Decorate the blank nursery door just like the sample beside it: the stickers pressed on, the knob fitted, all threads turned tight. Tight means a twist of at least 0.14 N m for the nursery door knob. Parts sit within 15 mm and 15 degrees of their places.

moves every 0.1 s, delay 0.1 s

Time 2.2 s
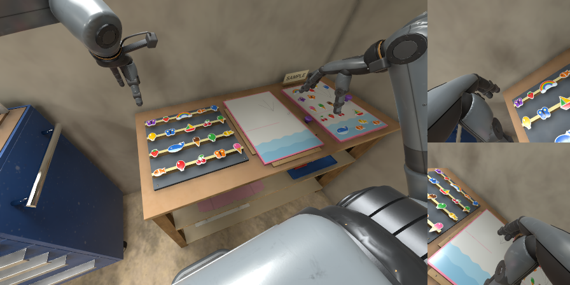C550 R576569350499600500457500590096t517487622i529606624m506607625r482607621e610584270 L440565355500600500543500410096t517513622i529394623m506393625r482393621e398514260 E475550

hold
R500497500 L500497500
R500490500e500490501 L500490500e500491500
R500482500e500482500 L500482500e500482500
R500478499e500478500 L500477499e500478500
R500479499e500480500 L500479499e500479500
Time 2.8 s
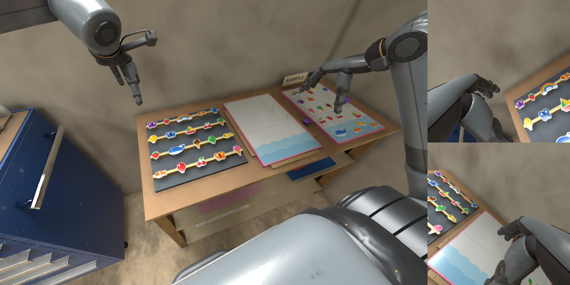C550 R576568350499600500457500590096t517487622i529606624m506607625r482607621e610585270 L440565355500600500543500410096t517513622i529394623m506393625r482393621e398515260 E475550

R500484500e499483498 L500485500e500482500
L500494500
hold
hold
hold
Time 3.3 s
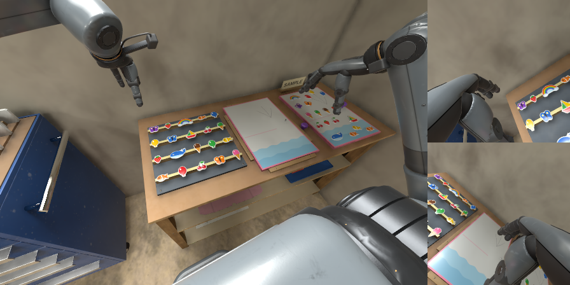C550 R576569350499600500457500590096t517487622i529606623m506607625r482607621e610584270 L440566355500600500543500410096t517513622i529394623m506393625r482393621e398514260 E475550

hold
hold
B500500497
B500500493
B500500487
B500500481
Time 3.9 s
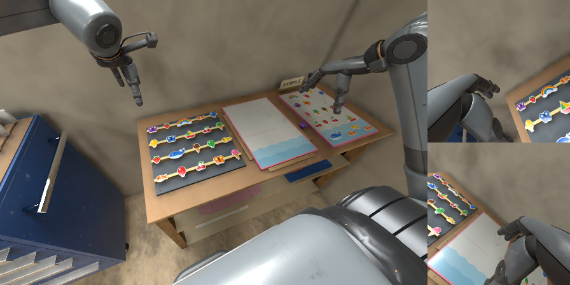C550 R576569350499600500457500590096t517487622i529606623m506607625r482607621e610584270 L440565355500600500543500410096t517513622i529394623m506393625r482393621e398514260 E475550

B500500476
R501500499 L501499500 B500500471
B500500467
B500500462
L501500500 B500500458
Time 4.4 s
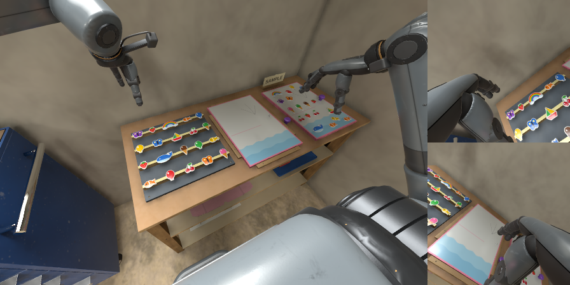C550 R576569350499600500457500590096t517487622i529606623m506607625r482607621e609584271 L440565355500600500543500410096t517513622i529394623m506393625r482393621e397514259 E475550

B500500454
B500500450
R501499499 B500500445
B500500441
B500500437
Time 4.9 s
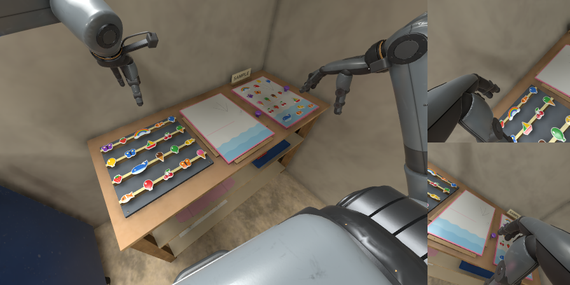C550 R576569350499600500457500590096t517487622i529606623m506607625r482607621e609584272 L440565355500600500543500410096t517513622i529394623m506393625r482393621e397514258 E475550

L501500500 B500500434
B500500430
R501500500 B500500427
B500500425
B500500422
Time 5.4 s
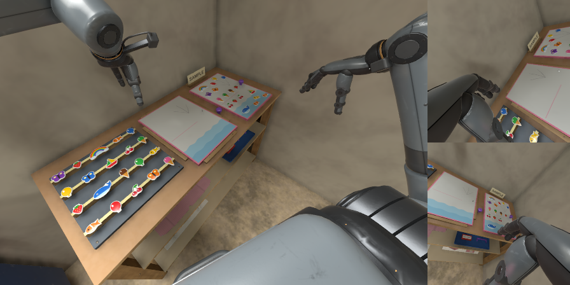C550 R576569350499600500457500590096t517487622i529606623m506607625r482607621e609584273 L440565355500600500543500410096t517513622i529394623m506393625r482393621e397514257 E475550

B500500420
B500500418
L501499500 B500500416
B500500415
B500500414
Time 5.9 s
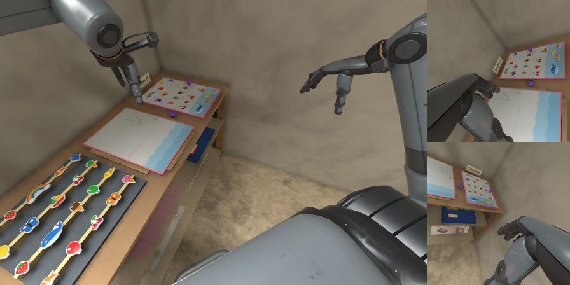C550 R577569350499600500457500590096t517487622i529606623m506607625r482607621e608584273 L441565355500600500543500410096t517513622i529394623m506393625r482393621e397514257 E475550

B500500414
B500500413
B500500412
B500500413
B500500414
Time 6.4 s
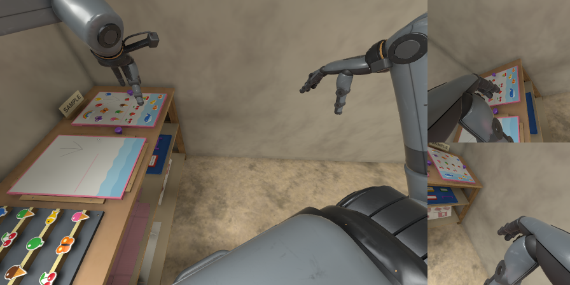C550 R577569350499600500457500590096t517487622i529606623m506607625r482607621e608584273 L441565355500600500543500410096t517513622i529394623m506393625r482393621e397514257 E475550

B500500415
B500500416
B500500418
B500500420
B500500422
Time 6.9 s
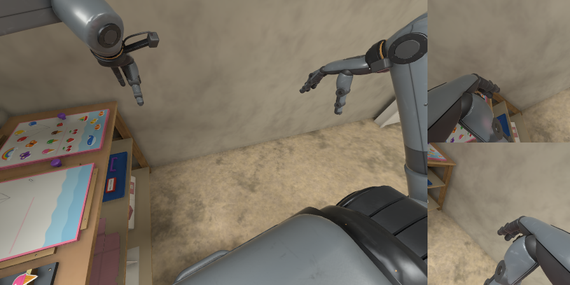C550 R576569350499600500457500590096t517487622i529606623m506607625r482607621e608584273 L441565355500600500543500410096t517513622i529394623m506393625r482393621e397514257 E475550

B500500424
L499500499 B500500427
B500500430
B500500433
B500500437
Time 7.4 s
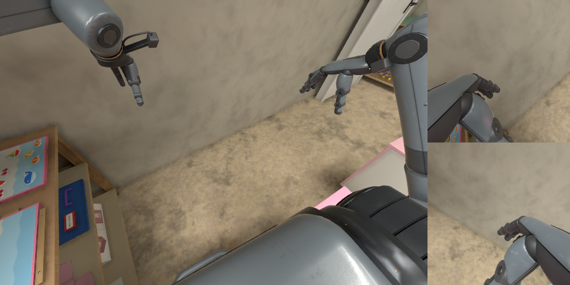C550 R576569350499600500457500590096t517487622i529606623m506607625r482607621e609584272 L440565355500600500543500410096t517513622i529394623m506393625r482393621e397514258 E475550

B500500441
B500500445
R499500500 B500500449
B500500454
B500500458
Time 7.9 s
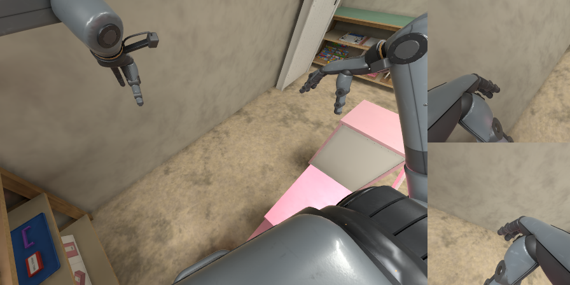C550 R576569350499600500457500590096t517487622i529606623m506607625r482607621e609585272 L440565355500600500543500410096t517513622i529394623m506393625r482393621e397514258 E475550

L499500499 B500500463
R499499500 B500500467
B500500472
L499500500 B500500477
B500500482
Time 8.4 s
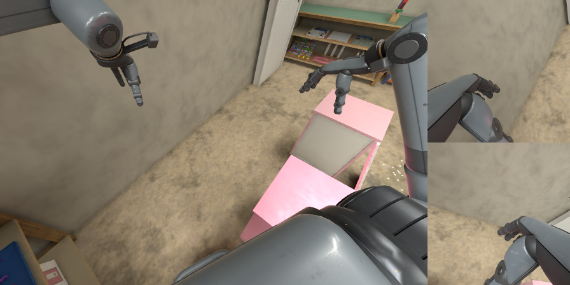C550 R576569350499600500457500590096t517487622i529606623m506607625r482607621e610584271 L440565355500600500543500410096t517513622i529394623m506393625r482393621e398514259 E475550

R498500500 L498500500 B500500487
B500500492
B501500497
B510500500
R500500500 B525500501
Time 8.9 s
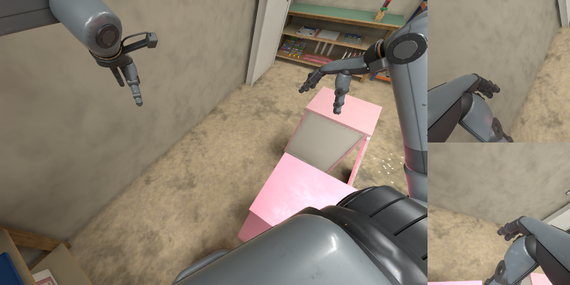C550 R576569350499600500457500590096t517487622i529606624m506607625r482607621e610584270 L440565355500600500543501410096t517513622i529394623m506393625r482393621e398514260 E475550

B540500501
B549500501
B553500501
B550500500
B542500500
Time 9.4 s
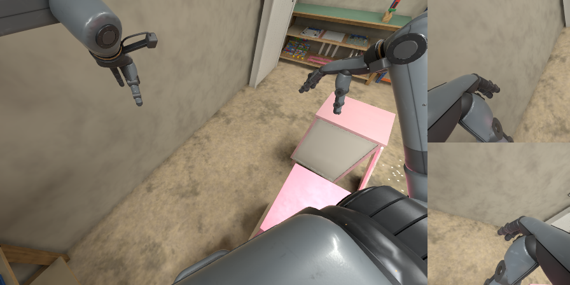C550 R576569350500600500457500590096t517487622i529606623m506607625r482607621e612584266 L440566355500600500543500410096t517513622i529394623m506393625r482393621e399514256 E475550

B529500500
B513500500
L502497496 B503500502
B501500508
B504500516
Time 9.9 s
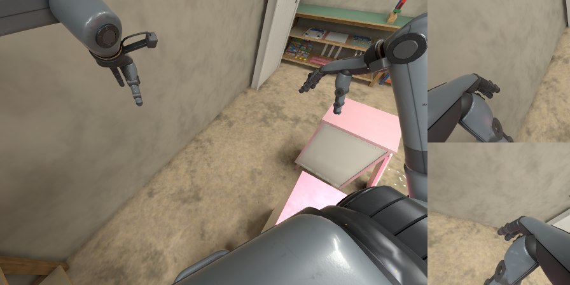C550 R576569350499600500457500590096t517487622i529606623m506607625r482607621e610584270 L440565355500600500543500410096t517513622i529394623m506393625r482393621e398514260 E475550

B507500524
R496501504 L496503503 B509500530
B511500535
B513500541
B514501546
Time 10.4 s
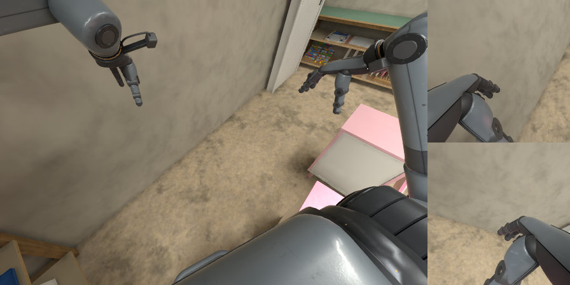C550 R576569350499600500457500590096t517487622i529606623m506607625r482607621e611584267 L440565355500600500543500410096t517513622i529394623m506393625r482393621e399514260 E475550

L499500500 B516501552
B518501557
R498500502 L498501501 B519501561
B520501566
B522502570
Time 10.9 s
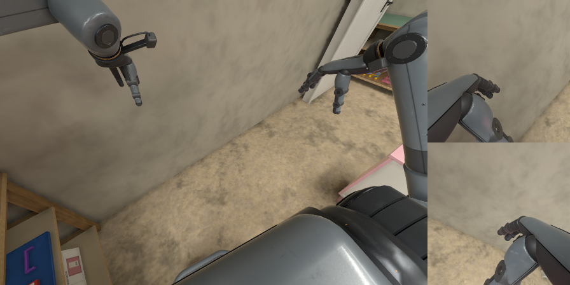C550 R576569350499600500457500590096t517487622i529606623m506607625r482607621e612584266 L439565355500600500543500410096t517513622i529394623m506393625r482393621e399514261 E475550

L499499498 B523502574
B524502576
R498500500 B525502578
B526502580
B526502582
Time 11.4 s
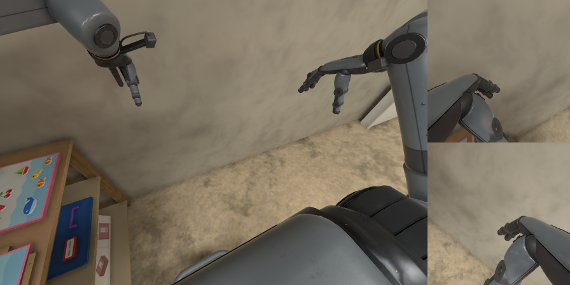C550 R575569350499600500457500590096t517487622i529606623m506607625r482607621e612584265 L439565355500600500543500410096t517513622i529394623m506393625r482393621e399514261 E475550

B526502583
L499500499 B526502584
B526503584
B526503583
B526502581
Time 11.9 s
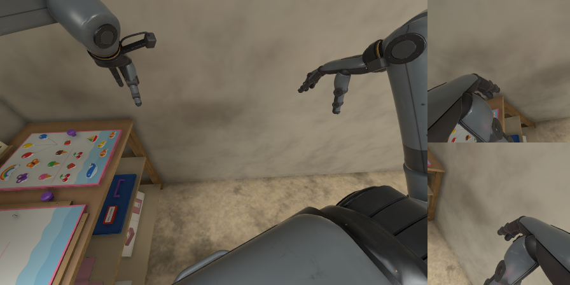C550 R575569350499600500457500590096t517487622i529606623m506607625r482607621e612584265 L439565355500600500543500410096t517513622i529394623m506393625r482393621e399514262 E475550

B526502578
B525502578
B524502577
B523502573
B522502569
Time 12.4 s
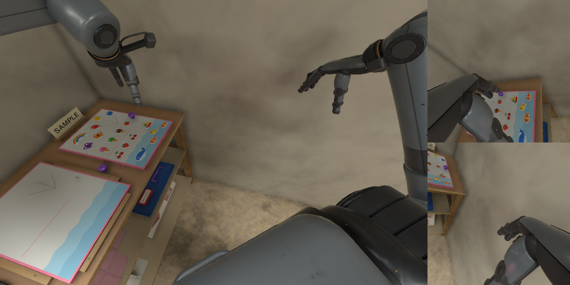C550 R575569350499600500457500590096t517487622i529606623m506607625r482607621e612584266 L439565355500600500543500410096t517513622i529394623m506393625r482393621e399514261 E475550

B520502565
B519502561
L501499499 B518502557
R501500499 B516502551
L501500500 B514502545
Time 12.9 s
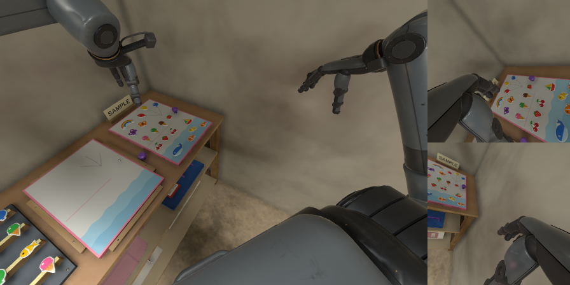C550 R575569350499600500457500590096t517487622i529606623m506607625r482607621e612584267 L439565355500600500543500410096t517513622i529394623m506393625r482393621e399514261 E475550

B513502540
B511502535
R501499499 B509501529
B507501522
B505501517
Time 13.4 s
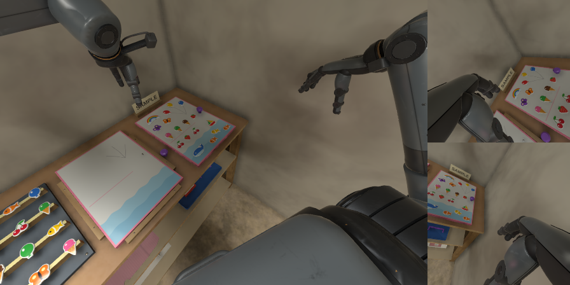C550 R576569350500600500457500590096t517487622i529606623m506607625r482607621e611584269 L440565355500600500543500410096t517513622i529394623m506393625r482393621e398514260 E475550

R502500499 L502499500 B503501511
hold
R501500499
hold
hold
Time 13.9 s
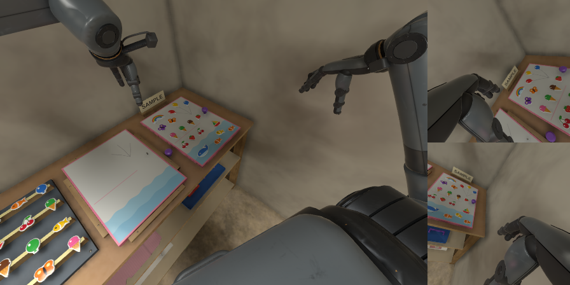C550 R576569350499600500457500590096t517487622i529606623m506607625r482607621e610584270 L440565355500600500543500410096t517513622i529394623m506393625r482393621e398514260 E475550

hold
hold
hold
hold
B500500500
E509500
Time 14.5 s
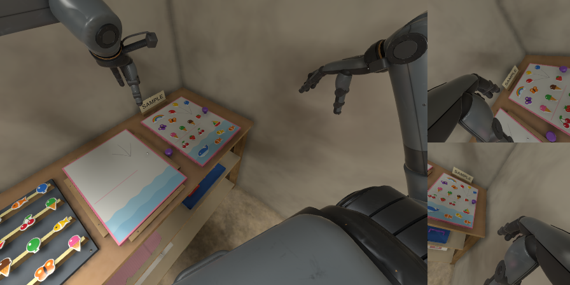C550 R576569350499600500457500590096t517487622i529606623m506607625r482607621e610584270 L440565355500600500543500410096t517513622i529394623m506393625r482393621e398514260 E475550

E533499
E567498
E599497
E622497
E629497
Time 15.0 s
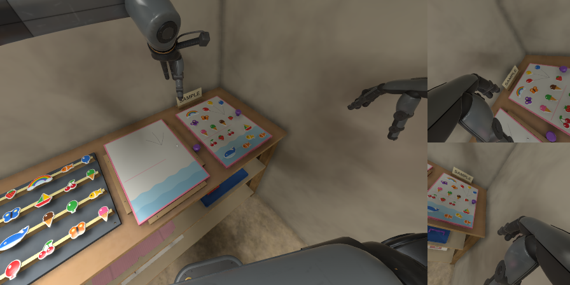C549 R608569322499600500486500599096t517487622i529606623m506607625r482607621e617585235 L480565367500600500514500401096t517513622i529394623m506393625r482393621e411514288 E492549

E621497
E598498
E563499
hold
hold
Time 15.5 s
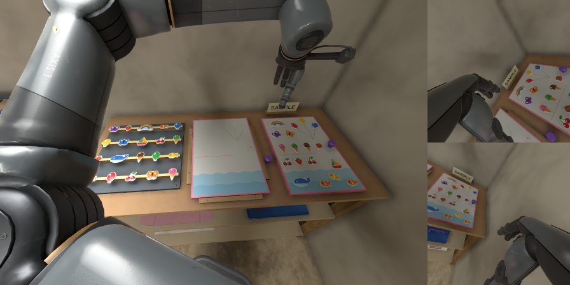C549 R641570251500600500539500592096t517487622i529606623m506607625r482607621e604585173 L554566356500600500461500408096t517513622i529394623m506393625r482393621e455514325 E523549

hold
hold
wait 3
L500500499
L503502496498500498500
L506505492495500496500
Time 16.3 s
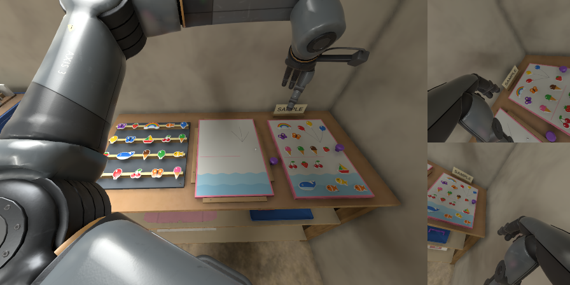C549 R642570248500600500541500591096t517487622i529606623m506607625r482607621e602585170 L558566355501600500459500409096t517513622i529394623m506393625r482393621e458514326 E525549

L509508487492500494500
L513510482489500491500
L515511477486500489500
L518510472483499486500
L520508469480498484500
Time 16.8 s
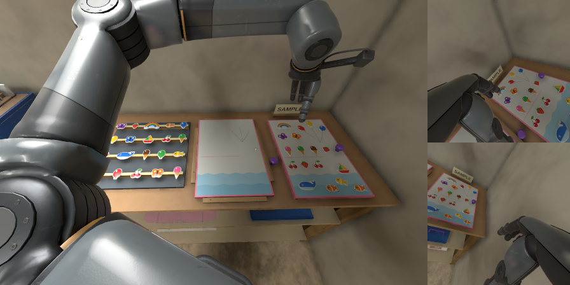C549 R642570248500600500541500591096t517487622i529606623m506607625r482607621e602585170 L565571344516597480458489410096t517513622i529394623m506393625r482393621e457519328 E525549

L520504466476497483500
L521498464472495481500e494523506
L521492464469493479500e492526506
L519485467465491479500e491531506
L517478473461489478500e490533504
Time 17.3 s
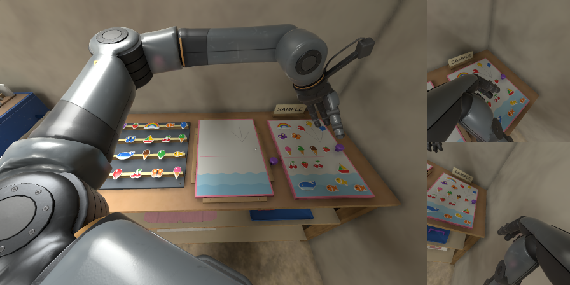C549 R642570248500600500541500591096t517487622i529606623m506607625r482607621e602585170 L578569324550564442457460419096t517513622i529394623m506393625r482393621e454532331 E525549

L514471481457486478500
L509465493454484478500
L503460507451482478500
L496462522447481479500
L488466538444479480500
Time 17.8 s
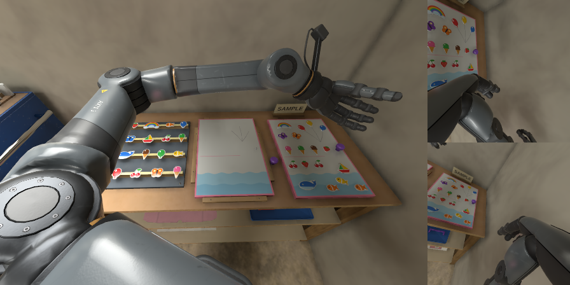C549 R642569248500600500541500591096t517487622i529606623m506607625r482607621e603584170 L584547320579482441451424457096t517513622i529394623m506393625r482393621e448550332 E525549

L479475554442477480500
L469488567439476481500
L459505576437475481500
L459503572438477480500e483530484
L470488556440480479500e497512493
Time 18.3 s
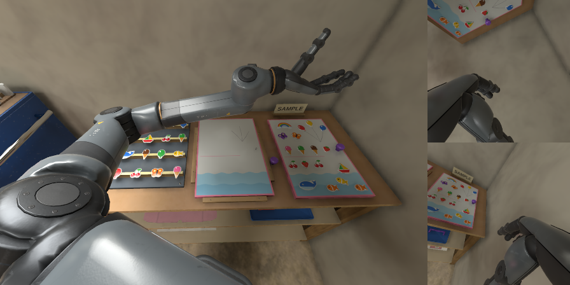C549 R642569248499600500541500591096t517487622i529606623m506607625r482607621e603584170 L568539356568435533428434518096t517513622i529394623m506393625r482393621e436572326 E525549

L480483540441483480500e506500501
L486495528441485482500e510497504
L488508517441487484500e510494505
L487530509438489486500
L483559504433491486500
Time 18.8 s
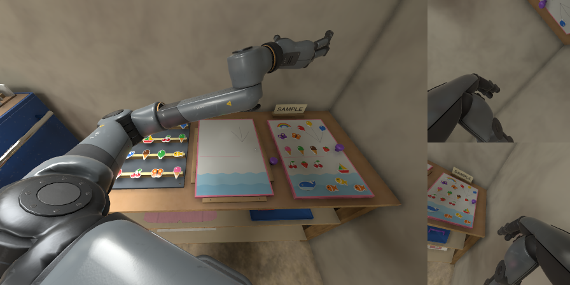C549 R641570248499600500541500591096t517487622i529606623m506607625r482607621e602585170 L556540376533496594406498533096t517513622i529394623m506393625r482393621e438574326 E525549

L481578496430492486500e495531484
L481580485431492487500e493534480
L480572474434492489500e491533478
L466550486450490493500e487530476
L444529509472488498500e481526473
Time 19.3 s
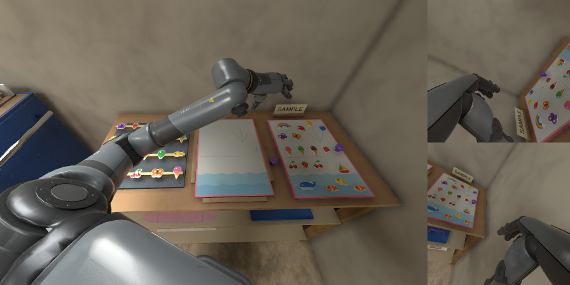C549 R642570248499600500541500591096t517487622i529606623m506607625r482607621e602585170 L545582368532585541409540487096t517513622i529394623m506393625r482393621e435589317 E525549

L428520522485488501500e477523471
L421520522490488503500e476520469
L420521517491488504500e477517468
L420521510491489504500e478514468
L421521504492490505500e479512469
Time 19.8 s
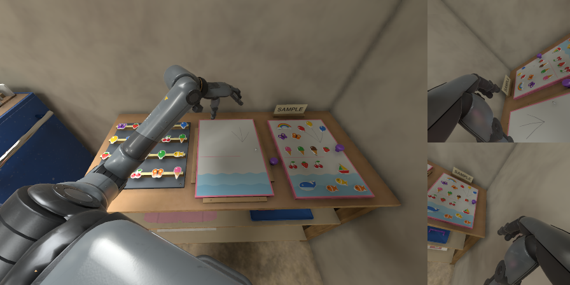C549 R642570248500600500541500591096t517487622i529606623m506607625r482607621e603585170 L505595375524595522415531457096t517513622i529394623m506393625r482393621e423602301 E525549

L423519499493490506500e480509469
L426518495494491506500e481506470
L430516491494492506500e482504471
L434513487494492506500e484502473
L439510485495493506500e485500474
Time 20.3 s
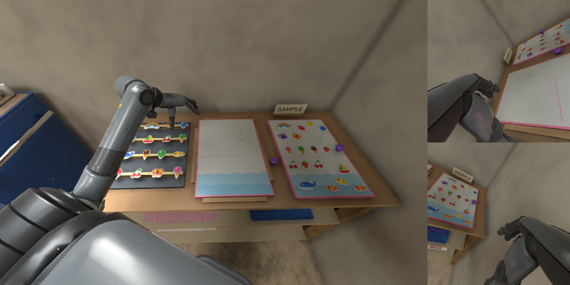C549 R642569248500600500541500591096t517487622i529606623m506607625r482607621e603585170 L465605371513598511422517439096t517513622i529394623m506393625r482393621e413607283 E525549

L445508484495494505500e486499476
L450507483496495505500e488498479
L456505484496496505500e490497481
L463503485497497505500e491497484
L470502486497497504500e493497486
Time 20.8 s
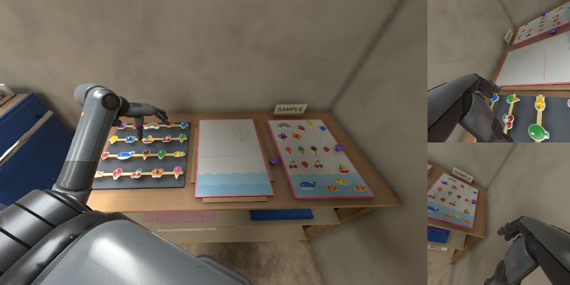C549 R642569248500600500541500591096t517487622i529606623m506607625r482607621e603585170 L437609362505600504428506431096t517513622i529394623m506393625r482393621e406607270 E525549

L476501488497497503500
L481500491498498502500
L487501493499499502500
L494501496
L498500499
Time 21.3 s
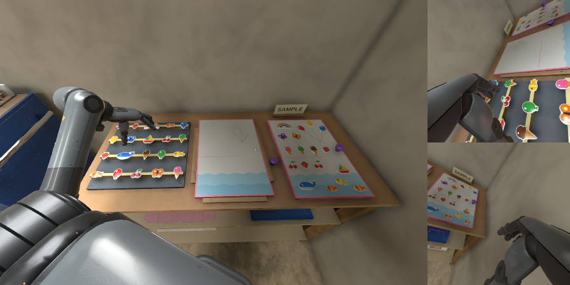C549 R642570248500600500541500591096t517487622i529606623m506607625r482607621e602585170 L426610356500600500431500428096t517513622i529394623m506393625r482393621e403605263 E525549

hold
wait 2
Lm500502500
Lm500519499r501511501
Lm500544486r504542495
Li500501500m500556464r505563468
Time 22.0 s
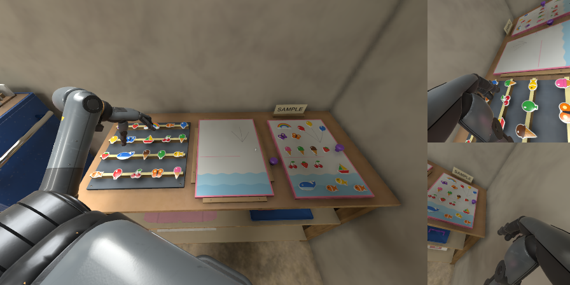C549 R642570248500600500541500591096t517487622i529606623m506607625r482607621e602585170 L426610356500600500431500428096t517513622i529394623m506404624r483399622e403605263 E525549

Lm500543457r504553449
Lm500520468r501525453
hold
Lm500502493r500500492
Li500501501m500500495r500500497
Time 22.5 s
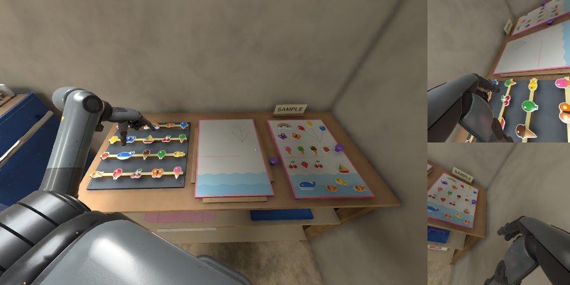C549 R642570248500600500541500591096t517487622i529606623m506607625r482607621e602585170 L426610356500600500431500428071t517513622i529395624m506456579r487460569e403605263 E525549

L500503500500503500500t500494502i499511502
L500509501500508500500t500489502i499517500
L499518502500513500500t500488502i499514499
L498526502500517500500t500489500i499510493
L498531502500518500500t500490494i500510486
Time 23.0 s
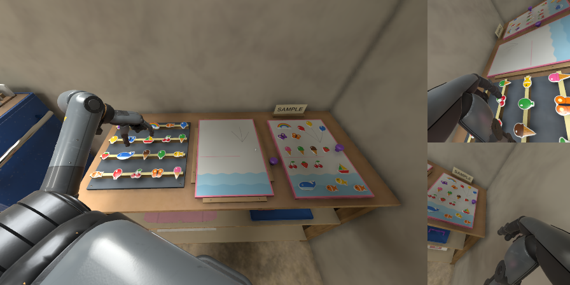C549 R642570248500600500541500591096t517487622i529606623m506607625r482607621e602585170 L426616357500600500421500439051t517502624i527412624m506456575r487460567e403605264 E525549

L498533503500518500500t500491491i499511486
L498533503500518500500t500489485i499510491
L498532503500518500500t500489488i500503497
L499527502500516500500t500491492i500503499
L499519501500514500500t500500502i500504499m500500499r500500499
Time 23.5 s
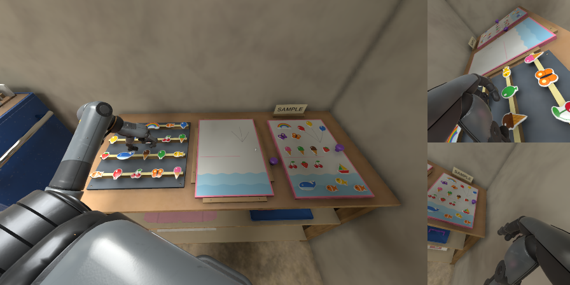C549 R642570248500600500541500591096t517487622i529606623m506607625r482607621e602585170 L425634358500600500405500469028t517485609i527425609m506456575r487460567e402604267 E525549

L499510501500509500500t500500499i500501500m500501500r500501500
L500504500500504500500t500499499i500501500r500501500
Lt500497497i500499500r500500501
Lr500499500
Lm500499500
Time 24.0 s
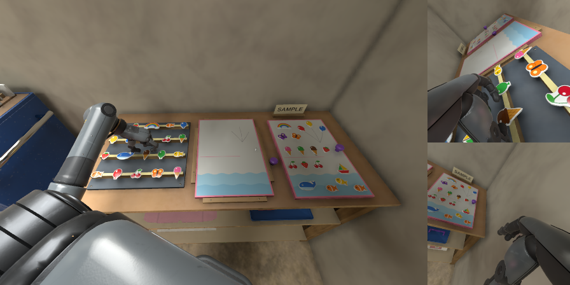C549 R642570248500600500541500591096t517487622i529606623m506607625r482607621e602585170 L425638358500600500402500480023t517482608i526427609m506457575r487460567e402603270 E525549

L499503499t500499500
L499509498500501500500
L499511498
L500508499
L500504499
hold
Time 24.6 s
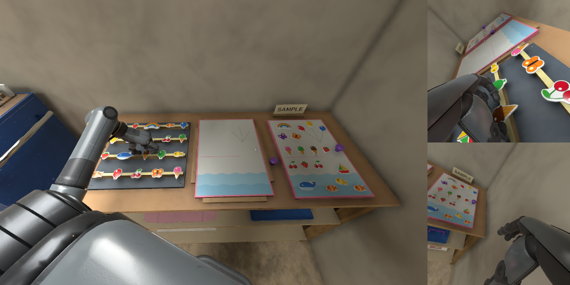C549 R642570248500600500541500591096t517487622i529606623m506607625r482607621e602585170 L424641358500600500402500481023t517481608i526427609m506456575r487459567e403604269 E525549

L500500500
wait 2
L500501500
L500502500
hold
L500502500
hold
Li500499501
Li500500501
Lt500495500i500504500
L500501500
Li500505500
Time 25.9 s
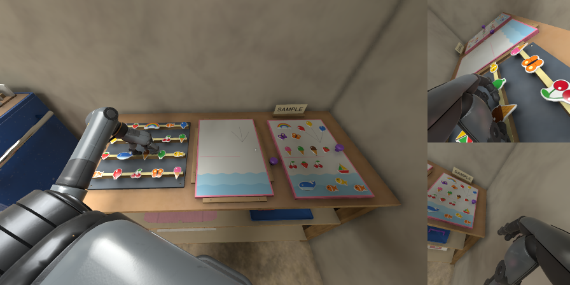C549 R642570248500600500541500591096t517487622i529606623m506607625r482607621e602585170 L424642358500600500402500481022t517480607i526428609m506456575r487459567e403604269 E525549

Lt500502500i500504500
L500500500i500502500
Lt500500499m500500499r500500499
Lt500496499i500503499m500500497r500500497
hold
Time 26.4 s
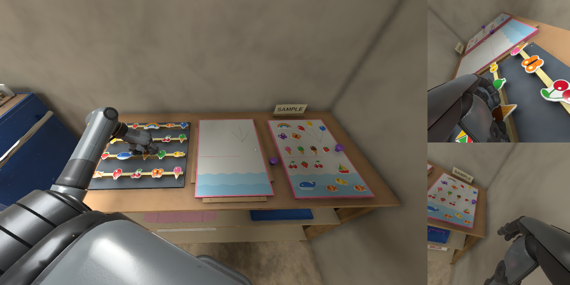C549 R642570248500600500541500591096t517487622i529606623m506607625r482607621e602585170 L424642357500600500402500481017t517478607i526433608m506456575r487459566e403604269 E525549

Lt500496500i500503499m500500497r500500497
Lt501495499i500504498m500500497r500500497
Lt501496499i500504499m500500497r500500497
L501500500m500500497r500500497
Lt501495498i500506498m500500497r500500497
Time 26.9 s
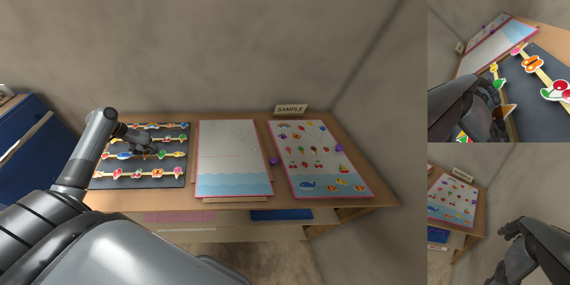C549 R642570248500600500541500591096t517487622i529606623m506607625r482607621e602585170 L424642357500600500402500481015t517476608i526433608m506456570r487459561e403604269 E525549

Lm500500497
Lm500500497r500499497
Lm500500497
Lm500500497
Lm500499498r500499499
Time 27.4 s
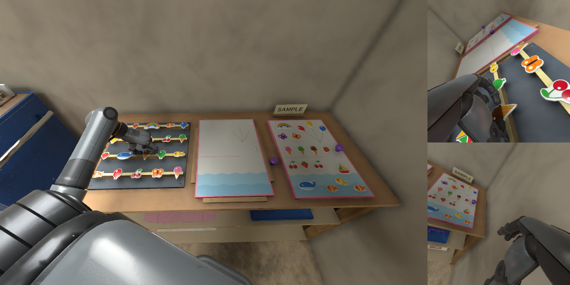C549 R642570248500600500541500591096t517487622i529606623m506607625r482607621e603585170 L424641357500600500402500481015t517476608i526433609m506456565r487458557e403604269 E525549

hold
hold
L501498500
L501493500
L506487501
L514483502
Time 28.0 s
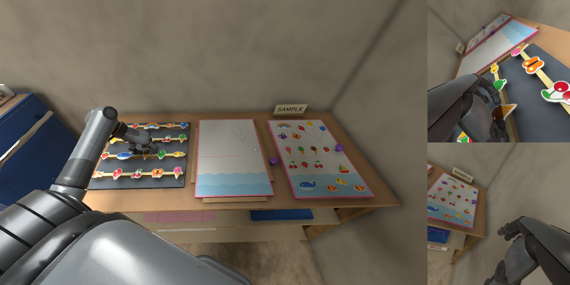C549 R642570248500600500541500591096t517487622i529606623m506607625r482607621e602585170 L424640357500600500402500481015t517476608i526433609m506455563r486458557e402604269 E525549

L525484503
L536488504
L544494505e512508509
L549498506501499500500e515510511
L551499506e516509512
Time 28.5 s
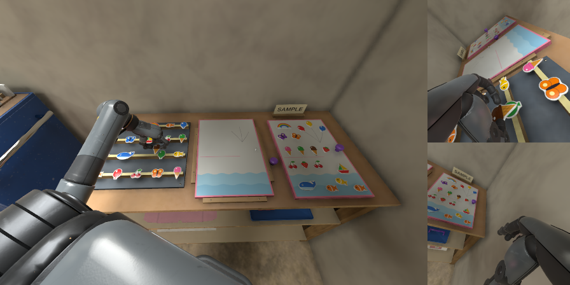C549 R642570248500600500541500591096t517487622i529606623m506607625r482607621e602585170 L440633359500600500402500481015t517476608i526433609m506455563r486458557e405605273 E525549

L551499505
L551500505
L551500506
L551500506
L551500506
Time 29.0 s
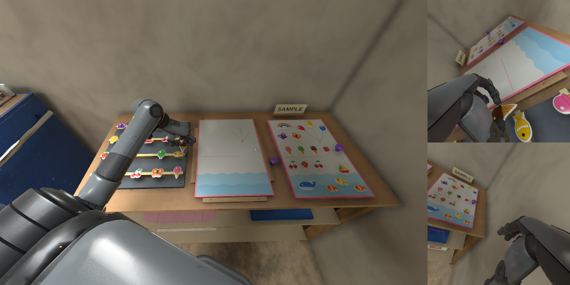C549 R642569248500600500541500591096t517487622i529606623m506607625r482607621e603585170 L468633363499600500402500480015t517476608i526433609m506455563r486458557e414609281 E525549

L551501506500499500500
L551503505
L551507505e529504515
L551510506e532504514
L549512506
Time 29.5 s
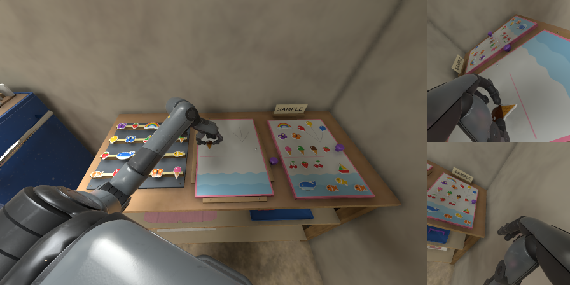C549 R642569248500600500541500591096t517487622i529606623m506607625r482607621e603585170 L496635366499600500402499479015t517476608i526433609m506455563r486458557e428610291 E525549

L545513505
L537514504
L527515503
L516515501
L506513500
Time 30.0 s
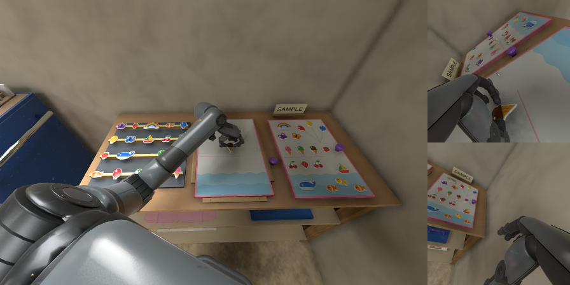C549 R642570248500600500541500591096t517487622i529606623m506607625r482607621e602585170 L518642369499600500402499479015t517476608i526433609m506455563r486458557e442611297 E525549

L500507500
L499503500
hold
hold
Lt500495499
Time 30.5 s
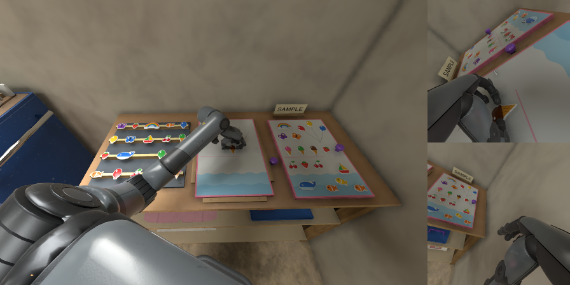C549 R642569248500600500541500591096t517487622i529606623m506607625r482607621e603585170 L520646369499600500402499479015t517476608i526433609m506455563r486458557e443611297 E525549

Lt500498499i500503499
L499500500500499501500t500500499i500499500
L500499500t500501500
L500498500500500501500t500502500i500498500
L500495500t500503500i500497500
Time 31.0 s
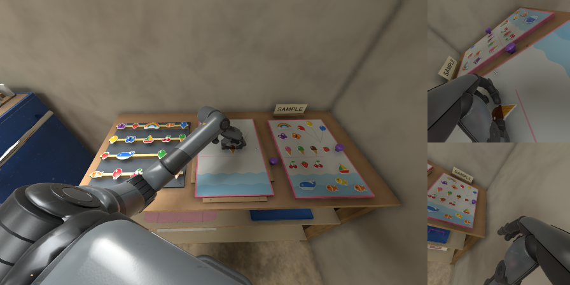C549 R642569248500600500541500591096t517487622i529606623m506607625r482607621e602585170 L520646369499600500402499479016t517476607i526433609m506455563r486458557e443611297 E525549

L498493500500500501500t500504500i500495500m500501504r500501503
L492493499500500504500m500500506r500501505
L486494498500500507500m500500506r500500506
L485498498499500507500m500500506r500501506
L488503498499500506500m500501505r500501505
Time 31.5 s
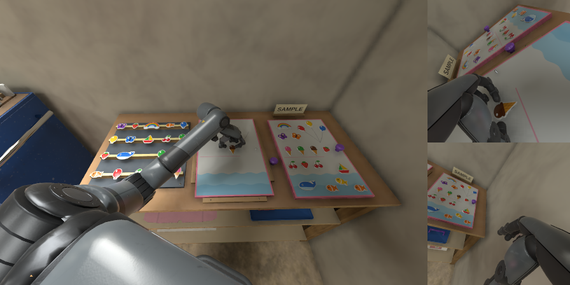C549 R642569248500600500541500591096t517487622i529606623m506607625r482607621e602585170 L516643368493600501403493479022t517480608i526427609m506455569r487458561e441610298 E525549

L493509499500500504500m500501504
L498512500
L500509500r500500501
Lm500500501
Li500498502
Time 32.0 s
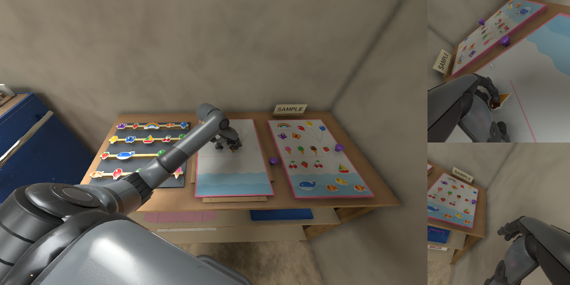C549 R642570248500600501541500591096t517487622i529606623m506607625r482607621e602585171 L513645368487599501403488479021t517480608i526429607m506456574r487459566e440610298 E525549

Li500497503
L498504500i500496503
L498498500
L498490499i500496503
L493482496500498500500
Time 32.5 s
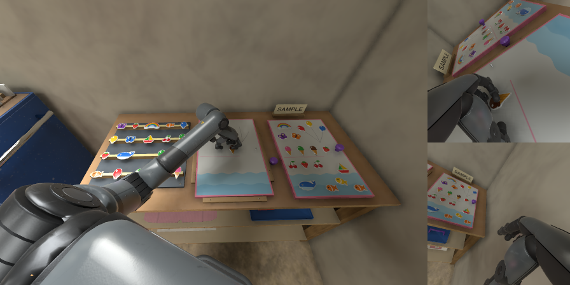C549 R642570248500600500541500591096t517487622i529606623m506607625r482607621e602585170 L513645368487599500403488479022t517480608i526427609m506456575r487459566e440610298 E525549

L485476491500497499500i500501500
L474476484500495498500i500502499
L465479480500494497500
L460486476500494497500i500501499e473508468
L457492474500494498500e473508463
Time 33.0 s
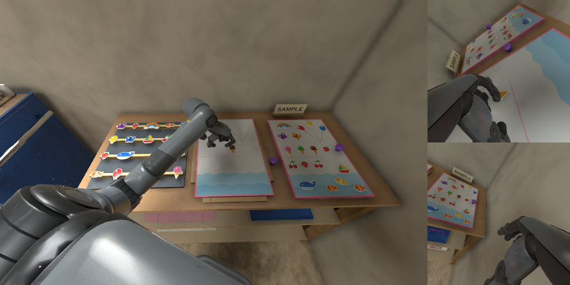C549 R642569248499600500541500591096t517487622i529606623m506607625r482607621e602585170 L502634362490600500405491472023t517481608i526426610m506456575r487459566e431611292 E525549

L457497473500494498500
L457499473500494498500
L456500474500494498500
L457501474500494498500
L459505475500494497500
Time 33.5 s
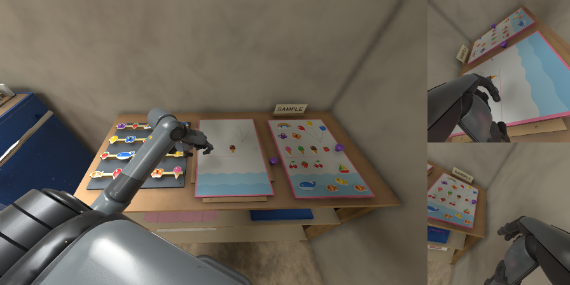C549 R642569248499600500541500591096t517487622i529606623m506607625r482607621e603585170 L479631347495600500408495461022t517480608i526427609m506456575r487459566e416614269 E525549

L463510478500494497500e491496453
L472516483499494498500e498497461
L481519488499495499500
L490513494
hold
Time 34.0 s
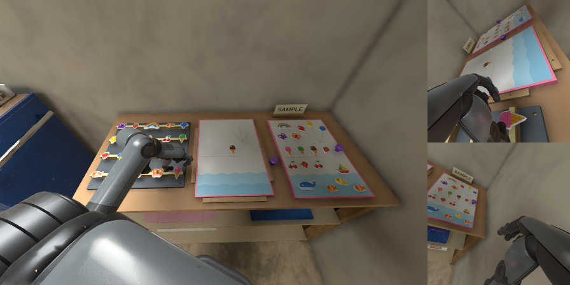C549 R642570248500600500541500591096t517487622i529606623m506607625r482607621e602585170 L462638336500600500413500451022t517480608i526427609m506456575r487459566e412612246 E525549

L499501500
L500500500
L500501500
L501505500501501498500
L500510499501501496500
L500508499
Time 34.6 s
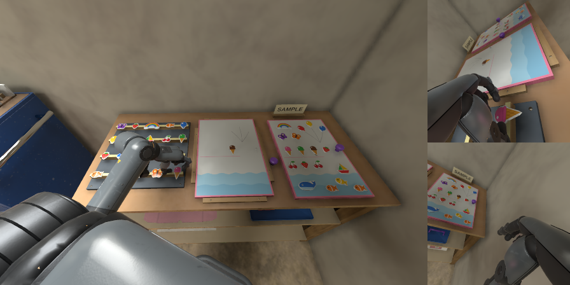C549 R642570248500600500541500591096t517487622i529606623m506607625r482607621e602585170 L461640336501600500413501451022t517480608i526427609m506456575r487459566e412612244 E525549

hold
hold
Lt500498500i500503500
Lt500495500i499505500
hold
Li499505500
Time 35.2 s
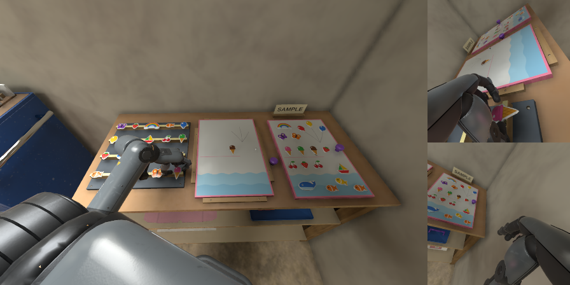C549 R642570248500600500541500591096t517487622i529606623m506607625r482607621e602585170 L461642335503600500412503452020t517479607i526429609m506456575r487459566e412612243 E525549

Li499504500
Lt500501500i500501500
Li500502499m500500499r500500499
Lt501498499i500504498m500500497r500500497
hold
Lt501496499i500505498m500500497r500500497
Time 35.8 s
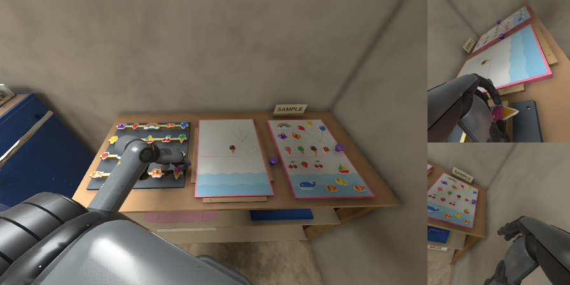C549 R642570248500600500541500591096t517487622i529606623m506607625r482607621e602585170 L461642335503600501412503452016t517477607i526433609m506456574r487459565e412612243 E525549

Lm500500497r500500497
Lm500500497
Lm500500497r500500497
hold
Lm500500497r500500497
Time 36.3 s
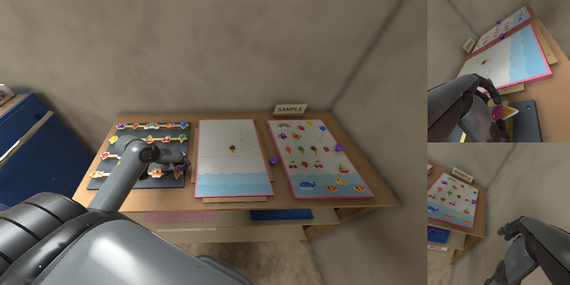C549 R642570248500600500541500591096t517487622i529606623m506607625r482607621e602585170 L461642335503600501412503452015t517476608i526433609m506456569r487459561e412612243 E525549

L500500501
L500496501
L501491501t500497499m500500497r500499498
L505485505
L510482511
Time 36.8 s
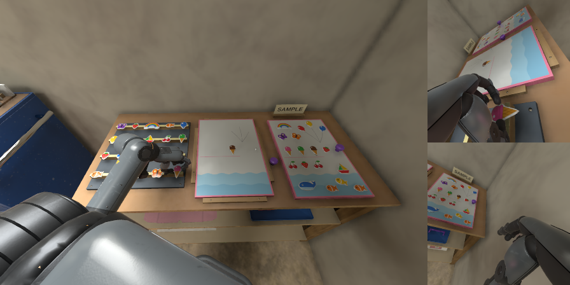C549 R642570248500600500541500591096t517487622i529606623m506607625r482607621e602585170 L462639336503600501412503452015t517476608i526433609m506456565r487459557e412612244 E525549

L517485520500500501500i500506498m500499499r500498499
L522491526500499501500
L526498530500499501500
L528504532500499501500e517507538
L529508532e520506535
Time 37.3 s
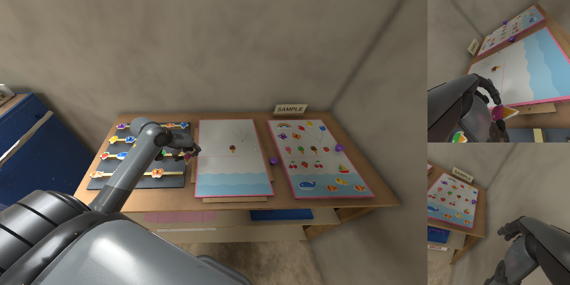C549 R642570248500600500541500591096t517487622i529606623m506607625r482607621e602585170 L473634349501600500413501451016t517476608i526433610m506455563r486457556e415614260 E525549

L529511532500499500500
L527513531500499501500
L525514527501499501500
L519515521501499500500
L513516514501499500500
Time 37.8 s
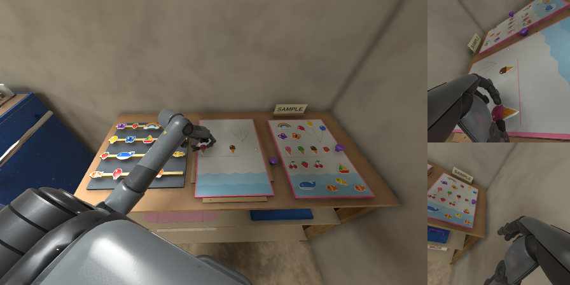C549 R642569248500600500541500591096t517487622i529606623m506607625r482607621e602585170 L487641365500600500414500449016t517476608i526433610m506455563r486457556e425615278 E525549

L507514507
L502511502
L499506500
hold
hold
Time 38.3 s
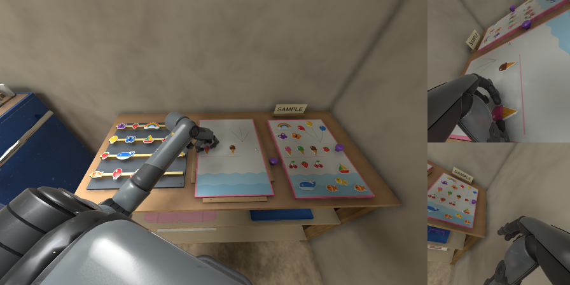C549 R642569248500600500541500591096t517487622i529606623m506607625r482607621e602585170 L490646368500600500414500449016t517476608i526433609m506455563r486457556e428615281 E525549

L500500500500500501500t501498499i500503499
L500500500499500501500t501500500i500501500
L500500500499500501500t500501500i500499500
L500499500t500502500i500498500
L500496500500500501500t499503500i500497500
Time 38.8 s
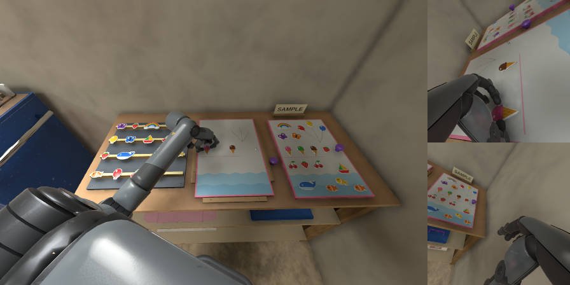C549 R642569248500600500541500591096t517487622i529606623m506607625r482607621e602585170 L490646368498600500414498449016t517477608i526433609m506455563r486457556e428615281 E525549

L499492499500500501500t500505500i501494500m500501502r500501502
L492492496499500503500t500503500m500500506r500501505
L485494494498500506500m500500506r500501505
L485498493497500507500m500500506r500501505
L488503494498500506500m500500505r500501505
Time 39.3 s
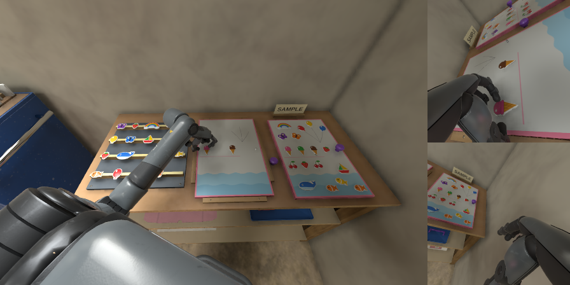C549 R642569248500600500541500591096t517487622i529606623m506607625r482607621e602585170 L485643366492600498414492449023t517481608i526427610m506455569r487458561e426614282 E525549

L493509497499500504500m500501505r500501505
L498512499r500501504
L500509500
Li500499501m500500501
hold
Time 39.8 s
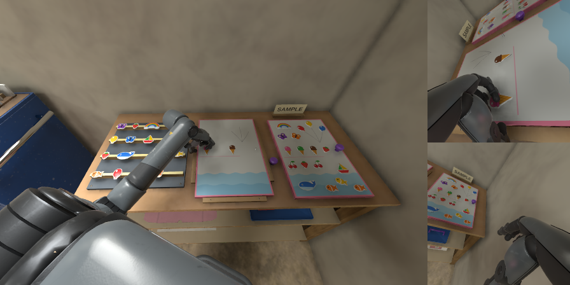C549 R642570248500600501541500591096t517487622i529606623m506607625r482607621e602585171 L483645366488599497415488449022t517481608i526428608m506457574r487460567e425614282 E525549

hold
L499499499t501505500i501492503
L498491499499499501500i501491503
L495482497501495502500t500504500i501491502
L491476494502490503500i500498500e499502493
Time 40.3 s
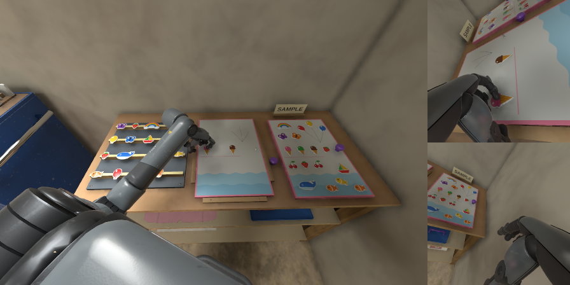C549 R642569248500600500541500591096t517487622i529606623m506607625r482607621e602585170 L482643365488599496416487447030t518485608i527421610m506456575r487460567e425614281 E525549

L486476489503487503500i500502499
L482479486504485503500
L478486484504483503500
L476492483504483503500
L476496482504483504500
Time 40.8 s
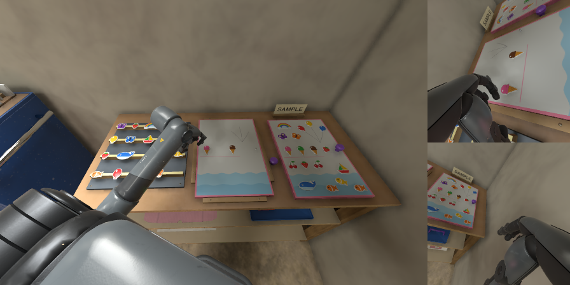C549 R642569248500600500541500591096t517487622i529606623m506607625r482607621e602585170 L473632358483599499434488426030t517485608i527422609m506456575r487460567e422615273 E525549

L476499482504484504500
L476500483504484504500
L476500485504483504500
L477501493504483503500
L478501502504484503500
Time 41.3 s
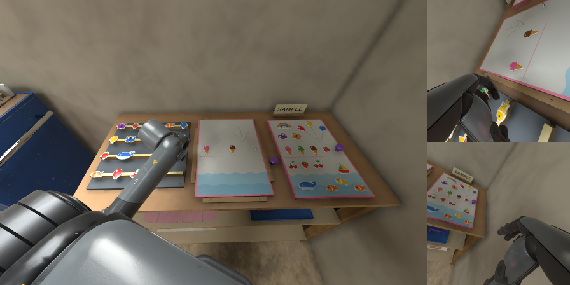C549 R642569248500600500541500591096t517487622i529606623m506607625r482607621e603585170 L459632349477597501462491408030t517485608i527422609m506456575r487460567e418616258 E525549

L477501503504484504500
L477501499504483504500
L476500493505483504500
L476501486505484504500
L477503481504484503500
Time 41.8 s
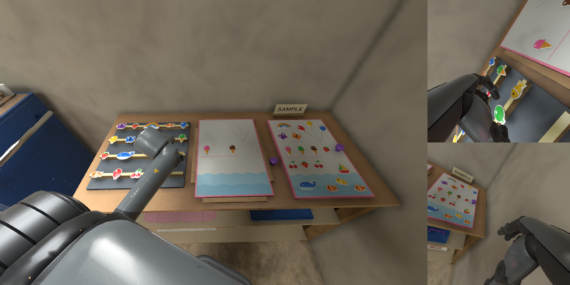C549 R642570248500600500541500591096t517487622i529606623m506607625r482607621e602585170 L446632348470595501492499400030t517485608i527422609m506456575r487460567e419616250 E525549

L479507477504484503500
L484514470504485503500
L489518465503488503500
L494512476501493502500
hold
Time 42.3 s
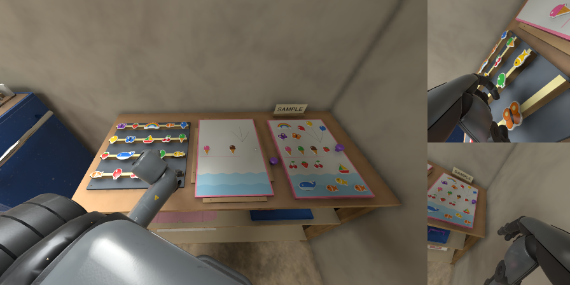C549 R642570248500600500541500591096t517487622i529606623m506607625r482607621e602585170 L437638332466594499518506402030t517485608i527422609m506456575r487460567e421613231 E525549

hold
hold
hold
hold
L500506499501501500500
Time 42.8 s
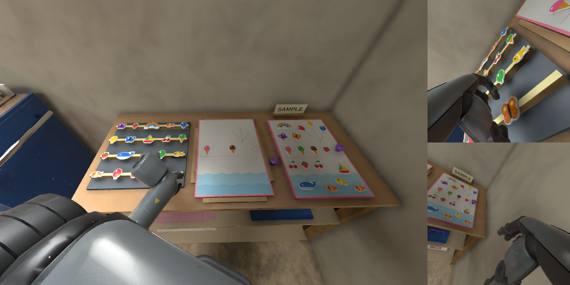C549 R642570248500600500541500591096t517487622i529606623m506607625r482607621e602585170 L437638332465594498519505402030t517485608i527422609m506456575r487460567e421612229 E525549

L500511500
L499508500
hold
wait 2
Lt500495500i499505500
hold
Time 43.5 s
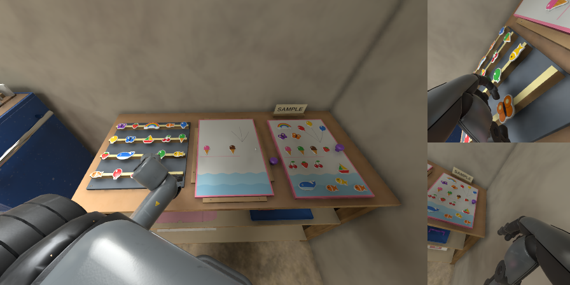C549 R642570248500600500541500591096t517487622i529606623m506607625r482607621e602585170 L437641332465594500518506402030t517485608i527422609m506456575r487460567e421612228 E525549

Li499505500
Lt500497500i499505500
Lt500497500i499505500
hold
Lt500497499i500500499
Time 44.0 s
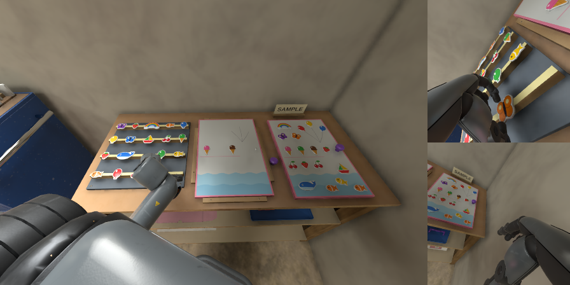C549 R642570248500600500541500591096t517487622i529606623m506607625r482607621e602585170 L437641332465594500518506402020t517480608i526429609m506456575r487460567e421612228 E525549

Lt500500499i500502499
Lt501498498i500504498m500500497r500500497
Lt501499499
Lt501497499i500505499m500500497r500500497
Li500506499m500500497r500500497
Lm500500497r500500497
L500501500m500500497r500500497
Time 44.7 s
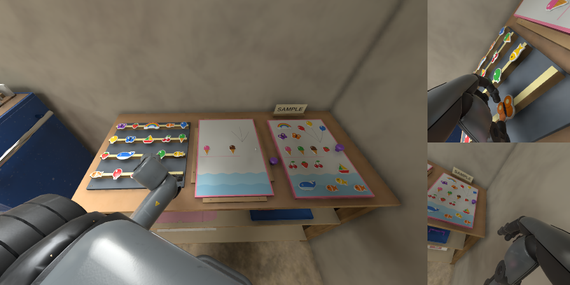C549 R642570248500600500541500591096t517487622i529606623m506607625r482607621e602585170 L437641332465594500518506402019t517479608i526430609m506456571r487460563e421612228 E525549

Lm500500497r500500497
hold
Lm500500497r500499497
L500499500
L500495500m500500497
L504488508500501500500m500499498r500499499
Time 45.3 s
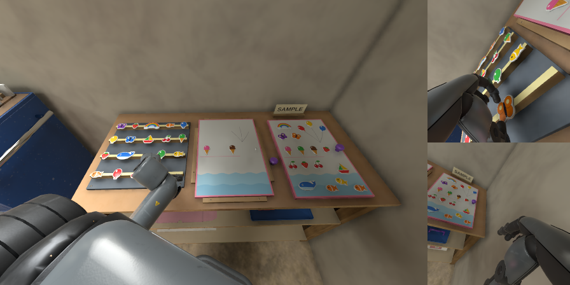C549 R642570248500600500541500591096t517487622i529606623m506607625r482607621e602585170 L437640332465594499518506402019t517479608i526430609m506456566r487459558e421612228 E525549

L512482524500504500500
L520484531500506501500e504514542
L528490528500507501500e505511539
L533495522500508500500
L536497520500509500500
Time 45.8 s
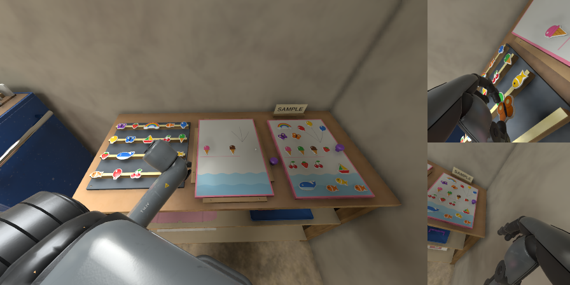C549 R642569248500600500541500591096t517487622i529606623m506607625r482607621e603585170 L447634344465594503509506401020t517479608i526430609m506455564r487458557e423617243 E525549

L538499523500509500500
L539500530500508499500
L539500535500508499500
L539500536500508500500
L540501535500509500500
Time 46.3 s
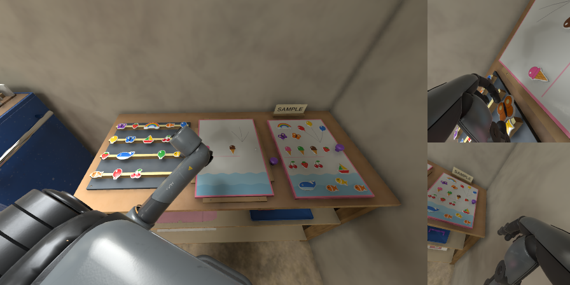C549 R642570248500600500541500591096t517487622i529606623m506607625r482607621e602585170 L468633360465594508493506400020t517479608i526430609m506455564r487458557e432621263 E525549

L540501534500509499500
L540504534501508499500e519494535
L540509535501508499500
L538512534500509499500
L535513532500509499500
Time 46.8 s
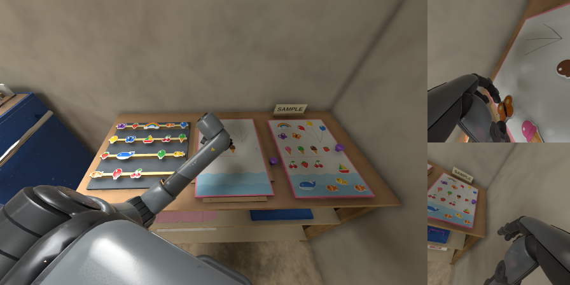C549 R642569248500600500541500591096t517487622i529606623m506607625r482607621e602585170 L490636379467594512478505403020t517479608i526430609m506455564r487458557e444618283 E525549

L530515526501508499500
L522517519501507499500
L513516511501505499500
L505513504
L500509500
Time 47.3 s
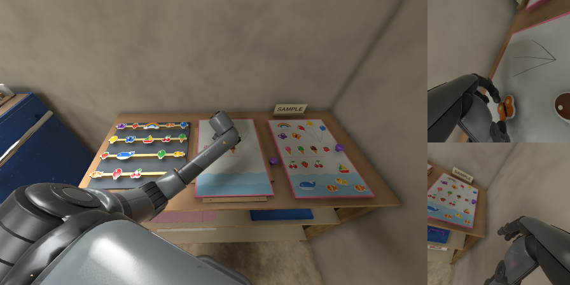C549 R642569248500600500541500591096t517487622i529606623m506607625r482607621e602585170 L502644391469594516467506406020t517479608i526430609m506455564r487458557e451614293 E525549

hold
L500501499500500500500
hold
hold
L500501500499500500500t500498500i500503499
Lt500500499i500501500
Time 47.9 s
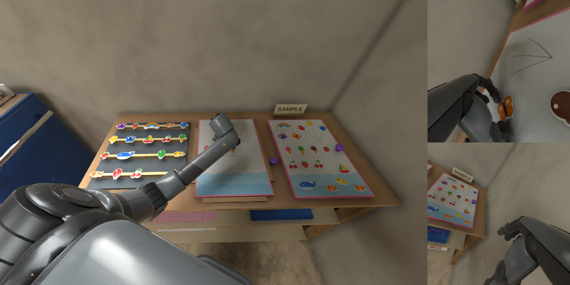C549 R642569248500600500541500591096t517487622i529606623m506607625r482607621e602585170 L502645390469594517467506406020t517479608i526430609m506455564r487458557e451614292 E525549

L500500500499500501500t500501500i500499500
L500499500499500501500t500502500i500498500
L500496501t500503500i500497500
L499492499499500500500t500504500i500496500
L497492492497500502500t500504500i500494500m500501504r500501504
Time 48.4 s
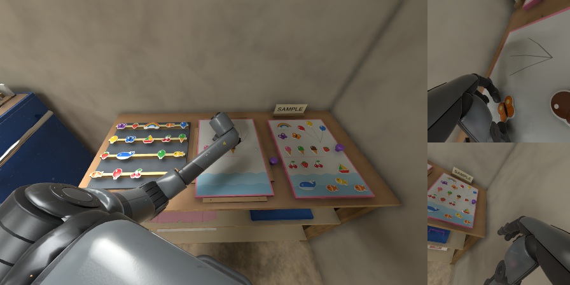C549 R642569248500600500541500591096t517487622i529606623m506607625r482607621e602585170 L502645390469594515467504406023t517481608i526428609m506455564r487458557e452614293 E525549

L495494484494500503500t500502500m500500506r500501505
L495498483493500503500i500498500m500500506r500501505
L495503487494500503500m500500506r500501505
L497509493m500500505r500501505
L499513498
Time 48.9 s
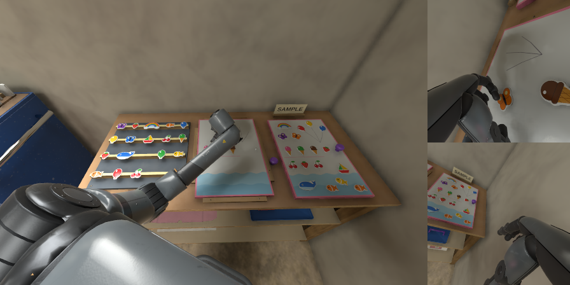C549 R642569248500600500541500591096t517487622i529606623m506607625r482607621e602585170 L500643384464593507466494406028t517484608i527423609m506456571r487459563e452615292 E525549

L500510500m500500502
Lr500500501
Li500498502
hold
L500506499t500497500i500501502
L500500499t500498500
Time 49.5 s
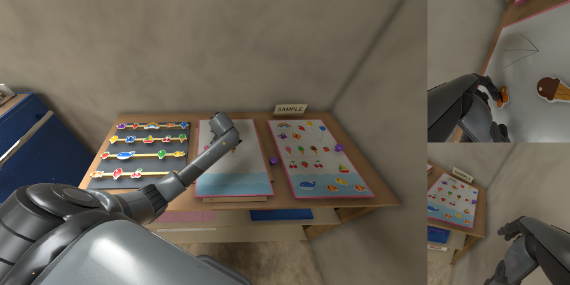C549 R642569248500600501541500591096t517487622i529606623m506607625r482607621e603585170 L500644384465593507467495406027t517484608i527425607m506456574r487460567e452615291 E525549

L498492498498500501500t501495499i500504500m500500498r500500498
L491482496499499499500t501492498i500507498m500500497r500500497
L483475493500497496500t501490498i500509497
L471476488499495494500m500500497r500500497
L461480484499494494500t499504501i500496502m500500503r500500503
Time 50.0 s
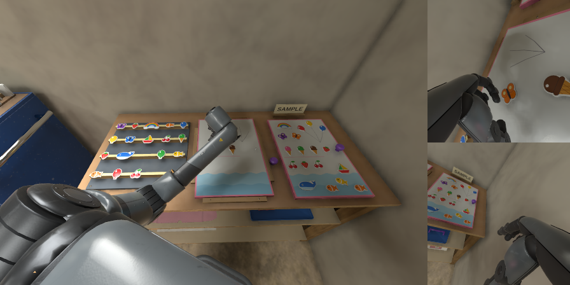C549 R642569248499600500541500591096t517487622i529606623m506607625r482607621e602585170 L496638381467594505469494405016t518476606i526431607m506456572r487460564e450615290 E525549

L455487482499494493500e474506477
L453493481499494493500
L452497480499494493500t500503501
L452499479499494493500
L452500480499494493500
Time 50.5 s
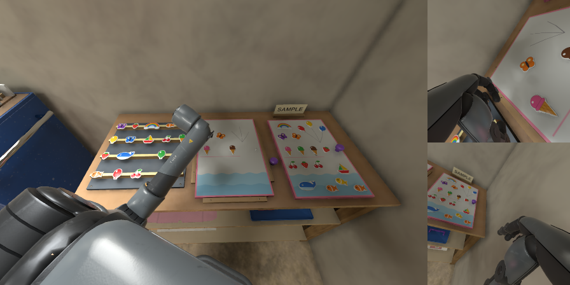C549 R642570248500600500541500591096t517487622i529606623m506607625r482607621e602585170 L473632371480598501478497402021t517480607i526427609m506456575r487460567e437619276 E525549

L452500480500494493500
L451500480500494493500
L451500479499494493500
L452501479499494493500
L452501479499494493500
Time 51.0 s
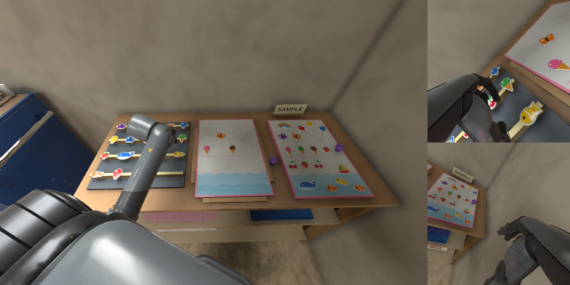C549 R642570248499600500541500591096t517487622i529606623m506607625r482607621e602585170 L447632360494600499489499401022t517480608i526427609m506456575r487460567e428620257 E525549

L452500480499494493500
L452500480499494493500
L452500479499494493500
L452501479500494493500
L452501479500494493500
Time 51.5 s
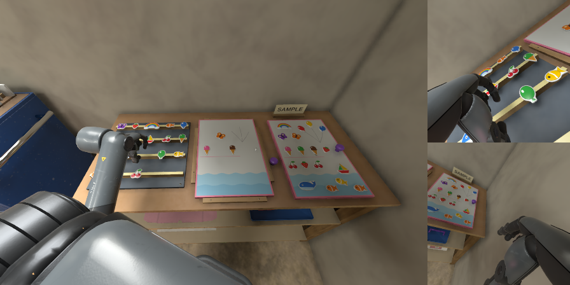C549 R642570248500600500541500591096t517487622i529606623m506607625r482607621e602585170 L421632348508600498500498400022t517480608i526427609m506456575r487460567e423617243 E525549

L452501479499494493500
L452500479499494493500
L452501480499494493500
L455505481499494493500
L459510482499494493500
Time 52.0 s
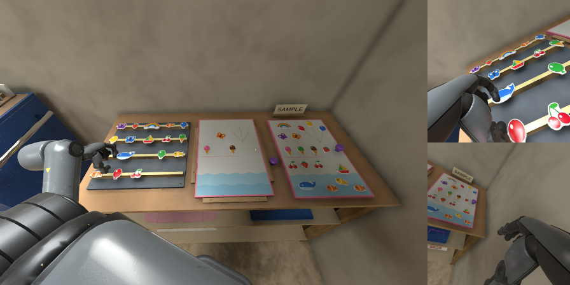C549 R642570248500600500541500591096t517487622i529606623m506607625r482607621e602585170 L395632337522597499511497401022t517480608i526427609m506456575r487460567e419613235 E525549

L468516486500494494500
L478519491500495495500
L489513495
hold
hold
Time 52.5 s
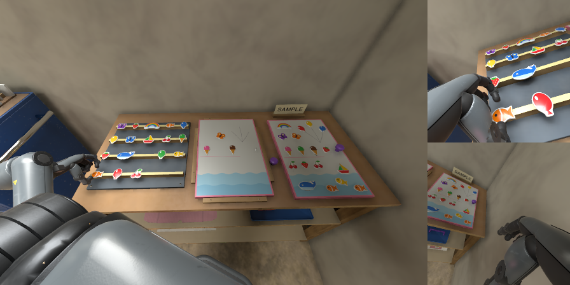C549 R642570248500600500541500591096t517487622i529606623m506607625r482607621e603585170 L381639330533595501519495402022t517480608i526427609m506456575r487460567e417612234 E525549

hold
hold
L500506501500501500500
L500510501
L501507501500501500500
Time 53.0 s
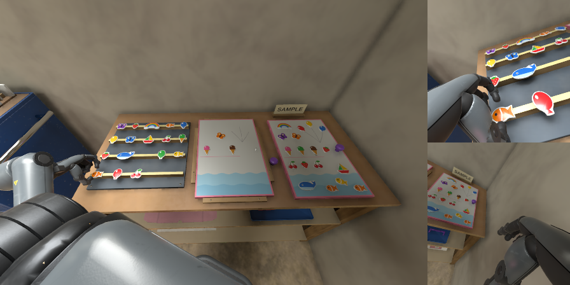C549 R642570248500600500541500591096t517487622i529606623m506607625r482607621e602585170 L381640330532595501519495402022t517480608i526427609m506456575r487460567e417612234 E525549

hold
L500500500
hold
Lt500497500i500502500
Lt500495500i500505500
hold
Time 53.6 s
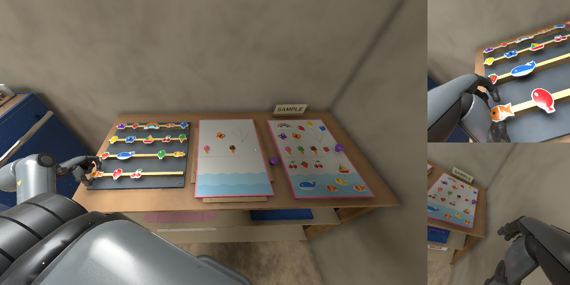C549 R642570248500600500541500591096t517487622i529606623m506607625r482607621e602585170 L381642330532595501518495402020t517479608i526428609m506456575r487460567e417612234 E525549

Li500505500
Lt500498500i500505500
hold
Lt500502500i500500501
Lt500500499i500501499m500500499r500500499
Lt500499499i500503499m500500497r500500497
Lt500498499
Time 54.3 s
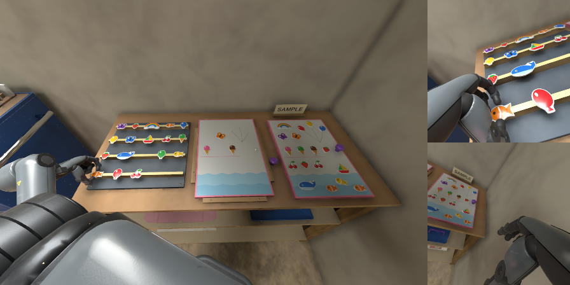C549 R642570248500600500541500591096t517487622i529606623m506607625r482607621e602585170 L381642330532595501518495402014t517476608i526435609m506456575r487460567e417612234 E525549

Lt500496499i500504498m500500497r500500497
Li499505498m500500497r500500497
Lt500496499m500500497r500500497
Lt500498500i500504499m500500497r500500497
Lt500499499i500503499m500500497
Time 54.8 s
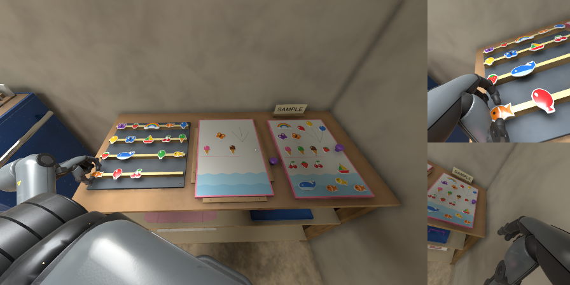C549 R642570248500600500541500591096t517487622i529606623m506607625r482607621e602585170 L381642330532595501518494402012t517474607i526435609m506456570r487460562e417612234 E525549

L500500500r500499499
L500496500m500500499
L501491500m500500501
L508485500
L518482499
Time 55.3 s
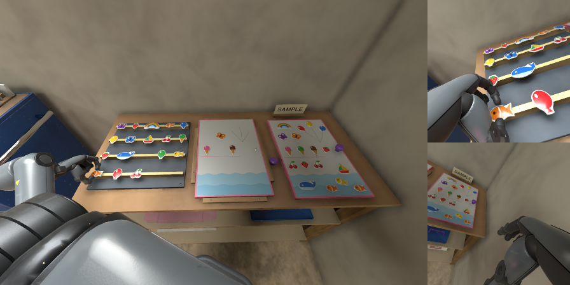C549 R642570248500600500541500591096t517487622i529606623m506607625r482607621e602585170 L381640330532595500518494402012t517474607i526435609m506456567r487459560e417612234 E525549

L530485498e501495483
L540489497e495486471
L547495496t500498499i499504498e494482468
L550498496m500500499e497484473
L550500498t501497499i500505498m500500498r500499499e502490480
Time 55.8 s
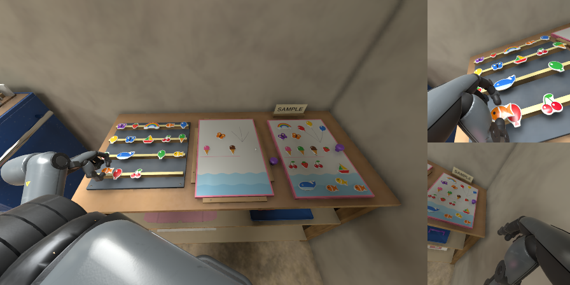C549 R642570248500600500541500591096t517487622i529606623m506607625r482607621e602585170 L398633329531595500518494402012t517474607i526435609m506456568r487459560e416607223 E525549

L548500501i500506498m500500497r500499498e502494489
L540500511e500502504
L532500521m500499498r500499498
L533500527
L536500528t500499499i500504498
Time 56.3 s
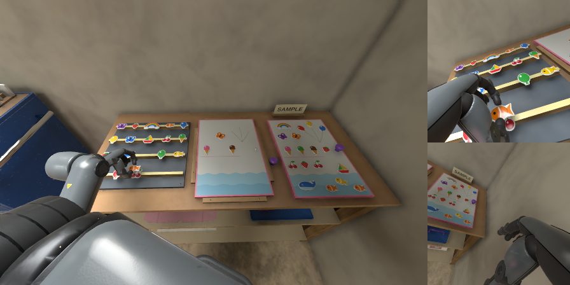C549 R642570248500600500541500591096t517487622i529606623m506607625r482607621e602585170 L422633333532595501518495402012t518474608i526435609m506456565r487458558e416606222 E525549

L534500522i500503498m500501502r500501502
L531500516m500501503
L529500513r500501503
L529500513
L532500511
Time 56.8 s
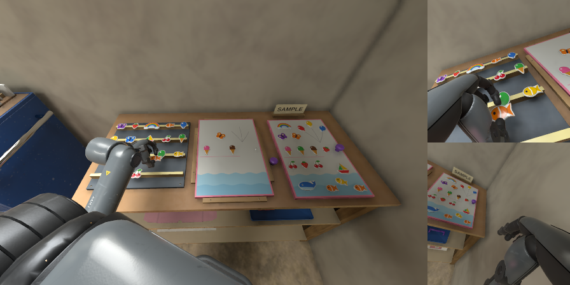C549 R642570248500600500541500591096t517487622i529606623m506607625r482607621e602585170 L440633345532595500518494402012t517474608i526435609m506456567r487458560e419613235 E525549

L535499509
L537499508
L537500507
L538500503
L540499500
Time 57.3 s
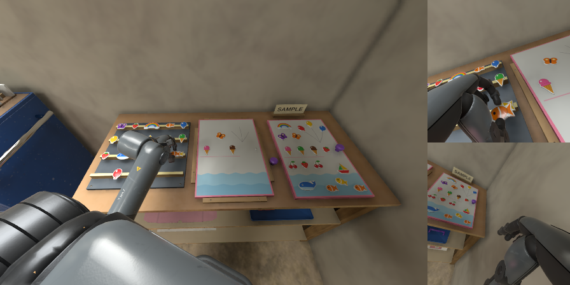C549 R642570248500600500541500591096t517487622i529606623m506607625r482607621e602585170 L459633350532595500518495402012t517474608i526435609m506456567r487458561e425618244 E525549

L541499498e508504513
L541500497e507504513
L539500494t500498499i499504499e512504509
L538500491t500497499r500500499e509502507
L537500488i500505498m500500499r500500498e503501509
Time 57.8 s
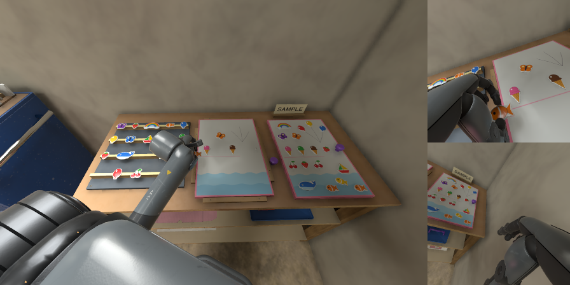C549 R642569248500600500541500591096t517487622i529606623m506607625r482607621e603585170 L481633348532595501518495402012t517474608i526435609m506456567r487458561e432621250 E525549

L536500488t501496498m500500498r500499497e504502510
L532500486m500500497e509502505
L530499484r500499498e510502502
L529500483t501497499m500499498e502500507
L529500482t501498499m500499500e500500509
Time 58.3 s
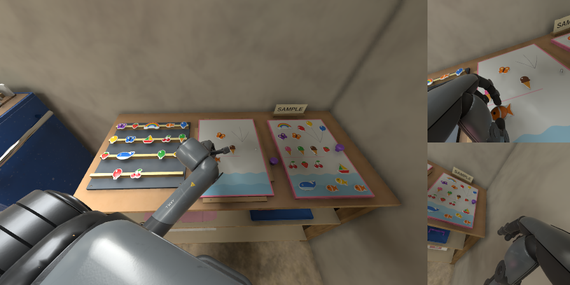C549 R642569248500600500541500591096t517487622i529606623m506607625r482607621e602585170 L500633341532595501518495402012t517474608i526435609m506456565r486457558e435622253 E525549

L531500476t501497499r500501501e508501503
L534501469499500499500e509502503
L531503466e502500504
L526507468r500500499e502500500
L532511477t500496498m500500499r500499499e510501509
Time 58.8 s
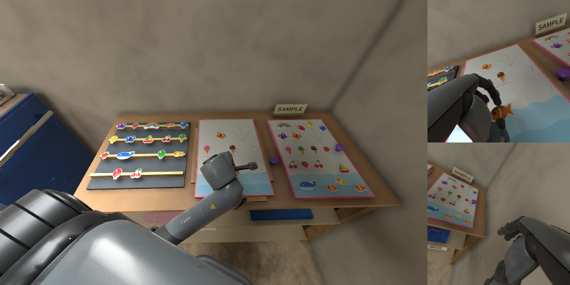C549 R641569248500600500541500591096t517487622i529606623m506607625r482607621e602585170 L517633327532595501518495402013t518474608i526435609m506455565r487458558e437622256 E525549

L541512488t500497498e519502524
L545513494m500501500e522500536
L543514496500500500500r500500501e521497540
L533515498e518496528
L523515499r500501500e512496518
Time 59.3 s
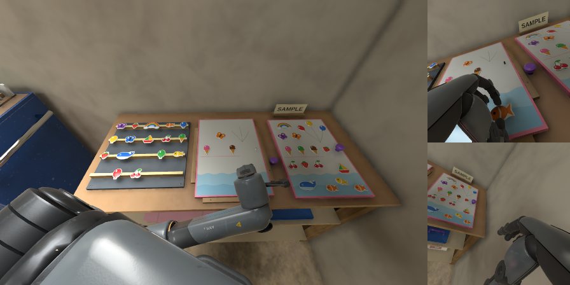C549 R641569248500600500541500591096t517487622i529606623m506607625r482607621e602585170 L538640319532595501518495402012t517474608i526435609m506456564r486457557e445622269 E525549

L512513499m500499499r500500499e504497513
L503510500e498497509
L499506500499500500500e497498504
Lt501499499i500503499m500500501r500500501
Lm500501503r500501502
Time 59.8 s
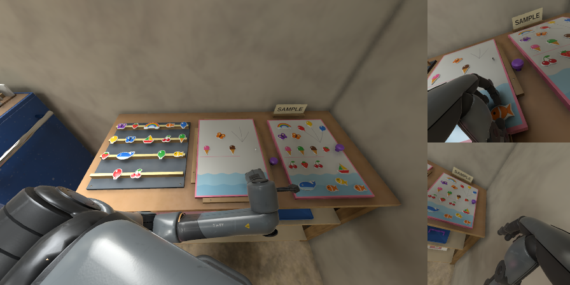C549 R642570248500600500541500591096t517487622i529606623m506607625r482607621e602585170 L545647319532595501519495402013t517474608i526435609m506455564r486457557e448621275 E525549

Lm500501504r500501503
Lm500501502
L500500500500500501500t500499500i500501500m500500499r500500499
L500500500499500501500t500501500i500499500m500499497r500499498
L500499500499500501500t500502500i500498500
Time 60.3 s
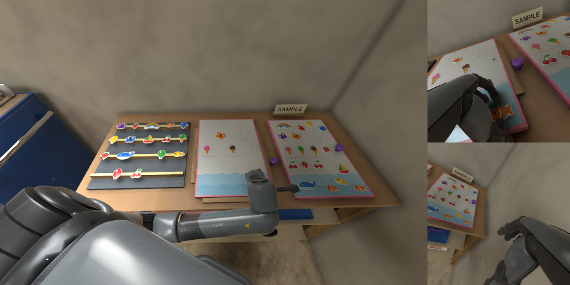C549 R642570248500600500541500591096t517487622i529606623m506607625r482607621e602585170 L545647319531595501519494402012t518474608i526435609m506456567r487458559e448621275 E525549

L500498501499500501500t499503500i500497500
L501495501t500504500i501495500m500500502r500501502
L501493499499500501500i501495500m500501505r500501505
L500492492497501504500t500502500m500502507r500501505
L500494486494501507500m500501507r500501505
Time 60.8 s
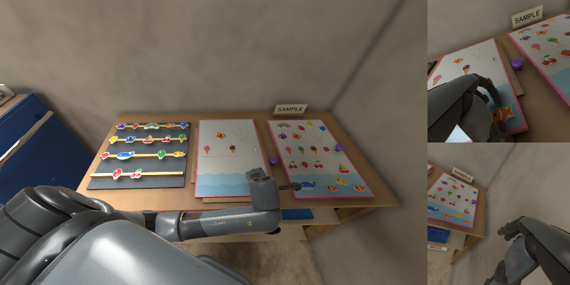C549 R642570248500600500541500591096t517487622i529606623m506607625r482607621e602585170 L545645319530596499519493402019t517478608i526430609m506455566r487458559e450621276 E525549

L500498486493500508500m500500505r500501504
L501503489494500507500m500499503r500501504
L500509494m500500502
L500513498
L499509499499500501500m500500501
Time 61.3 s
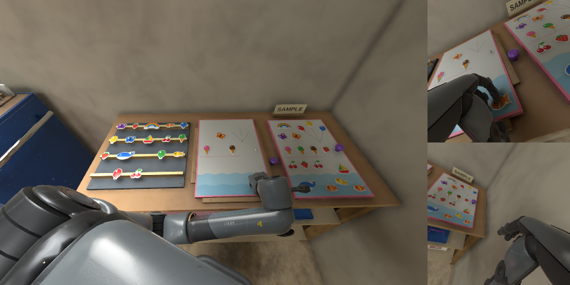C549 R641570248500600500541500591096t517487622i529606623m506607625r482607621e602585170 L544645313519598489519486403021t517479608i526428609m506456574r487460566e455621275 E525549

hold
hold
hold
L499499499t500503500i500496503
L498491499t500505500i501492503
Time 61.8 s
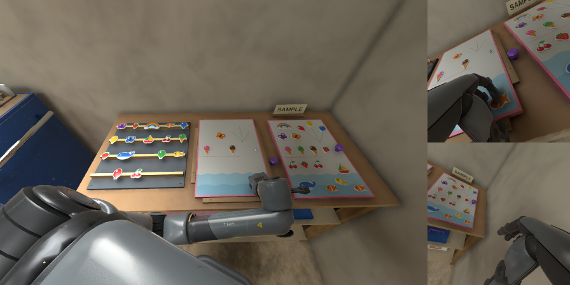C549 R642570248500600500541500591096t517487622i529606623m506607625r482607621e602585170 L545646313519598490519487403020t517479608i526429607m506456575r487460567e456621275 E525549

L491482502499500499500t500505500i501492502e495500504
L481476505500500498500i500497499
L468477509501500499500
L458480512501500499500i500502499
L452484514501500499500
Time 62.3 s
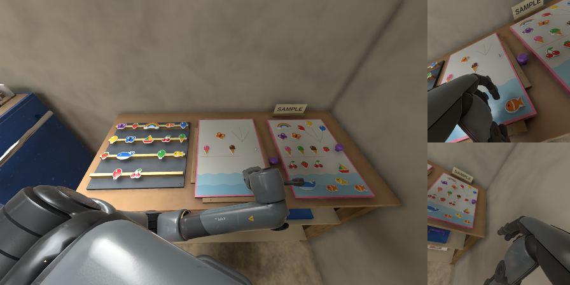C549 R642569248499600500541500591096t517487622i529606623m506607625r482607621e602585170 L536637315520598490519486403029t517485608i527422609m506456575r487460567e451621275 E525549

L450489516501500499500e456495495
L457495524502500499500
L465499532
L472500529501500499500
L477500523
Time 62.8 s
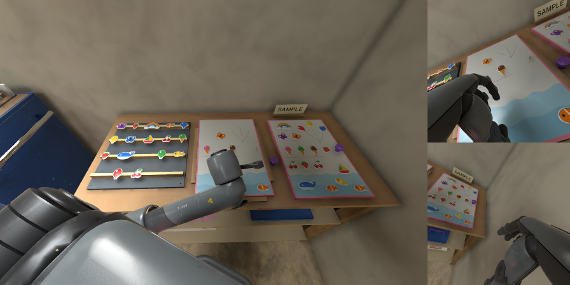C549 R642569248500600500541500591096t517487622i529606623m506607625r482607621e603585170 L513632327522597492519488403028t517485608i527423609m506456575r487460567e431619273 E525549

L479500519
L478500519501499500500e484494500
L475501518501499499500e481493497
L472501517501500499500
L472500517
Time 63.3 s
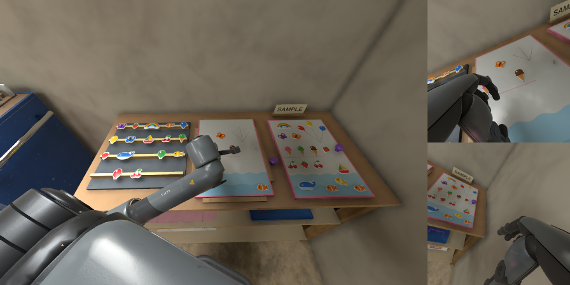C549 R642570248500600500541500591096t517487622i529606623m506607625r482607621e602585170 L500632338523597493519488402028t517485608i527423609m506456575r487460567e421615272 E525549

L471499516501500500500
L469500514
L467500512501499499500
L466500511e480490486
L466500509501500499500e481489486
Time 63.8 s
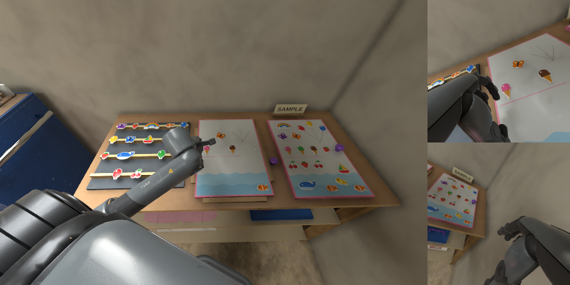C549 R642570248499600500541500591096t517487622i529606623m506607625r482607621e602585170 L483632346525597494519489402028t517485608i527423609m506456575r487460567e412611267 E525549

L467500507e483490484
L467500504501500500500e485490482
L466500503e485490480
L466501502501500500500e487490480
L468501500501499499500e488490479
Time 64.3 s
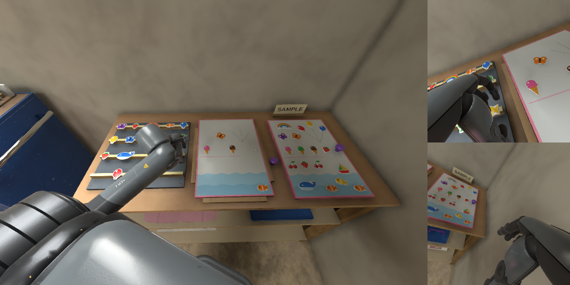C549 R642570248500600500541500591096t517487622i529606623m506607625r482607621e602585170 L465632349526596495518490402028t517485608i527423609m506456575r487460567e403606258 E525549

L470500497e490491479
L470500496501500500500
L469500495501500500500
L464500491501500499500
L457500488
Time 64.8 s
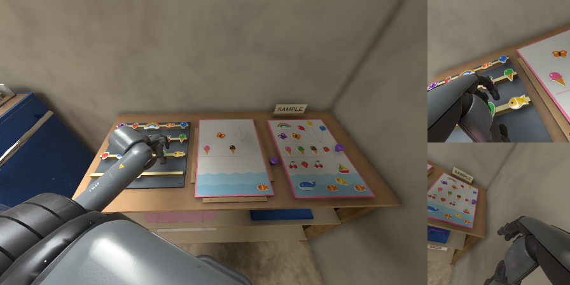C549 R642570248500600500541500591096t517487622i529606623m506607625r482607621e602585170 L448632348527596497519492402028t517485608i527423609m506456575r487460567e397600246 E525549

L452501494501500499500
L450501504501499498500
L449501511501499498500
L448501514501500499500
L450504514502500499500
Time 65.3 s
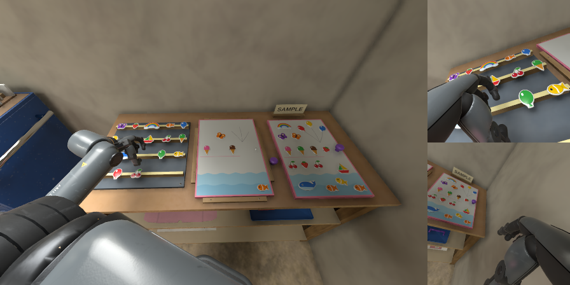C549 R642570248500600500541500591096t517487622i529606623m506607625r482607621e602585170 L422632348530595499519493402028t517485608i527423609m506456575r487460567e394593235 E525549

L455509513
L466515510
L477519507501500500500
L488513503
L496504501
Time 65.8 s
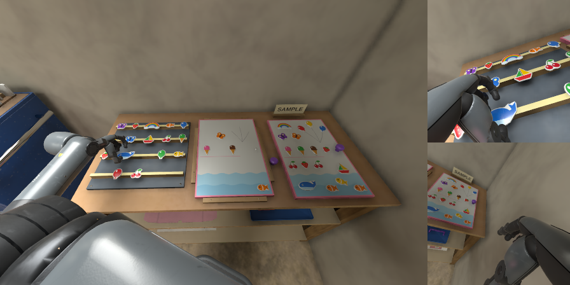C549 R642569248500600500541500591096t517487622i529606623m506607625r482607621e603585170 L401638354532595501518494402028t517485608i527423609m506456575r487460567e391591239 E525549

L500500500500499500500
hold
hold
L500505500e499499499
L500510499e500500499
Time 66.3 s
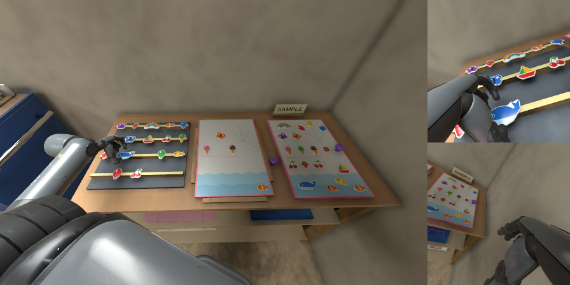C549 R642570248500600500541500591096t517487622i529606623m506607625r482607621e602585170 L400639354532595501519495402028t517485608i527423609m506456575r487460567e391591239 E525549

L500507499
hold
L500500500
hold
Lt500497500i500503500
Lt500495500i500505500
Li500505500
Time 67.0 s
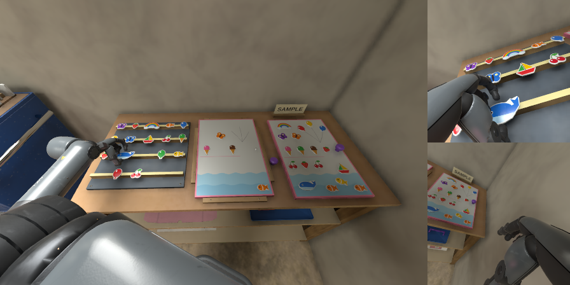C549 R642569248500600500541500591096t517487622i529606623m506607625r482607621e603585170 L400642354532595501519495402028t517484608i527423609m506456575r487460567e391591239 E525549

Lt500496500i500505500
Lt500497500i500505500
hold
Lt500501500i500501500
Lt500500499i500502499m500500499r500500499
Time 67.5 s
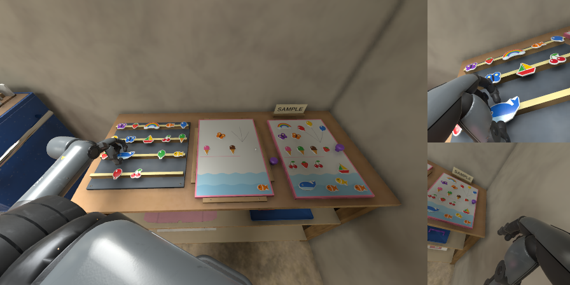C549 R642569248500600500541500591096t517487622i529606623m506607625r482607621e603585170 L400641354532595501519495402019t517479608i526430609m506456575r487460567e391591239 E525549

Lt500498499i500504498m500500497r500500497
hold
Lt500496499i499505498m500500497r500500497
Lt500498500m500500497r500500497
Li500503499m500500497r500500497
Lm500500497r500499498
hold
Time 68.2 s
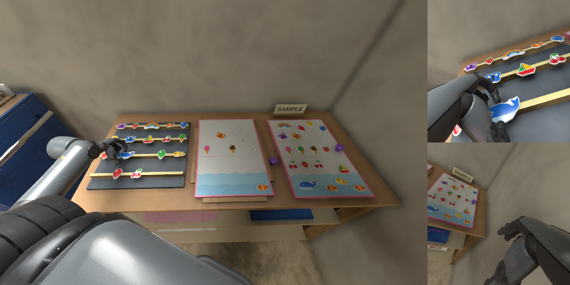C549 R642569248500600500541500591096t517487622i529606623m506607625r482607621e602585170 L400641354532595501519495402019t517479608i526431609m506456570r487460562e391591239 E525549

L500500500
L500496500
L501491500
L508485497
L518482494
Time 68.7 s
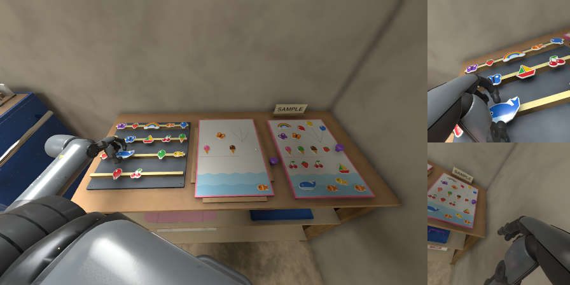C549 R642569248500600500541500591096t517487622i529606623m506607625r482607621e603585170 L400639353532595501519495402019t517479608i526431609m506456568r487459561e391591239 E525549

L530485490
L539490487
L546495484
L549499483t501498498i500504499
L549500486t501497498m500500499r500500499
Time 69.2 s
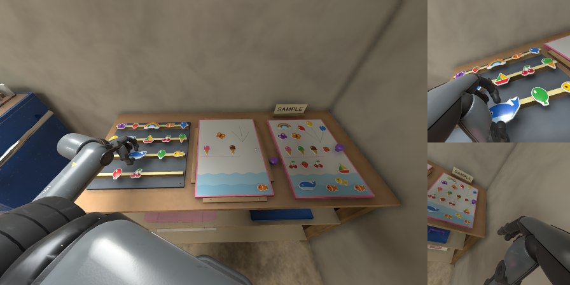C549 R642569248500600500541500591096t517487622i529606623m506607625r482607621e603585170 L420633347532595501519495402019t517479608i526431609m506456568r487459561e394592233 E525549

L547500491i500505499m500500498r500499498
L544500502t500496499i499506498m500500497
L543500512500501499500r500499498
L546500516m500499498r500499498
L549500514m500499498
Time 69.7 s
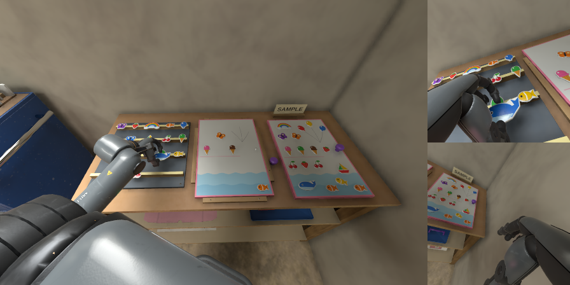C549 R642569248500600500541500591096t517487622i529606623m506607625r482607621e603585170 L445633347532595501519495402019t517478608i526430609m506456565r487458558e400600237 E525549

L545501507t501497499
L538503501
L534504499
L533504497r500500499
L533505492i500505498e511508508
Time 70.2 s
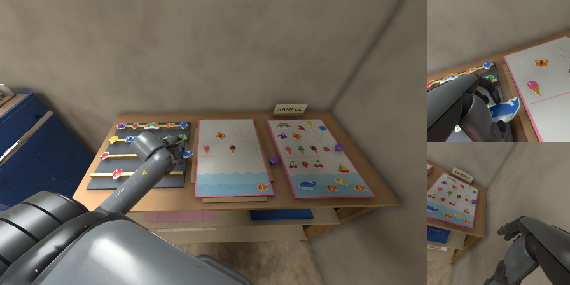C549 R642569248500600500541500591096t517487622i529606623m506607625r482607621e603585170 L467635349532595501519495402019t517479608i526431609m506455563r486457557e407609250 E525549

L533506486m500500501r500501500
L533506483r500501501
L533505482
L528506479
L523507477500501500500
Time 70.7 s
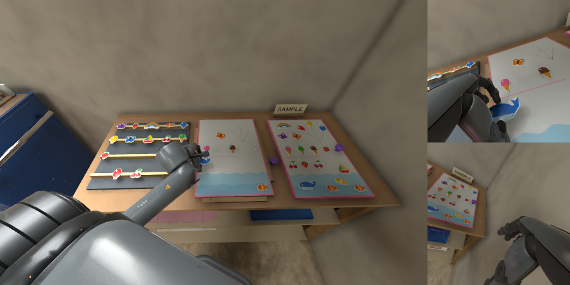C549 R642569248500600500541500591096t517487622i529606623m506607625r482607621e602585170 L485638341532595501518495402019t517479608i526430609m506455564r487458557e414614252 E525549

L520507476t501498499i500504499m500501501r500500501
L518507474t501499499i500503499m500501502r500500502e504500489
L512511468t500499499m500501503e497495480
L504515464r500501502e492491472
L500514476m500500502e493492479
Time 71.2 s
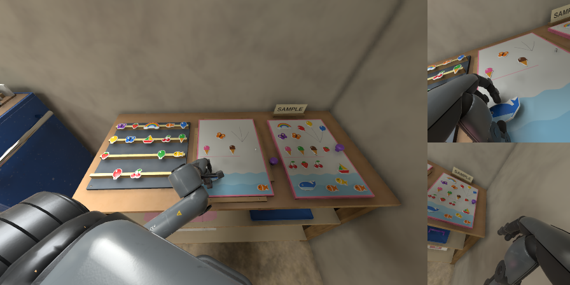C549 R642570248500600500541500591096t517487622i529606623m506607625r482607621e602585170 L494643326532595501518495402019t518479608i526430610m506456567r487458559e417614244 E525549

L499511492
L500507500
L500503501499500500500
hold
hold
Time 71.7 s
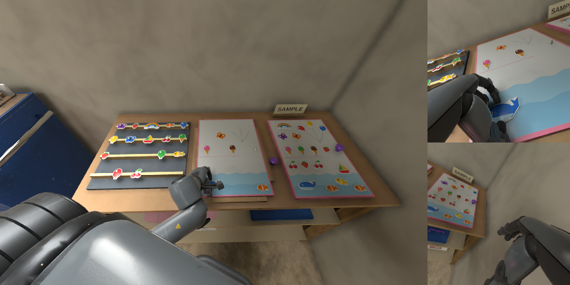C549 R642570248500600500541500591096t517487622i529606623m506607625r482607621e602585170 L494647322532595501518495402019t517479608i526431609m506456568r487459560e415612239 E525549

L500501500499500501500i500502500
Lt500501500i500501500
L500500500499500501500i500499500
L500499500499500501500t500502500i500498500
L500496500499500501500t500503500i500497500
L500492499499500501500t500504500i500494500m500500501r500500501
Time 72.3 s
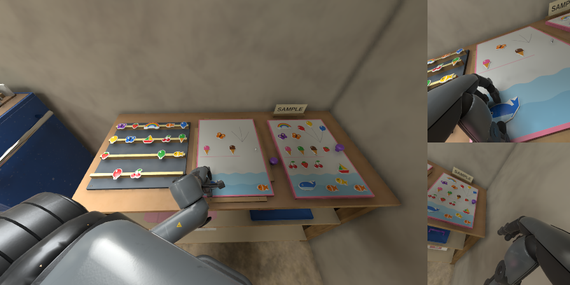C549 R642570248500600500541500591096t517487622i529606623m506607625r482607621e602585170 L494647322530595499518494402020t517480608i526430609m506456568r487459560e416613239 E525549

L501492492496500504500m500500504r500501504
L502494484494501507500m500500505r500501505
L502498484493501507500m500500505
L501502487493500506500r500500503
L501509493496500504500
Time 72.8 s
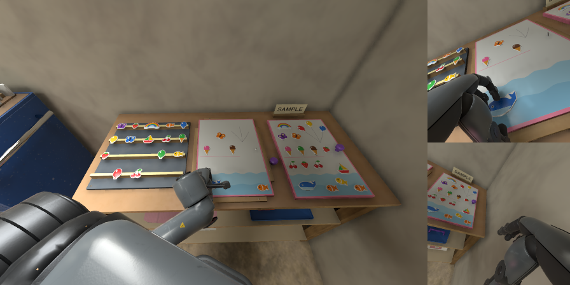C549 R642570248500600500541500591096t517487622i529606623m506607625r482607621e602585170 L494644316522597492518488402027t517484608i527424609m506456573r487460565e419615241 E525549

L501512498m500500501
L500509499
hold
L500508499i500498502
hold
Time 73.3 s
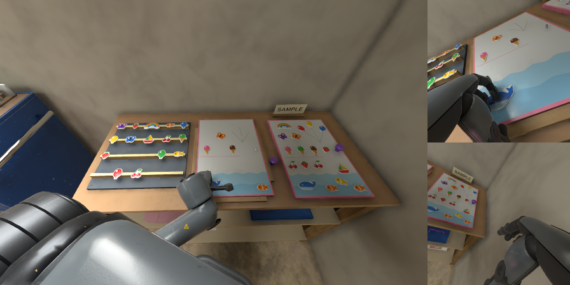C549 R642570248500600501541500591096t517487622i529606623m506607625r482607621e602585170 L495646315519598490519487403026t517484608i527425607m506456575r487460566e420615242 E525549

L500506499t500502501i500495504
L500499498i500494505
L500491502i500493505
L504483519i500494503e511508521
L506478535500500498500i500498500e517511533
L499481537501500498500i500502498
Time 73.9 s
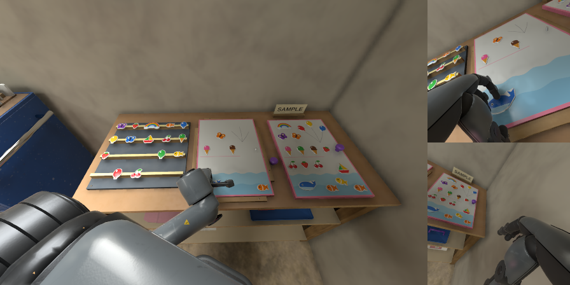C549 R642569248500600500541500591096t517487622i529606623m506607625r482607621e603585170 L495642318519598489519485403031t517486609i527419612m506456575r487460566e422617246 E525549

L489487532501500499500
L484489529501500499500
L482490528502500499500
L476492526502500499500
L468495525502500499500
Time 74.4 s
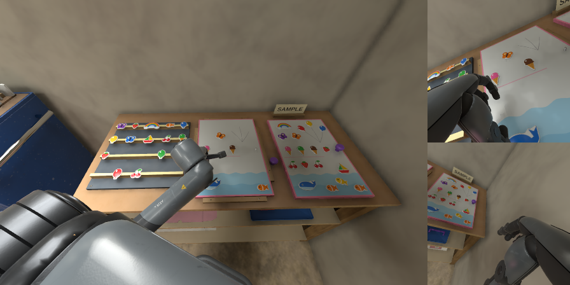C549 R642569248500600500541500591096t517487622i529606623m506607625r482607621e603585170 L490634335522597490518486403030t517486609i527421610m506456575r487460566e425619257 E525549

L465496524
L464496521501499499500e485493500
L462497515502499498500
L459499508
L458500505
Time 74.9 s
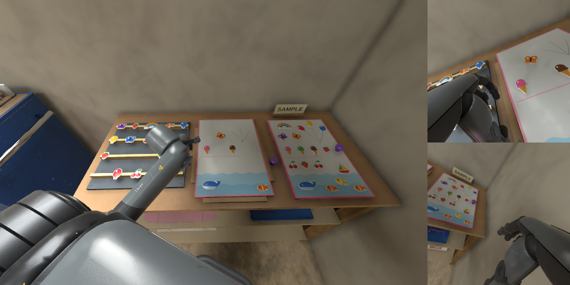C549 R642570248500600500541500591096t517487622i529606623m506607625r482607621e602585170 L471632347524597493518488402030t517486609i527421610m506456575r487460566e418616256 E525549

L459500503501500499500
L461501499502500499500
L463501495502499499500
L464500493
L464500492501500499500
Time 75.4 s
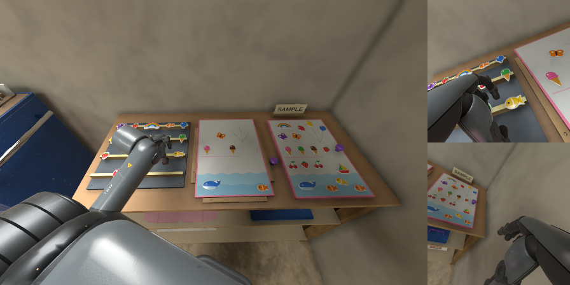C549 R642570248500600500541500591096t517487622i529606623m506607625r482607621e602585170 L450632348526596495518490402030t517486609i527421610m506456575r487460566e411611245 E525549

L458500486502500498500
L454501479502499498500
L460505475502499498500
L471510475502500498500
L483516479502500498500
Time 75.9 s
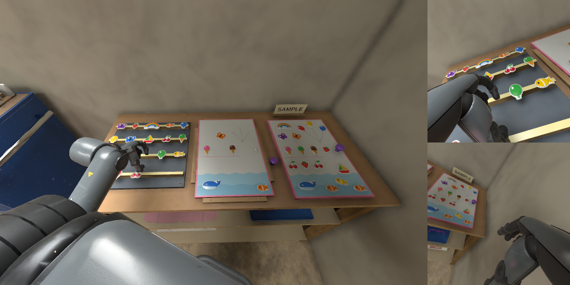C549 R642570248500600500541500591096t517487622i529606623m506607625r482607621e603585170 L428633339530595498519493402030t517486609i527421610m506456575r487460566e409604228 E525549

L492519484
L498513491501499499500
L500505497
L500501500500500500500
hold
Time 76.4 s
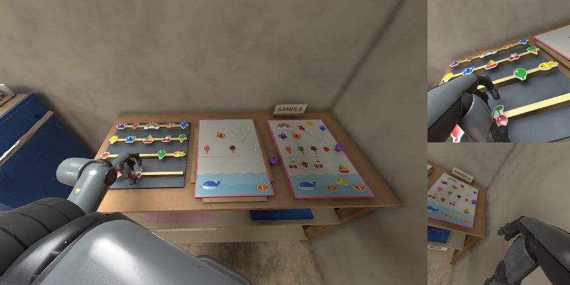C549 R642570248500600500541500591096t517487622i529606623m506607625r482607621e602585170 L423639332532595501519495402030t517486609i527421610m506456575r487460566e413601217 E525549

L500501500
L500505500
L500509500
L500507501500501501500
hold
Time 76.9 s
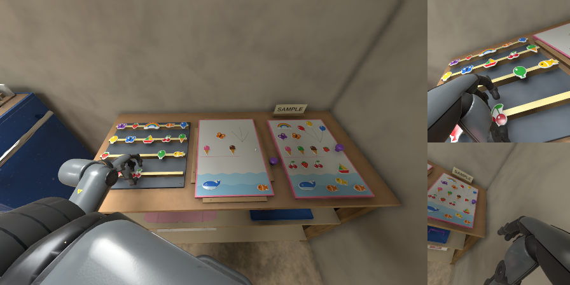C549 R642570248500600500541500591096t517487622i529606623m506607625r482607621e602585170 L423641332532595501519495402030t517486609i527421610m506456575r487460566e413601217 E525549

L500500500
hold
Lt501498499i500503499
Lt500496499i499505499
hold
Lt500495500i500505500
Lt500496500i499505500
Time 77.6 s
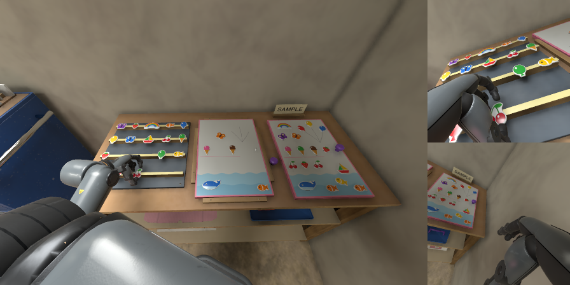C549 R642570248500600500541500591096t517487622i529606623m506607625r482607621e602585170 L423642332531595501518495402025t517483608i527425609m506456575r487460566e413602217 E525549

Li499505500
Lt500501499i500501499
Lt500498499i500502499m500500498r500500498
Lm500500497r500500497
Lt501496499i500503499
Li500504499m500500497r500500497
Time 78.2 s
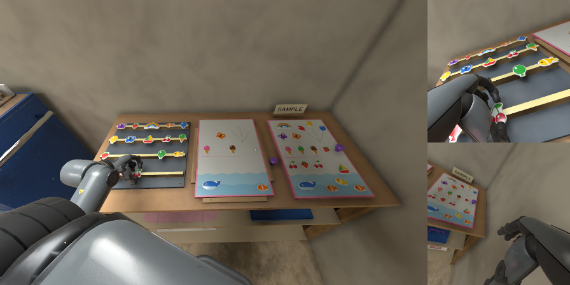C549 R642570248500600500541500591096t517487622i529606623m506607625r482607621e602585170 L423642332531595501518495402021t517480608i526429608m506456573r487460565e413602217 E525549

Lt500495499i499505499m500500497r500500497
Lm500500497
Lt500496499m500500497r500500497
Lm500500497
Lm500500497r500499497
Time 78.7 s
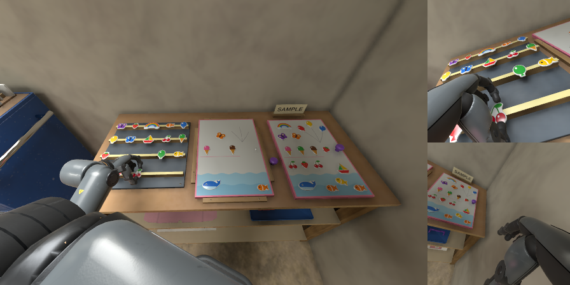C549 R642570248500600500541500591096t517487622i529606623m506607625r482607621e602585170 L423642332531595501518495402021t517480608i526429609m506456569r487460561e413601217 E525549

L500497500m500500497
L501492501m500500497
L504485507m500499498r500499499
L510481514t501498499i500503499m500499500r500499500
L520484521m500500502r500499501
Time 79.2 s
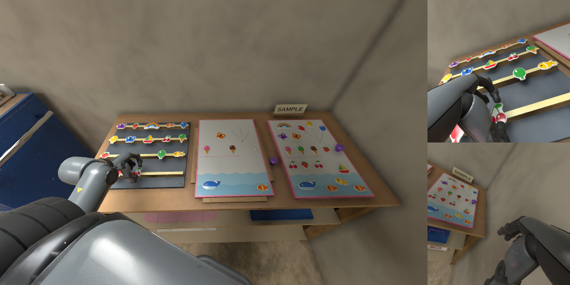C549 R642570248500600500541500591096t517487622i529606623m506607625r482607621e602585170 L424638333531595501518495402020t517480608i526429609m506456564r487459558e412602219 E525549

L529490525m500501503r500500502
L530495522m500501503r500501503
L528498515
L527499512500500499500
L527500511
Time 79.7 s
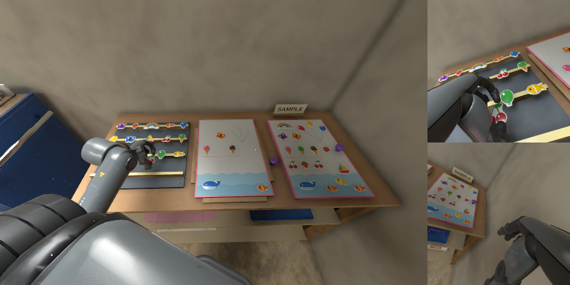C549 R642570248500600500541500591096t517487622i529606623m506607625r482607621e602585170 L437633343531595500518495402020t517480608i526429609m506456567r487459560e411608232 E525549

L528500509
L529500508
L530500507
L530500506
L531500504e507506515
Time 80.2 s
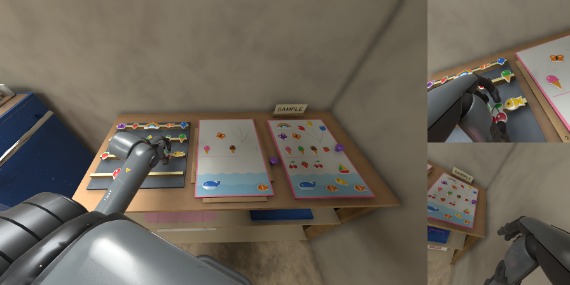C549 R642570248500600500541500591096t517487622i529606623m506607625r482607621e602585170 L453633349532595500518494402020t517480608i526429609m506456568r487459561e416613242 E525549

L531500502
L530499501
L532499500
L541500496
L550501492
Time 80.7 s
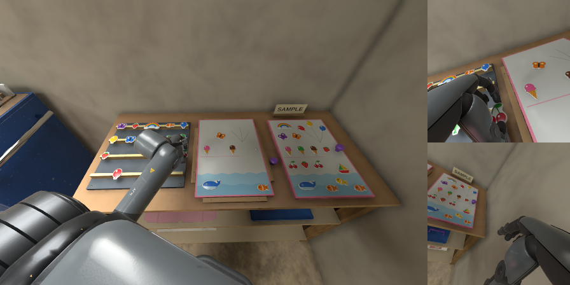C549 R642569248500600500541500591096t517487622i529606623m506607625r482607621e603585170 L470633350532595501518495402020t517480608i526429609m506456568r487459561e421617249 E525549

L550503487
L547506484
L546510490i500504498
L547511499t500497499i500505498m500500499r500499499e521505517
L546513505m500499498r500499498e512502528
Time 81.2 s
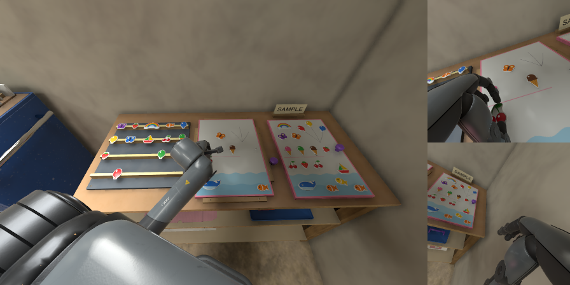C549 R642570248500600500541500591096t517487622i529606623m506607625r482607621e602585170 L496636344532595501518495402020t517480608i526429609m506456568r487459561e434621253 E525549

L542514506t500496499i500506498e512501527
L533515505m500499498r500499497
L523515503t500497499i500505498m500500498
L512513501i500504498r500500499
L503511501t500498499i500503499m500500501r500501501
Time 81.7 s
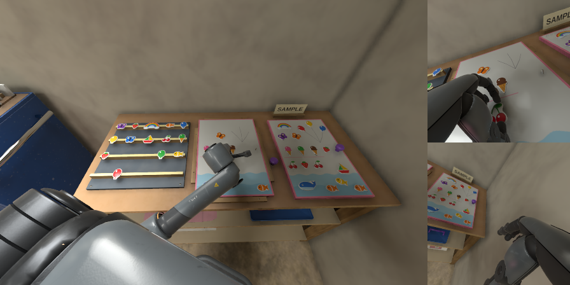C549 R642570248500600500541500591096t517487622i529606623m506607625r482607621e602585170 L517644347531595501518495402021t517480608i526429609m506455565r486457557e441622263 E525549

Lm500500502r500501502
L499502500m500501503r500501503
hold
hold
L500500500499500501500t500499500i500502500e497499506
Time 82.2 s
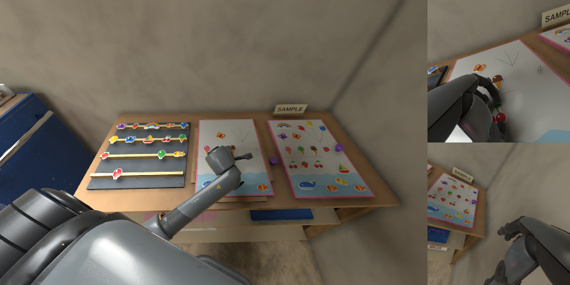C549 R642570248500600500541500591096t517487622i529606623m506607625r482607621e602585170 L517647347532595501518495402020t517480608i526429609m506456567r487459560e442623263 E525549

Lt500500501i500501500m500499499r500500499e496498510
L500500501499500501500t500501500i500499500
L500499500499500501500t500502500i500498500
L500496500499500501500t500503500i500496500
L500492499499500501500t500505500i500494500m500501502r500500502
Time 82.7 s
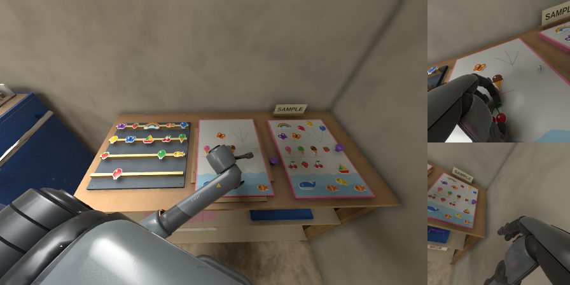C549 R642570248500600500541500591096t517487622i529606623m506607625r482607621e602585170 L517647347530595499518494402022t517481608i526429609m506455567r487459559e441622266 E525549

L499492491496501503500m500501505r500501504
L498494483494501506500m500500506r500501505e500499507
L498498482493501507500t501500500m500500505r500501505e500499509
L498502486493500507500m500500504
L499509492r500500502
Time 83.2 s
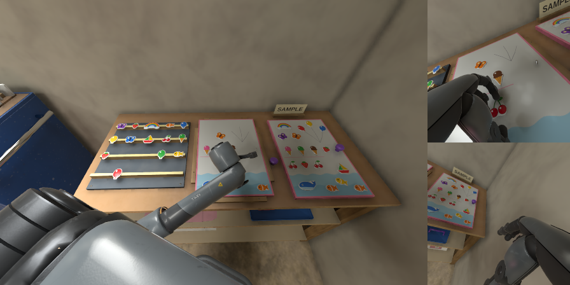C549 R642569248500600500541500591096t517487622i529606623m506607625r482607621e603585170 L517644341523597492518487402029t517485608i527423609m506456572r487460564e442622268 E525549

L500512497
L499509499
L499508499
Li500499502
L499507499498500501500
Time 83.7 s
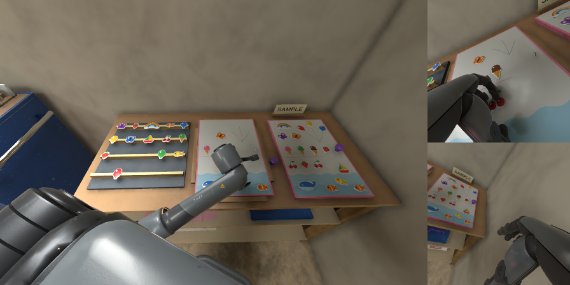C549 R642569248500600501541500591096t517487622i529606623m506607625r482607621e603585170 L516646340520597490519486403028t517485608i527424607m506456575r487460566e442622268 E525549

Li500498503
L499506498t500497499i500501502
L499500498t500498499i500500502
L498492500t500495499i500503501m500500499r500500499
L493482506t500493499i499507499m500500497r500500497
L486476512500500499500t500490498i499509497
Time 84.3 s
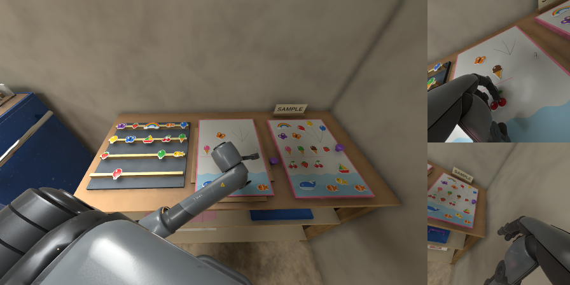C549 R642569248500600500541500591096t517487622i529606623m506607625r482607621e602585170 L515643339519597488519485403024t518481607i527425609m506456574r487460566e443622268 E525549

L476477519501500498500i499508498m500500497r500500497
L468480526502500498500t500503501i500497502m500500503r500500503e485495509
L462485531502500498500e481494509
L460490534502500498500
L459495534502500498500
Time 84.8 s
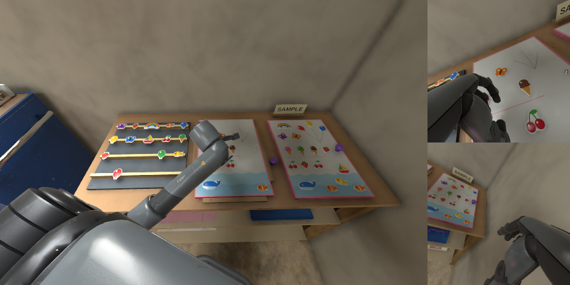C549 R642570248500600500541500591096t517487622i529606623m506607625r482607621e602585170 L500633352523597491518486403019t518478607i526428609m506456575r487460566e437620273 E525549

L460498534502499498500
L459500534503499499500
L459501534503500499500
L459501534502500498500
L460500534502499498500e485492511
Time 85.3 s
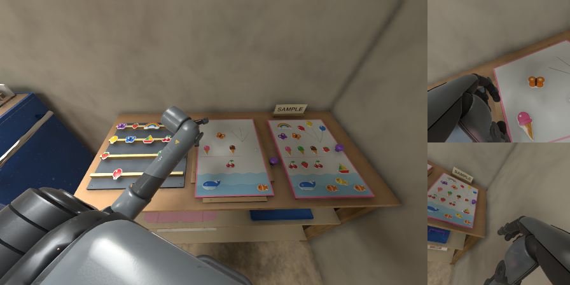C549 R642570248500600500541500591096t517487622i529606623m506607625r482607621e602585170 L477632371526596494518489402021t517480608i526427609m506456575r487460567e429617276 E525549

L460500534502499498500
L459500534503500498500
L459500533
L460500533502499499500
L462504531503499498500
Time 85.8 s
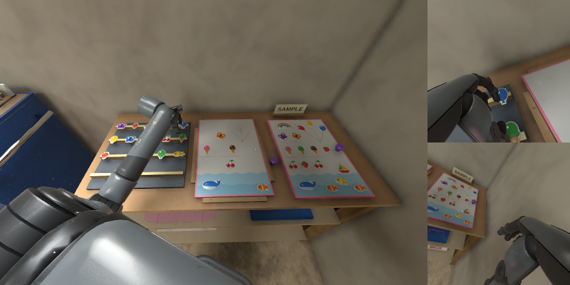C549 R642569248500600500541500591096t517487622i529606623m506607625r482607621e603585170 L455632390529596497518492402021t517480608i526427609m506456575r487460567e422612283 E525549

L466509528
L473516522502499499500
L482519516502499499500
L491514507
hold
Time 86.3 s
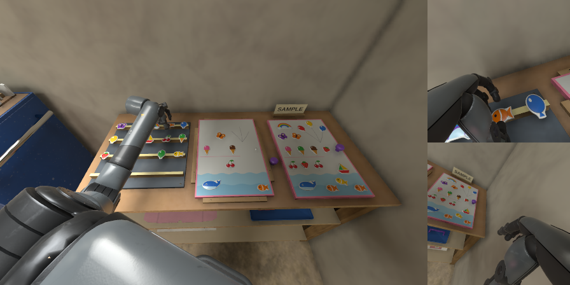C549 R642569248500600500541500591096t517487622i529606623m506607625r482607621e603585170 L441639402532595500519494402021t517480608i526427609m506456575r487460567e420608289 E525549

L500500499
hold
L500501500
L500506500500501500500
L500509500
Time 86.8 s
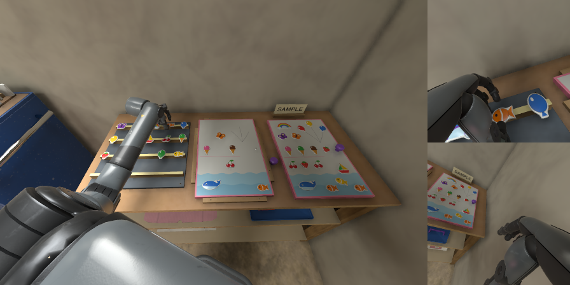C549 R642569248500600500541500591096t517487622i529606623m506607625r482607621e603585170 L440639402532595501519495402021t517480608i526427609m506456575r487460567e420608289 E525549

L500507500
hold
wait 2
Lt500495500i500505500
hold
Li500505500
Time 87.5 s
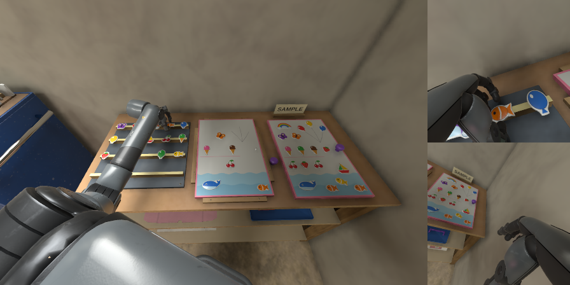C549 R642569248500600500541500591096t517487622i529606623m506607625r482607621e603585170 L440642402532595501518495402020t517479608i526428609m506456575r487460567e421609289 E525549

Li500505500
Li500505500
Lt500503500i500501500
Lt500501499i500501498m500500498r500500498
Lt500500499m500500497r500500497
Lt500496499i500504498
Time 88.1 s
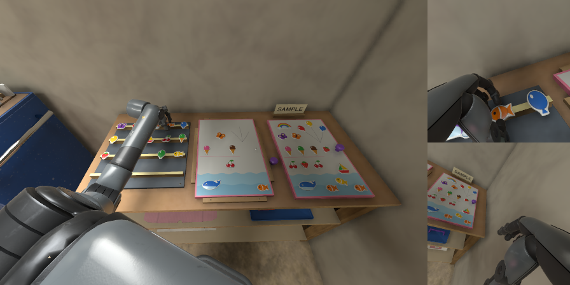C549 R642569248500600500541500591096t517487622i529606623m506607625r482607621e603585170 L440642402532595501518495402014t517476607i526435608m506456574r487460566e421609289 E525549

Li500504499m500500497r500500497
Lt500496499i499505499m500500497r500500497
Lm500500497
Lm500500497r500500497
Lt500497499m500500497
Lm500500497r500500497
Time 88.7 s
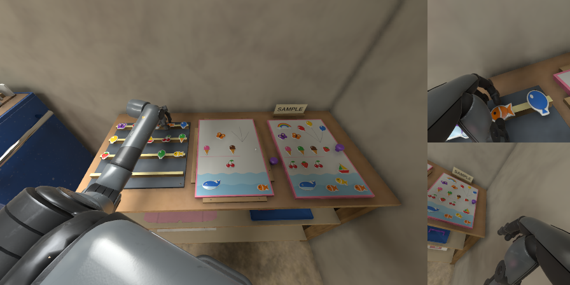C549 R642569248500600500541500591096t517487622i529606623m506607625r482607621e603585170 L440641402532595501518495402012t517474608i526435609m506456569r487460561e421609289 E525549

L500499500
L500495500m500500497r500499498
L504488496
L509482490
L517483481m500499498r500499499
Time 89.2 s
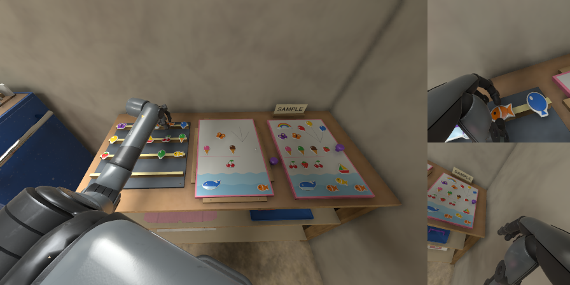C549 R642569248500600500541500591096t517487622i529606623m506607625r482607621e603585170 L441639401532595501518495402012t517474608i526435609m506456565r487459558e420608288 E525549

L525487472
L531493466
L535497462
L537499460
L537500460
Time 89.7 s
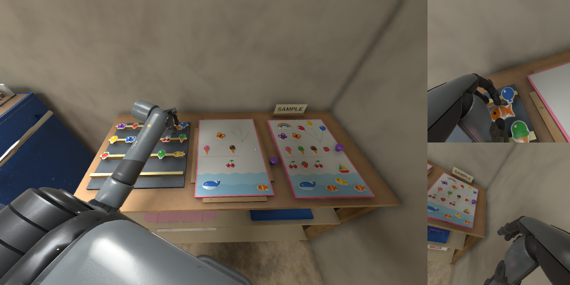C549 R642569248500600500541500591096t517487622i529606623m506607625r482607621e603585170 L455633386532595501519495402013t517474608i526435609m506455563r487458557e422614278 E525549

L537500460e506508475
L537500460e506506476
L536500461
L536500461
L537500460
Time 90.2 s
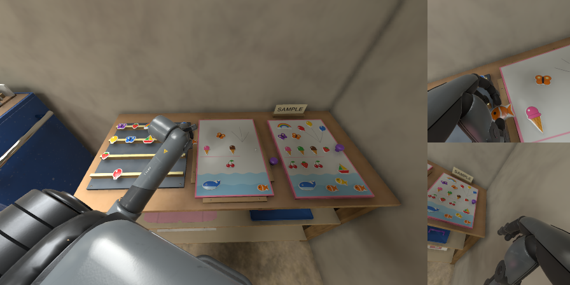C549 R642570248500600500541500591096t517487622i529606623m506607625r482607621e602585170 L475633364532595501518495402013t517474608i526435609m506455563r487458557e426619264 E525549

L537500460
L537502462
L539505466e511503486
L536507471e510503490
L528508476e508502491
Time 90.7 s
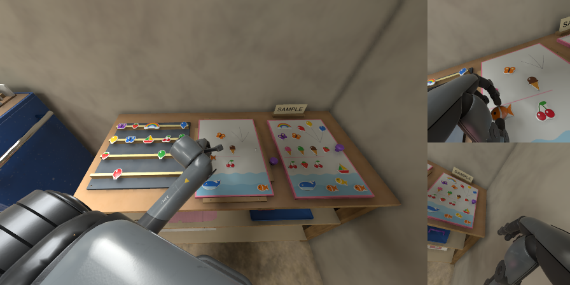C549 R642570248500600500541500591096t517487622i529606623m506607625r482607621e602585170 L496634344532595501518495402013t517474608i526435609m506455563r487458557e432621253 E525549

L521507480
L519506481e502500495
L521508476e497499497
L524512467e494498495
L522514466e497499490
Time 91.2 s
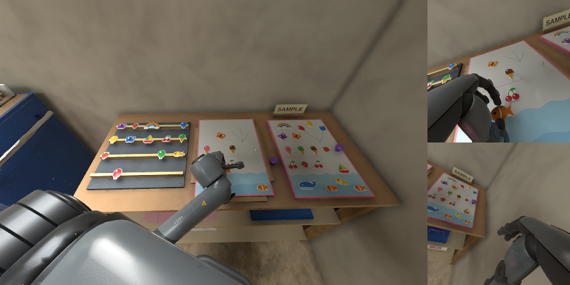C549 R642570248500600500541500591096t517487622i529606623m506607625r482607621e602585170 L509638331532595501518495402013t517474608i526435609m506455563r487458557e434621249 E525549

L517516474e499499489
L510515484
L504513494
L501509499
hold
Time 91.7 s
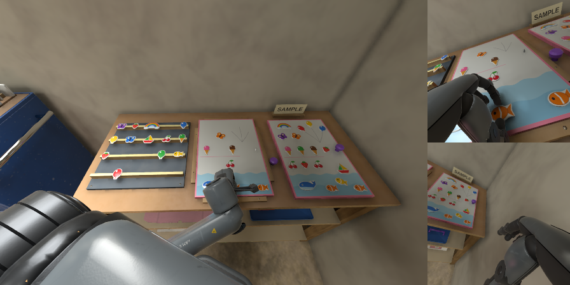C549 R642570248500600500541500591096t517487622i529606623m506607625r482607621e602585170 L517646319532595501518495402013t517474608i526435609m506455563r487458557e433621245 E525549

hold
L499500501499500501500t501498499i500504499r500499500
L500500501t500499500i500501500
L500500501499500501500t500501500i500499500r500501500
L500499500499500501500i500498500r500501500
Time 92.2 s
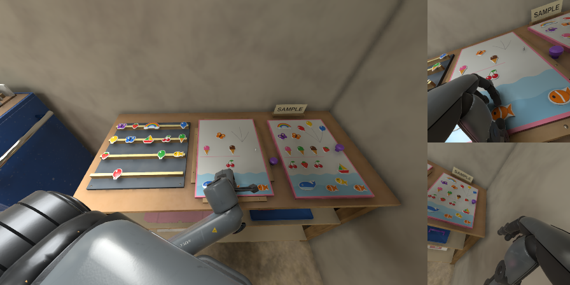C549 R642570248500600500541500591096t517487622i529606623m506607625r482607621e602585170 L517647319531595500518494402013t517474608i526435609m506455563r486457557e434621245 E525549

L500496500t500503500i500497500
L500492499499500501500t500504500i501495500m500501502r500500502
L501492492496501504500i500495500m500501507r500501505e502502511
L501494486494501507500m500501509r500501505e502502517
L501499486493500507500m500500508r500501506e506503513
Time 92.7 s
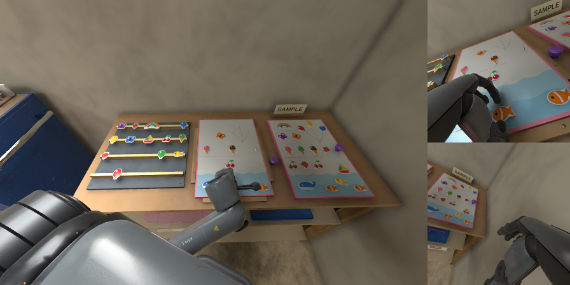C549 R642570248500600500541500591096t517487622i529606623m506607625r482607621e602585170 L517644317528596497518491402019t517478608i526430609m506456565r487459559e435621248 E525549

L501503489494500506500m500500505r500501505
L501509493496501504500m500500503r500500504
L500512498
L499509500
hold
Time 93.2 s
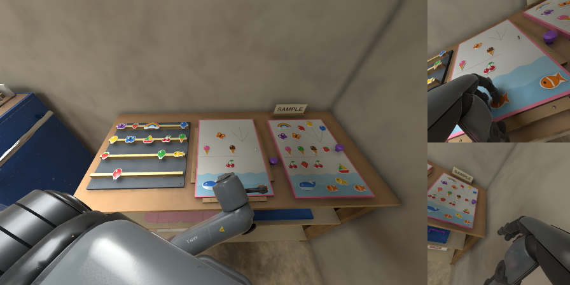C549 R642570248500600500541500591096t517487622i529606623m506607625r482607621e602585170 L517646313519598489518486403019t517479608i526429608m506457574r487460566e437622251 E525549

hold
L499499498t500501500i500497503
L498491500i500496503
L496482508i500496502
L492477516501499499500i500499500m500500501
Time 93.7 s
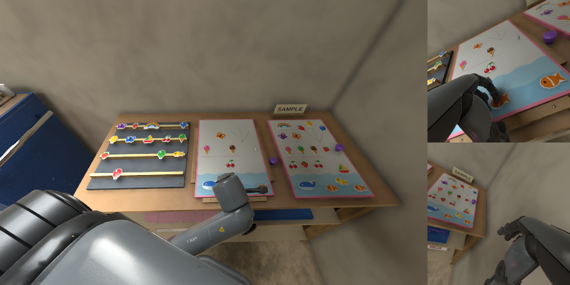C549 R642570248500600500541500591096t517487622i529606623m506607625r482607621e602585170 L517644313519598489518485403021t517480608i526427610m506457574r487460566e438622251 E525549

L487477529502499498500i500501499
L484480538502500497500
L482486535e496499517
L480492527502500499500
L480495523502500499500
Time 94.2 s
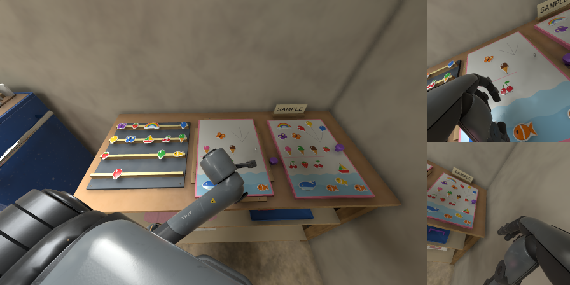C549 R642569248500600500541500591096t517487622i529606623m506607625r482607621e602585170 L510634328522597491518487403022t517480608i526427609m506457575r487460566e439622258 E525549

L480496522
L478497520501500499500
L476499518502499499500
L474500516502499499500
L472500516502500498500
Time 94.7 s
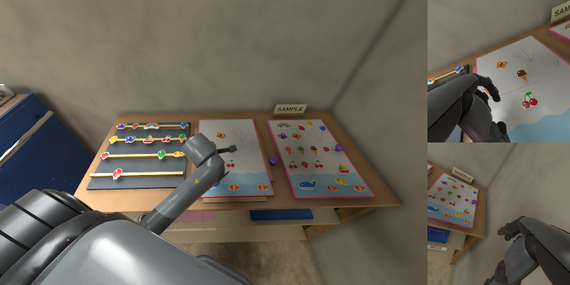C549 R642570248500600500541500591096t517487622i529606623m506607625r482607621e602585170 L498632339524597493518489402022t517480608i526427609m506457575r487460566e434621260 E525549

L463500517502500498500e479494493
L453501519502499498500e475492490
L449501516502499498500
L451501512503500498500
L457504511503500498500
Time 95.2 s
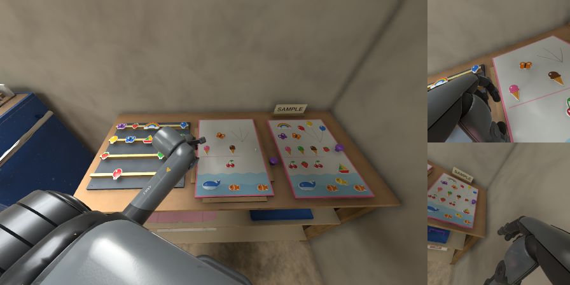C549 R642570248500600500541500591096t517487622i529606623m506607625r482607621e602585170 L477632349528596496518491402022t517480608i526427609m506457575r487460566e423618255 E525549

L463509512502499498500
L472517513502499498500
L481520512
L490513507501500499500
L497504502
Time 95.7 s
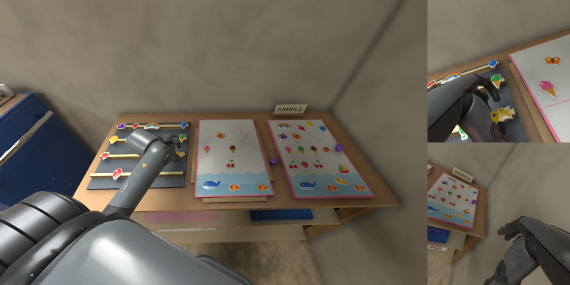C549 R642570248500600500541500591096t517487622i529606623m506607625r482607621e602585170 L459638355532595500518494402022t517480608i526427609m506457575r487460566e417615249 E525549

hold
hold
L501506500500500501500
L501510500
L500507500
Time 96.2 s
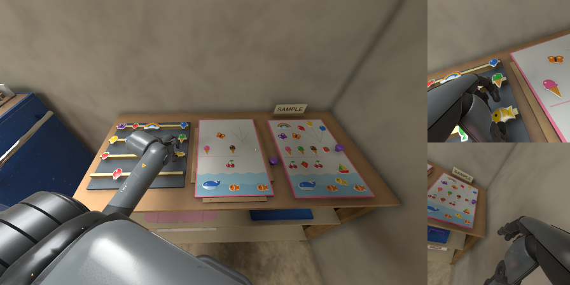C549 R642570248500600500541500591096t517487622i529606623m506607625r482607621e602585170 L458640356532595501518495402022t517480608i526427609m506457575r487460566e417615249 E525549

L500502500
hold
hold
Lt500495500i499505500
hold
Li499505500
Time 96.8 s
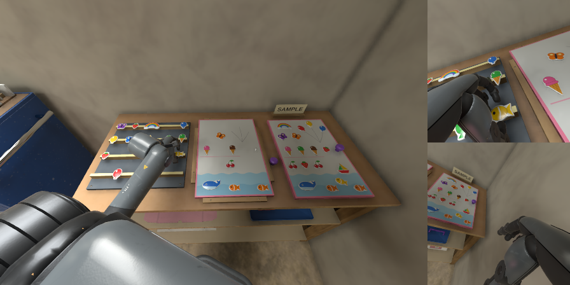C549 R642570248500600500541500591096t517487622i529606623m506607625r482607621e602585170 L458642356531595501518495402018t517478608i526429609m506457575r487460566e418615248 E525549

Li499505500
Lt500499500i499505500
Lt500498500
Lt500500499i500501500
Lt501499499i500502499m500500499
Lt501497498i500505497m500500497r500500497
hold
Lt500497499i499505498m500500497r500500497
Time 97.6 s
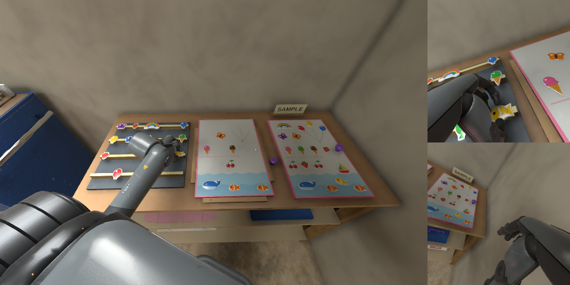C549 R642570248500600500541500591096t517487622i529606623m506607625r482607621e602585170 L458642356531595501518495402012t517475607i526435609m506456574r487459566e418615248 E525549

Lt500499500i500504499m500500497r500500497
Lm500500497r500500497
Lm500500497r500499498
hold
hold
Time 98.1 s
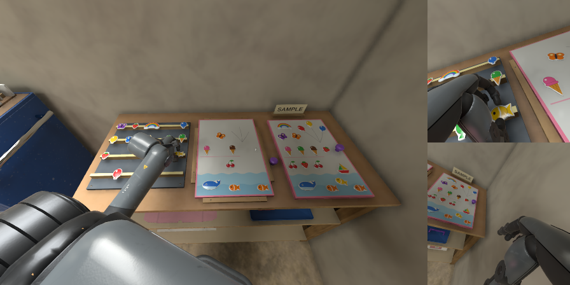C549 R642570248500600500541500591096t517487622i529606623m506607625r482607621e602585170 L458642356531595501518495402012t517474608i526435610m506456569r487459561e417615248 E525549

L500497500
L502491499
L509484497501502500500
L518482493501505500500
L529485488500506500500
L539489485499507500500
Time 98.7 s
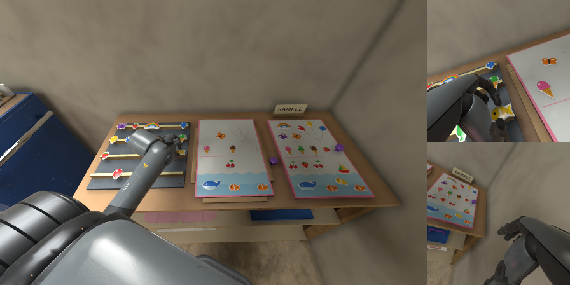C549 R642570248500600500541500591096t517487622i529606623m506607625r482607621e603585170 L462636354531595500515495401012t517474608i526435610m506456568r487459561e417615249 E525549

L546494484500508500500
L550498483500508500500e510505509
L551500483500508500500t500498498
L551500482500508499500t500497498i499505498m500499499r500500499
L550503479499508499500m500499498
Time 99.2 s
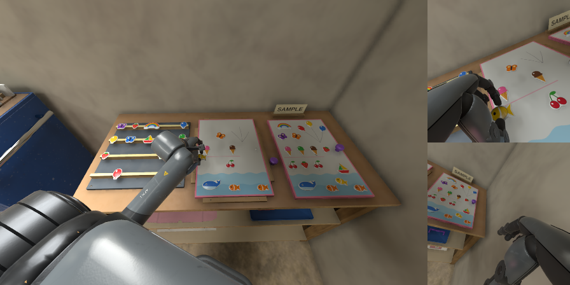C549 R642570248500600500541500591096t517487622i529606623m506607625r482607621e602585170 L487633345530595496501495400012t517474608i526435610m506456568r487459561e423618254 E525549

L549507476499508500500m500500498r500499498
L549509476500507500500t501496498i500506497m500500497r500499498
L549511479500507499500r500499498
L547513481500508499500m500499498r500500498
L542514483500508499500
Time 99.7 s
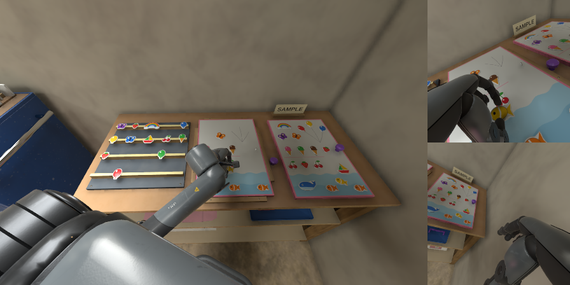C549 R642570248500600500541500591096t517487622i529606623m506607625r482607621e602585170 L514637333530595491487495401012t517474608i526435610m506456565r487458558e433621257 E525549

L533515487500507499500e510502507
L523515491500505500500t501498499i500505498
L511514495500503500500m500500501r500500501
L503511499t501499499i500504498m500501502r500500502
L500506500m500501503r500501503
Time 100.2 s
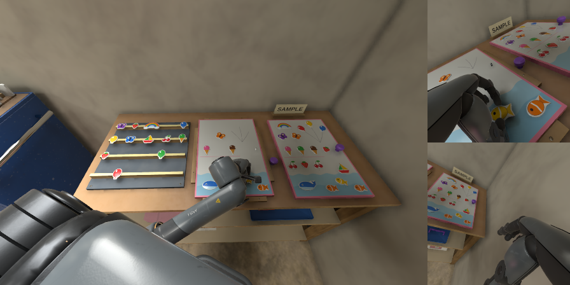C549 R642569248500600500541500591096t517487622i529606623m506607625r482607621e602585170 L530645327529595488476495403013t517474608i526435610m506455564r487458557e438622259 E525549

Lt500499499
Lm500500502r500501502
hold
Li500503499
L499500500499500501500t500499500i500501500
L500500500499500502500t500501500i500499500m500500499r500500499
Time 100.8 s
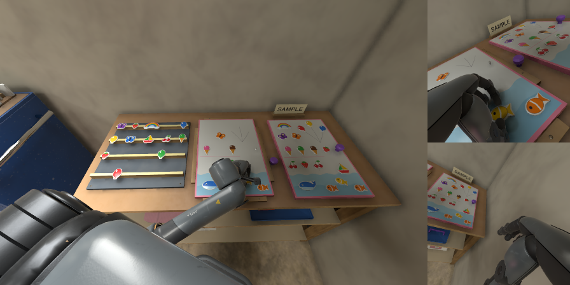C549 R642569248500600500541500591096t517487622i529606623m506607625r482607621e602585170 L530647327529595488476495403012t517474608i526435610m506456568r487459561e438622259 E525549

Lt500502500i500498500
L500499500500500501500t500503500i500497500
L500495500t500503500i500496500
L500492499499500501500t500504500i500494500m500500501r500500501
L497493493498500505500t500502500m500501504r500500504
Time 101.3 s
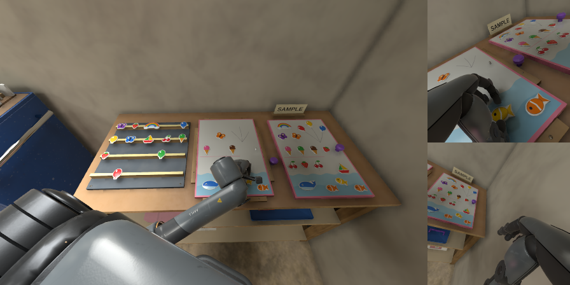C549 R642569248500600500541500591096t517487622i529606623m506607625r482607621e603585170 L530645327527596487476493403017t517478608i526432610m506456567r487459560e439622260 E525549

L495495487497501509500m500500506r500501505
L495498487497501510500m500500506r500501505
L496502490497501508500
L498509494498500505500i500501500m500500502r500500502
L499513498m500500501
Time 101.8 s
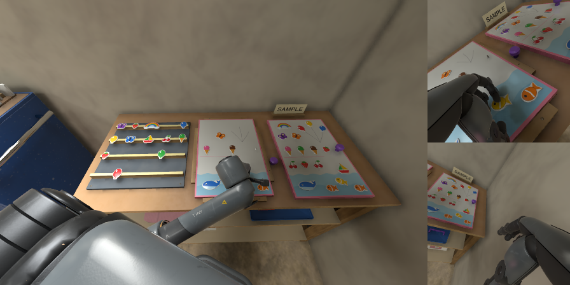C549 R642569248500600500541500591096t517487622i529606623m506607625r482607621e602585170 L527645321513597482476485404021t517479608i526428610m506456574r487460566e442623261 E525549

L500510499
Li500499501
L499508498
hold
L499506498t500503500i500495503
L499500498t500507501i501490504
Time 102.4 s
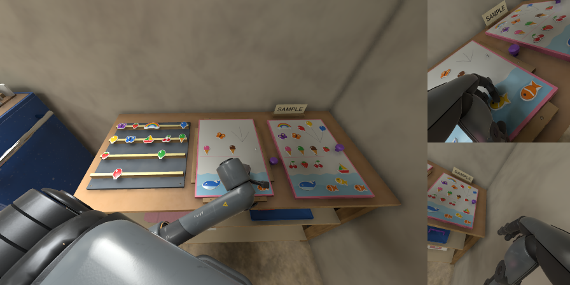C549 R642570248500600500541500591096t517487622i529606623m506607625r482607621e603585170 L528646321513598483477487404020t517479608i526429607m506456575r487460566e442623261 E525549

L498492499i501488504e497498510
L492483506499499500500i501489503e494498512
L483477512500497499500i500496500
L473476518501495498500i500502499
L465479524501494498500i500504499
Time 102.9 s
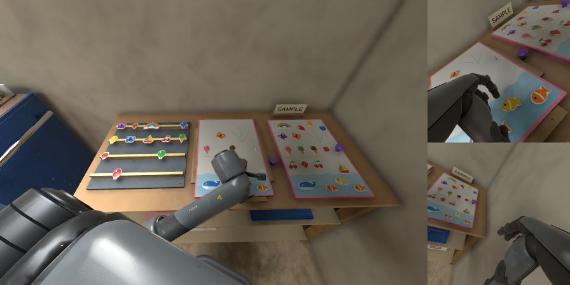C549 R642570248500600500541500591096t517487622i529606623m506607625r482607621e602585170 L522638324514598483480486403032t517486609i527417611m506456575r487460566e440622264 E525549

L459484528501494498500
L456490531501494498500
L455495532502494498500
L454499531502494498500e480495497
L455500530502493498500e481495498
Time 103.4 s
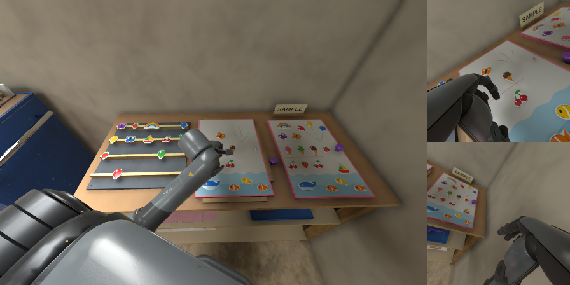C549 R642570248500600500541500591096t517487622i529606623m506607625r482607621e602585170 L500632340520597487490489401031t517486609i527421610m506456575r487460566e432621263 E525549

L455500531501493498500e485495498
L455500531501494498500e488495500
L455501531502494498500
L455501531502493498500
L455500531502493498500
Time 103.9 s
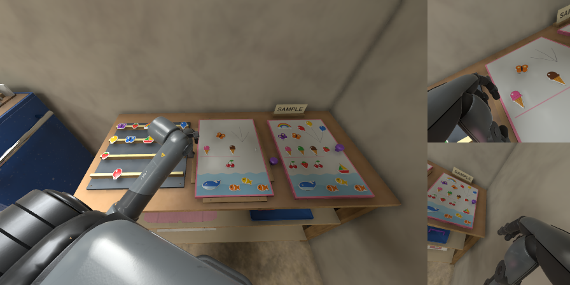C549 R642570248500600500541500591096t517487622i529606623m506607625r482607621e602585170 L475632357526596492502491400031t517486609i527421610m506456575r487460566e424618263 E525549

L455500531502494498500
L456501530502494498500
L458505529502494498500
L462509526501494499500
L470515520501494499500
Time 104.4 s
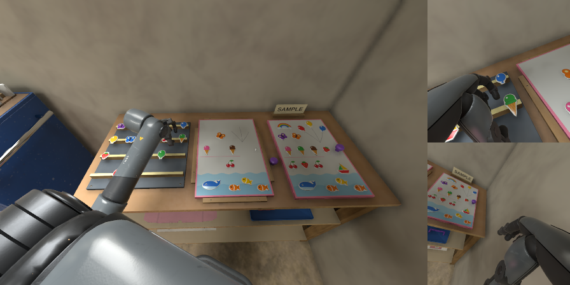C549 R642570248500600500541500591096t517487622i529606623m506607625r482607621e602585170 L451633374531595498513494401031t517486609i527421610m506456575r487460566e419616267 E525549

L479519514502495499500
L490514507
hold
hold
L500500499
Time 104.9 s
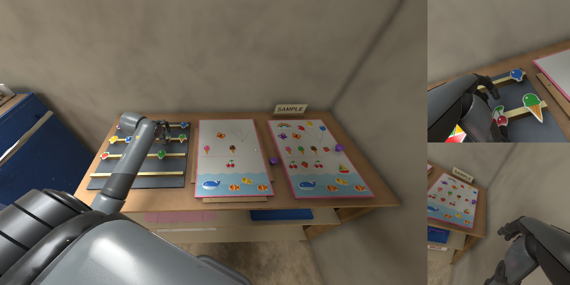C549 R642570248500600500541500591096t517487622i529606623m506607625r482607621e602585170 L444639379532595501518495402031t517486609i527421610m506456575r487460566e419615268 E525549

hold
L500505500
L500509500
L500507499500499500500
hold
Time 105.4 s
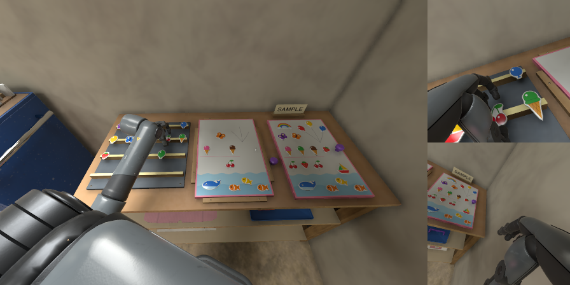C549 R642570248500600500541500591096t517487622i529606623m506607625r482607621e602585170 L443642379532595501518495402031t517486609i527421610m506456575r487460566e419615268 E525549

hold
hold
Lt500498499i500503499
L500500501t500496499i499505499
Lt500496499
Lt500495499i500505499
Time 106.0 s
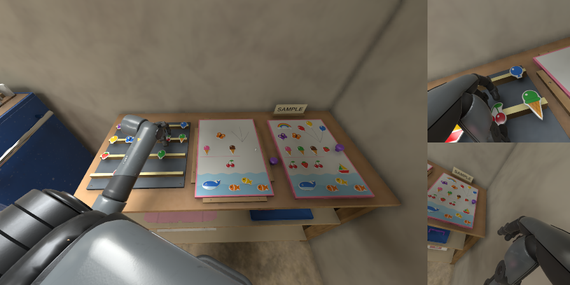C549 R642570248500600500541500591096t517487622i529606623m506607625r482607621e602585170 L444642379532595501519495402027t517484608i527424609m506456575r487460566e420616267 E525549

Li499505500
Lt500497500i500505500
Lt500501500i500501500
Lt500499500i500501499m500500499r500500499
Lt500498499i500502498m500500497r500500497
Lt501496499i500504499
Lm500500497r500500497
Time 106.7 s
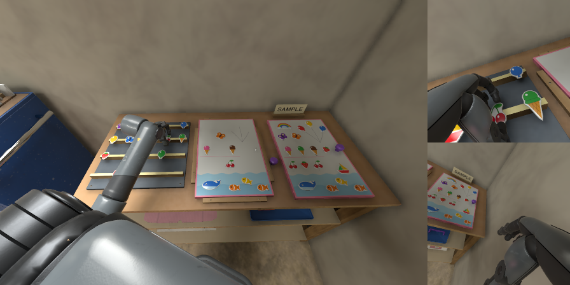C549 R642570248500600500541500591096t517487622i529606623m506607625r482607621e602585170 L444642379532595501519495402021t517480608i526429608m506456573r487460565e420616267 E525549

Lt500496499i499505499m500500497r500500497
Lm500500497
Lm500500497r500500497
Lm500500497r500500497
L500500500
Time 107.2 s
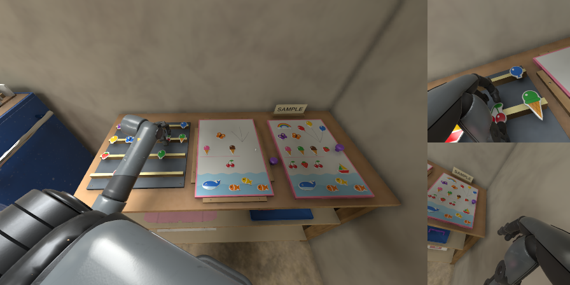C549 R642570248500600500541500591096t517487622i529606623m506607625r482607621e602585170 L444642379532595501519495402021t517480608i526429609m506456569r487460561e420616267 E525549

L500496500m500500497r500499498
L501491499
L506485495i500504499m500499498r500499499
L514482490t501498499i500503499r500499500
L523485484m500500501r500499501
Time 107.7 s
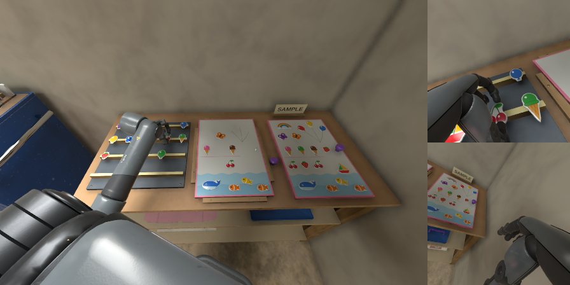C549 R642570248500600500541500591096t517487622i529606623m506607625r482607621e603585170 L445638378532595501519495402021t517480608i526429609m506456565r487459558e420616267 E525549

L530490479m500501503r500500502
L535495475r500500502
L537499473
L538503473e509505484
L538506473t500497499i500504498
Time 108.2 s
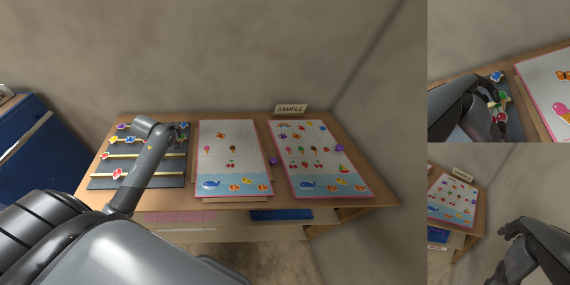C549 R642570248500600500541500591096t517487622i529606623m506607625r482607621e602585170 L461633366532595502519495402020t517480608i526429609m506456567r487458560e424618261 E525549

L538510473i500505498m500499499r500500499
L538512473m500499498r500500498
L536513475t500496499r500499498
L533513477499501499500t501498499i500504499m500500498
L525515482t501497499m500500499e505500489
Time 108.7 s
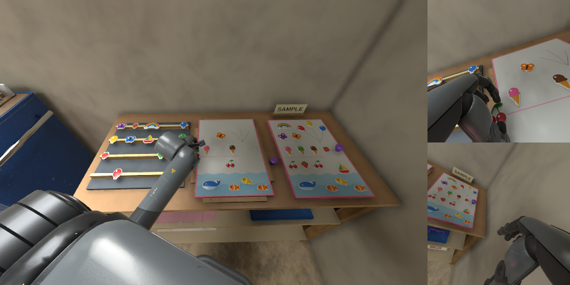C549 R642569248500600500541500591096t517487622i529606623m506607625r482607621e602585170 L482639352531595502519495402021t517480608i526429609m506455566r487458558e431621251 E525549

L517516488e497498494
L508515494t500499499i500503499m500500502r500501501e494498497
L503511498500500500500r500501502
L500506500m500501503
Lr500501502
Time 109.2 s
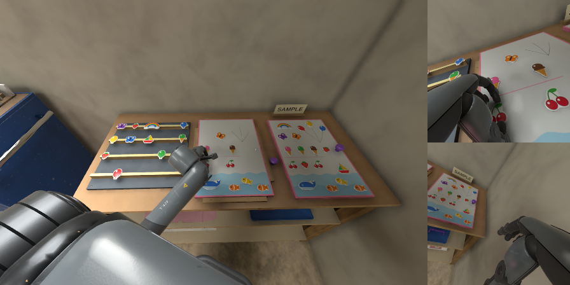C549 R642570248500600500541500591096t517487622i529606623m506607625r482607621e603585170 L490646346532595501519495402021t517480608i526429609m506455566r487458559e431620248 E525549

hold
hold
L500500500499500501500t500499500i500501500
Lt500499500i500501500r500499499
L500500500499500501500t500501500i500499500
L500499500499500501500t500502500i500498500
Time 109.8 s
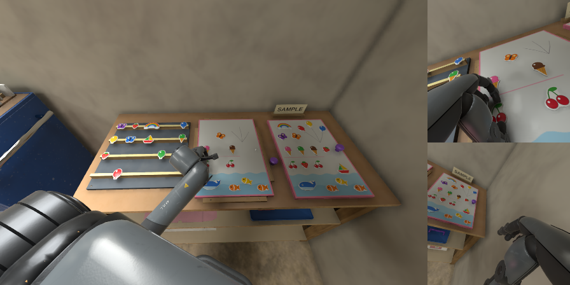C549 R642570248500600500541500591096t517487622i529606623m506607625r482607621e602585170 L490647346531595500519494402020t517480608i526429609m506456568r487459561e431621248 E525549

L500496500t500503500i500497500
L500492499499500501500t500505500i500494500m500500501r500501502
L499492491496500503500m500500504r500501504
L498494483493501506500t500502500m500500505r500501505
L498498482493501507500m500500505r500501504
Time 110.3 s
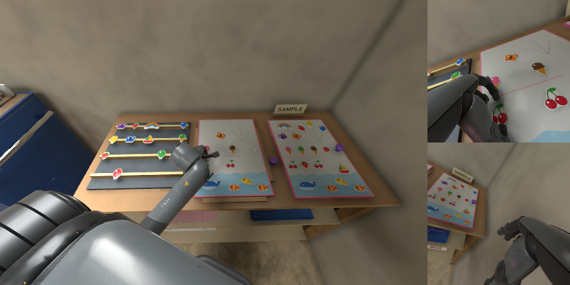C549 R642570248500600500541500591096t517487622i529606623m506607625r482607621e602585170 L490644344528596497519491402028t517484608i527424609m506456569r487459562e432621249 E525549

L498503486494501507500r500501503
L499508492496500504500
L500512498m500500501r500500501
L500510500
hold
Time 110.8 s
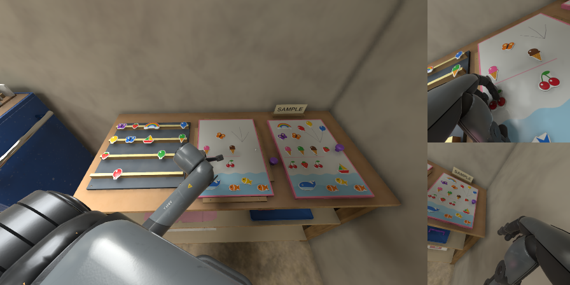C549 R642570248500600500541500591096t517487622i529606623m506607625r482607621e602585170 L489646338520597489519485403028t517485608i527424607m506456574r487460566e433621250 E525549

hold
Li500498503
L500506498t500501500i500497503
L500499498i500496504
L499492500
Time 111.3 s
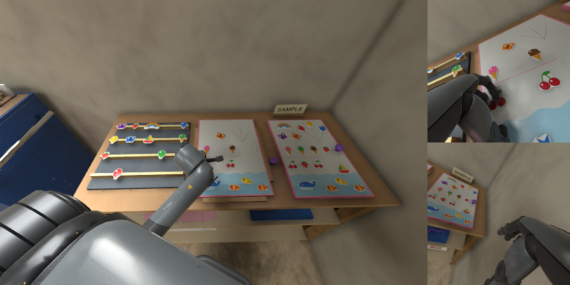C549 R642570248500600500541500591096t517487622i529606623m506607625r482607621e602585170 L489646339520598490519486403028t517485608i527424607m506457575r487460566e432621250 E525549

L492483505
L482476510500500499500
L471477515i500501499e489498510
L462480521501500499500i500502498
L456485525502500498500
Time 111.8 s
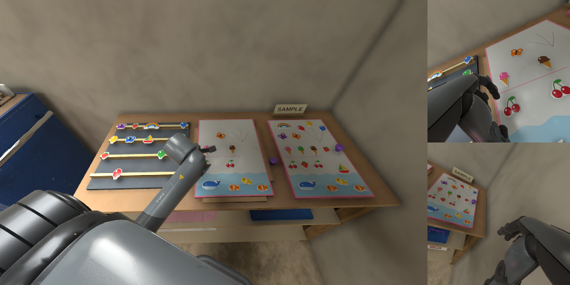C549 R642570248500600500541500591096t517487622i529606623m506607625r482607621e602585170 L481637342520597489519485403031t517486608i527420611m506457575r487460566e431621253 E525549

L453490527
L451495527502500499500
L451499527502500499500
L451501526502500499500
L452500527502500499500
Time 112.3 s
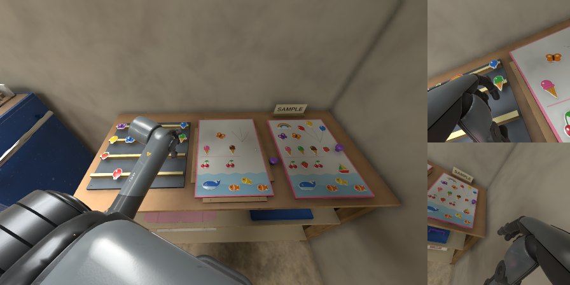C549 R642570248500600500541500591096t517487622i529606623m506607625r482607621e602585170 L456632356523597491518487403030t517486608i527422609m506457575r487460566e424618258 E525549

L452500527502499499500
L451500527502499499500
L451500527502500499500
L452501527502500499500
L452501527502499499500
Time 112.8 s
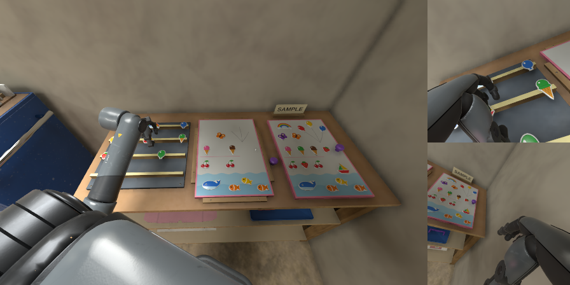C549 R642570248500600500541500591096t517487622i529606623m506607625r482607621e602585170 L429632371526596494518489402030t517486608i527422609m506457575r487460566e416614266 E525549

L452500527502499499500
L452500527502500499500
L452500527502500499500
L451500527502499499500
L452501526502499499500
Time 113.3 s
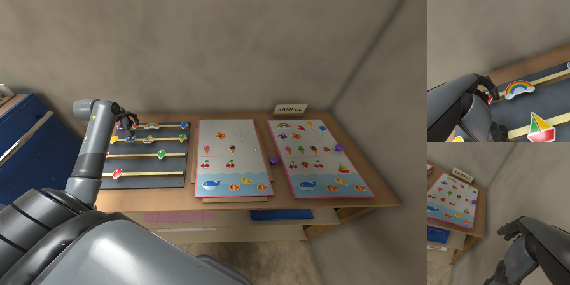C549 R642570248500600500541500591096t517487622i529606623m506607625r482607621e602585170 L403632386529596497518491402030t517486608i527422609m506457575r487460566e410607278 E525549

L455505525502500499500
L459509523502500499500
L468515518502499500500
L478519512502499500500
L489514506
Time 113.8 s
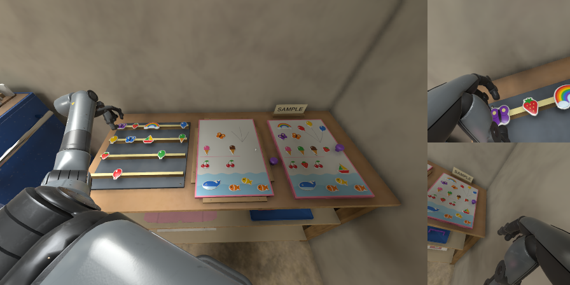C549 R642570248500600500541500591096t517487622i529606623m506607625r482607621e603585170 L380635399533595500518494402030t517486608i527422609m506457575r487460566e407594294 E525549

hold
hold
hold
L501506500
L501510500499500501500
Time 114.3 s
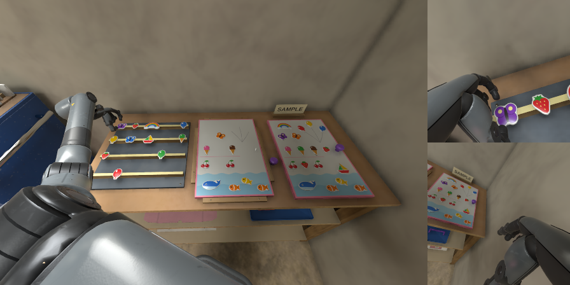C549 R642570248500600500541500591096t517487622i529606623m506607625r482607621e602585170 L377639400532595501519495402030t517486608i527422609m506457575r487460566e407592297 E525549

L501508500
hold
hold
hold
Lt500495500i499505500
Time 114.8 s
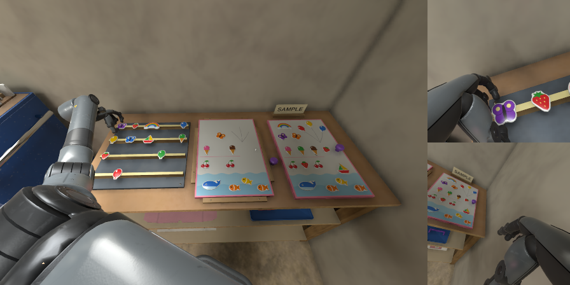C549 R642570248500600500541500591096t517487622i529606623m506607625r482607621e602585170 L377642400531595501519494402030t517486608i527422609m506457575r487460566e408593298 E525549

hold
hold
Lt500497500i499505500
Lt500497500
hold
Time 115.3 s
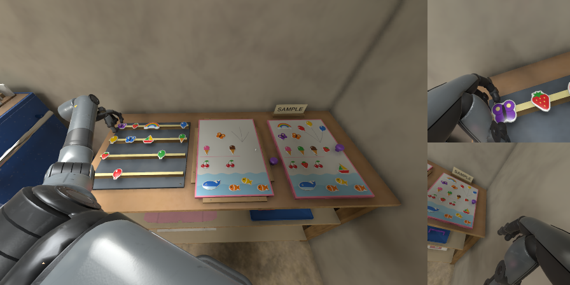C549 R642570248500600500541500591096t517487622i529606623m506607625r482607621e602585170 L377642400531595500519494402021t517481608i526429609m506457575r487460566e408593298 E525549

Lt500500499i500501499
Lt501498499i500502499m500500497r500500497
hold
Lt501496499i500504499m500500497r500500497
Lt500496499m500500497r500500497
Lt500496499i500505499m500500497r500500497
Lt500497499i500504499m500500497r500500497
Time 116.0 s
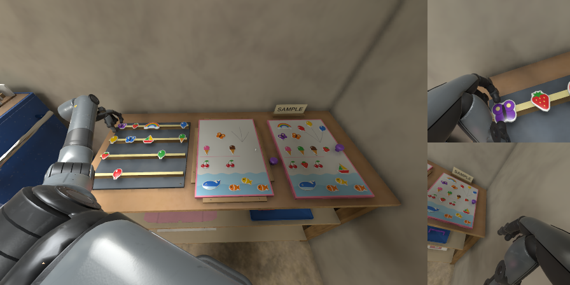C549 R642570248500600500541500591096t517487622i529606623m506607625r482607621e602585170 L377642400531595500519494402020t517479608i526430609m506456571r487460563e408593298 E525549

Lt500498499i500503499m500500497r500499498
hold
L500498500m500499500r500499500
L500494500m500500501r500500501
L504488499500499500500
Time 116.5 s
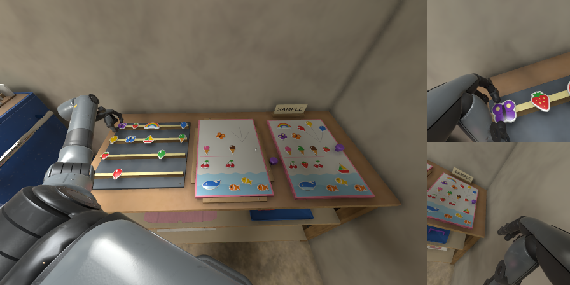C549 R642570248500600500541500591096t517487622i529606623m506607625r482607621e602585170 L378641400531595500519494402019t517479608i526430609m506456568r487459560e408593297 E525549

L513482498500497500500
L525483496500495500500
L536488495500494500500
L545494494500494499500i499504499
L550497493500494499500m500500499
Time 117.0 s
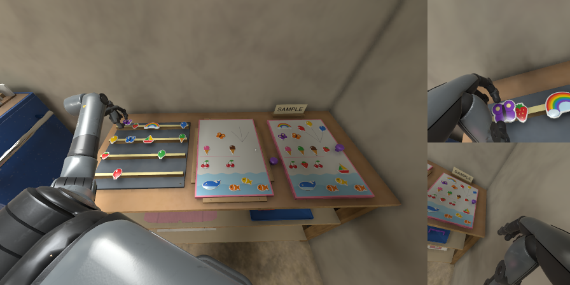C549 R642570248500600500541500591096t517487622i529606623m506607625r482607621e603585170 L390634399531595503527494404019t517479608i526430609m506456568r487459561e409599291 E525549

L552500493500494500500t501497499i500505498r500499499
L553500493500493500500i500506498m500499498r500499498
L553500493500493499500m500500498
L553500493500494499500t500496499m500500497r500499498
L553500493500494500500m500500497r500499498
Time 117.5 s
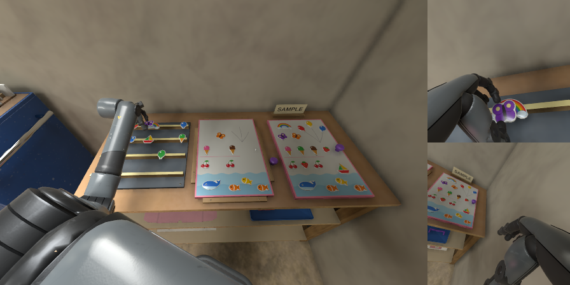C549 R642570248500600500541500591096t517487622i529606623m506607625r482607621e602585170 L419633395531595508539495408019t517479608i526430609m506456566r487458559e419611282 E525549

L553500493500494500500m500499498
L552500493500494500500
L552500493499494500500e522508499
L552501493499494499500e522506500
L553504493500494499500
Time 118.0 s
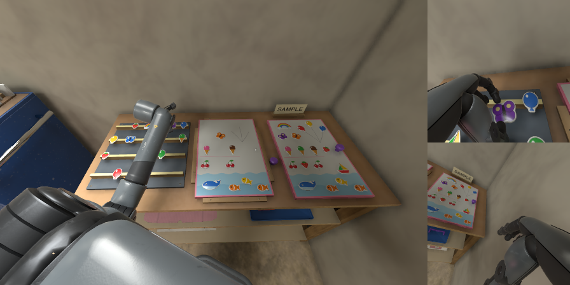C549 R642570248500600500541500591096t517487622i529606623m506607625r482607621e602585170 L447633391529595511550495413020t516479608i526430609m506455564r486457557e431617280 E525549

L553508493500494500500
L553511493500494500500e525504500
L551512494500494500500e514501504
L547514494500494500500e510499506
L539515494500494500500e507498507
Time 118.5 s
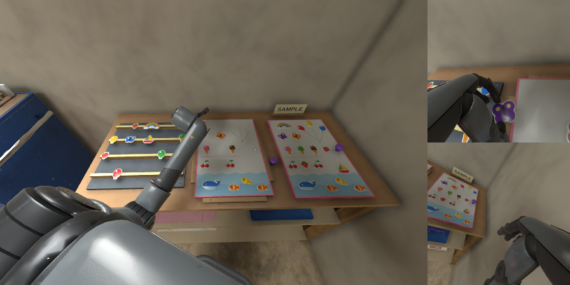C549 R641570248500600500541500591096t517487622i529606623m506607625r482607621e602585170 L476638388528595515560495420020t516479608i526430609m506455564r486457557e444619280 E525549

L529516495499495499500e505498505
L518515498500497499500e505500502
L507513499500499500500t502497499i500505498e503501499
L501509499t502499499i500503499m500500501e500501499
Lt501499499m500501503r500501502
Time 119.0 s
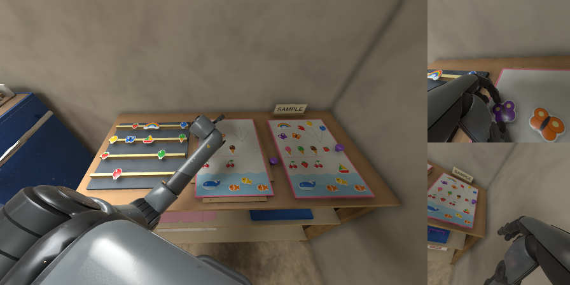C549 R642570248500600500541500591096t517487622i529606623m506607625r482607621e602585170 L487646386527595517565495424020t517479608i526430609m506455564r486457557e447619282 E525549

Lr500501503
Lm500501503r500501503
hold
Lt500499500i500502500
L500500501499500500500t501500500i500501500m500500499r500500499
L500500501498500500500t500501500i500499500
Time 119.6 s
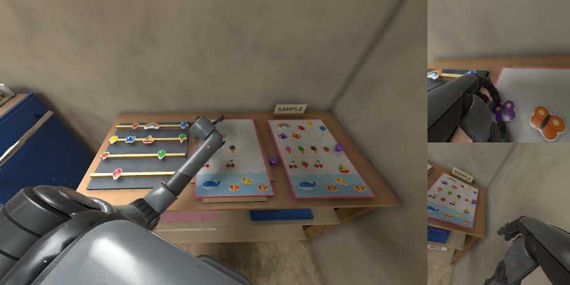C549 R642569248500600500541500591096t517487622i529606623m506607625r482607621e602585170 L487646386527595517565495424019t517479608i526430609m506456568r487458560e447619282 E525549

L500500501498500500500t500502500i500498500
L500498500t500503500i501497500
L500494500t500504500i501496500
L503491496497500501500t500504500i501494500m500500503r500501502
L509492490493500502500t500502500m500500505r500501505
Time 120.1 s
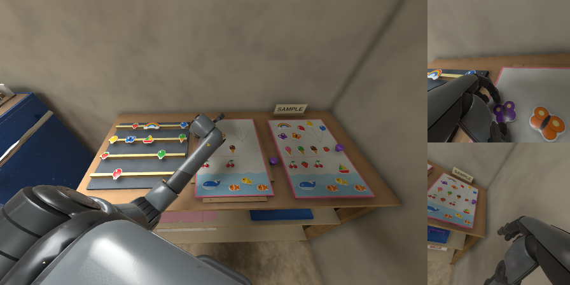C549 R642569248500600500541500591096t517487622i529606623m506607625r482607621e602585170 L487645386527595514565493424024t518482608i526427609m506456567r487458559e447618283 E525549

L512496487490500503500m500500506r500501505e508496509
L511501488490501503500m500500505r500500505e501495512
L507505492493501502500r500500503e497496510
L502511496m500500502
L500510499499500500500
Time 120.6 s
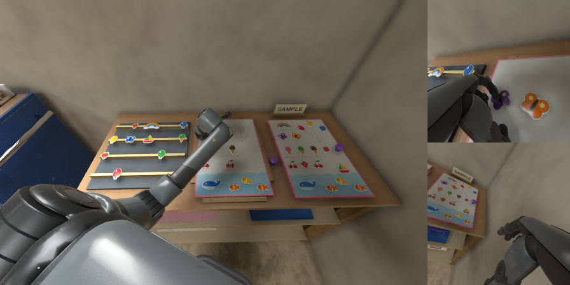C549 R641570248499600500541500591096t517487622i529606623m506607625r482607621e602585170 L492644380523597500565485425028t518484608i527423609m506457574r487459566e449617287 E525549

L500509499i500500501
hold
Li500500502
Li500499503
L500504499t500502501i500497505
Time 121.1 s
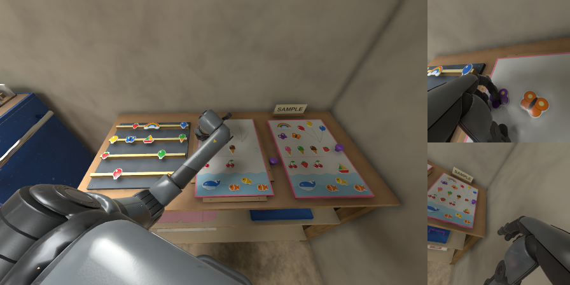C549 R642570248500600501541500591096t517487622i529606623m506607625r482607621e602585170 L492645381522597501565486425027t518484608i527424607m506457574r487459566e449617288 E525549

L500496499i500496505
L495488500499501499500i500496504
L486480504500504499500
L475476508501506499500i500500499
L464477511502508498500i500501498
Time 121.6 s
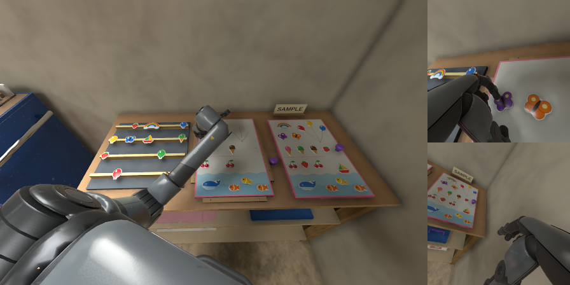C549 R641569248499600500541500591096t517487622i529606623m506607625r482607621e602585170 L489640381523597500563485423031t517486609i527420612m506457574r487459566e448616288 E525549

L455483513503509498500e470496499
L450489515503509498500e467495497
L449493516503509498500e469494496
L449497516503509498500
L448500515503509499500
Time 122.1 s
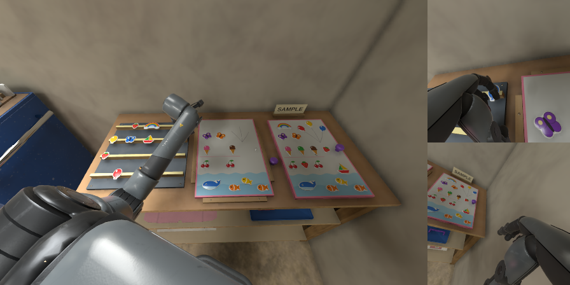C549 R642569248500600500541500591096t517487622i529606623m506607625r482607621e603585170 L466632388526596500549487414031t517486609i527421610m506457574r487459566e433614287 E525549

L448500515503509499500
L448500516504508498500
L448501516504508498500
L450503515503509499500
L454506514503509499500
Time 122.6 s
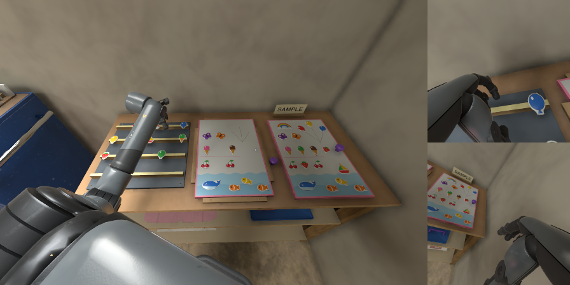C549 R642570248500600500541500591096t517487622i529606623m506607625r482607621e602585170 L437632397530596501533491406031t517486609i527421610m506457574r487459566e420609286 E525549

L461512512503508498500
L471518509503507499500
L482516505502504500500
L493508502501502500500
L499502500
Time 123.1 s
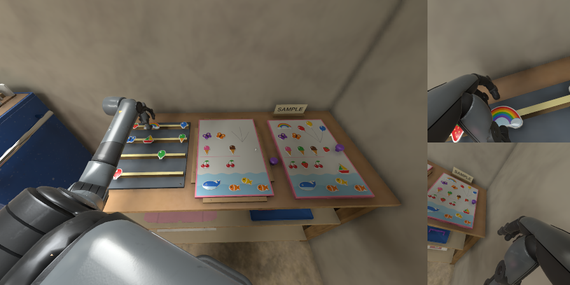C549 R642570248500600500541500591096t517487622i529606623m506607625r482607621e603585170 L419639402532595501519494402031t517486609i527421610m506457574r487459566e414605289 E525549

hold
hold
L501505500500498500500
L501509499
L500506499499499500500
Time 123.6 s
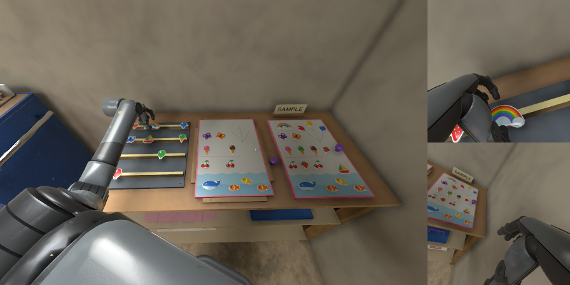C549 R642570248500600500541500591096t517487622i529606623m506607625r482607621e602585170 L419640402532595501519495402031t517486609i527421610m506457574r487459566e414605289 E525549

L500502499
hold
hold
Lt500498499i500503499
Lt500495499i500505499
hold
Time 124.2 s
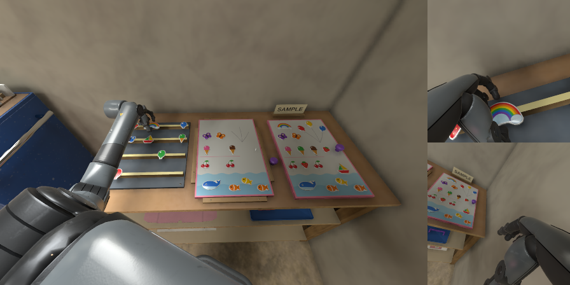C549 R642570248500600500541500591096t517487622i529606623m506607625r482607621e602585170 L419642402532595501520494402029t518485609i527422610m506457574r487459566e415605288 E525549

Lt500496499i500504499
Lt500496500i500505500
Lt500498500i500505500
Lt500499499i500501499
L500500501t500498499i500501499m500500497r500500497
Lt500499499
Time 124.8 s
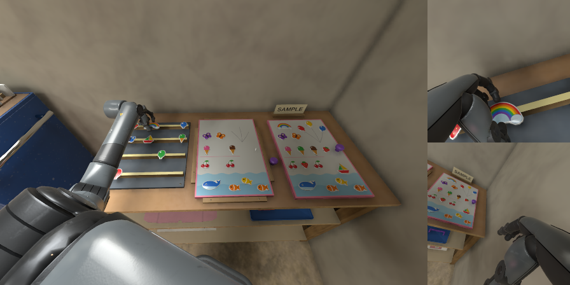C549 R642570248500600500541500591096t517487622i529606623m506607625r482607621e602585170 L419641402532595501520494402022t517481608i526428609m506457574r487459566e415605288 E525549

Lt500497500i500502500m500500497r500500497
Lt500497499m500500497r500500497
Li500502500
hold
Li500503499
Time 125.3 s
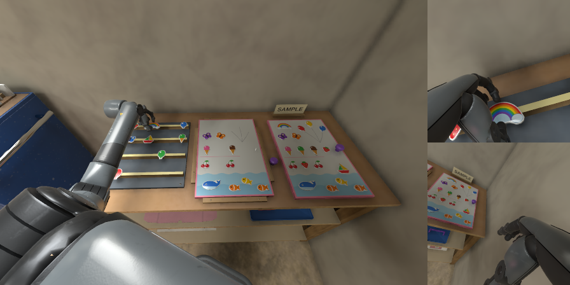C549 R642570248500600500541500591096t517487622i529606623m506607625r482607621e602585170 L419641402532595501520494402021t517480608i526429609m506456570r487459562e415605288 E525549

hold
L500500500r500499500
L500496500
L501491500
L509485500
L519482501
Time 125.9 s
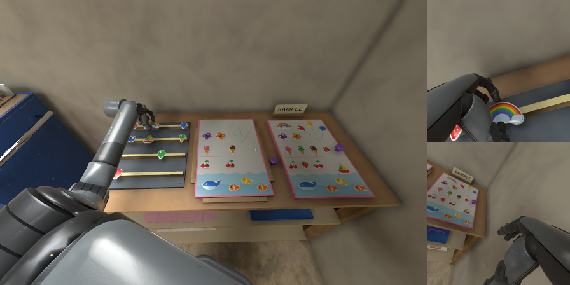C549 R642570248500600500541500591096t517487622i529606623m506607625r482607621e602585170 L419640402532595501520494402021t517480608i526428609m506456569r487459561e414605289 E525549

L532486502
L543491503500501500500
L550496504
L552498504500501500500
L554500503
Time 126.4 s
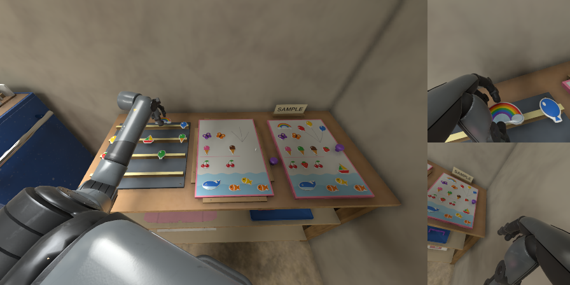C549 R642570248500600500541500591096t517487622i529606623m506607625r482607621e602585170 L437633403532595501520494402021t517480608i526428609m506456569r487459561e420607291 E525549

L555500503501501500500
L554502504
L553505504500501500500
L554509504
L554512503500501499500
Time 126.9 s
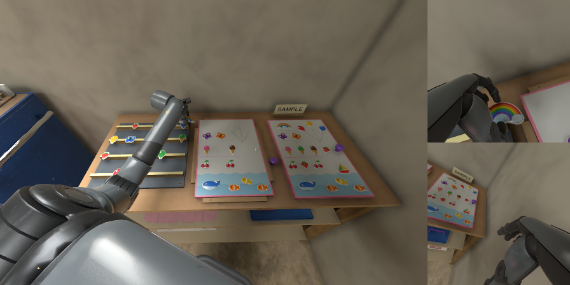C549 R642570248500600500541500591096t517487622i529606623m506607625r482607621e602585170 L467634406532595501518495402021t517480608i526428609m506456569r487459561e433609296 E525549

L550513503
L545513503500501500500
L536515502e517498506
L525516501501501500500
L512514501
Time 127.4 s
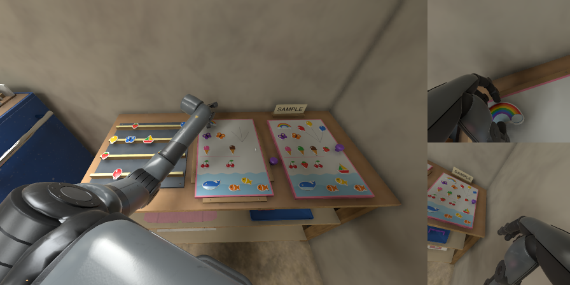C549 R641570248500600500541500591096t517487622i529606623m506607625r482607621e602585170 L493642407532595500517494402021t517480608i526428609m506456569r487459561e446609301 E525549

L503510500
L499506500
hold
hold
hold
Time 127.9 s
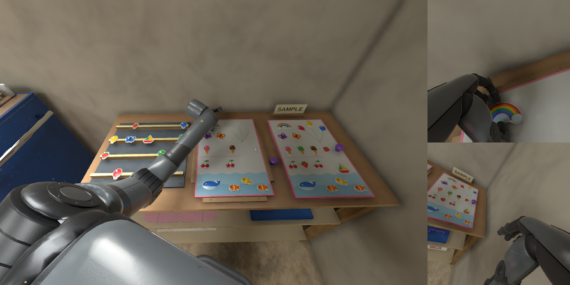C549 R642569248500600500541500591096t517487622i529606623m506607625r482607621e602585170 L496646408532595500516495401021t517480608i526428609m506456569r487459561e448609301 E525549

L500501500499500501500t501499500i500502499
L500501500498500502500t500499500i500500501
L500500500t500501500i500499500
L500499500t500502500i500498500
L500496500t500503500i500497500
L500493499499500501500t500505500i501495500m500500501r500500501
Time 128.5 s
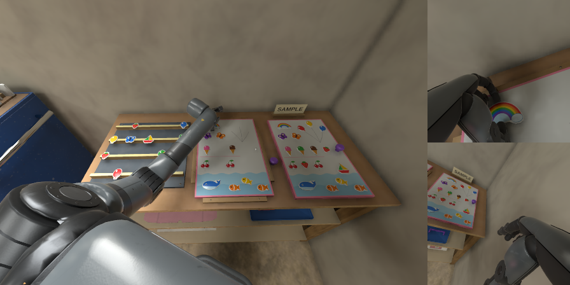C549 R642569248500600500541500591096t517487622i529606623m506607625r482607621e602585170 L496646407530595499516493402022t517481608i526427609m506456569r487459561e448608301 E525549

L500492491496500504500t500503500m500500503r500501503
L500493483494500506500t500502500m500500504r500501504
L500497481493501507500m500500504r500501504
L500502485493501507500
L501508492
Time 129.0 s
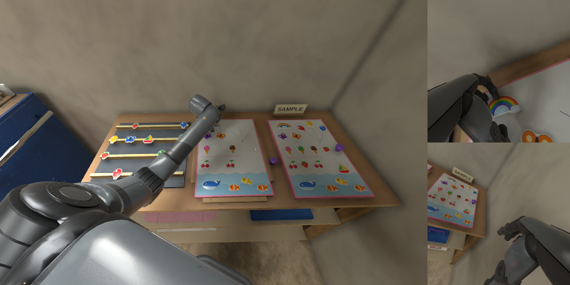C549 R642569248500600500541500591096t517487622i529606623m506607625r482607621e602585170 L495643401523597491517487402028t517485608i527423609m506457573r487460565e448608301 E525549

L501512498r500500501
L500510500
hold
Li500498502
hold
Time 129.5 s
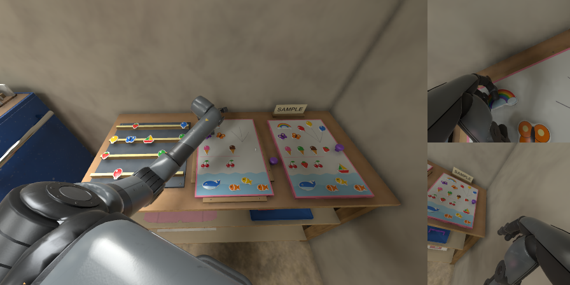C549 R642570248500600501541500591096t517487622i529606623m506607625r482607621e602585171 L496645400520597489517486402028t517485608i527424607m506457574r487460567e449608302 E525549

L499506498t500497500i500501502
L499500498t500499500i500500502
L498492498498501501500t501496500i500503501m500500499r500500499
L492482497499505501500t501493499i500507499m500500497r500500497
L483475494501510500500t501490498i500510497
L470476489502515500500t500491498i499508497m500500497r500500497
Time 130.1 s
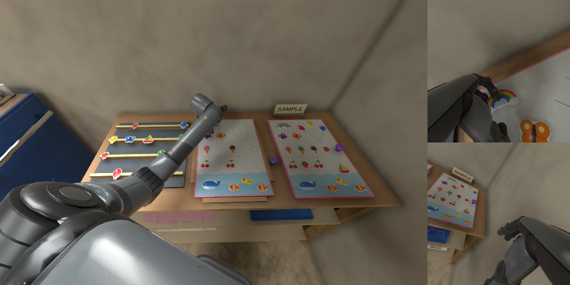C549 R641570248500600500541500591096t517487622i529606623m506607625r482607621e602585170 L494641398518598487514485402023t518481608i526426609m506457573r487460566e447608301 E525549

L460480485503517500500t499503501i500497502m500500503r500500502
L454486483503518500500r500500503
L451491482502518501500
L450495482502518501500i500498500
L450499482502518500500
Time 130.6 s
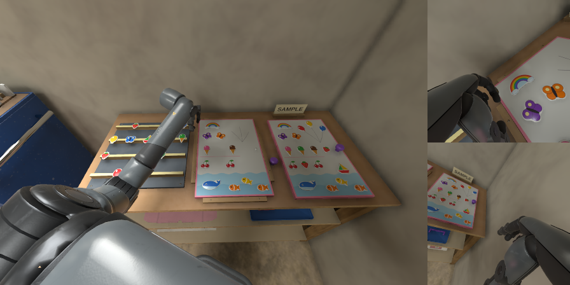C549 R642569248500600500541500591096t517487622i529606623m506607625r482607621e603585170 L473632391513598488483490402021t517479608i526428609m506457575r487460566e429609293 E525549

L450500481503518500500
L450500481503518501500
L450500481502518501500
L451500482502517501500
L451500482503517501500
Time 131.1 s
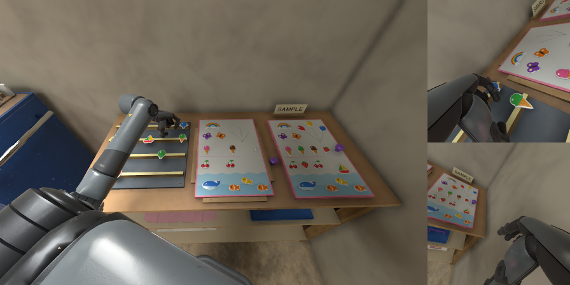C549 R642569248500600500541500591096t517487622i529606623m506607625r482607621e603585170 L445632380508599489451494413022t517480608i526427609m506457575r487460567e411606281 E525549

L450500481503518501500
L450500481502518501500
L450501481502518500500
L450501482502518500500
L450501482502518501500
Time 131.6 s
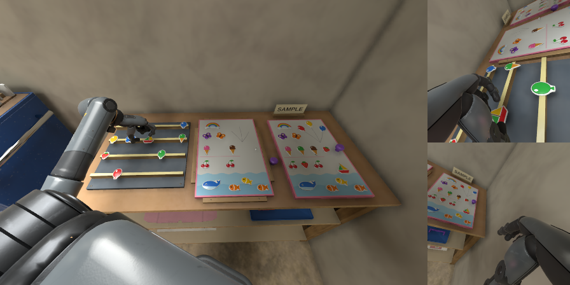C549 R642569248500600500541500591096t517487622i529606623m506607625r482607621e603585170 L418632370504600493425498434022t517480608i526427609m506457575r487460567e399600273 E525549

L451500481503518501500
L451500481503518501500
L453503482502518501500
L458508484502517502500
L467514488502515501500
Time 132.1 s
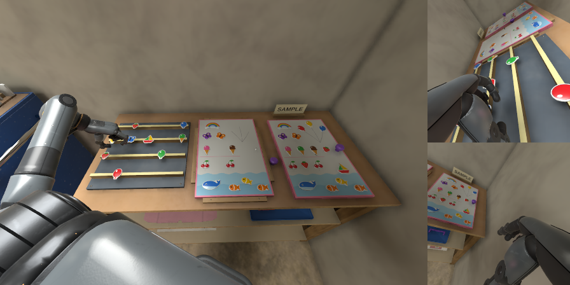C549 R642569248500600500541500591096t517487622i529606623m506607625r482607621e603585170 L391632360501600497407500463022t517480608i526427609m506457575r487460567e393592272 E525549

L477518492502513501500
L489513496501508501500
L497504499
hold
hold
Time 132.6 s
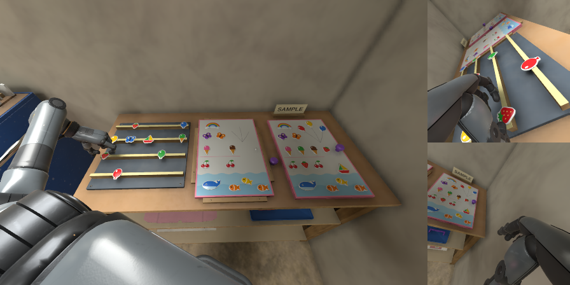C549 R642569248500600500541500591096t517487622i529606623m506607625r482607621e603585170 L381638356500600500402500481022t517480608i526427609m506457575r487460567e392589275 E525549

L501506499
L501511499500501501500
L500509500
hold
hold
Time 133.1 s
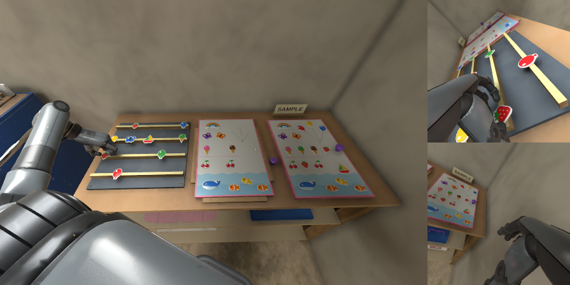C549 R642569248500600500541500591096t517487622i529606623m506607625r482607621e603585170 L381641356499600500402499482022t517480608i526427609m506457575r487460567e392590275 E525549

hold
Lt500497500i500502501
Lt500495500i499505501
hold
Lt500501500i499505500
Lt500501499i500501499
Lt501498499i500502499m500500499r500500499
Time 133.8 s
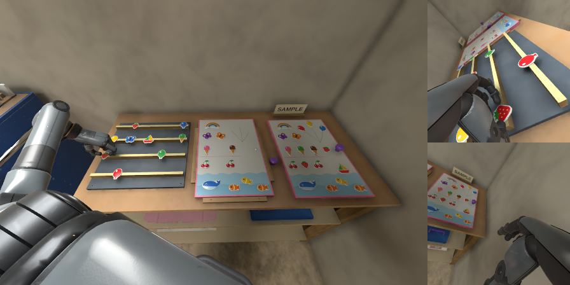C549 R642569248500600500541500591096t517487622i529606623m506607625r482607621e603585170 L381641356499600500402499481017t517478608i526433609m506457575r487460567e392590275 E525549

Lt501497499i500502499m500500497r500500497
Lt501496499i500503499
Lm500500497r500500497
Lm500500497r500500497
Lm500500497r500500497
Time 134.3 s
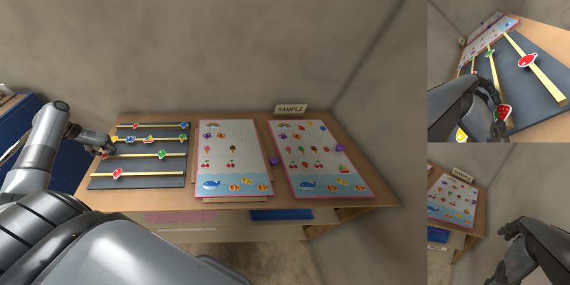C549 R642569248500600500541500591096t517487622i529606623m506607625r482607621e603585170 L380641356499600500402499481015t517477607i526434608m506456571r487460563e392590275 E525549

Lm500500497r500500497
Lm500500497r500499498
hold
hold
L502499500
L502497500
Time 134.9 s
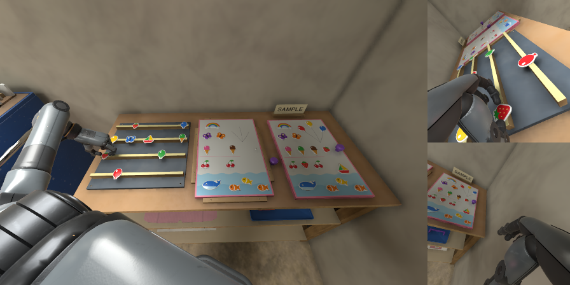C549 R642569248500600500541500591096t517487622i529606623m506607625r482607621e603585170 L380641356499600500402499481015t517477608i526434608m506456567r487459560e392590275 E525549

L502494500t500497499m500499499r500499499
L500493500t500496499i500505499m500499498r500499498
L499495500
Lm500500498r500499498
hold
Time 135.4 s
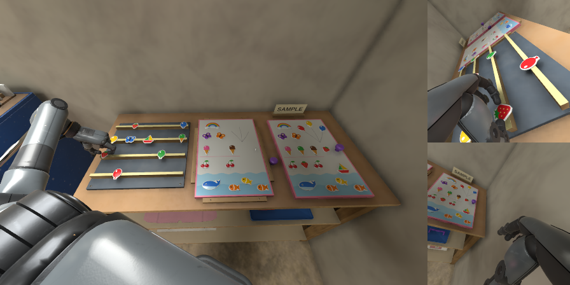C549 R642569248500600500541500591096t517487622i529606623m506607625r482607621e603585170 L381639356499600500402499482015t517476608i526433609m506455565r487458558e392590275 E525549

hold
L500493500
L502486499
L509484499
L519486499
L531492498
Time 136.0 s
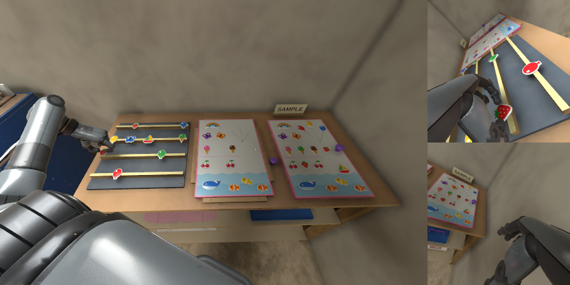C549 R642569248500600500541500591096t517487622i529606623m506607625r482607621e603585170 L382634355499600500402499481014t517476608i526433609m506456564r486457557e391589274 E525549

L541497497
L548500497
L551500497
L553500497
L553500497
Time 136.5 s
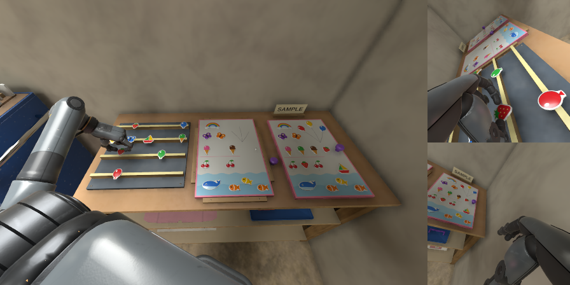C549 R642569248500600500541500591096t517487622i529606623m506607625r482607621e603585170 L405632354498600500402498481014t517476608i526433609m506456564r486457557e394595267 E525549

L552500496
L552499497
L552500497
L553500497
L553500497
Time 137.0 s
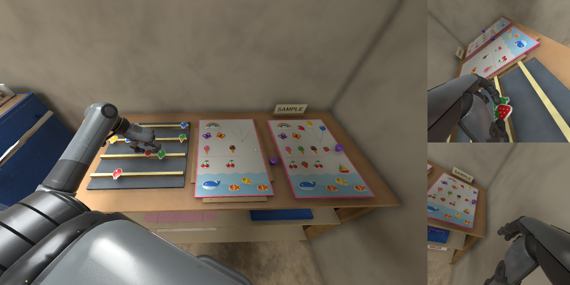C549 R642569248500600500541500591096t517487622i529606623m506607625r482607621e603585170 L434632353498600500402498481014t517476608i526433609m506456564r486457557e398601266 E525549

L552500496
L552499496
L552500497
L552505497i499506497m500499499
L553510497
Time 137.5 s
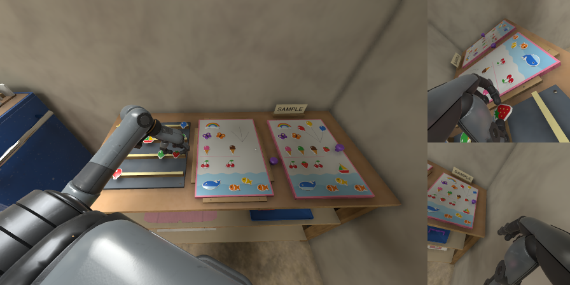C549 R642569248500600500541500591096t517487622i529606623m506607625r482607621e603585170 L463632351498600500402498481014t517476608i526433609m506456564r486457557e404605271 E525549

L553512497e522512512
L552512497e525513512
L549512497501501499500
L544513496
L534515497500500499500
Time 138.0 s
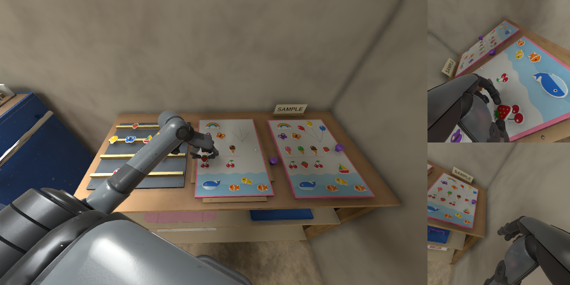C549 R642570248500600500541500591096t517487622i529606623m506607625r482607621e602585170 L491639349499600500402499482015t517476608i526434609m506455563r486457557e416610279 E525549

L524516498
L512514499
L503511500
hold
L499502500
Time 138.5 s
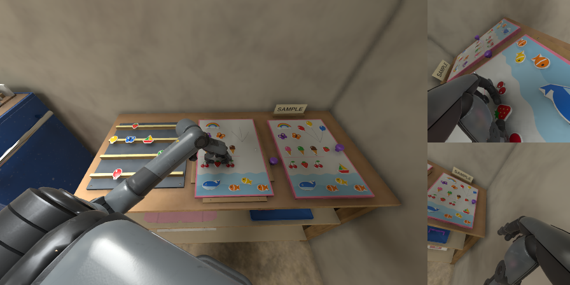C549 R642570248500600500541500591096t517487622i529606623m506607625r482607621e602585170 L502646349499600500402499482015t517476608i526434609m506455563r486457557e422613281 E525549

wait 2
L499501500500500501500t501498499i500503499
L499501500500500502500t500500501i500501500
Lt500501500i500499500
L499500500500500501500t500502500i500498500
L499497500t500503500i500497500
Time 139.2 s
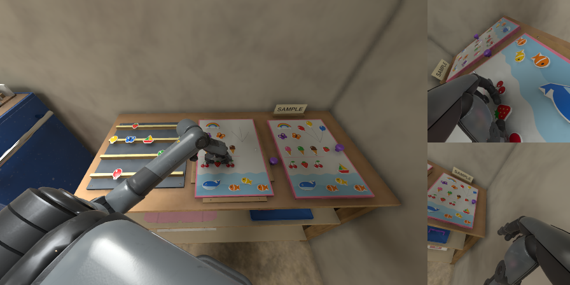C549 R642570248500600500541500591096t517487622i529606623m506607625r482607621e602585170 L502646349498600500402498482015t517476608i526433609m506455563r486457557e422613281 E525549

L498493500500500501500t500504500i500496500
L492492500500500503500i500496500m500501504r500501503
L486493500500500506500m500500506r500502506
L486498499500500507500m500500506r500503507
L488503500500500507500m500500506r500501506
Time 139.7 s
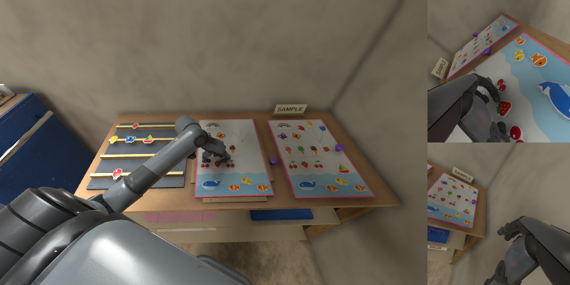C549 R642570248500600500541500591096t517487622i529606623m506607625r482607621e602585170 L499644349493600500402493482022t517480608i526428609m506455566r487458559e420611282 E525549

L494509500m500501505r500501504
L498512500m500501504
L499509500m500501503
L498508499500500501500i500498502r500500501
L498507500i500497503m500500501
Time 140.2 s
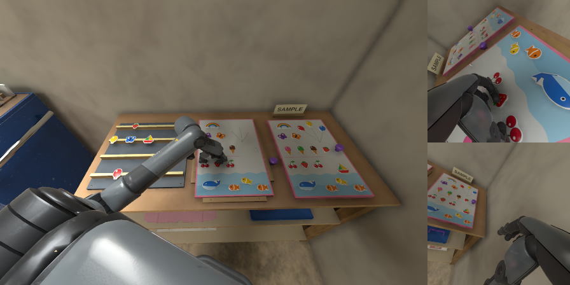C549 R642570248500600501541500591096t517487622i529606623m506607625r482607621e602585171 L496646349488599501402488482021t517480608i526429607m506456574r487460566e419611283 E525549

hold
L498506500i500495504
L498499499
L497491501i501494505
L493483506500498500500
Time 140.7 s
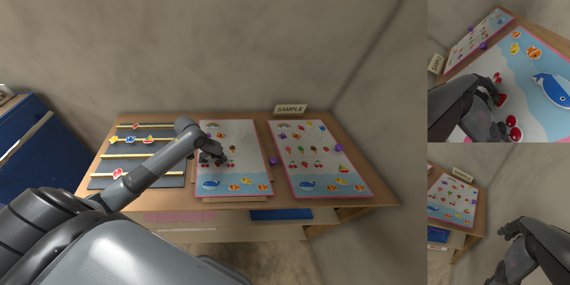C549 R642570248500600500541500591096t517487622i529606623m506607625r482607621e602585170 L495645349487599501402488482022t517480608i526428609m506456575r487460567e419611283 E525549

L487476512500495499500i500500499
L479476520500493498500i500502498e497496504
L472480527501493497500i500503498
L467486532501492497500
L465491534500492497500
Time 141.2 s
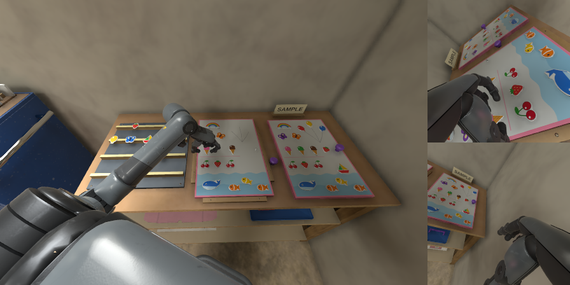C549 R642570248500600500541500591096t517487622i529606623m506607625r482607621e602585170 L487634357490600500404491473023t517481608i526426610m506456575r487460567e417609285 E525549

L464496535500492497500
L464500534501492497500
L466503532501492497500
L470508529501492497500
L476515523501493497500
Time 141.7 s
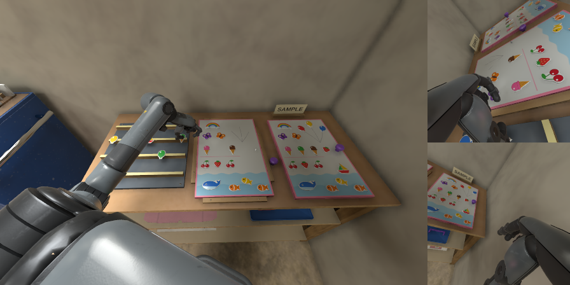C549 R642570248500600500541500591096t517487622i529606623m506607625r482607621e602585170 L468633375496600500409496459022t517481608i526427609m506456575r487460567e414605288 E525549

L483519516501494498500
L492513508
hold
L500500499
hold
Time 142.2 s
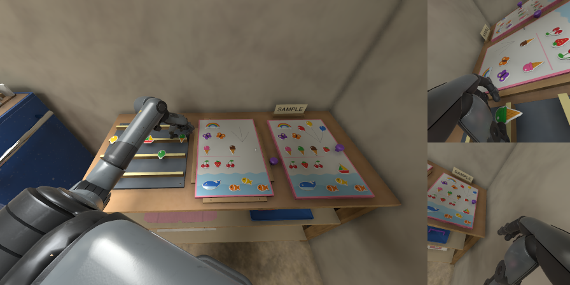C549 R642570248500600500541500591096t517487622i529606623m506607625r482607621e602585170 L460639383500600500413500451022t517481608i526427609m506456575r487460567e415605289 E525549

hold
hold
L500505500500500498500
L500510500500501497500
hold
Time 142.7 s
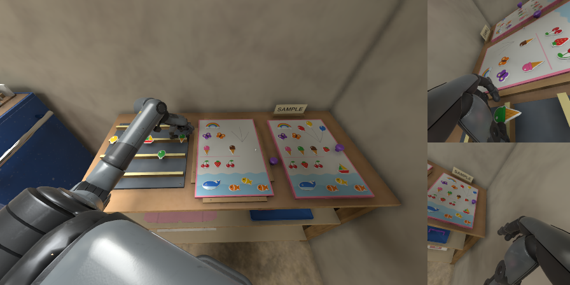C549 R642570248500600500541500591096t517487622i529606623m506607625r482607621e602585170 L460640382501600501413501452022t517481608i526427609m506456575r487460567e415605288 E525549

L500502500500500499500
Lt501500500
hold
Lt501498500i500503500
Lt500496500i499505500
Lt500495500i500505500
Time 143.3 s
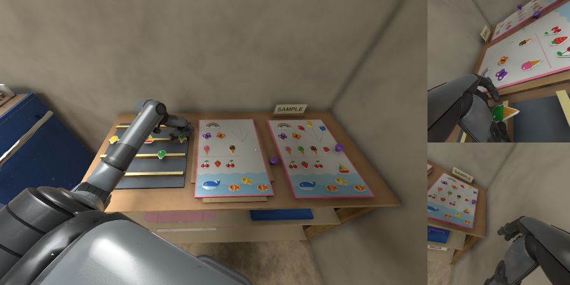C549 R642570248500600500541500591096t517487622i529606623m506607625r482607621e602585170 L460641382503600500412503452021t517480608i526428609m506456575r487460567e415606288 E525549

Li500505500
Li500504500
Lt500501499i500501499
Lt500499499i500503498m500500497r500500498
Lt501498499i500503498r500500497
Lt501496499i500505498m500500497
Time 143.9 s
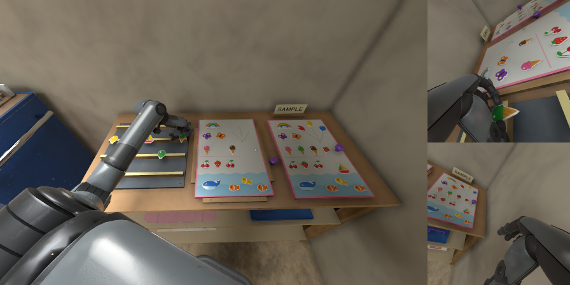C549 R642570248500600500541500591096t517487622i529606623m506607625r482607621e602585170 L460642382503600500412503452016t517477607i526433609m506456573r487460566e415606288 E525549

Lm500500497r500500497
Lt500496499m500500497r500500497
Lm500500497
Lm500500497r500500497
hold
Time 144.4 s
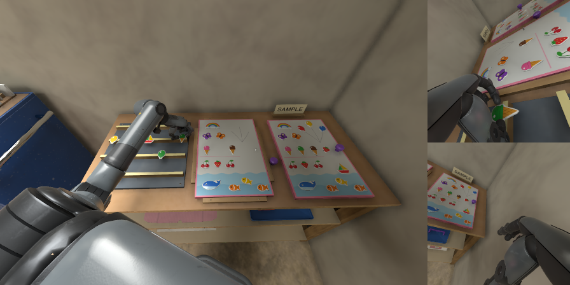C549 R642570248500600500541500591096t517487622i529606623m506607625r482607621e602585170 L460641382503600500412503452015t517476608i526433609m506456569r487460561e415606288 E525549

Lm500500497r500500497
L500500500
L500496500m500500497r500499498
L501491500
L507485498
L516482495m500499499r500499499
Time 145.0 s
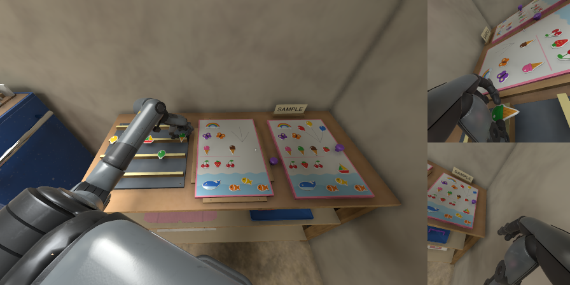C549 R642570248500600500541500591096t517487622i529606623m506607625r482607621e602585170 L461639382503600500412503452015t517476608i526433609m506456564r487459557e415605288 E525549

L527485491500499501500e508505501
L536492488
L541499487499499501500
L544504486
L545509485500499500500
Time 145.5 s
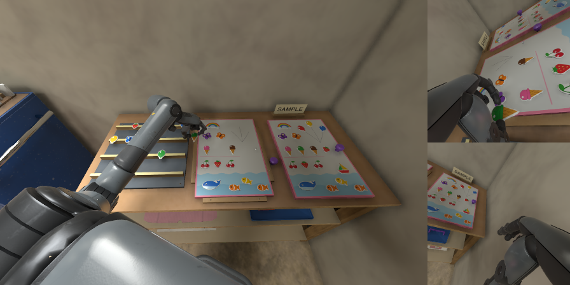C549 R642569248500600500541500591096t517487622i529606623m506607625r482607621e602585170 L478634377501600500413501450016t517476608i526433609m506455563r487458557e419607289 E525549

L545512485
L543513487500499501500
L539513488
L530515490501499501500
L520516493
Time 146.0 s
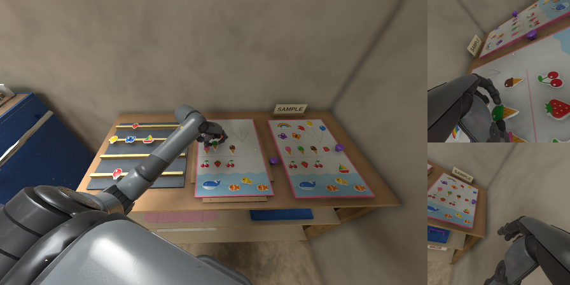C549 R642569248500600500541500591096t517487622i529606623m506607625r482607621e602585170 L501641370500600500414500449016t517476608i526433609m506455563r487458557e428612289 E525549

L510514496
L503510499
L500506500
hold
L499501500
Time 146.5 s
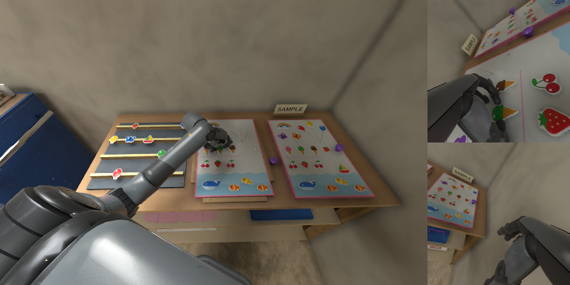C549 R642569248500600500541500591096t517487622i529606623m506607625r482607621e603585170 L505646368499600501414500449016t517476608i526433609m506455563r487458557e431614288 E525549

hold
Lt501497499i500504499r500499500
L500501500499500501500t500499500i500501500
Lt500501500i500499500r500501500
Lt500502500r500501500
L500499500500500501500t500503500i500497500
L500496500t500503500i500497500
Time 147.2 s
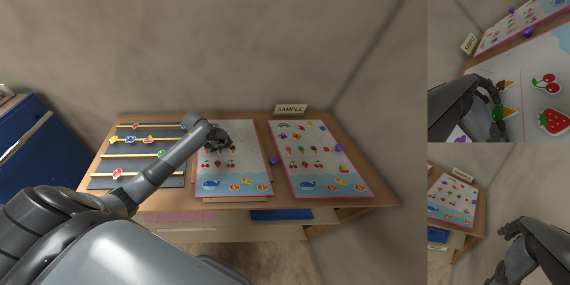C549 R642569248500600500541500591096t517487622i529606623m506607625r482607621e602585170 L505646368498600500414498449016t517477608i526432609m506455563r487458557e431613288 E525549

L499493500500500501500t500503500i500495500m500500501r500500501
L492492497499500503500m500501505r500501505
L486493494498500506500m500500506r500500506
L485498493497500507500m500500506r500500506
L488503494497500506500m500500506r500501505
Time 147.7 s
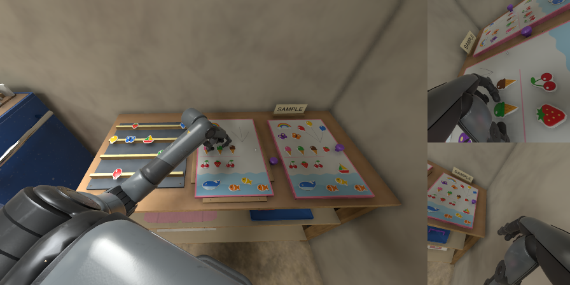C549 R642569248500600500541500591096t517487622i529606623m506607625r482607621e602585170 L501643367493600498414493449022t517481608i526427609m506456567r487459561e430612289 E525549

L494509497m500500505r500501504
L499512499500500501500
L500509500m500500502
Li500498502
hold
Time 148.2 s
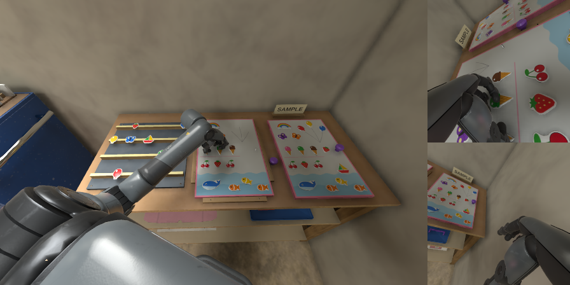C549 R642570248500600501541500591096t517487622i529606623m506607625r482607621e602585171 L499646366488599497415488449022t517481608i526429607m506456574r487460566e429612289 E525549

Li500497503
L498506499t500501500i500495504
L498499499
L497492499i500494504e502500502
L491483501501501501500
L483476503503503501500t501500500i500499500
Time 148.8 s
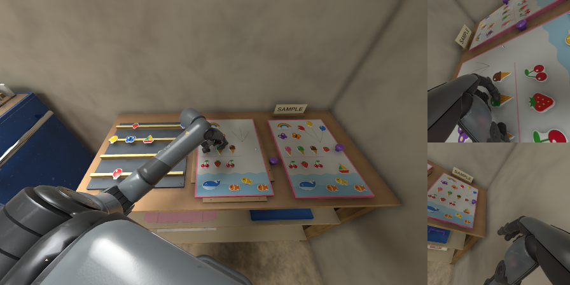C549 R642569248500600500541500591096t517487622i529606623m506607625r482607621e603585170 L498644365488599496415488449025t517482608i527425611m506456575r487460566e429612288 E525549

L470476503504504500500i500502498
L459480504504504499500
L453486506504504499500
L450491506504504500500
L449496506504504500500
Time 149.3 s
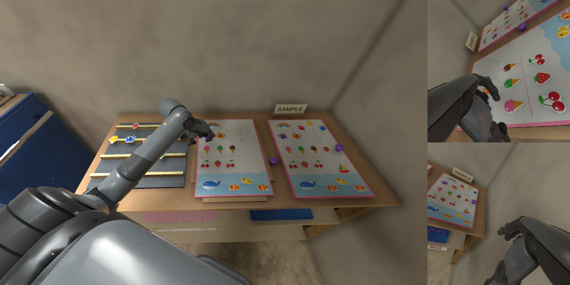C549 R642569248500600500541500591096t517487622i529606623m506607625r482607621e603585170 L480633367489599504412492454025t518482608i527425609m506456575r487460566e418609285 E525549

L449499506504504500500e481494483
L449500506504504499500
L448501506504504499500
L448501506504504500500
L449500506505504500500
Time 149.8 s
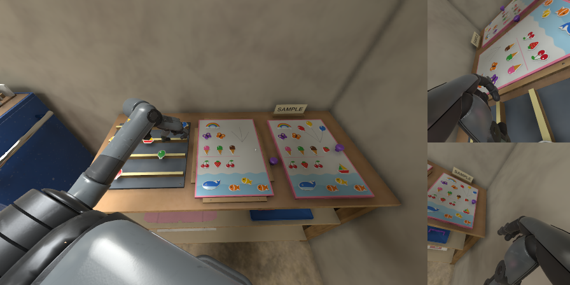C549 R642570248499600500541500591096t517487622i529606623m506607625r482607621e602585170 L452632371491599513408496460025t518482608i527425609m506456575r487460566e406605276 E525549

L449500506505504500500
L449500506504504500500
L449500507504504500500
L449501507504504500500
L448501506504504500500
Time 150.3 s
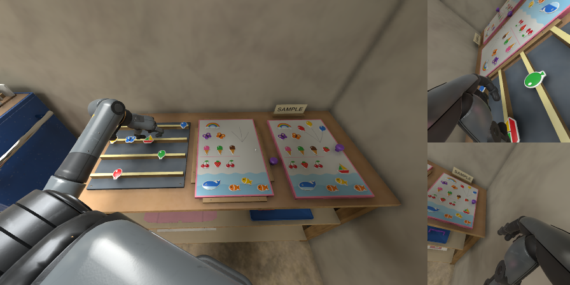C549 R642570248500600500541500591096t517487622i529606623m506607625r482607621e602585170 L424632374493597522405500468025t518482608i527425609m506456575r487460566e400600272 E525549

L449500506505504499500
L449500506505504499500
L450501506504504500500
L452502506504504500500
L456505506505504500500
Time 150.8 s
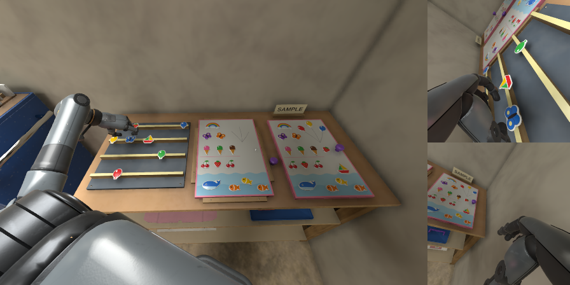C549 R642570248500600500541500591096t517487622i529606623m506607625r482607621e602585170 L396632378496595531403504476025t518482608i527425609m506456575r487460566e396595276 E525549

L466513504504503500500
L477518502503503500500
L489513501
L496504501501500501500
hold
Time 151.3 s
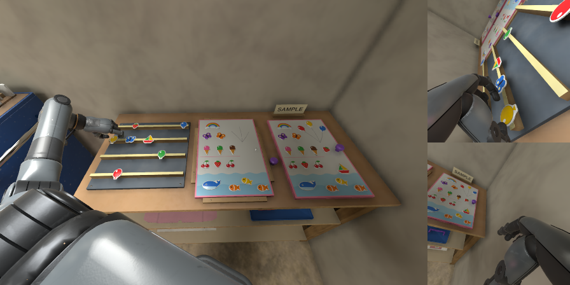C549 R642570248500600500541500591096t517487622i529606623m506607625r482607621e603585170 L380638380500593537402507482025t518482608i527425609m506456575r487460566e396590283 E525549

hold
L501505499500501500500
L501509499500502500500
L500507499
hold
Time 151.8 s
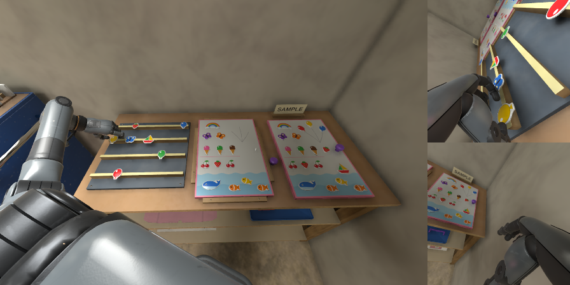C549 R642570248500600500541500591096t517487622i529606623m506607625r482607621e602585170 L380640380499593538402506483025t518482608i527425609m506456575r487460566e396591284 E525549

hold
Li500501500
Lt500498500i500503500
Lt500496500i500505500
Lt500496500i500505500
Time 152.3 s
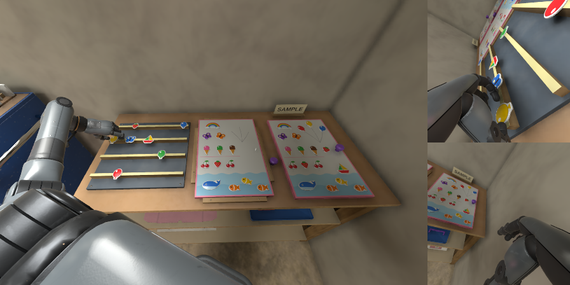C549 R642570248500600500541500591096t517487622i529606623m506607625r482607621e602585170 L380640380499593538402506483023t518481608i526427609m506456575r487460566e396591284 E525549

Lt500499500i500505500
Lt500501500i500502500
Lt500499499i500501499m500500499
Lt500497499i500502499m500500497r500500497
Lt501495499i500504499
Lm500500497r500500497
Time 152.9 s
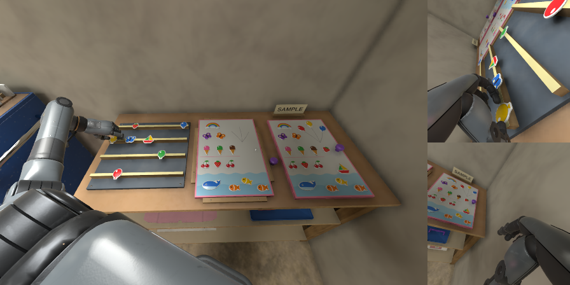C549 R642570248500600500541500591096t517487622i529606623m506607625r482607621e602585170 L380640380499593537402506483019t517479608i526432608m506456574r487460566e396591284 E525549

Lt501495499i500504499m500500497r500500497
Lm500500497r500500497
Lm500500497
Lt500496499i500504499m500500497r500500497
Lt500498499i500503499m500500497r500499498
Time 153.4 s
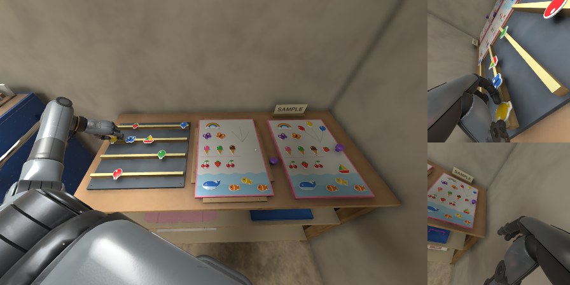C549 R642570248500600500541500591096t517487622i529606623m506607625r482607621e602585170 L380640380499593538402506483016t517477608i526433609m506456569r487460561e396591284 E525549

Lt500499499m500500499
Lr500499501
Lm500500502
L500500500
L500496500
L502491501
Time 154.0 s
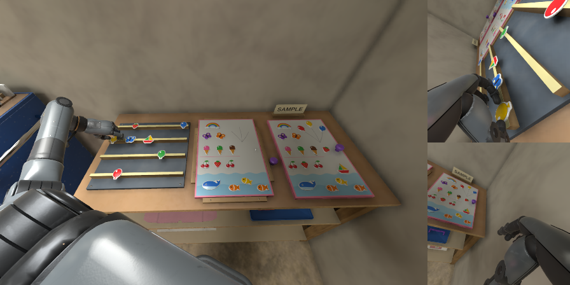C549 R642570248500600500541500591096t517487622i529606623m506607625r482607621e602585170 L380640380499593537402506483016t517477608i526433609m506456568r487459560e396591284 E525549

L509485502
L518482504
L530486507
L540492509
L546497510499499500500
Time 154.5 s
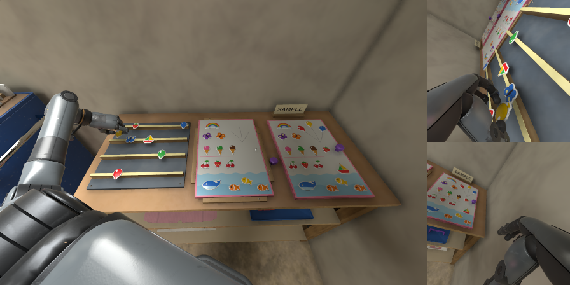C549 R642570248500600500541500591096t517487622i529606623m506607625r482607621e603585170 L390633382499593537402506483016t517477608i526433609m506456568r487459560e396592282 E525549

L549499511
L551500511
L552500511
L551500511501499500500
L551500511
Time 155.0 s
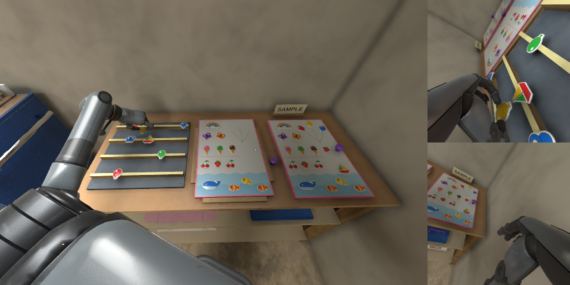C549 R642570248500600500541500591096t517487622i529606623m506607625r482607621e602585170 L418633388498593537402505482016t517477608i526433609m506456568r487459560e401598282 E525549

L551499511
L551500511500500499500
L551500511
L551499511500499500500
L551500511
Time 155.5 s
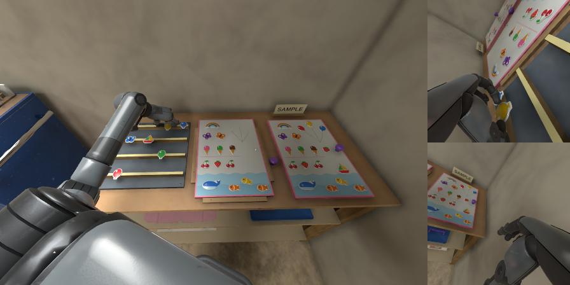C549 R642570248500600500541500591096t517487622i529606623m506607625r482607621e602585170 L446633394498593537402506481016t517477608i526433609m506456568r487459560e409602288 E525549

L551500511
L551500511e526506516
L550499511501499500500
L551500511
L551500511
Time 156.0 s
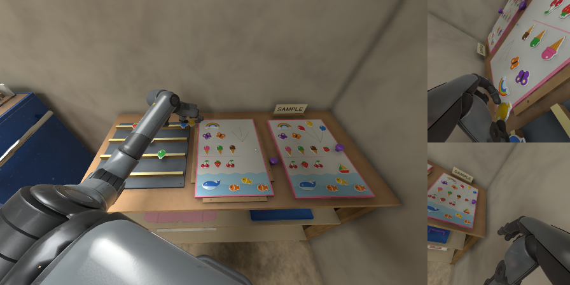C549 R642569248500600500541500591096t517487622i529606623m506607625r482607621e602585170 L474633401497593537402505479016t517477608i526433609m506456568r487459560e422604297 E525549

L551499511
L550500510500499499500
L551502511t501498499
L551504511t501497499i500504498m500500499
L551507511501499500500m500500498r500500499
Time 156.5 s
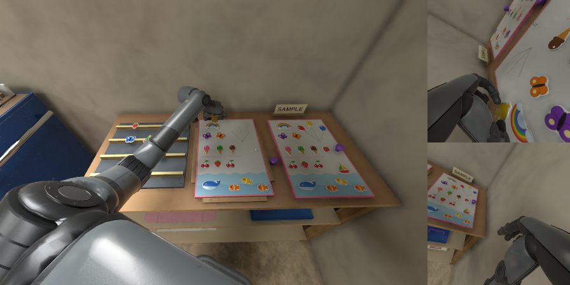C549 R642569248500600500541500591096t517487622i529606623m506607625r482607621e603585170 L502633407497593536403506478016t517477608i526433609m506456568r487459560e439602307 E525549

L550511510t501496499i500505498m500500497r500499498
L547513510m500500497
L543514509r500499498
L533515507t500496498m500499498
L523516505501499500500
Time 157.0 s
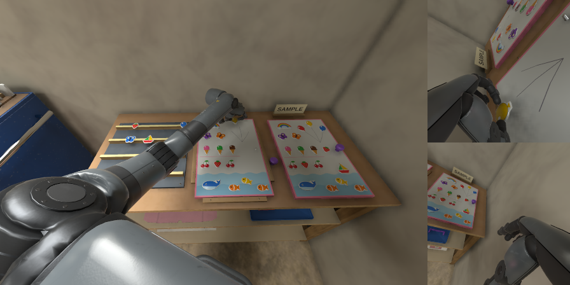C549 R642569248500600500541500591096t517487622i529606623m506607625r482607621e602585170 L527640413497593537403506478016t517477608i526433609m506456565r486457558e459595315 E525549

L511514502
L503511500
L499506500t501497498i500504498r500500499
Lt501499499i500503499m500501501r500500501
Lm500501503r500501502
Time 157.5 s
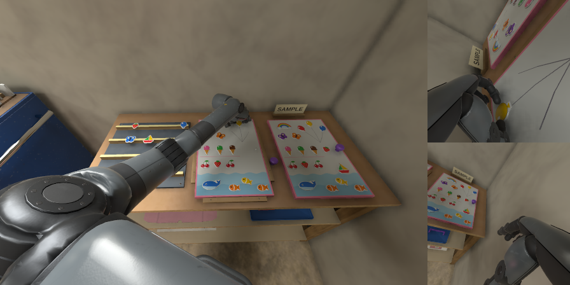C549 R642569248500600500541500591096t517487622i529606623m506607625r482607621e603585170 L531645414496593537403506477017t517477608i526432609m506455564r486457557e467593316 E525549

Lm500501504r500501503
Li500502499m500500502
Li500501500m500500499r500500499
L500501501499500501500t500501500i500499500m500499497r500499498
L500500501499500502500t500502500
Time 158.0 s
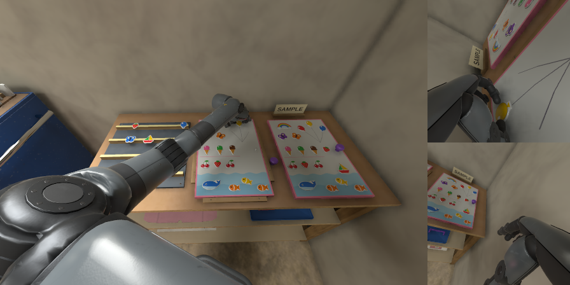C549 R642569248500600500541500591096t517487622i529606623m506607625r482607621e603585170 L531645414496593537403506477016t517477608i526432609m506456566r487458559e466593316 E525549

L500499500t499503500i500497500m500500499
L500496500t500504500i501495500m500501501r500500501
L498493500500500501500i500495500m500501504r500501503
L492492499500500503500m500500506r500502506
L485494499500500506500m500500506r500502506
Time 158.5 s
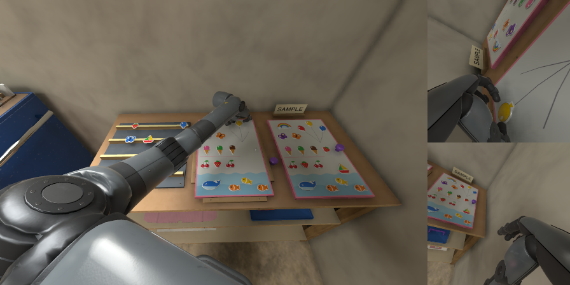C549 R642569248500600500541500591096t517487622i529606623m506607625r482607621e602585170 L531643414494593537403503477023t517481608i526427609m506456567r487458560e467592316 E525549

L484499499500500507500m500500506r500501505
L488503499500500507500r500500503
L493509500m500500503r500500502
L498513500
L500510500
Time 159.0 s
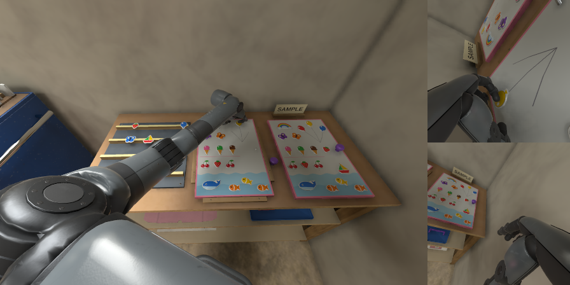C549 R642569248500600500541500591096t517487622i529606623m506607625r482607621e603585170 L525644413485592537403494477023t517481608i526427608m506456574r487460566e464593316 E525549

Li500498502
Li500497503
hold
L498507499t500499500i500498503
L498501499
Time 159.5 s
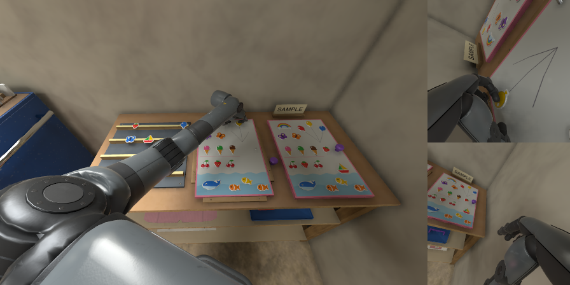C549 R642569248500600501541500591096t517487622i529606623m506607625r482607621e603585171 L525644414486592537403495477023t517481608i526428607m506456574r487460566e464593317 E525549

L497493499
L490484499
L480476499500501500500
L467476497500501499500i500501499
L457480497500500498500
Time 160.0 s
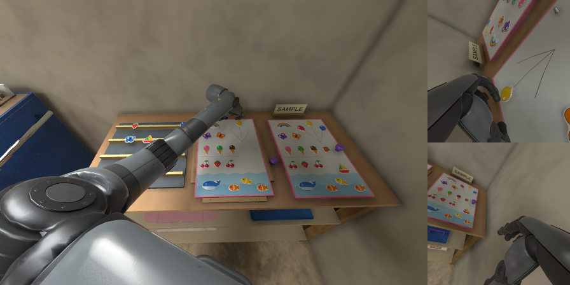C549 R642569248499600500541500591096t517487622i529606623m506607625r482607621e602585170 L518637413486592537403494477023t517481608i526426610m506456574r487460566e459594316 E525549

L450488497
L446494497500501499500
L444498496500501498500
L444499496e469506487
L445500496499500499500
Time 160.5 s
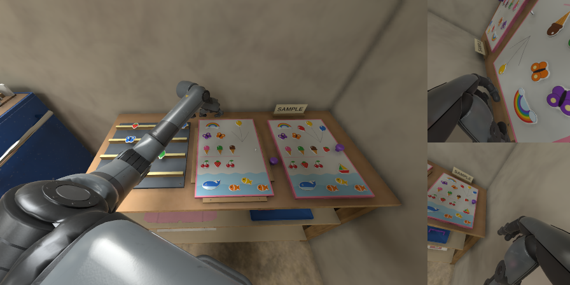C549 R642569248499600500541500591096t517487622i529606623m506607625r482607621e603585170 L490632410489592537403497478022t517481608i526427609m506456574r487460566e439599311 E525549

L445500496499501499500
L445500496500501498500
L445500496
L445501496500500499500
L445501497499500499500
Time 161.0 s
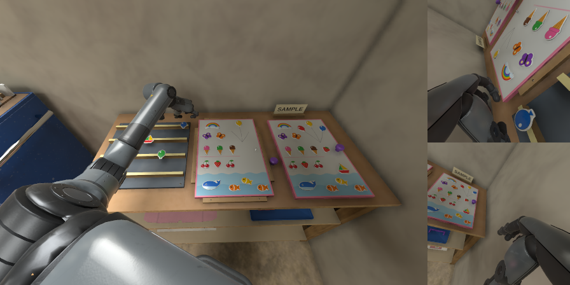C549 R642569248500600500541500591096t517487622i529606623m506607625r482607621e603585170 L460632408492592538402500479022t517481608i526427609m506456574r487460566e423599303 E525549

L445500497499500498500
L445500496
L444501496500501499500
L444500496500501499500
L445500496
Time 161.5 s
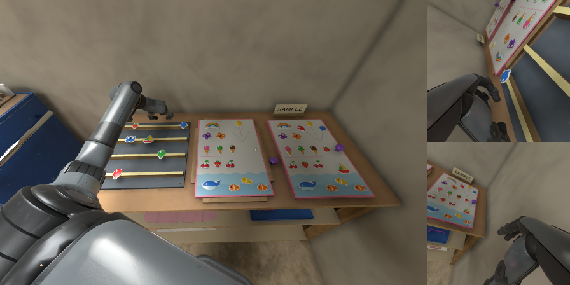C549 R642569248500600500541500591096t517487622i529606623m506607625r482607621e603585170 L430632406495593537402503480022t517481608i526427609m506456574r487460566e412595299 E525549

L446501496500500499500
L449502497500501498500
L453504497
L463512497500500499500
L475518498
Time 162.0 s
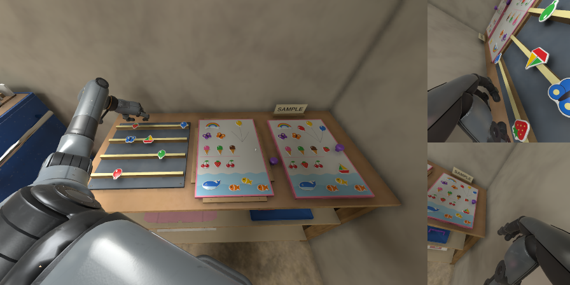C549 R642569248500600500541500591096t517487622i529606623m506607625r482607621e603585170 L402633404498593538402506481022t517481608i526427609m506456574r487460566e406588301 E525549

L488513499
hold
L500500500
hold
L500501500
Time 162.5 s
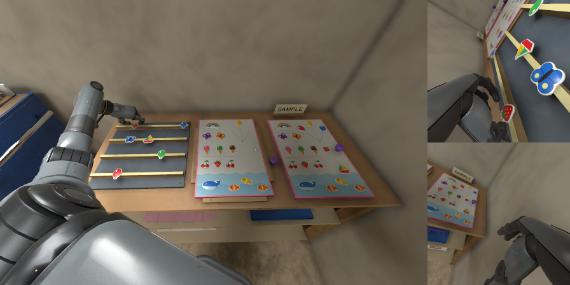C549 R642569248500600500541500591096t517487622i529606623m506607625r482607621e602585170 L398638403498593538402506481022t517481608i526427609m506456574r487460566e407586303 E525549

L500505501499502500500
L501509501499504500500
L501506500500503500500
hold
hold
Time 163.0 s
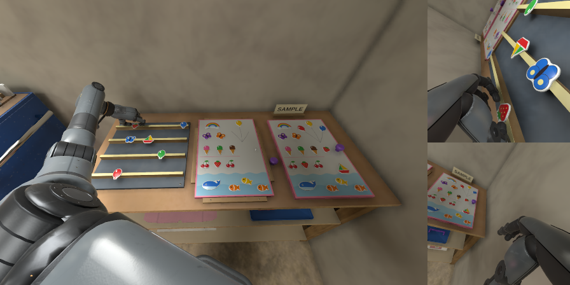C549 R642569248500600500541500591096t517487622i529606623m506607625r482607621e602585170 L398640403500593537401506485022t517481608i526427609m506456574r487460566e409584306 E525549

hold
Lt500497500i500503500
Lt500495500i500505500
hold
Li500505500
Lt500502500i500501500
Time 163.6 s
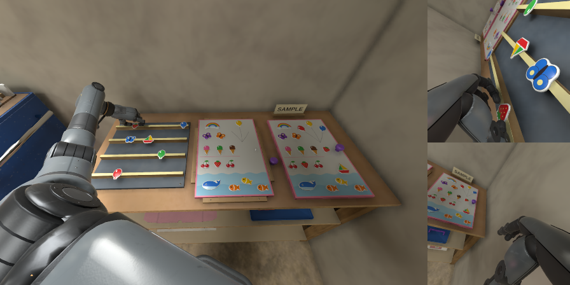C549 R642569248500600500541500591096t517487622i529606623m506607625r482607621e602585170 L398640403500593537401506485017t517477608i526431609m506456574r487460566e409584306 E525549

Lt500500499i500501499m500500499r500500499
Lt501496498i500504498m500500497r500500497
Lt501496499i500504499
Lm500500497r500500497
Lm500500497r500500497
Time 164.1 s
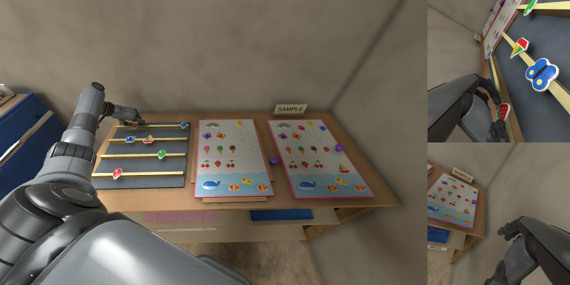C549 R642569248500600500541500591096t517487622i529606623m506607625r482607621e603585170 L398640403500593537401506485015t517477608i526434608m506456572r487460564e409584306 E525549

Lt500495499i499505499m500500497
Lm500500497r500500497
Lm500500497r500500497
L500501501
Lm500500497r500499498
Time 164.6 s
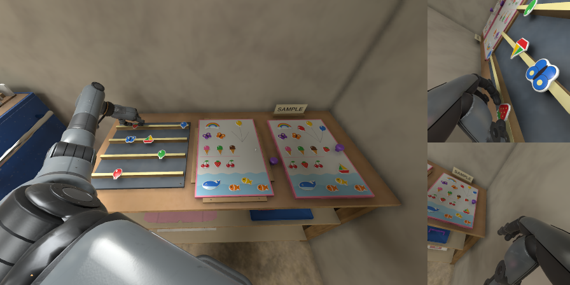C549 R642569248500600500541500591096t517487622i529606623m506607625r482607621e603585170 L398640403500593537401506485015t517476608i526434609m506456567r487460559e409584306 E525549

hold
hold
L500497501m500499498r500499499
L502492500500501500500
L508485498500502500500
L517482495500503500500
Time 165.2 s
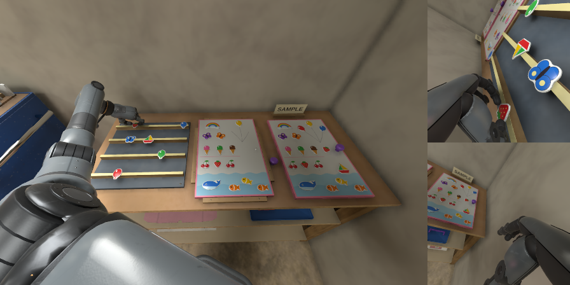C549 R642569248500600500541500591096t517487622i529606623m506607625r482607621e603585170 L398639403500593537401506485015t517476608i526434609m506455564r487458557e408584305 E525549

L529486492500505500500
L539492490500506500500
L546497488500506500500
L549500488500505499500
L550500487499505499500
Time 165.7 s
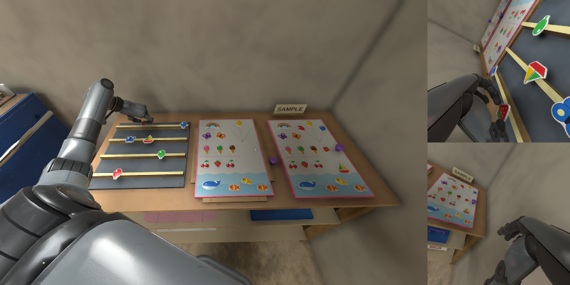C549 R642569248500600500541500591096t517487622i529606623m506607625r482607621e603585170 L415632399502593537400505494015t516476608i526434609m506455563r487458557e406592297 E525549

L550500487500506499500
L550500487500506500500
L550500488500506500500
L550500488500506499500
L550500487500506499500
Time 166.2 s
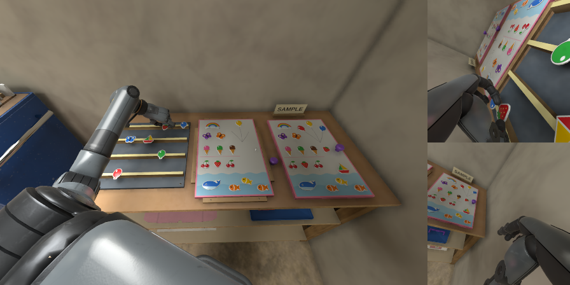C549 R642569248500600500541500591096t517487622i529606623m506607625r482607621e603585170 L443633392506593536400505504015t516476608i526434609m506455563r487458557e410599292 E525549

L549499487500506500500
L550500487500506500500
L550500488500506499500
L550500488500506499500
L549500488500505500500
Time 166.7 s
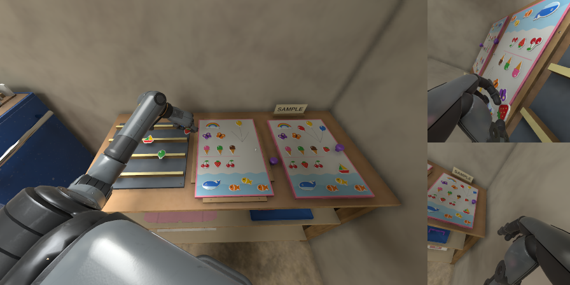C549 R642569248500600500541500591096t517487622i529606623m506607625r482607621e603585170 L471633385511593535401506515015t516476608i526434609m506455563r487458557e416603293 E525549

L550499487500505500500
L550499487500506499500e522506507
L550500488500506499500e524506508
L550502488500506500500
L549505487500506500500
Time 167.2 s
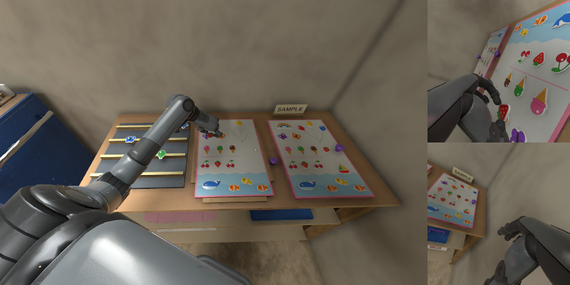C549 R642570248500600500541500591096t517487622i529606623m506607625r482607621e602585170 L498633379515593534404506526015t516476608i526434609m506455563r487458557e427607297 E525549

L549508487500505500500
L549511487500505500500
L547512488500506499500t502496498i499505497r500499499
L542513489500506499500
L532515492501505500500
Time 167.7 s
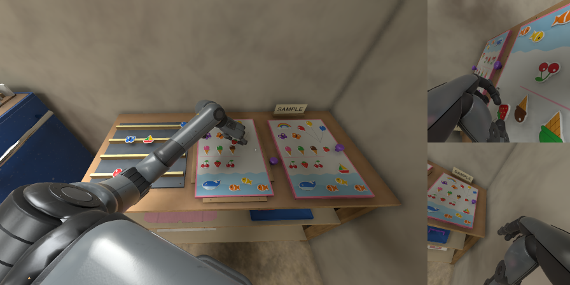C549 R642569248500600500541500591096t517487622i529606623m506607625r482607621e602585170 L525638372518593532407506536015t517476608i526434609m506455563r486458557e440607301 E525549

L522516494501504500500
L511513497
L503510499
L500506500
hold
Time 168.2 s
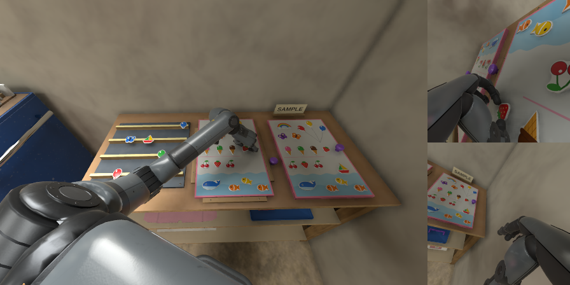C549 R642569248500600500541500591096t517487622i529606623m506607625r482607621e602585170 L536645369520593531409505541015t518476608i526434609m506455563r486457556e447608302 E525549

hold
Lt501497499i500504499
L500501500500500501500t500499500i500501500
L500500500t500501500i500499500
L499499500501500501500t500502500i500498500
L500496500t500503500i500497500
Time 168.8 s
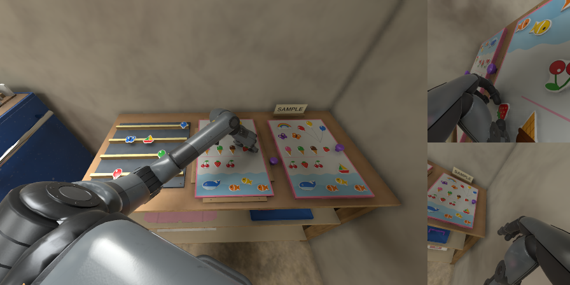C549 R642569248500600500541500591096t517487622i529606623m506607625r482607621e603585170 L536645369519593531409505541015t517476608i526434609m506455563r486457556e447608302 E525549

L499493501t500504500i500495500m500501504r500501503
L493492505502500503500m500502507r500501505
L488494508504500506500i500497500m500502507r500501505
L488499508504500506500t500500499m500500506r500501505
L490504507503500505500m500499505r500501505
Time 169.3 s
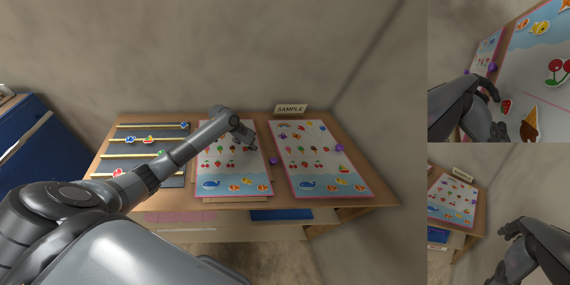C549 R642569248500600500541500591096t517487622i529606623m506607625r482607621e602585170 L533643371515593535409499541021t517480608i526428609m506457569r487458560e446607304 E525549

L495509504502500503500r500501504
L499512501r500501503
L499510500m500500501
Li500498502
hold
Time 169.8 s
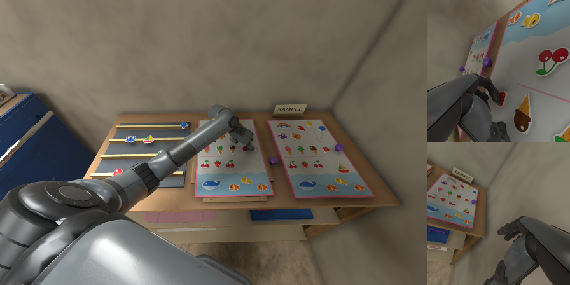C549 R642569248500600501541500591096t517487622i529606623m506607625r482607621e603585171 L531645374511592538409494541021t517480607i526429607m506456574r487460566e445606305 E525549

Li500497503
L498507500t500503500i501493503
L498501500t500507502i501488505e502502498
L497493500500499501500i501486505
L492484500500495500500t500504502i501487505
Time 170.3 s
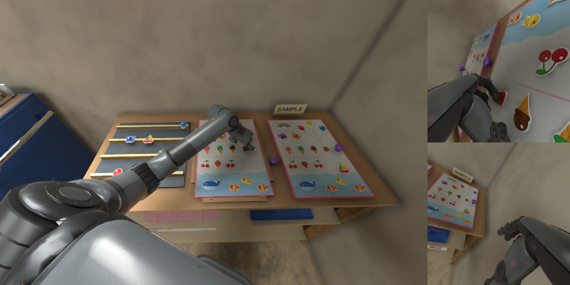C549 R642570248500600500541500591096t517487622i529606623m506607625r482607621e603585170 L530644374511592538409494541025t517483608i526427608m506456575r487460566e445606304 E525549

L482477501500491500500i501494502
L469476501500487499500i500503499
L458480502500485499500i500506498
L452487502500484498500
L448493503500484498500
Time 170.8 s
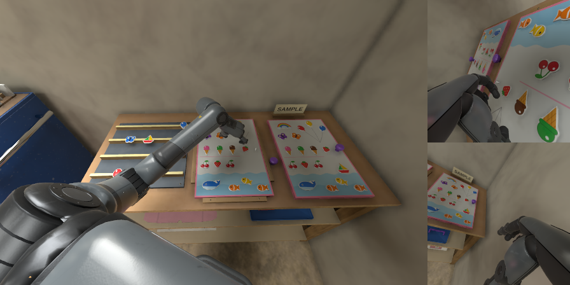C549 R642569248500600500541500591096t517487622i529606623m506607625r482607621e602585170 L517634374505592539403495524033t517487610i527418612m506456575r487460566e436608300 E525549

L447498504499484499500e474506475
L447500503499484499500e478505475
L447500503499484499500e478504474
L447500503500484499500
L448501503500484498500
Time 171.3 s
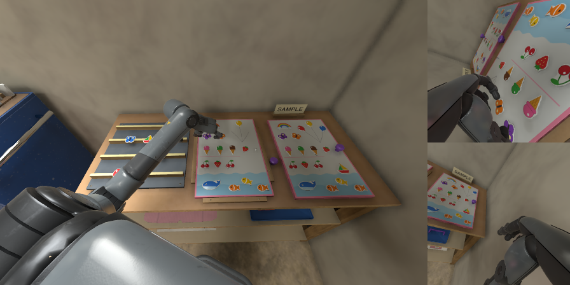C549 R642569248499600500541500591096t517487622i529606623m506607625r482607621e602585170 L488632375496592538400498493032t517487610i527420611m506456575r487460566e422611286 E525549

L448501504500484498500
L447500504499484499500
L447500504499484499500
L447500503500484499500e493501481
L447500503500484499500
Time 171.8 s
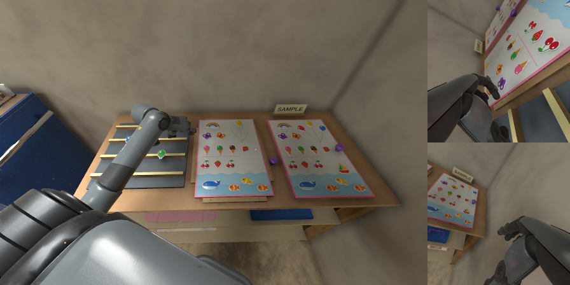C549 R642569248500600500541500591096t517487622i529606623m506607625r482607621e603585170 L459632377488593535407502464032t517487610i527420611m506456575r487460566e413610274 E525549

L448500503500484499500
L448501503500484499500
L451503503499484498500
L455506503499484498500
L465513503500485499500
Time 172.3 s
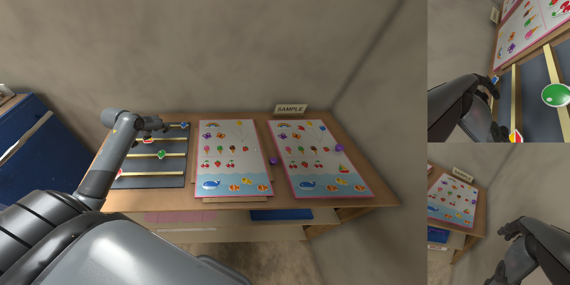C549 R642569248500600500541500591096t517487622i529606623m506607625r482607621e603585170 L430632378481594530422505437032t517487610i527420611m506456575r487460566e410610266 E525549

L476518502500488500500
L488513501500494500500
hold
hold
hold
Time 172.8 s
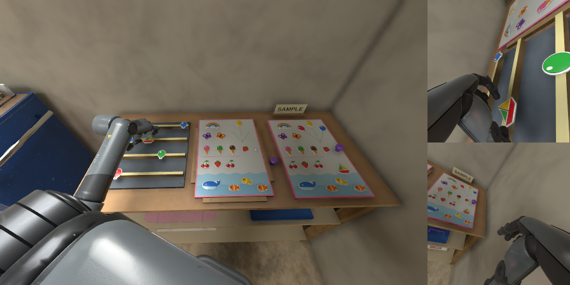C549 R642569248500600500541500591096t517487622i529606623m506607625r482607621e603585170 L419638379478594526434506425032t517487610i527420611m506456575r487460566e411611263 E525549

hold
L501505500
L501510500500500501500
L500508500
hold
hold
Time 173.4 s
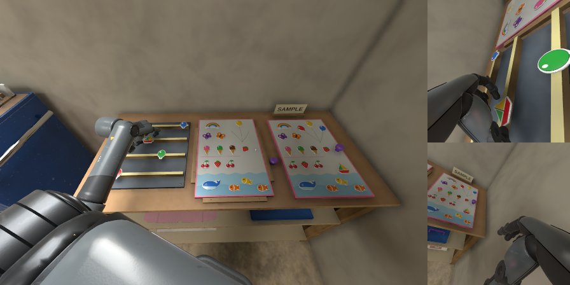C549 R642569248500600500541500591096t517487622i529606623m506607625r482607621e603585170 L419641379477594526434505425032t517487610i527420611m506456575r487460566e411612263 E525549

hold
Lt500495498i500505498
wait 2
Li500504499
Li500502499
Lt501497499i500503499m500500498r500500498
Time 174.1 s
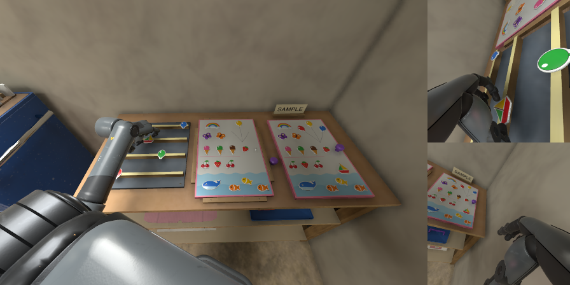C549 R642569248500600500541500591096t517487622i529606623m506607625r482607621e603585170 L419641379477594526434505425025t517483608i526426609m506456575r487460566e411612263 E525549

Lt500497499i500502499m500500497r500500497
Lt501495499i500504499
Lm500500497r500500497
Lm500500497r500500497
Lt500496499m500500497
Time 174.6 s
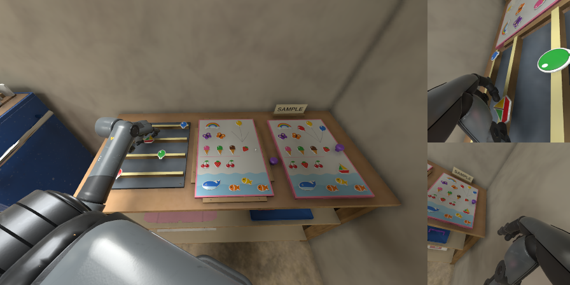C549 R642569248500600500541500591096t517487622i529606623m506607625r482607621e602585170 L419641379477594526434505425023t518481608i526427609m506456571r487460563e411612263 E525549

Lm500500497r500500497
Lm500500497
Li500505499m500500497r500499498
Lm500500497r500499498
hold
Lm500499498r500499498
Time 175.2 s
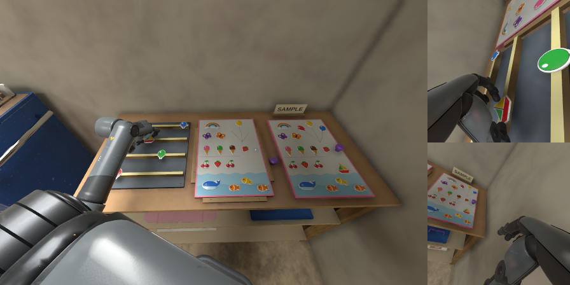C549 R642569248500600500541500591096t517487622i529606623m506607625r482607621e602585170 L419641379477594526434505425023t517481608i526427609m506456565r487459558e411612263 E525549

L500498500
L500494500
L504488498
L513482496e504502500
L524483493
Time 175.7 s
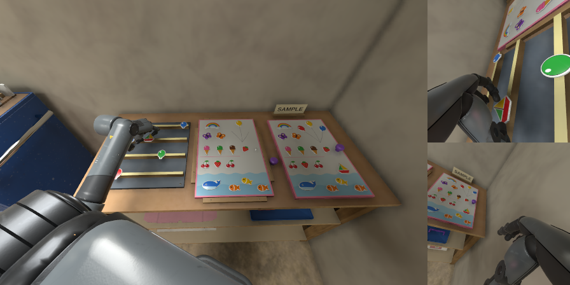C549 R642569248500600500541500591096t517487622i529606623m506607625r482607621e603585170 L420637378477594526434505425023t517481608i526427609m506455564r487458557e411612263 E525549

L536489489
L544496486
L549499485500501500500
L551499484
L551499484500501499500
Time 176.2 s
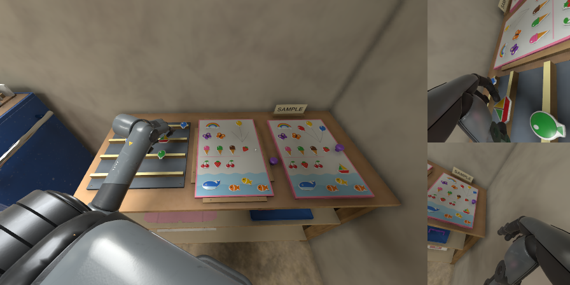C549 R642570248500600500541500591096t517487622i529606623m506607625r482607621e602585170 L442633372477594527433505426023t517481608i526427609m506455564r487458557e417615261 E525549

L551500484e522510496
L551500484
L551500484500501500500
L551500484
L551500484499501500500
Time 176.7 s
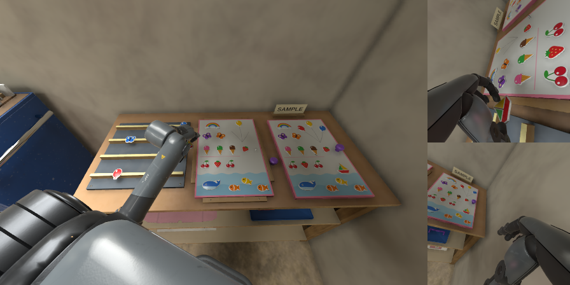C549 R642570248500600500541500591096t517487622i529606623m506607625r482607621e602585170 L470633363478594527432505427023t517481608i526427609m506455564r487458557e428620259 E525549

L552500484
L552500484500501499500e512502509
L551500484e510501511
L550502484500501500500e511501515
L551503484e513500517
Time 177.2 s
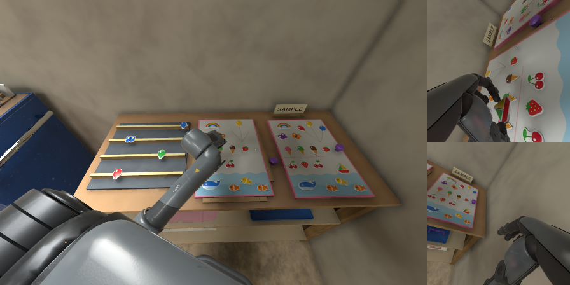C549 R642569248500600500541500591096t517487622i529606623m506607625r482607621e602585170 L499633354478594527432505427023t517481608i526427609m506455564r487458557e437622262 E525549

L551506484499501500500e513499520
L551510483e515498519
L549513484500501499500e515497520
L546513485e515496521
L539514487500501500500e512495522
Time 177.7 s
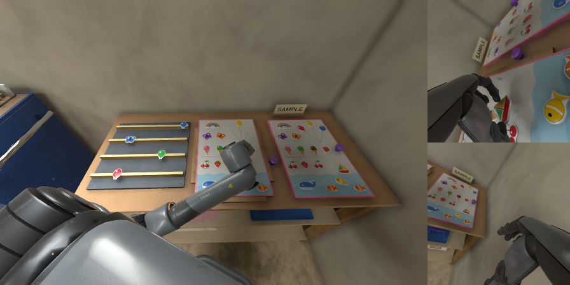C549 R642570248500600500541500591096t517487622i529606623m506607625r482607621e602585170 L526638345478594528431505428023t517481608i526427609m506455564r487458557e445621273 E525549

L529516491e509496516
L517516495e505499506
L506513497
L501508499
hold
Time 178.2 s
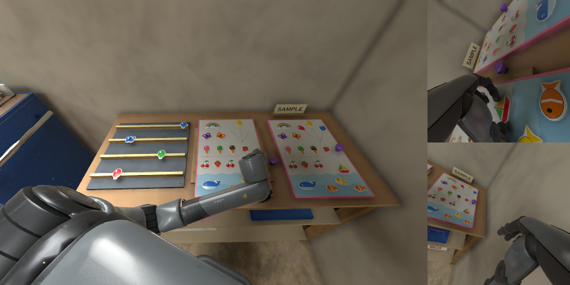C549 R642569248500600500541500591096t517487622i529606623m506607625r482607621e602585170 L537646342478594528430505428023t517481608i526427609m506455564r487458557e450620279 E525549

hold
hold
Lt500498500i500503499
L499501500499500501500t500500499i500500501
Lt500501500i500499500
L500499501499500501500t500502500i500498500
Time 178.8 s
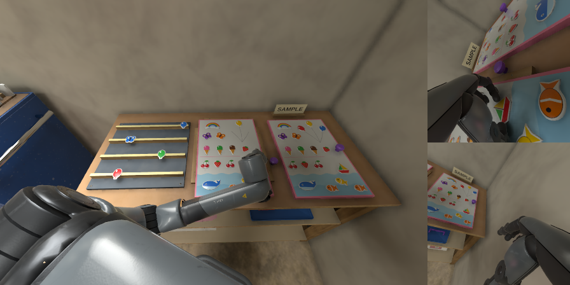C549 R642569248500600500541500591096t517487622i529606623m506607625r482607621e603585170 L537646342478594527430504428024t517481607i526427609m506455564r487458557e450620279 E525549

L500496501t500503500i500497500
L499493500499500501500t500503500i500496500m500500501
L493492495498501503500m500501505r500501505
L488494491497501505500m500500506
L487498491496500506500m500500506r500500506
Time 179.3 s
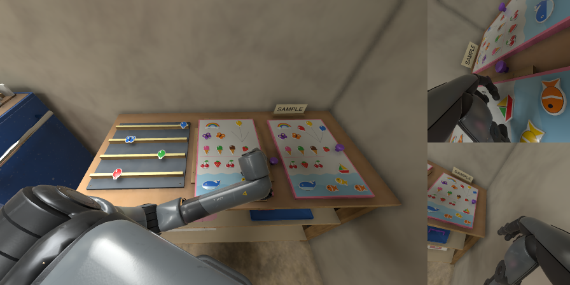C549 R642569248500600500541500591096t517487622i529606623m506607625r482607621e602585170 L535643341475594525430500429028t517484608i527423609m506456567r487459559e450620279 E525549

L489503493496500506500m500500506r500501505
L494509497r500501505
L499512499m500501503
L500510499
Li500498502m500500501
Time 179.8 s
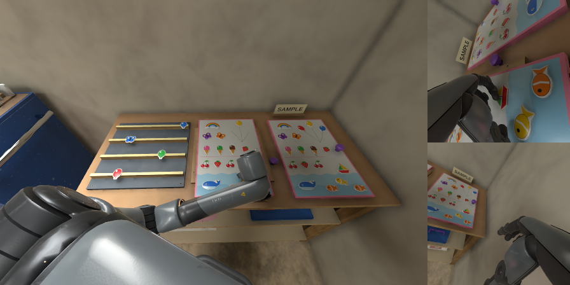C549 R642569248500600500541500591096t517487622i529606623m506607625r482607621e603585170 L532645339470593522430494429028t517485608i527424607m506456574r487460566e449620279 E525549

hold
L499508499498500502500i500497503
hold
L499507499t500497500i500500503
L499500499t500498500i500500502
L497492499t501495500i500503501m500500498r500500498
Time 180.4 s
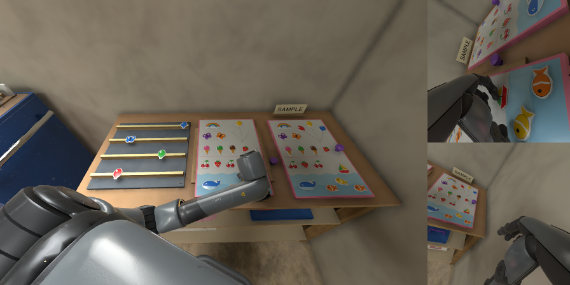C549 R642569248500600501541500591096t517487622i529606623m506607625r482607621e603585170 L532645339471593521430494429028t517484608i527424607m506456575r487460566e449620279 E525549

L489483499497502500500t501492499i500508499m500500497r500500497
L479476500496504498500t501491498i500509497
L466476499494505497500t500502500i500499501m500500502r500500502
L455479499493505497500
L448486499492506496500t499506501
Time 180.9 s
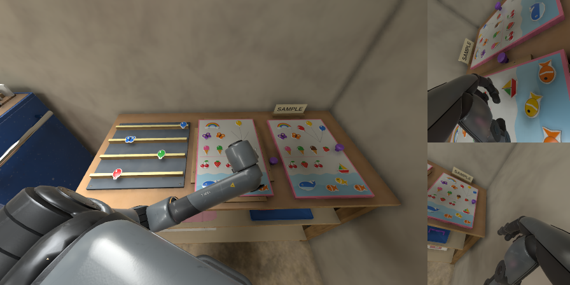C549 R642569248499600500541500591096t517487622i529606623m506607625r482607621e602585170 L523636338473595516426491433015t518476606i526431607m506456572r487460564e444620277 E525549

L445493499492506496500
L444497499492506496500
L443499499492506496500
L443500499492506497500
L444500499493506497500
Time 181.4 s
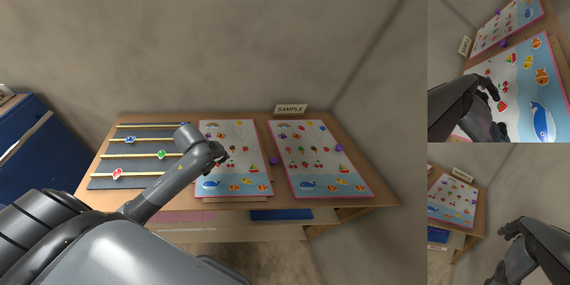C549 R642569248499600500541500591096t517487622i529606623m506607625r482607621e603585170 L494632336482598505418488444024t517482607i526426609m506456575r487460567e423617266 E525549

L444500499492506496500
L444500498492506496500
L443500498492506496500
L443500499492506496500
L444500499492505497500e490492495
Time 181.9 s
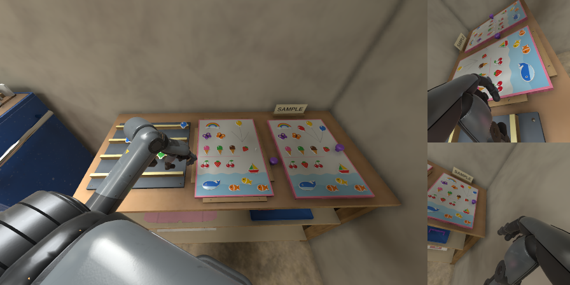C549 R642569248499600500541500591096t517487622i529606623m506607625r482607621e603585170 L463632335490599492411488455024t517482607i526426609m506456575r487460567e410611255 E525549

L444501499492505497500
L444501499492506496500e481485501
L444501498492507496500e467472503
L444500499492506496500e465467505
L444501499492506496500e469466508
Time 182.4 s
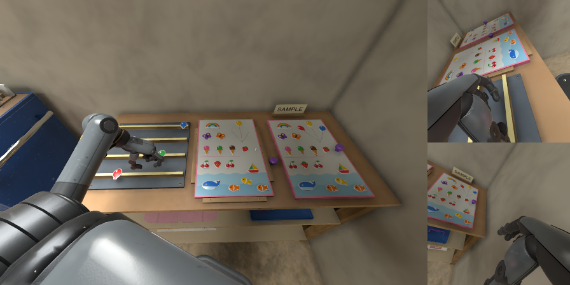C549 R642570248499600500541500591096t517487622i529606623m506607625r482607621e602585170 L432632333496598479406489468024t517482607i526426609m506456575r487460567e399603253 E525549

L447505499492506496500e474467510
L453509499492506497500e480470513
L464515499493505497500e486475515
L474519499494504497500e492484514
L486513500
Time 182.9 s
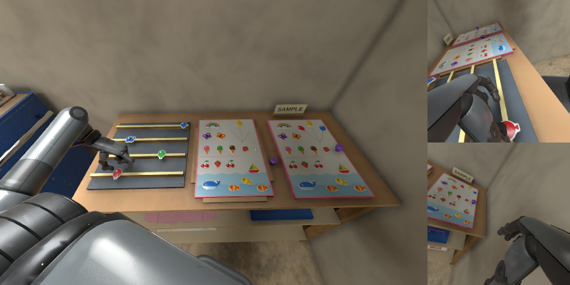C549 R642570248500600500541500591096t517487622i529606623m506607625r482607621e602585170 L406636332500594465402493480024t517482607i526426609m506456575r487460567e387587260 E525549

hold
hold
hold
L501506500500501501500
L501510500
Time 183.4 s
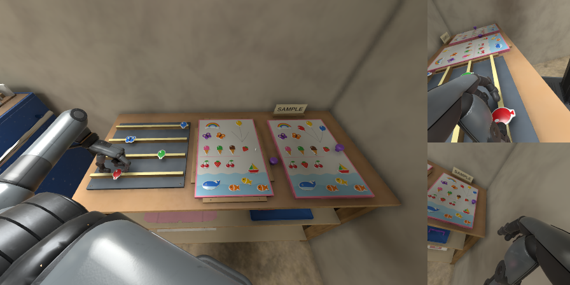C549 R642570248500600500541500591096t517487622i529606623m506607625r482607621e602585170 L402639332501593463402494481024t517482607i526426609m506456575r487460567e386585262 E525549

L500507500
hold
hold
Lt500497500i500503500
Lt500495500i499505500
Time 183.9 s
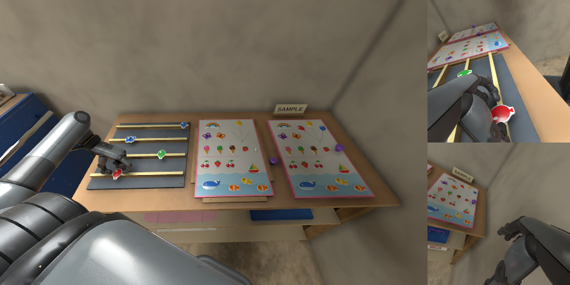C549 R642569248500600500541500591096t517487622i529606623m506607625r482607621e602585170 L402641332500593463402493482024t517482607i526426609m506456575r487460567e387586262 E525549

hold
Li499505500
Lt500501500i500501500
Lt500499500i500502499m500500498r500500498
Lt501498499i500502498m500500497r500500497
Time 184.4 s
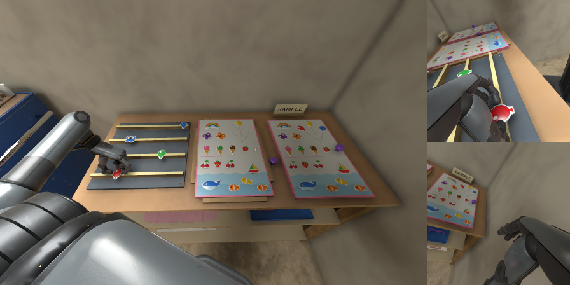C549 R642569248500600500541500591096t517487622i529606623m506607625r482607621e603585170 L402641332500593463402493482018t517478608i526432609m506456575r487460567e387586262 E525549

Lt501496499i500505498
Lt501495499m500500497r500500497
Lm500500497r500500497
Lt500496499m500500497
Lm500500497r500500497
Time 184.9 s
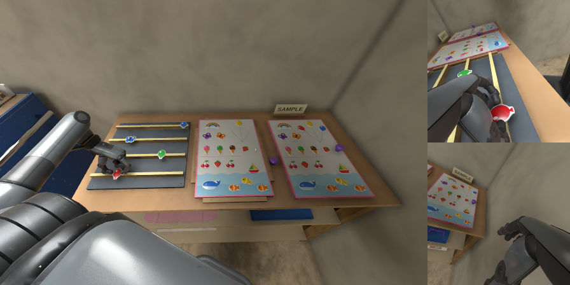C549 R642569248500600500541500591096t517487622i529606623m506607625r482607621e603585170 L402641332500593463402493482017t517477608i526432609m506456570r487460562e387586262 E525549

Lm500500497
hold
Lm500500497r500499497
hold
hold
L501496500m500499498r500499499
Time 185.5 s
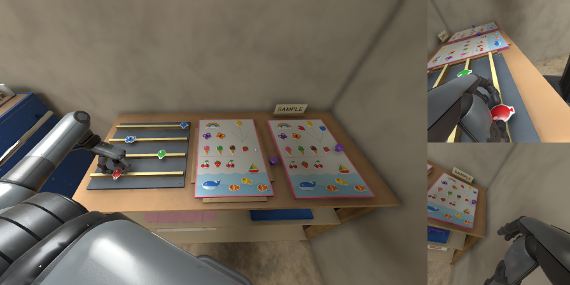C549 R642569248500600500541500591096t517487622i529606623m506607625r482607621e603585170 L402641332500593463402493482017t517477608i526432609m506456566r487459558e387586262 E525549

L502491501
L507485505500498500500
L516482510500496500500
L527486516500496500500
L535492522500495500500
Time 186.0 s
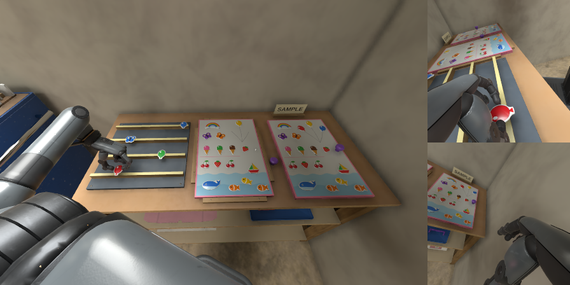C549 R642569248500600500541500591096t517487622i529606623m506607625r482607621e603585170 L406635335501593463402493479017t517477608i526432609m506455564r487458557e386585263 E525549

L541496526500494500500
L544498527500494499500
L545500528500494499500
L545500528501494500500
L546500527501494500500
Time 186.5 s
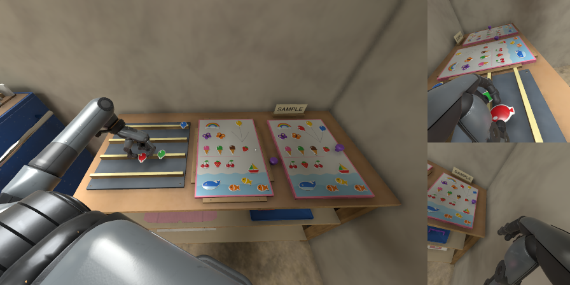C549 R642569248500600500541500591096t517487622i529606623m506607625r482607621e603585170 L428633348505593463405493470017t517477608i526432609m506455564r487458557e391588274 E525549

L546500527501494500500
L545500528501494500500
L545500528501494499500
L546500528500494499500
L546501528500494500500
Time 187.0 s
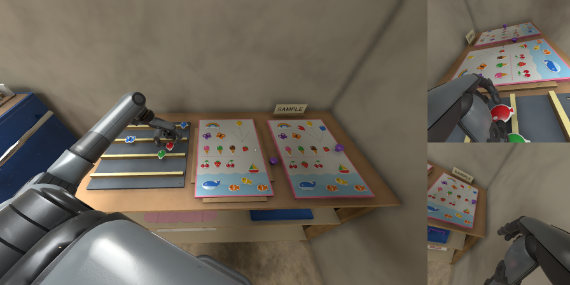C549 R642569248500600500541500591096t517487622i529606623m506607625r482607621e603585170 L453633364509593464409493459017t517477608i526432609m506455564r487458557e400592289 E525549

L545500528501494500500
L545500527501494500500
L545500527501494500500
L545501528501494500500
L546503528501495500500
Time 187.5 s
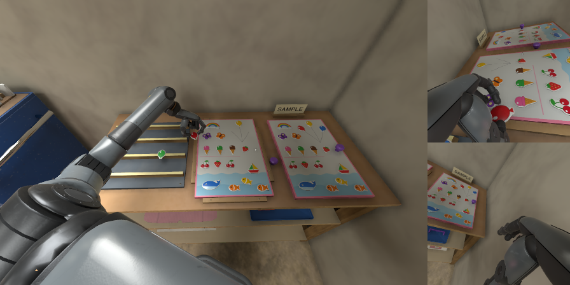C549 R642569248500600500541500591096t517487622i529606623m506607625r482607621e603585170 L478633379513593465414493450017t517477608i526432609m506455564r487458557e416594304 E525549

L546506528501495499500
L546509528501494499500
L545512527501494500500
L542514525501494500500
L538515523501494500500
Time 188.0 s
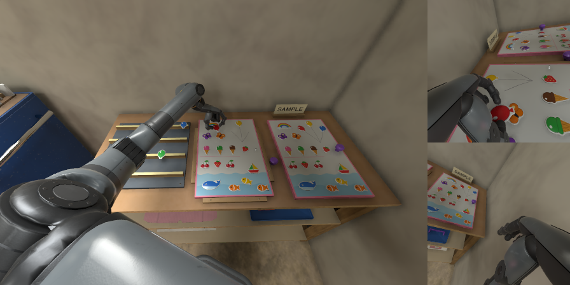C549 R642569248500600500541500591096t517487622i529606623m506607625r482607621e602585170 L503637394517593466419493441017t517477608i526432609m506455564r487458557e438591317 E525549

L530516519501494500500
L521517513501495500500
L510516506
L502512502
L499507500
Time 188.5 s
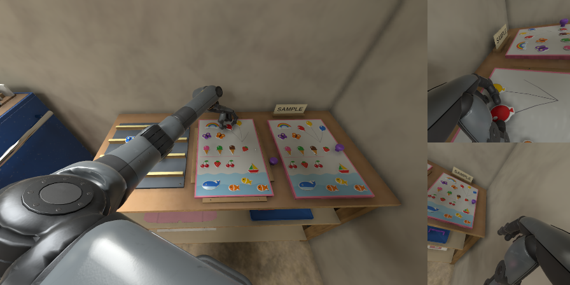C549 R641570248500600500541500591096t517487622i529606623m506607625r482607621e602585170 L517645403519593468425493435017t517477608i526432609m506455564r487458557e457585322 E525549

hold
hold
hold
L500502500500500501500t501498499i500502499
L500501500500500502500t500499500i500501500
L500501500501500502500t500501500i500499500
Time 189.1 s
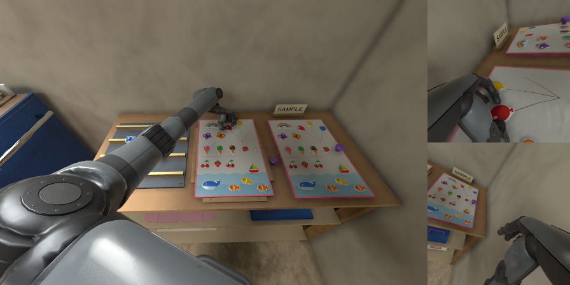C549 R642569248500600500541500591096t517487622i529606623m506607625r482607621e603585170 L517646403519593469425493434017t517477608i526432609m506455564r487458557e458585322 E525549

L500500500t500502500i500498500
L500496499500500501500t500503500i501497500
L499493499500500502500t500505500i501495500m500500502r500501502
L493492496502501505500t500503500m500501505r500501505
L486494492503501509500i500497500m500502507r500501505
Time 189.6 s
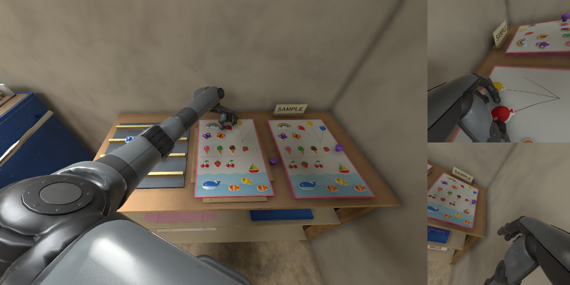C549 R642569248500600500541500591096t517487622i529606623m506607625r482607621e602585170 L517645403516594470425492434021t517480608i526429609m506455564r487458557e456586322 E525549

L486498491504500510500m500501508r500501506
L490503493503500509500r500501505
L495509496m500500504
L498512499501500502500m500500502r500500502
L499510500r500500501
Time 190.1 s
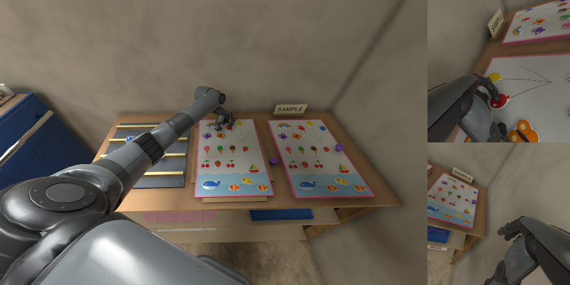C549 R642569248500600500541500591096t517487622i529606623m506607625r482607621e603585170 L511645400502597475426484434024t517482608i526426608m506456573r487460565e449590319 E525549

Li500498502
L498508499i500497503
hold
L498507499i500496503
L498500499i500496504
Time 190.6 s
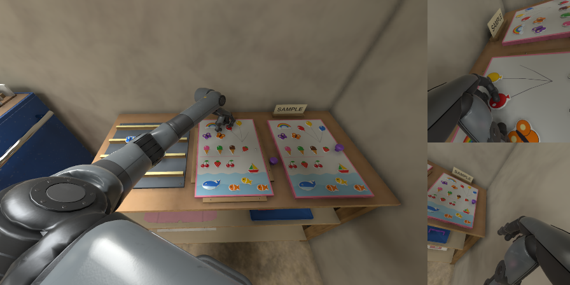C549 R642570248500600501541500591096t517487622i529606623m506607625r482607621e603585171 L512646400502597477426486434023t517482608i526428607m506456574r487460566e449590319 E525549

L497492499499501501500i500495504
L492484500502504501500
L485476501506507501500i500500499e478496500
L475475501510509501500i500502498e470497497
L467479502512510501500
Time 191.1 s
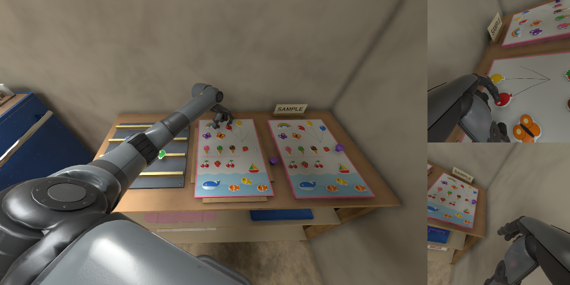C549 R641569248500600500541500591096t517487622i529606623m506607625r482607621e602585170 L507639400500598480423487438025t517482608i527423611m506456574r487460566e443590318 E525549

L461486503512511501500
L458492504512512501500
L457496504512512501500
L457498504512511501500
L456500504513511501500
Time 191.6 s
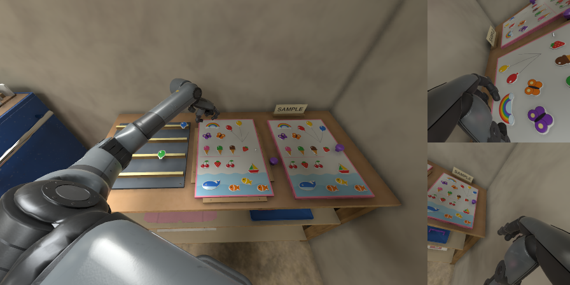C549 R642570248499600500541500591096t517487622i529606623m506607625r482607621e602585170 L487632402496600505411498454024t517482608i527425609m506456574r487460566e425590313 E525549

L456501503513511501500
L459503503512511502500
L464506503512511502500
L472514502511510501500
L480519501509508501500
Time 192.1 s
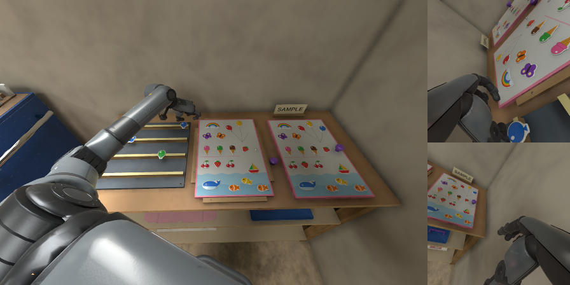C549 R642570248500600500541500591096t517487622i529606623m506607625r482607621e603585170 L464633405497596529404505474024t517482608i527425609m506456574r487460566e411589305 E525549

L489513500
L496505500501501500500
hold
hold
L501499500
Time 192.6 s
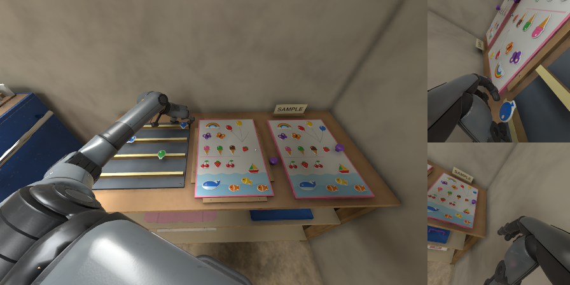C549 R642570248500600500541500591096t517487622i529606623m506607625r482607621e602585170 L458638406499593537402506481024t517482608i527425609m506456574r487460566e409590301 E525549

hold
hold
hold
L500499500
hold
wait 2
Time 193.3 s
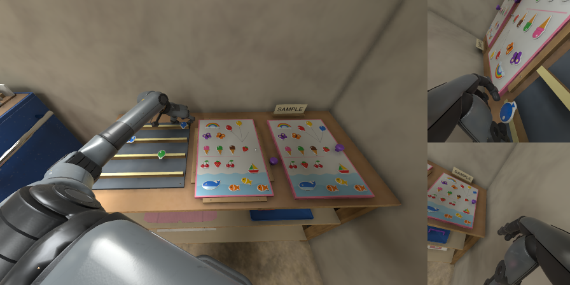C549 R642570248500600500541500591096t517487622i529606623m506607625r482607621e602585170 L459638406498593537402506481024t517482608i527425609m506456574r487460566e409590302 E525549

L501505500500502500500
L501509500501503500500
L500507500
hold
hold
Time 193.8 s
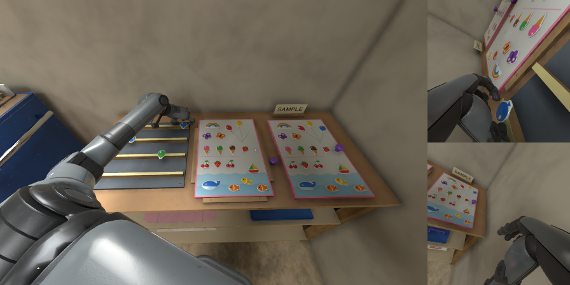C549 R642570248500600500541500591096t517487622i529606623m506607625r482607621e602585170 L459640406499593538401506484024t517482608i527425609m506456574r487460566e410591302 E525549

hold
hold
L500501500
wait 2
Lt500496500i499505500
hold
Li500501500
Lt500497500
hold
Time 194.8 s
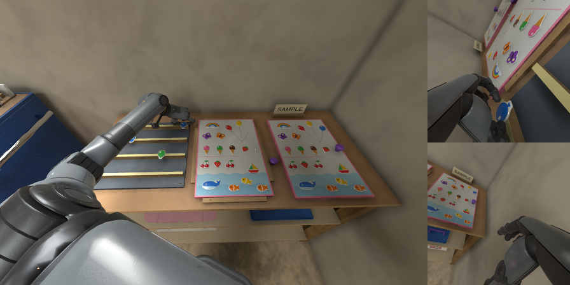C549 R642570248500600500541500591096t517487622i529606623m506607625r482607621e602585170 L459641406499593538401506484020t517478608i526427610m506456574r487460566e410591302 E525549

hold
Lt500498500
hold
Lt501502499i500502499
Lt501500499i500504498m500500499r500500499
Lt501498499i500506498m500500497r500500497
Lt500499500i500504499
L499500500i500503499m500500497r500500497
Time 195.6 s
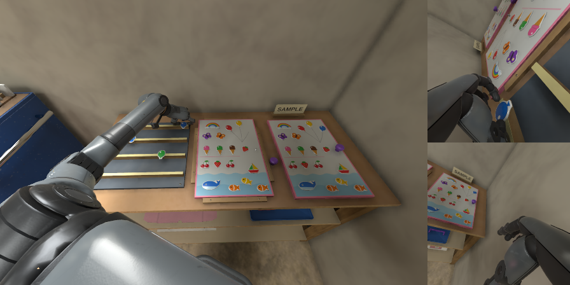C549 R642570248500600500541500591096t517487622i529606623m506607625r482607621e602585170 L459641406499593538401506484019t517477607i526426609m506456573r487460565e410591302 E525549

Lm500500497r500500497
Lm500500497
Li500504499m500500497r500499498
Lt500498500m500500497r500499498
Lt500498499i500505498m500500497r500499498
Lt500497499m500500497r500499498
Lt500496499i499507498m500499498r500499498
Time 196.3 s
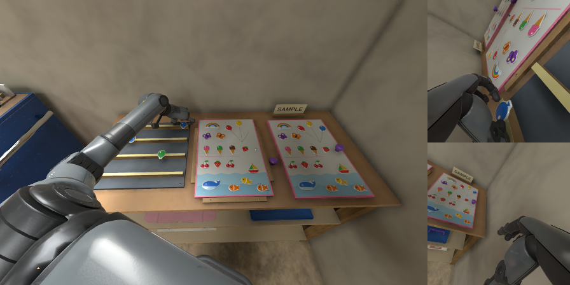C549 R642570248500600500541500591096t517487622i529606623m506607625r482607621e602585170 L459641406499593538401506484019t517477607i526426609m506456567r487459560e410591302 E525549

L499499500t500496499m500499498r500499498
Li499507498r500499498
Lt500497500i499507498
hold
Li499508498m500500499
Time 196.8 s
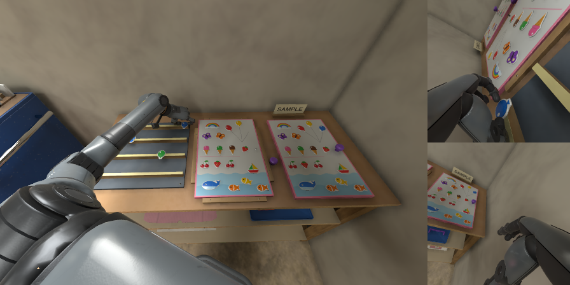C549 R641570248499600500541500591096t517487622i529606623m506607625r482607621e602585170 L459641406499593538401506484015t517473606i526428609m506455564r486457557e410591302 E525549

hold
Lt501498499
hold
hold
L497499500
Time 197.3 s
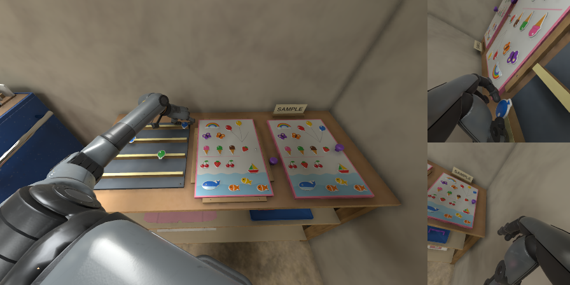C549 R641570248499600500541500591096t517487622i529606623m506607625r482607621e602585170 L459640406500593538402506484014t517473607i526428609m506455563r486457557e410591302 E525549

L497497500
L498494500t500495499i499508497
L500493500t501493498
L501495500
R501500499 L502498500
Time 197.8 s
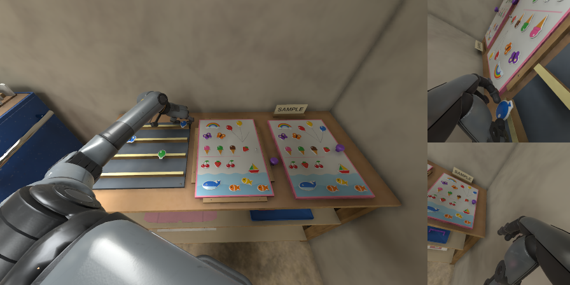C549 R642570248500600500541500591096t517487622i529606623m506607625r482607621e603585170 L459638406499593538401506484015t517475607i526430609m506455563r486457557e410590302 E525549

R500500499
hold
L500498500
L500492500
R500500501 L501486500
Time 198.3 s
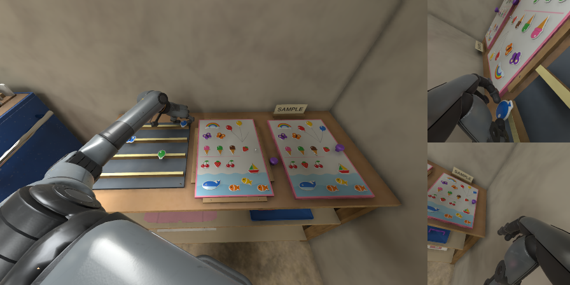C549 R642570248500600500541500591096t517487622i529606623m506607625r482607621e602585170 L459637406499593538401506484015t517475607i526430609m506455563r486457557e410590302 E525549

L508485500500502500500
L518487500500504500500
L530492499499505500500
L541497500499505500500
L548500499500506500500
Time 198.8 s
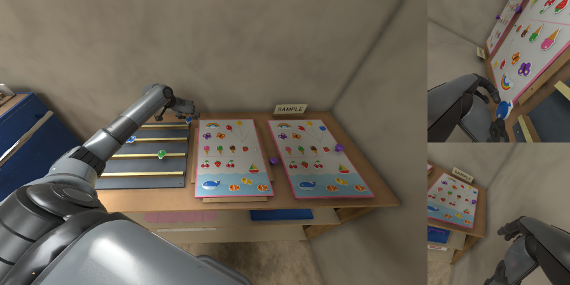C549 R642570248500600500541500591096t517487622i529606623m506607625r482607621e603585170 L469631406502593537401506490015t517475607i526430609m506455563r486457557e412589305 E525549

L551500499500506500500
L552500499500506500500
L551499499500506500500
L551499499500506500500
L552501499501506500500
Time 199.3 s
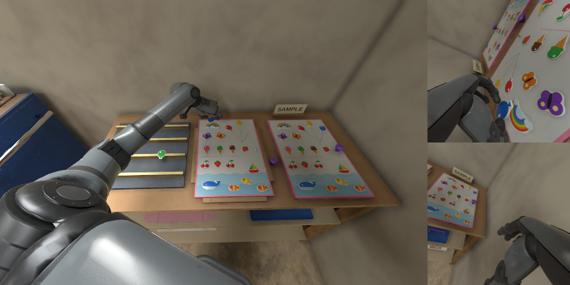C549 R642570248500600500541500591096t517487622i529606623m506607625r482607621e602585170 L497631405505593536400506501015t517475607i526430609m506455563r486457557e426590313 E525549

L552505499501506500500
L552509499500506500500
L552512499500506500500
L551512500500506500500
L548512500500506499500
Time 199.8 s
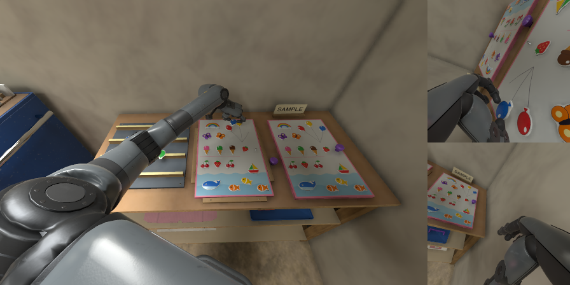C549 R642570248500600500541500591096t517487622i529606623m506607625r482607621e602585170 L526636405509593535401505512015t517475607i526430609m506455563r486457557e447589320 E525549

L544513499500506499500
L534515499501505500500
L523515500501504500500
L511514500
L503510500
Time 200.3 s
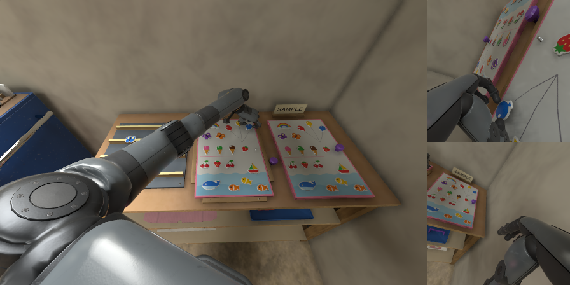C549 R641570248500600500541500591096t517487622i529606623m506607625r482607621e602585170 L545644405513593535403506522015t517475607i526430609m506455563r486457557e471581322 E525549

L499506500
hold
L499501500
hold
Lt501494498i499505499
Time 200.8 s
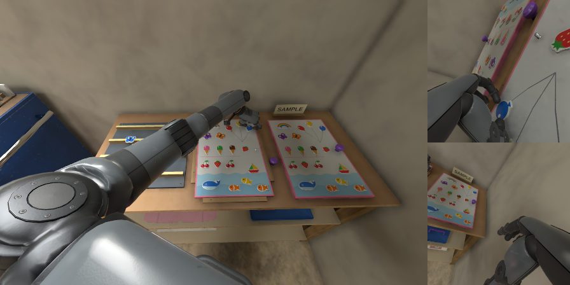C549 R641570248500600500541500591096t517487622i529606623m506607625r482607621e602585170 L545645405513593535403506522015t517475607i526430609m506455563r486457557e474579322 E525549

L499501500500500501500t501498500i500502500
Lt500501500i500499500
L500501500501500501500t500502500
L500500500501500501500t500503500i500497500
L500496500t500503500i500496500
L499493501500500501500t500504500i500495500
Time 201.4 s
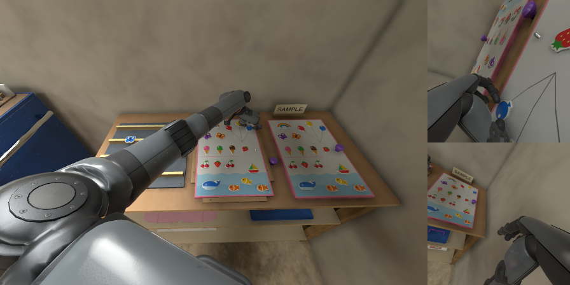C549 R642570248500600500541500591096t517487622i529606623m506607625r482607621e602585170 L545645405512593535402504522017t517476608i526430609m506455563r486457557e474580322 E525549

L493492503501500503500t500504500i500498500m500501504r500501504
L487494505503500506500m500500506r500502506
L485499506503500507500m500499507r500503507
L489503505502500506500m500500506r500501505
L494508503m500500505r500500504
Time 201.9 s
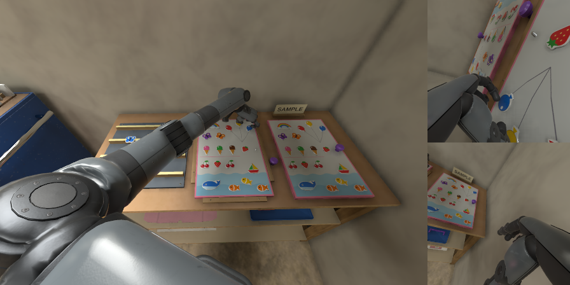C549 R642570248500600500541500591096t517487622i529606623m506607625r482607621e603585170 L540643407505592538402496522023t517481608i526426609m506456569r487459562e470581322 E525549

L498512500501500501500m500501504
L499510499r500500502
Li500498502
hold
Li500497503
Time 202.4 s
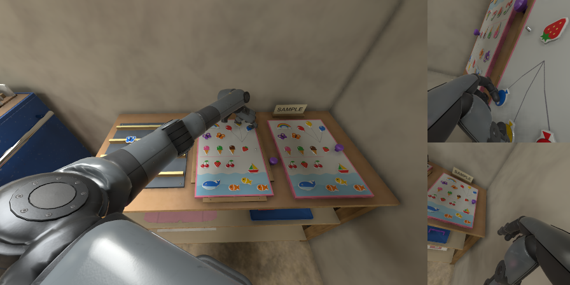C549 R642570248500600501541500591096t517487622i529606623m506607625r482607621e602585171 L539645408503592540403494521022t517481608i526428607m506456574r487460566e471580323 E525549

hold
Rr500499500
Rr502480501 Li500496504
Rr504448488
Rr505437459 Li500495504
Rr503456448 L498510500
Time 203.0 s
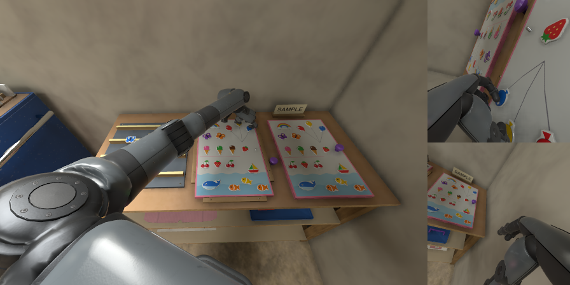C549 R642570248500600501541500591096t517487622i529606623m506607625r484584621e603585171 L539644408504592540403494522022t517481608i526428608m506456574r487460567e471580323 E525549

Rr501483459
Li500494504
Rr500500494
R500501503t500502501i500498501m500497500 L498509500
R496504509500499500500t500508502i499492501m500492500e499495494 L498501500i500493504
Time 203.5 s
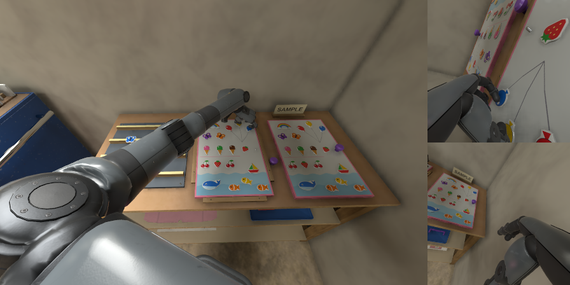C549 R642570248500600501541500591096t517487622i529606623m506607625r487540568e603585171 L539644408504592540403494522022t517481608i526427608m506456574r487460567e472580323 E525549

R490509516500497500500t500511502i499489501m500488500e498491489 L498490500
R483514523500496500500t500511501i499488500m500488500e499493493 L493478497499495500500
R478518529500496500500t500512500i499489500m500488500 L486468493497490499500t500501500i500501499e460510501
R474522533500496500500t500510500i499488500m500488500 L475468488496487498500i500504497e453511498
R472523537500495500500t500510500i499495500m500494500 L468471485496485497500i500505497m500500501
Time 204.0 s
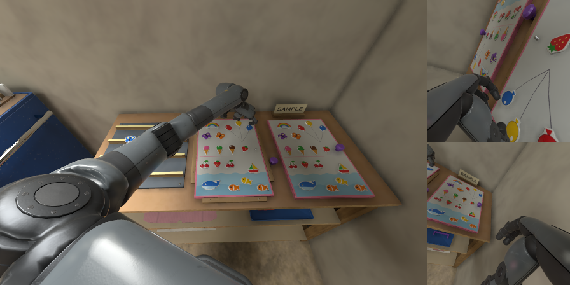C549 R634575257499600500537500593074t517501624i528591625m506592625r487540567e602582167 L535635406500593538401495514026t517481608i527421612m506456574r487460567e460583323 E525549

R474524540501495500500t500505500i500495500m500495500 L463474483495483496500
R477525541501496499500t500503500m500497500 L461476482495483496500
R476524540501496499500i500498500m500498500 L459482482495483497500
R473524539501496500500t500509499i500495499m500495499r500500498e513498520 L459488482495483497500
R470524538501495500500t499500500i500499500m500499500r500500499e513501524 L459494482495483497500
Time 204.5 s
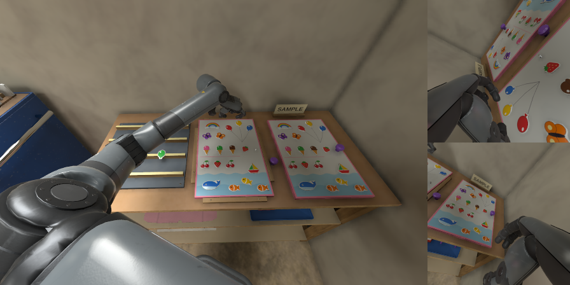C549 R620589278500600500529500596057t517510624i527583625m506584625r487540567e608578173 L516622396496595530401501484024t517482608i526426609m506456575r487460567e434590316 E525549

R468524537501495500500t500509499i500495500m500495499r500500498e513499525 L458499482494483497500
R468525536501496500500t500497500i500502500m500501500r500500501e513498527 L458501482494484497500
R469524536501496500500i500502500e511503531 L459500481495484497500
R470524536501495500500m500503501e508509535 L459500481495483498500
R471524538501495500500e504515540 L459500482495483498500
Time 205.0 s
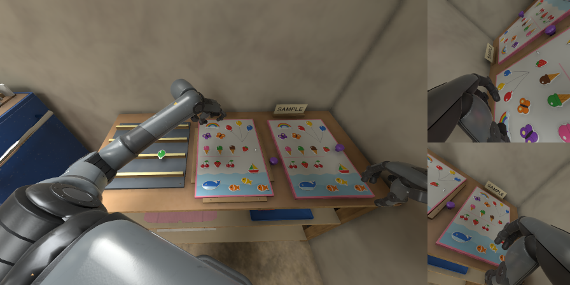C549 R603602298500600500520500598051t517513623i527581624m506581624r487540566e615578188 L493620386495598520411504454024t517482608i526426609m506456575r487460567e415594303 E525549

R472525539501496500500e499520542 L459501482495483497500
R471525539501496500500 L459501482495483497500e479505468
R471524538500495500500 L459500481495484497500e482505468
R471524538500495500500 L459500482495484497500
R471524538501496501500 L461500483495483497500
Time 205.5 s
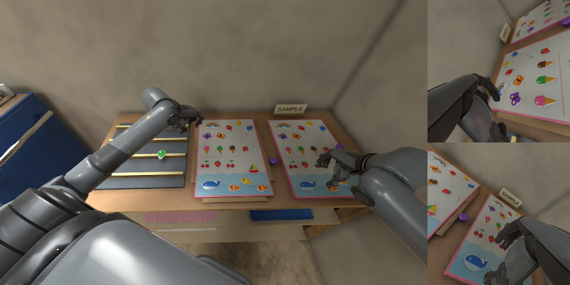C549 R588616318500600499512501599055t517511623i527582625m506583625r487540567e615588210 L471620375496599509431504428024t517482608i526426609m506456575r487460567e403597286 E525549

R471524538501496501500 L465501484495484498500
R472525539501496500500 L473501488495486498500
R472524539501496500500 L481500492496488498500
R473523536501495500500 L490500496498493499500
R476521533501495500500
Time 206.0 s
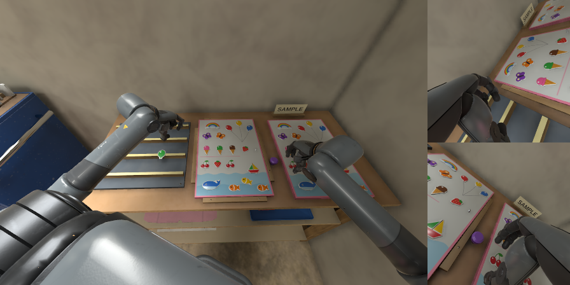C549 R572629338499600500504500600055t517511623i527582625m506583625r487540567e606596231 L454620367500600501453501412024t517482608i526426609m506456575r487460567e398598272 E525549

R481516526501496500500
R487511518500497500500
R493505509
hold
R500499500501500500500
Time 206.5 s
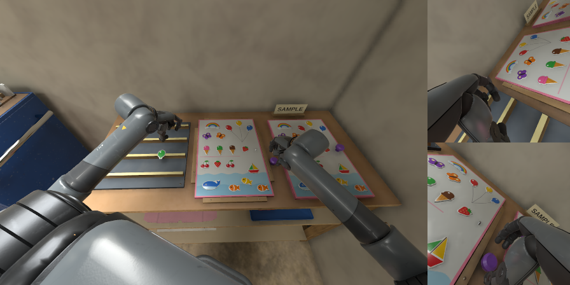C549 R563637350500600499497501600055t517511623i527582625m506583625r487540567e598597242 L454620367500600500455500411024t517482608i526426609m506456575r487460567e398598272 E525549

hold
R500501500t500504500i500497500m500497500
R500507499t500509500i499492500m500491500
R500514498t500513500i499488500m500488500
R501514499t500511500i499488500m500488500
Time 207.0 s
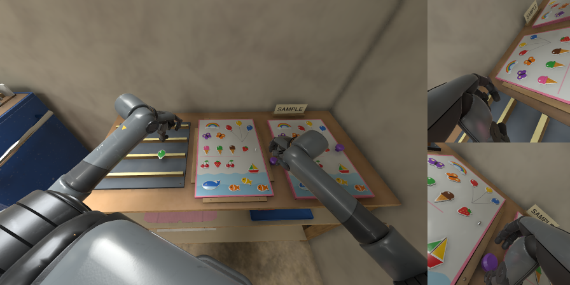C549 R563638350500600500497500600049t517514624i527580625m506580625r487540567e598598242 L454620367500600500455500411024t517482608i526426609m506456575r487460567e398598272 E525549

R501511500t500510500i499488500m500487500
R500506500t500509500i500495500m500494500
Rt500499500i500499500m500499500
Rt501509498i500496499m500497498r500500499
Rt502518494i499491497m500491496r500500497
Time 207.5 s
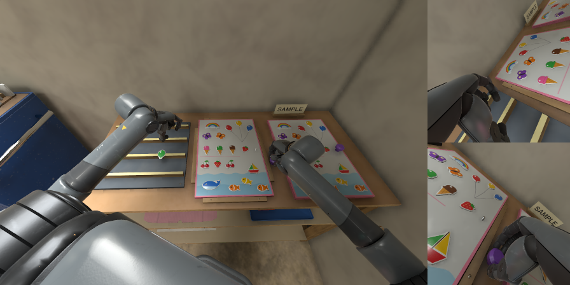C549 R563642350500600500497500600028t517523624i525569625m506568625r487540567e597599241 L454620367500600500455500411024t517482608i526426609m506456575r487460567e398598272 E525549

Rt503526492i499487496m500488495
Rr500500497
Rt502525492i499486496m500487495r500500497
Rr500500497
Rr500500497
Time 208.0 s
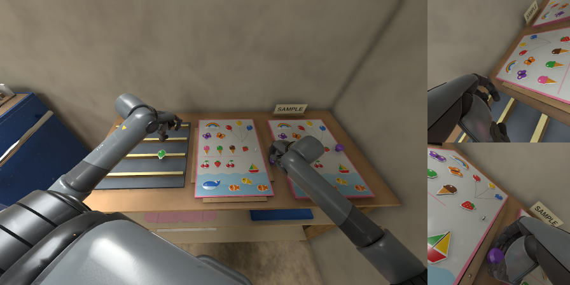C549 R563642350500600500497500600025t517526623i525567624m506566624r487540562e597599241 L454620367500600500455500411024t517482608i526426609m506456575r487460567e398598272 E525549

hold
Rt503525492r500500497
hold
R500499500
R500491500r500501499
R500481500501499500500
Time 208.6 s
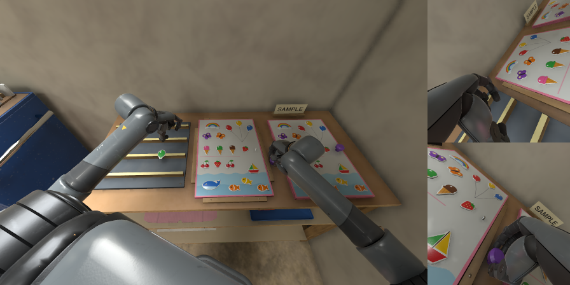C549 R563642350500600500497500600025t516526623i525567624m506566624r487540558e597599241 L454620367500600500455500411024t517482608i526426609m506456575r487460567e398598272 E525549

R499474501501495500500
R497472503500490500500r500501499
R495475505499486500500
R493479507500483500500
R492488508500482500500
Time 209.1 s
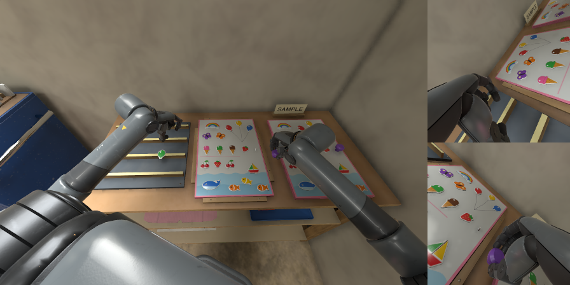C549 R562630351500600500484500599025t516526623i525567624m506566624r487542557e601594244 L454620367500600500455500411024t517482608i526426609m506456575r487460567e398598272 E525549

R492496509500482500500
R492500509500482501500
R491500508500483501500
R491499508500483500500
R491499508500482500500
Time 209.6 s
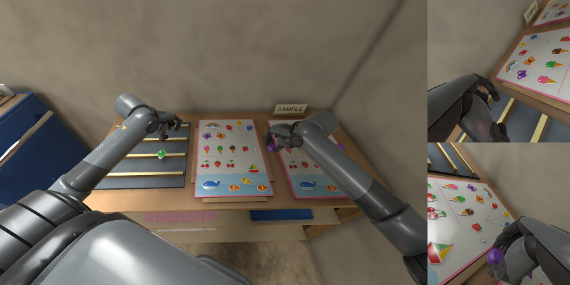C549 R557627355500600500452500588025t516526623i525567624m506566624r487542557e601588251 L454620367500600500455500411024t517482608i526426609m506456575r487460567e398598272 E525549

R492500508500482500500
R492500508500483500500
R492500509500483500500
R491500509500482500500
R491500508500482500500
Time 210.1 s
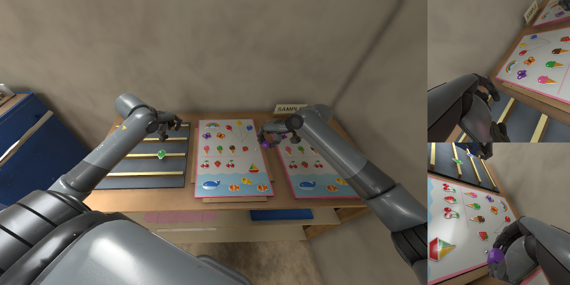C549 R553627360500600500426500567025t516526623i525567624m506566624r487542557e597583260 L454620367500600500455500411024t517482608i526426609m506456575r487460567e398598272 E525549

R492500508500482500500
R492499508500483500500
R491499508501483500500
R492500508501482500500
R493501507500483500500
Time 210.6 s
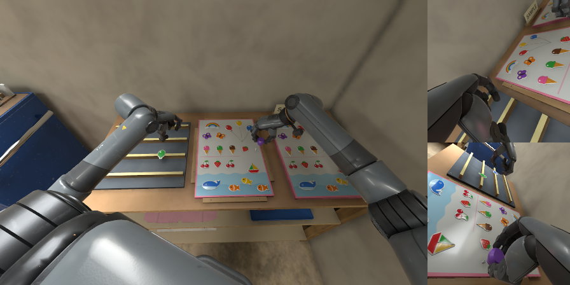C549 R548627365500600500408500539025t516526623i525567624m506566624r487542557e587577271 L454620367500600500455500411024t517482608i526426609m506456575r487460567e398598272 E525549

R494506505500485500500
R495510503500487500500
R497507501
R500502500500498499500
hold
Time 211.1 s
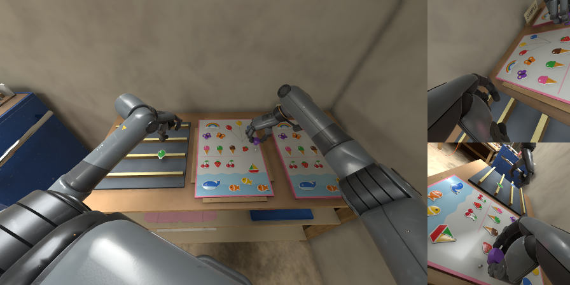C549 R545630367500600500401500515025t516526623i525567624m506566624r487542557e574570279 L454620367500600500455500411024t517482608i526426609m506456575r487460567e398598272 E525549

R501500500
hold
hold
R502507497
R504513495
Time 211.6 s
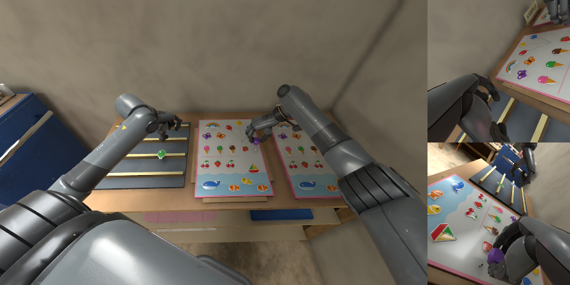C549 R546630367501600501401501515025t516526623i525567624m506566624r487542557e574570280 L454620367500600500455500411024t517482608i526426609m506456575r487460567e398598272 E525549

R504512496
R501508499
R500506500
R499504500
R500505499t504525492m500487496r500501499
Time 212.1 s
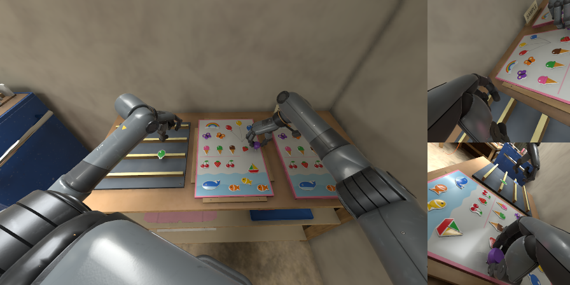C549 R547635366501600500401501515025t516526623i525567624m506566624r487542557e574573279 L454620367500600500455500411024t517482608i526426609m506456575r487460567e398598272 E525549

R500507499
hold
hold
hold
R500504500
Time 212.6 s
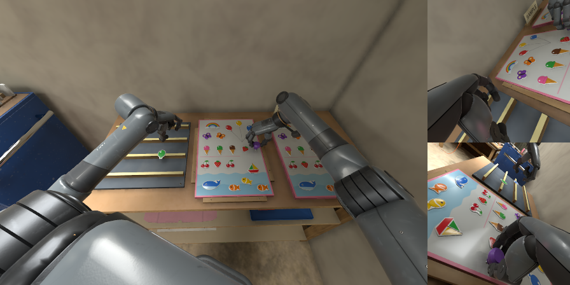C549 R547636367501600501401501515024t517526623i525567624m506566625r486543556e573572280 L454620367500600500455500411024t517482608i526426609m506456575r487460567e398598272 E525549

R499502501
R498501501
hold
hold
hold
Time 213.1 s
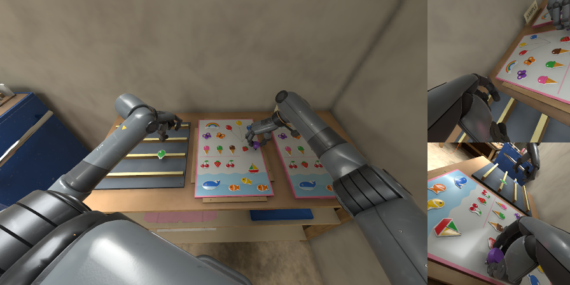C549 R546635367501600501401501515024t517526623i525567624m506566625r486543556e572572280 L454620367500600500455500411024t517482608i526426609m506456575r487460567e398598272 E525549

R503502497
R505502495
hold
hold
hold
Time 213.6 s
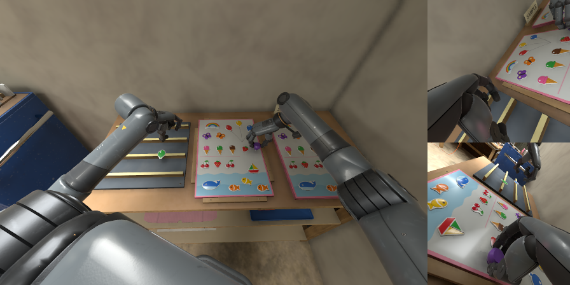C549 R547636366501600501401501515025t517526623i525567624m506566625r486543556e574573278 L453620367500600500455500411024t517482608i526426609m506456575r487460567e397598272 E525549

R500501499
R500502500
R500502500
hold
hold
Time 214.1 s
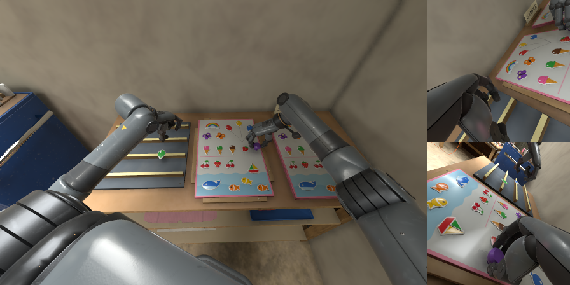C549 R547637366501600501401501515025t517526623i525567624m506566625r486543556e574573279 L454620367500600500455500411024t517482608i526426609m506456575r487460567e398598272 E525549

R500503500
R500506500
R500505499
R500504499
hold
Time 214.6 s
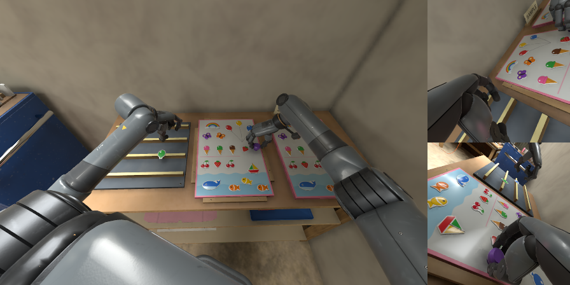C549 R547638366501600501401501515024t517526623i525567624m506566625r486543556e573573279 L454620367500600500455500411024t517482608i526426609m506456575r487460567e398598272 E525549

hold
R501504500500513500500e522512488
R502504500500526500500
R502504500500531500500t501525491m500489495
R502504500499536500500e525525472
R503504500500544500500e517531469
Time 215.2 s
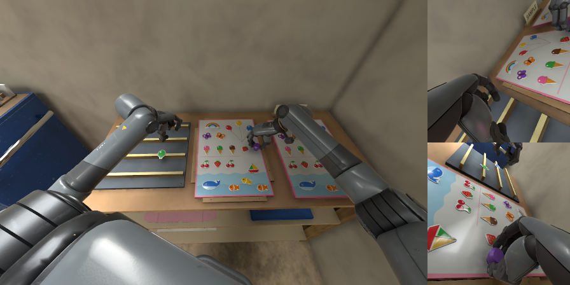C549 R547638366501600500413501549024t518526623i525567624m506566625r486543556e584580272 L454620367500600500455500411024t517482608i526426609m506456575r487460567e398598272 E525549

R503504500500549500500e509531470
R503504500500551500500e499528477
R503504500500551499500e488526485
R503504500500552499500
R503504500500553499500e473516501
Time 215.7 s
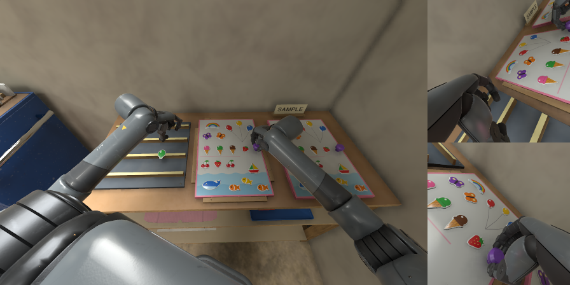C549 R546638366500600500485500599024t517526623i525567624m506566624r486543556e586595259 L454620367500600500455500411024t517482608i526426609m506456575r487460567e398598272 E525549

R503504500500553500500e473505510
R503504500500553499500e468499517
R502504499500553499500e460495521
R502505499499553499500e456488524
R500505499499553500500e460473530
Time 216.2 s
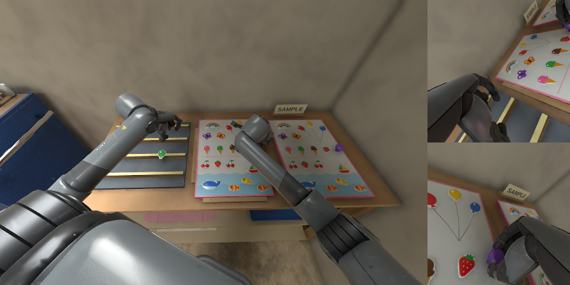C549 R546638366500600501574500568024t517525623i525567624m506565624r486543556e570597265 L454620367500600500455500411024t517482608i526426609m506456575r487460567e398598272 E525549

R501504498499543499500e470469527
R501504498499523499500e484482514
Re495495504
hold
hold
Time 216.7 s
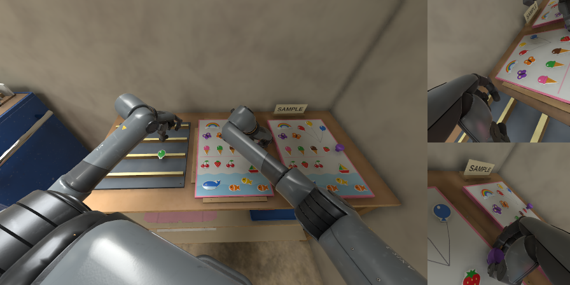C549 R547637366501600501597499524024t517525623i525567624m506566624r486543556e557587275 L454620367500600500455500411024t517482608i526426609m506456575r487460567e398598272 E525549

R501504498500501500500t500514496i500493498m500494498
Rt500501500i500499500m500499500
Rt500499500i500501500m500501500e504498501
R501503499499496501500t500499500i500501500m500501500
R502502500500478501500t500498500i500502500m500502500
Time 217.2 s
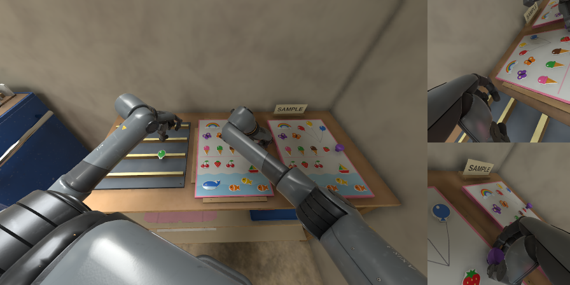C549 R547638366501600501597499524028t517523623i525569624m506567624r486543556e557586275 L454620367500600500455500411024t517482608i526426609m506456575r487460567e398598272 E525549

R502501500500458500500t500498500i500502500m500503500e549514481
R502499500500449500500t500494500i501507500m500509500r500499503
R501499500500448500500t500494500m500508500r500499505
R500499500500448500500t500496500r500500506
R500499500500447501500t500499500r500499505
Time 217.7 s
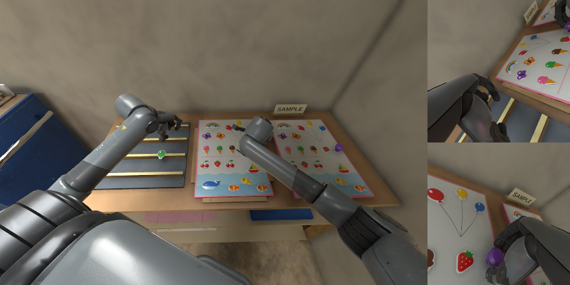C549 R547639366501600500550499587042t517517623i526575624m506575624r487542559e579591267 L453620367500600500455500411024t517482608i526426609m506456575r487460567e397598272 E525549

R500499501500447501500r500499505
R500499501501448501500r500499504
R500498500501451501500r500499503
R500498501500454501500
R500498501500456501500
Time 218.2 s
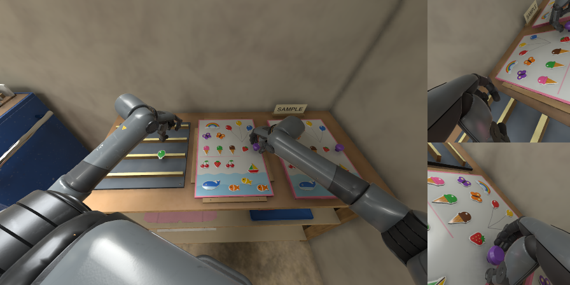C549 R547639365501600500458500591043t517517623i526576624m506576624r487541566e594583262 L453620367500600500455500411024t517482608i526426609m506456575r487460567e397598272 E525549

R499498501500458501500
R498498501500459501500
R498498500500463501500
R498499500500468501500
R499500500500471500500
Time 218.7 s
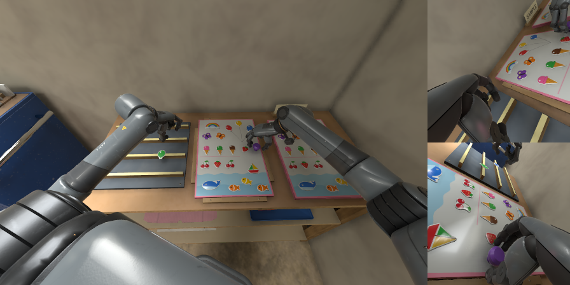C549 R547639366500600501408500539043t517517623i526576624m506576624r487540566e587575272 L454620367500600500455500411024t517482608i526426609m506456575r487460567e398598272 E525549

R499500499500478500500
R499500499500489500500e480488512
hold
hold
hold
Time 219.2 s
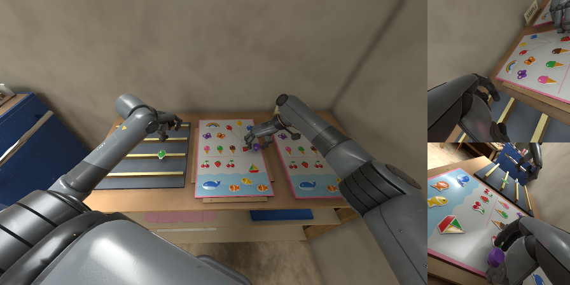C549 R547639366500600501401500514043t517517623i526576624m506576624r487540566e574569280 L454620367500600500455500411024t517482608i526426609m506456575r487460567e398598272 E525549

hold
Rt500502500i500498500m500498500
Rt500508500i499492500m500492500
Rt500511500i499489500m500489500
Rt500511500i499489500m500489500
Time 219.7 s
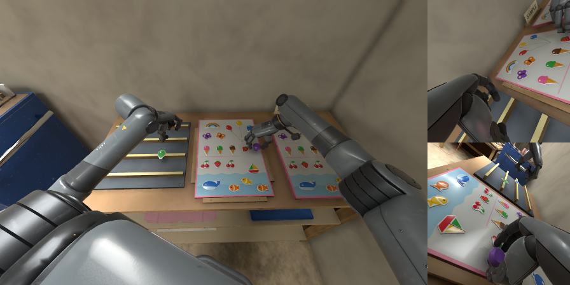C549 R547639366500600501401500514034t517521623i526572625m506572624r487540566e574569280 L454620367500600500455500411024t517482608i526426609m506456575r487460567e398598272 E525549

Rt500499500i500496500m500495500
Rt500501499i500499499m500500499
Rt501509498i500497499m500497498r500500498
Rt501517496i500494498m500495497r500500497
R501499500500502500500i499493498m500494498
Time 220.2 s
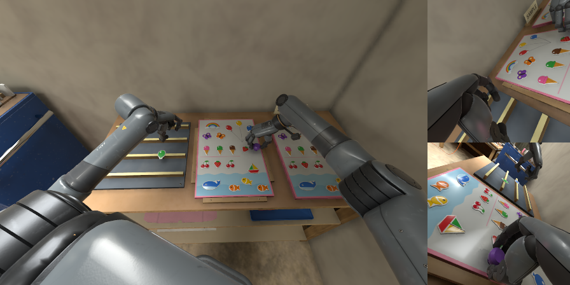C549 R547639366500600501401500514027t517524623i525568625m506567624r487540565e574569280 L454620367500600500455500411024t517482608i526426609m506456575r487460567e398598272 E525549

R501499501500512499500t501516496i499491498m500492498r500500497
R501499501500523499500r500500497
R501499500500528500500
R502499501501531500500r500500497
R502499501501536500500
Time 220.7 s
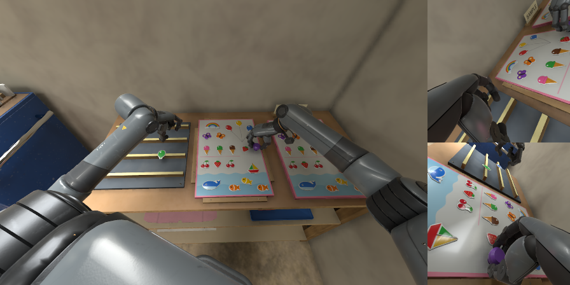C549 R547639366501600500412501547026t517525623i525567625m506567624r487540561e586573273 L454620367500600500455500411024t517482608i526426609m506456575r487460567e398598272 E525549

R502499500500540500500
R501499500500540500500r500501498e514510484
R501499500501540500500
R501498500501542500500
R501499500501547500500r500501499
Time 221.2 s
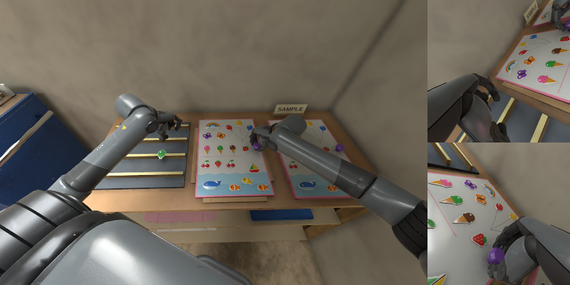C549 R547639365501600500465500594026t517525623i525567625m506567625r487541558e596577264 L454620367500600500455500411024t517482608i526426609m506456575r487460567e398598272 E525549

R501499500500551500500
R501499499500553500500
R501499499500553500500e465511515
R501500499500552499500
R500500499499552499500
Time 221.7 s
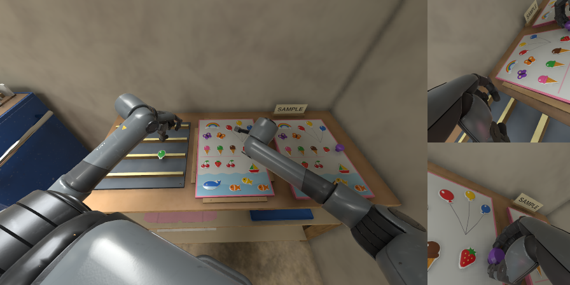C549 R547639366500600501556500583026t517525623i525567625m506566625r487542557e584588266 L454620367500600500455500411024t517482608i526426609m506456575r487460567e398598272 E525549

R500500498499552500500
R500500498500546500500e452485521
R499500498500526499500
hold
R500500498
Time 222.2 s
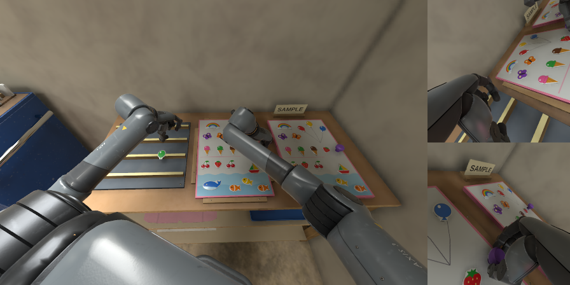C549 R547639366501600501597499524025t517525623i525567625m506566625r487542557e560585276 L454621367500600500455500411024t517482608i526426609m506456575r487460567e398598271 E525549

hold
R500500498499500501500t501510498i500494498m500495498
Rt500502500i500499500m500499500
Rt500499500i500501500m500501500
Rt500499500i500501500m500502500
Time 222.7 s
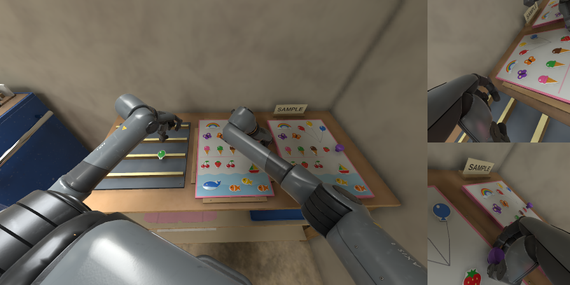C549 R547639366501600501597499523027t517524623i525568625m506567625r487542557e560584276 L454621367500600500455500411024t517482608i526426609m506456575r487460567e398598271 E525549

R500501499500492500500t500498500i500502500m500502500
R500500501500473500500t500498500i500502500m500502500
R501499501500456500500t500494500i501507500m500508500r500499502e552508482
R501500500500449501500r500499505
R501500500500447501500t500497500i500504500r500498506
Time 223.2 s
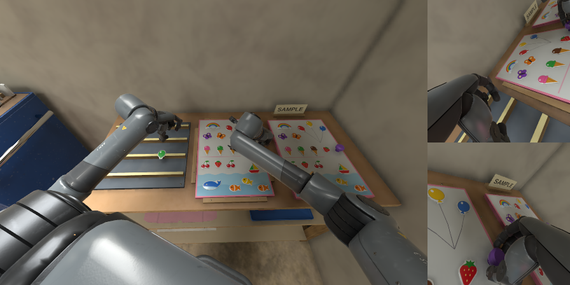C549 R547638366501600500577499564037t517520623i526574625m506573625r487541558e572587272 L454621367500600500455500411024t517482608i526426609m506456575r487460567e398598272 E525549

R500499500500447500500r500499506e544492481
R500499500500448500500r500500505
R500499501500448501500e531481490
R500499501500449501500r500500502
R500498501500454501500
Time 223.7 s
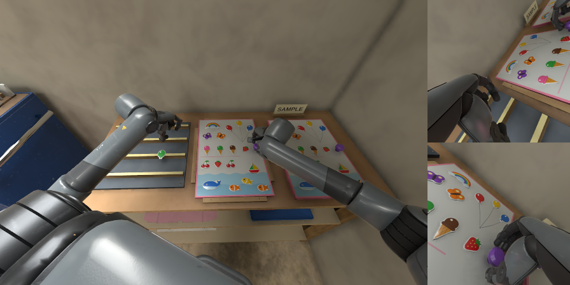C549 R547639365502600500489500599042t517518623i526576625m506577625r487541566e594582263 L454620367500600500455500411024t517482608i526426609m506456575r487460567e398598272 E525549

R500499501500459501500
R500499501500461501500
R500498501500461501500
R499498501500461501500
R499499500500464501500
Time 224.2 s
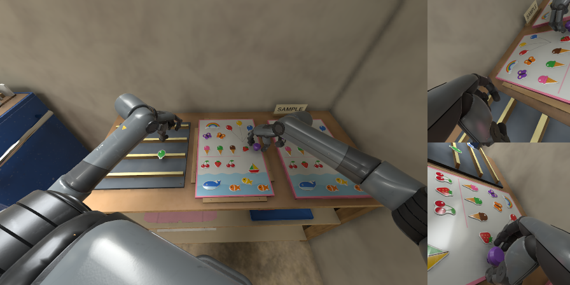C549 R548639366501600500423501564042t517518623i526576625m506577625r487540567e595572268 L454620367500600500455500411024t517482608i526426609m506456575r487460567e398598272 E525549

R498499500500468501500
R499500500500471500500
R499500499500475500500
R499501498500485500500
hold
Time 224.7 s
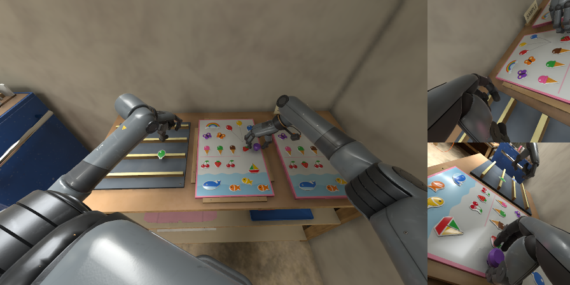C549 R547638366500600501401500516042t517518623i526576625m506577625r487540567e577570279 L454620367500600500455500411024t517482608i526426609m506456575r487460567e398598272 E525549

hold
hold
hold
Rt500501500i500498500m500499500
Rt500506500i499493500m500493500
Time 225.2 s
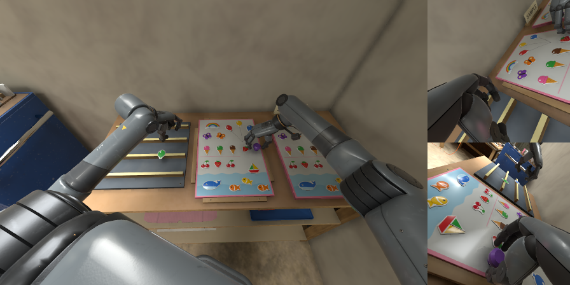C549 R547639366500600501401500514042t517518623i526576625m506577625r487540567e574569280 L454620367500600500455500411024t517482608i526426609m506456575r487460567e398598272 E525549

Rt500511500i499487500m500488500
Rt500511500m500488500
Rt500498500m500494500
Rt500502499i500497499m500499499
Rt501510498i500494498m500497498r500500498
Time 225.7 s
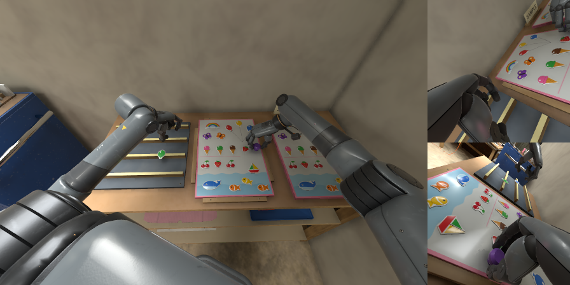C549 R547638366500600501401500514029t517521624i525566626m506567625r487540567e575569280 L454620367500600500455500411024t517482608i526426609m506456575r487460567e398598272 E525549

Rt501518496i499492497m500495497r500500497
Rt501520495i499491497m500493497
R501499501500509500500i499490497r500500497
R501498502500521499500m500492498r500500497
R501498501500527500500e540503480
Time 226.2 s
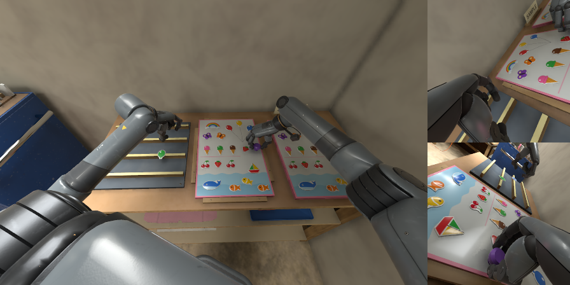C549 R547639366501600500403501524026t517524623i525566625m506566624r487540563e578570279 L454620367500600500455500411024t517482608i526426609m506456575r487460567e398598272 E525549

R501498501501530500500t502518496r500500497
R501498501501533500500
R502498501501536500500e525499482
R502498501501537500500m500492497r500501498
R501498501501538500500e511509486
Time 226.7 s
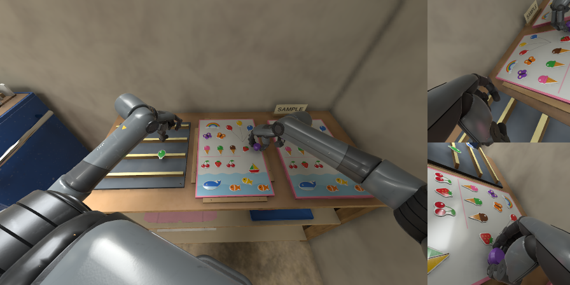C549 R547639365501600500434501575026t517524624i525566625m506566625r487540559e595571268 L454620367500600500455500411024t517482608i526426609m506456575r487460567e398598272 E525549

R501498501501538501500
R501498500501541501500r500501498
R501499500500547500500
R501499500500551500500
R501499499501552500500
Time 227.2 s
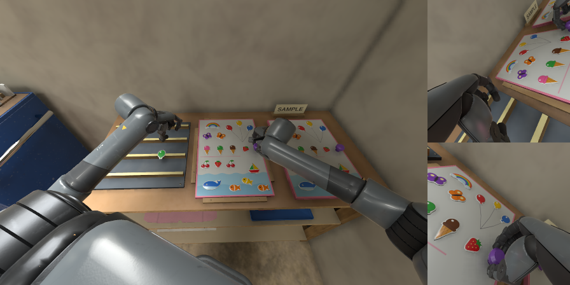C549 R547639365500600500507500600026t517524624i525566625m506566625r487542557e595579264 L454620367500600500455500411024t517482608i526426609m506456575r487460567e398598272 E525549

R501499499500553499500e463511517
R500499499500553500500
R500499499500552500500
R499500498499551500500
R499500498499540499500
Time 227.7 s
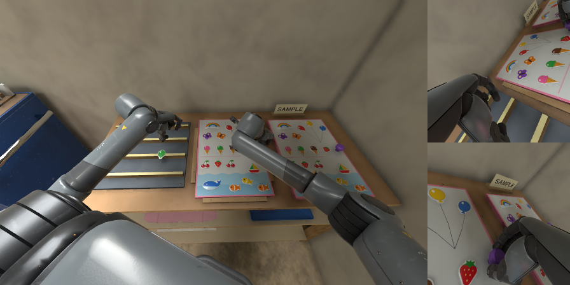C549 R547639366500600501587500549026t517524624i525566625m506566625r487542556e574586272 L454620367500600500455500411024t517482608i526426609m506456575r487460567e398598272 E525549

R499500498499519499500
R499500498
R499500498500500500500
Re502498500
hold
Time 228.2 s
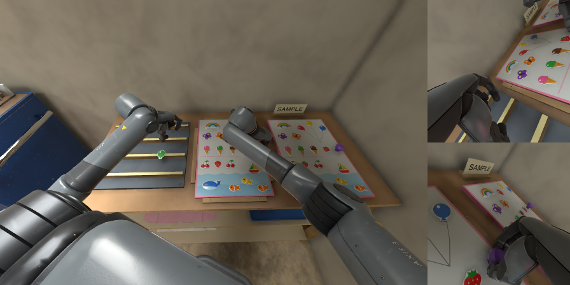C549 R547638366501600501597499524026t517524624i525566625m506566625r487542556e560584276 L453620367500600500455500411024t517482608i526426609m506456575r487460567e397598272 E525549

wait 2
Rt501509499i500494499m500496499
R499500498500500501500t499500500i500499500m500499500
Rt500499500i500501500m500501500
R499501499500495500500t500498500i500501500m500501500
R500500500500476500500t500498500i500502500m500502500
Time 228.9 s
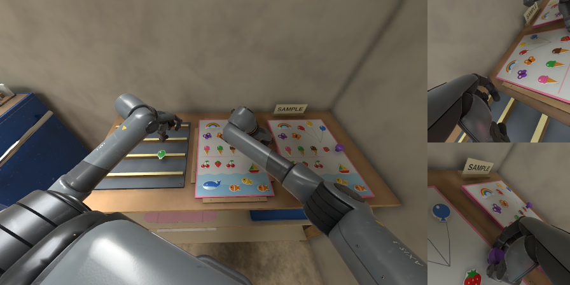C549 R547638366501600501597499523029t517523624i525568625m506568625r487542556e561583277 L454620367500600500455500411024t517482608i526426609m506456575r487460567e398598271 E525549

R500499500500457500500t500497500i500502500m500502500e551507483
R501500500500449500500t500494500i501508499m500508499r500499504
R501500500500448501500t500496499i501507499m500507499r500498506
R500500500499447501500t500498500i500505500r500499508e546492480
R500499500500447500500i500501500m500501500
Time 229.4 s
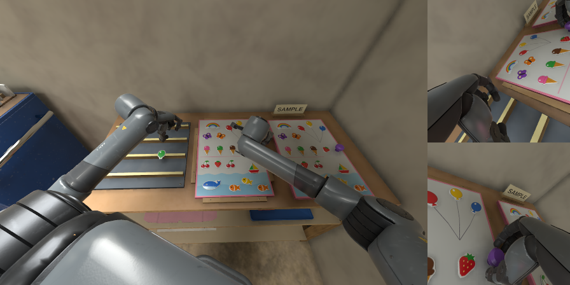C549 R547639366501600501558499581041t517518624i526575625m506575625r487541560e582585269 L453620367500600500455500411024t517482608i526426609m506456575r487460567e397598272 E525549

R500499500500447500500r500500504
R500499500500448501500e524476495
R500498501500454501500r500500502
R500499501500460501500r500500501
R500500501500462501500
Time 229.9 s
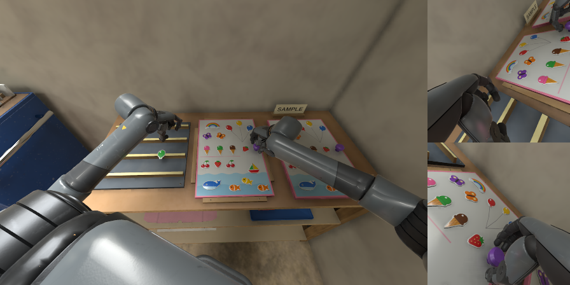C549 R547639365501600500468500595042t517518624i526576625m506576624r487540566e597575265 L453620367500600500455500411024t517482608i526426609m506456575r487460567e397598272 E525549

R501499501500462501500
R500498501500463501500
R498499500500464501500
R498500499500467500500
R499500499500470500500
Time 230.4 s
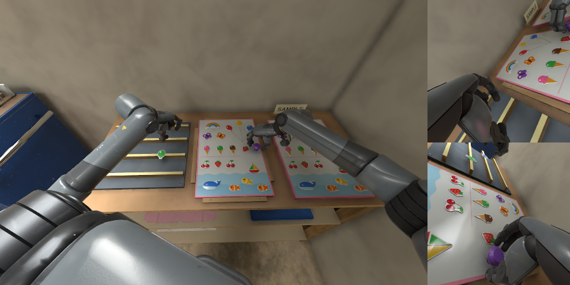C549 R547639366501600500415500552042t517518624i526576625m506576624r487540567e590570272 L453620367500600500455500411024t517482608i526426609m506456575r487460567e397598272 E525549

R500500500500472500500
R499500499500481500500
R499500499500492500500
hold
hold
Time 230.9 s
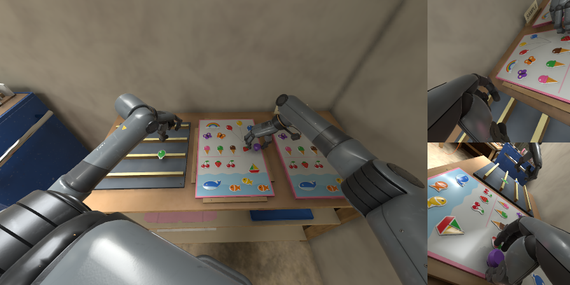C549 R547639366500600501401500514042t517518624i526576625m506576624r487540567e575568280 L454620367500600500455500411024t517482608i526426609m506456575r487460567e398598271 E525549

hold
hold
Rt500505500i500495500m500496500
Rt500511500i499490500m500490500
Rt500513500i499488500m500488500
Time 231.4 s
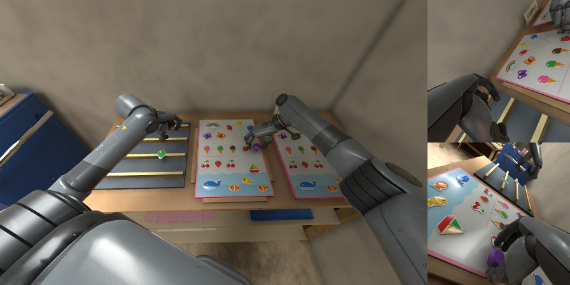C549 R547639366500600501401500514041t517518624i526575625m506575625r487540567e574568280 L454620367500600500455500411024t517482608i526426609m506456575r487460567e398598272 E525549

Rt500501500i500501500m500501500
Rt501504498i500502499m500503499r500500499
Rt501511496i500498498m500500498r500500497
Rt501516496i500494499m500495498
Ri500495499r500500497
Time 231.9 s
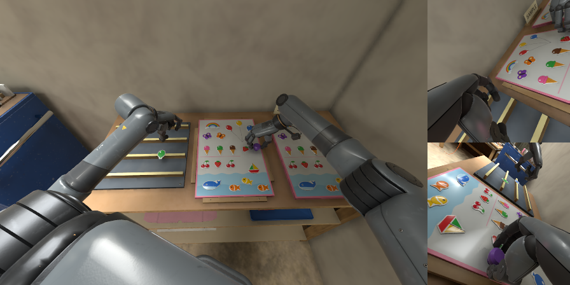C549 R547639366500600501401500514030t517523623i526570624m506570624r487540566e574568280 L454620367500600500455500411024t517482608i526426609m506456575r487460567e398598272 E525549

Rt501516496i499492499m500494499r500500497
Rt502516496r500500497
R498499501500504500500r500500497
R499499501500516499500r500500497
R500499501500525499500t502517496e541503480
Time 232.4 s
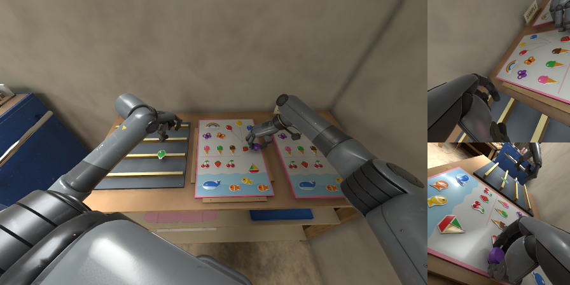C549 R547639366500600501401500517026t516525623i525568624m506567624r487540561e575569280 L454620367500600500455500411024t517482608i526426609m506456575r487460567e398598272 E525549

R500499500500529500500r500501497
R500499500501531500500
R500499501501534500500
R501499501500536500500r500501499e521498484
R501499501500536501500
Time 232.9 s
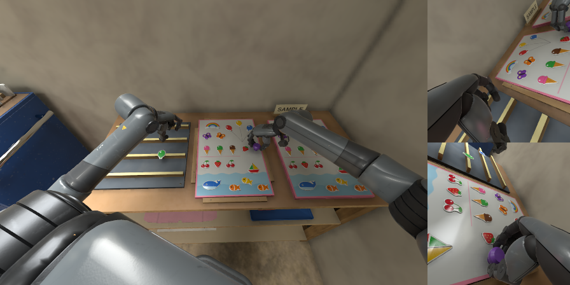C549 R547639366502600500424501565026t517525623i525568625m506567624r487541557e594569270 L454620367500600500455500411024t517482608i526426609m506456575r487460567e398598272 E525549

R500499501501536501500
R500498501501537500500
R500499501500543500500
R501499501500549500500
R501499500501552500500
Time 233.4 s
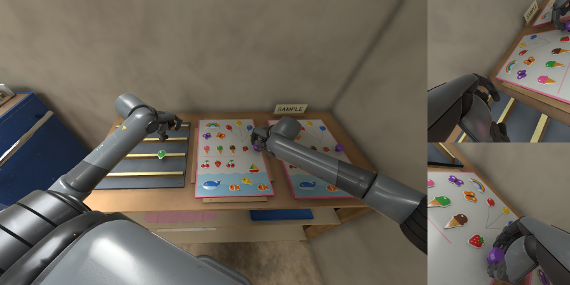C549 R547639365500600500485500599026t517525623i525569625m506567624r487542557e597575265 L453620367500600500455500411024t517482608i526426609m506456575r487460567e398598272 E525549

R501499500501553500500
R501499500500553500500
R501500500500553500500e453505522
R500500500499552499500
R500500499499549499500
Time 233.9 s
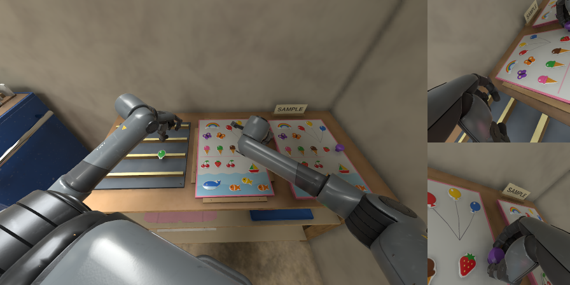C549 R547639366500600501574500567026t517525623i525569625m506567624r487542557e578584272 L454620367500600500455500411024t517482608i526426609m506456575r487460567e398598272 E525549

R500500498499532500500
R500500498500512500500
hold
hold
R501500499499500500500t501513497r500501500
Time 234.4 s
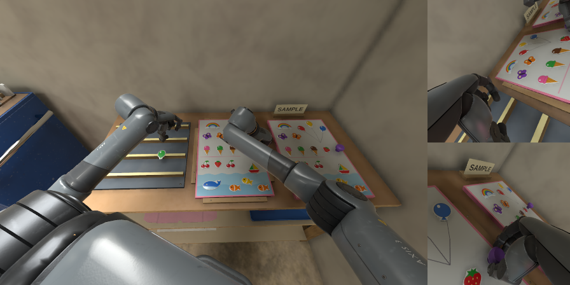C549 R547639366500600501597499524026t517526623i526569625m506568624r487542557e562582277 L454621367500600500455500411024t517482608i526426609m506456575r487460567e398598271 E525549

Rt501506499i500497499m500498499
Rt500499500i500501500m500501500r500499500
R500500499500495500500t500499500r500499500
R501500500501477500500t500499500i500502500m500502500e531505492
R501500501501458501500t500498500i500502500m500503500
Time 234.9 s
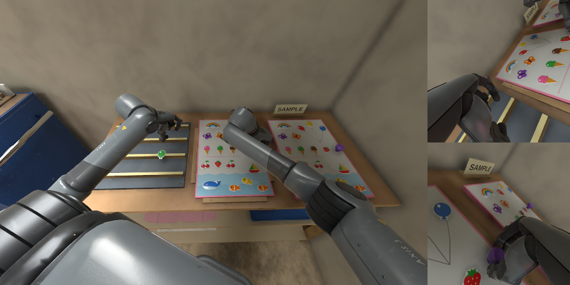C549 R547639366501600500597499526029t517524624i526570625m506569624r487542557e562582277 L454621367500600500455500411024t517482608i526426609m506456575r487460567e398598272 E525549

R501500500500449501500t500495500i500504500m500505500r500500501
R501499500500448500500t500493499i500505500m500506500r500499505e550495480
R501499500500447500500r500498506
R500499500500447500500t500497500r500498506e539485483
R499500500500447500500t500500501r500500505
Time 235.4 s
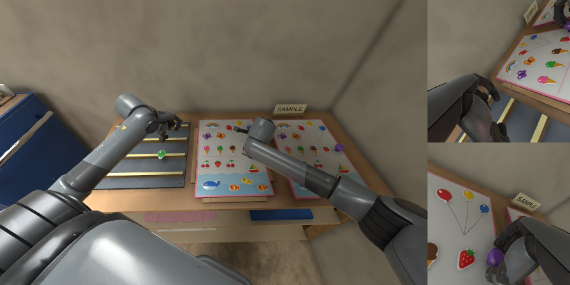C549 R547639366501600500541499591041t517517623i526576625m506575624r487541561e588582268 L453620367500600500455500411024t517482608i526426609m506456575r487460567e397598272 E525549

R499499500500448501500r500500504
R500499500500454501500t500501500m500500501
R500498501500460501500
R500499501500463501500r500500501
R500499501500464501500
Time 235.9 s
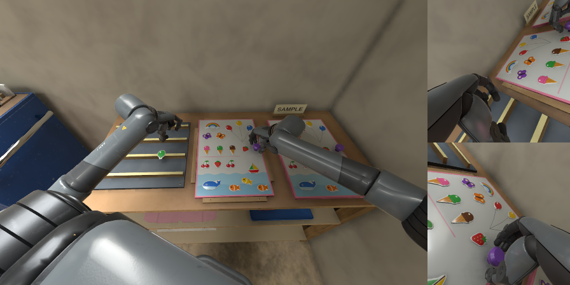C549 R547639365501600500455501589042t517517624i526576625m506576625r487540566e598571266 L453620367500600500455500411024t517482608i526426609m506456575r487460567e397598272 E525549

R499499500500464500500
R499499499500465500500
R499499499500467501500
R499500500500470501500
R499500500500471500500
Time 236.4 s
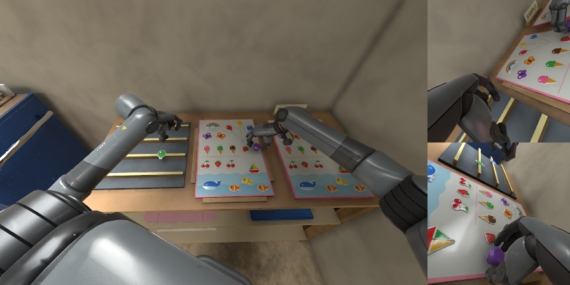C549 R547639366501600501410500544042t517517623i526576625m506576625r487540567e588570273 L454620367500600500455500411024t517482608i526426609m506456575r487460567e398598272 E525549

R499500499500478500500
R499501498500490500500
R501501499
R502500500500500499500
hold
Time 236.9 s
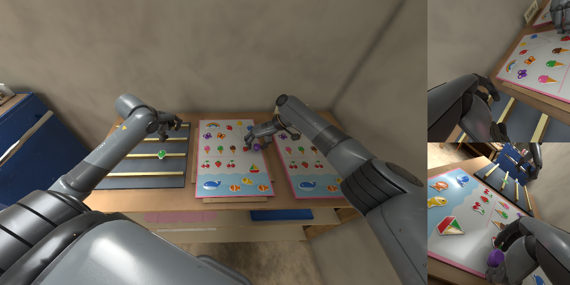C549 R547639365500600501401500514042t517517623i526576625m506576625r487540567e575568280 L454621367500600500455500411024t517482608i526426609m506456575r487460567e398598272 E525549

hold
Rt500505500i499494500m500494500
Rt500511500i499489500m500488500
Rt500512500i499488500m500488500
Rt500501500i499494500m500494500
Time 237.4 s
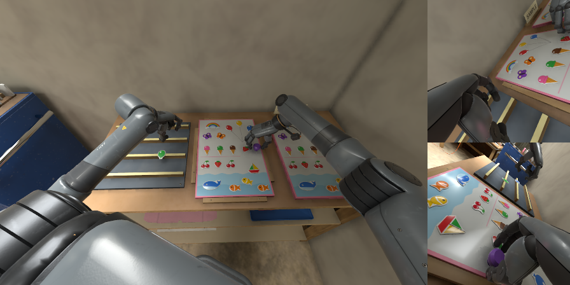C549 R547639366501600501401501514033t517521624i526571625m506571625r487540567e574568280 L454621367500600500455500411024t517482608i526426609m506456575r487460567e398598272 E525549

Rt500501499i500498499m500498499
Rt500508498i500496499m500496498r500500499
Rt501516496i500494498m500493497r500500497
Rt501519496i499492498m500492497
R501499501500506500500r500500497
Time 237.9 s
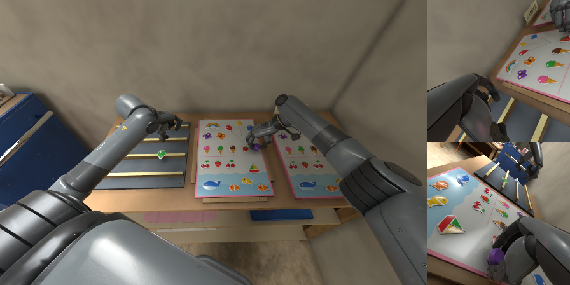C549 R547639366501600501401501514026t517523623i525566625m506566625r487540566e574568280 L454621367500600500455500411024t517482608i526426609m506456575r487460567e398598272 E525549

R501498501500518500500t502518496i499492498m500491497r500500497e534504487
R501498501501526500500r500500497
R501498500501528500500r500500497
R501498500500530500500e530495483
R501498500500533500500i499491497r500500497
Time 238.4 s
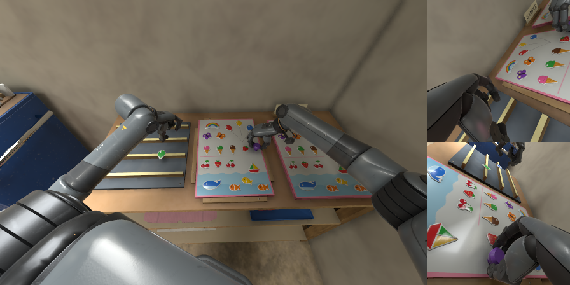C549 R547639366501600501411501546025t517524624i525566625m506566625r487540561e589569273 L453620367500600500455500411024t517482608i526426609m506456575r487460567e397598272 E525549

R501498500501535500500
R501498500501535500500e515499488
R501498500500535500500r500501499
R501498500501536500500
R501498500501541500500
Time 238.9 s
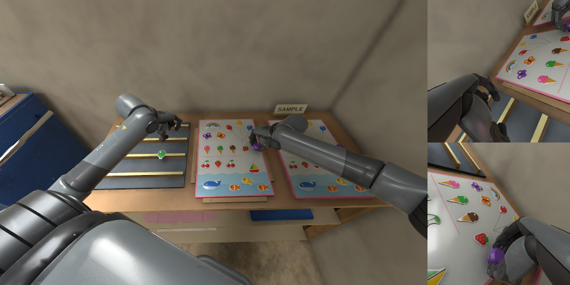C549 R547639365500600500456501590025t517524624i525567625m506566625r487540558e598568267 L453620367500600500455500411024t517482608i526426609m506456575r487460567e398598271 E525549

R501498500500548500500r500501499
R501498500500552500500
R501498499501553499500e469517513
R500499499500553499500
R500499499500553499500
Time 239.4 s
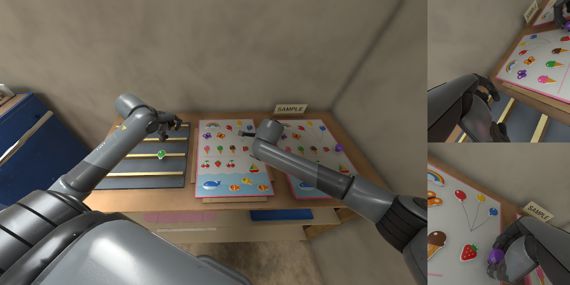C549 R547639366499600500540500592025t517524624i525567625m506566625r487542557e589579268 L454621367500600500455500411024t517482608i526426609m506456575r487460567e397598271 E525549

R500499498499553499500e448503522
R500499498499552499500
R499499498499535499500
R499499497499514499500
hold
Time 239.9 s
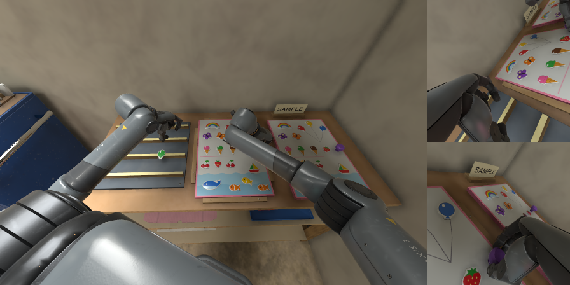C549 R547639366500600501596500527025t517525624i525567624m506566625r487542557e565581277 L454620367500600500455500411024t517482608i526426609m506456575r487460567e398598271 E525549

hold
R499500498499501500500t501514496i499492498m500492496r500501500
Rt500506499i500497500m500497499
Rt500499500i500501500m500501500r500499500
R499500498499496500500i500501500r500499500
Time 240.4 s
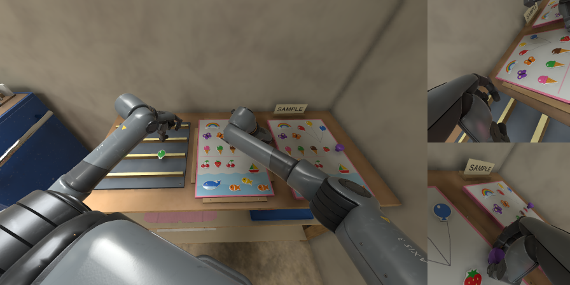C549 R547639366500600501597499524026t517525623i525567625m506566625r486543557e563581278 L454620367500600500455500411024t517482608i526426609m506456575r487460567e398598272 E525549

R500499499499478500500t500498500i500501500m500501500
R501499500500458500500t500497500i500501500m500502500e549503485
R501499500500449500500t500495500i500504500m500504500
R501500499500448500500t500493500i501506500m500509499r500499505e550493480
R500500500500448500500t500496500m500507499r500498506
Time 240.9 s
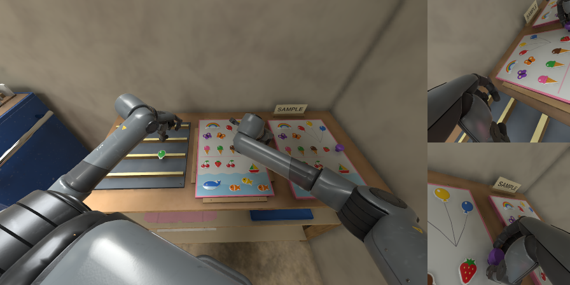C549 R547639366500600501572499569033t517521624i526570625m506570625r487542557e580582272 L454620367500600500455500411024t517482608i526426609m506456575r487460567e398598272 E525549

R500499500500448500500m500504499r500498506
R500499500500448500500r500500505e529481489
R501499501500449500500r500501504
R501499501500455500500
R501499501500462501500
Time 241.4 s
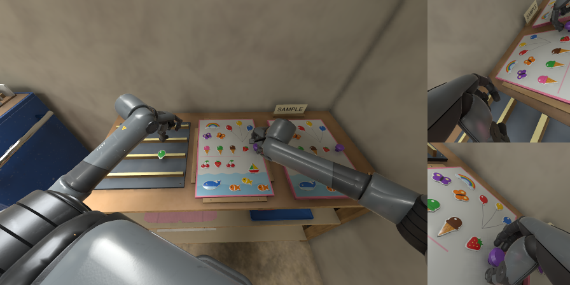C549 R547639365501600500483500599043t517517624i526575625m506576624r487540565e597573266 L453620367500600500455500411024t517482608i526426609m506456575r487460567e398598272 E525549

R500499502499465501500r500500501
R501499502500466500500
R500499501500466500500
R500500499499466500500
R499499499500468500500
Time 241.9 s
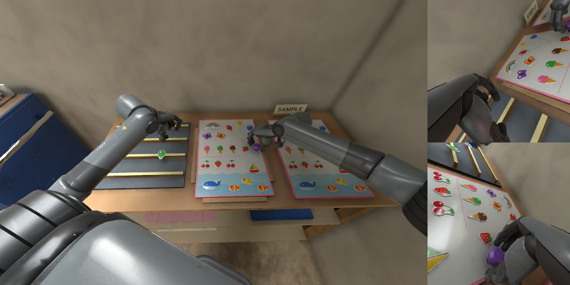C549 R548639366501600501425500566043t517517624i526575625m506576624r487540567e595566270 L454621367500600500455500411024t517482608i526426609m506456575r487460567e398598272 E525549

R499500499500470500500
R499501500500472500500
R499501499500475500500
R499500499500486500500
R500500499499496500500
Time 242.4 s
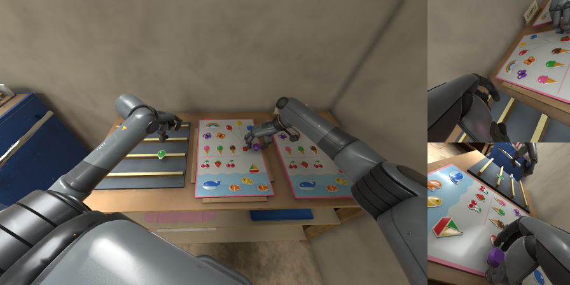C549 R547639366500600501402500518043t517517624i526576625m506576624r487540567e577568279 L454621367500600500455500411024t517482608i526426609m506456575r487460567e398598272 E525549

hold
hold
Rt500504500i500495500m500496500
Rt500510500i499489500m500491500
Rt500512500i499488500m500488500
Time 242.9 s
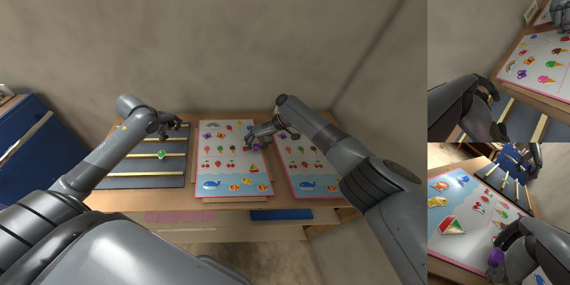C549 R547639366500600500401500514041t517517624i526575625m506576624r487540567e573567281 L454620367500600500455500411024t517482608i526426609m506456575r487460567e398598272 E525549

Rt500511500i499493499m500490500
Rt500498499i500498499m500495500
Rt500505499i500495499m500499499
Rt501512497i499492498m500496498r500500497
Rt501520495i499490497m500494497
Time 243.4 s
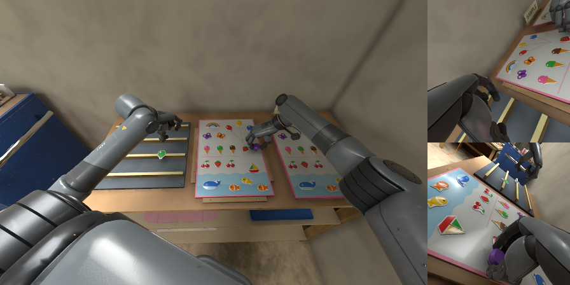C549 R547639366500600500401500514028t517522624i525566625m506566625r487540567e573567281 L454621367500600500455500411024t517482608i526426609m506456575r487460567e398598272 E525549

R501500500501503500500r500500497
R501499501501514499500t502519495i499490497m500493497r500500497
R501498501500524499500r500500497
R501499501500528500500r500500497
R501498501501530500500
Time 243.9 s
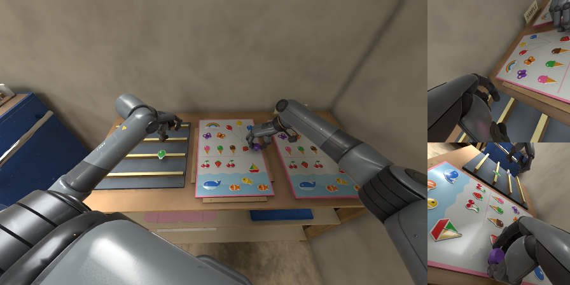C549 R547639366501600500406501533025t517524623i525565625m506566624r487541562e584569276 L454621367500600500455500411024t517482608i526426609m506456575r487460567e398598272 E525549

R501498501501533500500i499489497r500500497e529490484
R502498501501534500500
R502498501500535500500e515498489
R501498500500535501500r500501498
R501498500501535501500
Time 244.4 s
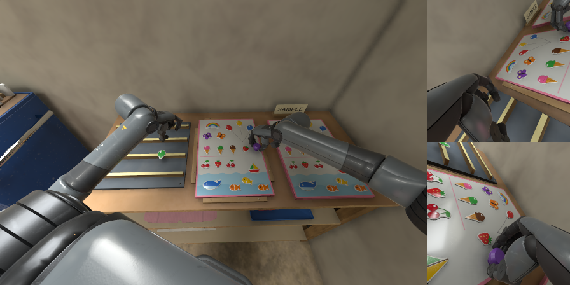C549 R547639365501600500441501581025t517524623i525566625m506566624r487541558e597566268 L454620367500600500455500411024t517482608i526426609m506456575r487460567e398598272 E525549

R501499500501539500500
R501498500500546500500r500502499
R501498500500551500500
R501499499500553499500e472518511
R501499499500553499500
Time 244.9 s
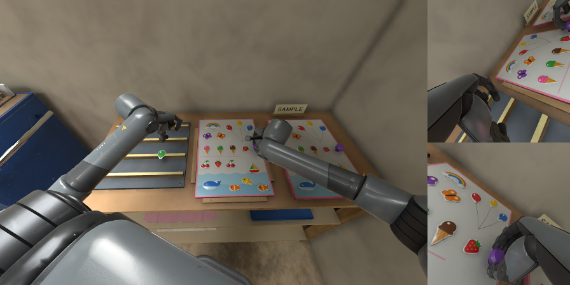C549 R547639366500600500516500599025t517524623i525566625m506567624r486543556e594577266 L454620367500600500455500411024t517482608i526426609m506456575r487460567e398598272 E525549

R501499499500553499500
R500499498499553500500e450504521
R500500498499553500500
R499500497499541499500
R499500497499519499500
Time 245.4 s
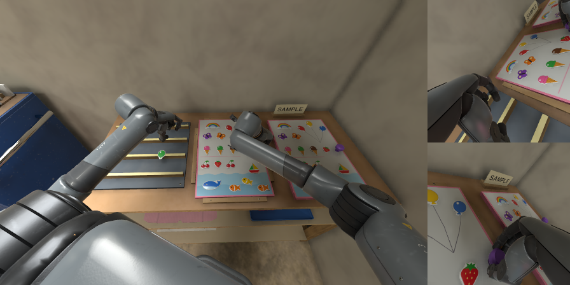C549 R547639366500600501591500541025t517524623i525565625m506566624r486543556e569581276 L454621367500600500455500411024t517482608i526426609m506456575r487460567e398598271 E525549

hold
hold
R499500498
R499500498499501500500t501509498i500494499m500496499
Rt499500500i500499500m500499500
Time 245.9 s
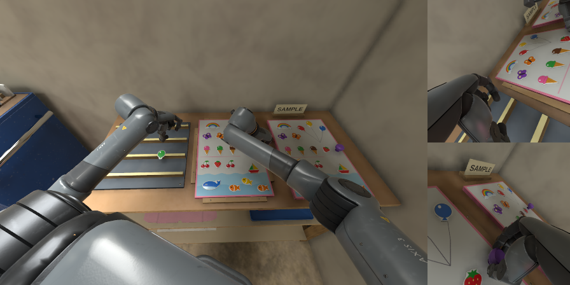C549 R547639366501600501597499525025t517524623i525566625m506567624r486543556e563581278 L453621367500600500455500411024t517482608i526426609m506456575r487460567e397598271 E525549

Rt500499500i500501500m500501500
Rt500498500i500501500m500502500
R499500499500487501500t500498500i500502500m500502500
R500500500500466501500t500497500i500502500m500503500e543504488
R501500500500453500500t500494500i501509499m500507500r500498504
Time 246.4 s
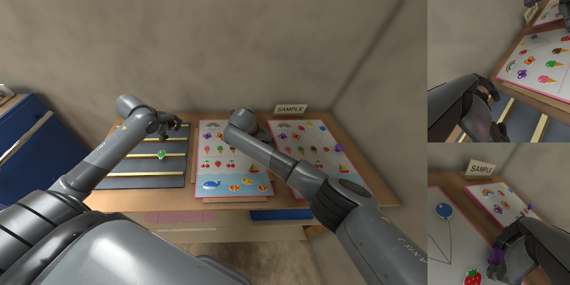C549 R547639366501600501595499531031t517522624i526569625m506569625r486543556e565581277 L454621367500600500455500411024t517482608i526426609m506456575r487460567e398598271 E525549

R501500499500449500500t500496500i501508499r500497506
R500500500500447500500i501505499r500498507e548491480
R500499500500447500500i500501500r500499506
R500499500499447500500r500500504
R500500500499447500500r500500503e525478492
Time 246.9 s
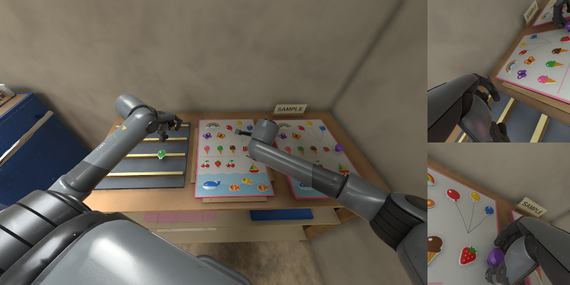C549 R547639366501600501531499595042t517517624i526576624m506576625r487540563e591578268 L454620367500600500455500411024t517482608i526426609m506456575r487460567e398598272 E525549

R501499501500451501500
R501499501500459501500
R500499501500464501500
R500499501500465501500
R500499501500466500500
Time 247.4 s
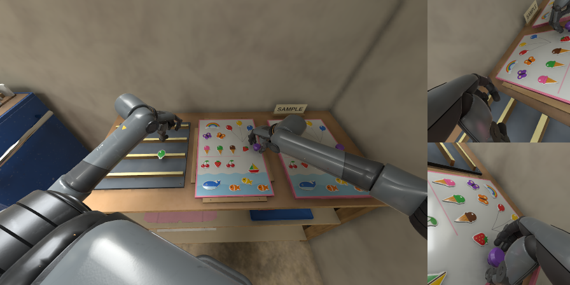C549 R547639365501600500450500586043t517517624i526576625m506576625r487540566e598567267 L454620367500600500455500411024t517482608i526426609m506456575r487460567e398598272 E525549

R500499501500466500500
R500499500500467500500
R499500499500469500500e471511514
R499501499499471500500
R499501499499472500500
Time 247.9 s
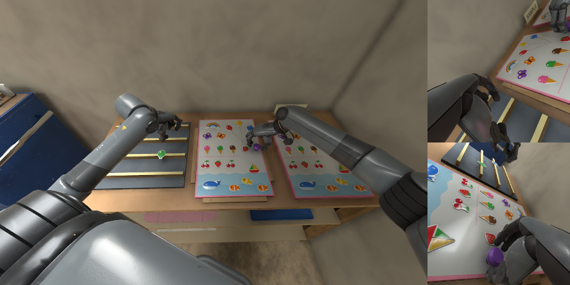C549 R547639366501600501409500542043t517517624i526576625m506576625r487540566e587569274 L454620367500600500455500411024t517482608i526426609m506456575r487460567e398598272 E525549

R499500499500480500500
R500500499500492500500
R502500499
hold
hold
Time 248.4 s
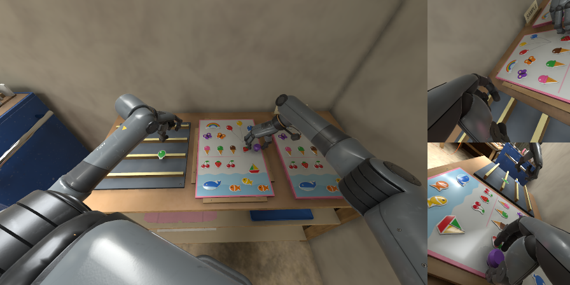C549 R547639366500600501401500514043t517517624i526576625m506576625r487540566e574568280 L454621367500600500455500411024t517482608i526426609m506456575r487460567e398598272 E525549

Rt500501500i500499500m500499500
Rt500507500i499493500m500493500
Rt500512500i499488500m500488500
Rt500512500i499488500m500488500
Rt500501500i500501500m500501500
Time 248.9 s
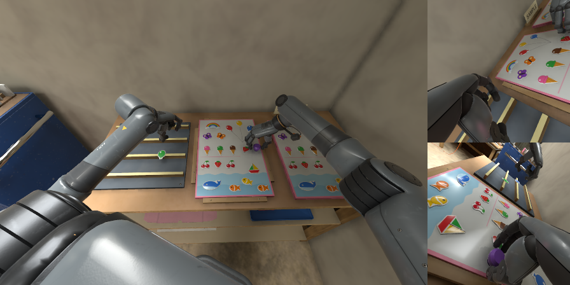C549 R547639366501600500401500515032t517521624i526570625m506570625r487540566e574568280 L454621367500600500455500411024t517482608i526426609m506456575r487460567e398598272 E525549

Rt501506498i500501499m500501498r500500499
Rt501512496i500498498m500498497r500500497
Rt501516496i500494498m500495497
Rt501517496i499492498m500493498r500500497
R499499501500508500500r500500497
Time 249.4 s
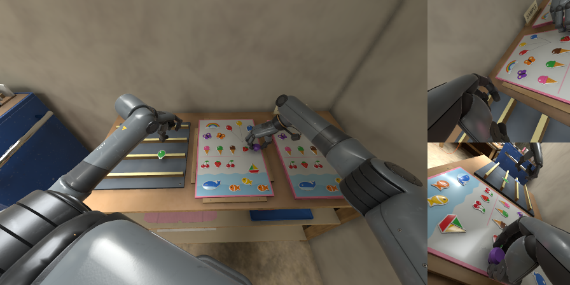C549 R547639366501600500401501515027t517525623i525568624m506568623r487541564e574568280 L453621367500600500455500411024t517482608i526426609m506456575r487460567e397598272 E525549

R499498502500520500500
R500498501501527500500r500500497
R501498500501529500500r500500497
R501498500500531500500e531493483
R500498501500534500500m500493498r500501498
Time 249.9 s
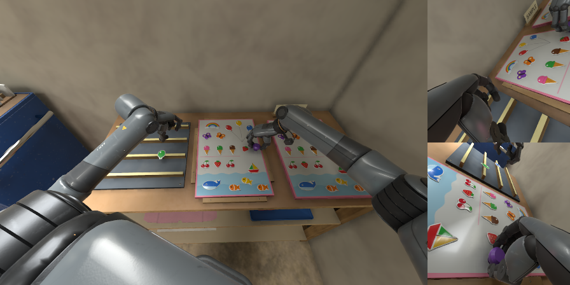C549 R547640366501600501412501548026t516525623i525568624m506568624r487541560e589570272 L453621367500600500455500411024t517482608i526426609m506456575r487460567e397598272 E525549

R501498501500536500500e519497486
R501498500501536501500
R500498500501536501500r500501499
R500498500501539500500
R501498500500545500500
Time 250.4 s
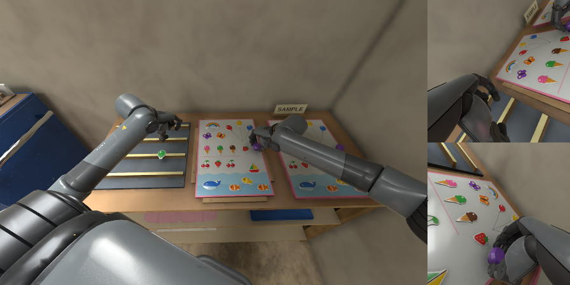C549 R547640365500600500459500591026t516525623i525568624m506568624r487542558e598570266 L454620367500600500455500411024t517482608i526426609m506456575r487460567e398598272 E525549

R501499500500550500500
R501499500501553500500
R501499500501553500500e466515515
R501499500500552500500
R500499499499552500500
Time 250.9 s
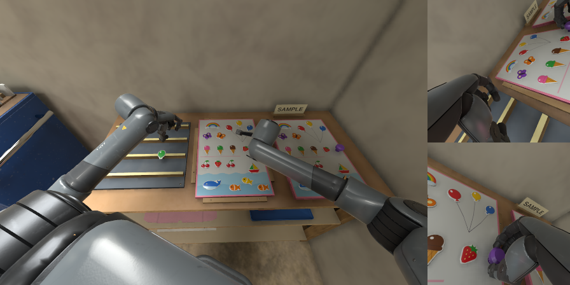C549 R547639366500600501548500588026t516525623i525568624m506568624r487542557e587582268 L454620367500600500455500411024t517482608i526426609m506456575r487460567e398598272 E525549

R500500499499552499500
R500500498499545499500e448493519
R500500497500526499500
R500500498500508500500
hold
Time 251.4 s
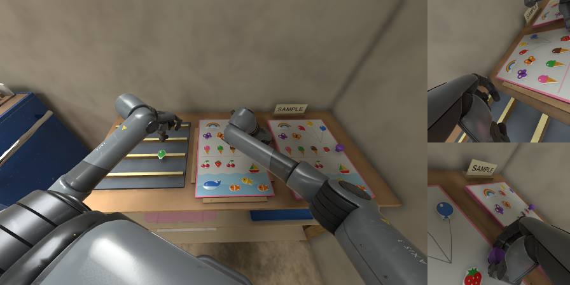C549 R547639366501600501597499525026t516525623i525568624m506568624r487542557e563582277 L454621367500600500455500411024t517482608i526426609m506456575r487460567e398598271 E525549

hold
R500500498500500500500t502510498i500495499m500495499
Rt500502500i500499500m500499500
R500500499t500499500i500501500m500501500
R500500499499495500500t499499500i500501500m500501500
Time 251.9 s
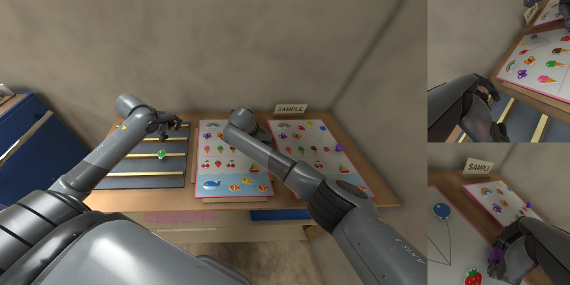C549 R547639366501600501597499523027t517525623i525569624m506568624r487542557e562582277 L454620367500600500455500411024t517482608i526426609m506456575r487460567e398598271 E525549

R500500500500476500500t499498500i500502500m500502500
R501500501500457501500t499498500i500502500m500503500
R502500500500449501500t500494500i501505500m500506500r500499502e556500480
R501499500500448500500r500499505
R500500499500447500500r500499505e545489482
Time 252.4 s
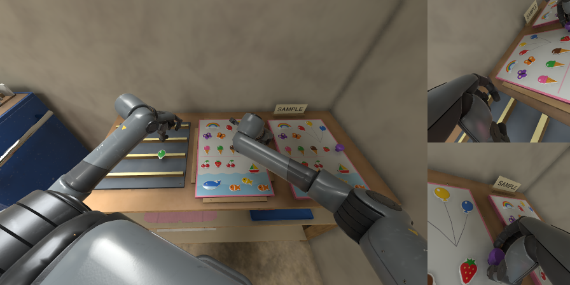C549 R547639366501600500573499569035t516521624i526572625m506572624r487542557e579583272 L454620367500600500455500411024t517482608i526426609m506456575r487460567e398598272 E525549

R499500500500447500500r500499506
R500499500500447501500i500501500r500499505
R500499500500448501500e523476494
R500499500500454501500r500500502
R500499501500461501500
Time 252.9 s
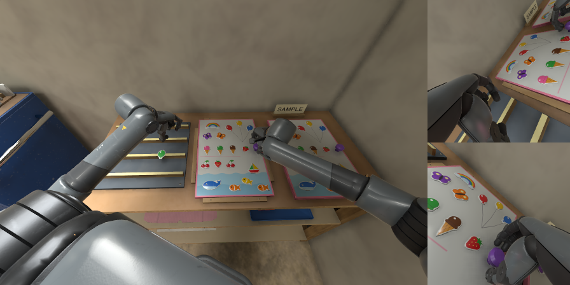C549 R547640365501600500483500599042t516517624i526576625m506576624r487540566e597575265 L454620367500600500455500411024t517482608i526426609m506456575r487460567e398598272 E525549

R500499501500464501500
R500498501500464501500
R500498500500465500500
R500499499500466500500
R499500499500468501500
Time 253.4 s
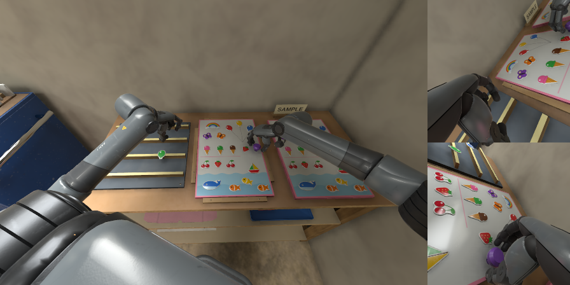C549 R547639366501600500424501565042t516517624i526576625m506576624r487540566e594568270 L454620367500600500455500411024t517482608i526426609m506456575r487460567e398598272 E525549

R499501500500470501500
R499501500500471500500
R499500499500477500500
R499500498500488499500
hold
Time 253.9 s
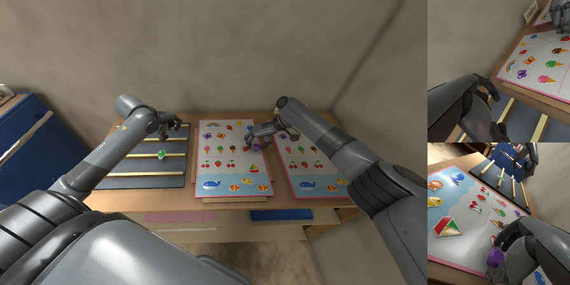C549 R547639366500600501401500517042t516517624i526576625m506576624r487540566e576568280 L454621367500600500455500411024t517482608i526426609m506456575r487460567e398598271 E525549

R502500500
hold
hold
Rt500505500i500495500m500495500
Rt500511500i499490500m500490500
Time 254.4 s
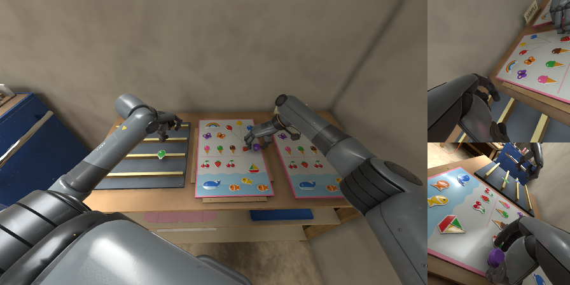C549 R547639366501600501401501514042t516517624i526576625m506576624r487540566e574568281 L454620367500600500455500411024t517482608i526426609m506456575r487460567e398598272 E525549

Rt500512500i499488500m500488500
Rt501501500i500501500m500501500
Rt501504498i500502499m500502499r500500499
Rt502511497i500499499m500499498r500500497
Rt502516496i500495499m500495498
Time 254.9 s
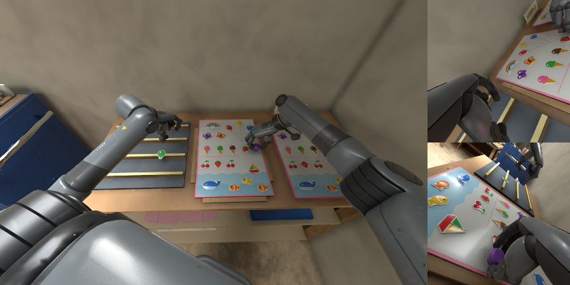C549 R547639366501600501401501514031t517522624i526570625m506570624r487540566e574568281 L453620367500600500455500411024t517482608i526426609m506456575r487460567e397598272 E525549

Rr500500497
Rt501517496i499493498m500494498r500500497
hold
R498499500500505500500r500500497
R499498501500516500500t502516496r500500497
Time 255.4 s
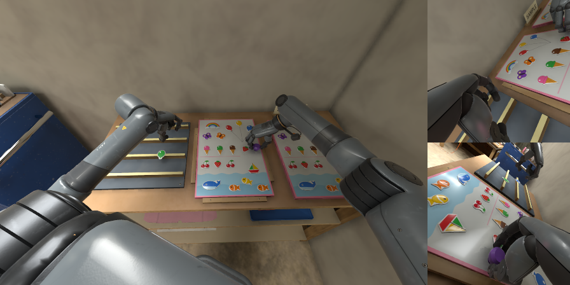C549 R547639366501600501401501514027t516525623i525568624m506567623r487540562e574568280 L453620367500600500455500411024t517482608i526426609m506456575r487460567e397598272 E525549

R500498501500525500500m500494499e540502481
R500498500500529501500r500501498
R500498500501531500500
R500498501501533500500e527488486
R500498501500534500500m500494498r500501499e520488489
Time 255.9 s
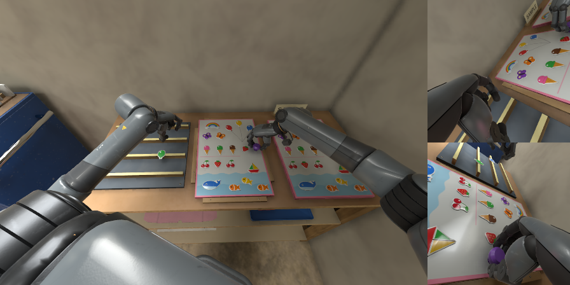C549 R547640366501600500417501555026t516525623i525568624m506567624r487541558e591568272 L453620367500600500455500411024t517482608i526426609m506456575r487460567e397598272 E525549

R500498501500534501500 L500500500
R500498500501534501500e509507491
R500498500501535501500
R500498500501540501500
R500498500500546500500
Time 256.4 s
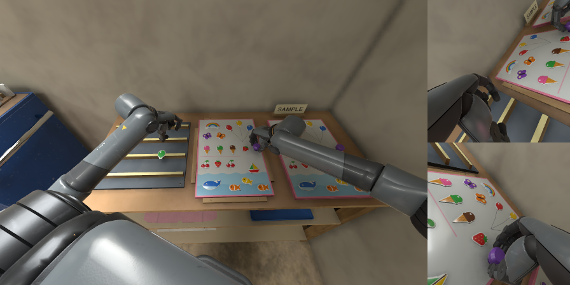C549 R547640365500600500466500594026t516525623i526569624m506567624r487542557e598569266 L454620367500600500455500411024t517482608i526426609m506456575r487460567e398598272 E525549

R500498501500551500500
R500498500501553500500e471517513
R500499500501553500500
R500499500500553500500
R500499499499552499500
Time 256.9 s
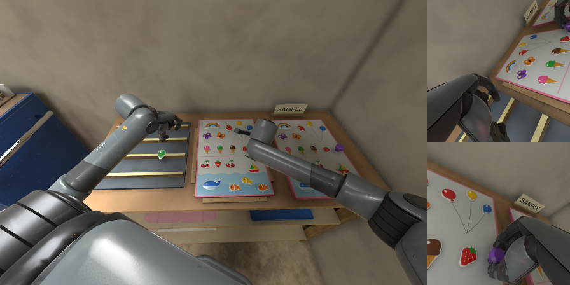C549 R547640366500600501555500584026t516525623i526569624m506568624r487542557e586580270 L454620367500600500455500411024t517482608i526426609m506456575r487460567e398598272 E525549

R500499499499552499500e443498522
R500500498499539500500
R500499498499517500500
R500499498500504500500
hold
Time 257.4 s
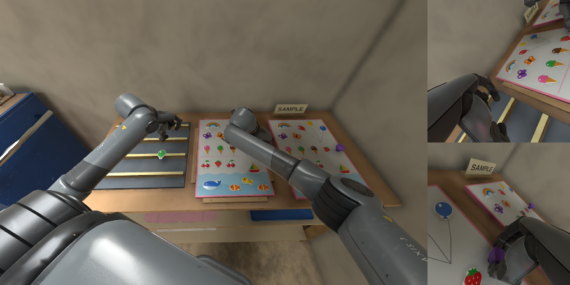C549 R547639366500600501597500525026t517526623i526569624m506568624r487542557e564580278 L454620367500600500455500411024t517482608i526426609m506456575r487460567e398598271 E525549

Rt502514497r500501499
Rt501507499i500496500m500497499
R500500499499500500500t499500500i500501500m500500501r500499500
Rt500499500m500501500r500499501
R500500499500499500500t500498500i500502500m500502500
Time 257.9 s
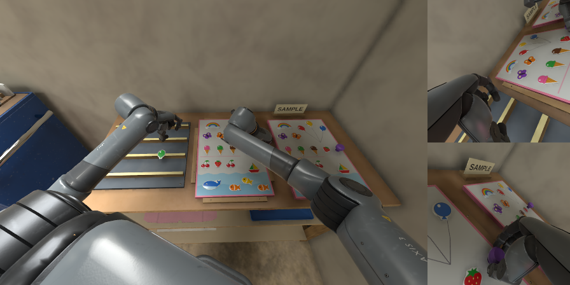C549 R547639366500600501597499524028t517525623i526570624m506568624r486543556e563580278 L454620367500600500455500411024t517482608i526426609m506456575r487460567e398598272 E525549

R500500500500485500500t500498500i500502500m500502500
R501499501500465500500t500497500i500503500m500503500
R502499500500452500500t500495500i501505500m500506500r500499504e554499482
R501500499500448500500t500495500i500504500r500499505
R500500500500448500500i500502500r500499505
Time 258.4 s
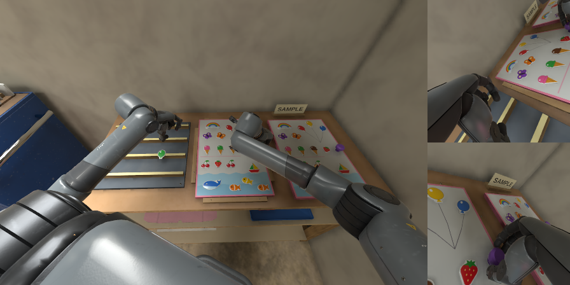C549 R547639366501600500578499563035t517521623i526574624m506572625r487542558e578581274 L454620367500600500455500411024t517482608i526426609m506456575r487460567e398598272 E525549

R500500501500448501500r500499505e541487481
R500499501500447501500r500499504
R500499500500447501500r500500503e526477491
R500499500500452501500r500500502
R500498501500460501500
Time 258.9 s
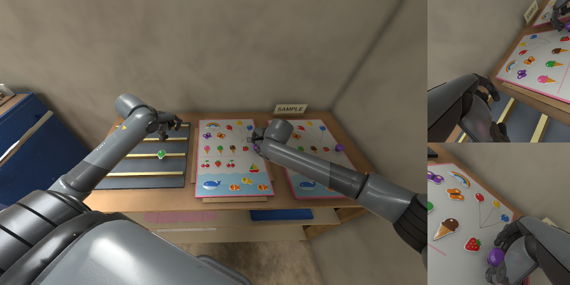C549 R547640365501600500490501600042t517518623i526576624m506576624r487540566e597573266 L454620367500600500455500411024t517482608i526426609m506456575r487460567e398598272 E525549

R500499501500465500500
R501499501500467500500
R500499501500467501500
R499499500500466501500
R499500499500467500500
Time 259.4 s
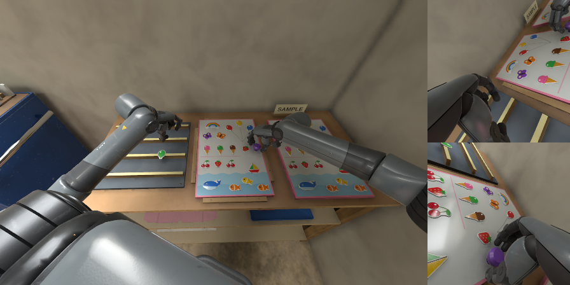C549 R547639366501600500430501571042t517518623i526576624m506576624r487540567e596565270 L454620367500600500455500411024t517482608i526426609m506456575r487460567e398598272 E525549

R499500499500469500500e471512514
R499500499500470500500
R500501499500472500500
R500500499500480500500
hold
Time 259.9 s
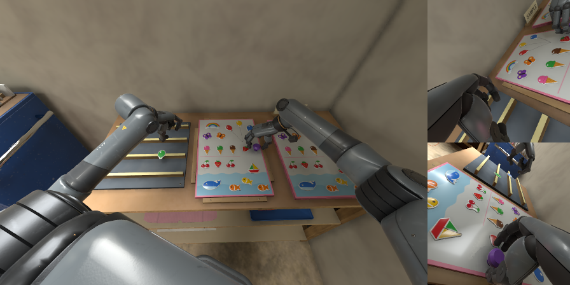C549 R547639366500600501402500522042t517518623i526576624m506576624r487540567e578569279 L454620367500600500455500411024t517482608i526426609m506456575r487460567e398598272 E525549

R501500499
hold
hold
Rt500501500m500499500
Rt500507500i499494500m500493500
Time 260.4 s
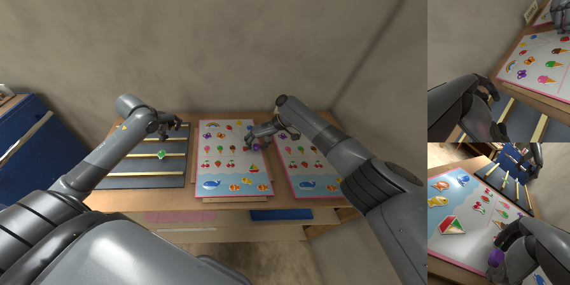C549 R547639366500600501401500515042t517518623i526576624m506576624r487540567e574568280 L453620367500600500455500411024t517482608i526426609m506456575r487460567e397598272 E525549

Rt500512500i499489500m500488500
Rt500511500i499489500m500488500
R500500500t500500499i500502500m500501500
Rt501504498i500503499m500501498r500500499
Rt501511497i500500499m500498497r500500497
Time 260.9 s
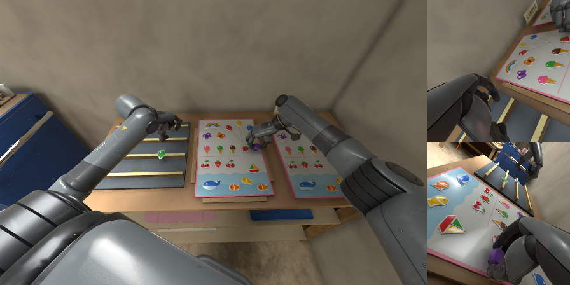C549 R547639366501600501401500515028t517523624i525568625m506567625r487540567e574568280 L454620367500600500455500411024t517482608i526426609m506456575r487460567e397598272 E525549

Rt501516497i500495499m500495498
Rr500500497
R499499501500508500500t501515496i500494499m500493498r500500497
R499499502500520500500t501515496i499493499m500492498r500500497
R500499501500527500500r500500497
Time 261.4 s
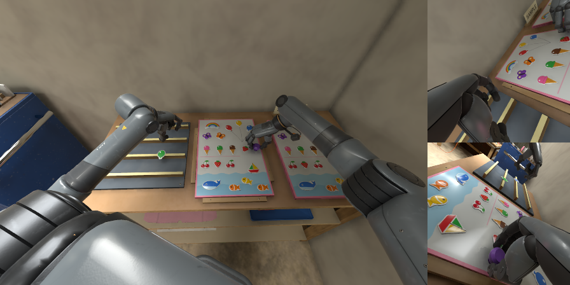C549 R547639366501600500402501519026t517525623i525568624m506568624r487540563e577569279 L454620367500600500455500411024t517482608i526426609m506456575r487460567e398598272 E525549

R500498500501528500500t501511498i500496500m500494499r500500497e536498482
R500499501501531500500m500495499
R501499501500534500500t501512497i500495499m500494498r500501498
R501499500500535500500t501515496m500493498r500501498e519497487
R501499501500535501500t501516496i500494498
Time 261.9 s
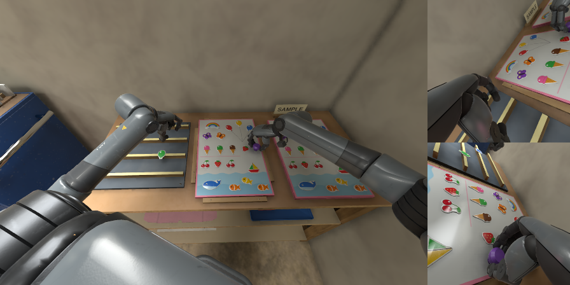C549 R547640366501600500427501568026t517525623i525568625m506567624r487540559e595568270 L454620367500600500455500411024t517482608i526426609m506456575r487460567e398598272 E525549

R501499501501535501500r500501499
R501499501501536500500
R501499500500543500500r500501499
R501499500500550500500
R501499500501552500500
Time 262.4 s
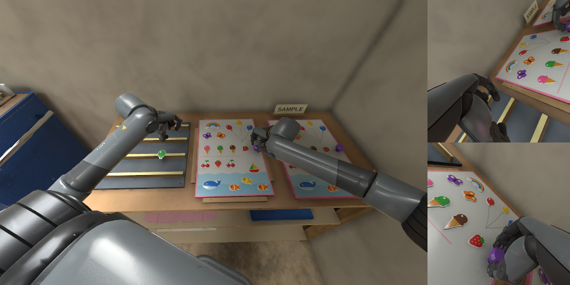C549 R547640365500600500487500599026t518526623i525568624m506568624r487542557e597574265 L454620367500600500455500411024t517482608i526426609m506456575r487460567e398598272 E525549

R501499500501552500500
R501499500500552500500e460511518
R501500499500552500500
R501500499500553499500
R500500498499549499500e445494519
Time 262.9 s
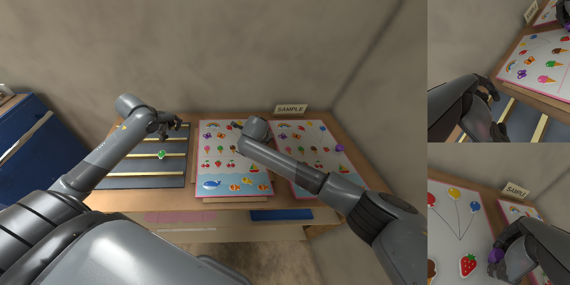C549 R547639366500600501575500566026t518526623i525568624m506568624r486542556e578583272 L454620367500600500455500411024t517482608i526426609m506456575r487460567e398598272 E525549

R500500498499530500500
R500500498
R500500498500501500500t500512497i500494499r500501500
Rt500514496m500492497
Rt500511497i500495499m500494498
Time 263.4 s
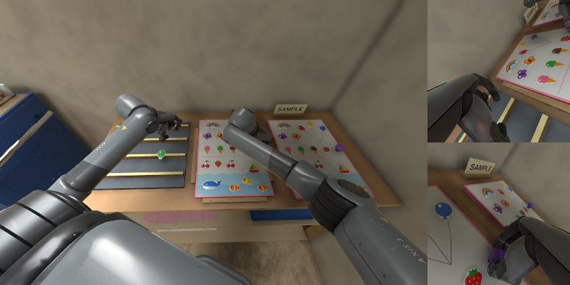C549 R547639366500600501597500524026t517526623i525568624m506568624r486542556e562581278 L454620367500600500455500411024t517482608i526426609m506456575r487460567e398598272 E525549

R500500498500500500500t500504499i500498499m500498499r500499500
Rt500499500i500501500m500501500r500499500
Rt500499500i500501500m500501500
R501501499499495500500t500498500i500502500m500502500
R501500500500476500500t500498500i500502500m500502500
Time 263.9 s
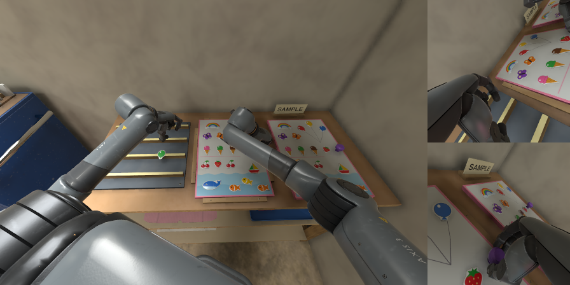C549 R547639366501600501597499523029t517524623i526570624m506569625r486542556e562581278 L454620367500600500455500411024t517482608i526426609m506456575r487460567e398598272 E525549

R501500501500457500500t500494500i501506500m500506500r500499502
R502499500500448501500t500494500r500499505e557499480
R501499500500445501500i500503500m500504500r500498506
R500500500500445500500m500502500r500498506
R499500500500445500500r500499505e538485483
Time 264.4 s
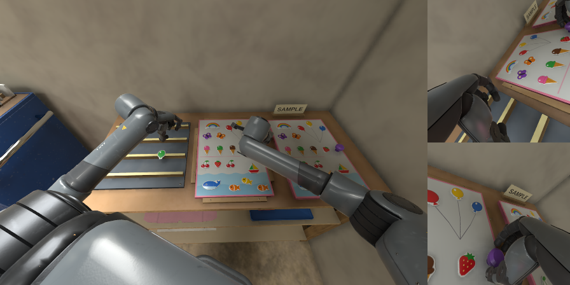C549 R547639366501600500556500583041t517518623i526576624m506575625r487541561e584582270 L453620367500600500455500411024t517482608i526426609m506456575r487460567e397598272 E525549

R499499500500446501500r500500504
R500498500500448501500
R500499500500454501500e512472503
R500499500500460501500
R500499500500465501500
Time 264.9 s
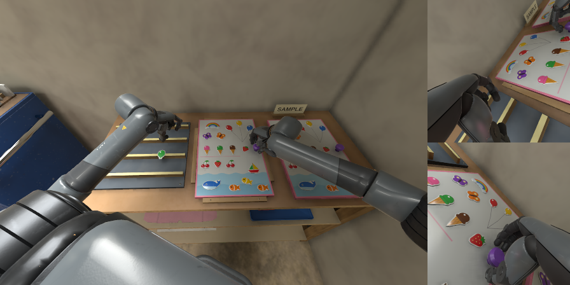C549 R547640365501600500465501594042t517518623i526576624m506576625r487540566e598571266 L453620367500600500455500411024t517482608i526426609m506456575r487460567e397598272 E525549

R499498500501477501500
R499498501501491501500
R500499500500498500500
hold
Rt500501500i500499500m500498500
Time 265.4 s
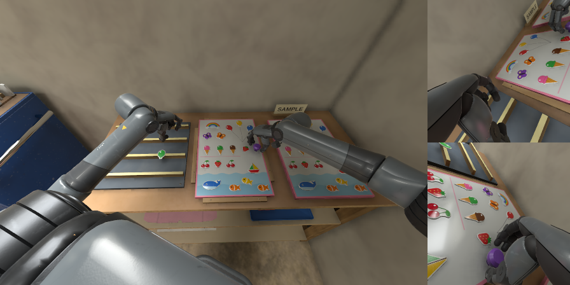C549 R547639366501600501435500576042t517518623i526576624m506576625r487540566e596566269 L454620367500600500455500411024t517482608i526426609m506456575r487460567e398598272 E525549

Rt500507500i499493500m500493500
Rt500512500i499489500m500488500
Ri499489500m500489500
Rt500501500i500501500m500501500
Rt500507498i500500499m500501498r500500499
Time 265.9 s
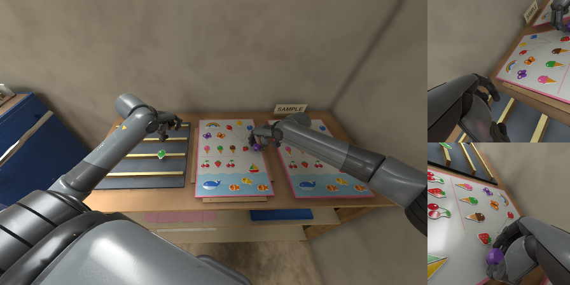C549 R547639366501600500435500576027t517523624i525568625m506566625r487540566e597566269 L454620367500600500455500411024t517482608i526426609m506456575r487460567e398598272 E525549

Rt501515496i500496498m500497497r500500497
Rt502520494i499492498m500493497
R500500501500501500500r500500497
R500500501500512500500t502521494i499489497m500491497r500500497e503503496
R500500501500526500500m500491498
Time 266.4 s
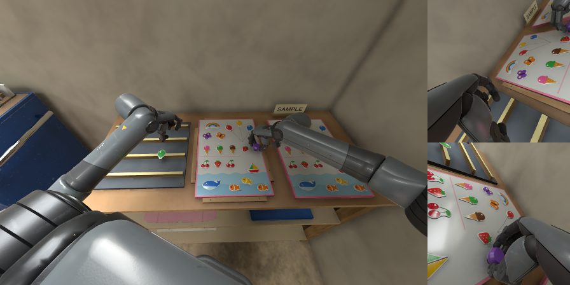C549 R547639366501600500437501578026t517525623i525568624m506567623r487540563e597566269 L454620367500600500455500411024t517482608i526426609m506456575r487460567e397598272 E525549

R500500501501534500500r500500497
R500500501501540500500i499490498r500500497
R501500501500547500500t505521494m500491497
R501500501500552500500
R499500501501554500500t508521495r500501498
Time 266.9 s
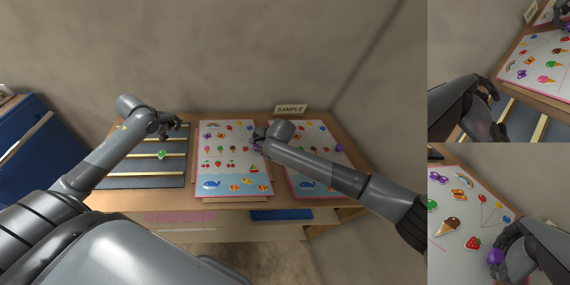C549 R547640365500600499504500600025t512525623i525567624m506566624r487540559e596574266 L453620367500600500455500411024t517482608i526426609m506456575r487460567e397598272 E525549

R499500500501555500500
R497500500500555500500t511520495i499489497m500495498r500501499e454510521
R496500500500541500500t512520495m500498499r500502499
R494500502500519500500t513517495m500499500
L499501501
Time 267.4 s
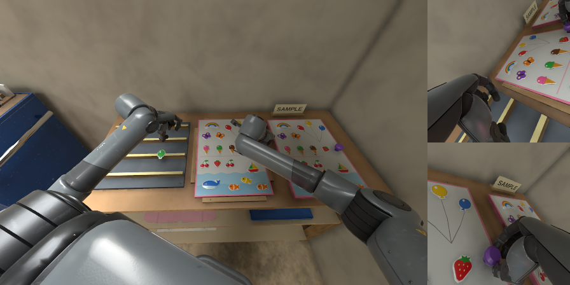C549 R548639365501600501579499561017t510530622i525567624m506559621r487542557e578582273 L454620367500600500455500411024t517482608i526426609m506456575r487460567e397598272 E525549

R494499504500500500500t515515496i499489497 L499501501
R493499504t512515496i499490497 L498501501
R493500505500499500500t507507499i499495499
R493500505500498501500t499500500i500501500
R493499505t500499500m500502500
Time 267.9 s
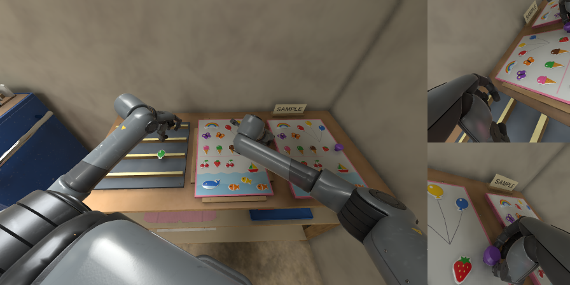C549 R548639365501600501580498560016t509530622i525567624m506558621r486543556e577583274 L453620367500600500455500411024t517482608i526426609m506456575r487460567e397598272 E525549

R494497504500500501500t501498500i500502500m500503500
R495493502t503499500i500502500m500503500 L500501501
R497489501t503498500i500503500m500502500 L501500501
R498483501t506491501i501508500m500511501r500498504
R499479500t507484501i501513500m500520501r500497506 L501500500
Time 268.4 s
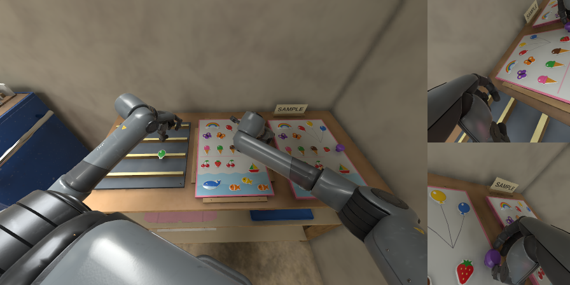C549 R547636366500600501580499560026t510526622i526571625m506565623r486543556e577582273 L454620367500600500455500411024t517482608i526426609m506456575r487460567e398598272 E525549

R503474500499497500500t505484501i501514500m500521501r500498508
R507470500499492500500t503490501i501508500m500512501e517486499
R512472501500488500500r500500504
R517480502500485500500
R520489503500483500500t501500500r500500502
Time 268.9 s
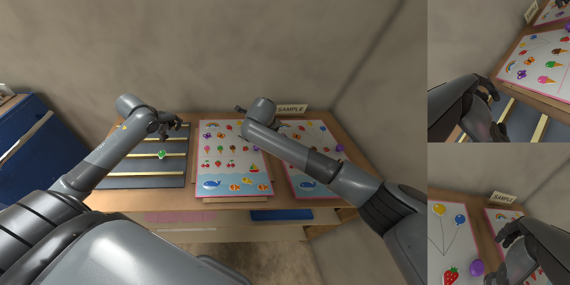C549 R551622366500600501571499570060t516509624i527585625m506585624r487540565e584576273 L454620367500600500455500411024t517482608i526426609m506456575r487460567e398598272 E525549

R521496504500483500500
R522499503500483500500
R521500504500483500500 L499500500
R522500504500483500500
R522500503500483500500
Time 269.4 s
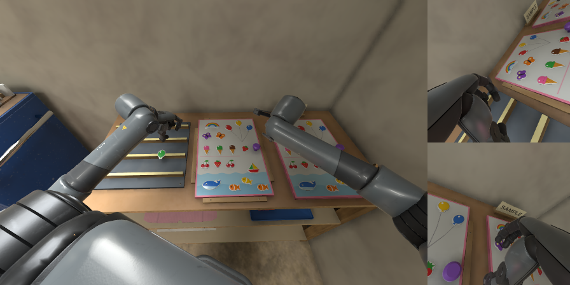C549 R562620368501600501544499590059t517509624i527585625m506585624r487540567e596574266 L454620367500600500455500411024t517482608i526426609m506456575r487460567e398598272 E525549

R522499503500483501500e516491490
R522500503500483501500
R522500503500483500500
R520500503500483500500
R517499503500485500500
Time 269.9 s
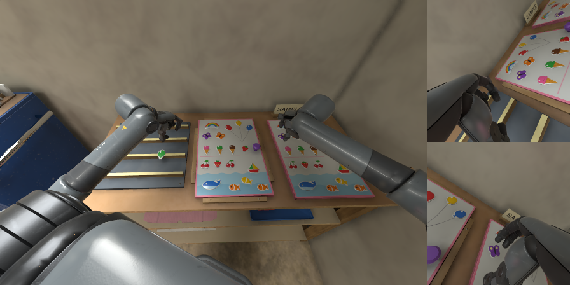C549 R574620370500600500513500599059t517509624i527585625m506585624r487540567e604570261 L454620367500600500455500411024t517482608i526426609m506456575r487460567e398598272 E525549

R512500502500487500500
R507500501500491500500
hold
hold
R500499500
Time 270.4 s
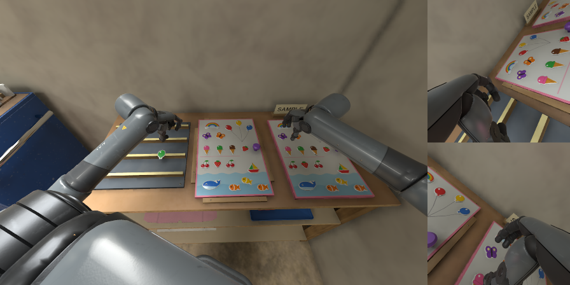C549 R579620371500600500497500600059t517509624i527585625m506585624r487540567e606568259 L454620367500600500455500411024t517482608i526426609m506456575r487460567e398598272 E525549

hold
hold
hold
hold
hold
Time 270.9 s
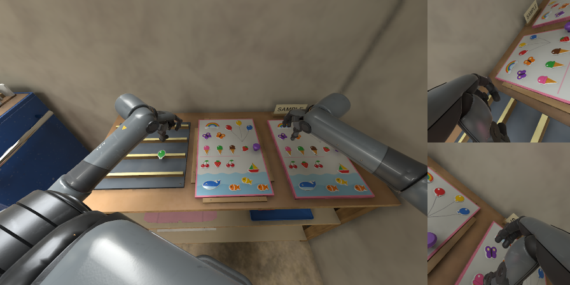C549 R579620371500600500497500600059t517509624i527585625m506585624r487540567e606568259 L454620367500600500455500411024t517482608i526426609m506456575r487460567e398598272 E525549

hold
hold
hold
hold
hold
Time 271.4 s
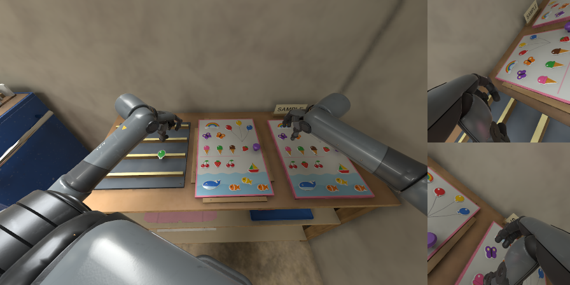C549 R579620371500600500497500600059t517509624i527585625m506585624r487540567e606568259 L454620367500600500455500411024t517482608i526426609m506456575r487460567e398598272 E525549

done
